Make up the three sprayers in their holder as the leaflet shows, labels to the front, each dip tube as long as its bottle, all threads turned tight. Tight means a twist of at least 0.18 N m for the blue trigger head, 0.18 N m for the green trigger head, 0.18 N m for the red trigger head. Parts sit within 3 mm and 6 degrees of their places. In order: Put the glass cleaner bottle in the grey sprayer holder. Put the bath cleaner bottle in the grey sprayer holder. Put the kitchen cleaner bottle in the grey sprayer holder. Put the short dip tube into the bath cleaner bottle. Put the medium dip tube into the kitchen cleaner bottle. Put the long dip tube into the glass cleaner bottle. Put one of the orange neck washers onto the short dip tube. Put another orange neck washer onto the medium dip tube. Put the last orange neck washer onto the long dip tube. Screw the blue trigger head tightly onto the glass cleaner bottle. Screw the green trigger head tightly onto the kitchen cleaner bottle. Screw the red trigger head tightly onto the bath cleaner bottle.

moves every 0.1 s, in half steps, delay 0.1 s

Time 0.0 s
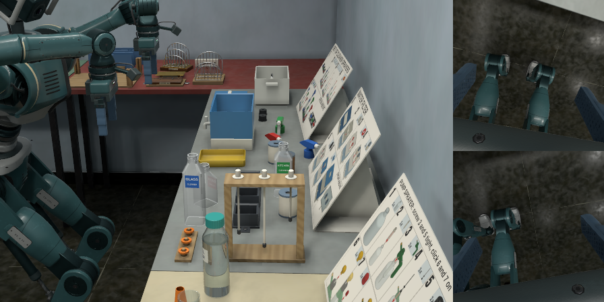C521 R417629629499600500499500400110e355571587 L435620713499600500498500400110e414577784

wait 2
R500500496500502500500
R502498490501504498500
R502498484503508497500
R503498480503510497500e483508494
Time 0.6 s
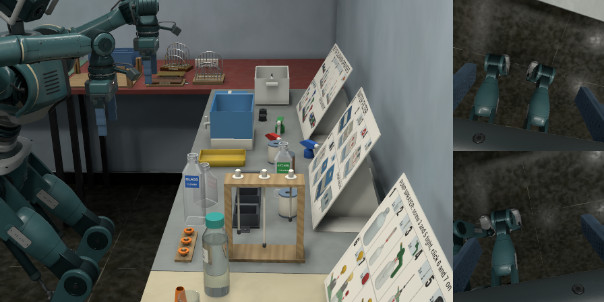C521 R417629627500600501497501400110e354572586 L435620713499600500498500400110e414577784

R503498474505512498500e481508493
R503498469506514496500e478514490
R502500465506516496500e477522487
R503502463508518496500e477526487
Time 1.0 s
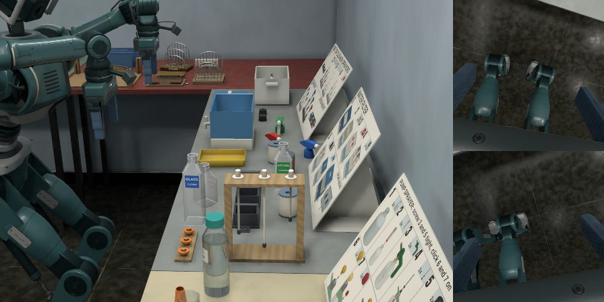C521 R418628621503600505487505401110e350575584 L435619713499600500498500400110e414577784

R504504461510520495500e475530486
R503508458510520495500e473534486
R502512460511520498500e480540486
R505518463513518499500e484546486
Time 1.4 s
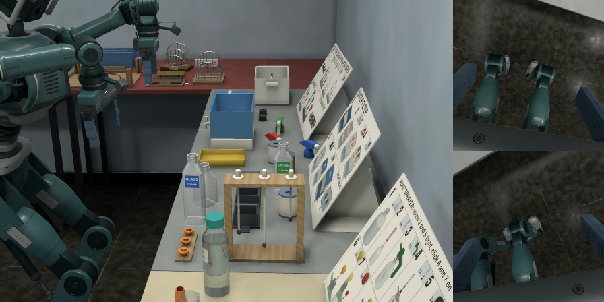C521 R419630613507599512473514405110e345582581 L435620713499600500498500400110e414577784

R508522467514518497500e488548487
R509526471515518499500e494554487
R512530479515514499500e502554490
R518534487515512501500e512554492
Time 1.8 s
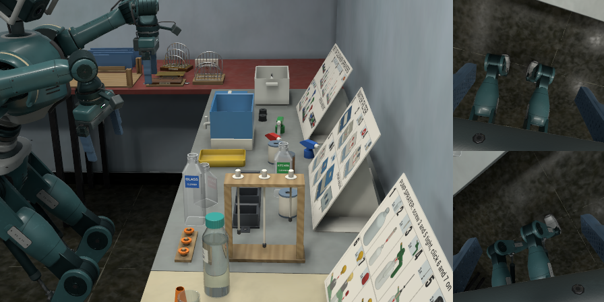C521 R421635606511597522461525412110e342593578 L435619713500600500498500400110e414577784

R522534493514510503500e517552494
R525534501514508503500e526548495
R529536509512506502500e532550499
R534530517509502503500e540542502 Le500500500
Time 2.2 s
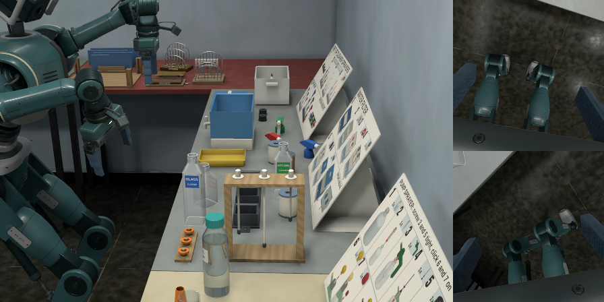C521 R426642606511594532454534418110e346604577 L435620713499600500498500400110e414577784

R538528525507500505500e550534504
R546524530505496504500e561528508
R546520532502494505500e558522511
R542514531499494504500e555510512
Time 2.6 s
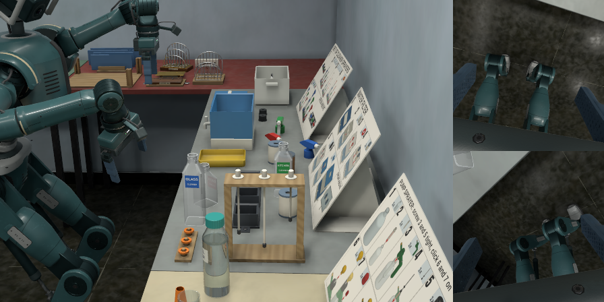C521 R434648611507593537454536419110e356612578 L435620713499600500498500400110e414577784

R541506532495494502500e555500514
R542500531492496504500e554492516
R539498527490496505500e553486518
R537494522486494503500e552476520 Le500502500
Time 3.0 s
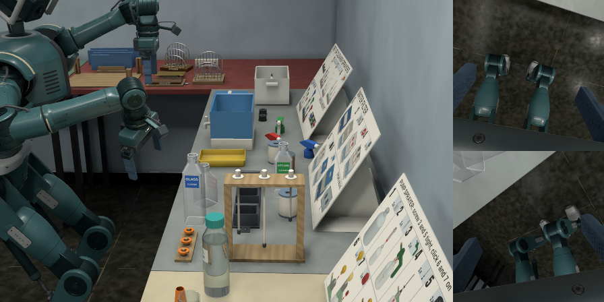C521 R444649618503594533457531415110e368613581 L435619713500600500498500400110e414577784

R534488517484496503500e546470519 Le500502500
R531484514484498503500e542468520 Le499500502
R528482510485498501500e537468520
R524480505485500501500e530468517
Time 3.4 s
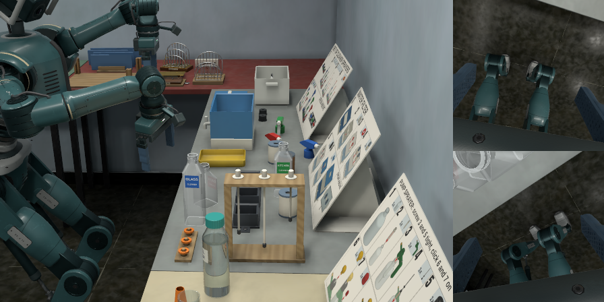C521 R451646622500598521459519411110e379607586 L435620713499600500498500400110e414577784

R522478499483500500500e529462519
R520478497483500500500e523462519
R517478496485502499500e516472514
R513478494487502500500e516472514
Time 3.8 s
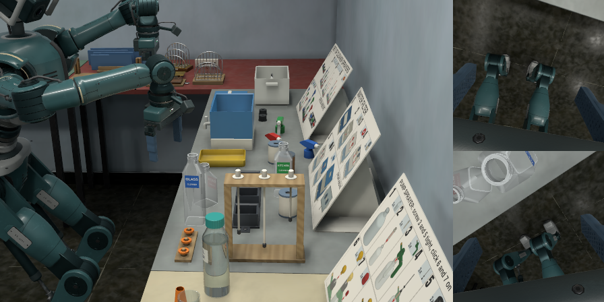C521 R456641621499600509458508409110e385599590 L435620713499600500498500400110e414578784

R511482493489502500500e510474512
R508486495492502499500e507480509
R506490496494502500500
R503492497
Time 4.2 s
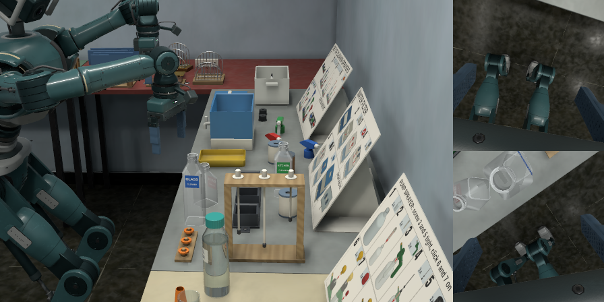C521 R458638620500600502457501410110e388594592 L435620713499600500498500400110e414577784

R503496499498500499500
hold
hold
R511500498500506500460 L498500516
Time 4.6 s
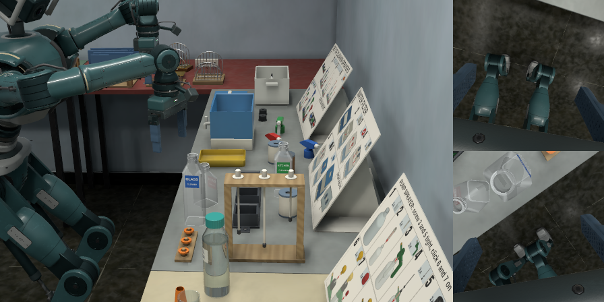C521 R458637620500600500457500410110e388593593 L435620713499600500498500400110e414577784

R526500495500514500460 L496500539500498500500
R544502491500522500460 L494498574500494500500
R558502487498526499460 L489498603500492500500
R550502491498524499460 L487498621500492500500e456510607
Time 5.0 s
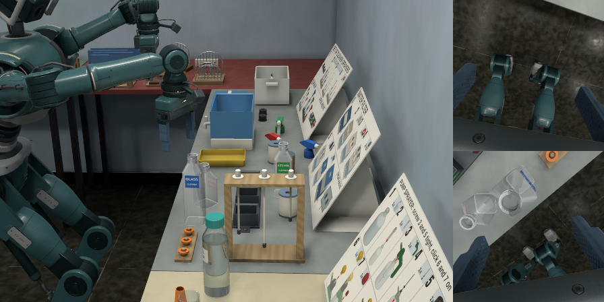C521 R465637618500600500446500416087e392593596 L434619724500600500501500400110e412578792

R534500494498516499468 L487498632500492500500e444514609
R515500495500508500500 L485498631502492501500e436520602
L485498633502490501500e430526596
L487498632502490501500e428530584
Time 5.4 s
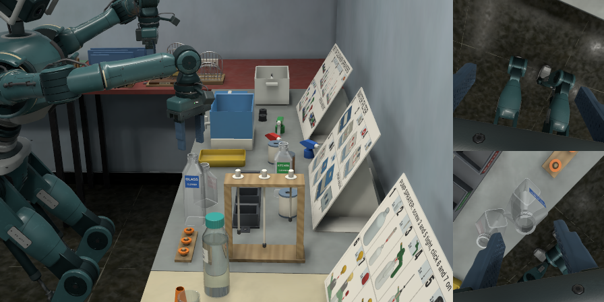C521 R472637617499600500438500422051e398592602 L431619753500600500508500400110e401582816

L486498636500490500500e420532577
L486498634499492502500e419534568
L486498634501492503500e421532556
L487498627502492501500
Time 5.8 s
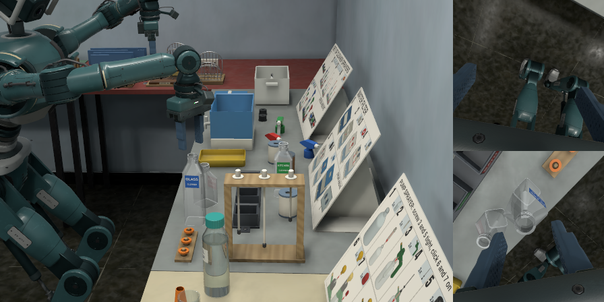C521 R472637617500600500438500422050e398592602 L428618782500600499515499401110e383589834

L488498613502492501500
L492498585502494501500
L495500554502496501500
L500500523
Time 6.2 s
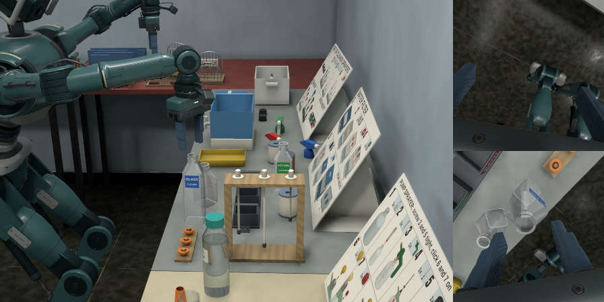C521 R472637617500600500438500422050e398592602 L426618804500600500520500402110e370595841

L500500506
L500500500
hold
R500502500
R501510503500502500500
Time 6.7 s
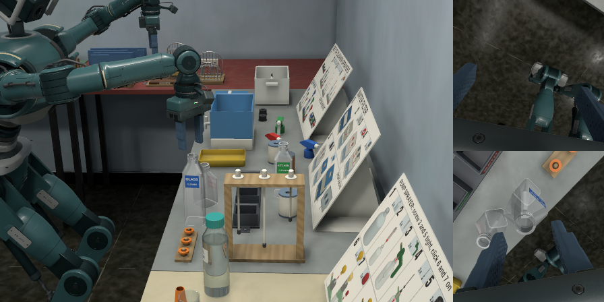C521 R472637617500600500438500422050e398592602 L426618805500600500520500402110e369596842

R505522504501504498500
R505532504501504498500
R503538503500504500500
R501536503
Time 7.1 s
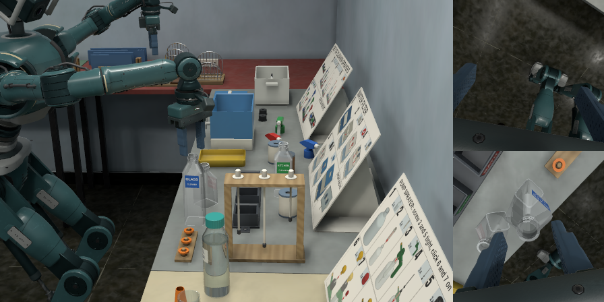C521 R472643618500600500436500423050e398594601 L426618805500600500520500402110e369596842

R500528500
R501514498
hold
hold
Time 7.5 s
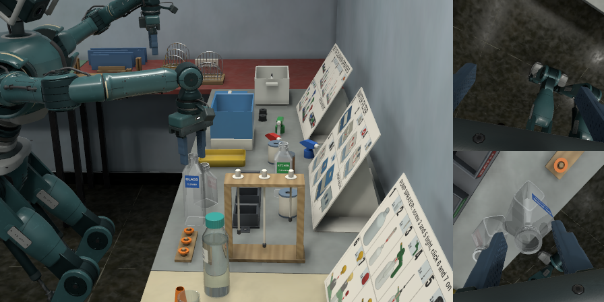C521 R472648618500600500435500424050e398596601 L426618805500600500520500402110e369596842

R499500502500500500460
R499500502500500500460
R500500500500500500460
R500500500500500500460
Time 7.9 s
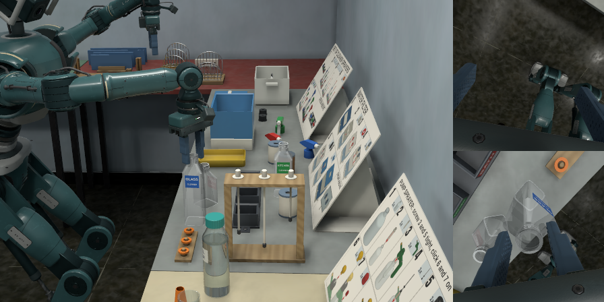C521 R472648618500600500435500424035e399596601 L426618805500600500520500402110e369596842

hold
R500500500
hold
hold
R500484500
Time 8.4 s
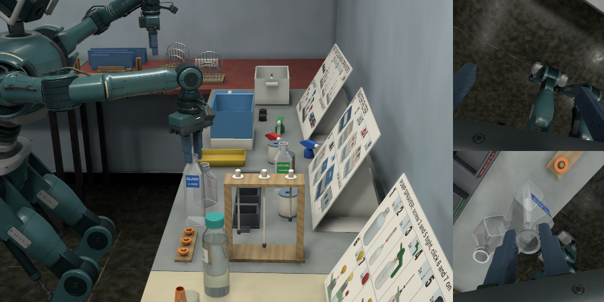C521 R472648618500600500435500424024e399596601 L426618805500600500520500402110e369596842

R500462500
R500430500
R500404500
R499402502
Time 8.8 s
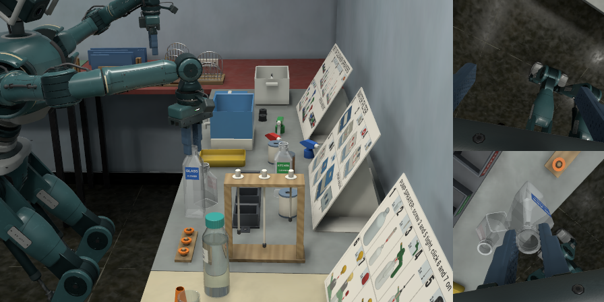C521 R472640618500600500435500424024e399593602 L426618805500600500520500402110e369596842

R498418506500502500500
R495436513500506500500e501466515
R492452522500510500500
R485462539500518500500
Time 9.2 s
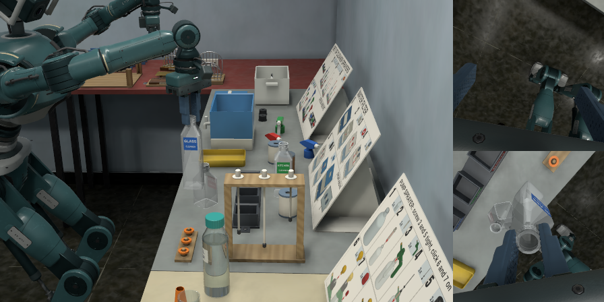C521 R472621620500600500434500425024e400585606 L426618805500600500520500402110e369596842

R478470558500526500500
R473478579500536500500
R465486594502544501500
R462494603502548501500
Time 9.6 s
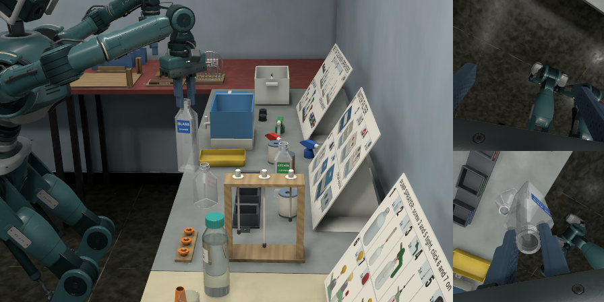C521 R467614632501600499420500440024e399582607 L426618805500600500520500402110e369596842

R462500603502550501500e505486515
R461506605502550501500e506482519
R460510607502550501500e512484526
R463512606501550503500e515484533
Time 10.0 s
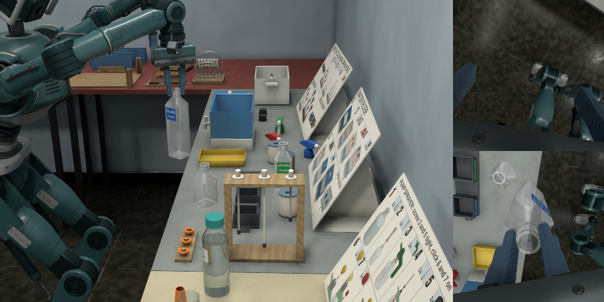C521 R459614654501600499404500472024e400578610 L426618805500600500520500402110e369596842

R463514604502550501500
R462518603502550501500
R461520605502550501500
R462520601502550501500
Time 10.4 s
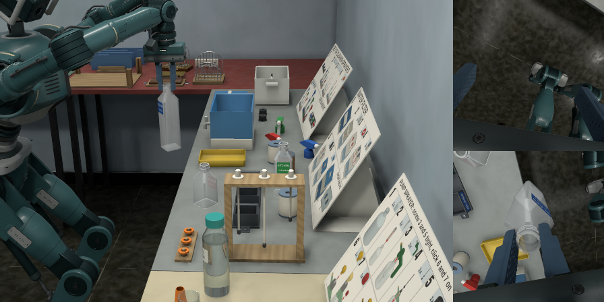C521 R450618677500600499400500510024e404575618 L426618805500600500520500402110e369596842

R462522601502548501500
R464522597502546501500e515480563
R470520585500542500500
R479516563500530500500
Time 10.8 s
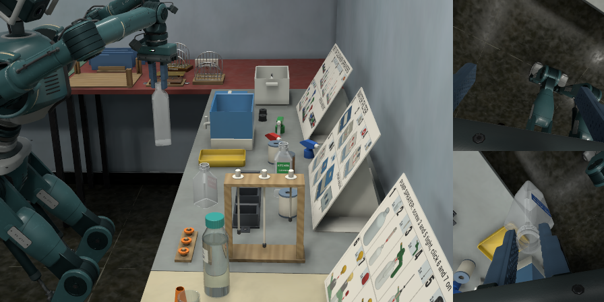C521 R441622699500600499410500544024e408572631 L426618805500600500520500402110e369596842

R486510537502518501500
R494504517502510501500
hold
hold
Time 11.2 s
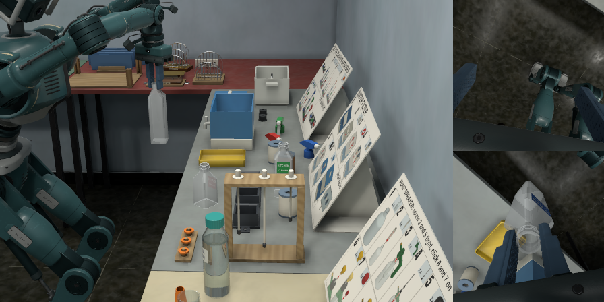C521 R438625708499600500419500558024e409570638 L426618805500600500520500402110e369596842

hold
B502499500
B510496499
B520491498
B531487497
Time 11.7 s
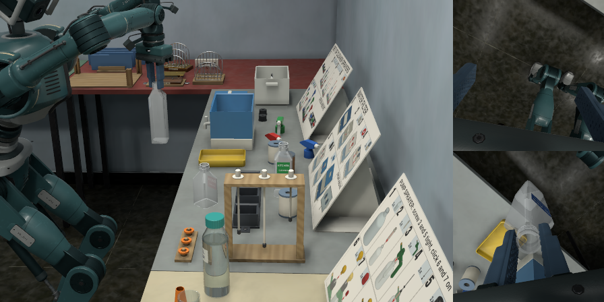C521 R439625708500600500419500559024e411570638 L427618805500600500520500402110e370596841

B540483496
B548480496
B553477496
B557475495
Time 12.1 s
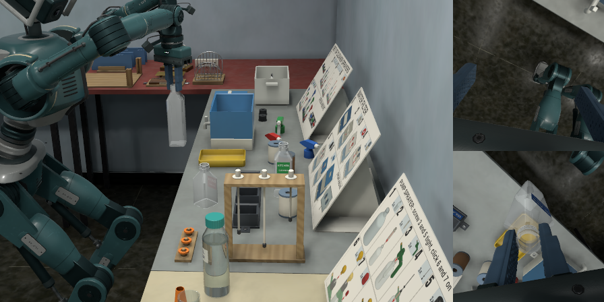C521 R456625699500600500420500559024e426570629 L445618796500600500519500402110e388596833

B559474494
B559475494
B559475495
B554477495
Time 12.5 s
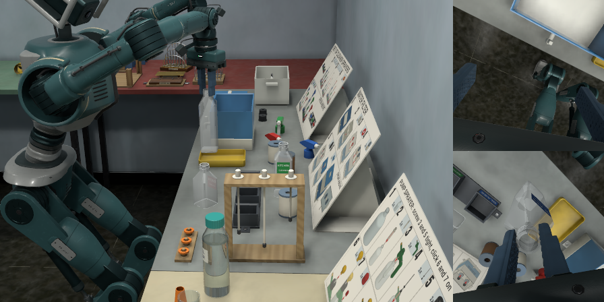C521 R481625685500600500421500561024e451570616 L472618783500600500517500401110e416596821

B549479495
B541482496
B533486497
B524490498
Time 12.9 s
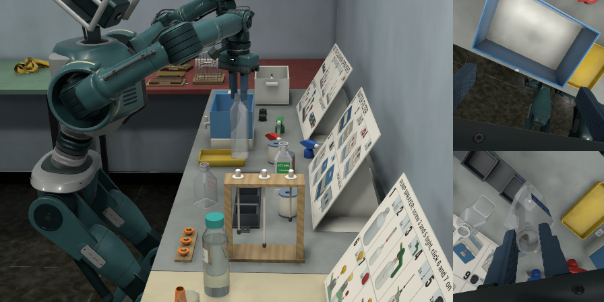C521 R503625674499600500421500562024e471570605 L495618771500600500516500401110e439596810

B514494499
hold
hold
hold
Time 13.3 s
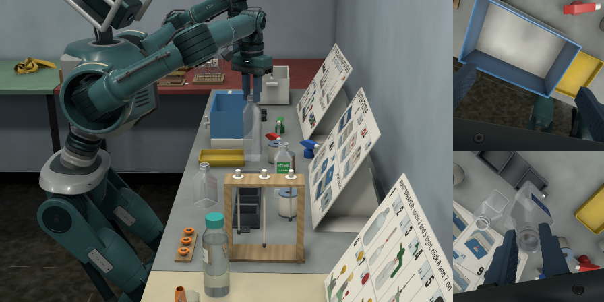C521 R510625670499600500422499562024e478570601 L502618767500600500515500401110e447596806

hold
hold
hold
R500512500
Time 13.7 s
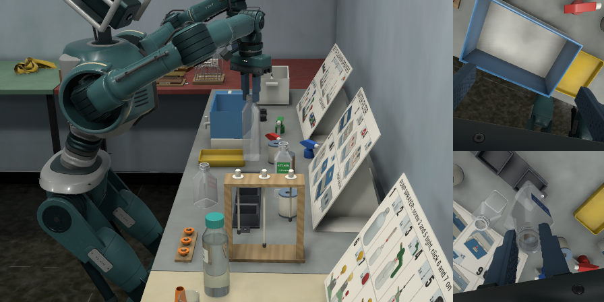C521 R509625670499600500422500562024e477570601 L502618768500600500515500401110e446596807

R503526499
R505532498
R505530498
R500518500501500498500
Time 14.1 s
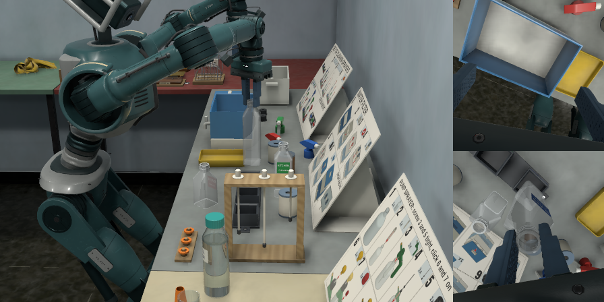C521 R510629670499600500422500562024e479572601 L502618768500600500515500401110e447596807

hold
R500500500
hold
R500502500
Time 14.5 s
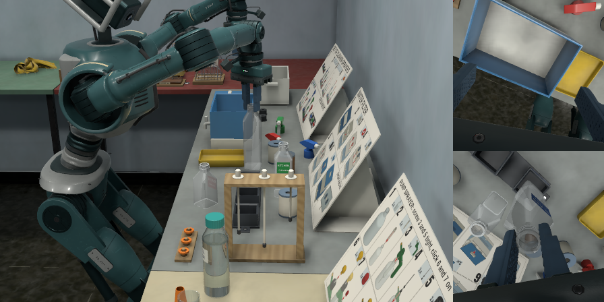C521 R510632670500600500422500562024e479573600 L502618768500600500515500401110e447596807

R492508499
R485520501500498500500
R485530499
R490538498
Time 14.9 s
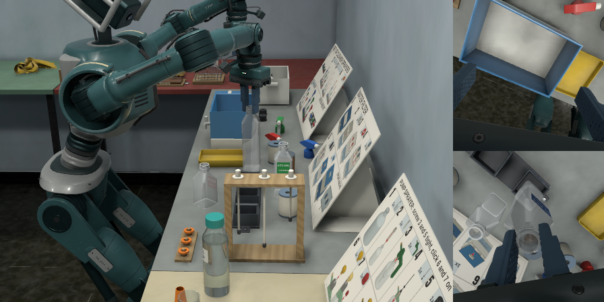C521 R508634670500600500421500562024e479574600 L502618768500600500515500401110e447596807

R496540500
R500538500
R500534500
R500528500
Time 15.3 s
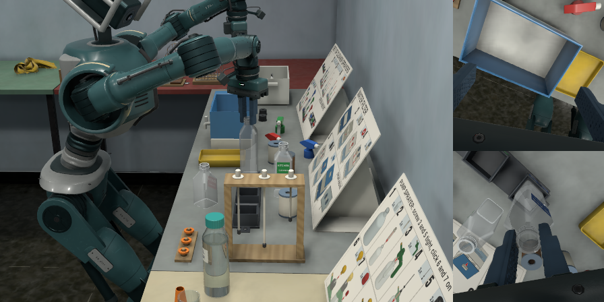C521 R507642670500600500421500561024e480577599 L502618768500600500515500401110e447596807

R500516500
hold
hold
R500500500500500500520
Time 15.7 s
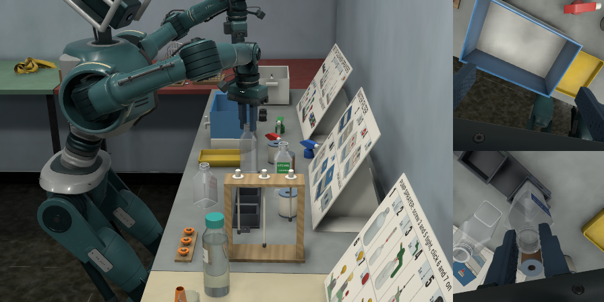C521 R507646670500600500421500561024e481579599 L502618768500600500515500401110e447596807

hold
hold
hold
hold
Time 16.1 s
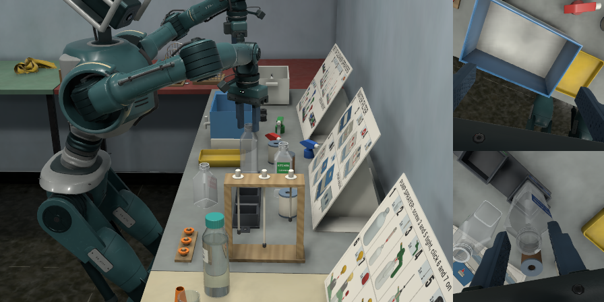C521 R507646670500600500421500561044e481579599 L502618768500600500515500401110e447596807

hold
hold
R500484500500500500506
R500468500
R498458499
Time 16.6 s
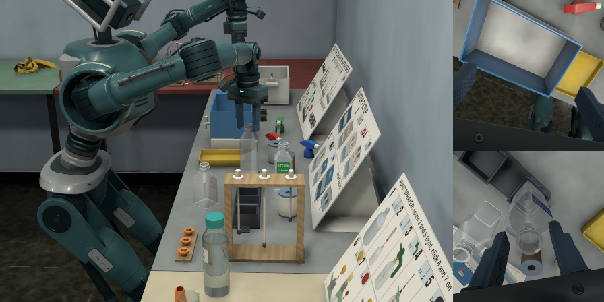C521 R507645670500600500421500561049e481579599 L502618768500600500515500401110e447596807

R493458495
R484470486
R473488475
R455508462499498502500e479492458
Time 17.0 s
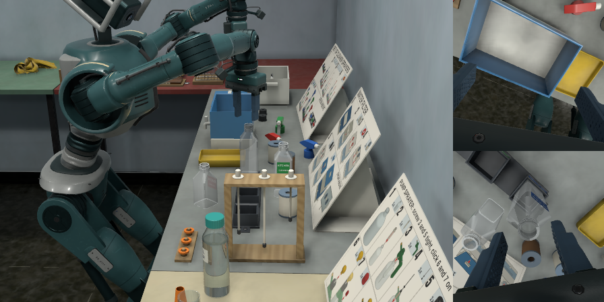C521 R505637668500600500421500561050e479575597 L502618768500600500515500401110e447596807

R439526447e473498441
R426544436e467508428
R420556429500498500500
R424558435
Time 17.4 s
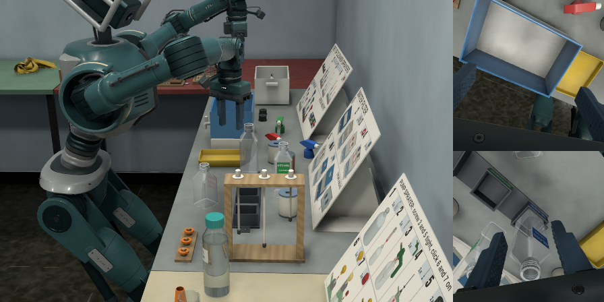C521 R493642657500600500421500561050e473575585 L502618768500600500515500401110e446596807

R432556443
R451542458499498502500
R469526474
R487510489
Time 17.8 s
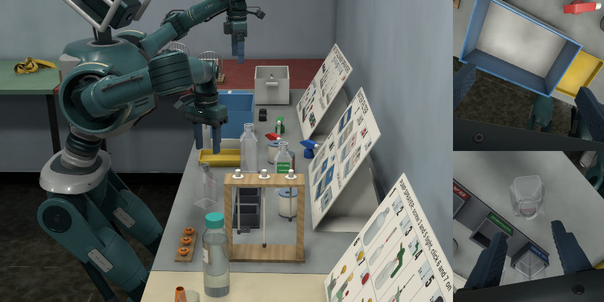C521 R479653645500600500420500560050e466580572 L502618767500600500515500401110e447596807

R495504496
hold
hold
R500510500
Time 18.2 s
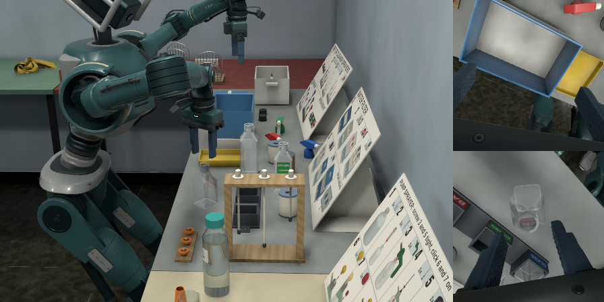C521 R477655643500600500420500559050e465581570 L502618768500600500516500401110e447596807

R500522500
R501534498
R501540498
R498538499
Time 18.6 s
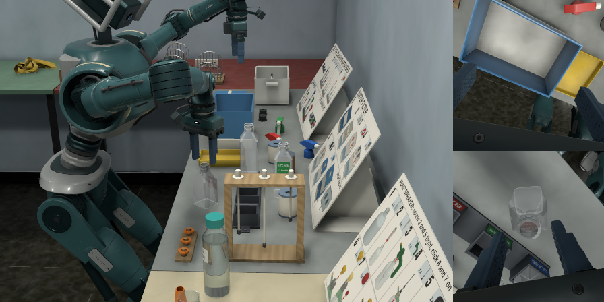C521 R477660643500600500419500559050e467583571 L502618768500600500515500401110e447596807

R498528499
R500514500500498500500e503498503
Re501496503
hold
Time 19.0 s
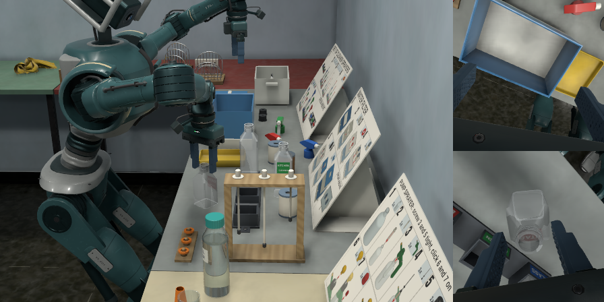C521 R477665643500600500419500559050e468586572 L502618768500600500515500401110e447596807

R500500500500500500460
R500500500500500500460
R500500500500500500460
R500500500500500500462
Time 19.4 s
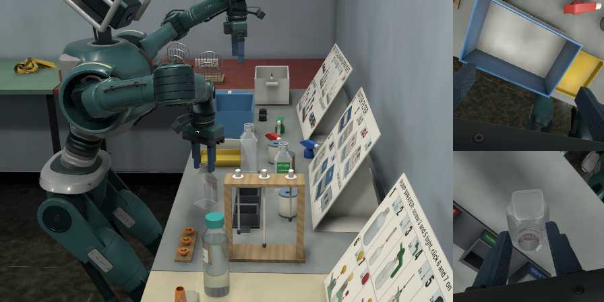C521 R477665643500600500419500559034e468586572 L502618768500600500515500401110e447596807

hold
hold
hold
hold
R500484500
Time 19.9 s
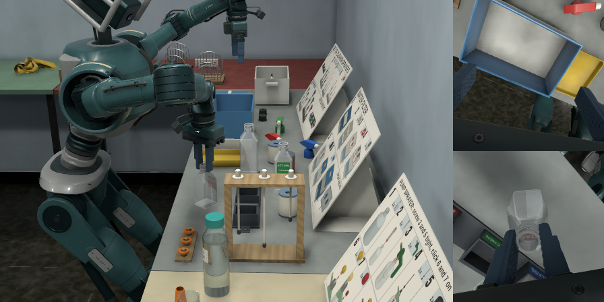C521 R477665643500600500419500559024e468586572 L502618768500600500515500401110e447596807

R500464500
R500436500
R500414500
R500410500502500501500e470460493
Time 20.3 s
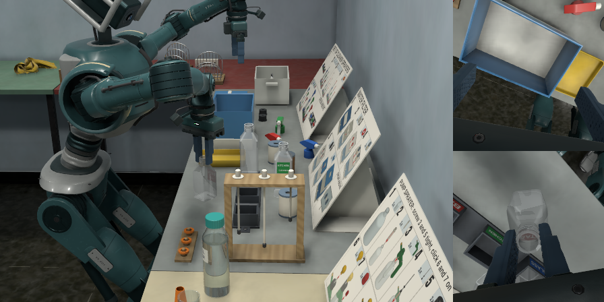C521 R477657643500600500419500559024e466583571 L502618768500600500516500401110e447596807

R500422500
R503444497500492500500
R507464492500482500500
R516472485500466500500
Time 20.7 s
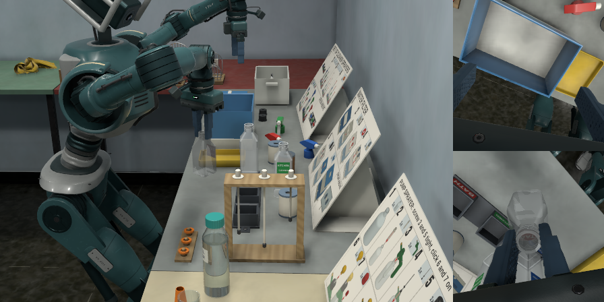C521 R477641642500600500418500557024e461576569 L502618768500600500516500401110e447596807

R524474477500448500500
R528480470500432500500
R533484468499422497500e490518481
R534488466499418497500e491516484
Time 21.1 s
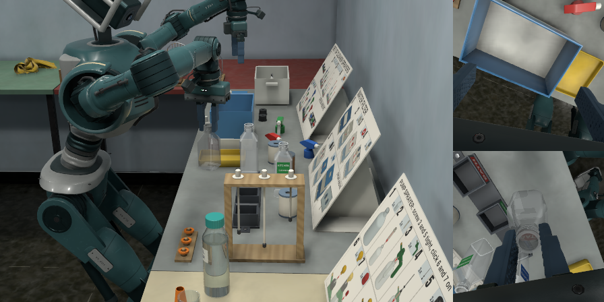C521 R483635637499600501401499515024e458579564 L502618768500600500515500401110e447596807

R535492464498418499500e493520485
R535498464498418499500e495522485
R537500465501416498500e494522487
R535500464501418498500e494522487
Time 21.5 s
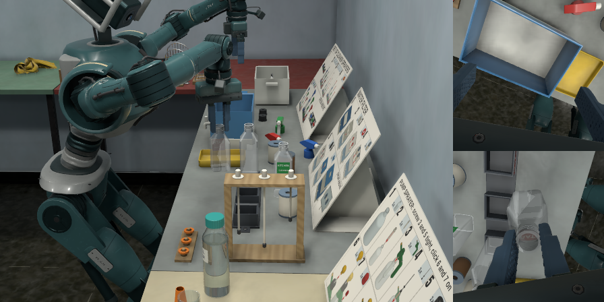C521 R490633630499600500408499462024e457583562 L502618768500600500516500401110e446596807

R535504464498416499500e497520490
R535508464498416499500e498518493
R534512466499418497500e498518493
R533516468499422497500e498518493
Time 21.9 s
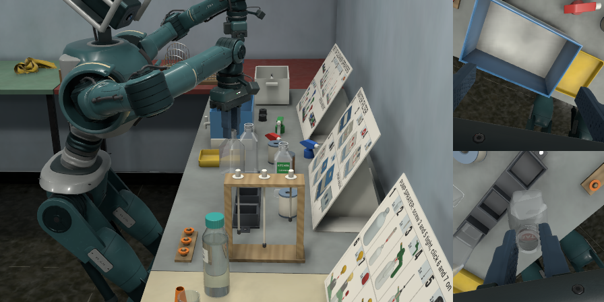C521 R497634622499600500448500415024e456587560 L502618768500600500516500401110e447596807

R531522469500428500500e501518496
R524526475500442500500
R517526483499460497500
R507532492498476499500
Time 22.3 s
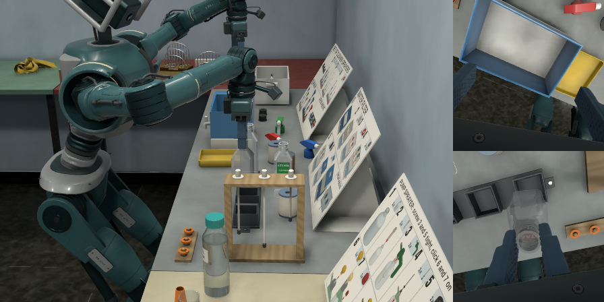C521 R504639616499600500498500400024e456592558 L502618768500600500515500401110e447596807

R503538497500490500500
R501538498
R500534500
R500520500
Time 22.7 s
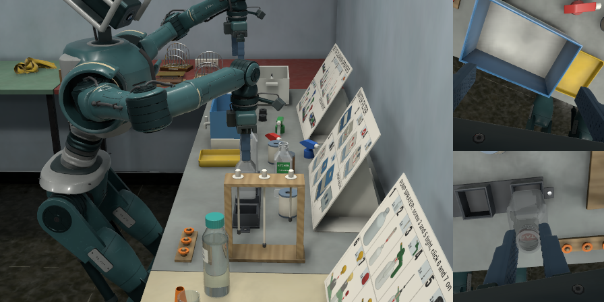C521 R505646615500600500509500400024e456595557 L502618768500600500515500401110e447596807

R500506500
hold
hold
R499514502
R497528501500498500500
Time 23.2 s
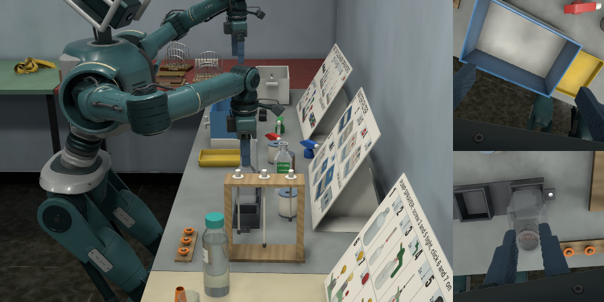C521 R505649615500600500509500400024e456596557 L502618768500600500516500401110e446596807

R497536501
R500536500
R500538500
R500538500
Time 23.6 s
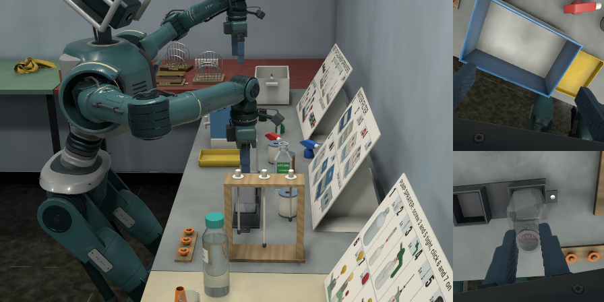C521 R505656615500600500510500400024e456599557 L502618768500600500516500401110e446596807

R500534500
R500528500
R500516500e500498500
hold
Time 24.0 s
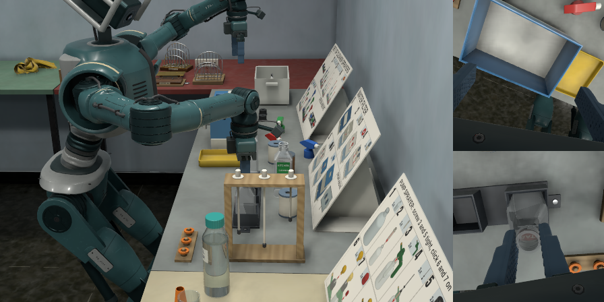C521 R505663615500600500510500400024e456602557 L502618768500600500515500401110e447596807

hold
hold
R498504499500500500520
hold
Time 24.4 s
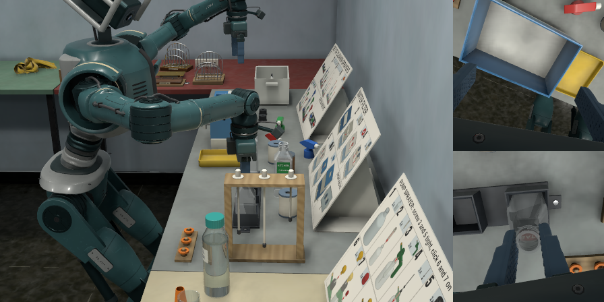C521 R505663615500600500510500400024e457601557 L502618768500600500516500401110e447596807

hold
hold
hold
hold
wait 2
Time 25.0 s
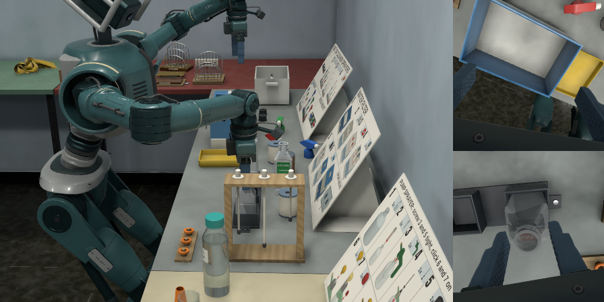C521 R505664615500600500510500400044e456601557 L502618768500600500515500401110e447596807

R502486501500500500506
R502470501
R501458503
R500452504
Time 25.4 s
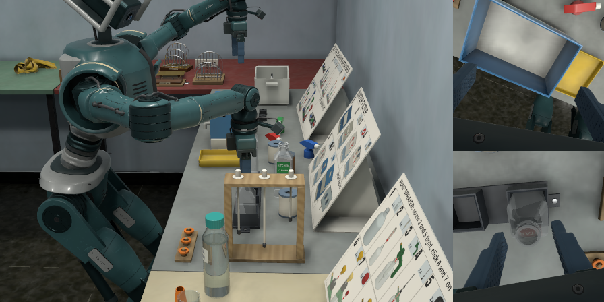C521 R505660615500600500510500400050e456600557 L502618768500600500515500401110e447596807

R508452514
R515460523
R525468537
R537470554
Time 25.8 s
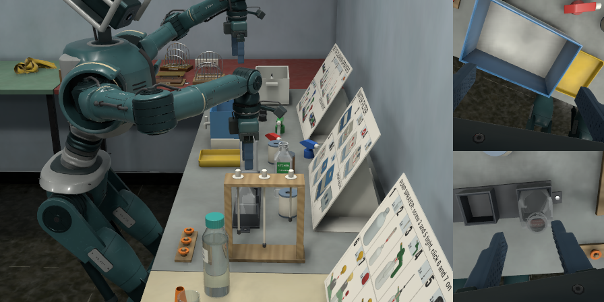C521 R507650619500600500510500400050e458597559 L502618768500600500515500401110e447596807

R550476576498502499500
R559482593e571478584
R564490598500502500500e568482593
R566494599
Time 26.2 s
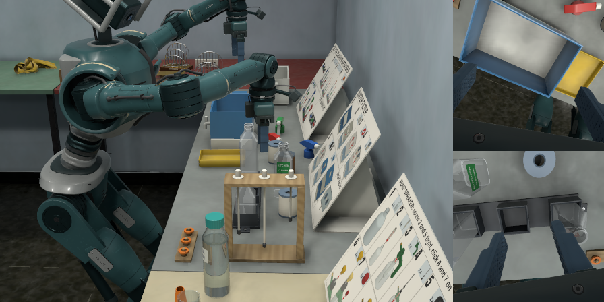C521 R519645636500600499509499400050e472593573 L502618768500600500516500401110e447596807

R559500593
R553502582
R539504557501502498500
R525504535
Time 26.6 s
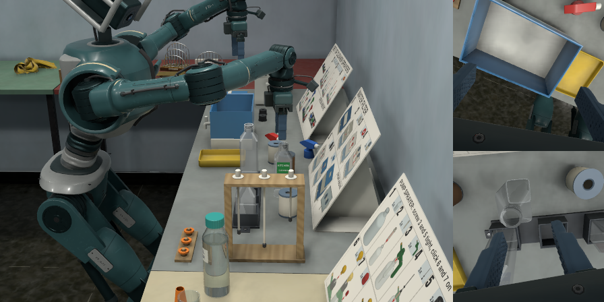C521 R530645656499600500508500400050e483592594 L502618768500600500516500401110e447596807

R512502515
hold
hold
hold
R500512500
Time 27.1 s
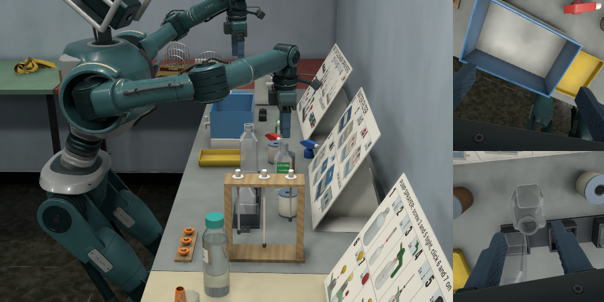C521 R533646659499600500507500400050e485592600 L502618768500600500515500401110e447596807

R497524501500502500500
R496536500
R496542500501502498500
R498538499
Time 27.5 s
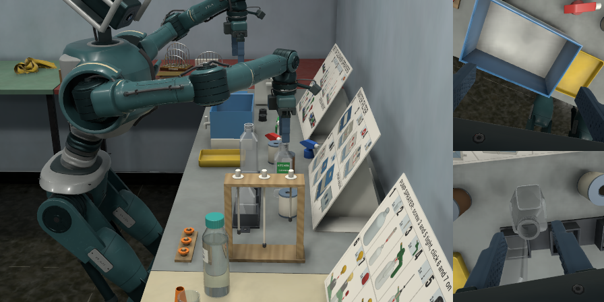C521 R532650659500600500506500400050e486595599 L502618768500600500515500401110e447596807

R501528498
R500516500
hold
hold
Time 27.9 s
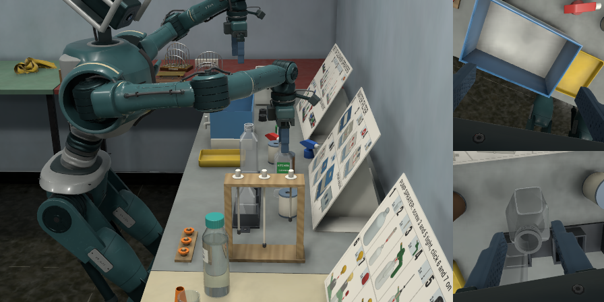C521 R532657659500600500506500400050e486598598 L502618768500600500516500401110e447596807

R500500500500500500460
R500500500500500500460
R500500500500500500460
R500500500500500500461
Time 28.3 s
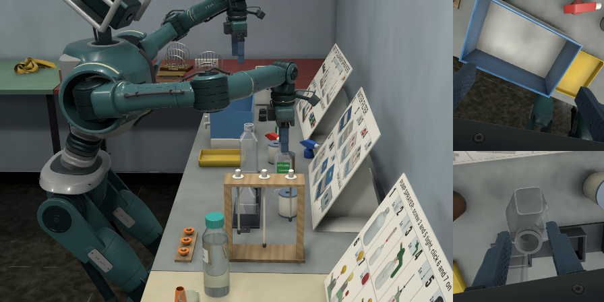C521 R532657659500600500506500400035e486598598 L502618768500600500516500401110e447596807

hold
hold
hold
hold
R500482500
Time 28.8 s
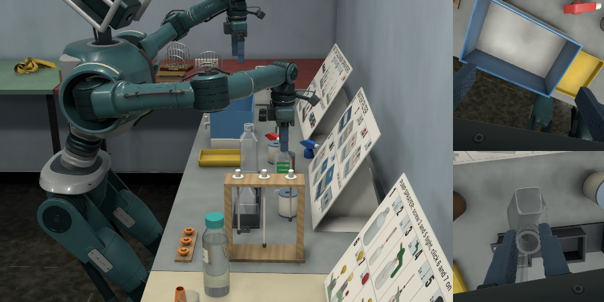C521 R532657659500600500506500400024e486598598 L502618768500600500515500401110e447596807

R500460500
R500428500
R500408500
R499406502e493450512
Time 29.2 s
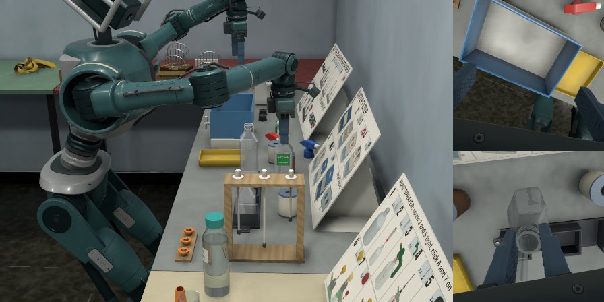C521 R532648659500600500506500400024e485594599 L502618768500600500515500401110e447596807

R498426499499504502500
R493448495499512502500
R486466493500526500500
R474474484500546500500
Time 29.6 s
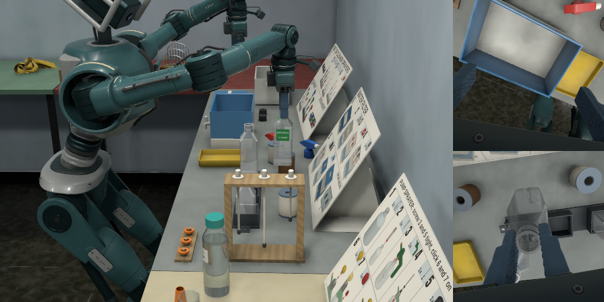C521 R531632659500600500502500400024e484585600 L502618768500600500515500401110e447596807

R463476478500564500500
R455484471502578501500
R452492469502584501500
R452498469501586503500e472482455
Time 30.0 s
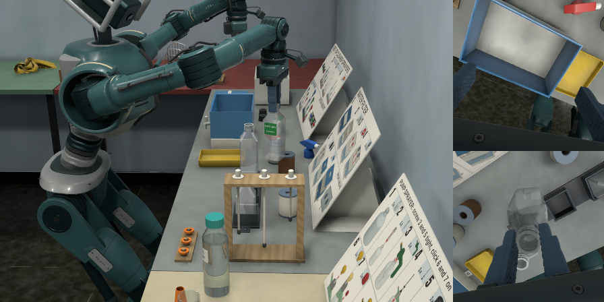C521 R524627654501600500457500409024e480582593 L502618768500600500515500401110e447596807

R452502469501588503500e469480457
R452508469501586503500e469486457
R453514472501582503500
R462520477499568502500
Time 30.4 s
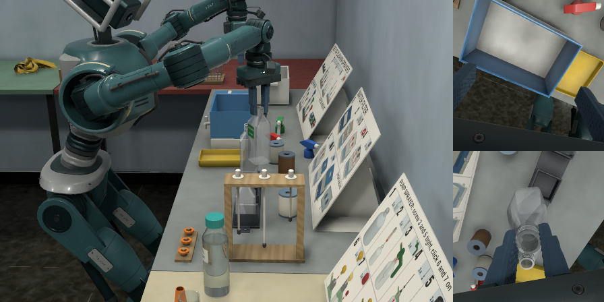C521 R513627647500600500412500453024e473578583 L502618768500600500516500401110e446596807

R472524483500550500500
R485532490500530500500
R493538495500514500500
R499540497
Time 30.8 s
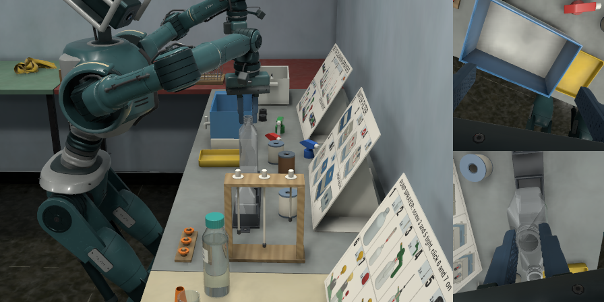C521 R507633643500600500400500491024e470579577 L502618768500600500515500401110e446596807

R501538498
R500522500
hold
R500500500
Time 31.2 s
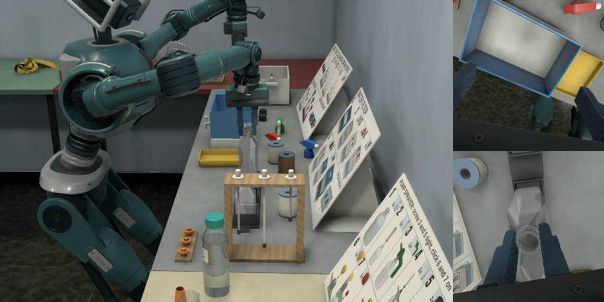C521 R507640643500600500400500493024e470582576 L502618768500600500516500401110e446596807

hold
R500502500
R499514497
R500526494
R500536494e500508496
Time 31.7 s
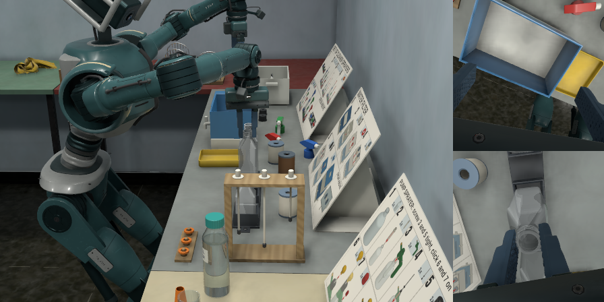C521 R507642642500600500400500493024e471583576 L502618768500600500515500401110e446596807

R499538497
R500538500
R500538500
R501536498
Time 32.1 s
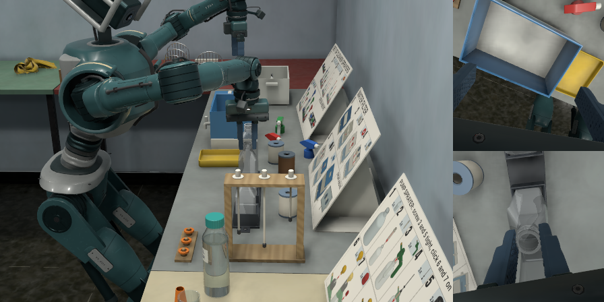C521 R507651642500600500400500493024e471585575 L502618768500600500516500401110e447596807

R501528498
R500516500
R500506500
hold
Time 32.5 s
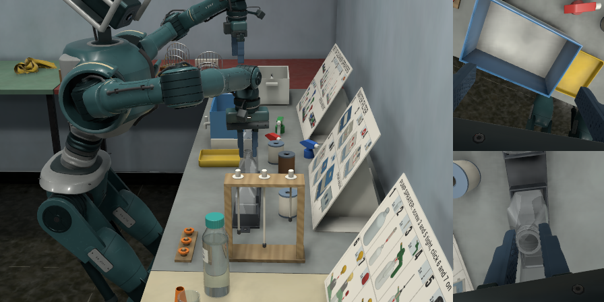C521 R507655642500600500400500493024e472588575 L502618768500600500515500401110e447596807

hold
R499504497499500502520
hold
R500504500
hold
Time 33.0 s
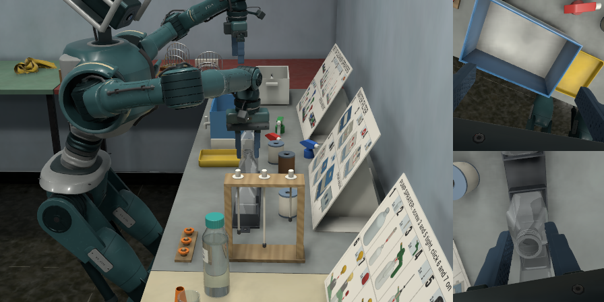C521 R507656641499600500400499493041e472588575 L502618768500600500515500401110e447596807

hold
hold
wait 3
R500484500
R500466500501500498490
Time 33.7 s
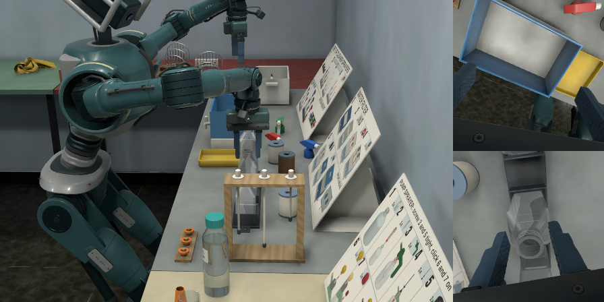C521 R507656642499600500400499493044e472588575 L502618768500600500515500401110e447596807

R501454498
R502450494
R506452483
R513458466
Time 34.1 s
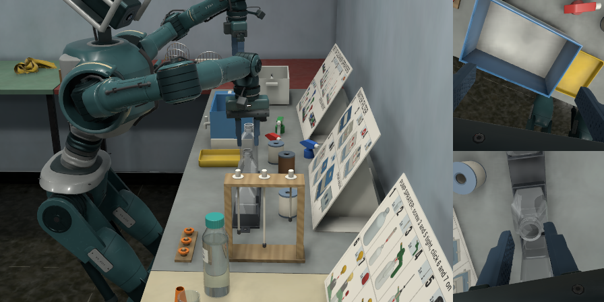C521 R507645641500600500400500493034e470585575 L502618768500600500515500401110e447596807

R520464441
R528466419e465494463
R536468398
R541474385498500499500
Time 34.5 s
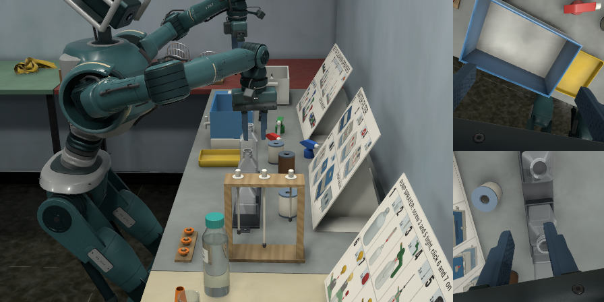C521 R512637626500600500400500493034e465583569 L502618768500600500515500401110e446596807

R540482381
R540484381
R543488379
R543490379e487506489
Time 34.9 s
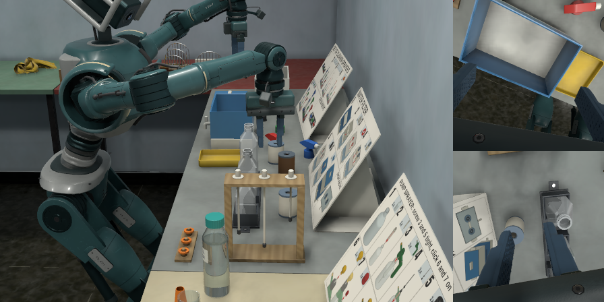C521 R521633600500600500400500493034e458586561 L502618768500600500515500401110e446596807

R540494387e493502495
R535494400499500497500e500502500
R525498426
R516498457
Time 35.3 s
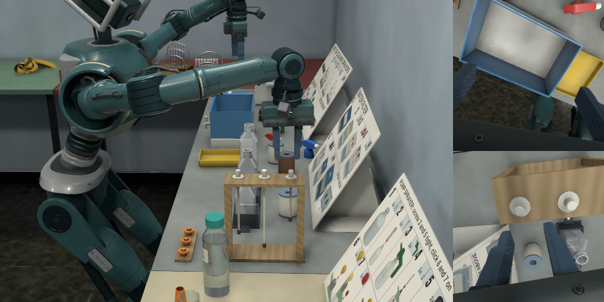C521 R530631577500600501400500493034e456587560 L502618768500600500516500401110e446596807

R509500482
R504500495
hold
hold
hold
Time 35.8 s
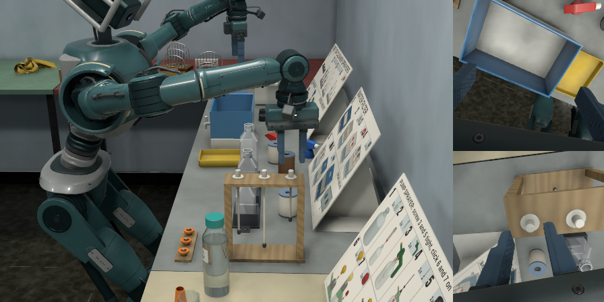C521 R531631573501600500400501493034e457588560 L502618768500600500515500401110e447596807

hold
R499500502
hold
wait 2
R499508502500502500500
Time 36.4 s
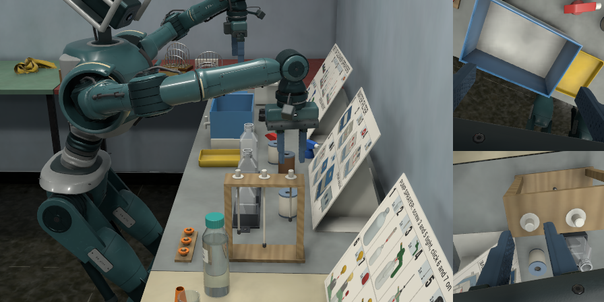C521 R531631574501600500400501493034e457588560 L502618768500600500515500401110e447596807

R499518504499504502500
R499528504499504502500
R501532503500504500500
R500530500
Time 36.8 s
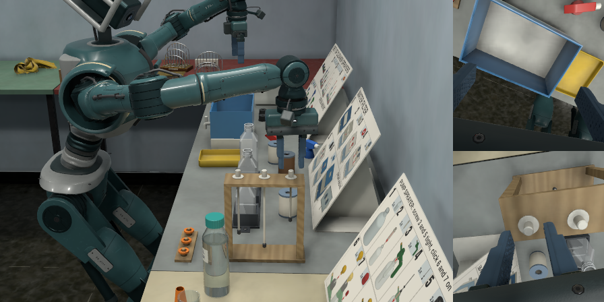C521 R531636574500600500400500495034e457589560 L502618768500600500515500401110e447596807

R499524502
R499514502
hold
hold
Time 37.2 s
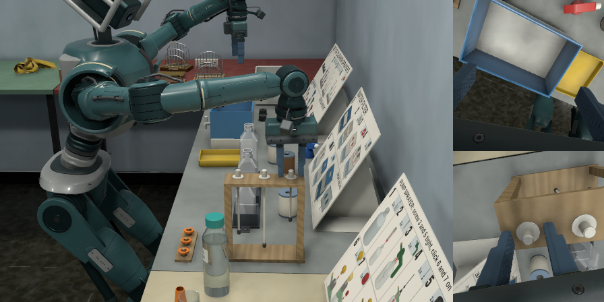C521 R531640575500600500400500496034e457591559 L502618768500600500515500401110e447596807

R501498498500500500466
hold
hold
hold
hold
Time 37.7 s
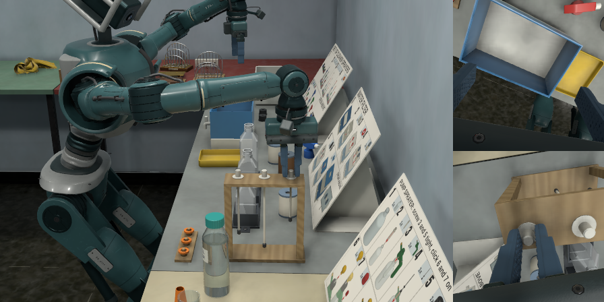C521 R531640574500600500400500496012e457591559 L502618768500600500515500401110e447596807

hold
hold
hold
R499486502
R499468502
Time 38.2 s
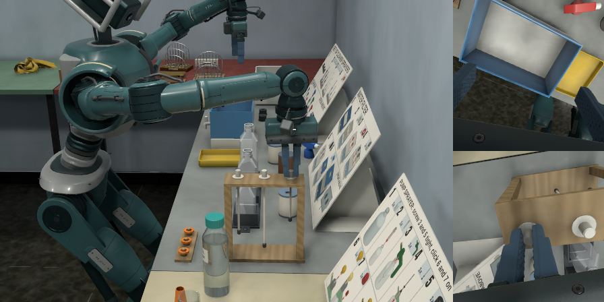C521 R531640574500600500400500496011e457591559 L502618768500600500515500401110e447596807

R500436500
R500412500
R500396500
R500394500e512452530
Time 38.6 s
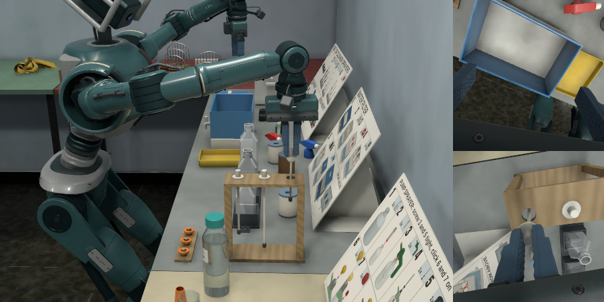C521 R531624574500600500400500496011e457586561 L502618768500600500516500401110e447596807

R499414502
R496442505
R491466514
R485484529
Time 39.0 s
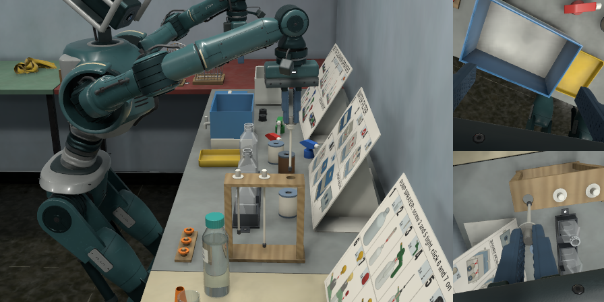C521 R530607575500600500400500496011e459578567 L502618768500600500516500401110e447596807

R473502550
R462518567501502503500
R452532583
R448544594502502501500
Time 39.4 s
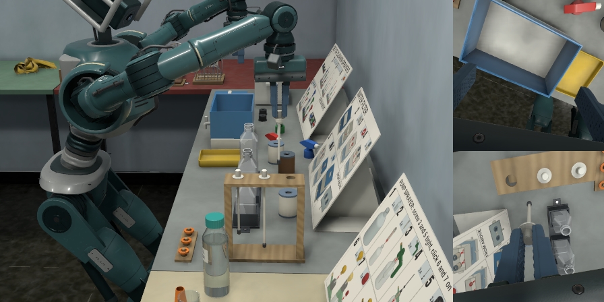C521 R524609587500600499400500497011e456578564 L502618768500600500515500401110e447596807

R445552597e486506486
R445556597502502501500
R450554588
R456550578502502501500
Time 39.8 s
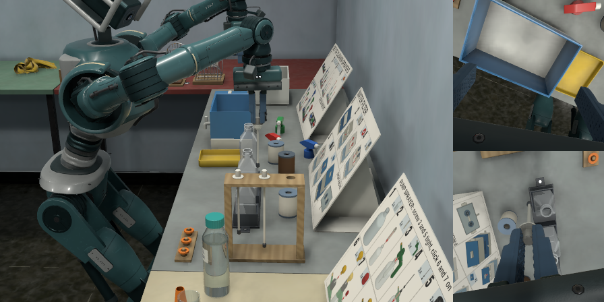C521 R511620607500600499400500498011e454580561 L502618768500600500515500401110e447596807

R468536556
R480522535
R490510515
R496504505
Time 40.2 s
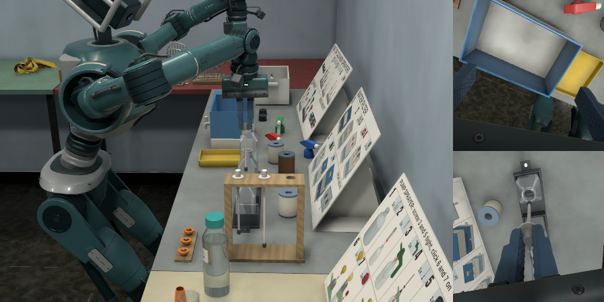C521 R505627618500600499400500499011e455581562 L502618768500600500515500401110e447596807

hold
hold
R502506490
R501516481
R500532483
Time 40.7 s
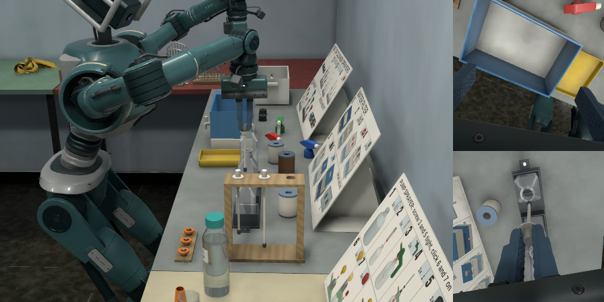C521 R505627617500600500400500499011e455582561 L502618768500600500515500401110e447596807

R501546492
R501564496e500518494
R499578497
R499582497
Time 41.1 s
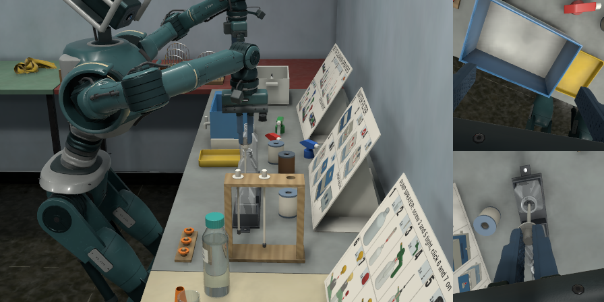C521 R505637615500600500400500499011e454585559 L502618768500600500516500401110e447596807

R499580497
R498560499500500500500
R500540500
R500528500
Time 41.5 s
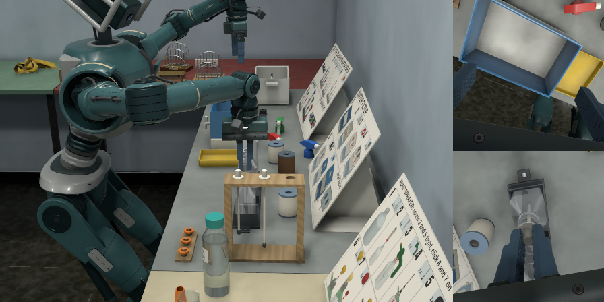C521 R505654615500600500400500499011e455592558 L502618768500600500516500401110e447596807

R500522500
R500512500
hold
hold
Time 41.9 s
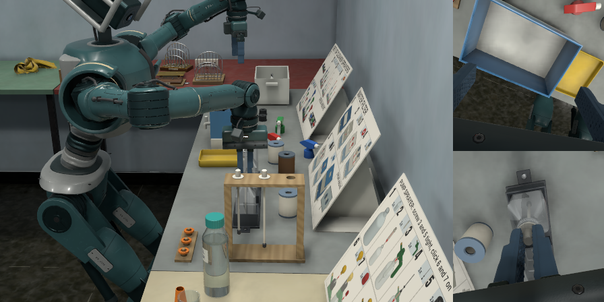C521 R505658615500600500400500499011e456593558 L502618768500600500515500401110e447596807

R498502499500500500524
hold
hold
hold
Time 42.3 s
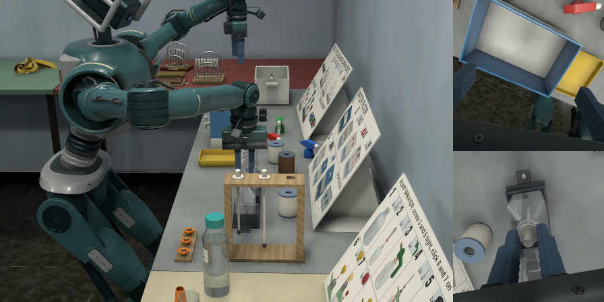C521 R505659615500600500400500499024e456594558 L502618768500600500515500401110e447596807

hold
hold
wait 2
R502486501
R502472501
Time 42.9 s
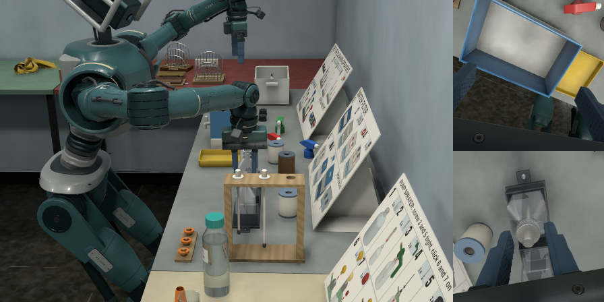C521 R505659615500600500400500499035e456594558 L502618768500600500515500401110e447596807

R501458498e495478502
R498452493
R498452482
R495458466
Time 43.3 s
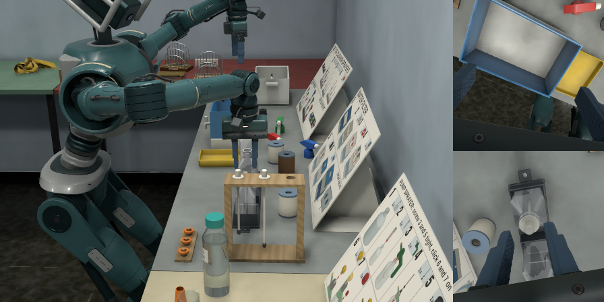C521 R505650614500600500400500499035e454590558 L502618768500600500515500401110e447596807

R493456444500502500500
R493454423
R491456405
R488460395499502502500
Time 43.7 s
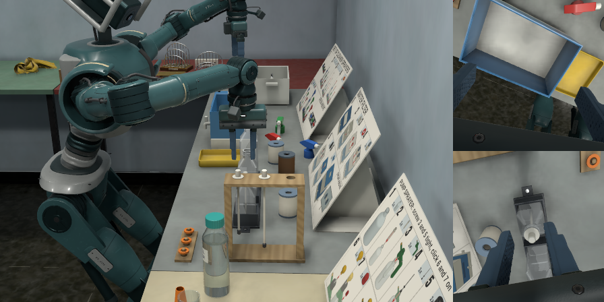C521 R504640602500600500400500499035e446590553 L502618768500600500515500401110e447596807

R489466398
R491476409e457506484
R493484433
R496490458
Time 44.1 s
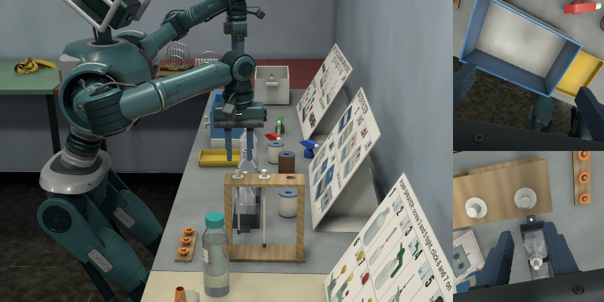C521 R502633581500600500400500500035e435593548 L502618768500600500516500401110e447596807

R499496480
hold
hold
hold
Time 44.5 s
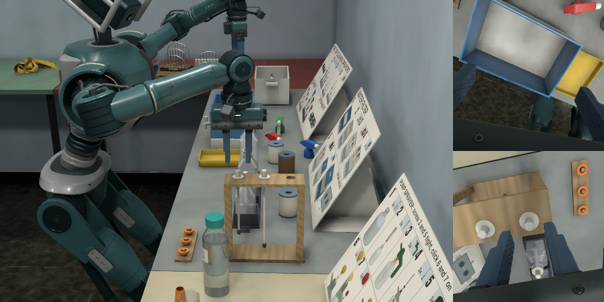C521 R501631575499600500400499500035e433593547 L502618768500600500516500401110e447596807

R499508502500504500500
R499518502501508498500
R499526502501510498500
R499530502500508500500
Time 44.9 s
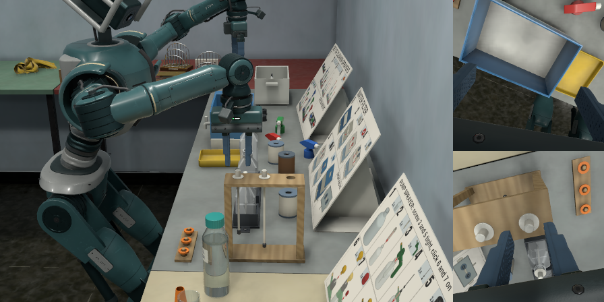C521 R501634575500600500400500504035e432594547 L502618768500600500515500401110e447596806

R500528500
R500524500500502500500
R500514500
hold
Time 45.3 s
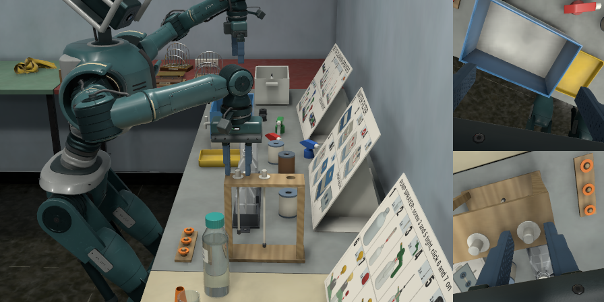C521 R501640575500600500400500508035e432596546 L502618768500600500515500401110e447596806

hold
R500500500500500500466
hold
hold
hold
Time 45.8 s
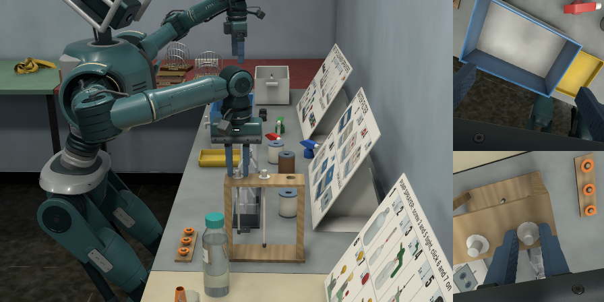C521 R501640575500600500400500508019e432596546 L502618768500600500515500401110e447596806

hold
hold
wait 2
R500486500
R500466500
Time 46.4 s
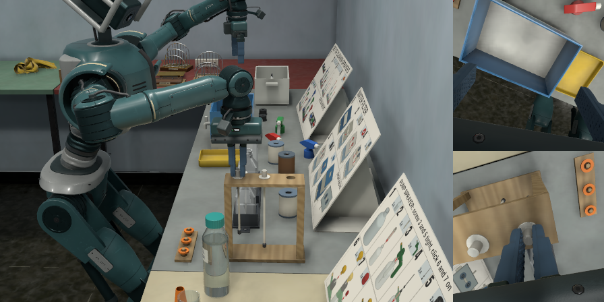C521 R501640575500600500400500508011e432596546 L502618768500600500515500401110e447596807

R500436500
R500410500
R500392500
R500382500e519452518
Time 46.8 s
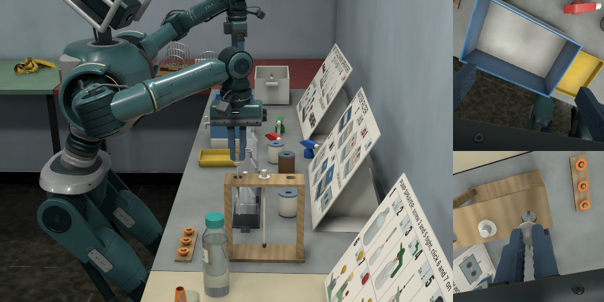C521 R501627575500600500400500508011e433593548 L502618768500600500516500401110e447596806

R500390500e520450520
R499404502500500500500e513446522
R500432504e503448520
R502454511e499456519
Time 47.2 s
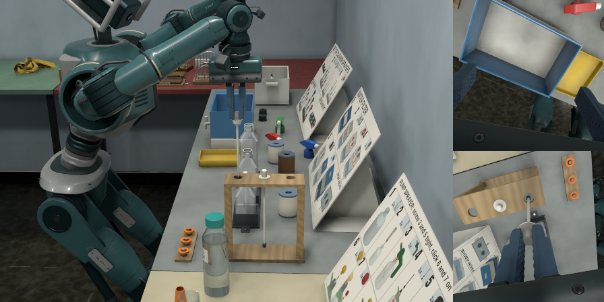C521 R501603576500600500400500508011e437582552 L502618768500600500516500401110e447596807

R504472525e502464518
R504480542e504466518
R507490567502502501500e511470521
R509498591e523472525
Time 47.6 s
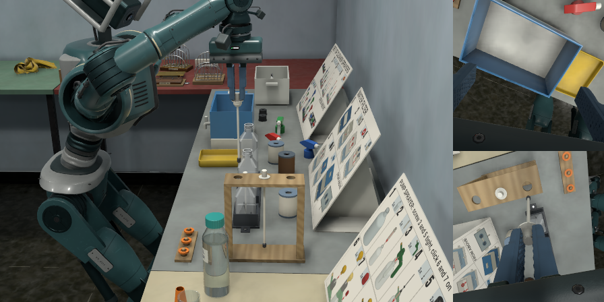C521 R501595581500600500400500508011e438573556 L502618768500600500516500401110e447596807

R511510609500502500500e531474531
R512518617e535474537
R510524621503504499500e540474541
R511526619503504499500e543476546
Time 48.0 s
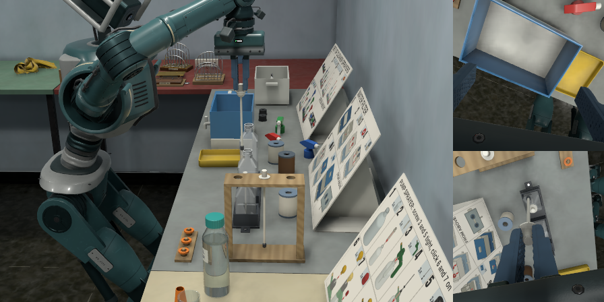C521 R503597603500600499400500509011e444567563 L502618768500600500516500401110e447596807

R511532619e546476554
R511534619500502500500
R509532608
R509530595503502499500
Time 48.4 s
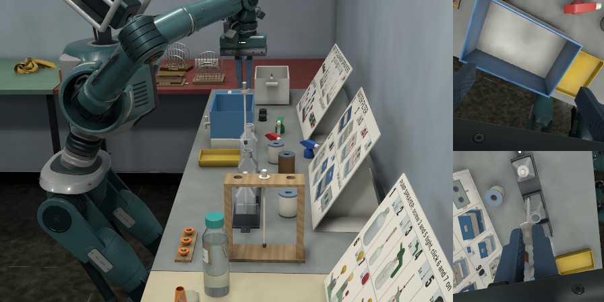C521 R505604629500600499401500511011e454561575 L502618768500600500515500401110e447596807

R507522567503502499500
R504512542
R503506520
hold
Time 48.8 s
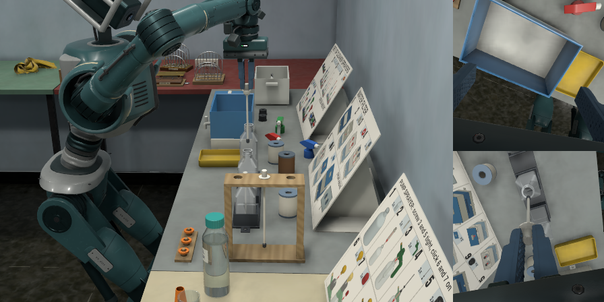C521 R507609645500600500401500513011e461560584 L502618768500600500515500401110e447596807

hold
hold
hold
R496508488e492498493
R495522479
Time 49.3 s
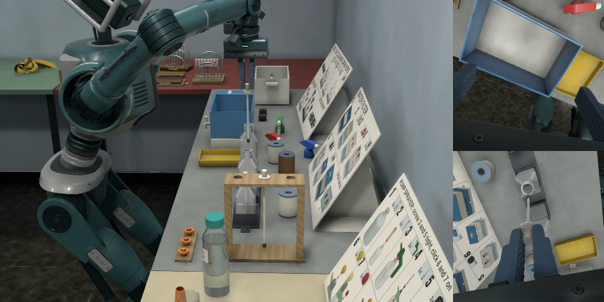C521 R507610645500600500401500512011e461560584 L502618768500600500515500401110e447596807

R496540482
R499558491
R501580498
R502598501e520528492
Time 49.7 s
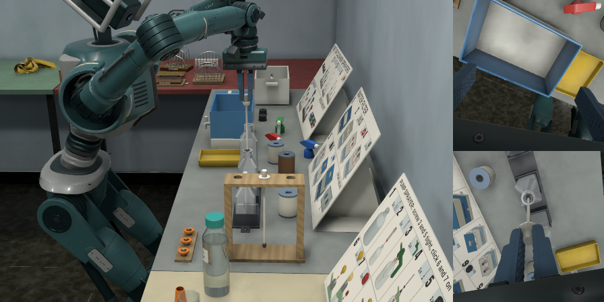C521 R506618642501600500401500512011e461563581 L502618768500600500516500401110e447596807

R502606501e522530498
R500602500e523532500
R500582500500500500500
R500558500
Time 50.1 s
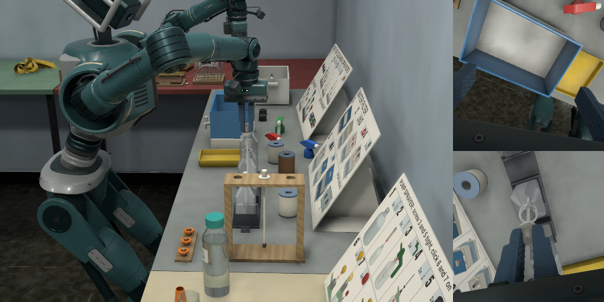C521 R506642642500600500401500512011e467571580 L502618768500600500515500401110e447596807

R500540500
R500528500
R500514500
hold
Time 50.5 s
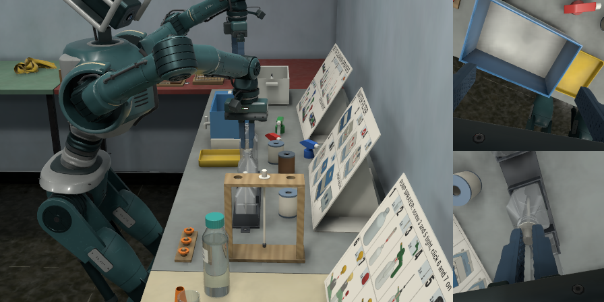C521 R506650642500600500401500512011e469573580 L502618768500600500515500401110e447596807

hold
R500502500500500500524
hold
hold
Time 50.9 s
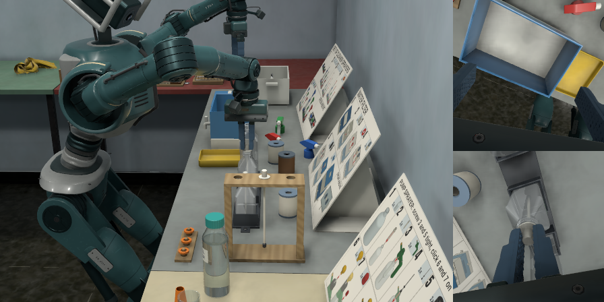C521 R506650642500600500401500512017e469574580 L502618768500600500515500401110e447596807

R500498500
hold
hold
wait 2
R500486500
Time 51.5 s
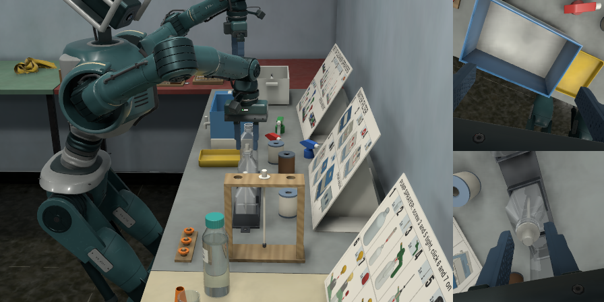C521 R506650642500600500401500512035e469574580 L502618768500600500516500401110e447596807

R500470500
R501458498
R500454494
R503458482
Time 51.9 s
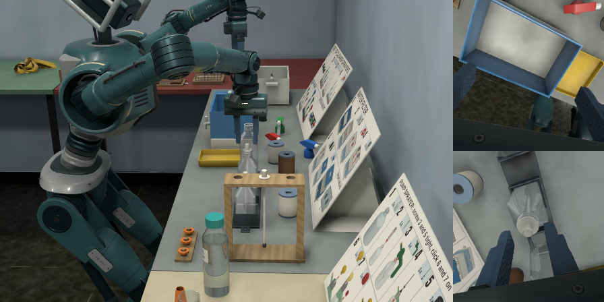C521 R506645642500600500401500512035e467572579 L502618768500600500515500401110e447596807

R504464467
R508468443e469494469
R510470421499498502500
R514476400
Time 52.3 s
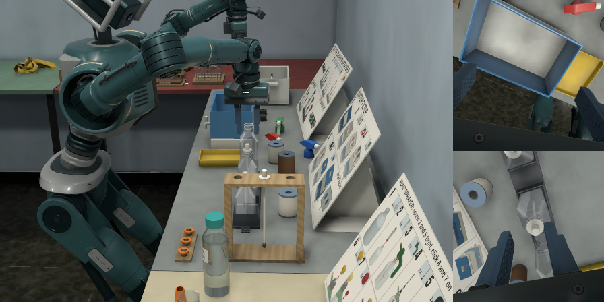C521 R507636635500600500401500512035e462570574 L502618768500600500515500401110e447596807

R517482385498498499500
R516488378498496499500
R516492378e455524455
R516496378500498500500e460522464
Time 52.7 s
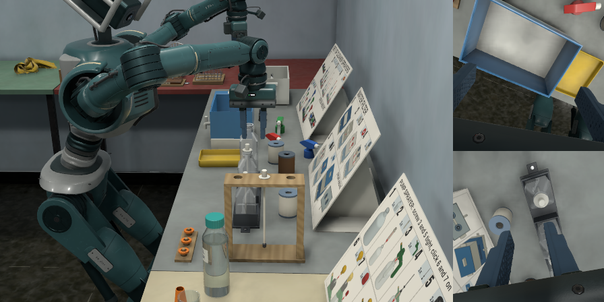C521 R511632611500600500401500510035e452575563 L502618768500600500515500401110e447596807

R518498378498496499500e467524468
R515502390e476520478
R513504402497498501500
R509502429
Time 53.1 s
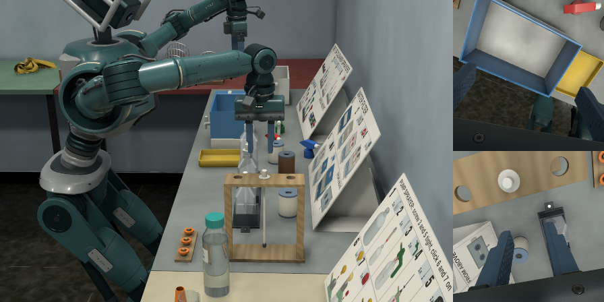C521 R515631583500600500400500508035e444581555 L502618768500600500516500401110e447596807

R506502455
R504502482
R501500496
hold
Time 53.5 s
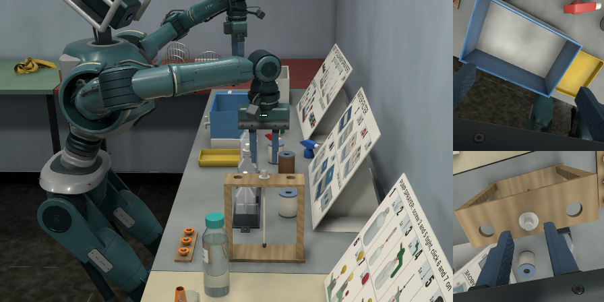C521 R516632574500600500400500507035e443582554 L502618768500600500516500401110e447596807

R500500500
R500502500
R500516500
R499530502501502498500
R499538502
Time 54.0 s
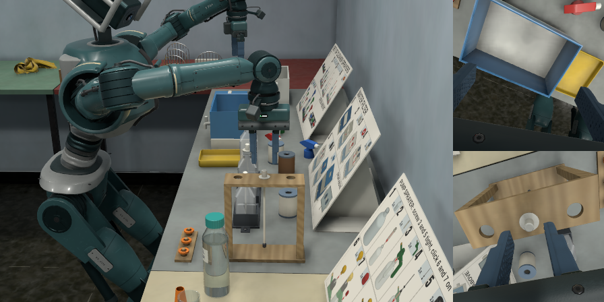C521 R516633574500600499400500508035e443583554 L502618768500600500515500401110e447596807

R499536502
R500522500
R500508500
hold
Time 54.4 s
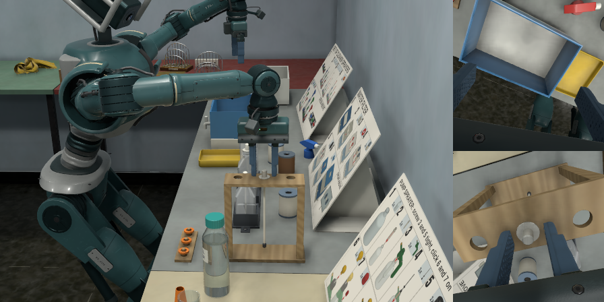C521 R516640575500600500400501508035e443585553 L502618768500600500515500401110e447596807

R500500500502500501466
hold
hold
hold
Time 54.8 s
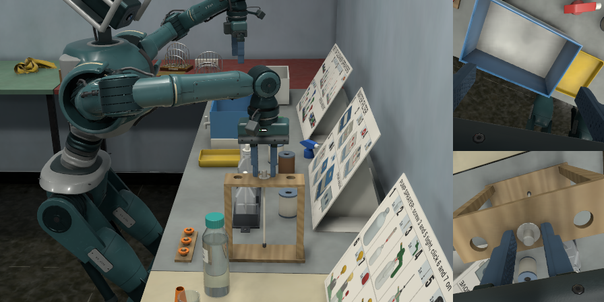C521 R516640575500600501400500508024e443586553 L502618768500600500515500401110e447596807

hold
hold
hold
hold
R500484500
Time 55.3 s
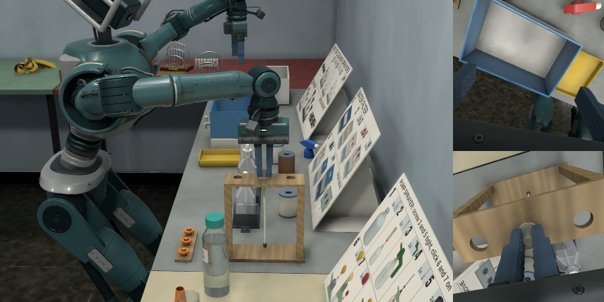C521 R516640575500600501400500508011e443585553 L502618768500600500515500401110e447596807

R500464500
R500434500498500499500
R500406500
R500384500
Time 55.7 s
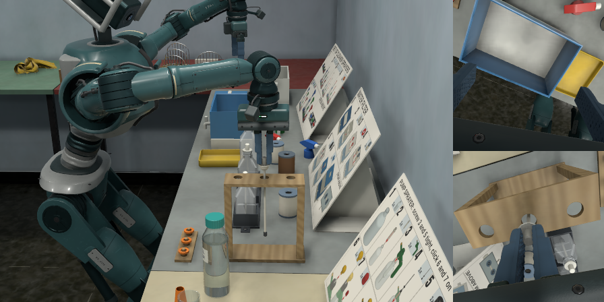C521 R516629575501600500400501508011e443583554 L502618768500600500516500401110e447596807

R500378500
R500378500e513448533
R500382500e516446538
R500402500e515456535
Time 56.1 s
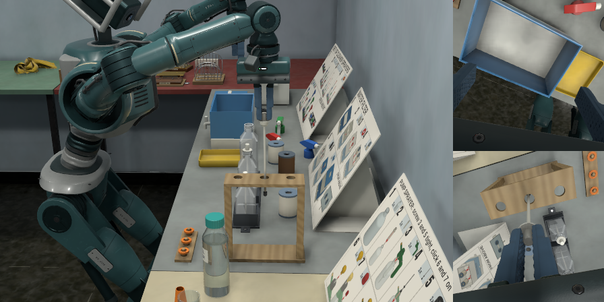C521 R516603575500600500400500508011e445574559 L502618768500600500515500401110e447596807

R499430504
R499452515
R499466532
R496476556
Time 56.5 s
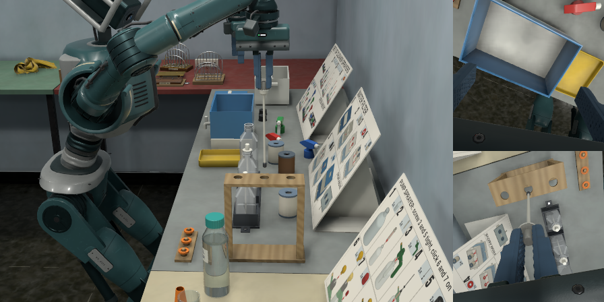C521 R516588577500600500400500508011e448566565 L502618768500600500515500401110e447596807

R495480583
R493488606
R492494619e513474533
R492500625502502501500e515472540
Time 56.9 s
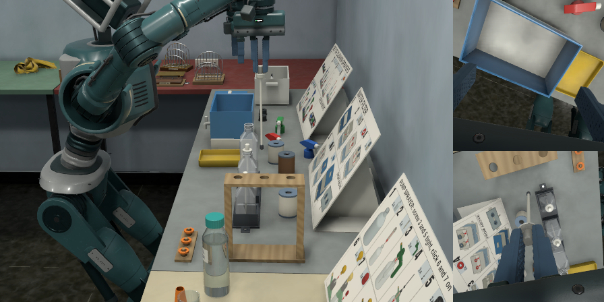C521 R514585597500600499400501508011e450562570 L502618768500600500516500401110e447596807

R491504627e520476544
R490508629e525478548
R490508629e527478555
R490510629e528480562
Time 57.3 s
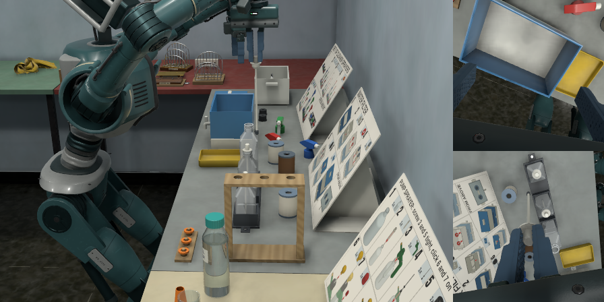C521 R512586624500600499400500509011e454557580 L502618768500600500515500401110e447596807

R491514627e528482568
R491516627e528484574
R492514625e526486578
R493514617e524490579
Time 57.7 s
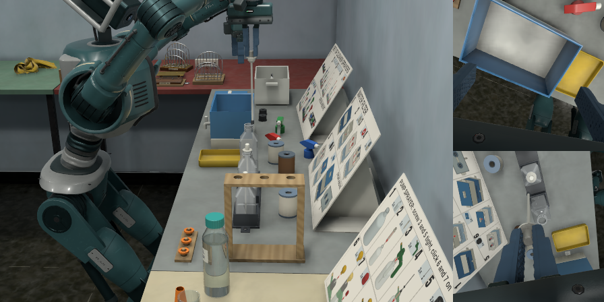C521 R510589652500600499400500509011e460552595 L502618768500600500515500401110e447596807

R494514602
R496510573
R498506546
R499502521
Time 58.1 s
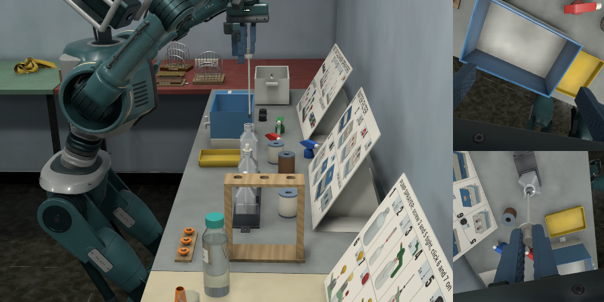C521 R508592672500600499400500509011e465551610 L502618768500600500516500401110e447596807

hold
hold
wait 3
R499500497
hold
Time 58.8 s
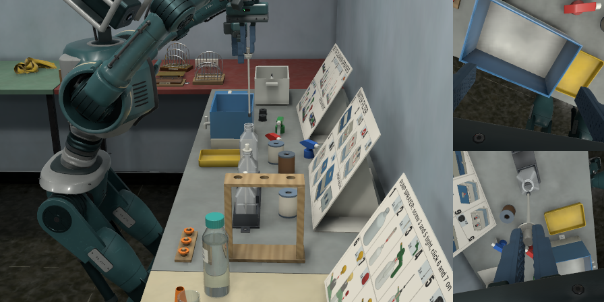C521 R508592673500600500400500509011e465551612 L502618768500600500515500401110e447596807

hold
hold
R499512491
R497526484
R499540487
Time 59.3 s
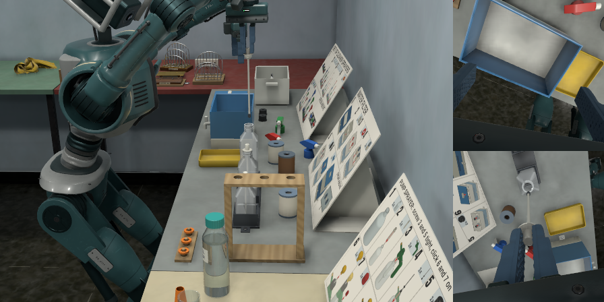C521 R508593672500600499400500509011e465552611 L502618768500600500516500401110e447596807

R500556494
R501576498e511516483
R501592498e514518486
R501600498
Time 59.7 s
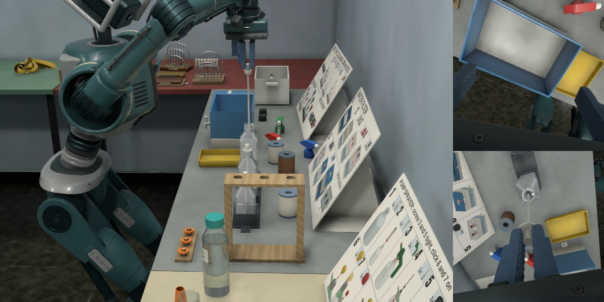C521 R508605670500600499400500509011e467554606 L502618768500600500516500401110e447596807

R500604500
R500602500
R501594498
R501574498e516520504
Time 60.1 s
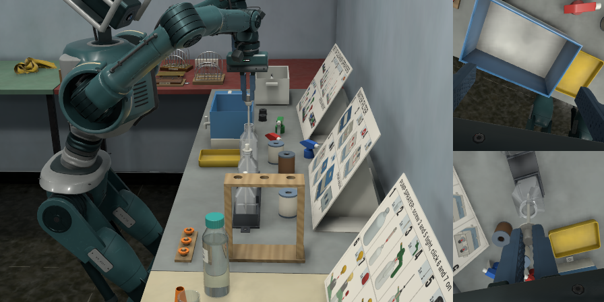C521 R507627670500600500400500509011e472561604 L502618768500600500516500401110e447596807

R500552500
R499536502
R502526501
R500514500
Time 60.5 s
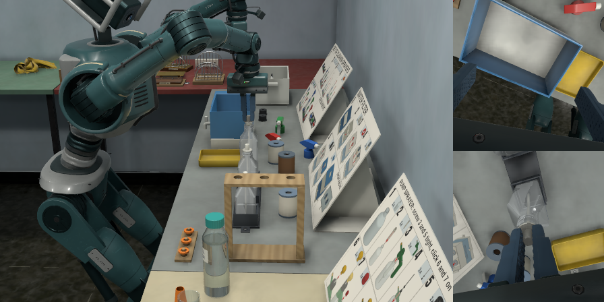C521 R507640670500600500400500509011e475565604 L502618768500600500515500401110e447596807

hold
hold
hold
R501502498500500500524
hold
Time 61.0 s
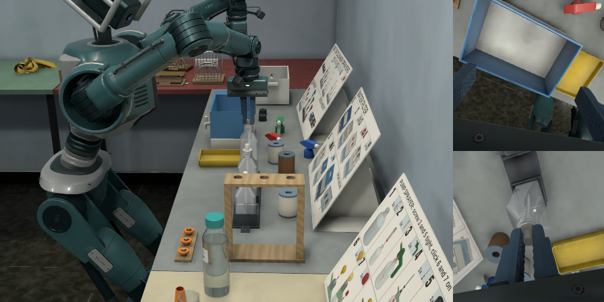C521 R507642670500600500400500509011e475565605 L502618768500600500515500401110e447596807

hold
hold
hold
hold
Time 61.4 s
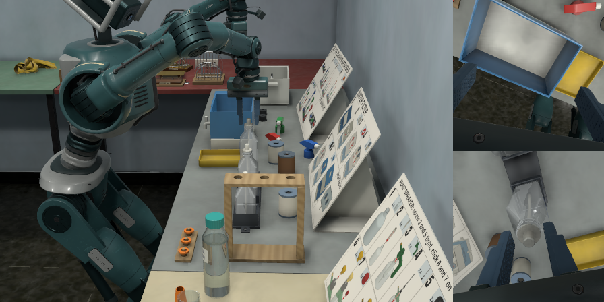C521 R507642670500600500400500509035e475565604 L502618768500600500515500401110e447596807

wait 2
R499482502500500500503
R500466500
R499458497
R495460490
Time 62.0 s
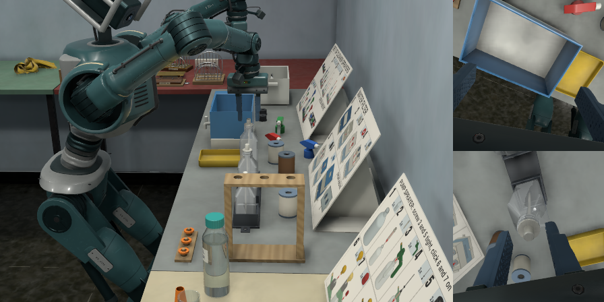C521 R507638670500600500400500509038e474564604 L502618768500600500515500401110e447596807

R490472471
R478484449
R466498419499498502500
R457508397499496502500e452500405
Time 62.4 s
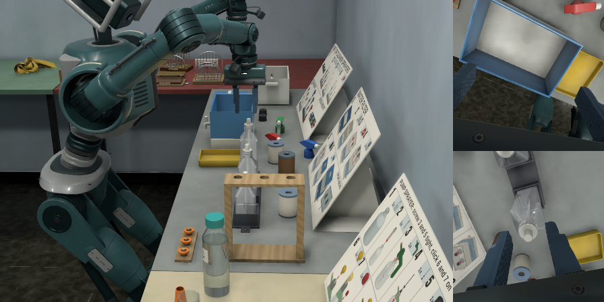C521 R504632662500600500400500509038e468562593 L502618768500600500515500401110e447596807

R452518382500494500500e439510394
R450524381e433524394
R450530381499496502500e428536396
R452532382499494502500
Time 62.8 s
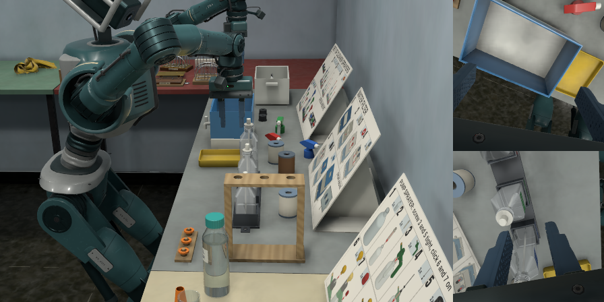C521 R495635639501600500400501506038e458564575 L502618768500600500515500401110e447596807

R451536379e417576401
R452538382497496501500e413602406
R452542382497496501500e404614419
R454544383497496501500
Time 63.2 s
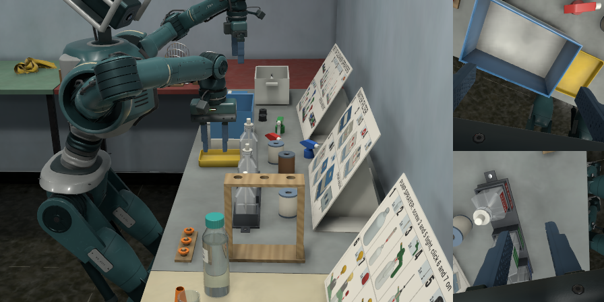C521 R485642613501600500400500502038e439581553 L502618768500600500515500401110e447596807

R452550382497496501500
R453556384497496501500
R456560394499496502500
R461562404499496502500e408568506
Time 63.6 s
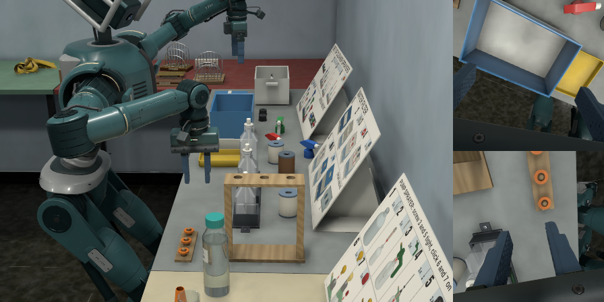C521 R475653588501600500400501500038e414606543 L502618768500600500515500401110e447596807

R470560425e432540511
R480556450496498500500e454524509
R492558471
R496558488
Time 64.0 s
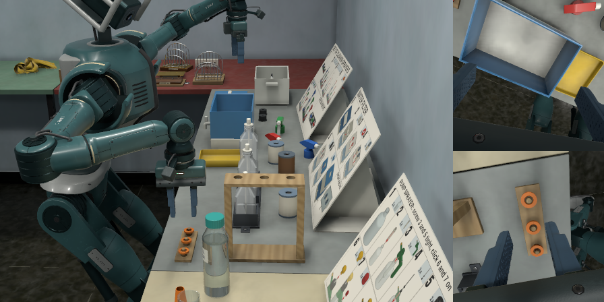C521 R469665572500600500400500497038e398617545 L502618768500600500515500401110e447596807

R498552495
R499540497
R500522500
R500506500
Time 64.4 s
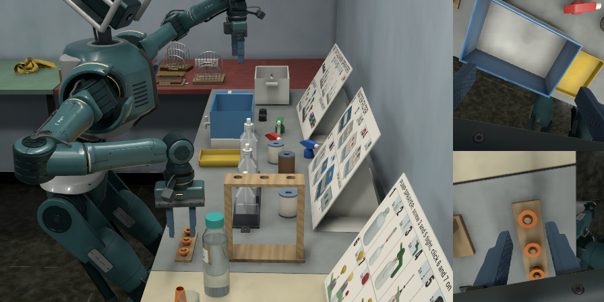C521 R468677570500600500400500497038e397617545 L502618768500600500516500401110e447596807

hold
hold
R501516498e507486498
R501534496e508480496
R501540498e510488497
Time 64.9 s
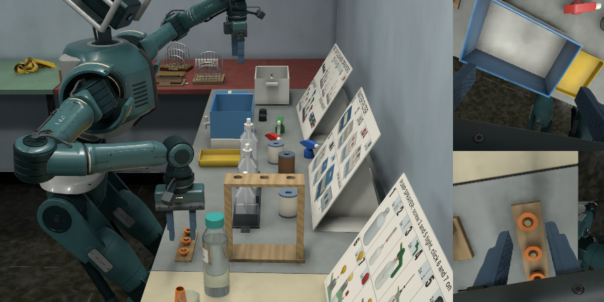C521 R468679570500600500400500497038e398615545 L502618768500600500515500401110e447596807

R500536500e510490497
R500522500
hold
hold
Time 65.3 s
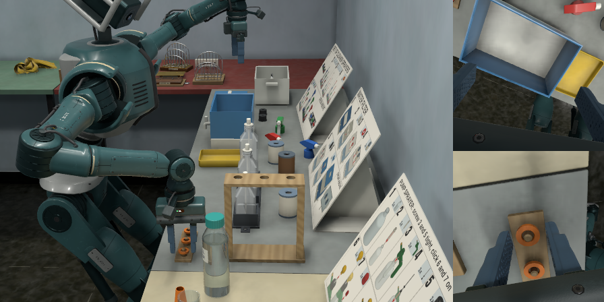C521 R468686570500600500400500497038e400613544 L502618768500600500515500401110e446596807

R500500500500500500476
hold
hold
hold
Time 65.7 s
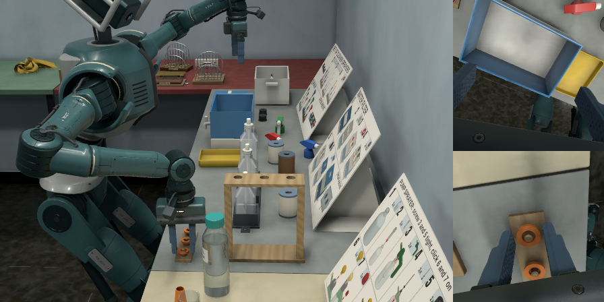C521 R468686570500600500400500497027e400613544 L502618768500600500515500401110e446596807

hold
hold
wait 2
R500484500
R500464500
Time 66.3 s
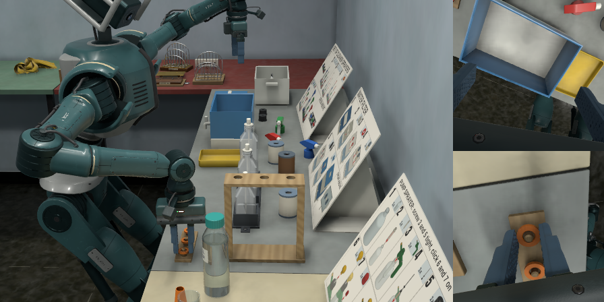C521 R468686570500600500400500497024e400613544 L502618768500600500516500401110e446596807

R500438500
R500418500
R500424504502500501500
R501442509
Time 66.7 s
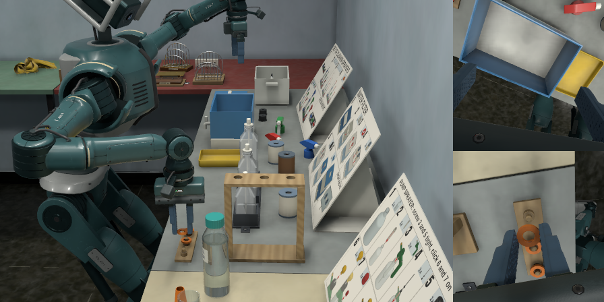C521 R468671570500600500400500497024e397613545 L502618768500600500515500401110e446596807

R502452524
R504456542
R509456563
R516458583
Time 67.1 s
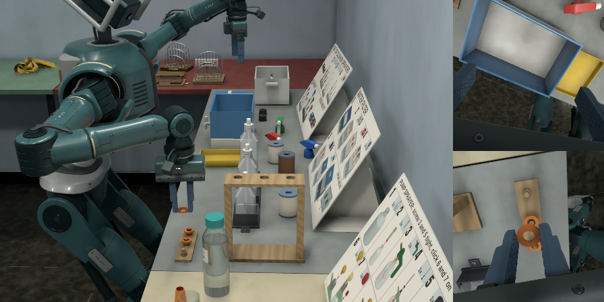C521 R469661577500600500400500497024e400612544 L502618768500600500515500401110e446596807

R527464589
R536470588
R547474579
R560478569e603450521
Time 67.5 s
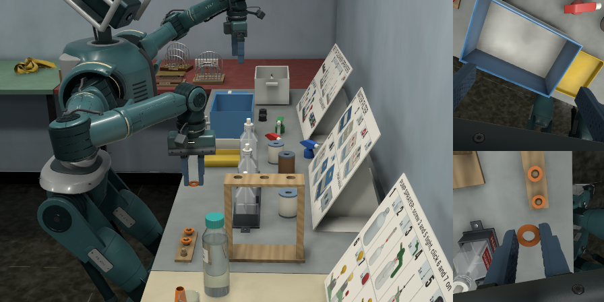C521 R475653596500600500400500497024e418605543 L502618768500600500515500401110e446596807

R574482560e598452528
R582482550e593458537
R589486537e583468540
R590488527
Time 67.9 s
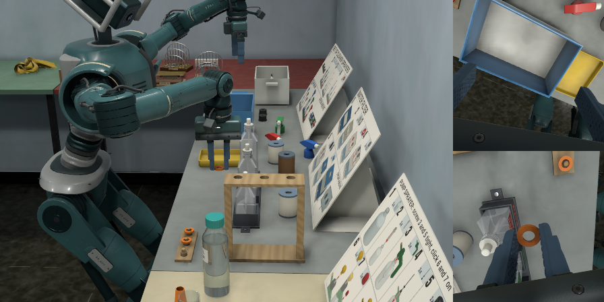C521 R491649609499600500400499497024e440595549 L502618768500600500515500401110e447596807

R571492516
R548496507
R523498500499500497500
hold
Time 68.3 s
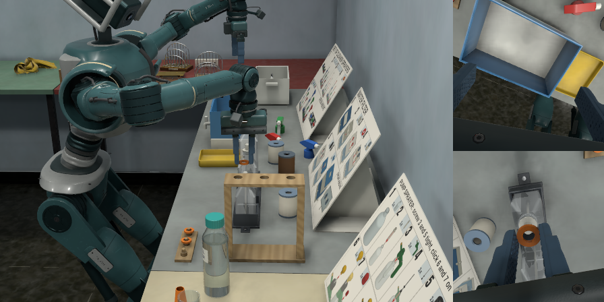C521 R505648612500600500400500497024e453591556 L502618768500600500515500401110e447596807

hold
R500512504
R500522511
R500530513
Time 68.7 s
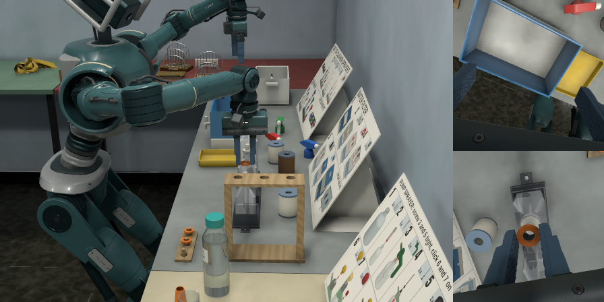C521 R505649613500600500400500497024e453591557 L502618768500600500515500401110e446596807

R498532510
R500530506
R499524502
R500520500
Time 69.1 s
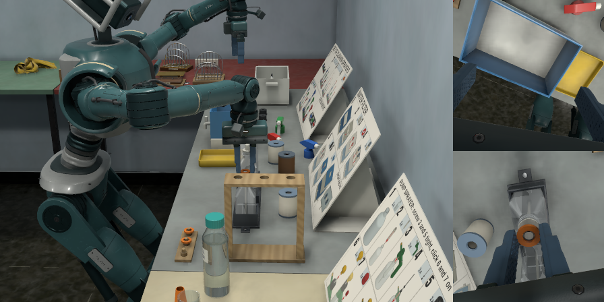C521 R505656615500600500400500497024e455593558 L502618768500600500516500401110e446596807

R500518500
R500510500
hold
R500500500
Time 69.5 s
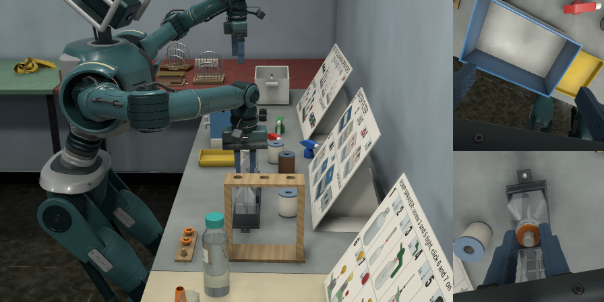C521 R505659615500600500400500497024e456595558 L502618768500600500516500401110e446596807

hold
R500500500500500500510
hold
hold
hold
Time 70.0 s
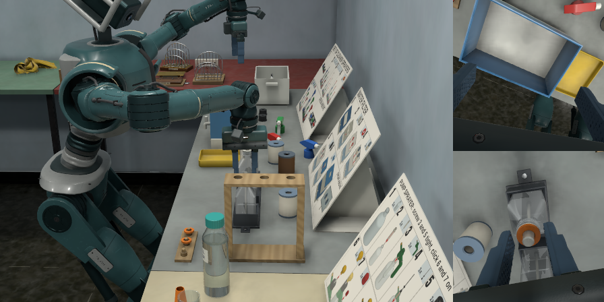C521 R505659615500600500400500497034e456595558 L502618768500600500515500401110e446596807

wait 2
R500486500500500500504
R500470500
R499460497e494482500
R495458496500502500500e490480498
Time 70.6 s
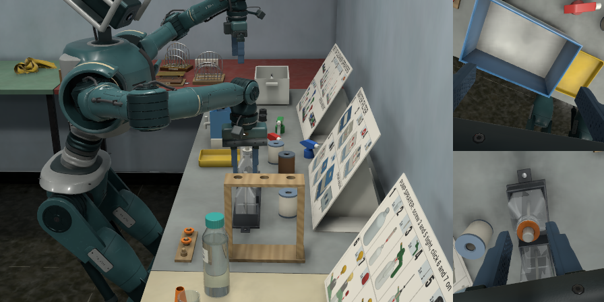C521 R505656615500600500400500497038e455594558 L502618768500600500515500401110e446596807

R483466487
R472476477502504501500
R456486462500508500500
R440494448499510502500
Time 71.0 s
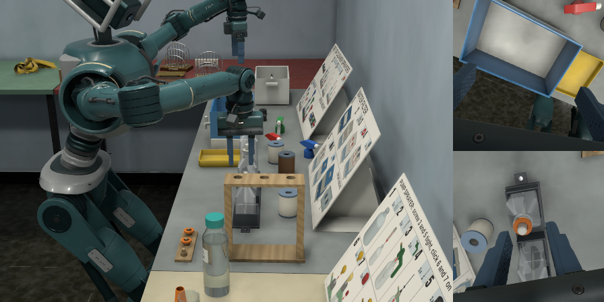C521 R502648612500600500400500499038e451592555 L502618768500600500516500401110e447596807

R426508436499510502500
R416520428500512500500
R416532428500512500500
R423542433499512502500
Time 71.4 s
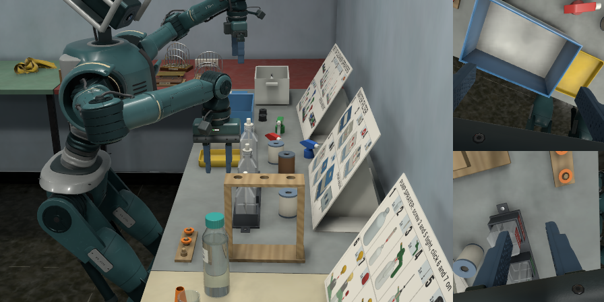C521 R486649598501600500400501507038e431598546 L502618768500600500515500401110e447596807

R437550447499510502500
R450552458499508502500
R462552469499506502500
R476554478
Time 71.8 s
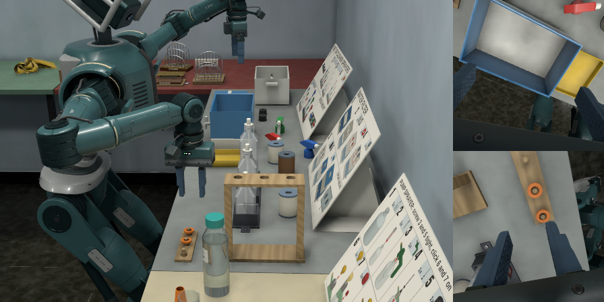C521 R472659586500600500401500515038e410609543 L502618768500600500516500401110e447596807

R489560489500502500500
R495564496
R499554497
R501538498
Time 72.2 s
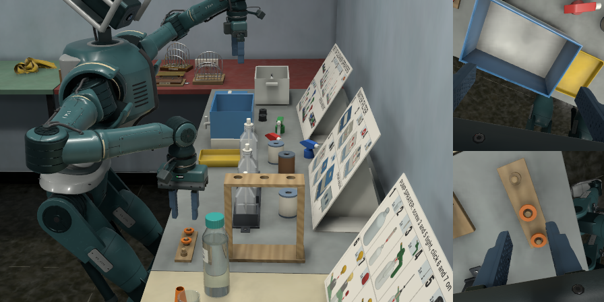C521 R469672583500600500401500517038e405611543 L502618768500600500516500401110e447596807

R500518500
hold
hold
R500518500
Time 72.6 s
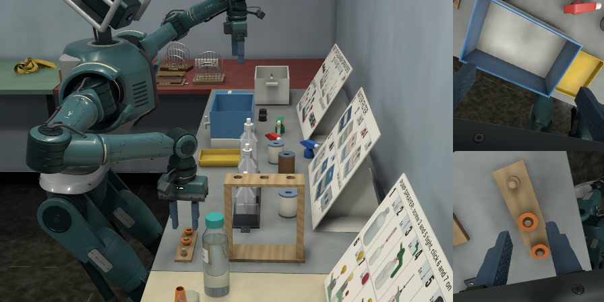C521 R469677583500600500401500517038e405610543 L502618768500600500515500401110e447596807

R500534500498498499500
R501540498
R501538498
R500522500
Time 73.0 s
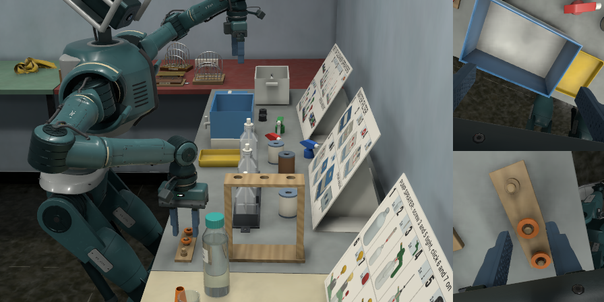C521 R469683583500600500401500516038e407610543 L502618768500600500515500401110e447596807

R500506500
hold
R500500500500500500476
hold
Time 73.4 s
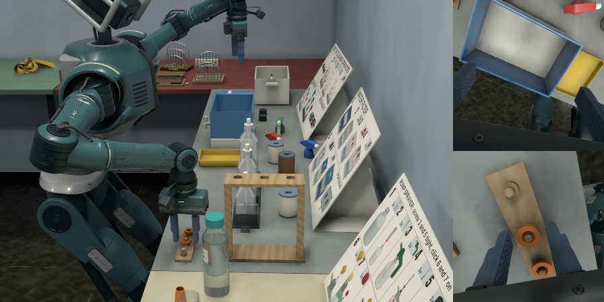C521 R469686583500600500401500516038e408610543 L502618768500600500515500401110e447596807

hold
hold
hold
hold
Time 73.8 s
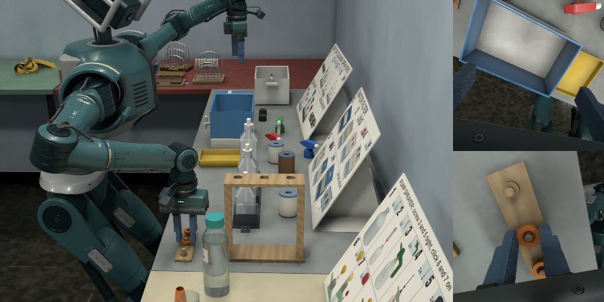C521 R469686583500600500401500516024e408610543 L502618768500600500515500401110e447596807

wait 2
R500486500
R499466502
R499438502
R502418501e483506504
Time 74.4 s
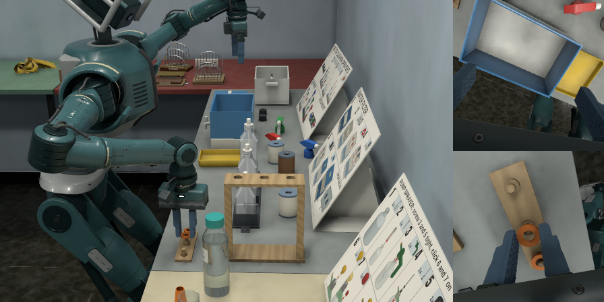C521 R469681583500600500401500516024e407610543 L502618768500600500515500401110e447596807

R501420503501500503500e493508502
R504434506
R512444515
R519448529
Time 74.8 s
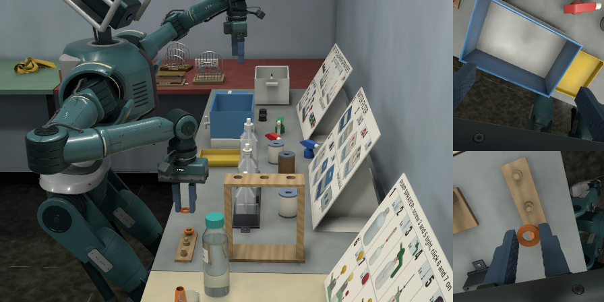C521 R470665584500600500401500516024e405611543 L502618768500600500515500401110e447596807

R531448548
R544446565
R555450582
R561452593
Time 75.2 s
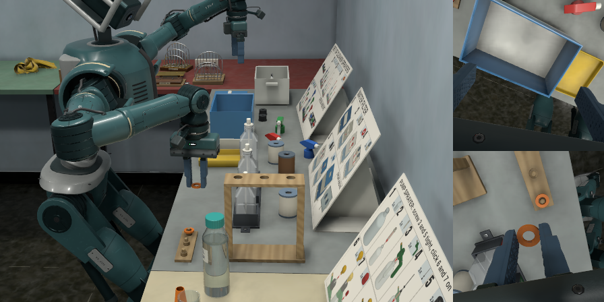C521 R477653596499600499401500516024e419604543 L502618767500600500515500401110e447596807

R564458597501502498500e616436543
R566462599e613438557
R567466600e607448568
R567472600e598458575
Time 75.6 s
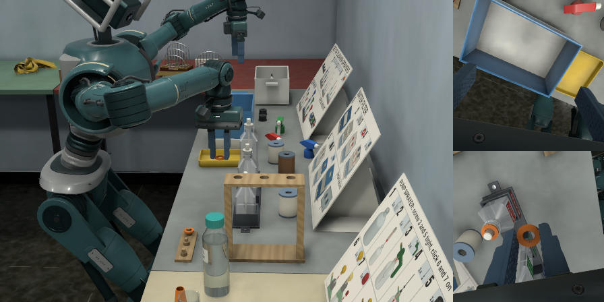C521 R491644617500600499401500517024e446591553 L502618768500600500515500401110e447596807

R562476591e583468576
R555480580e567474572
R540486560
R525494535
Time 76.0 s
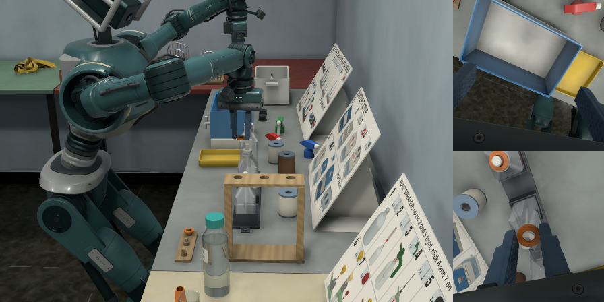C521 R504639637499600499401499516024e465583569 L502618768500600500516500401110e447596807

R512498515
hold
hold
hold
R503510503
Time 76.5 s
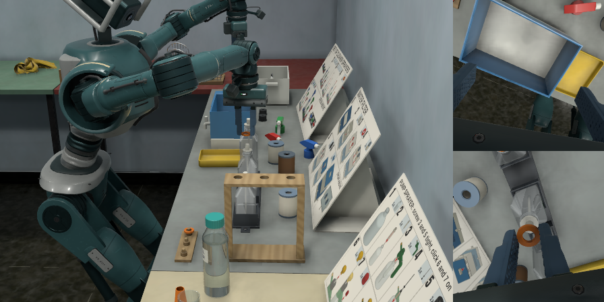C521 R506639640500600500401500517024e468582574 L502618768500600500515500401110e447596807

R504522508
R503530510
R503532510
R502530507
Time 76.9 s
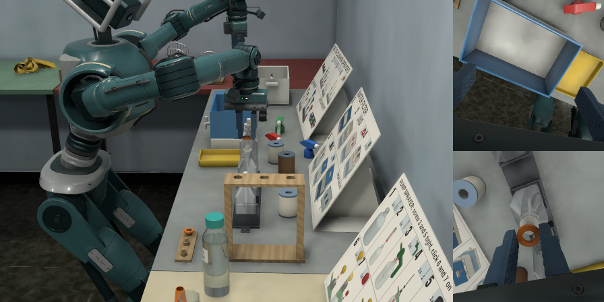C521 R506643641500600500401500517024e470583575 L502618768500600500515500401110e447596807

R501526503
R500522500
R500518500
R500510500
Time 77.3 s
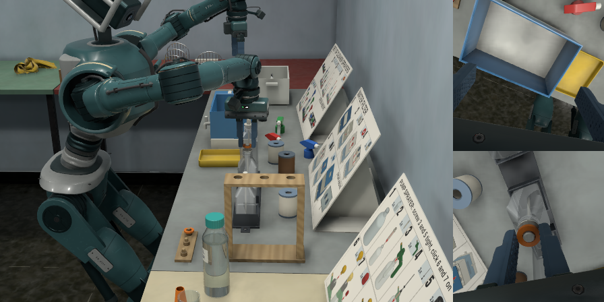C521 R507649642500600500401500516024e471586575 L502618768500600500515500401110e447596807

hold
hold
R500500500500502500510
hold
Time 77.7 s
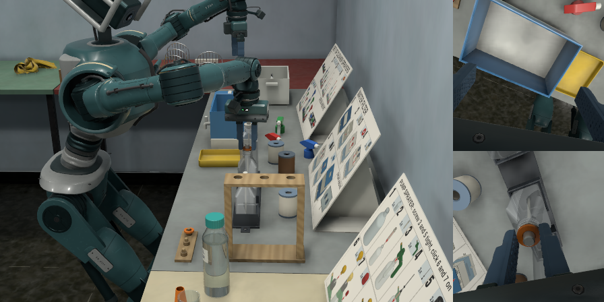C521 R507650642500600500401500516024e472586575 L502618768500600500515500401110e447596807

hold
hold
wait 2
R500484500500500500504
R498466499
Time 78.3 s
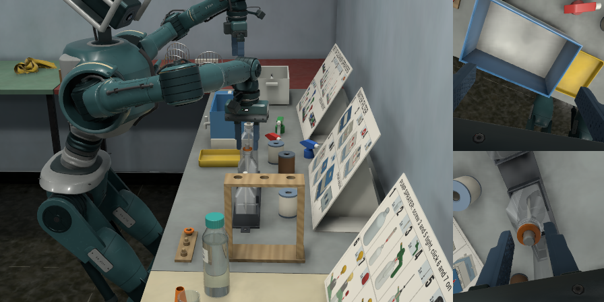C521 R507650642500600500402500517034e472586575 L502618768500600500515500401110e447596807

R497456497
R494458493
R485470482
R472484466
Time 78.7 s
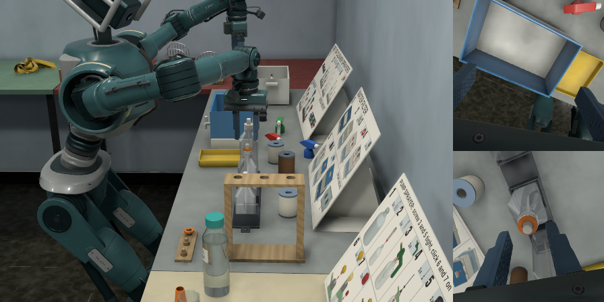C521 R506642641500600500402500517038e470583575 L502618768500600500515500401110e447596807

R454500445e451502448
R439514424e430512429
R428528411499500502500
R423538407
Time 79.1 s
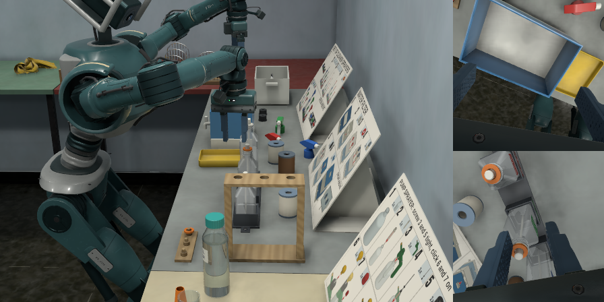C521 R497641630500600500402500518038e459584563 L502618768500600500515500401110e447596807

R423550407
R423558407
R430564414
R440566426
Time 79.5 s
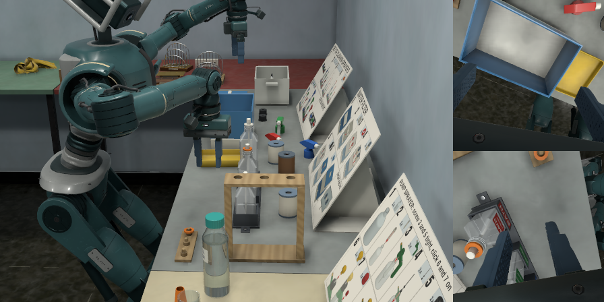C521 R480651609500600500402500518038e436596548 L502618768500600500515500401110e446596807

R456562445
R471558464
R482562479
R493562491
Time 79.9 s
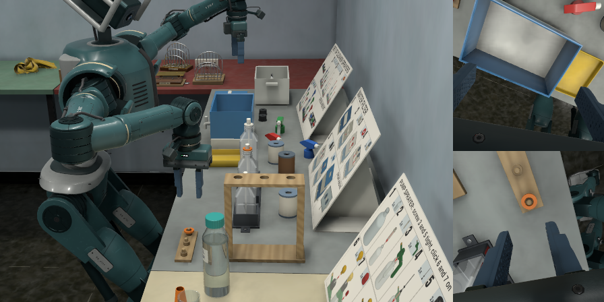C521 R470665597500600500402500518038e417606543 L502618768500600500516500401110e446596807

R499552497
R500540500
R500522500
hold
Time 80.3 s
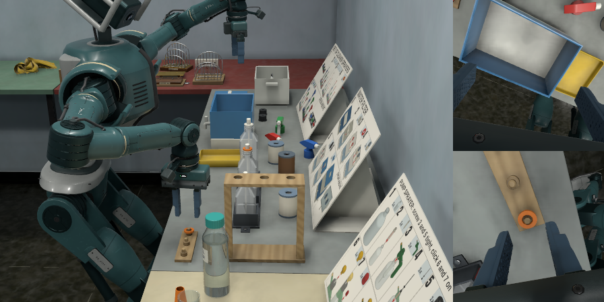C521 R469676596499600500402500517038e417608543 L502618768500600500516500401110e447596807

hold
hold
R503516499
R503534499
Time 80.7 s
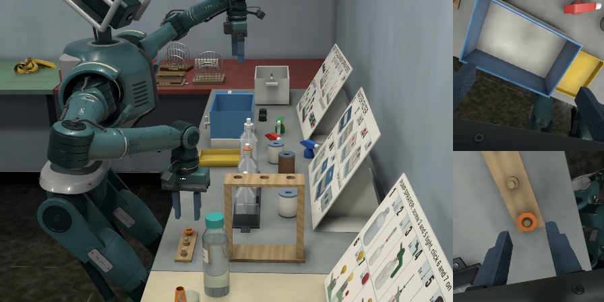C521 R469678595500600500402500518038e417608543 L502618768500600500515500401110e447596807

R501542498
R500538500
R500522500
R500508500
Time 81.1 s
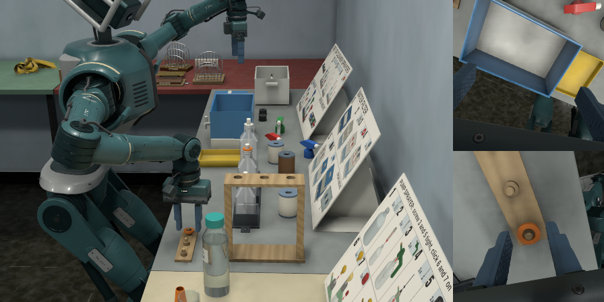C521 R470686595499600500402499518038e419609543 L502618768500600500515500401110e447596807

hold
hold
R500500500500500500476
hold
hold
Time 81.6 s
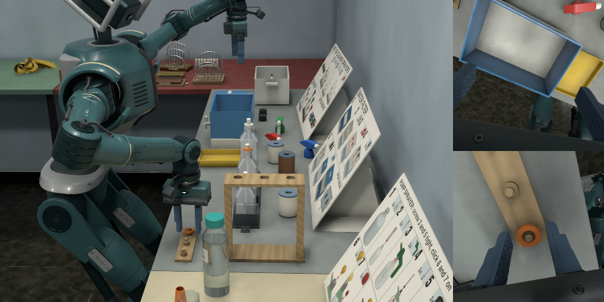C521 R470686595500600500402500518029e420609543 L502618768500600500515500401110e447596807

hold
hold
hold
R500484500
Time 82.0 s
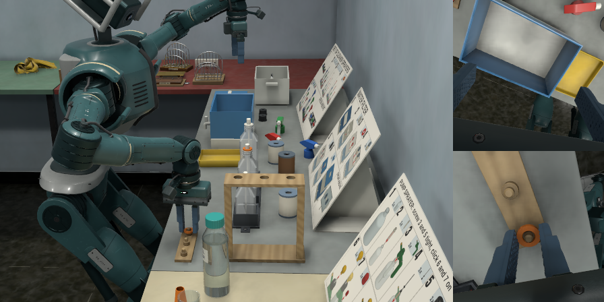C521 R470686595500600500402500518024e420609543 L502618768500600500515500401110e447596807

R502466501501500498500
R502440501
R500420500
R500424504
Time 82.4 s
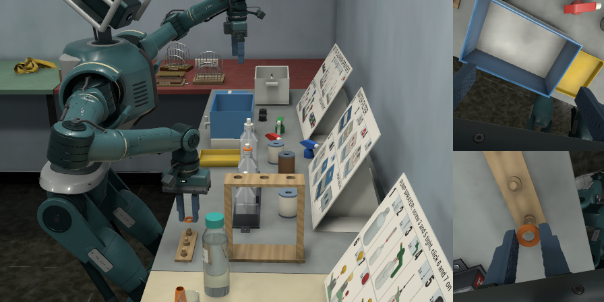C521 R470676595501600500402501518024e417608543 L502618768500600500515500401110e447596807

R504438508
R510444519
R519448535e545472506
R532448557502502501500e580454515
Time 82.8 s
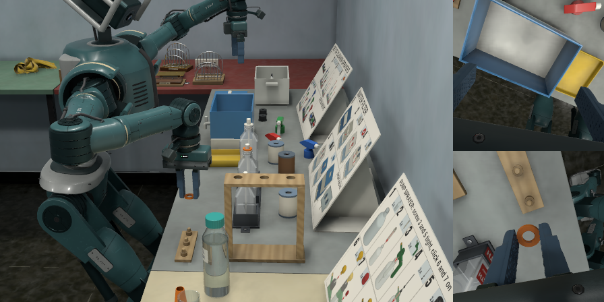C521 R471662598501600500402501518024e417606543 L502618768500600500515500401110e447596807

R542444576
R547444590
R553444599
R554450601
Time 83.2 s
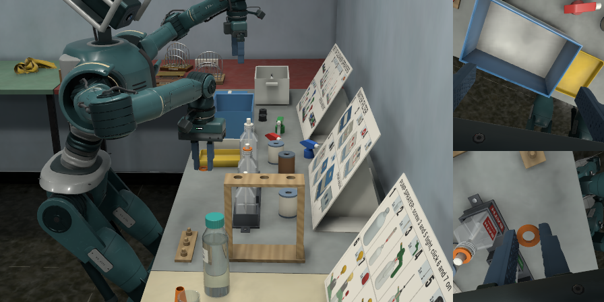C521 R480650616500600500402500518024e438595549 L502618768500600500515500401110e447596807

R554454601e598444579
R554456601e587448586
R556458602501500498500e577458591
R556462602e569466594
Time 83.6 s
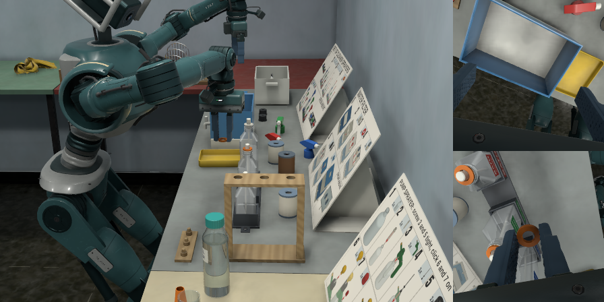C521 R492640638500600500402500519024e461582566 L502618768500600500515500401110e447596807

R556462602
R552466594
R547470586
R535478562501502498500
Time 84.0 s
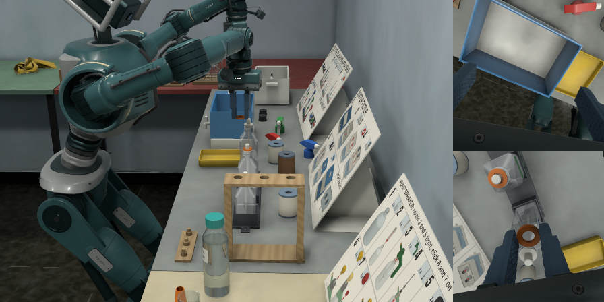C521 R503632660500600500402500519024e475576587 L502618768500600500516500401110e446596807

R523488536
R512494515501500498500
hold
hold
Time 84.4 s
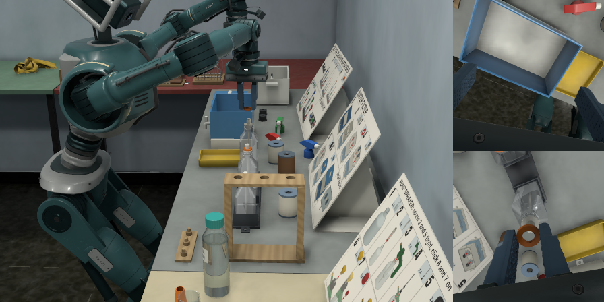C521 R507630667500600500402500519024e479575597 L502618768500600500515500401110e446596807

hold
R501512503
R503524510
R502532511
R502534511
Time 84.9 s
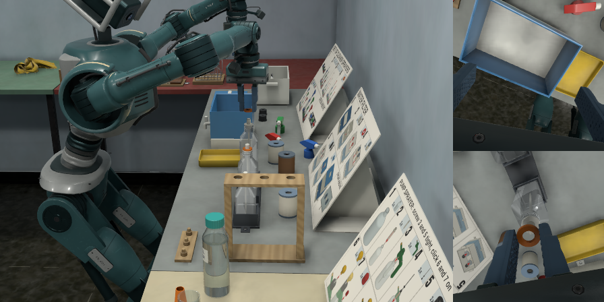C521 R508632668501600500402500519024e479576597 L502618768500600500515500401110e446596807

R502530507
R501526503
R500524500
R500518500e500502500
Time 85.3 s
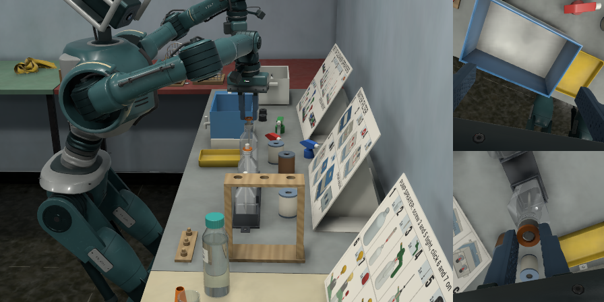C521 R508639670500600500402500519024e481579599 L502618768500600500515500401110e446596807

R500510500
hold
hold
R500500500500500500510
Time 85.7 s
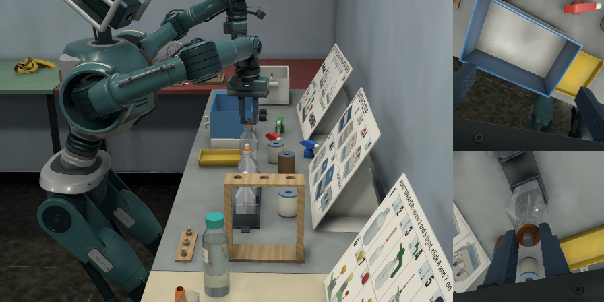C521 R508642670500600501402500519024e481579599 L502618768500600500516500401110e447596807

hold
hold
hold
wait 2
R500484500 L503504497500490500460
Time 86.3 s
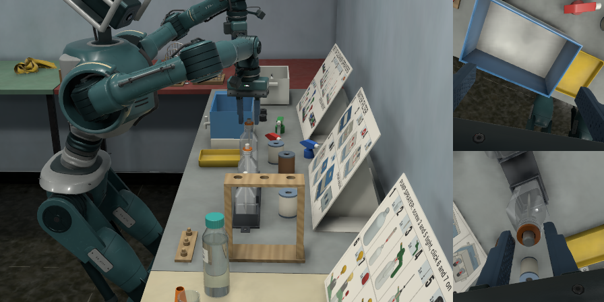C521 R508642670500600501402500519034e481580599 L502618768500600500515500401110e447596807

R498466499 L509508493500474500460
R499456497 L517516489500452500460
R499454491 L525522484500434500460
R496456475 L530526481500422500465
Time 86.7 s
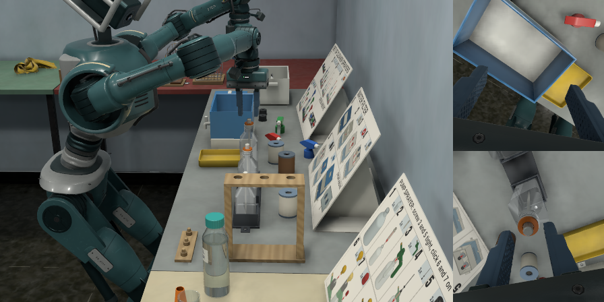C521 R508634669501600500402500519034e480577599 L505621766500600500542500409082e448596806

R491462456499500502500 L533528480500416500500
R485464426 L534528478500410500500e521494489
R480466399 L534528478498410499500e522490487
R478472383 L532526478499412497500
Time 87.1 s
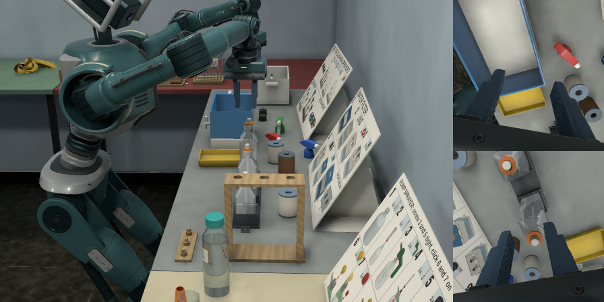C521 R505626657500600500402500519034e475574590 L512627761499600500588501453052e453595803

R476476376e435508405 L532528478501412498500
R475482371497498501500e427514409 L534530478500412500500
R475486373e426524417 L533528480500412500500
R475488371e422532422 L531528480500412500500
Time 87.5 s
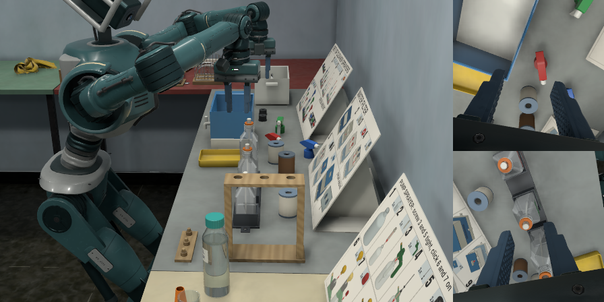C521 R500621630500600500402500518034e461576569 L519633756499600500599501517052e459594800

R477490368e420536429 L532528478501410498500
R476492369e422538441 L534528478501410498500
R475494371500498500500e425542451 L534528478499412497500
R478496376e431540462 L534530478498412499500
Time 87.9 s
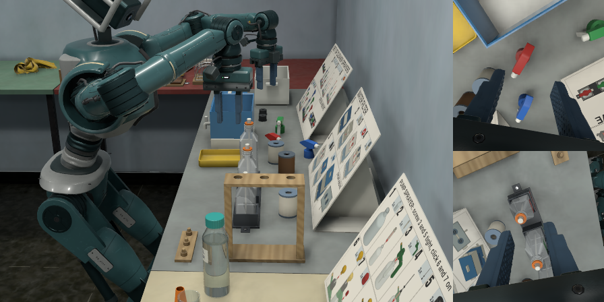C521 R495618601500600500402500518034e444584554 L526639752500600500566500575052e465594796

R481496386 L534528478500410500500
R486498418 L533528480500412500500
R491500450 L533530480501412498500
R498500478 L533530480501412498500
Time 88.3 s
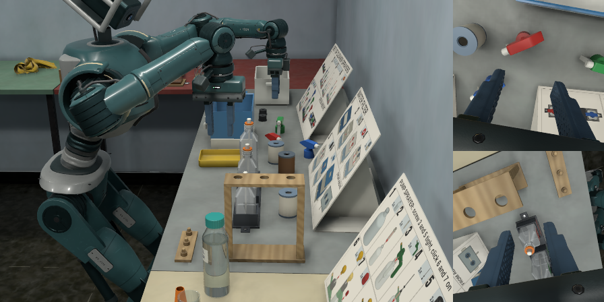C521 R491617580500600500402500518034e431592547 L533646747500600500505500600052e471595791

R500500494 L532528478500412500500
L531528480500412500500
L533528480499412497500e526500471
L534528478499412497500
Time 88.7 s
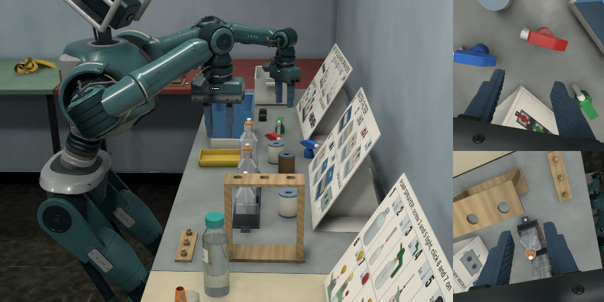C521 R491617579500600500402500518034e429593546 L540653742500600500442500581052e477597785

L534528478500412500500
L531530480500412500500
L531530480501410498500
L534530478501410498500
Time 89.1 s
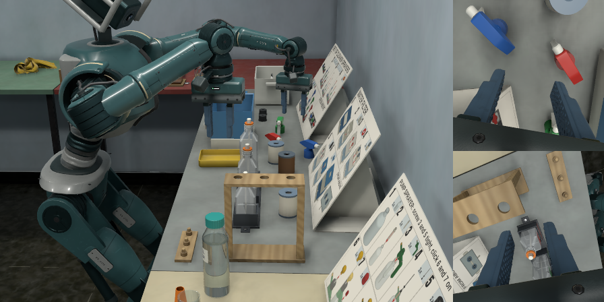C521 R491617579500600500402500518034e430593546 L547659738500600500404500528052e483598778

L534530478498412499500
L530528481498418499500
L526526482500426500500
L520520486501448498500
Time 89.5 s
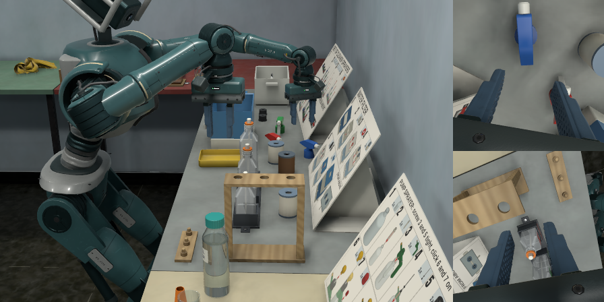C521 R491617579500600500402500518034e430593546 L554665733500600500407500464052e488601770

L512516492501470498500
L505508498500486500500
hold
hold
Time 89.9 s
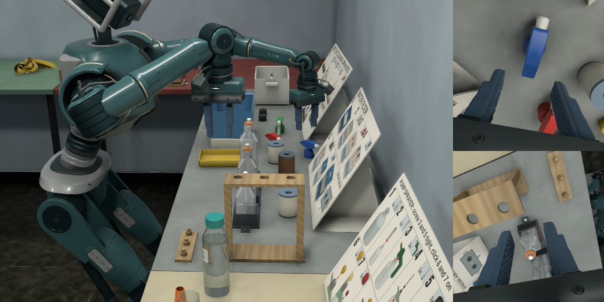C521 R491617579500600500402500518034e430593546 L557668731500600500416500445052e490603765

hold
hold
hold
L499500502
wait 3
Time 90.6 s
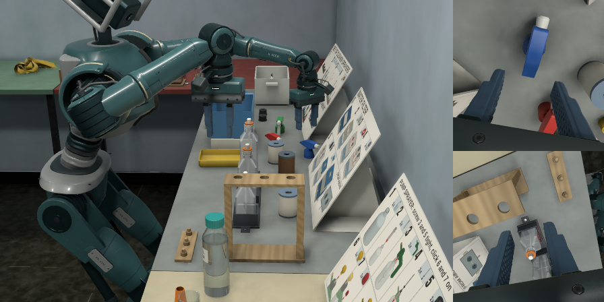C521 R491617579500600500402500518034e430593546 L557668732500600500416500446052e490603765

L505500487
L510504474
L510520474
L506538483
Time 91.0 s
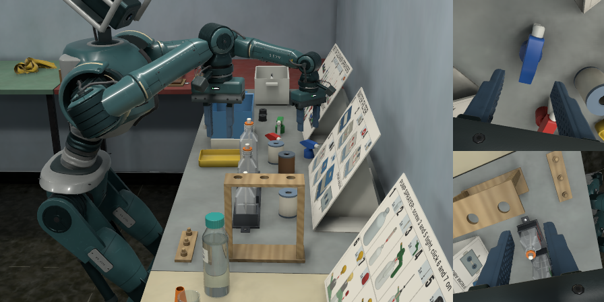C521 R491617579500600500402500518034e430593546 L558669728500600500416500446052e491603763

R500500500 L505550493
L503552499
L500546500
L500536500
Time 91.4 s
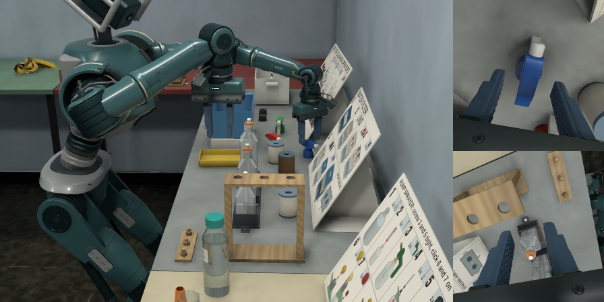C521 R491617579500600500402500518034e430593546 L559679727500600500416500446052e492609759

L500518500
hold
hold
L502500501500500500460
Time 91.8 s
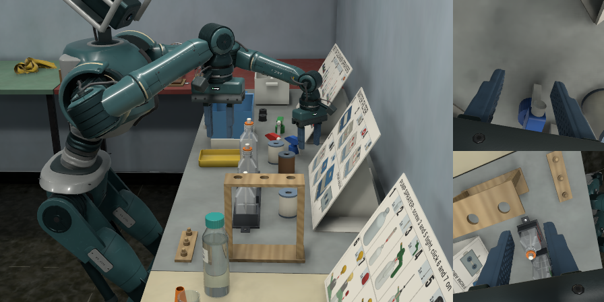C521 R491617579500600500402500518034e429593546 L558683727500600500416500446052e493611759

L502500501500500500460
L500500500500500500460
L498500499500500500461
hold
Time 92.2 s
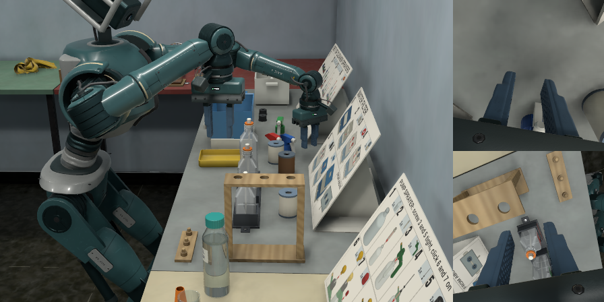C521 R491617579500600500402500518034e429593546 L559683727500600500416500446025e493611759

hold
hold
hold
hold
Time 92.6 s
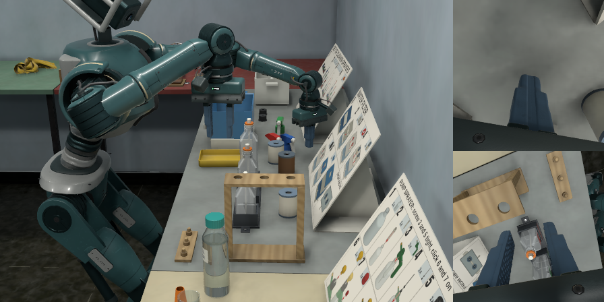C521 R491617579500600500402500518034e429593546 L558683727500600500416500446000e493611759

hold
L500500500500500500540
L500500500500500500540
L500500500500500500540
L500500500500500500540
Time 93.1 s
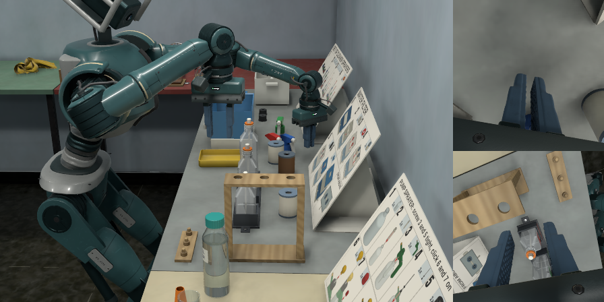C521 R491617579500600500402500518034e429593546 L558683727500600500416500446012e493611759

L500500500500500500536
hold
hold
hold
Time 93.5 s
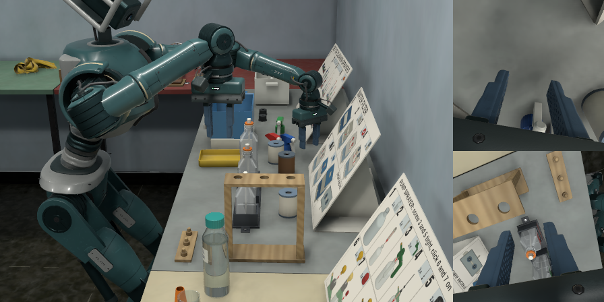C521 R491617579500600500402500518034e429593546 L558683727500600500416500446048e493611759

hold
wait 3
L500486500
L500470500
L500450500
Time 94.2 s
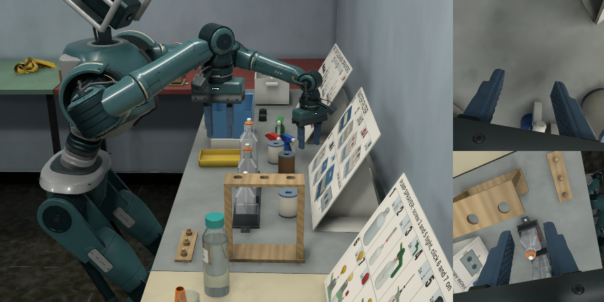C521 R491617579500600500402500518034e429593546 L558682727500600500416500446053e493610759

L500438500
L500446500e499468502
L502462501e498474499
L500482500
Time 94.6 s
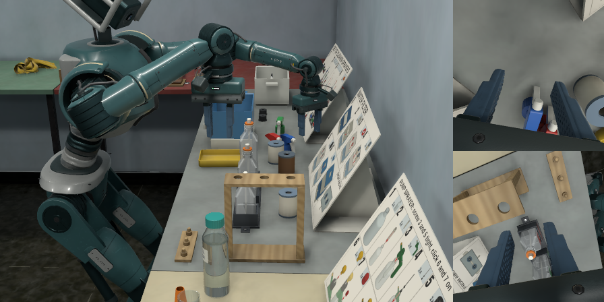C521 R491617579500600500402500518034e430593546 L559670727500600500416500446053e492604760

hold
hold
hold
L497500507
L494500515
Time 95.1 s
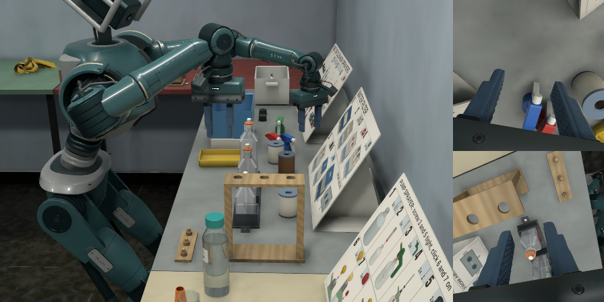C521 R491617579500600500402500518034e430593546 L559668727500600500416500446053e492603760

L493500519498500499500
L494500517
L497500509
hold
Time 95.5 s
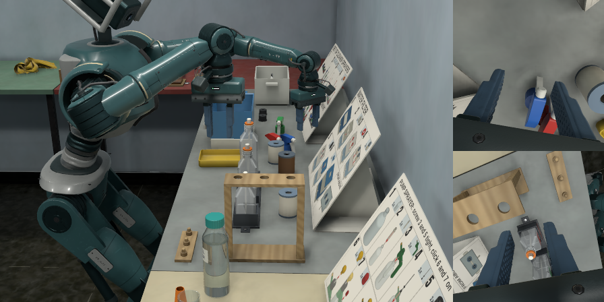C521 R491617579500600500402500518034e430593546 L557668730500600499416500446053e490602764

hold
hold
L490502509500500500472
L478502519
L462500533500498500500
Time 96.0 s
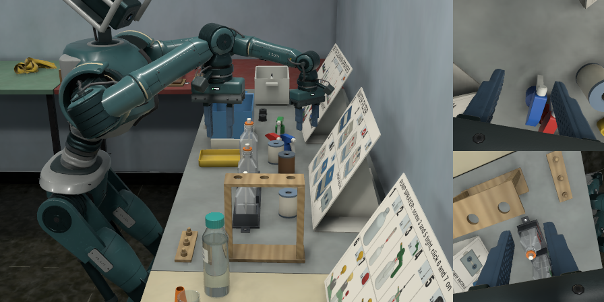C521 R491617579500600500402500518034e430593546 L556668731500600499416500446050e490602766

L447502544502496501500
L441502549502496501500
L443502545
L455502535500498500500
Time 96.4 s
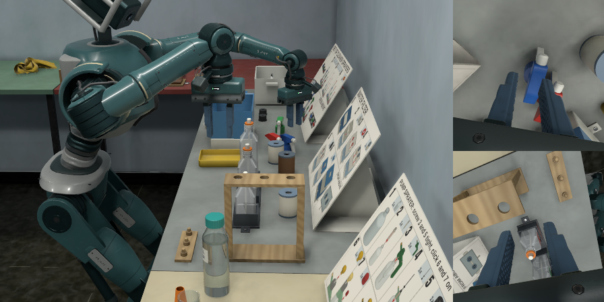C521 R491617579500600500402500518034e430593546 L546668740500600500417501444025e482601779

L472502524
L487500512
hold
hold
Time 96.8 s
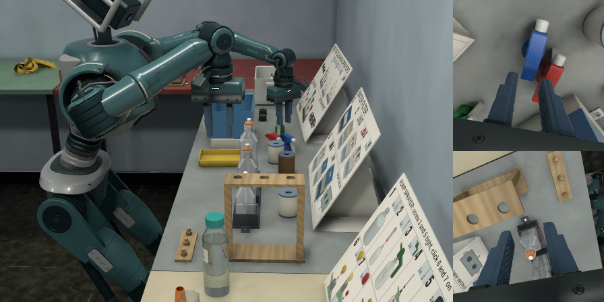C521 R491617579500600500402500518034e430593546 L539669746501600500418501443025e477601786

hold
L502506494499500502500
L507514488
L511522483500502500500
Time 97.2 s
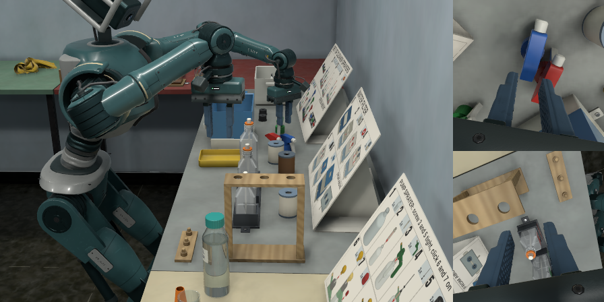C521 R491617579500600500402500518034e430593546 L539670745500600500418500443025e477601786

L511526481500504500500
L507524488
L502520494
hold
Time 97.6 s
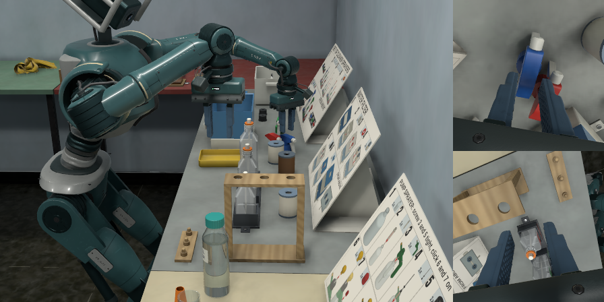C521 R491617579500600500402500518034e430593546 L541675742500600500417500445025e480603782

L499504502
hold
hold
L501506498
L501512498
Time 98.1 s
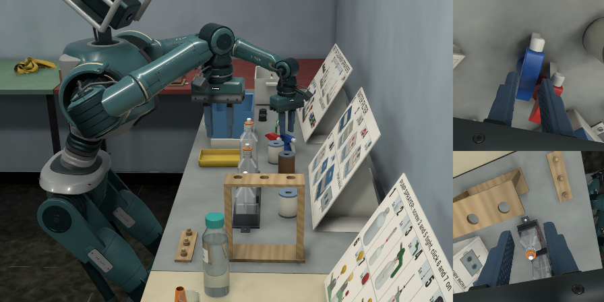C521 R491617579500600500402500518034e430593546 L541676742500600500417500445025e480604782

L501516498
L502516501
L500516500
L500514500
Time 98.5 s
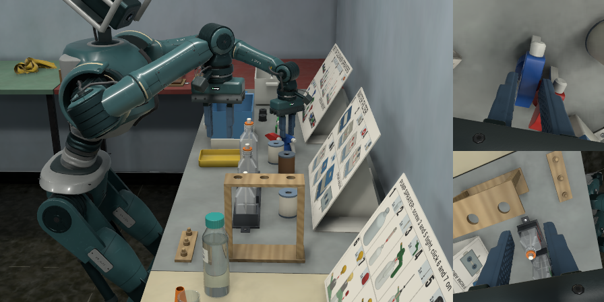C521 R491617579500600500402500518034e430593546 L541679742500600500417500445025e481605782

L500508500
hold
L500500500
L500500500500500500476
hold
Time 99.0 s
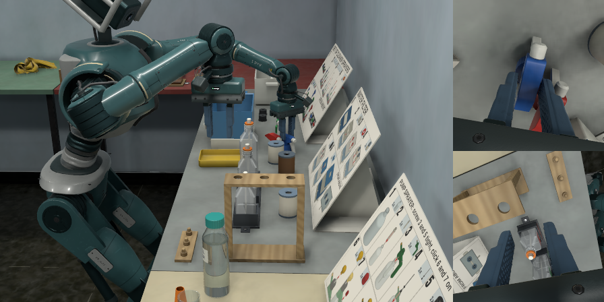C521 R491617579500600500402500518034e430593546 L541681742500600500417500445025e481606782

hold
hold
hold
hold
L500484500
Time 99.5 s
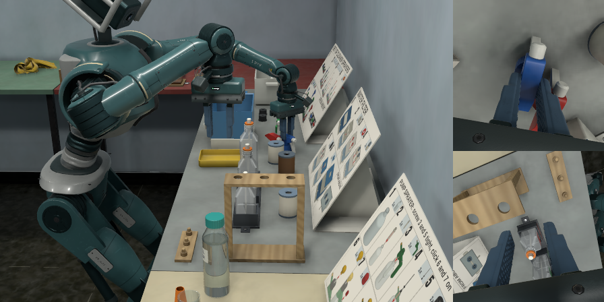C521 R491617579500600500402500518034e430593546 L541681742500600500417500445018e481606782

L500462500
L500430500
L498408499
L499414497
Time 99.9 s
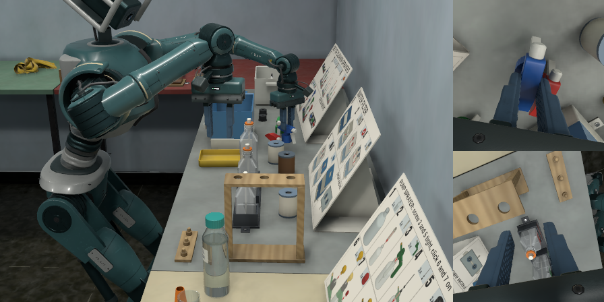C521 R491617579500600500402500518034e430593546 L541669742500600500417500445018e480603783

L498434495500504500500e496468499
L496448488500516500500
L491454479500530500500
L484456464500548500500
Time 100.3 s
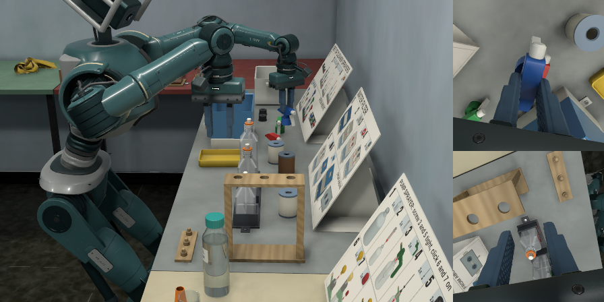C521 R491617579500600500402500518034e430593546 L541655740500600500412500452018e479596783

L478452451500566500500
L476454444502574501500
L477458442502576501500
L475462442500578500500
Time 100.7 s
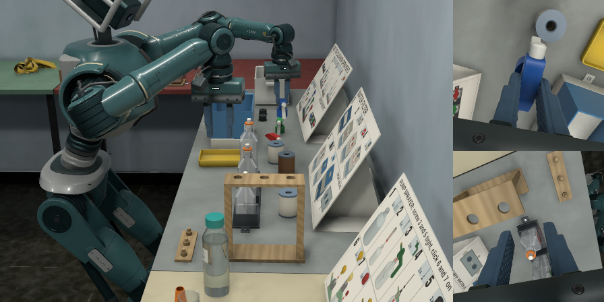C521 R491617579500600500402500518034e430593546 L536645729500600500400500500018e480592780

L475464442500582500500
L472466443500582500500e511482476
L473468441499580502500e512482473
L475470442499580502500e513486471
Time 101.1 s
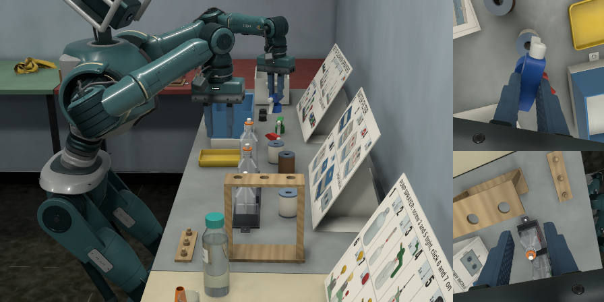C521 R491617579500600500402500518034e430593546 L530637716501600500418500558018e482588776

L475472442500580500500
L473470441500580500500
L473470441500580500500
L475474442500580500500
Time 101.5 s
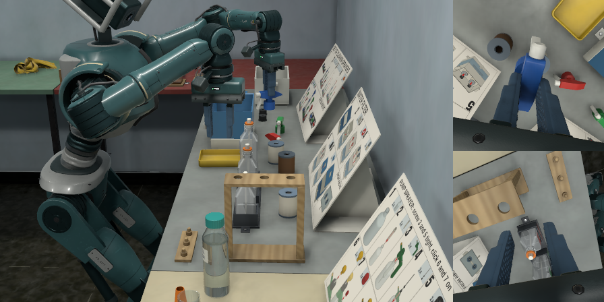C521 R491617579500600500402500518034e430593546 L524631704500600500466500594018e485586769

L475474442500582500500
L473474441500582500500
L475476442500578500500
L476476444500576500500
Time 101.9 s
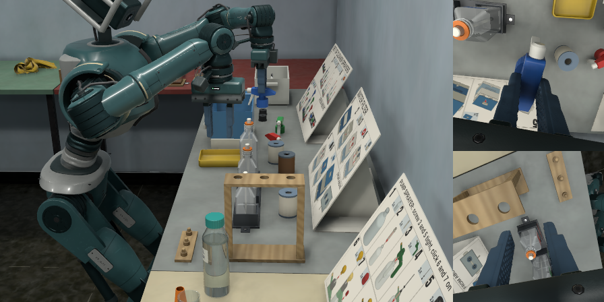C521 R491617579500600500402500518034e430593546 L518625691500600500527500596018e488584760

L478480449500570500500
L484486464500550500500
L489492477500532500500
L495496490
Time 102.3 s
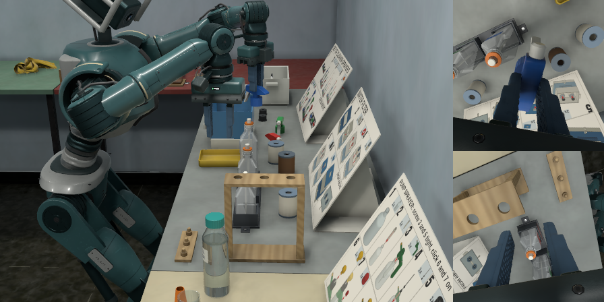C521 R491617579500600500402500518034e430593546 L514621681500600500567500575018e490583751

L499498497500504500500
hold
L500500500
L499502497
L495504490
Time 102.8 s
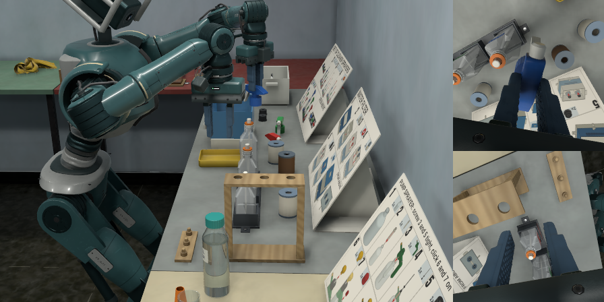C521 R491617579500600500402500518034e430593546 L514621680500600500570500572018e491583750

L491510478
L482516461
L478522449
L480526456
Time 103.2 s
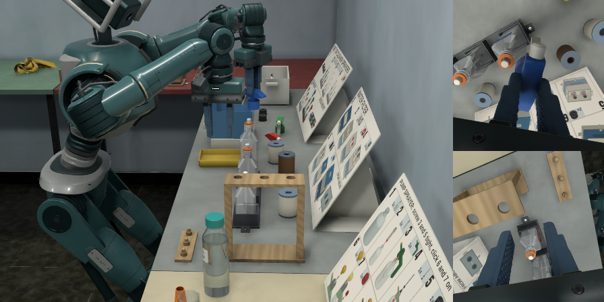C521 R491617579500600500402500518034e430593546 L511623675500600500570500572018e491583746

L488526474
L495526490
L497528497
L499526497e502504501
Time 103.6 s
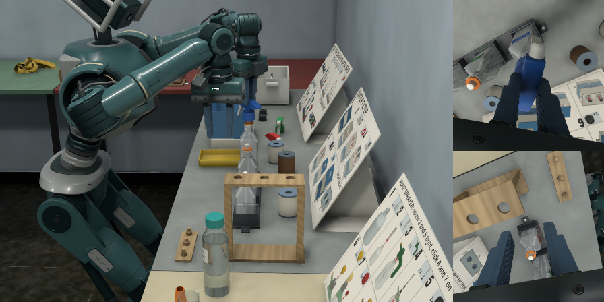C521 R491617579500600500402500518034e430593546 L508628669500600500570500572018e493585742

L500526500
L502520501
L502514501
hold
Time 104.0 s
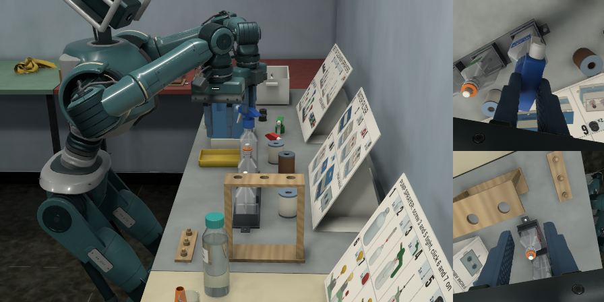C521 R491617579500600500402500518034e429593546 L508633669500600500570500572018e493586742

hold
L502510501500522500500
L502510501500546500500
L500510500500572500500
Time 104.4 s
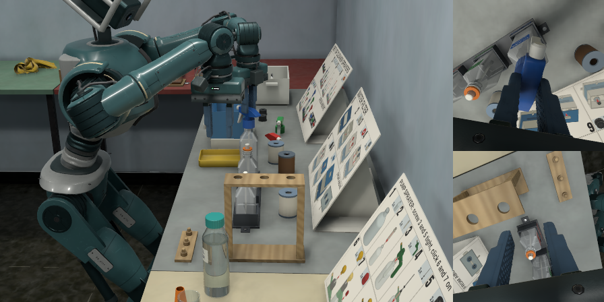C521 R491617579500600500402500518034e429593546 L508633669500600500577500564018e493587742

L500510500500594500500
L500510500500602500500
L502510501500604500500
L502510501502604501500
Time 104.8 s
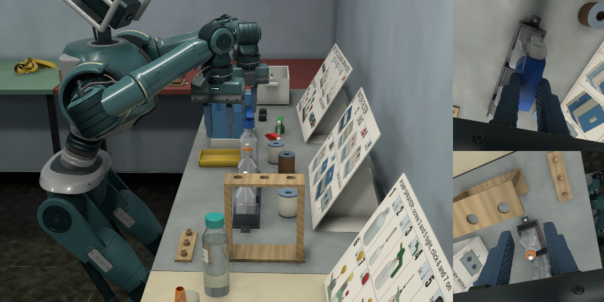C521 R491617579500600500402500518034e429593546 L508633669500600500600500500018e494589742

L500510500502604501500
L500510500500604500500
L502510501500606500500
L502510501502606501500
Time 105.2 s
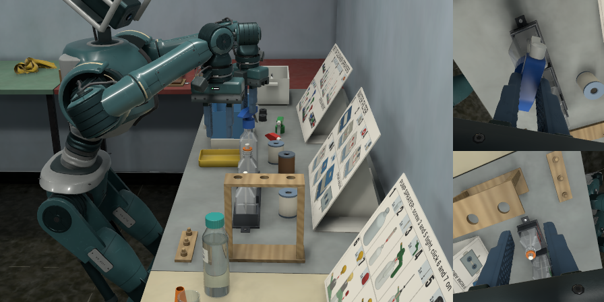C521 R491617579500600500402500518034e429593546 L508633669500600500572500430018e495592742

L502510501503604499500
L500510500501604498500e500504504
L502510501500606500500e497484503
L502510501502606501500
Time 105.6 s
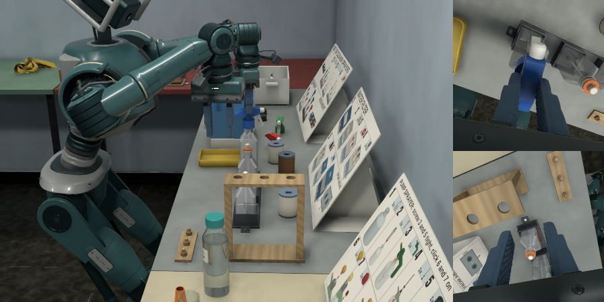C521 R491617579500600500402500518034e429593546 L508633669500600500502500400018e495594741

L502510501501606498500
L502510501501606498500
L502510501501600498500
L502510501501582498500
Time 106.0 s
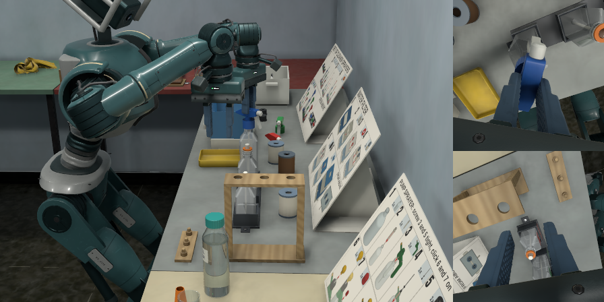C521 R491617579500600500402500518034e429593546 L508634669500600500431500428018e495593741

L502510501501560498512
L502510501501534498500
hold
hold
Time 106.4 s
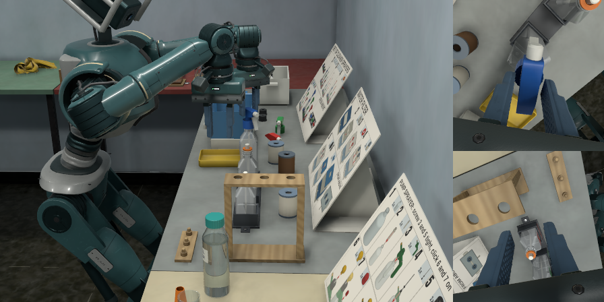C521 R491618579500600500402500518034e429593546 L508635669500600500409500458030e495595741

L500494500500500500520
L500478500
L500460500500496500500
L498458499500476500500e493464495
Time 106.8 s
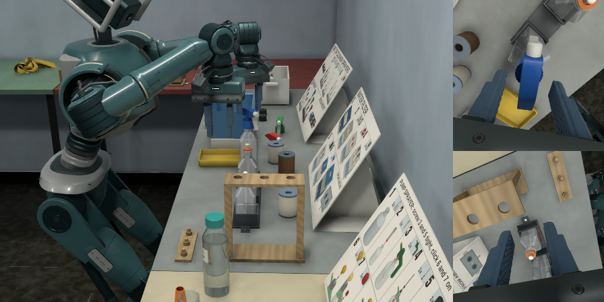C521 R491617579500600500402500518034e430593546 L508632669500600500409500458050e495594741

L498468499500452500500e489452500
L500482500500424500500e489458500
L502490501500402500500
L500496500498390499500
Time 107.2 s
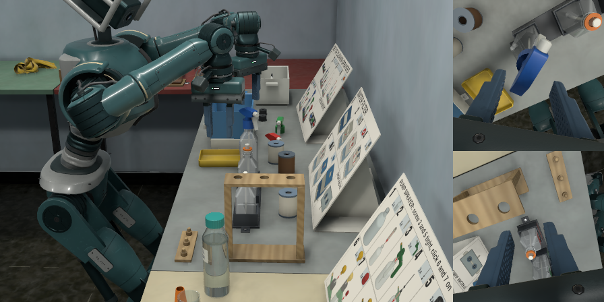C521 R491617579500600500402500518034e429593546 L508626669500600500437500422050e493586741

L500500500498390499500
L500500500500390500500
L500500500500388500500
L500500500498390499500e492478504
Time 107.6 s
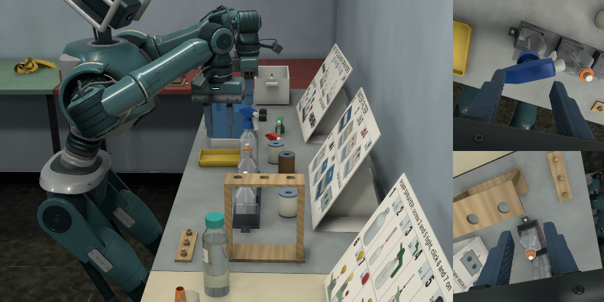C521 R491617579500600500402500518034e429593546 L508625669500600501515501401050e492582741

L500500500498390499500
L500500500498388499500
L500500500498388499500
L500500500499390502500e489476500
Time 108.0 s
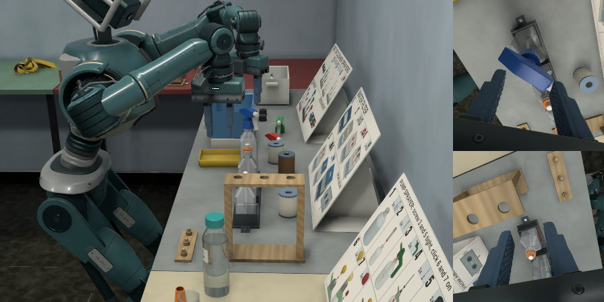C521 R491617579500600500402500518034e429593546 L508626669500600500584500445050e490578742

L500500500499388502500
L500500500498390499500
L500500500498390499500
L500498500500390500500
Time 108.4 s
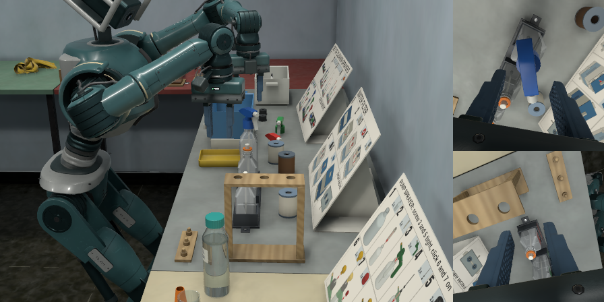C521 R491617579500600500402500518034e429593546 L508626669500600500596500526050e488573742

L500500500500390500500
L501500498500392500500
L498500499500392500500
L500500500498388499500
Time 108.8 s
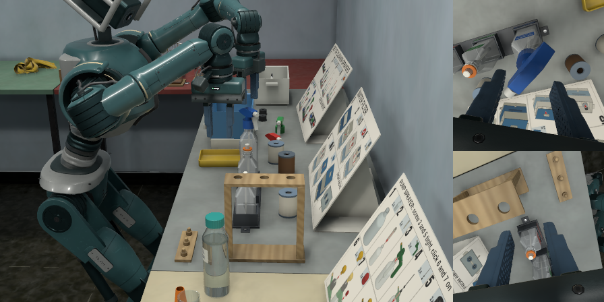C521 R491617579500600500402500518034e429593546 L508626669500600500546500589050e486569741

L500500500498388499500
L500498500500388500500
L500498500500388500500
L500500500498388499500
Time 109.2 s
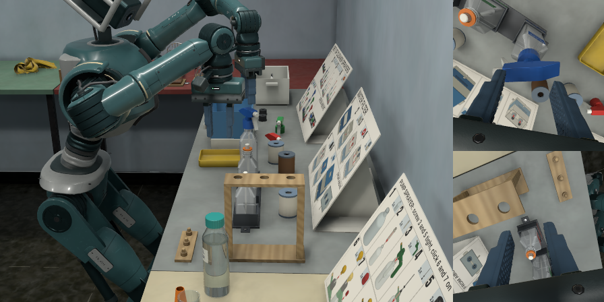C521 R491617579500600500402500518034e429593546 L508625669500600500464500593050e483563740

L500500500498390499500e476470485
L500500500499392502500
L501502498499396502500
L500516500500434500500
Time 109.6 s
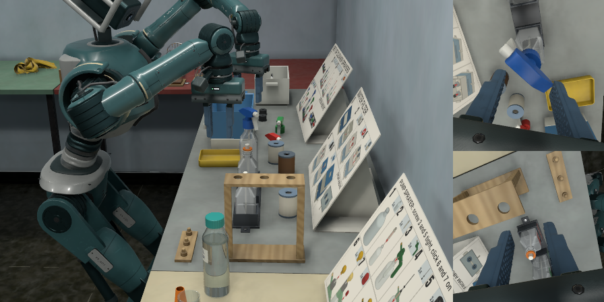C521 R491617579500600500402500518034e430593546 L508626669500600500407500536050e478557737

L500532500
L500538500500498500500
L502534501500500500460
L500520500500500500460
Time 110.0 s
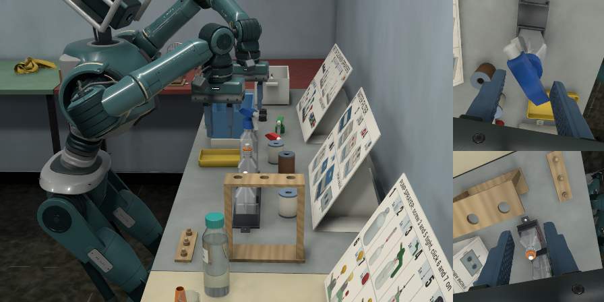C521 R491617579500600500402500518034e430593546 L508632669500600500401500517050e477557735

L500506500500500500460
L500500500500502500461
hold
hold
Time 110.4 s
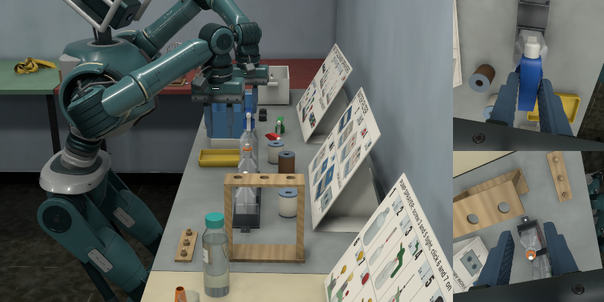C521 R491617579500600500402500518034e430593546 L508634669500600500402500518019e478558735

hold
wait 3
L500502500500522500500
L500504500500550500500
L500504500500578500500
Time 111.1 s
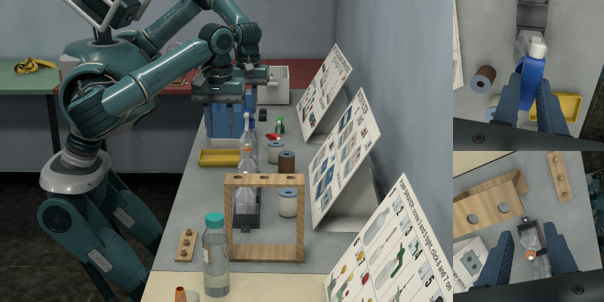C521 R491617579500600500402500518034e430593546 L508634669500600500403500524018e479558735

L500504500500598500500
L502504501500608500500
L502506501503612499500
L502506501503610499500
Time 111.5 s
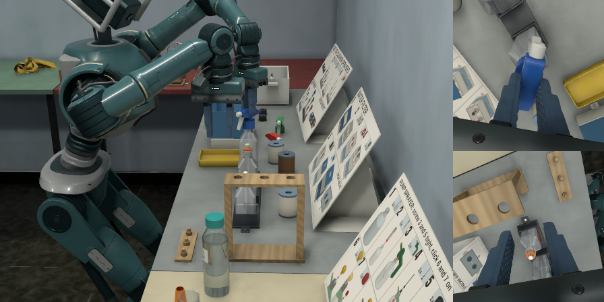C521 R491617579500600500402500518034e429593546 L508634669500600499441500581018e483564738

L501506503503610499500e514524507
L501506503501612498500
L501506503501610498500
L502506501503612499500
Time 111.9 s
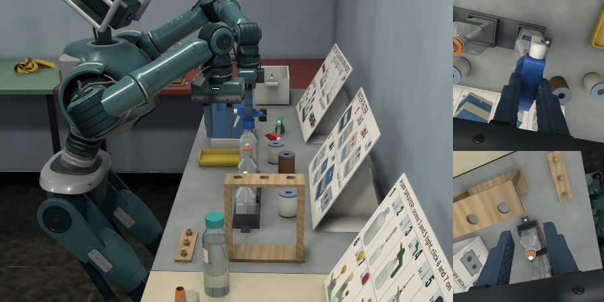C521 R491617579500600500402500518034e429593546 L508634669500600499519501598018e486570741

L502506501503612499500
L502506501503612499500e509520503
L502506501503610499500
L502506501503610499500
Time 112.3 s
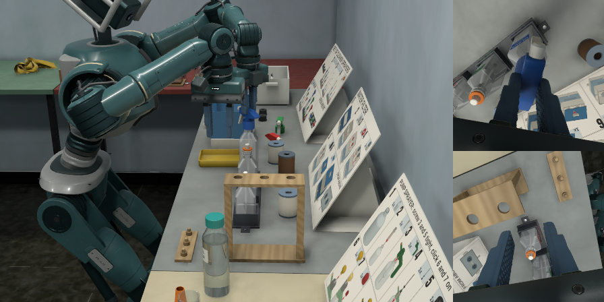C521 R491617579500600500402500518034e429593546 L508634669499600499586501551018e489575742

L501506503501610498500
L501506503501612498500
L502506501503612499500
L502506501503612499500e507518498
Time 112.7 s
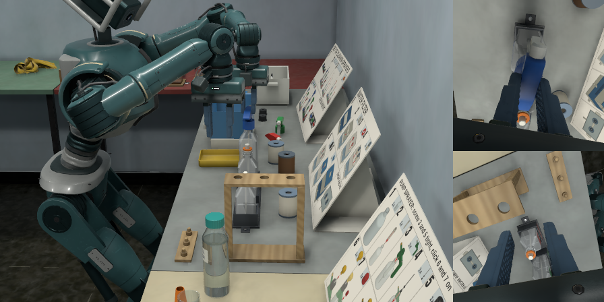C521 R491617579500600500402500518034e429593546 L508634669499600499596500471018e491580743

L502506501503612499500
L501506503501614498500
L503506503501612498500
L504506501503610499500
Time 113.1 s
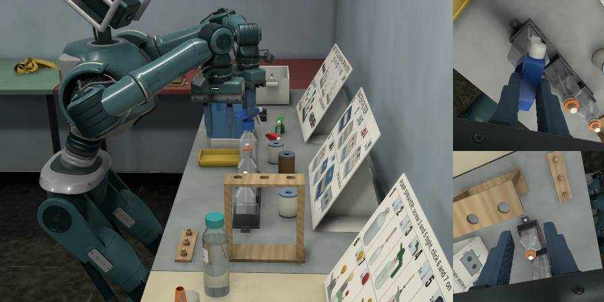C521 R491617579500600500402500518034e429593546 L508634669499600499542500409018e493585743

L502506501503610499500e503510497
L502506501501612498500
L502506501501608498500
L502506501501588498500
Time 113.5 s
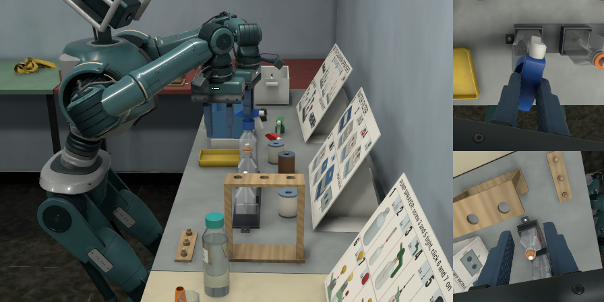C521 R491617579500600500402500518034e429593546 L508634669499600500461499408018e494588742

L502506501501564498512
L502506501501534498500
L502506501501512498500
L500500500
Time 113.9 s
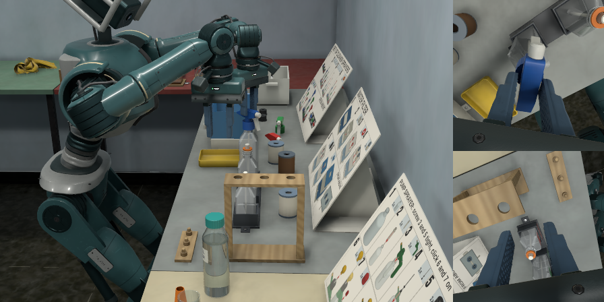C521 R491617579500600500402500518034e429593546 L508635669499600500423500436029e494590742

L500496500500500500520
L500480500
L500464500500496500500
L498462499500476500500
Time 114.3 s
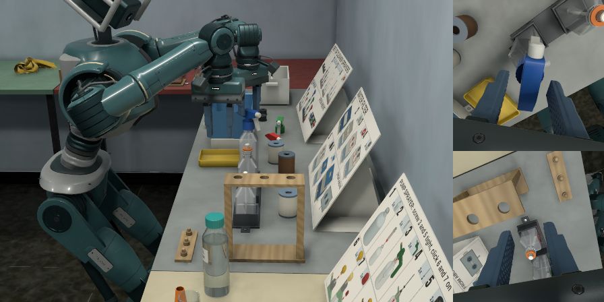C521 R491617579500600500402500518034e429593546 L508632669500600500422500437050e494588742

L500468500500452500500
L500480500498424499500
L500490500499400497500e491474501
L500498500500390500500e491474501
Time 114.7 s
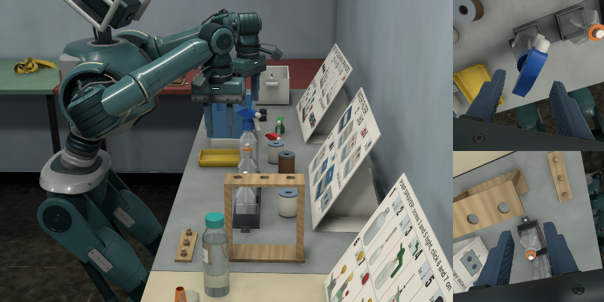C521 R491617579500600500402500518034e429593546 L508627669500600500448500415050e493585741

L500500500500388500500
L500500500500390500500
L500500500498390499500
L500500500498390499500
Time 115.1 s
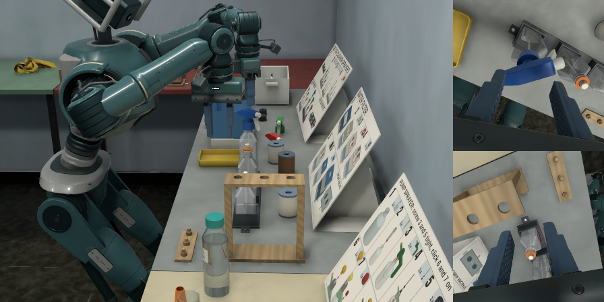C521 R491617579500600500402500518034e429593546 L508626669500600501529501404050e491580741

L500500500498388499500e489476500
L500500500498388499500
L500498500500388500500
L500500500499392502500
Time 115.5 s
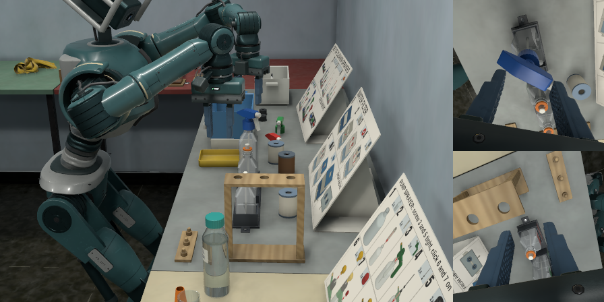C521 R491618579500600500402500518034e430593546 L508626669500600500591500458050e489576742

L500500500498388499500e488474498
L500500500498390499500
L498500499498390499500
L500500500500388500500
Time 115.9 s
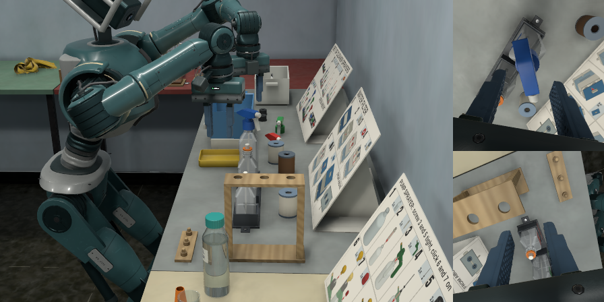C521 R491617579500600500402500518034e430593546 L508626669500600500592500539050e487571741

L501498498500390500500e482470491
L501498498498390499500
L500500500498388499500
L499500502499388502500
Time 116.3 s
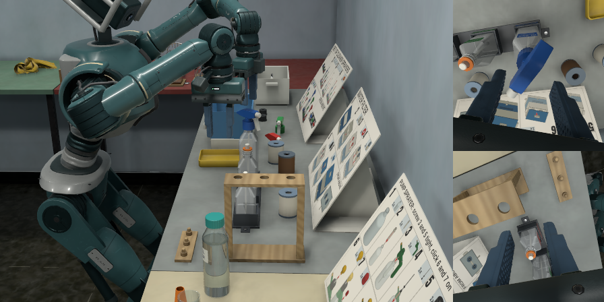C521 R491617579500600500402500518034e429593546 L508626669500600500523500597050e482563739

L500500500499390502500e479470488
L501500498498390499500
L500498500498388499500
L500498500500390500500
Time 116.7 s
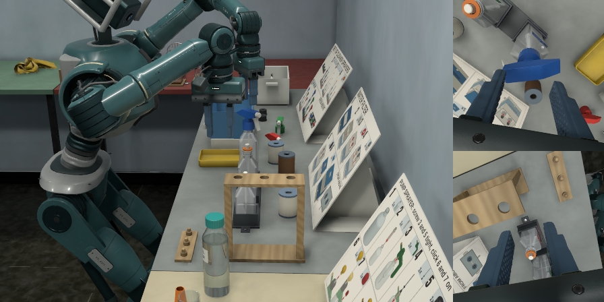C521 R491617579500600500402500518034e429593546 L508626669500600499443501582050e478557737

L500500500500388500500
L500500500500388500500
L500502500497396501500e473472475
L500516500498436499500
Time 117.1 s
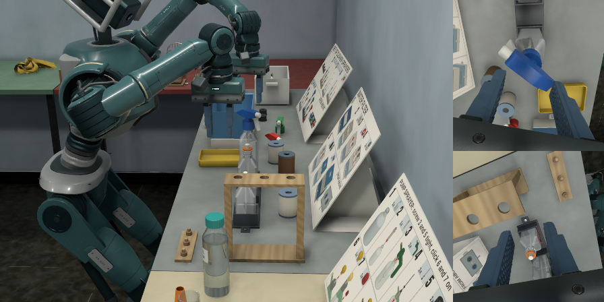C521 R491617579500600500402500518034e429593546 L508626669500600500402500522050e474553733

L500532500500478500500
L500538500
L500534500500500500460
L500520500500500500460
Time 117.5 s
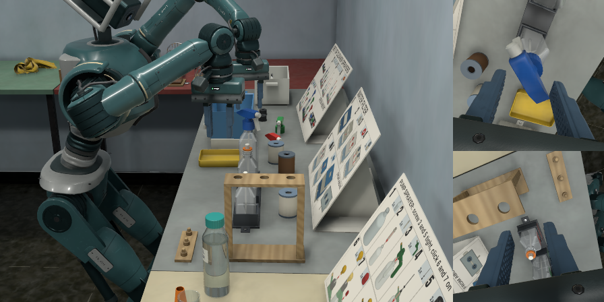C521 R491617579500600500402500518034e429593546 L508632669500600500400500493050e473552731

L500506500500500500460
L500502500500502500464
hold
L500500500500500500500
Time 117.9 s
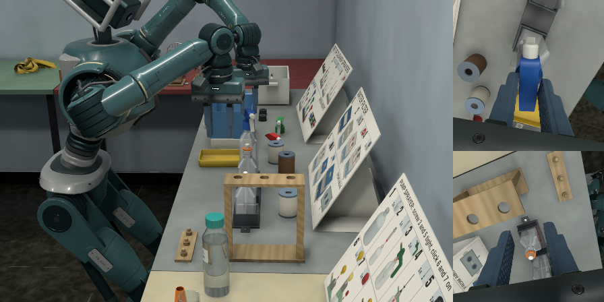C521 R491617579500600500402500518034e429593546 L508634669500600500400500493019e473552730

hold
hold
L500502500500522500506
L502504501500546500500
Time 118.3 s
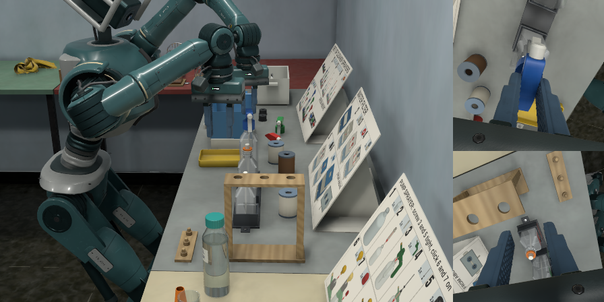C521 R491617579500600500402500518034e429593546 L508635669500600500400500500018e474553731

L502504501500572500500
L502504501500592500500
L502506501503600499500
L502506501503602499500
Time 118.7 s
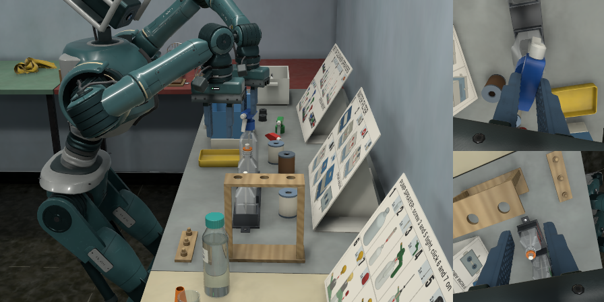C521 R491617579500600500402500518034e429593546 L508635669500600500414500551018e477556734

L502506501500602500500
L501506503500604500500
L499506502500602500500
L500506500503602499500
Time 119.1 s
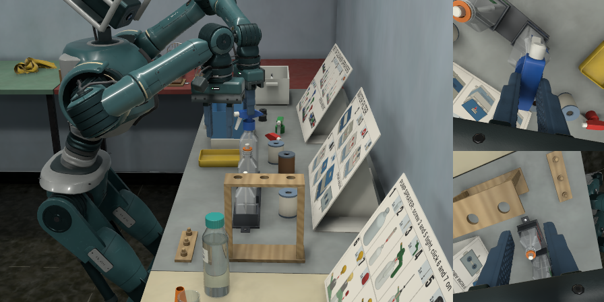C521 R491617579500600500402500518034e429593546 L508635669500600499473501596018e482562738

L502506501503602499500
L502506501502604501500e514524507
L502506501502602501500
L500506500502602501500
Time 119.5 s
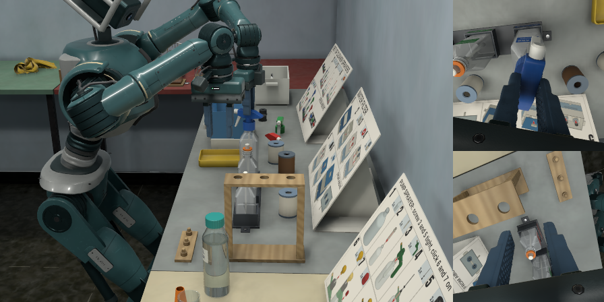C521 R491617579500600500402500518034e429593546 L508635669500600500547500588018e485568740

L500506500502604501500
L501506503502600501500
L501506503502584501500
L500506500500568500500
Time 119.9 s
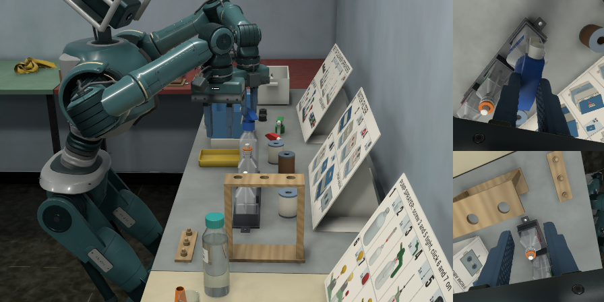C521 R491617579500600500402500518034e429593546 L508635669500600500594500534020e488573741

L500506500500562500506
L500506500500562500500e504510501
L500506500502564501506
L500506500502564501506
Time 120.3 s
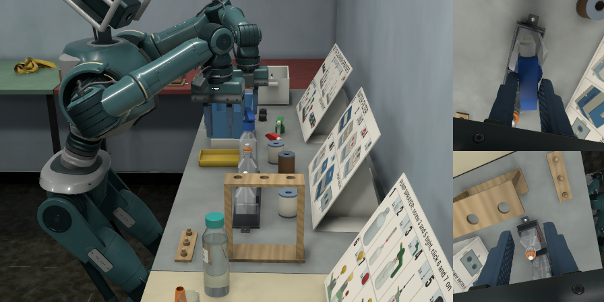C521 R491617579500600500402500518034e429593546 L508635669500600500600500492025e489576742

L499506502500562500506
L501506503500564500506
L502504501500568500506
L500504500502562501506
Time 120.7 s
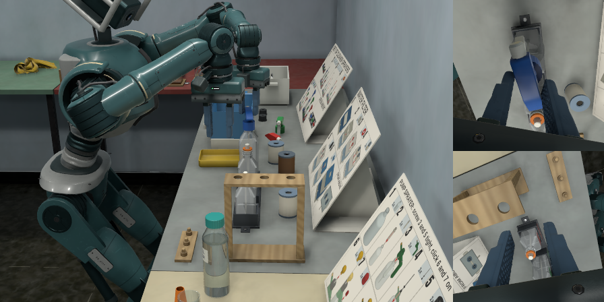C521 R491617579500600500402500518034e429593546 L508635669499600500588500453033e490579742

L499504502501546498506
L499504502501528498506
L501504503500518500506
hold
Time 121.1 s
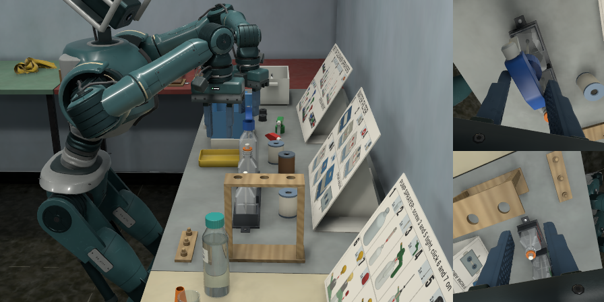C521 R491617579500600500402500518034e429593546 L508635669500600500578500438038e491580742

L500504500500512500516
hold
L500502500
hold
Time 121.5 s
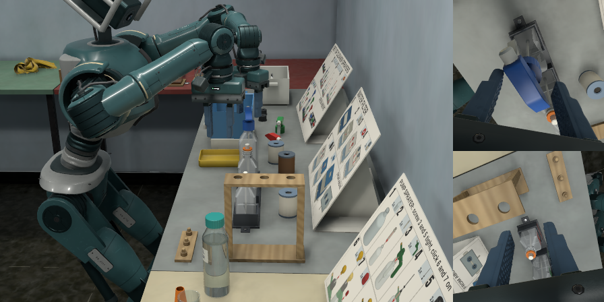C521 R491617579500600500402500518034e429593546 L508636669500600500575500434054e491581742

hold
hold
L500484500
L500468500500502500497
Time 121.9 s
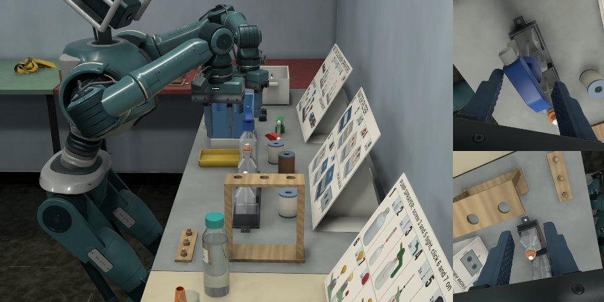C521 R491617579500600500402500518034e429593546 L508635669500600500575500433054e491581742

L499458502501500498500
L500456504503496499500
L503466514502488501500
L507482526500476500500e490484522
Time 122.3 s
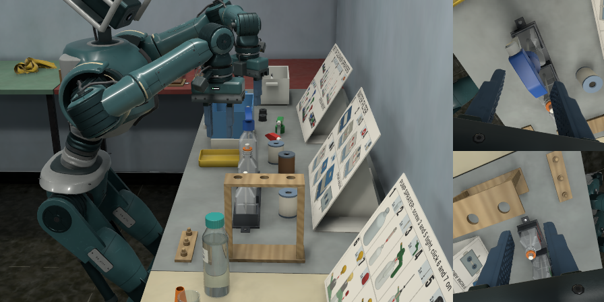C521 R491617579500600500402500518034e429593546 L508626670500600501576500435051e490577742

L512494547500460500500e487486540
L514502565500446500500
L517510575500438500500
L518516577500434500500
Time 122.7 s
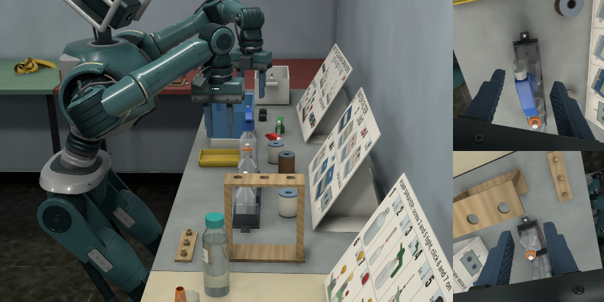C521 R491617579500600500402500518034e429593546 L511626681500600501593500463051e487575750

L518520577500432500500
L517524579500432500500
L517526579500434500500
L519526580500434500500e475508557
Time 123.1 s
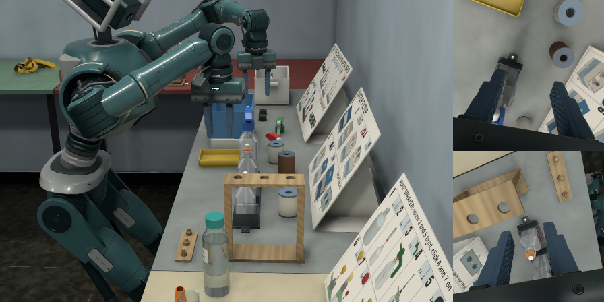C521 R491617579500600500402500518034e429593546 L515630698500600500599500514051e483576764

L520526578500434500500e472506552
L518528577500432500500e473510550
L517528579500432500500e474514548
L519528580500432500500e472514545
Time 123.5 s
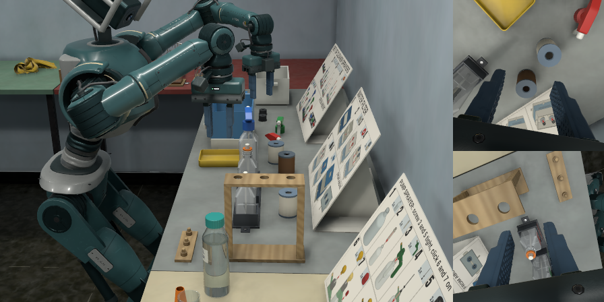C521 R491617579500600500402500518034e429593546 L519636715500600500580500561051e478578776

L518530577500434500500
L518530577500434500500
L517530579500434500500
L518530577500434500500
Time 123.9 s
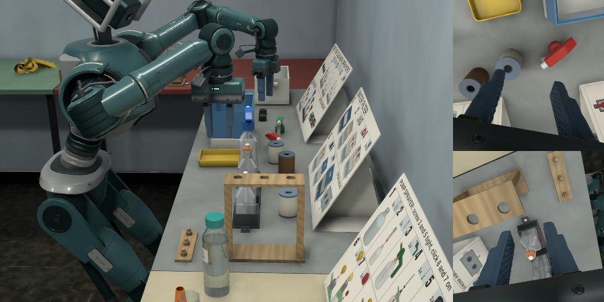C521 R491617579500600500402500518034e429593546 L524643732499600500540501592051e472582786

L518532577500434500500
L518532577502434501500
L518532577500434500500e482514521
L518532577500434500500e480508518
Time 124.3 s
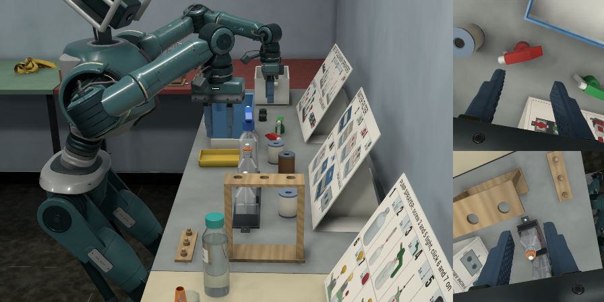C521 R491617579500600500402500518034e429593546 L528650749499600500490500599051e467587792

L518532577501436498500
L518532577503434499500
L518532577500434500500
L518534577500434500500
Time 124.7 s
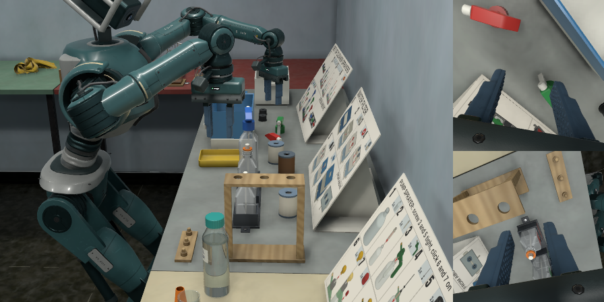C521 R491617579500600500402500518034e429593546 L532657767500600500442500582051e464590796

L518534577500436500500
L517532575500436500500e500526506
L516532572500438500500
L514528565501446498500
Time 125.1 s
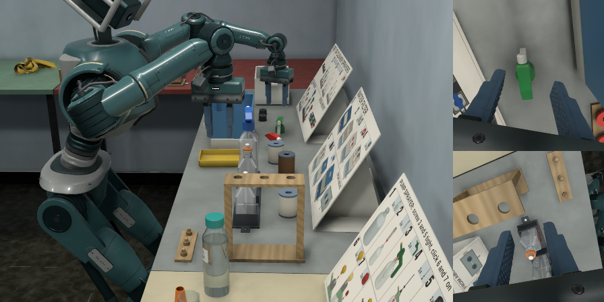C521 R491617579500600500402500518034e429593546 L536664783500600499410500545051e463595797

L511520545503462499500
L507512526502476501500
L504504512500488500500
hold
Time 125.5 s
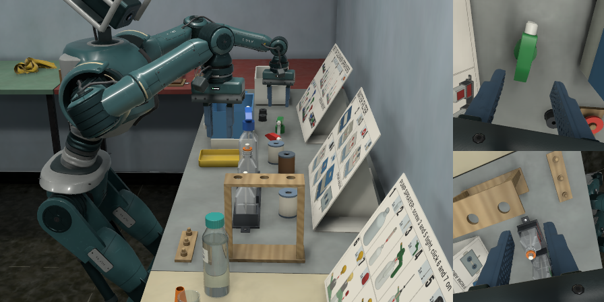C521 R491617579500600500402500518034e429593546 L538668792500600500402500520051e465597797

hold
hold
L502502488
L506508479
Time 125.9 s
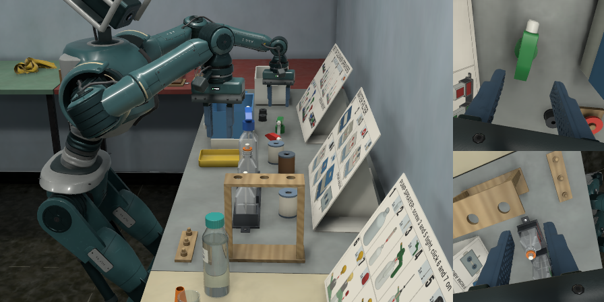C521 R491617579500600500402500518034e429593546 L538668792500600499402500519051e464598797

L506524479
L504540489
L501550496
L500550500
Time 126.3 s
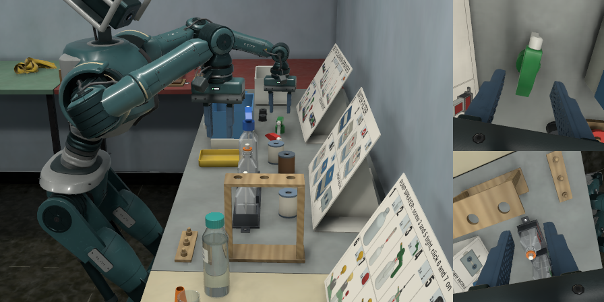C521 R491617579500600500402500518034e429593546 L539674788500600499402500519051e466599796

L500542500503502499500
L502530501
L500516500
L500506500
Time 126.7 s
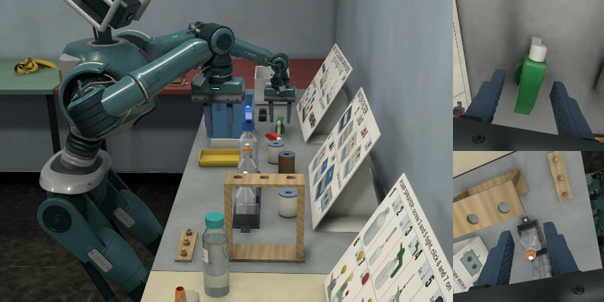C521 R491617579500600500402500518034e429593546 L539683788500600501402500520051e468603795

hold
L500500500500500500460
L500500500500500500460
L500500500500500500460
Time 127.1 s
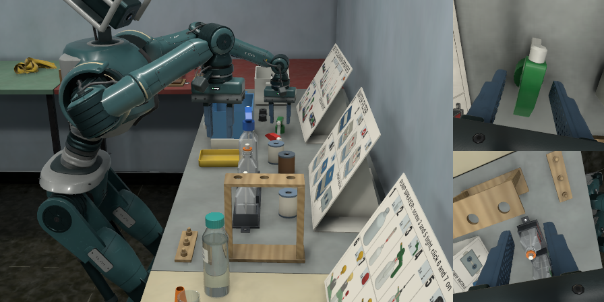C521 R491617579500600500402500518034e429593546 L539683788500600500402500520044e468603795

L500500500500500500460
hold
hold
hold
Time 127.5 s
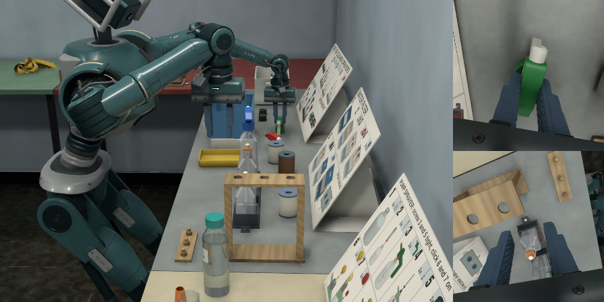C521 R491617579500600500402500518034e429593546 L539683788500600500402500520018e468603795

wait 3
L500488500
L500472500
L498450499
L500430500
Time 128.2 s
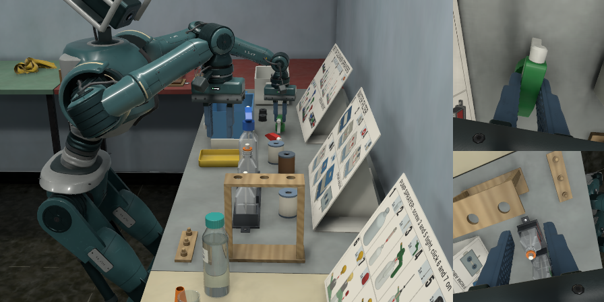C521 R491617579500600500402500518034e429593546 L539680788500600501402500520018e468602795

L500422500499500502500
L498424499
L498442499e494476500
L500466500e494480498
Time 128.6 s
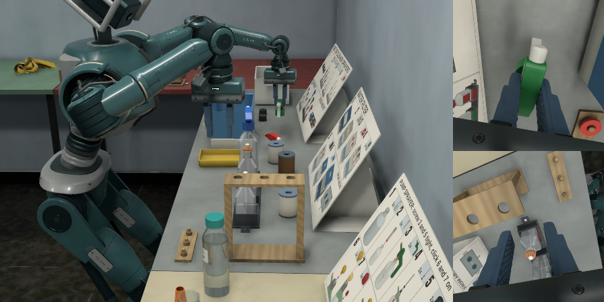C521 R491617579500600500402500518034e429593546 L539664788500600500402500520018e465597796

L500486500
L500496500
hold
L500500500498500499500
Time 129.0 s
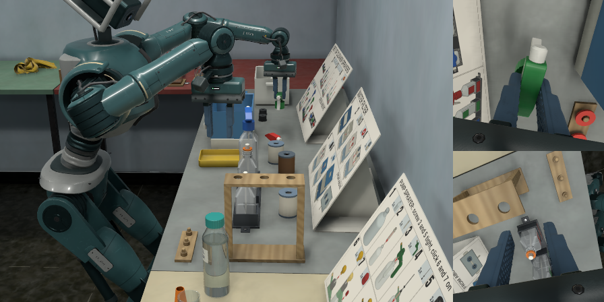C521 R491617579500600500402500518034e429593546 L539660788500600500402500520018e465594796

hold
B499500499
B497496495
B493490487
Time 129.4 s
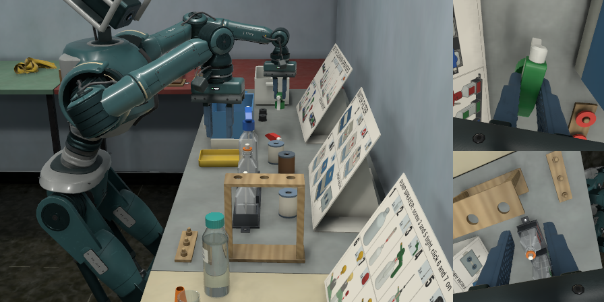C521 R491617578500600500402500518034e429593546 L539660788500600499402500520018e465594796

B487482478
B482476470
L499496497 B479472464
B478469461
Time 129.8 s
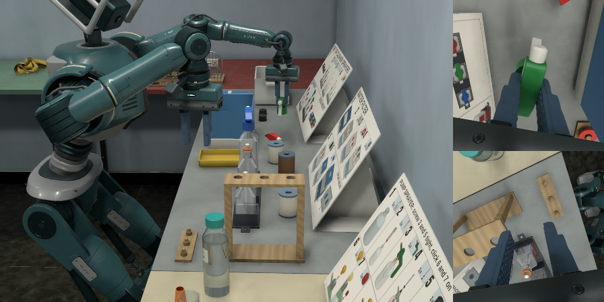C521 R476617564500600500403500525034e416593538 L540660770500600499404500527018e466594786

B477468459
B477469460
B479473465
B483477470
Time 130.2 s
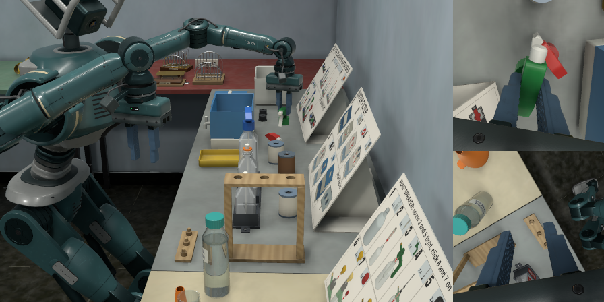C521 R451618543500600500407500537034e387593525 L539659739500600500408500539018e468594764

B488483478
B493489486
hold
hold
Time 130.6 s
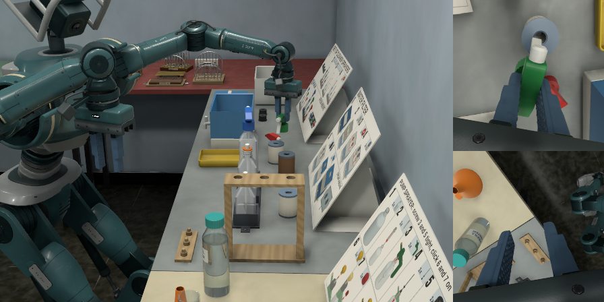C521 R437618534500600500409500542034e370593519 L537659725500600500410500544018e467594752

L503496486 B500500500
L502486465
L502472430
L501464404
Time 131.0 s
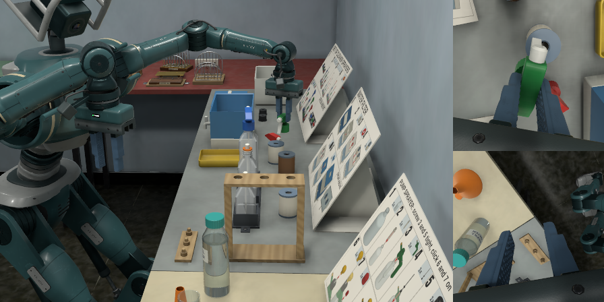C521 R437617534500600500409500542034e370593519 L537657720500600500410500544018e468593750

L496458390
L491456388
L485460396500506500500
L483466408500514500500e515474454
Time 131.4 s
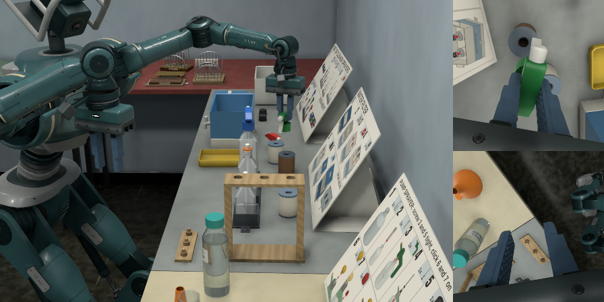C521 R438617534500600500409500542034e370593519 L536648696500600500411500545018e474589740

L478468415500526500500
L473464411500540500500
L467466411500552500500
L463468416500560500500
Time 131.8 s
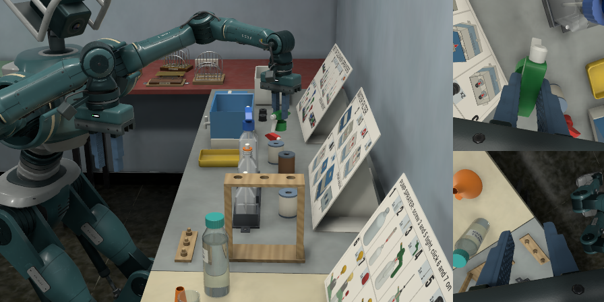C521 R438617534500600500409500542034e370593519 L531641676500600500424500565018e476584730

L461470421500564500500
L459472427499568502500
L457476431499572502500
L454478434500574500500
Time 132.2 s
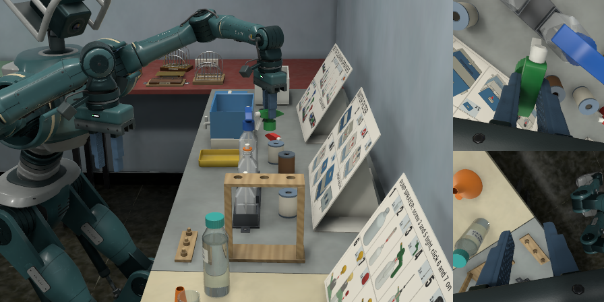C521 R438617534500600500409500542034e370593519 L522634659500600500465500594018e478581722

L453480438500574500500e500486470
L451482441500576500500e500486470
L451486443500578500500
L451492448500576500500
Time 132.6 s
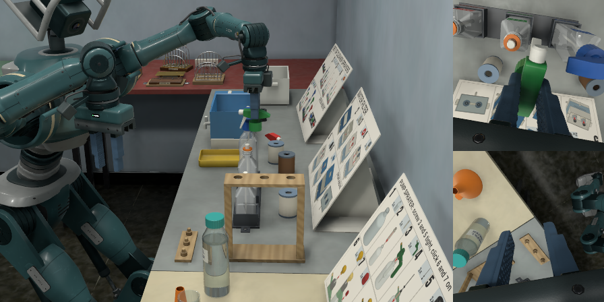C521 R438617534500600500409500542034e370593519 L511630646500600500522500598018e478578715

L455498455499568502500
L461504466499556502500
L474512478500538500500
L487514489500522500500
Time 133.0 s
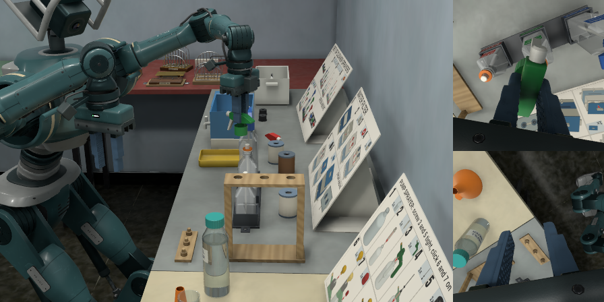C521 R438617534500600500409500542034e370593519 L502630637500600500565500576018e479578709

L495510496
hold
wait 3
L501500498
hold
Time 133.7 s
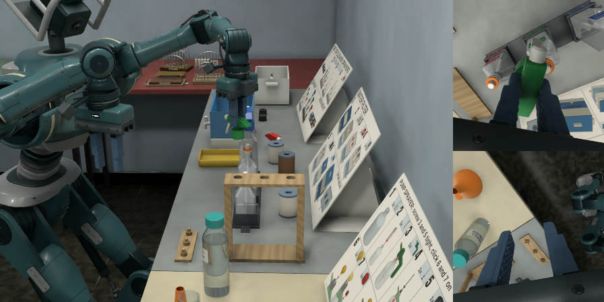C521 R438617534500600500409500542034e370593519 L501632636500600500569500572018e480579708

hold
L502500501
hold
hold
L510508508
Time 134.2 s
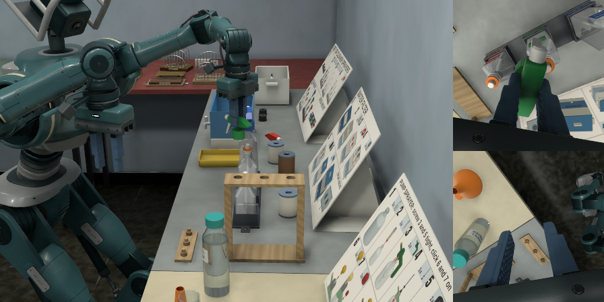C521 R438617534500600500409500542034e370593519 L501632636500600500569500572018e480580708

L519516518
L524526522
L524530522
L518532515
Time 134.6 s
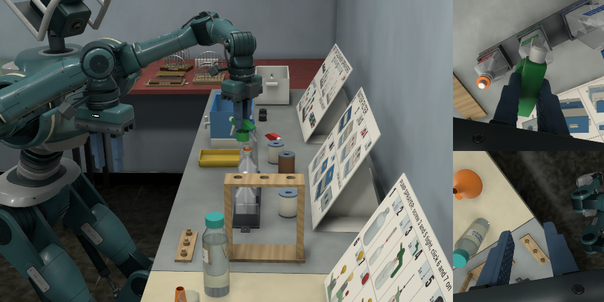C521 R438617534500600500409500542034e370593519 L504635639500600500569500572018e480582710

L508528507
L502530501
L500528500
L500522500
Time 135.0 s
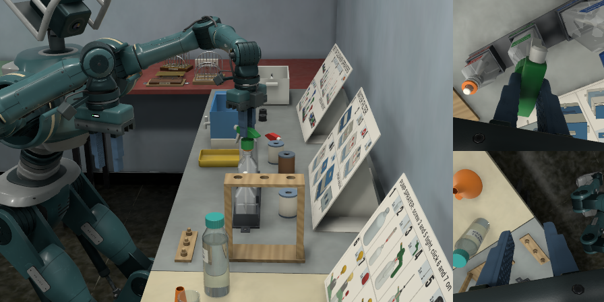C521 R438617534500600500409500542034e370593519 L507642641500600500569500572018e481585712

L500514500
L500508500
hold
hold
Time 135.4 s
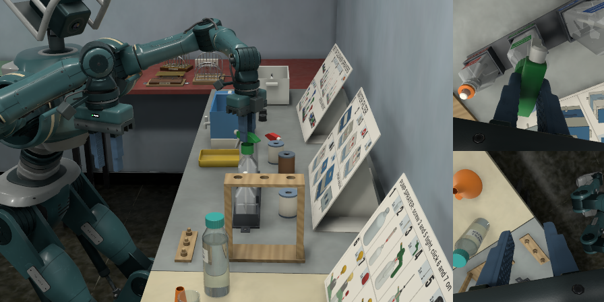C521 R437617534500600500409500542034e370593519 L507644641500600500569500572018e482586712

L500508500500524500500
L500508500501552498500
L500508500501580498500e501502498
L500508500502600501500
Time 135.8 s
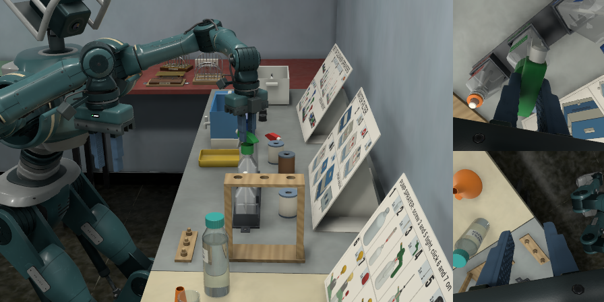C521 R437617534500600500409500542034e370593519 L507644641500600500585500552018e482587712

L500510500502610501500
L500510500501614498500
L502510501501614498500
L502510501503612499500
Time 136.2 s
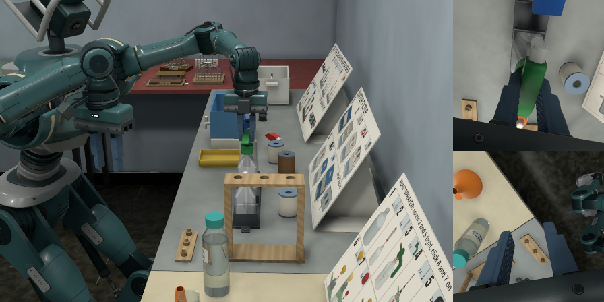C521 R437617534500600500409500542034e370593519 L506645641500600500596500473018e482589713

L502510501503614499500
L502510501501614498500e502508501
L502510501501612498500
L503510499501612498500
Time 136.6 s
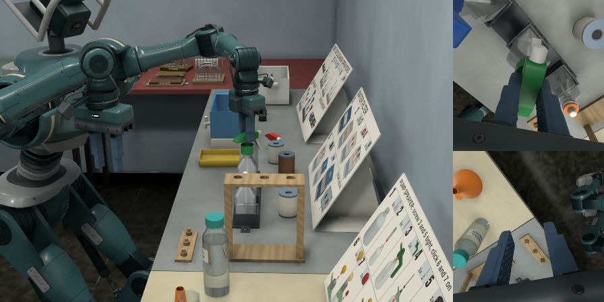C521 R437617534500600500409500542034e370593519 L506645641499600500544500410018e483591713

L503510499501614498500
L502510501501614498500
L502510501501614498500
L503510499501610498500
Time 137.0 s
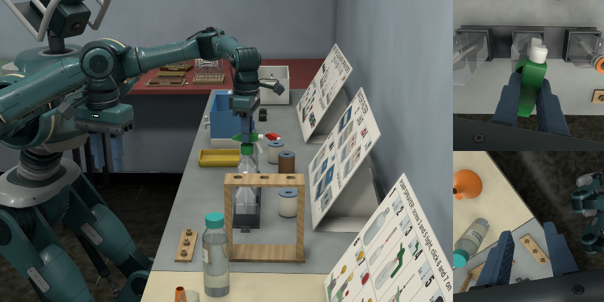C521 R437617534500600500409500542034e370593519 L506645641499600500462500407018e483593713

L503510499501590498500e500506504
L501510498499564497512e500502506
L500510500498536499500e500504504
L502502501e499500502
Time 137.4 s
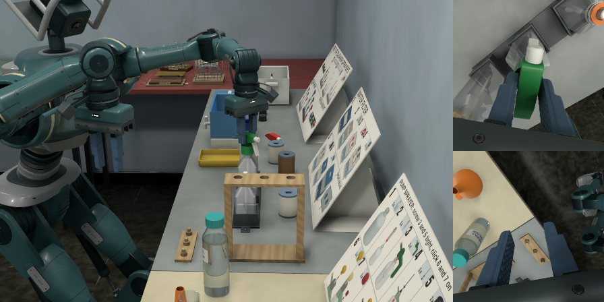C521 R438617534500600500409500542034e370592519 L506646641499600500417500444028e483595712

hold
L500494500501500498520
L498480499
L498462499500496500500
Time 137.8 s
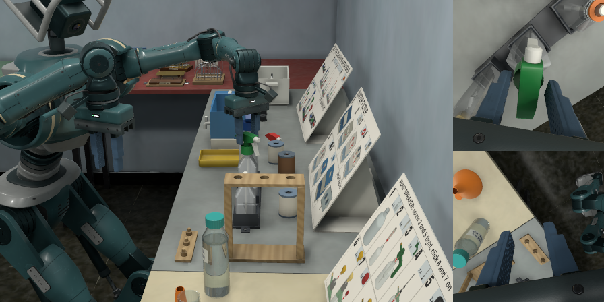C521 R438617534500600500409500542034e370593519 L507645641500600500416500446043e483594713

L500460500500476500500
L501468498500452500500
L500480500500424500500
L500490500498402499500
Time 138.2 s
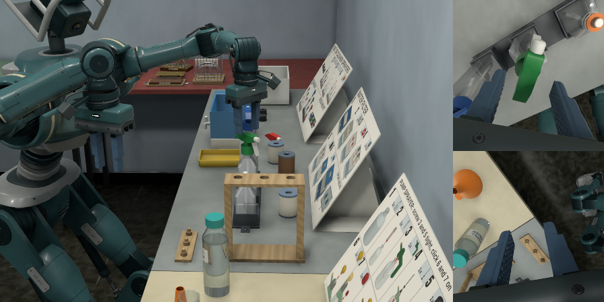C521 R438617534500600500409500542034e370593519 L507637641500600500432500426050e483591712

L500498500498390499500
L500500500500390500500e496484499
L500500500500388500500
L500500500498388499500
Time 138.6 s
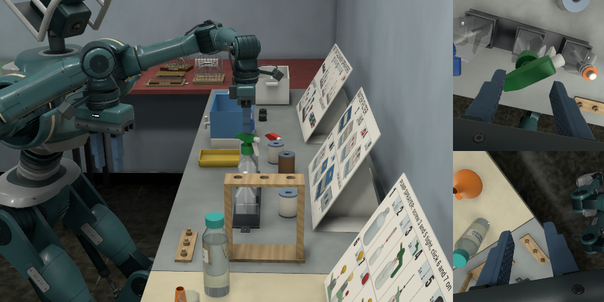C521 R438617534500600500409500542034e370593519 L507637641500600500508500400050e482588712

L500502500498390499500
L500500500500390500500
L500498500499388502500e496486499
L500500500498390499500
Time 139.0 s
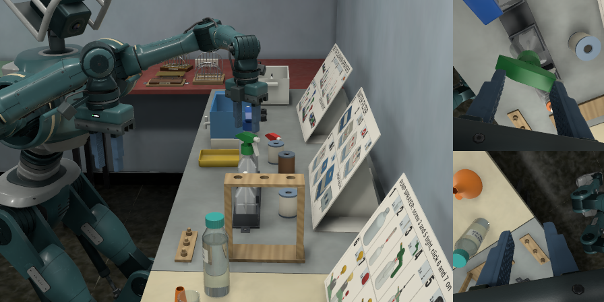C521 R438617534500600500409500542034e370593519 L507637641500600501580500440050e482586712

L500500500498390499500
L500500500500390500500
L500500500500390500500e494482498
L500500500498388499500
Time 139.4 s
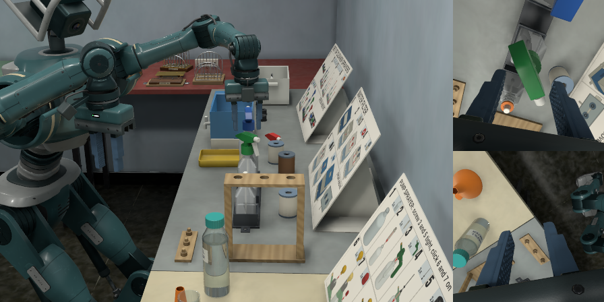C521 R438617534500600500409500542034e370593519 L507637641500600500598500518050e481583712

L500498500498388499500
L500500500500388500500
L500500500500388500500e493482495
L500500500498390499500
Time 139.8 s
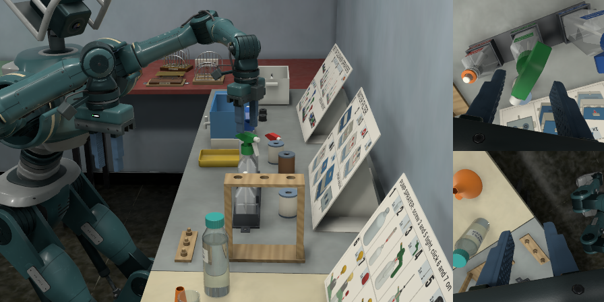C521 R438617534500600500409500542034e370593519 L507637641500600500551500586050e480580711

L500500500498392499500
L500500500500390500500
L501500498499388502500e490478492
L500500500499388502500
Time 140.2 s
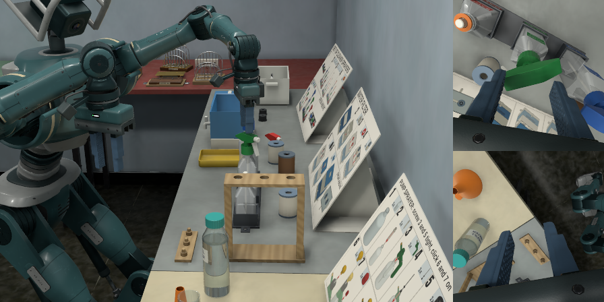C521 R438617534500600500409500542034e370593519 L507637641500600500470500595050e478577711

L500500500500392500500
L500500500500390500500
L500500500498390499500
L500502500498396499500
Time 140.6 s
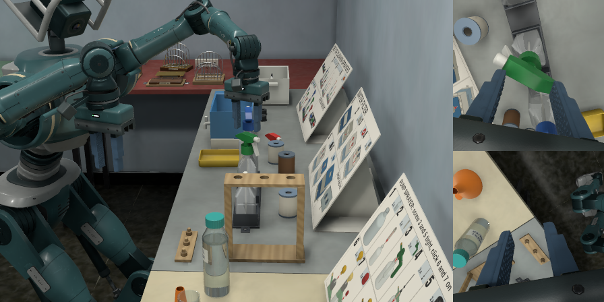C521 R438617534500600500409500542034e370593519 L507637641500600500409500542050e476572709

L500516500500434500500
L500532500
L500540500
L500534500500500500460
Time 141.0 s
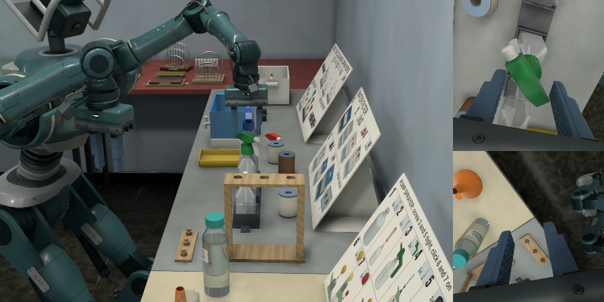C521 R438617534500600500409500542034e370593519 L507642641500600500400500504050e476571708

L500520500500500500460
L500506500500502500460
L500500500500502500460
hold
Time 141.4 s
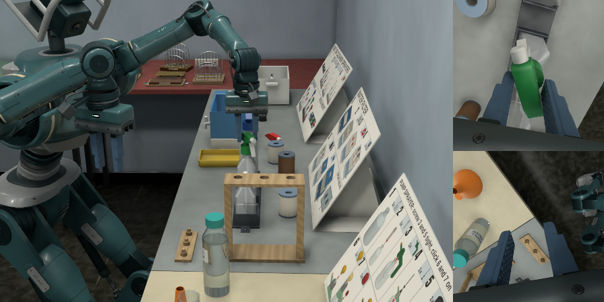C521 R438617534500600500409500542034e370593519 L507645641500600500400500504026e477573708

hold
hold
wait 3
L500502500500522500500
L500504500500550500500
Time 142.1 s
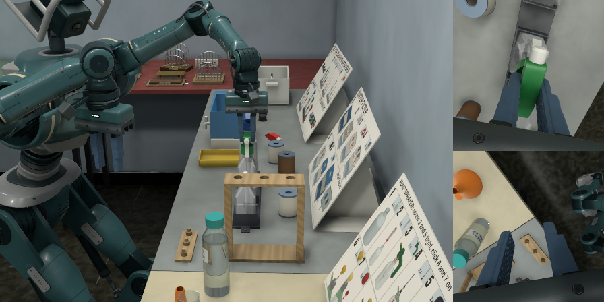C521 R438617534500600500409500542034e370593519 L507645641500600500400500504018e477573708

L502504501500580500500e504510506
L502504501500602500500
L500504500500612500500
L502504501501614498500
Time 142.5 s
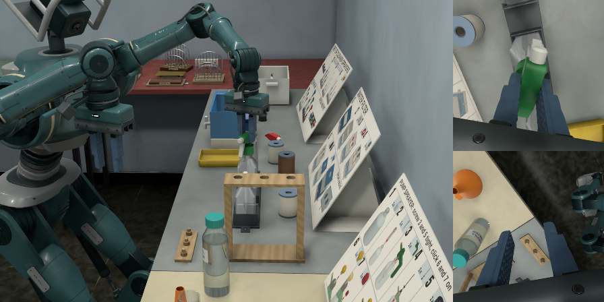C521 R437617534500600500409500542034e370593519 L506645641499600500418500557018e478575709

L502504501501614498500
L502504501501612498500
L502504501501614498500
L502504501501614498500e505514504
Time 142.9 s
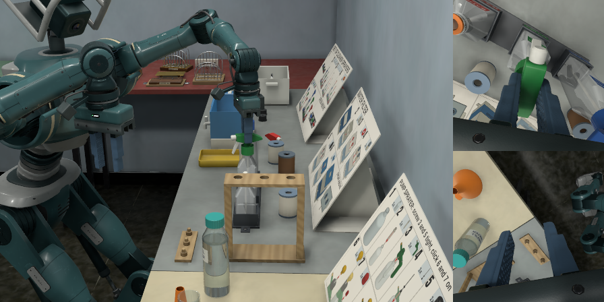C521 R437617534500600500409500542034e370593519 L506645641499600500489500599018e480580711

L503504499501616498500
L503506499501612498500
L502506501501614498500
L502506501500614500500
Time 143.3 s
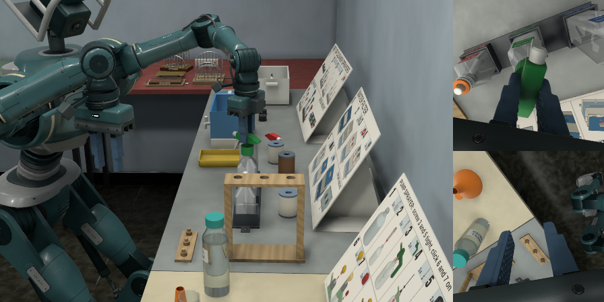C521 R437617534500600500409500542034e370593519 L506645641499600500568500573018e481583711

L502506501500614500500e503510503
L503506499501616498500
L503506499501614498500
L502506501500614500500
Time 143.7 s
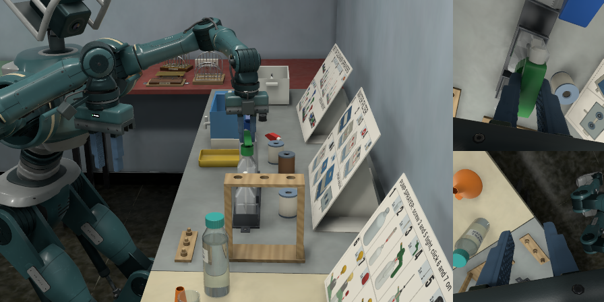C521 R437617534500600500409500542034e370593519 L506645641500600500600500497018e482586712

L502506501500614500500
L500506500501614498500
L500506500501614498500e502508501
L503506499500614500500
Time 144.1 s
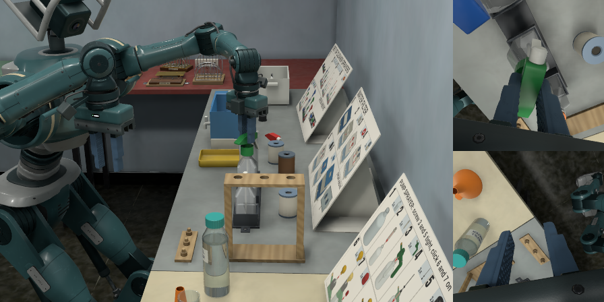C521 R437617534500600500409500542034e370593519 L506645641500600500562500422018e482590712

L503506499500614500500
L500506500501614498500
L500506500501614498500
L502506501501610498500e501508503
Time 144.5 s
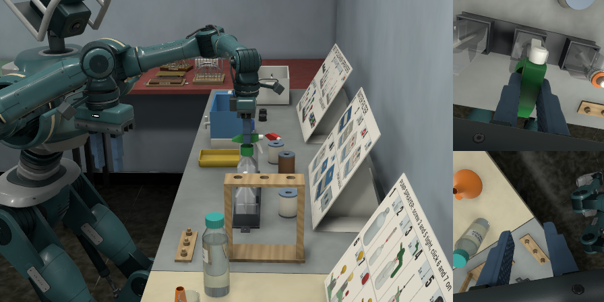C521 R437617534500600500409500542034e370593519 L506646641500600500482500402018e483592713

L502506501500590500500
L502506501501564498512
L500506500501536498500
hold
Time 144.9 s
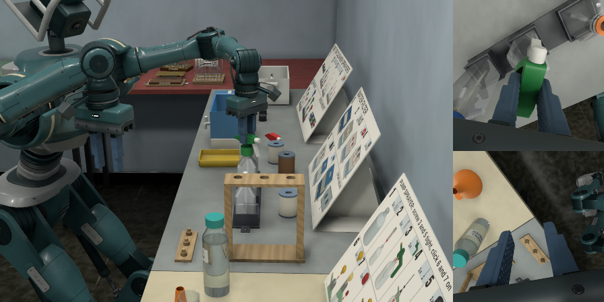C521 R437617534500600500409500542034e370593519 L507646641500600500425500434024e483593713

hold
L500496500500500500520
L500480500
L501464498500496500500
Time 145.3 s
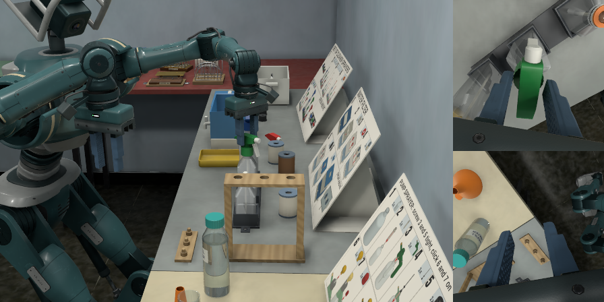C521 R438617534500600500409500542034e370593519 L507646641500600500421500439039e483593713

L501462498498476499500
L500468500500452500500
L499480502500422500500e494476498
L500490500500400500500
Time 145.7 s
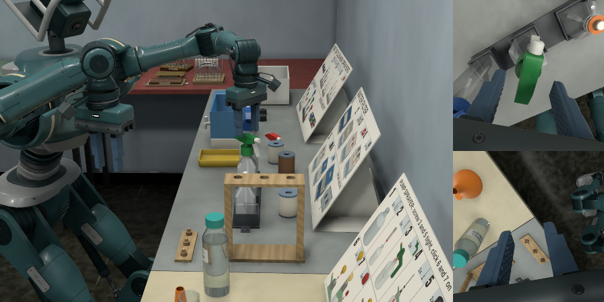C521 R438617534500600500409500542034e370593519 L507639641500600500433500426050e483590712

L500498500498390499500
L500500500498388499500
L500500500500388500500
L501500498499390502500e496486499
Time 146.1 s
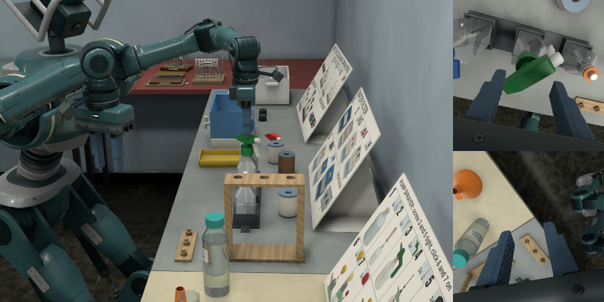C521 R438617534500600500409500542034e370593519 L507638641500600500506500400050e482587712

L500500500498388499500
L500500500498388499500
L500500500498388499500
L500500500500390500500e494484498
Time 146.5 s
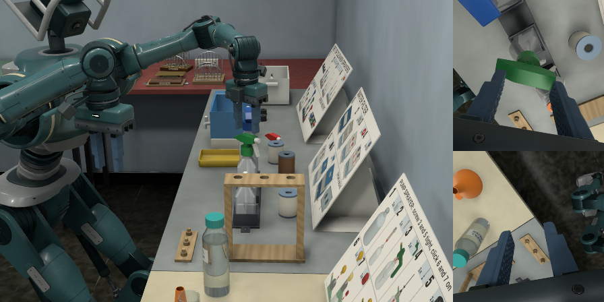C521 R438617534500600500409500542034e370593519 L507638641500600500579500438050e481584712

L500500500500390500500
L500498500498390499500
L500500500498388499500
L500500500499390502500e493480495
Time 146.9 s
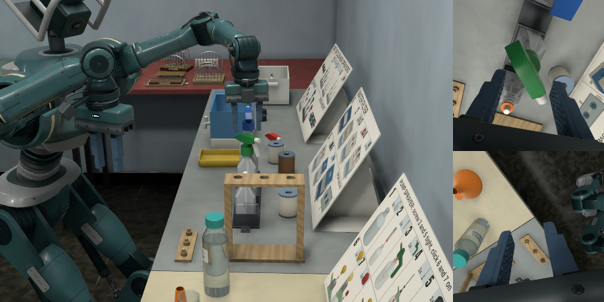C521 R437617534500600500409500542034e370593519 L507637641500600500598500517050e480581712

L500500500499388502500
L500500500500388500500
L498500499500390500500
L498500499498388499500
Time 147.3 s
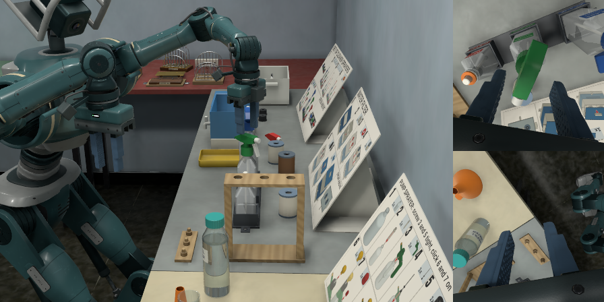C521 R438617534500600500409500542034e370593519 L507638641500600500553500585050e479577711

L500500500498388499500e489478494
L500500500500390500500
L500498500500388500500
L500498500500390500500
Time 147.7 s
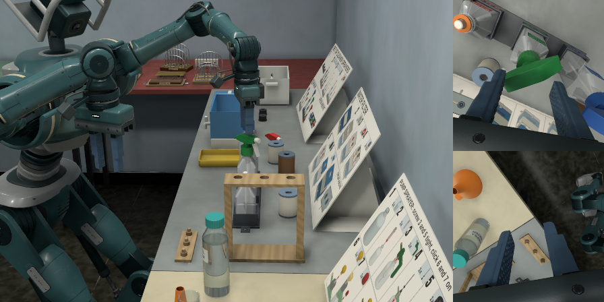C521 R437618534500600500409500542034e370593519 L507638641500600500472500596050e477573710

L500500500500390500500
L501500498498390499500
L500500500498390499500e487474489
L500502500499396502500
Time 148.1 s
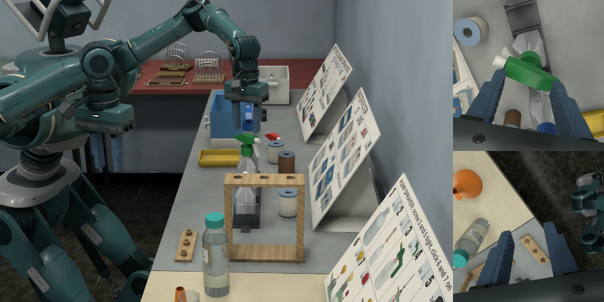C521 R438617534500600500409500542034e370593519 L507638641500600500410500543050e475569708

L500516500499436502500
L500532500500478500500
L500538500
L500534500500500500460
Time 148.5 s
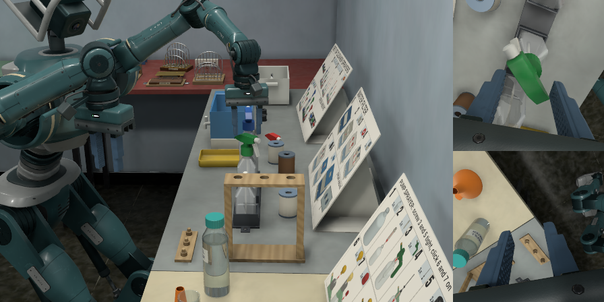C521 R438617534500600500409500542034e370593519 L507641641500600500400500495050e474567706

L500520500500500500460
L500506500500502500460
L500500500500502500464
hold
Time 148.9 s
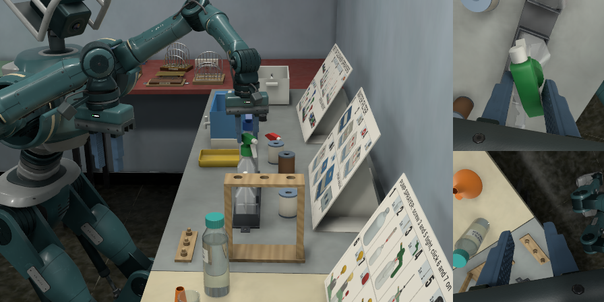C521 R438617534500600500409500542034e370593519 L507646641500600500400500495027e475569706

hold
hold
hold
L500502500500524500506
L500504500500552500500
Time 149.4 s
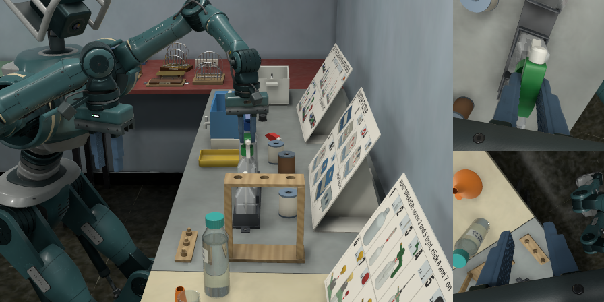C521 R438617534500600500409500542034e370593519 L507646641500600500400500495018e475569706

L502504501500582500500
L502506501500604500500
L502506501501614498500
L502506501501616498500
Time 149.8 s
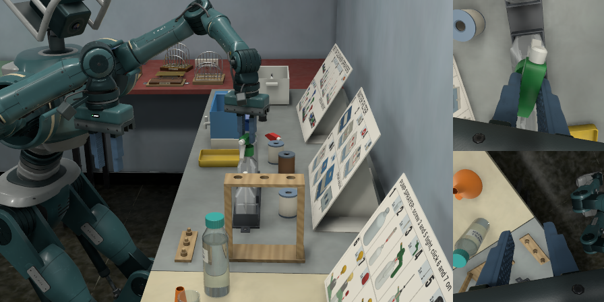C521 R437617534500600500409500542034e370593519 L506646641499600500413499549018e477573708

L502506501501618498500e508518507
L502506501501618498500
L502506501501616498500
L502506501500614500500
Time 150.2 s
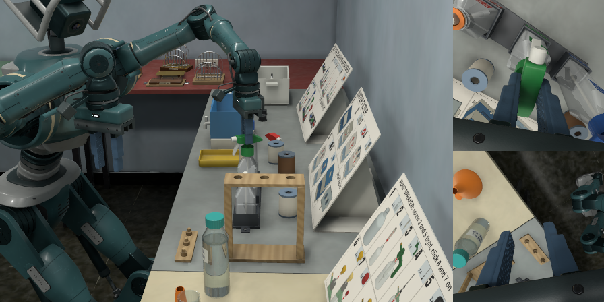C521 R437617534500600500409500542034e370593519 L506646641500600500483500599018e478577710

L502506501500616500500
L502506501501616498500e505514504
L502506501501616498500
L502506501500612500500
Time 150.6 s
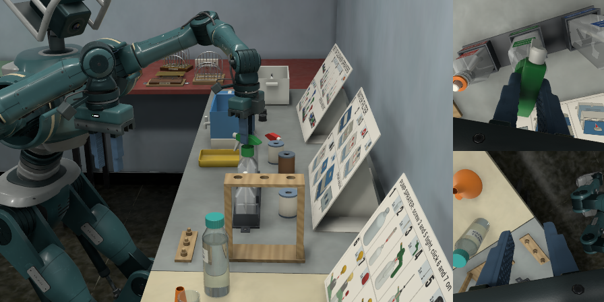C521 R437617534500600500409500542034e370593519 L506646641500600500564500577018e480581711

L502506501500592500500
L500506500501572498500
L500506500501562498500
L503506499502560501500
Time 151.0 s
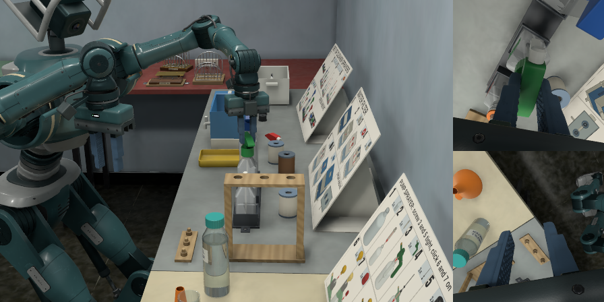C521 R437617534500600500409500542034e370593519 L506646641500600500598500519018e481584712

L503506499502558501500
L500506500501558498500
L500506500501558498500e500500500
L500504500500560500500
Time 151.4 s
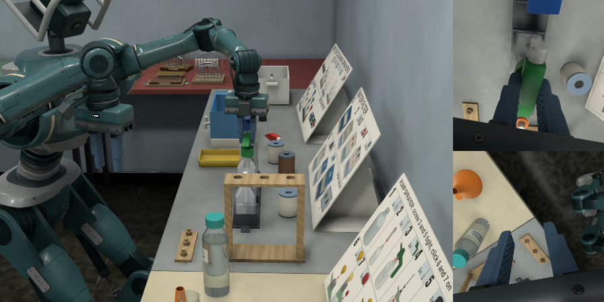C521 R437617534500600500409500542034e370593519 L507646641500600500597500475018e481586712

L500504500500560500500
L500504500501556498500
L500504500501536498506
L501504498500518500506
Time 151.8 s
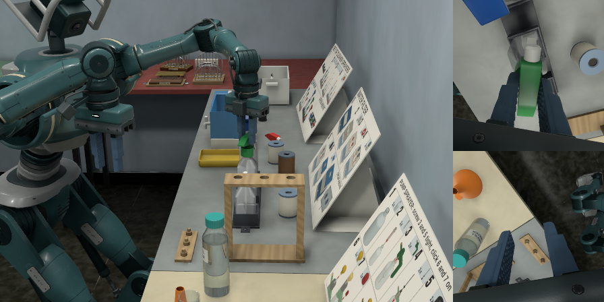C521 R437617534500600500409500542034e370593519 L507646641500600500579500439022e482587712

hold
L500504500501506498506
hold
hold
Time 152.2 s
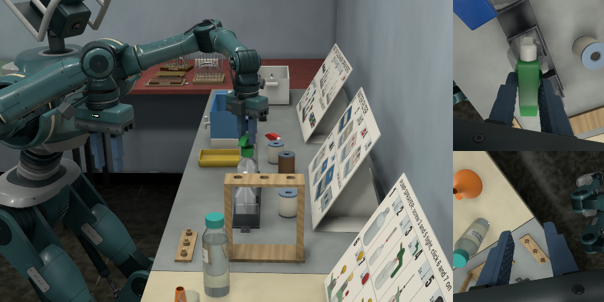C521 R437617534500600500409500542034e370593519 L507646641500600500576500435023e482587712

L503504499500504500529
hold
L500500500
hold
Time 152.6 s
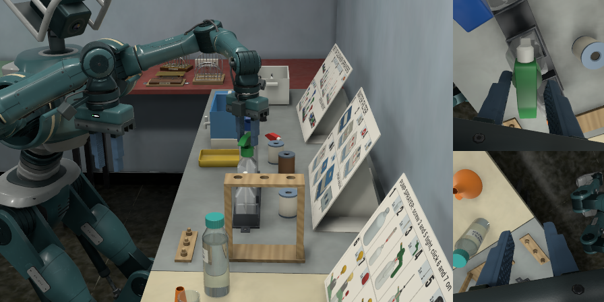C521 R438617534500600500409500542034e370593519 L507647641500600500575500434041e482587712

hold
hold
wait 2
L500484500
L500468500
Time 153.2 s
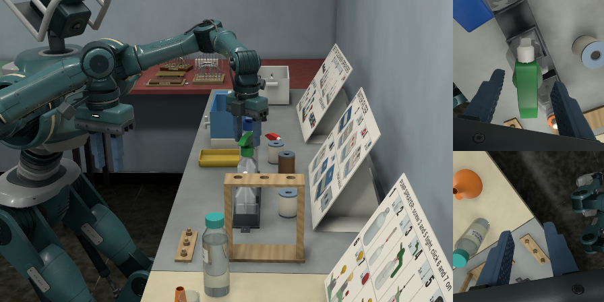C521 R438617534500600500409500542034e370593519 L507647641500600500574500433052e482587712

L498454499
L498448499500498500500
L503456503500486500500
L507474509500470500500
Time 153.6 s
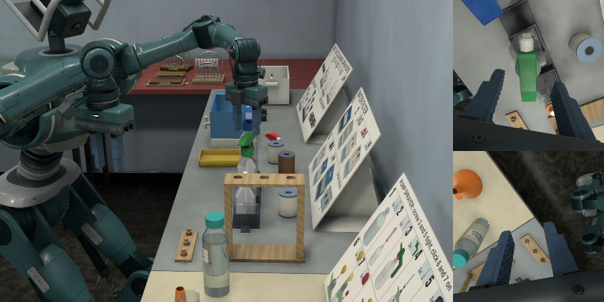C521 R438617534500600500409500542034e370593519 L507637641500600500575500434052e481583712

L513486518500448500500
L516492525500430500500e493486512
L517496528499420502500e493486514
L519498529499414502500
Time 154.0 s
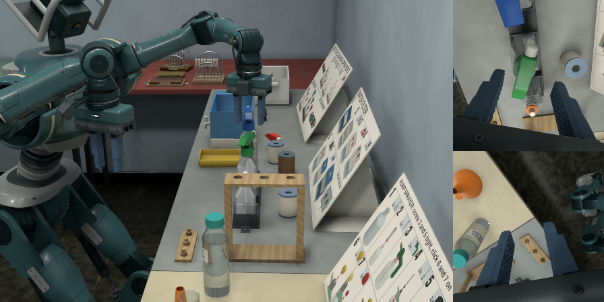C521 R438617534500600500409500542034e370593519 L509633645500600500594500465052e479581714

L520502531500412500500
L519504530500412500500
L518506532500412500500
L518506532500412500500
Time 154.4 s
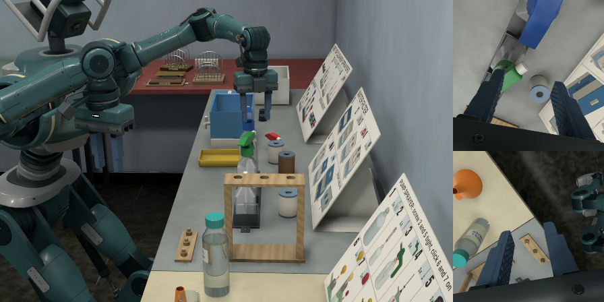C521 R438617534500600500409500542034e370593519 L513634651500600500595500530052e478579718

L518508532500412500500e491488518
L520508533500412500500e491490518
L517508534500414500500e493496519
L518510537500412500500
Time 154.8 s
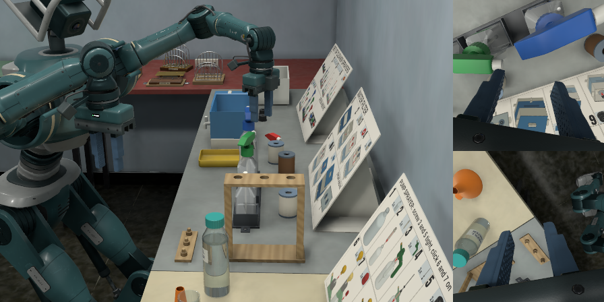C521 R438617534500600500409500542034e370593519 L517635658499600500556500583052e477578722

L518510537500412500500
L516510536500414500500
L516512538500414500500
L515514540500414500500
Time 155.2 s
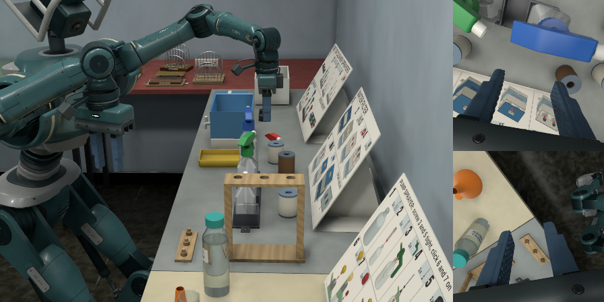C521 R438617534500600500409500542034e370593519 L521637666499600500493500600052e476578726

L515512540500414500500e491494518
L515512540500414500500e490492515
L516514542500414500500
L516516544500416500500e497516526
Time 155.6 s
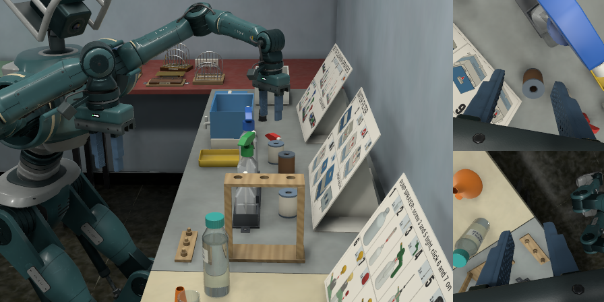C521 R438617534500600500409500542034e370593519 L525640675500600499433500575052e474577730

L513516545500418500500e496518528
L512520549500416500500e494514528
L513520552500418500500e493520530
L512520554500418500500e493522530
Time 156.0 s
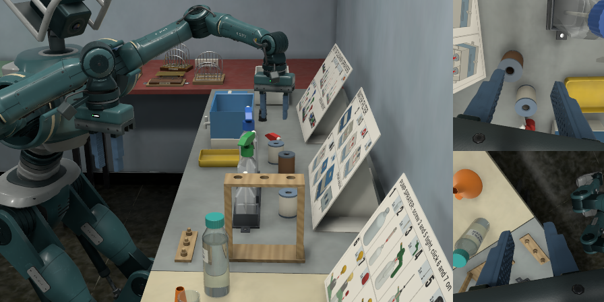C521 R438617534500600500409500542034e370593519 L528644685500600500402500521052e473580736

L511520555500422500500
L509520557500430500500
L509522557500446500500
L506522558500460500500
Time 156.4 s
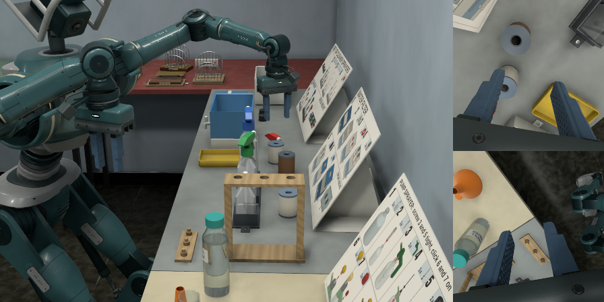C521 R438617534500600500409500542034e370593519 L530648697500600500407500463052e470584742

L504530574500468500500e483528539
L503534589500474500500e479534545
L499538600502476501500e475530544
L495540600500476500500e472536545
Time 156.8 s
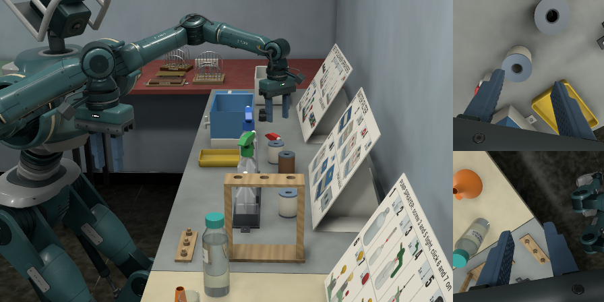C521 R438617534500600500409500542034e370593519 L532655713500600500420500440052e467589750

L493536587500482500500e472538541
L493530576500488500500e475526531
L488530577
L484532582
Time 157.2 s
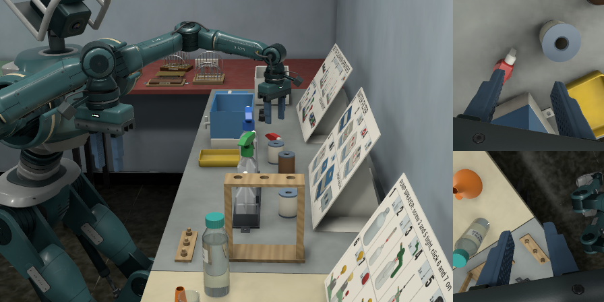C521 R438617534500600500409500542034e370593519 L531662733500600500429500429052e461596759

L486528567
L491518541
L497508520
hold
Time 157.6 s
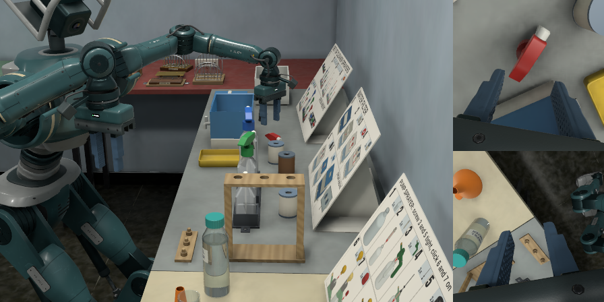C521 R438617534500600500409500542034e370593519 L528668747500600499430500429052e456600764

hold
hold
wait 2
L499500497
hold
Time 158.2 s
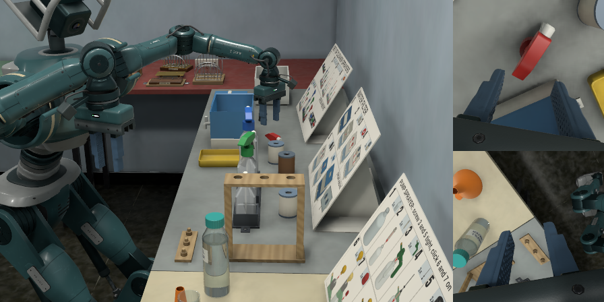C521 R438617534500600500409500542034e370593519 L528668747500600500430500429052e455600764

hold
hold
L509500493
L516506485500502500500
L516522487
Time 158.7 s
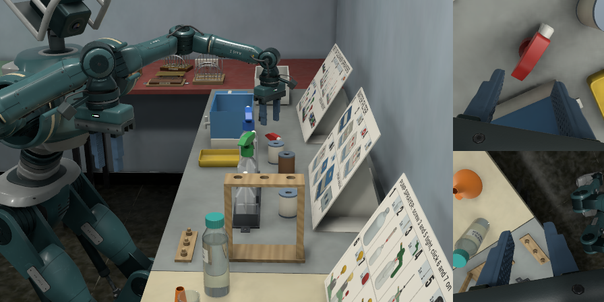C521 R437617534500600500409500542034e370593519 L528668747500600500430500429052e456600764

L509540493
L503550497
L501550498
L500542500
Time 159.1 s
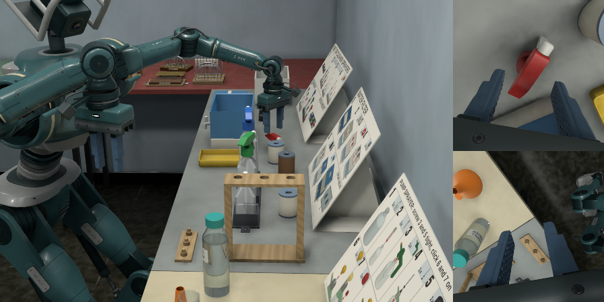C521 R438617534500600500409500542034e370593519 L531676745500600500429500430052e460601761

L500532500502500501500
L500518500
hold
hold
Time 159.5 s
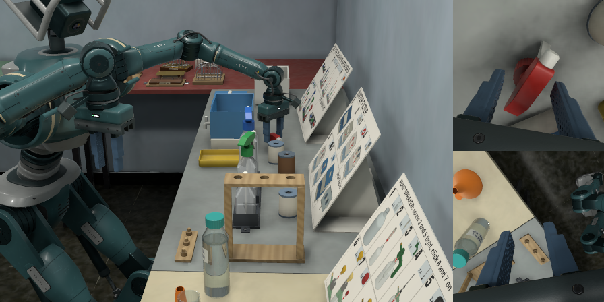C521 R438617534500600500409500542034e370593519 L531683744500600501429500430052e461603760

L500500500498500499460
L500500500500500500460
L499500502500500500460
L500500500500500500460
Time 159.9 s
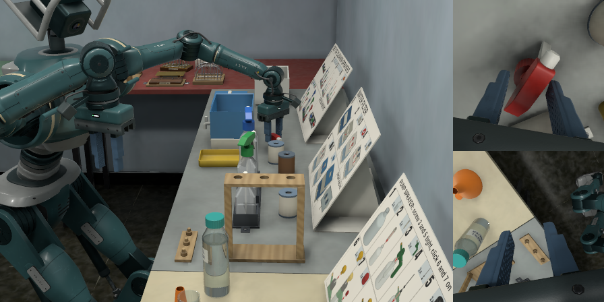C521 R438617534500600500409500542034e370593519 L531683745500600500429500430037e461603760

L500500500500500500467
hold
hold
hold
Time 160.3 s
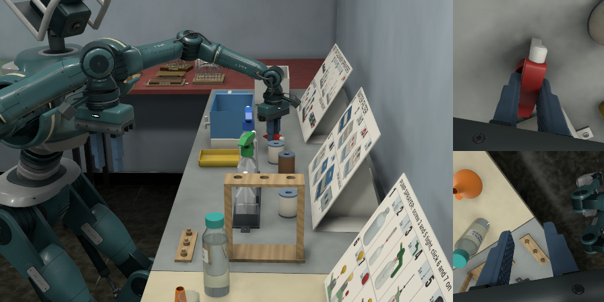C521 R438617534500600500409500542034e370593519 L531683745500600500429500430018e461603760

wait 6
L499484502
L499464502
L500430500
L498408499
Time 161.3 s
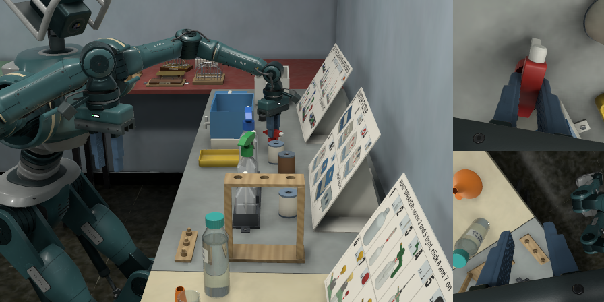C521 R438617534500600500409500542034e370593519 L530678745500600500429500430018e460602761

L499406497
L500424496500502500500
L503444486500508500500
L504458472500518500500
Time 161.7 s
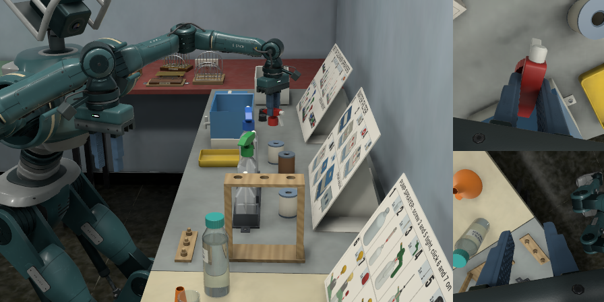C521 R438617534500600500409500542034e370593519 L531659744501600500428501431018e457598762

L505458446500534500500
L507454424500546500500
L508454411500554500500
L505458406499556502500
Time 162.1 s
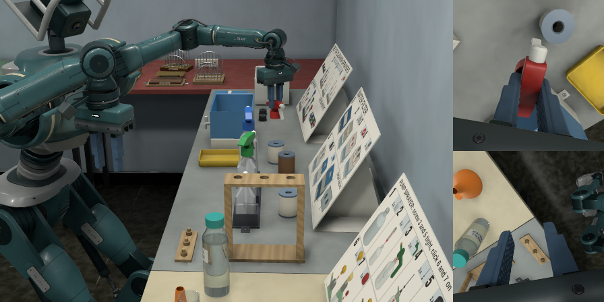C521 R438617534500600500409500542034e370593519 L532649731501600500412501453018e460595759

L503462405499558502500
L500464402500560500500
L497468405500560500500
L494470406500560500500e526476454
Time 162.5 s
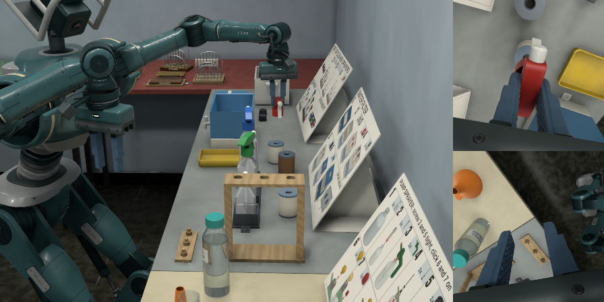C521 R438617534500600500409500542034e370593519 L532641710500600500400500496018e467590751

L493472404500562500500e525476450
L491472405500560500500e523480449
L489474404498560499500
L486476405498560499500
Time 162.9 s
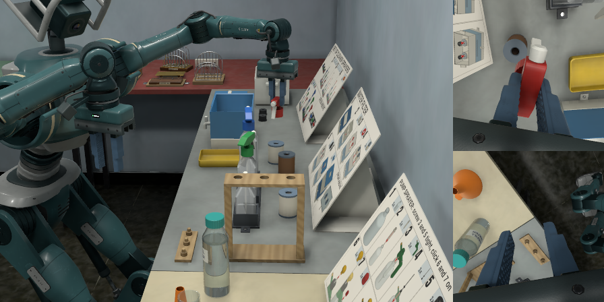C521 R438617534500600500409500542034e370593519 L530635689500600500409500542018e473585740

L484480406500560500500
L481480408500562500500
L477482406500562500500
L475484407500562500500
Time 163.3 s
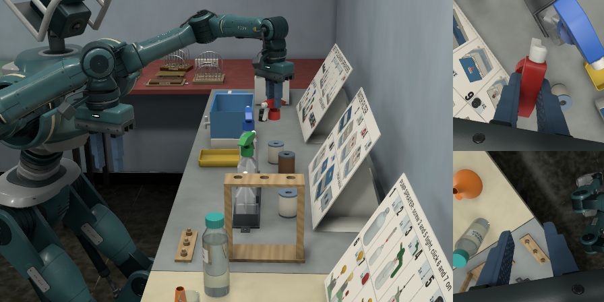C521 R438617534500600500409500542034e370593519 L526630668500600500439500579018e477583727

L472486409500560500500
L470486408500560500500
L468490407500562500500
L464494408498562499500e503492435
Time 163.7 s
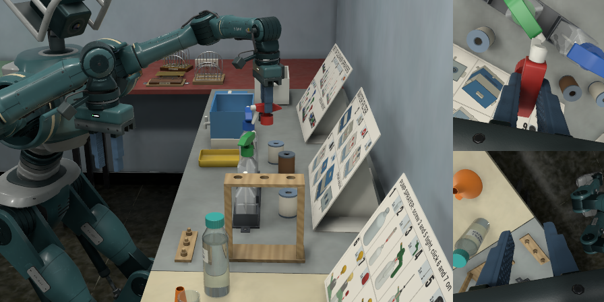C521 R438617534500600500409500542034e370593519 L519627648500600500481500598018e480581713

L461498409498562499500
L460500413500562500500
L458508412500560500500
L456514413500560500500
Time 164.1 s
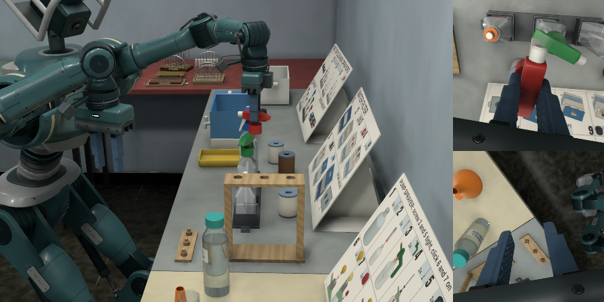C521 R438617534500600500409500542034e370593519 L511627628500600500529500596018e480581698

L460522425500554500500
L462530435498546499500
L472536449498534499500
L480540467500524500500
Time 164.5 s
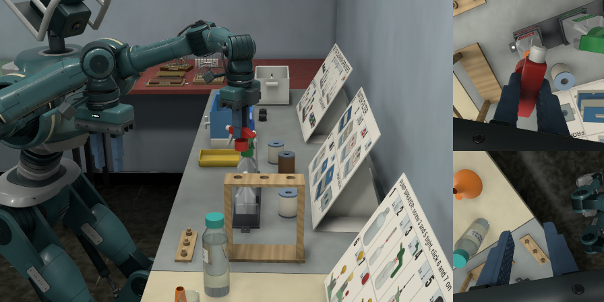C521 R438617534500600500409500542034e370593519 L502632612500600500562500578018e479583685

L490540481500514500500
L495534492500506500500
L497520497
hold
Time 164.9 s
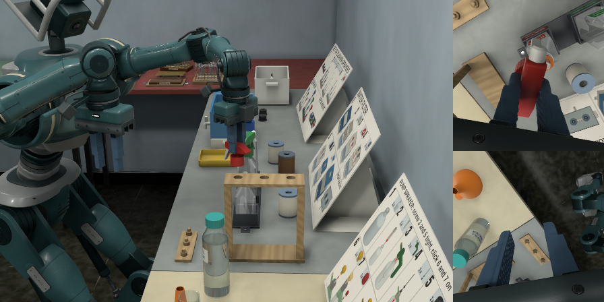C521 R438617534500600500409500542034e370593519 L500640608500600500569500572018e479588681

hold
hold
L510508508
L519516518
L523526524
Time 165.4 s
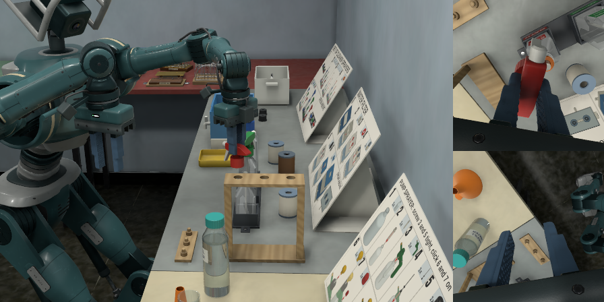C521 R437617534500600500409500542034e370593519 L500641609500600500569500572018e479588681

L521532523
L513532516
L506530507
L502530501
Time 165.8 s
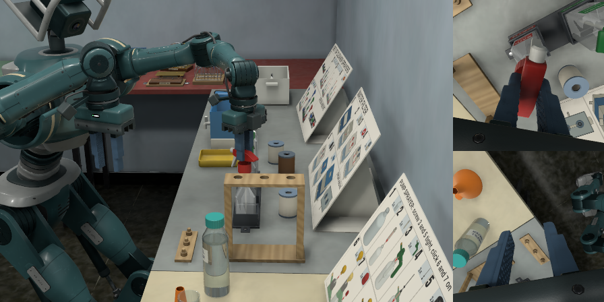C521 R438617534500600500409500542034e370593519 L504647614500600500569500572018e481592685

L500528500
L500522500
L500514500
L500508500
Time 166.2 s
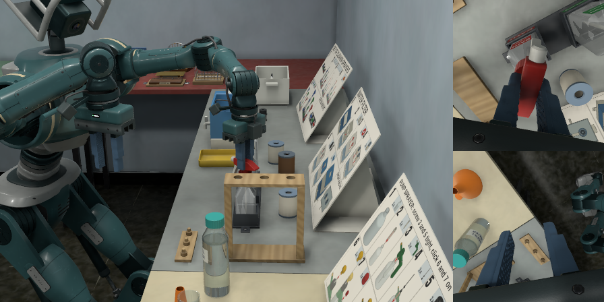C521 R438617534500600500409500542034e370593519 L505653614500600500569500572018e482594685

hold
hold
L500508500500524500500
L500508500500552500500
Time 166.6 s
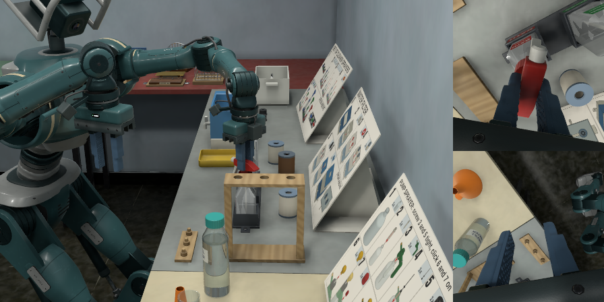C521 R437617534500600500409500542034e370593519 L505653614500600500571500571018e482595685

L500508500500580500500
L500508500500602500500
L500508500500612500500
L500508500500614500500
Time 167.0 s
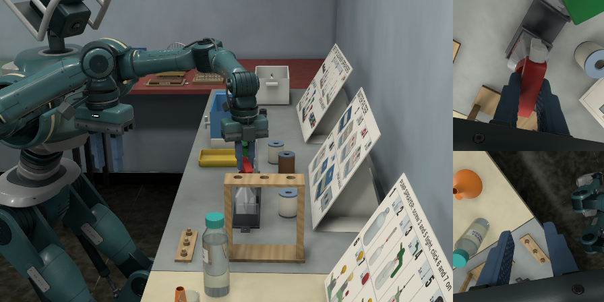C521 R437617534500600500409500542034e370593519 L505653614500600500599500514018e482596685

L500508500500614500500
L500508500500614500500
L500508500502614501500
L500508500502616501500
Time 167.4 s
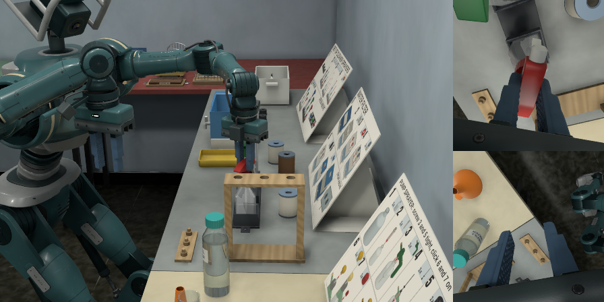C521 R437617534500600500409500542034e370593519 L505653614500600500576500435018e482597686

L500508500500614500500
L500508500500612500500e500502504
L500508500502614501500
L500508500502614501500
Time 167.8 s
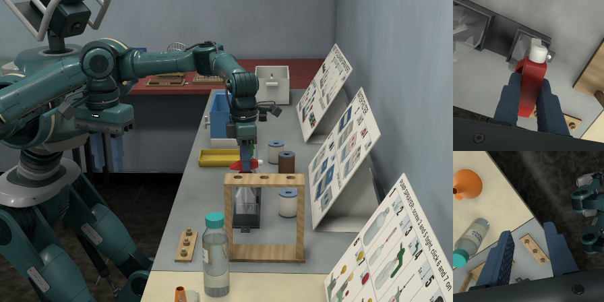C521 R437617534500600500409500542034e370593519 L505654614500600500502500400018e482598686

L500508500502614501500
L499508502502612501500
L499508502502590501500
L499508502502566501512
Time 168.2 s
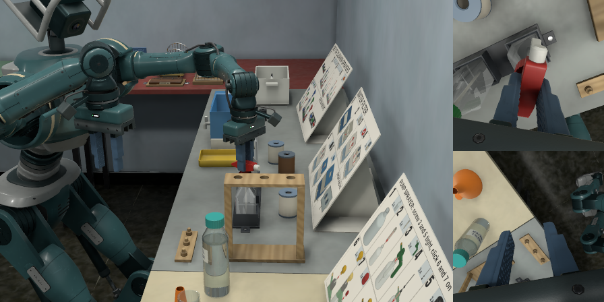C521 R437617534500600500409500542034e370593519 L505654614500600500428500431018e482599686

L500508500502536501500
hold
L500500500500502500500
L499496502500500500520
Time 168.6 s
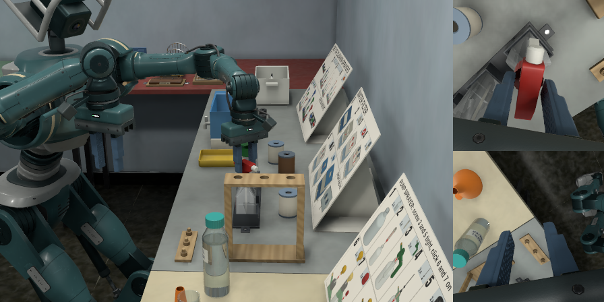C521 R438617534500600500409500542034e370593519 L505655614500600500414500448030e482600685

L500478500
L500460500500496500500
L498458499500478500500
L500468500500452500500
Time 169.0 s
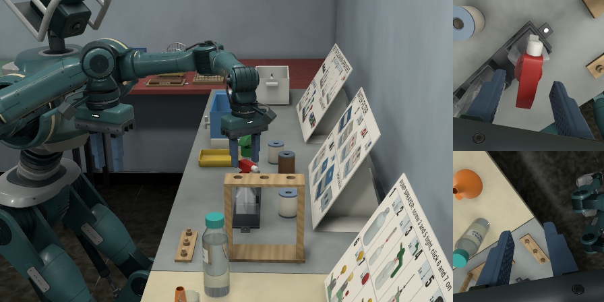C521 R438617534500600500409500542034e370593519 L505649614500600500416500445050e482598685

L500480500500424500500
L500490500498402499500
L500498500498390499500
L500500500500390500500
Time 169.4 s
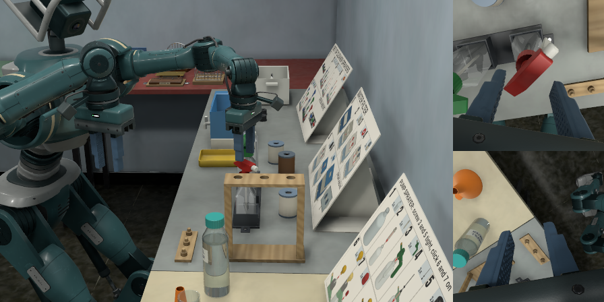C521 R438617534500600500409500542034e370593519 L505645614500600500463500407050e482595685

L500500500500388500500e497486497
L500500500500388500500
L500500500498390499500
L500500500498388499500
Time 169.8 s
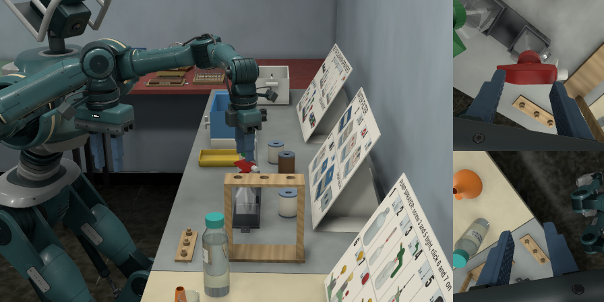C521 R437617534500600500409500542034e370593519 L505645614500600500545500411050e481593685

L500500500498390499500
L500500500500390500500
L500500500500388500500
L500500500498390499500
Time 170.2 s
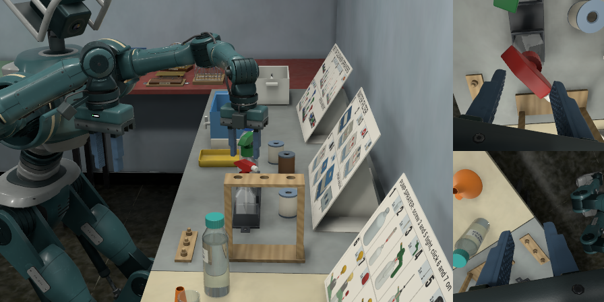C521 R438617534500600500409500542034e370593519 L505645614500600501597500474050e481592685

L500500500498390499500
L500500500498388499500
L501500498500388500500
L500500500499390502500e496486499
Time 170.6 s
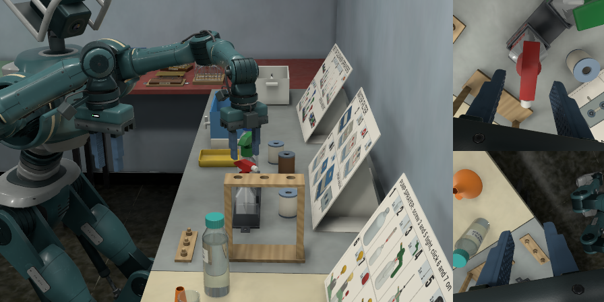C521 R438617534500600500409500542034e370593519 L505645614500600500584500554050e481590685

L500500500498388499500
L500500500498390499500
L500500500500390500500
L500498500500390500500
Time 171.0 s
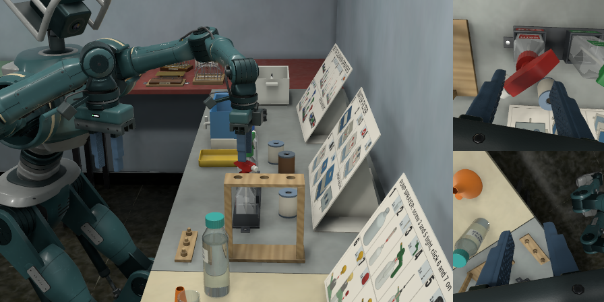C521 R438617534500600500409500542034e370593519 L505646614500600500515500599050e480588685

L500500500500390500500
L500500500498388499500
L500500500498390499500
L500498500499388502500e493484495
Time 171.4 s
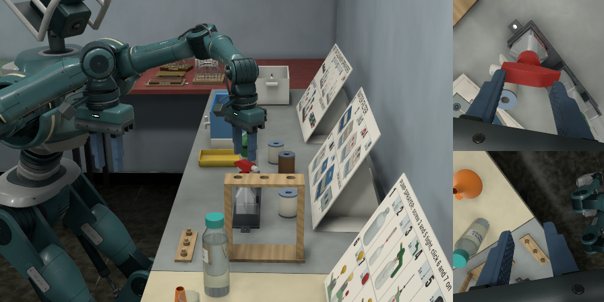C521 R438617534500600500409500542034e370593519 L505645614501600500437501577050e479585685

L500500500499388502500
L500502500500398500500
L500518500500436500500
L500534500
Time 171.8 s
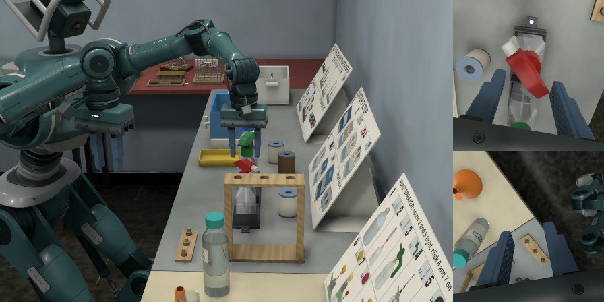C521 R437617534500600500409500542034e370593519 L505646614500600500401500511050e478582684

L500538500500498500500
L500532500500500500460
L500520500500500500460
L500508500500500500460
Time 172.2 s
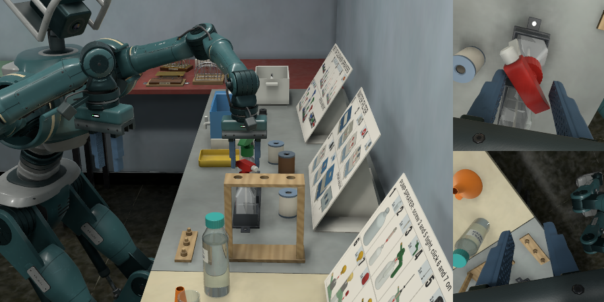C521 R438617534500600500409500542034e370593519 L505653614500600500400500507044e479585683

L500500500500500500461
hold
hold
hold
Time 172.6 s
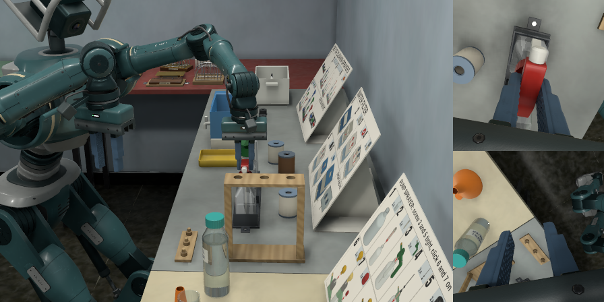C521 R438617534500600500409500542034e370593519 L505654614500600500400500507018e479586683

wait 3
L500502500500524500500
L500504500500552500500
L500504500500582500500
L500504500500602500500
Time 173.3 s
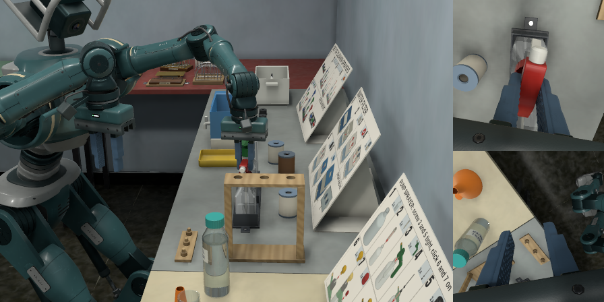C521 R437617534500600500409500542034e370593519 L505654614500600500403500526018e479586683

L500504500500612500500
L500504500500616500500
L500504500500614500500
L500504500500614500500
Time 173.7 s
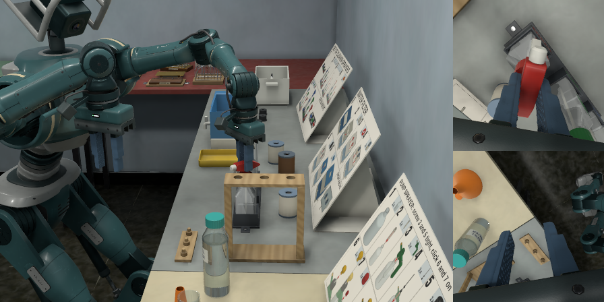C521 R438617534500600500409500542034e370593519 L504654614500600500452500588018e480589684

L500504500500614500500
L500504500500616500500
L500504500500614500500e502506501
L501504498500614500500
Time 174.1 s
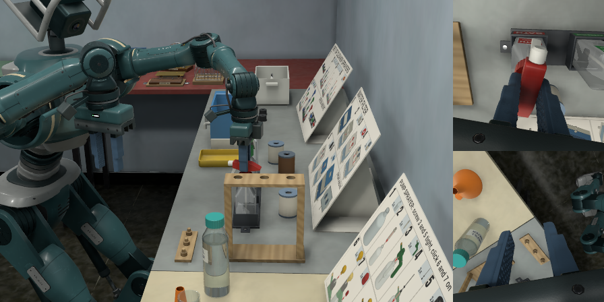C521 R437617534500600500409500542034e370593519 L504654614500600500536500593018e481592685

L501504498500616500500
L501504498500616500500
L500504500500616500500
L500504500500618500500
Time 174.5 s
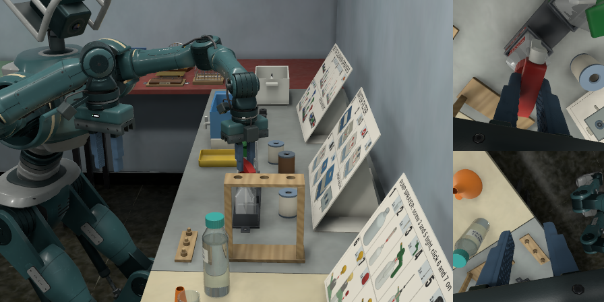C521 R437617534500600500409500542034e370593519 L505654614500600500594500534018e481594685

L500504500500614500500
L501504498500614500500
L501506498500616500500
L498506499500614500500
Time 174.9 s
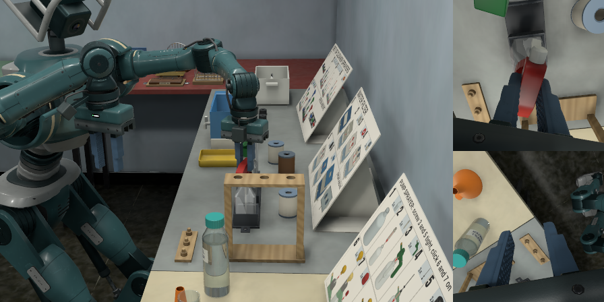C521 R437617534500600500409500542034e370593519 L505654614500600500587500450018e482596685

L498506499500616500500
L500506500500618500500
L500506500502616501500
L500506500502616501500e499502502
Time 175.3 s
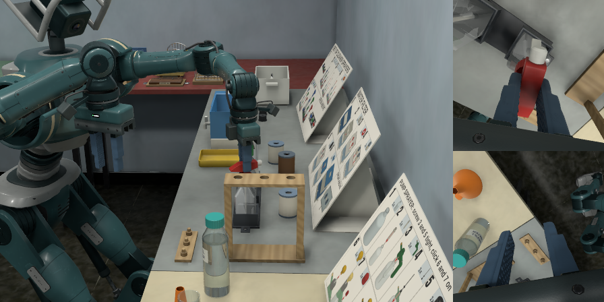C521 R437617534500600500409500542034e370593519 L505654614500600500518500402018e482598686

L500506500500614500500
L500506500500612500500
L500506500502590501500
L500504500502566501512
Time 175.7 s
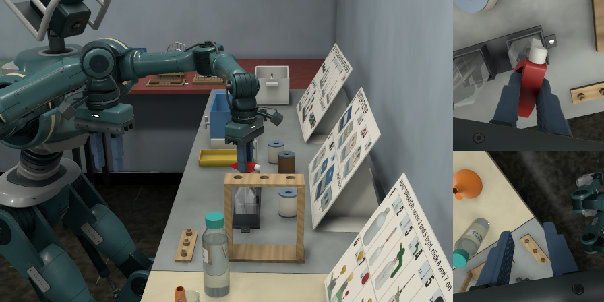C521 R437617534500600500409500542034e370593519 L505654614500600500438500422018e482598686

L500504500500536500500
L500504500500512500500
hold
L498498499500500500520
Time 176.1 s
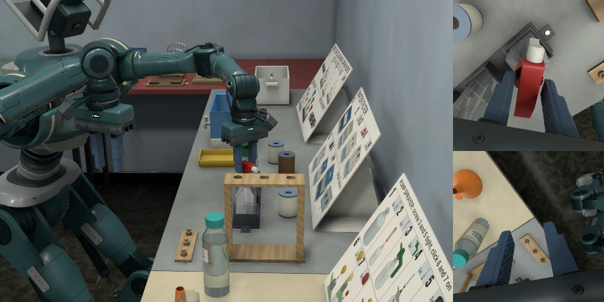C521 R438617534500600500409500542034e370593519 L505655614500600500417500445030e482599686

L498482499
L500464500500496500500
L500460500500476500500
L500468500500452500500
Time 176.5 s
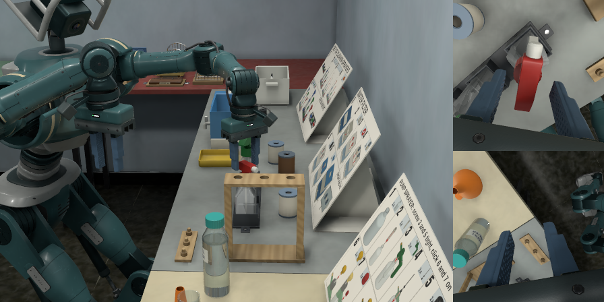C521 R438617534500600500409500542034e370593519 L505651614500600500417500444050e482597685

L500480500500422500500
L500492500500400500500
L500498500500392500500
L500500500498390499500
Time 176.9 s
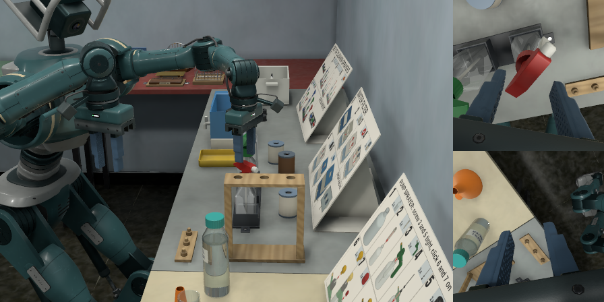C521 R438617534500600500409500542034e370593519 L505646614500600500458500409050e482594685

L500500500498388499500e498484499
L500500500500388500500
L500500500500390500500
L500500500498390499500
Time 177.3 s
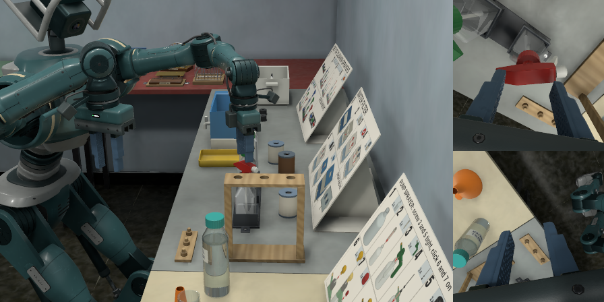C521 R438617534500600500409500542034e370593519 L505646614500600500540500408050e481592685

L500500500498390499500
L500500500500390500500
L500500500500388500500
L500500500498390499500
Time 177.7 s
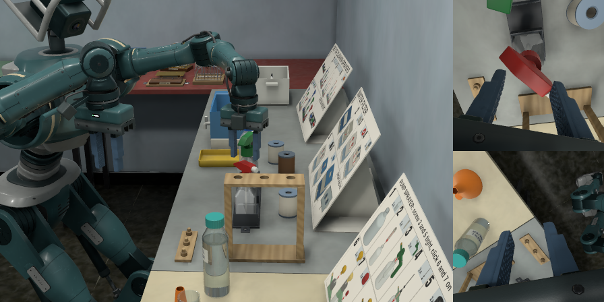C521 R438617534500600500409500542034e370593519 L505646614500600500595500468050e481591685

L500500500498388499500
L500498500500390500500
L500500500500390500500
L500500500498390499500e496484499
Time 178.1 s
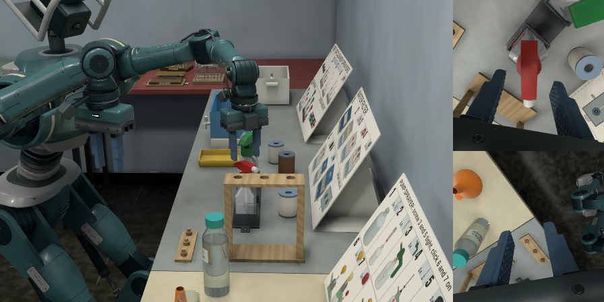C521 R438617534500600500409500542034e370593519 L505646614500600500587500550050e480589685

L500500500498388499500
L498500499500388500500
L500500500499390502500
L500498500498388499500
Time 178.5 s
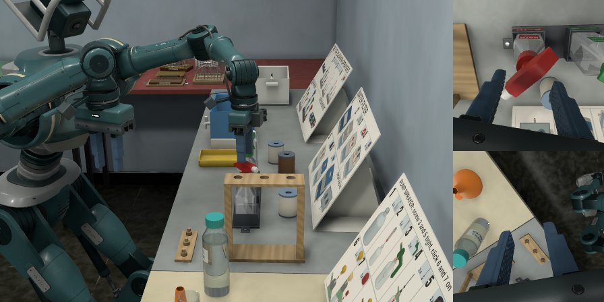C521 R438617534500600500409500542034e370593519 L504646614500600500521500598050e479586684

L500500500498390499500
L500500500500392500500
L500500500500390500500e492482493
L500500500498388499500
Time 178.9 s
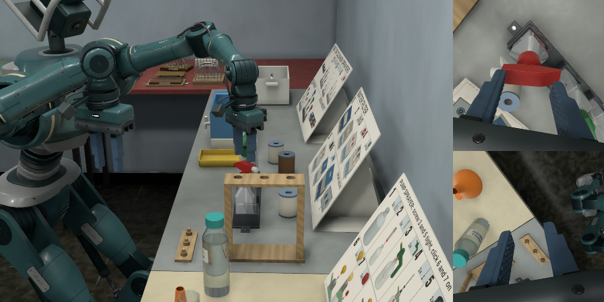C521 R438617534500600500409500542034e370593519 L505646614500600500442500581050e479584684

L500500500497388501500
L500502500499396502500
L500516500500436500500
L500532500500476500500
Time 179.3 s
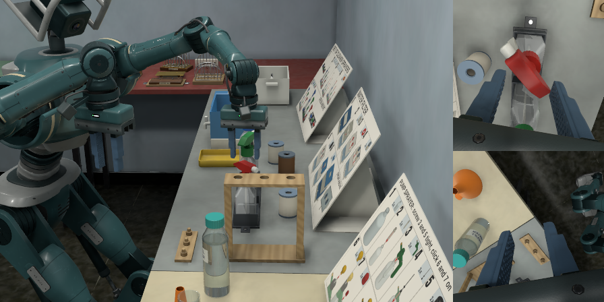C521 R438617534500600500409500542034e370593519 L505646614500600500401500513050e477580683

L502540501
L500534500500500500460
L500518500500502500460
L500506500500502500460
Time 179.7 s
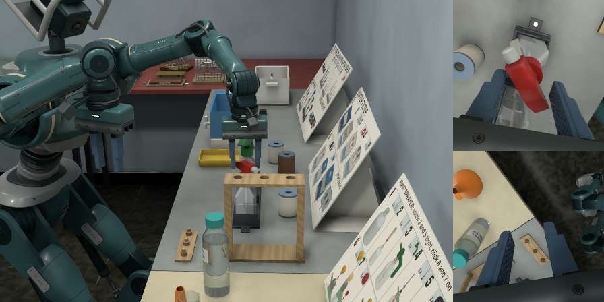C521 R438617534500600500409500542034e370593519 L505654614500600500400500502046e478583683

L500502500500500500490
L500500500500500500472
L500500500
hold
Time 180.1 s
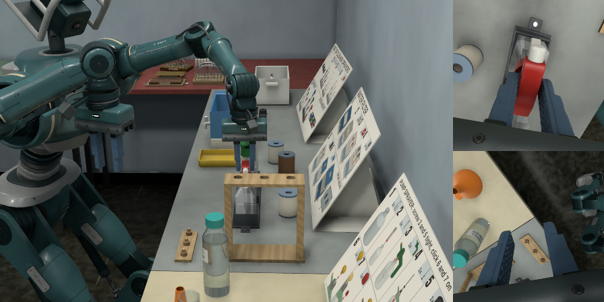C521 R438617534500600500409500542034e370593519 L505654614500600500400500502023e478583682

hold
hold
hold
L500502500500524500506
L500504500500550500500
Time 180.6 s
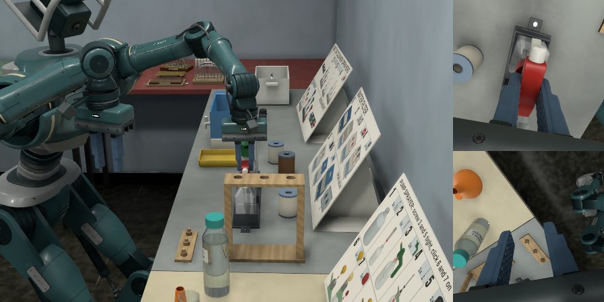C521 R438617534500600500409500542034e370593519 L505654614500600500400500505018e478583682

L500504500500578500500
L500504500500600500500
L500504500500612500500
L500504500500614500500
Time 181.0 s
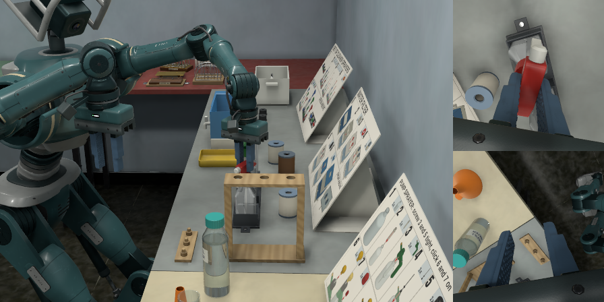C521 R438617534500600500409500542034e370593519 L505654614500600500422500563018e479586683

L500504500501614498500
L500504500501612498500
L502504501500612500500e504510501
L503504499500614500500
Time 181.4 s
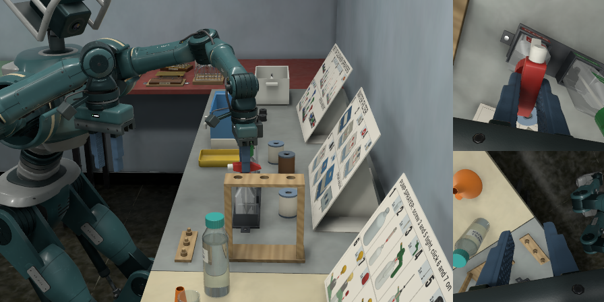C521 R437617534500600500409500542034e370593519 L504655614500600500496500600018e480589684

L501504498501614498500
L500504500501614498500
L500506500500614500500
L500506500500610500500
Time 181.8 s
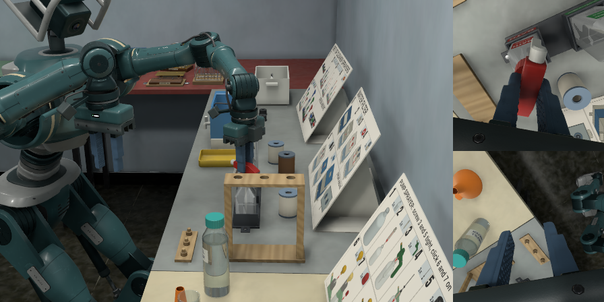C521 R437617534500600500409500542034e370593519 L504655614500600500573500569018e481591685

L500504500500590500500
L501504498500572500500
L501504498500562500500
L498504499500560500500
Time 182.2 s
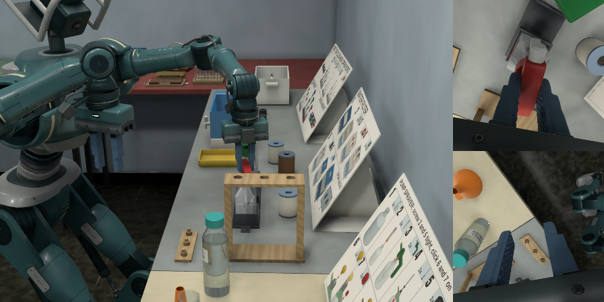C521 R437617534500600500409500542034e370593519 L505655614500600500599500513019e481593685

L498504499500562500500
L498504499500562500506
L498504499503564499506
L498504499503564499506
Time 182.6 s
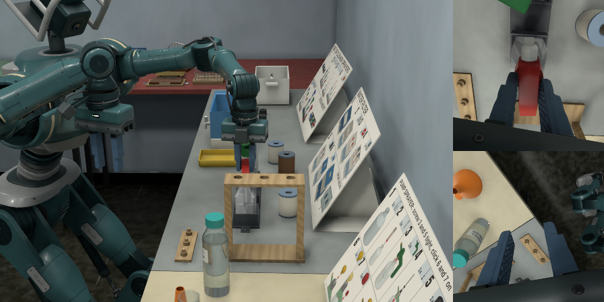C521 R437617534500600500409500542034e370593519 L505655614500600500596500472024e482595686

L498504499500566500506
L500504500500564500506
L500504500502544501506
L500504500502522501506
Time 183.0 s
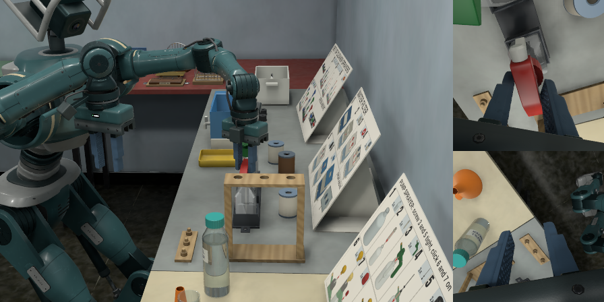C521 R437617534500600500409500542034e370593519 L505655614500600500579500438031e482596686

L498504499501512498506
hold
hold
L500504500500508500520
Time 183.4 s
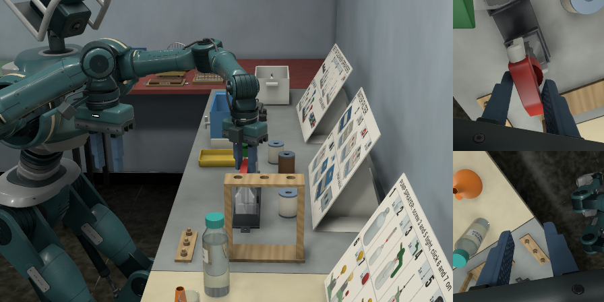C521 R438617534500600500409500542034e370593519 L505655614500600500577500436032e482596685

hold
hold
hold
hold
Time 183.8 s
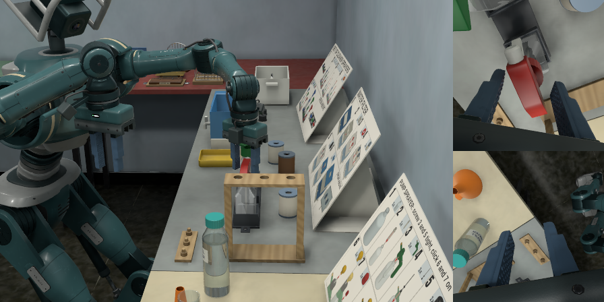C521 R438617534500600500409500542034e370593519 L505655614500600500575500434052e482596685

hold
L499486502
L497470501
L498450499e494470498
L498436499e491460495
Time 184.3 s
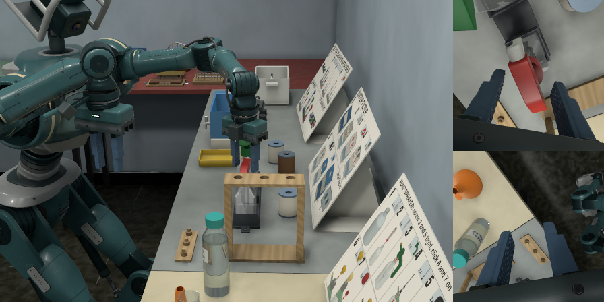C521 R438617534500600500409500542034e370593519 L504652614500600500575500433052e482595686

L492438504e493466502
L481446506
L465446515
L449444522
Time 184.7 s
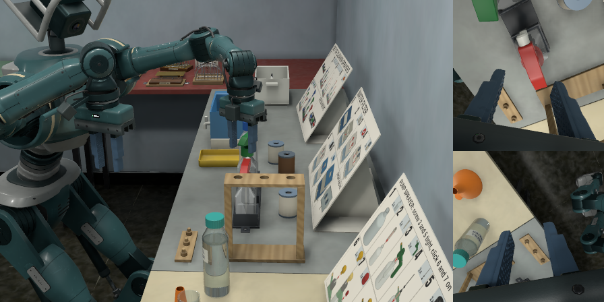C521 R438617534500600500409500542034e370593519 L503639614500600500575500433052e480587686

L427440528
L413440534
L404444539501498503500
L402450540
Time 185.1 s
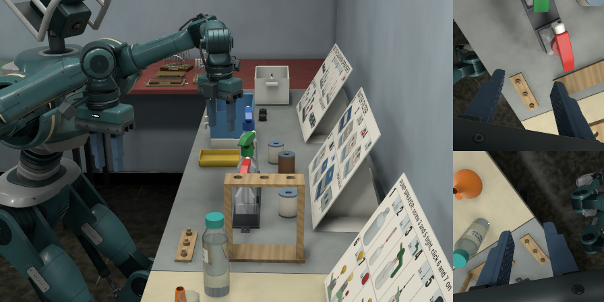C521 R438617534500600500409500542034e370593519 L488626620501600500575499433052e479579695

L405456537e485462535
L415464532
L438476524500498500500
L463486514
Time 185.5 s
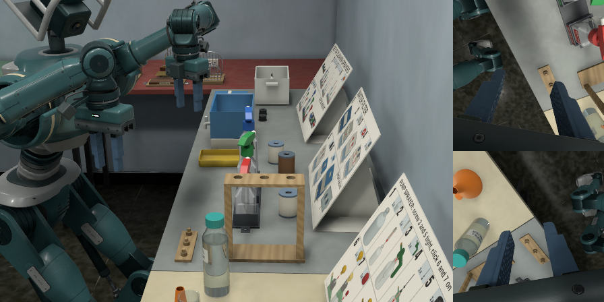C521 R437617534500600500409500542034e370593519 L468617629500600500575500434052e476571703

L483494506
hold
hold
hold
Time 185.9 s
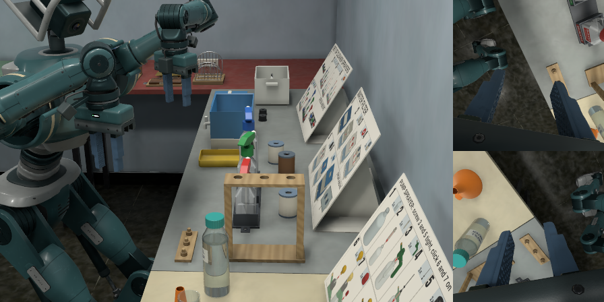C521 R438617534500600500409500542034e370593519 L463615631501600500576500435052e475570705

hold
hold
hold
hold
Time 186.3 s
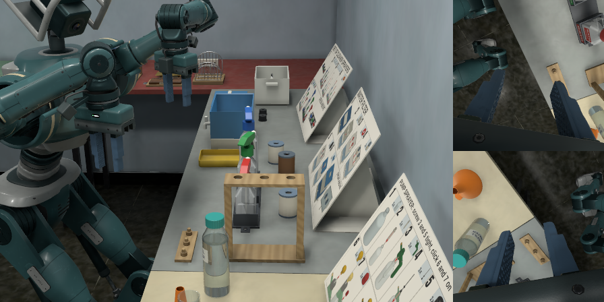C521 R438617534500600500409500542034e370593519 L463615631500600500576500435052e475570704

hold
hold
hold
hold
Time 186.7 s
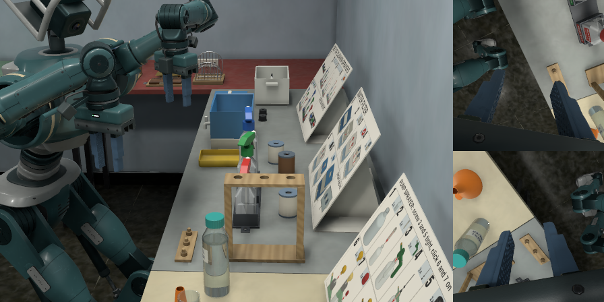C521 R438617534500600500409500542034e370593519 L463615631500600500576500435052e475570704

done
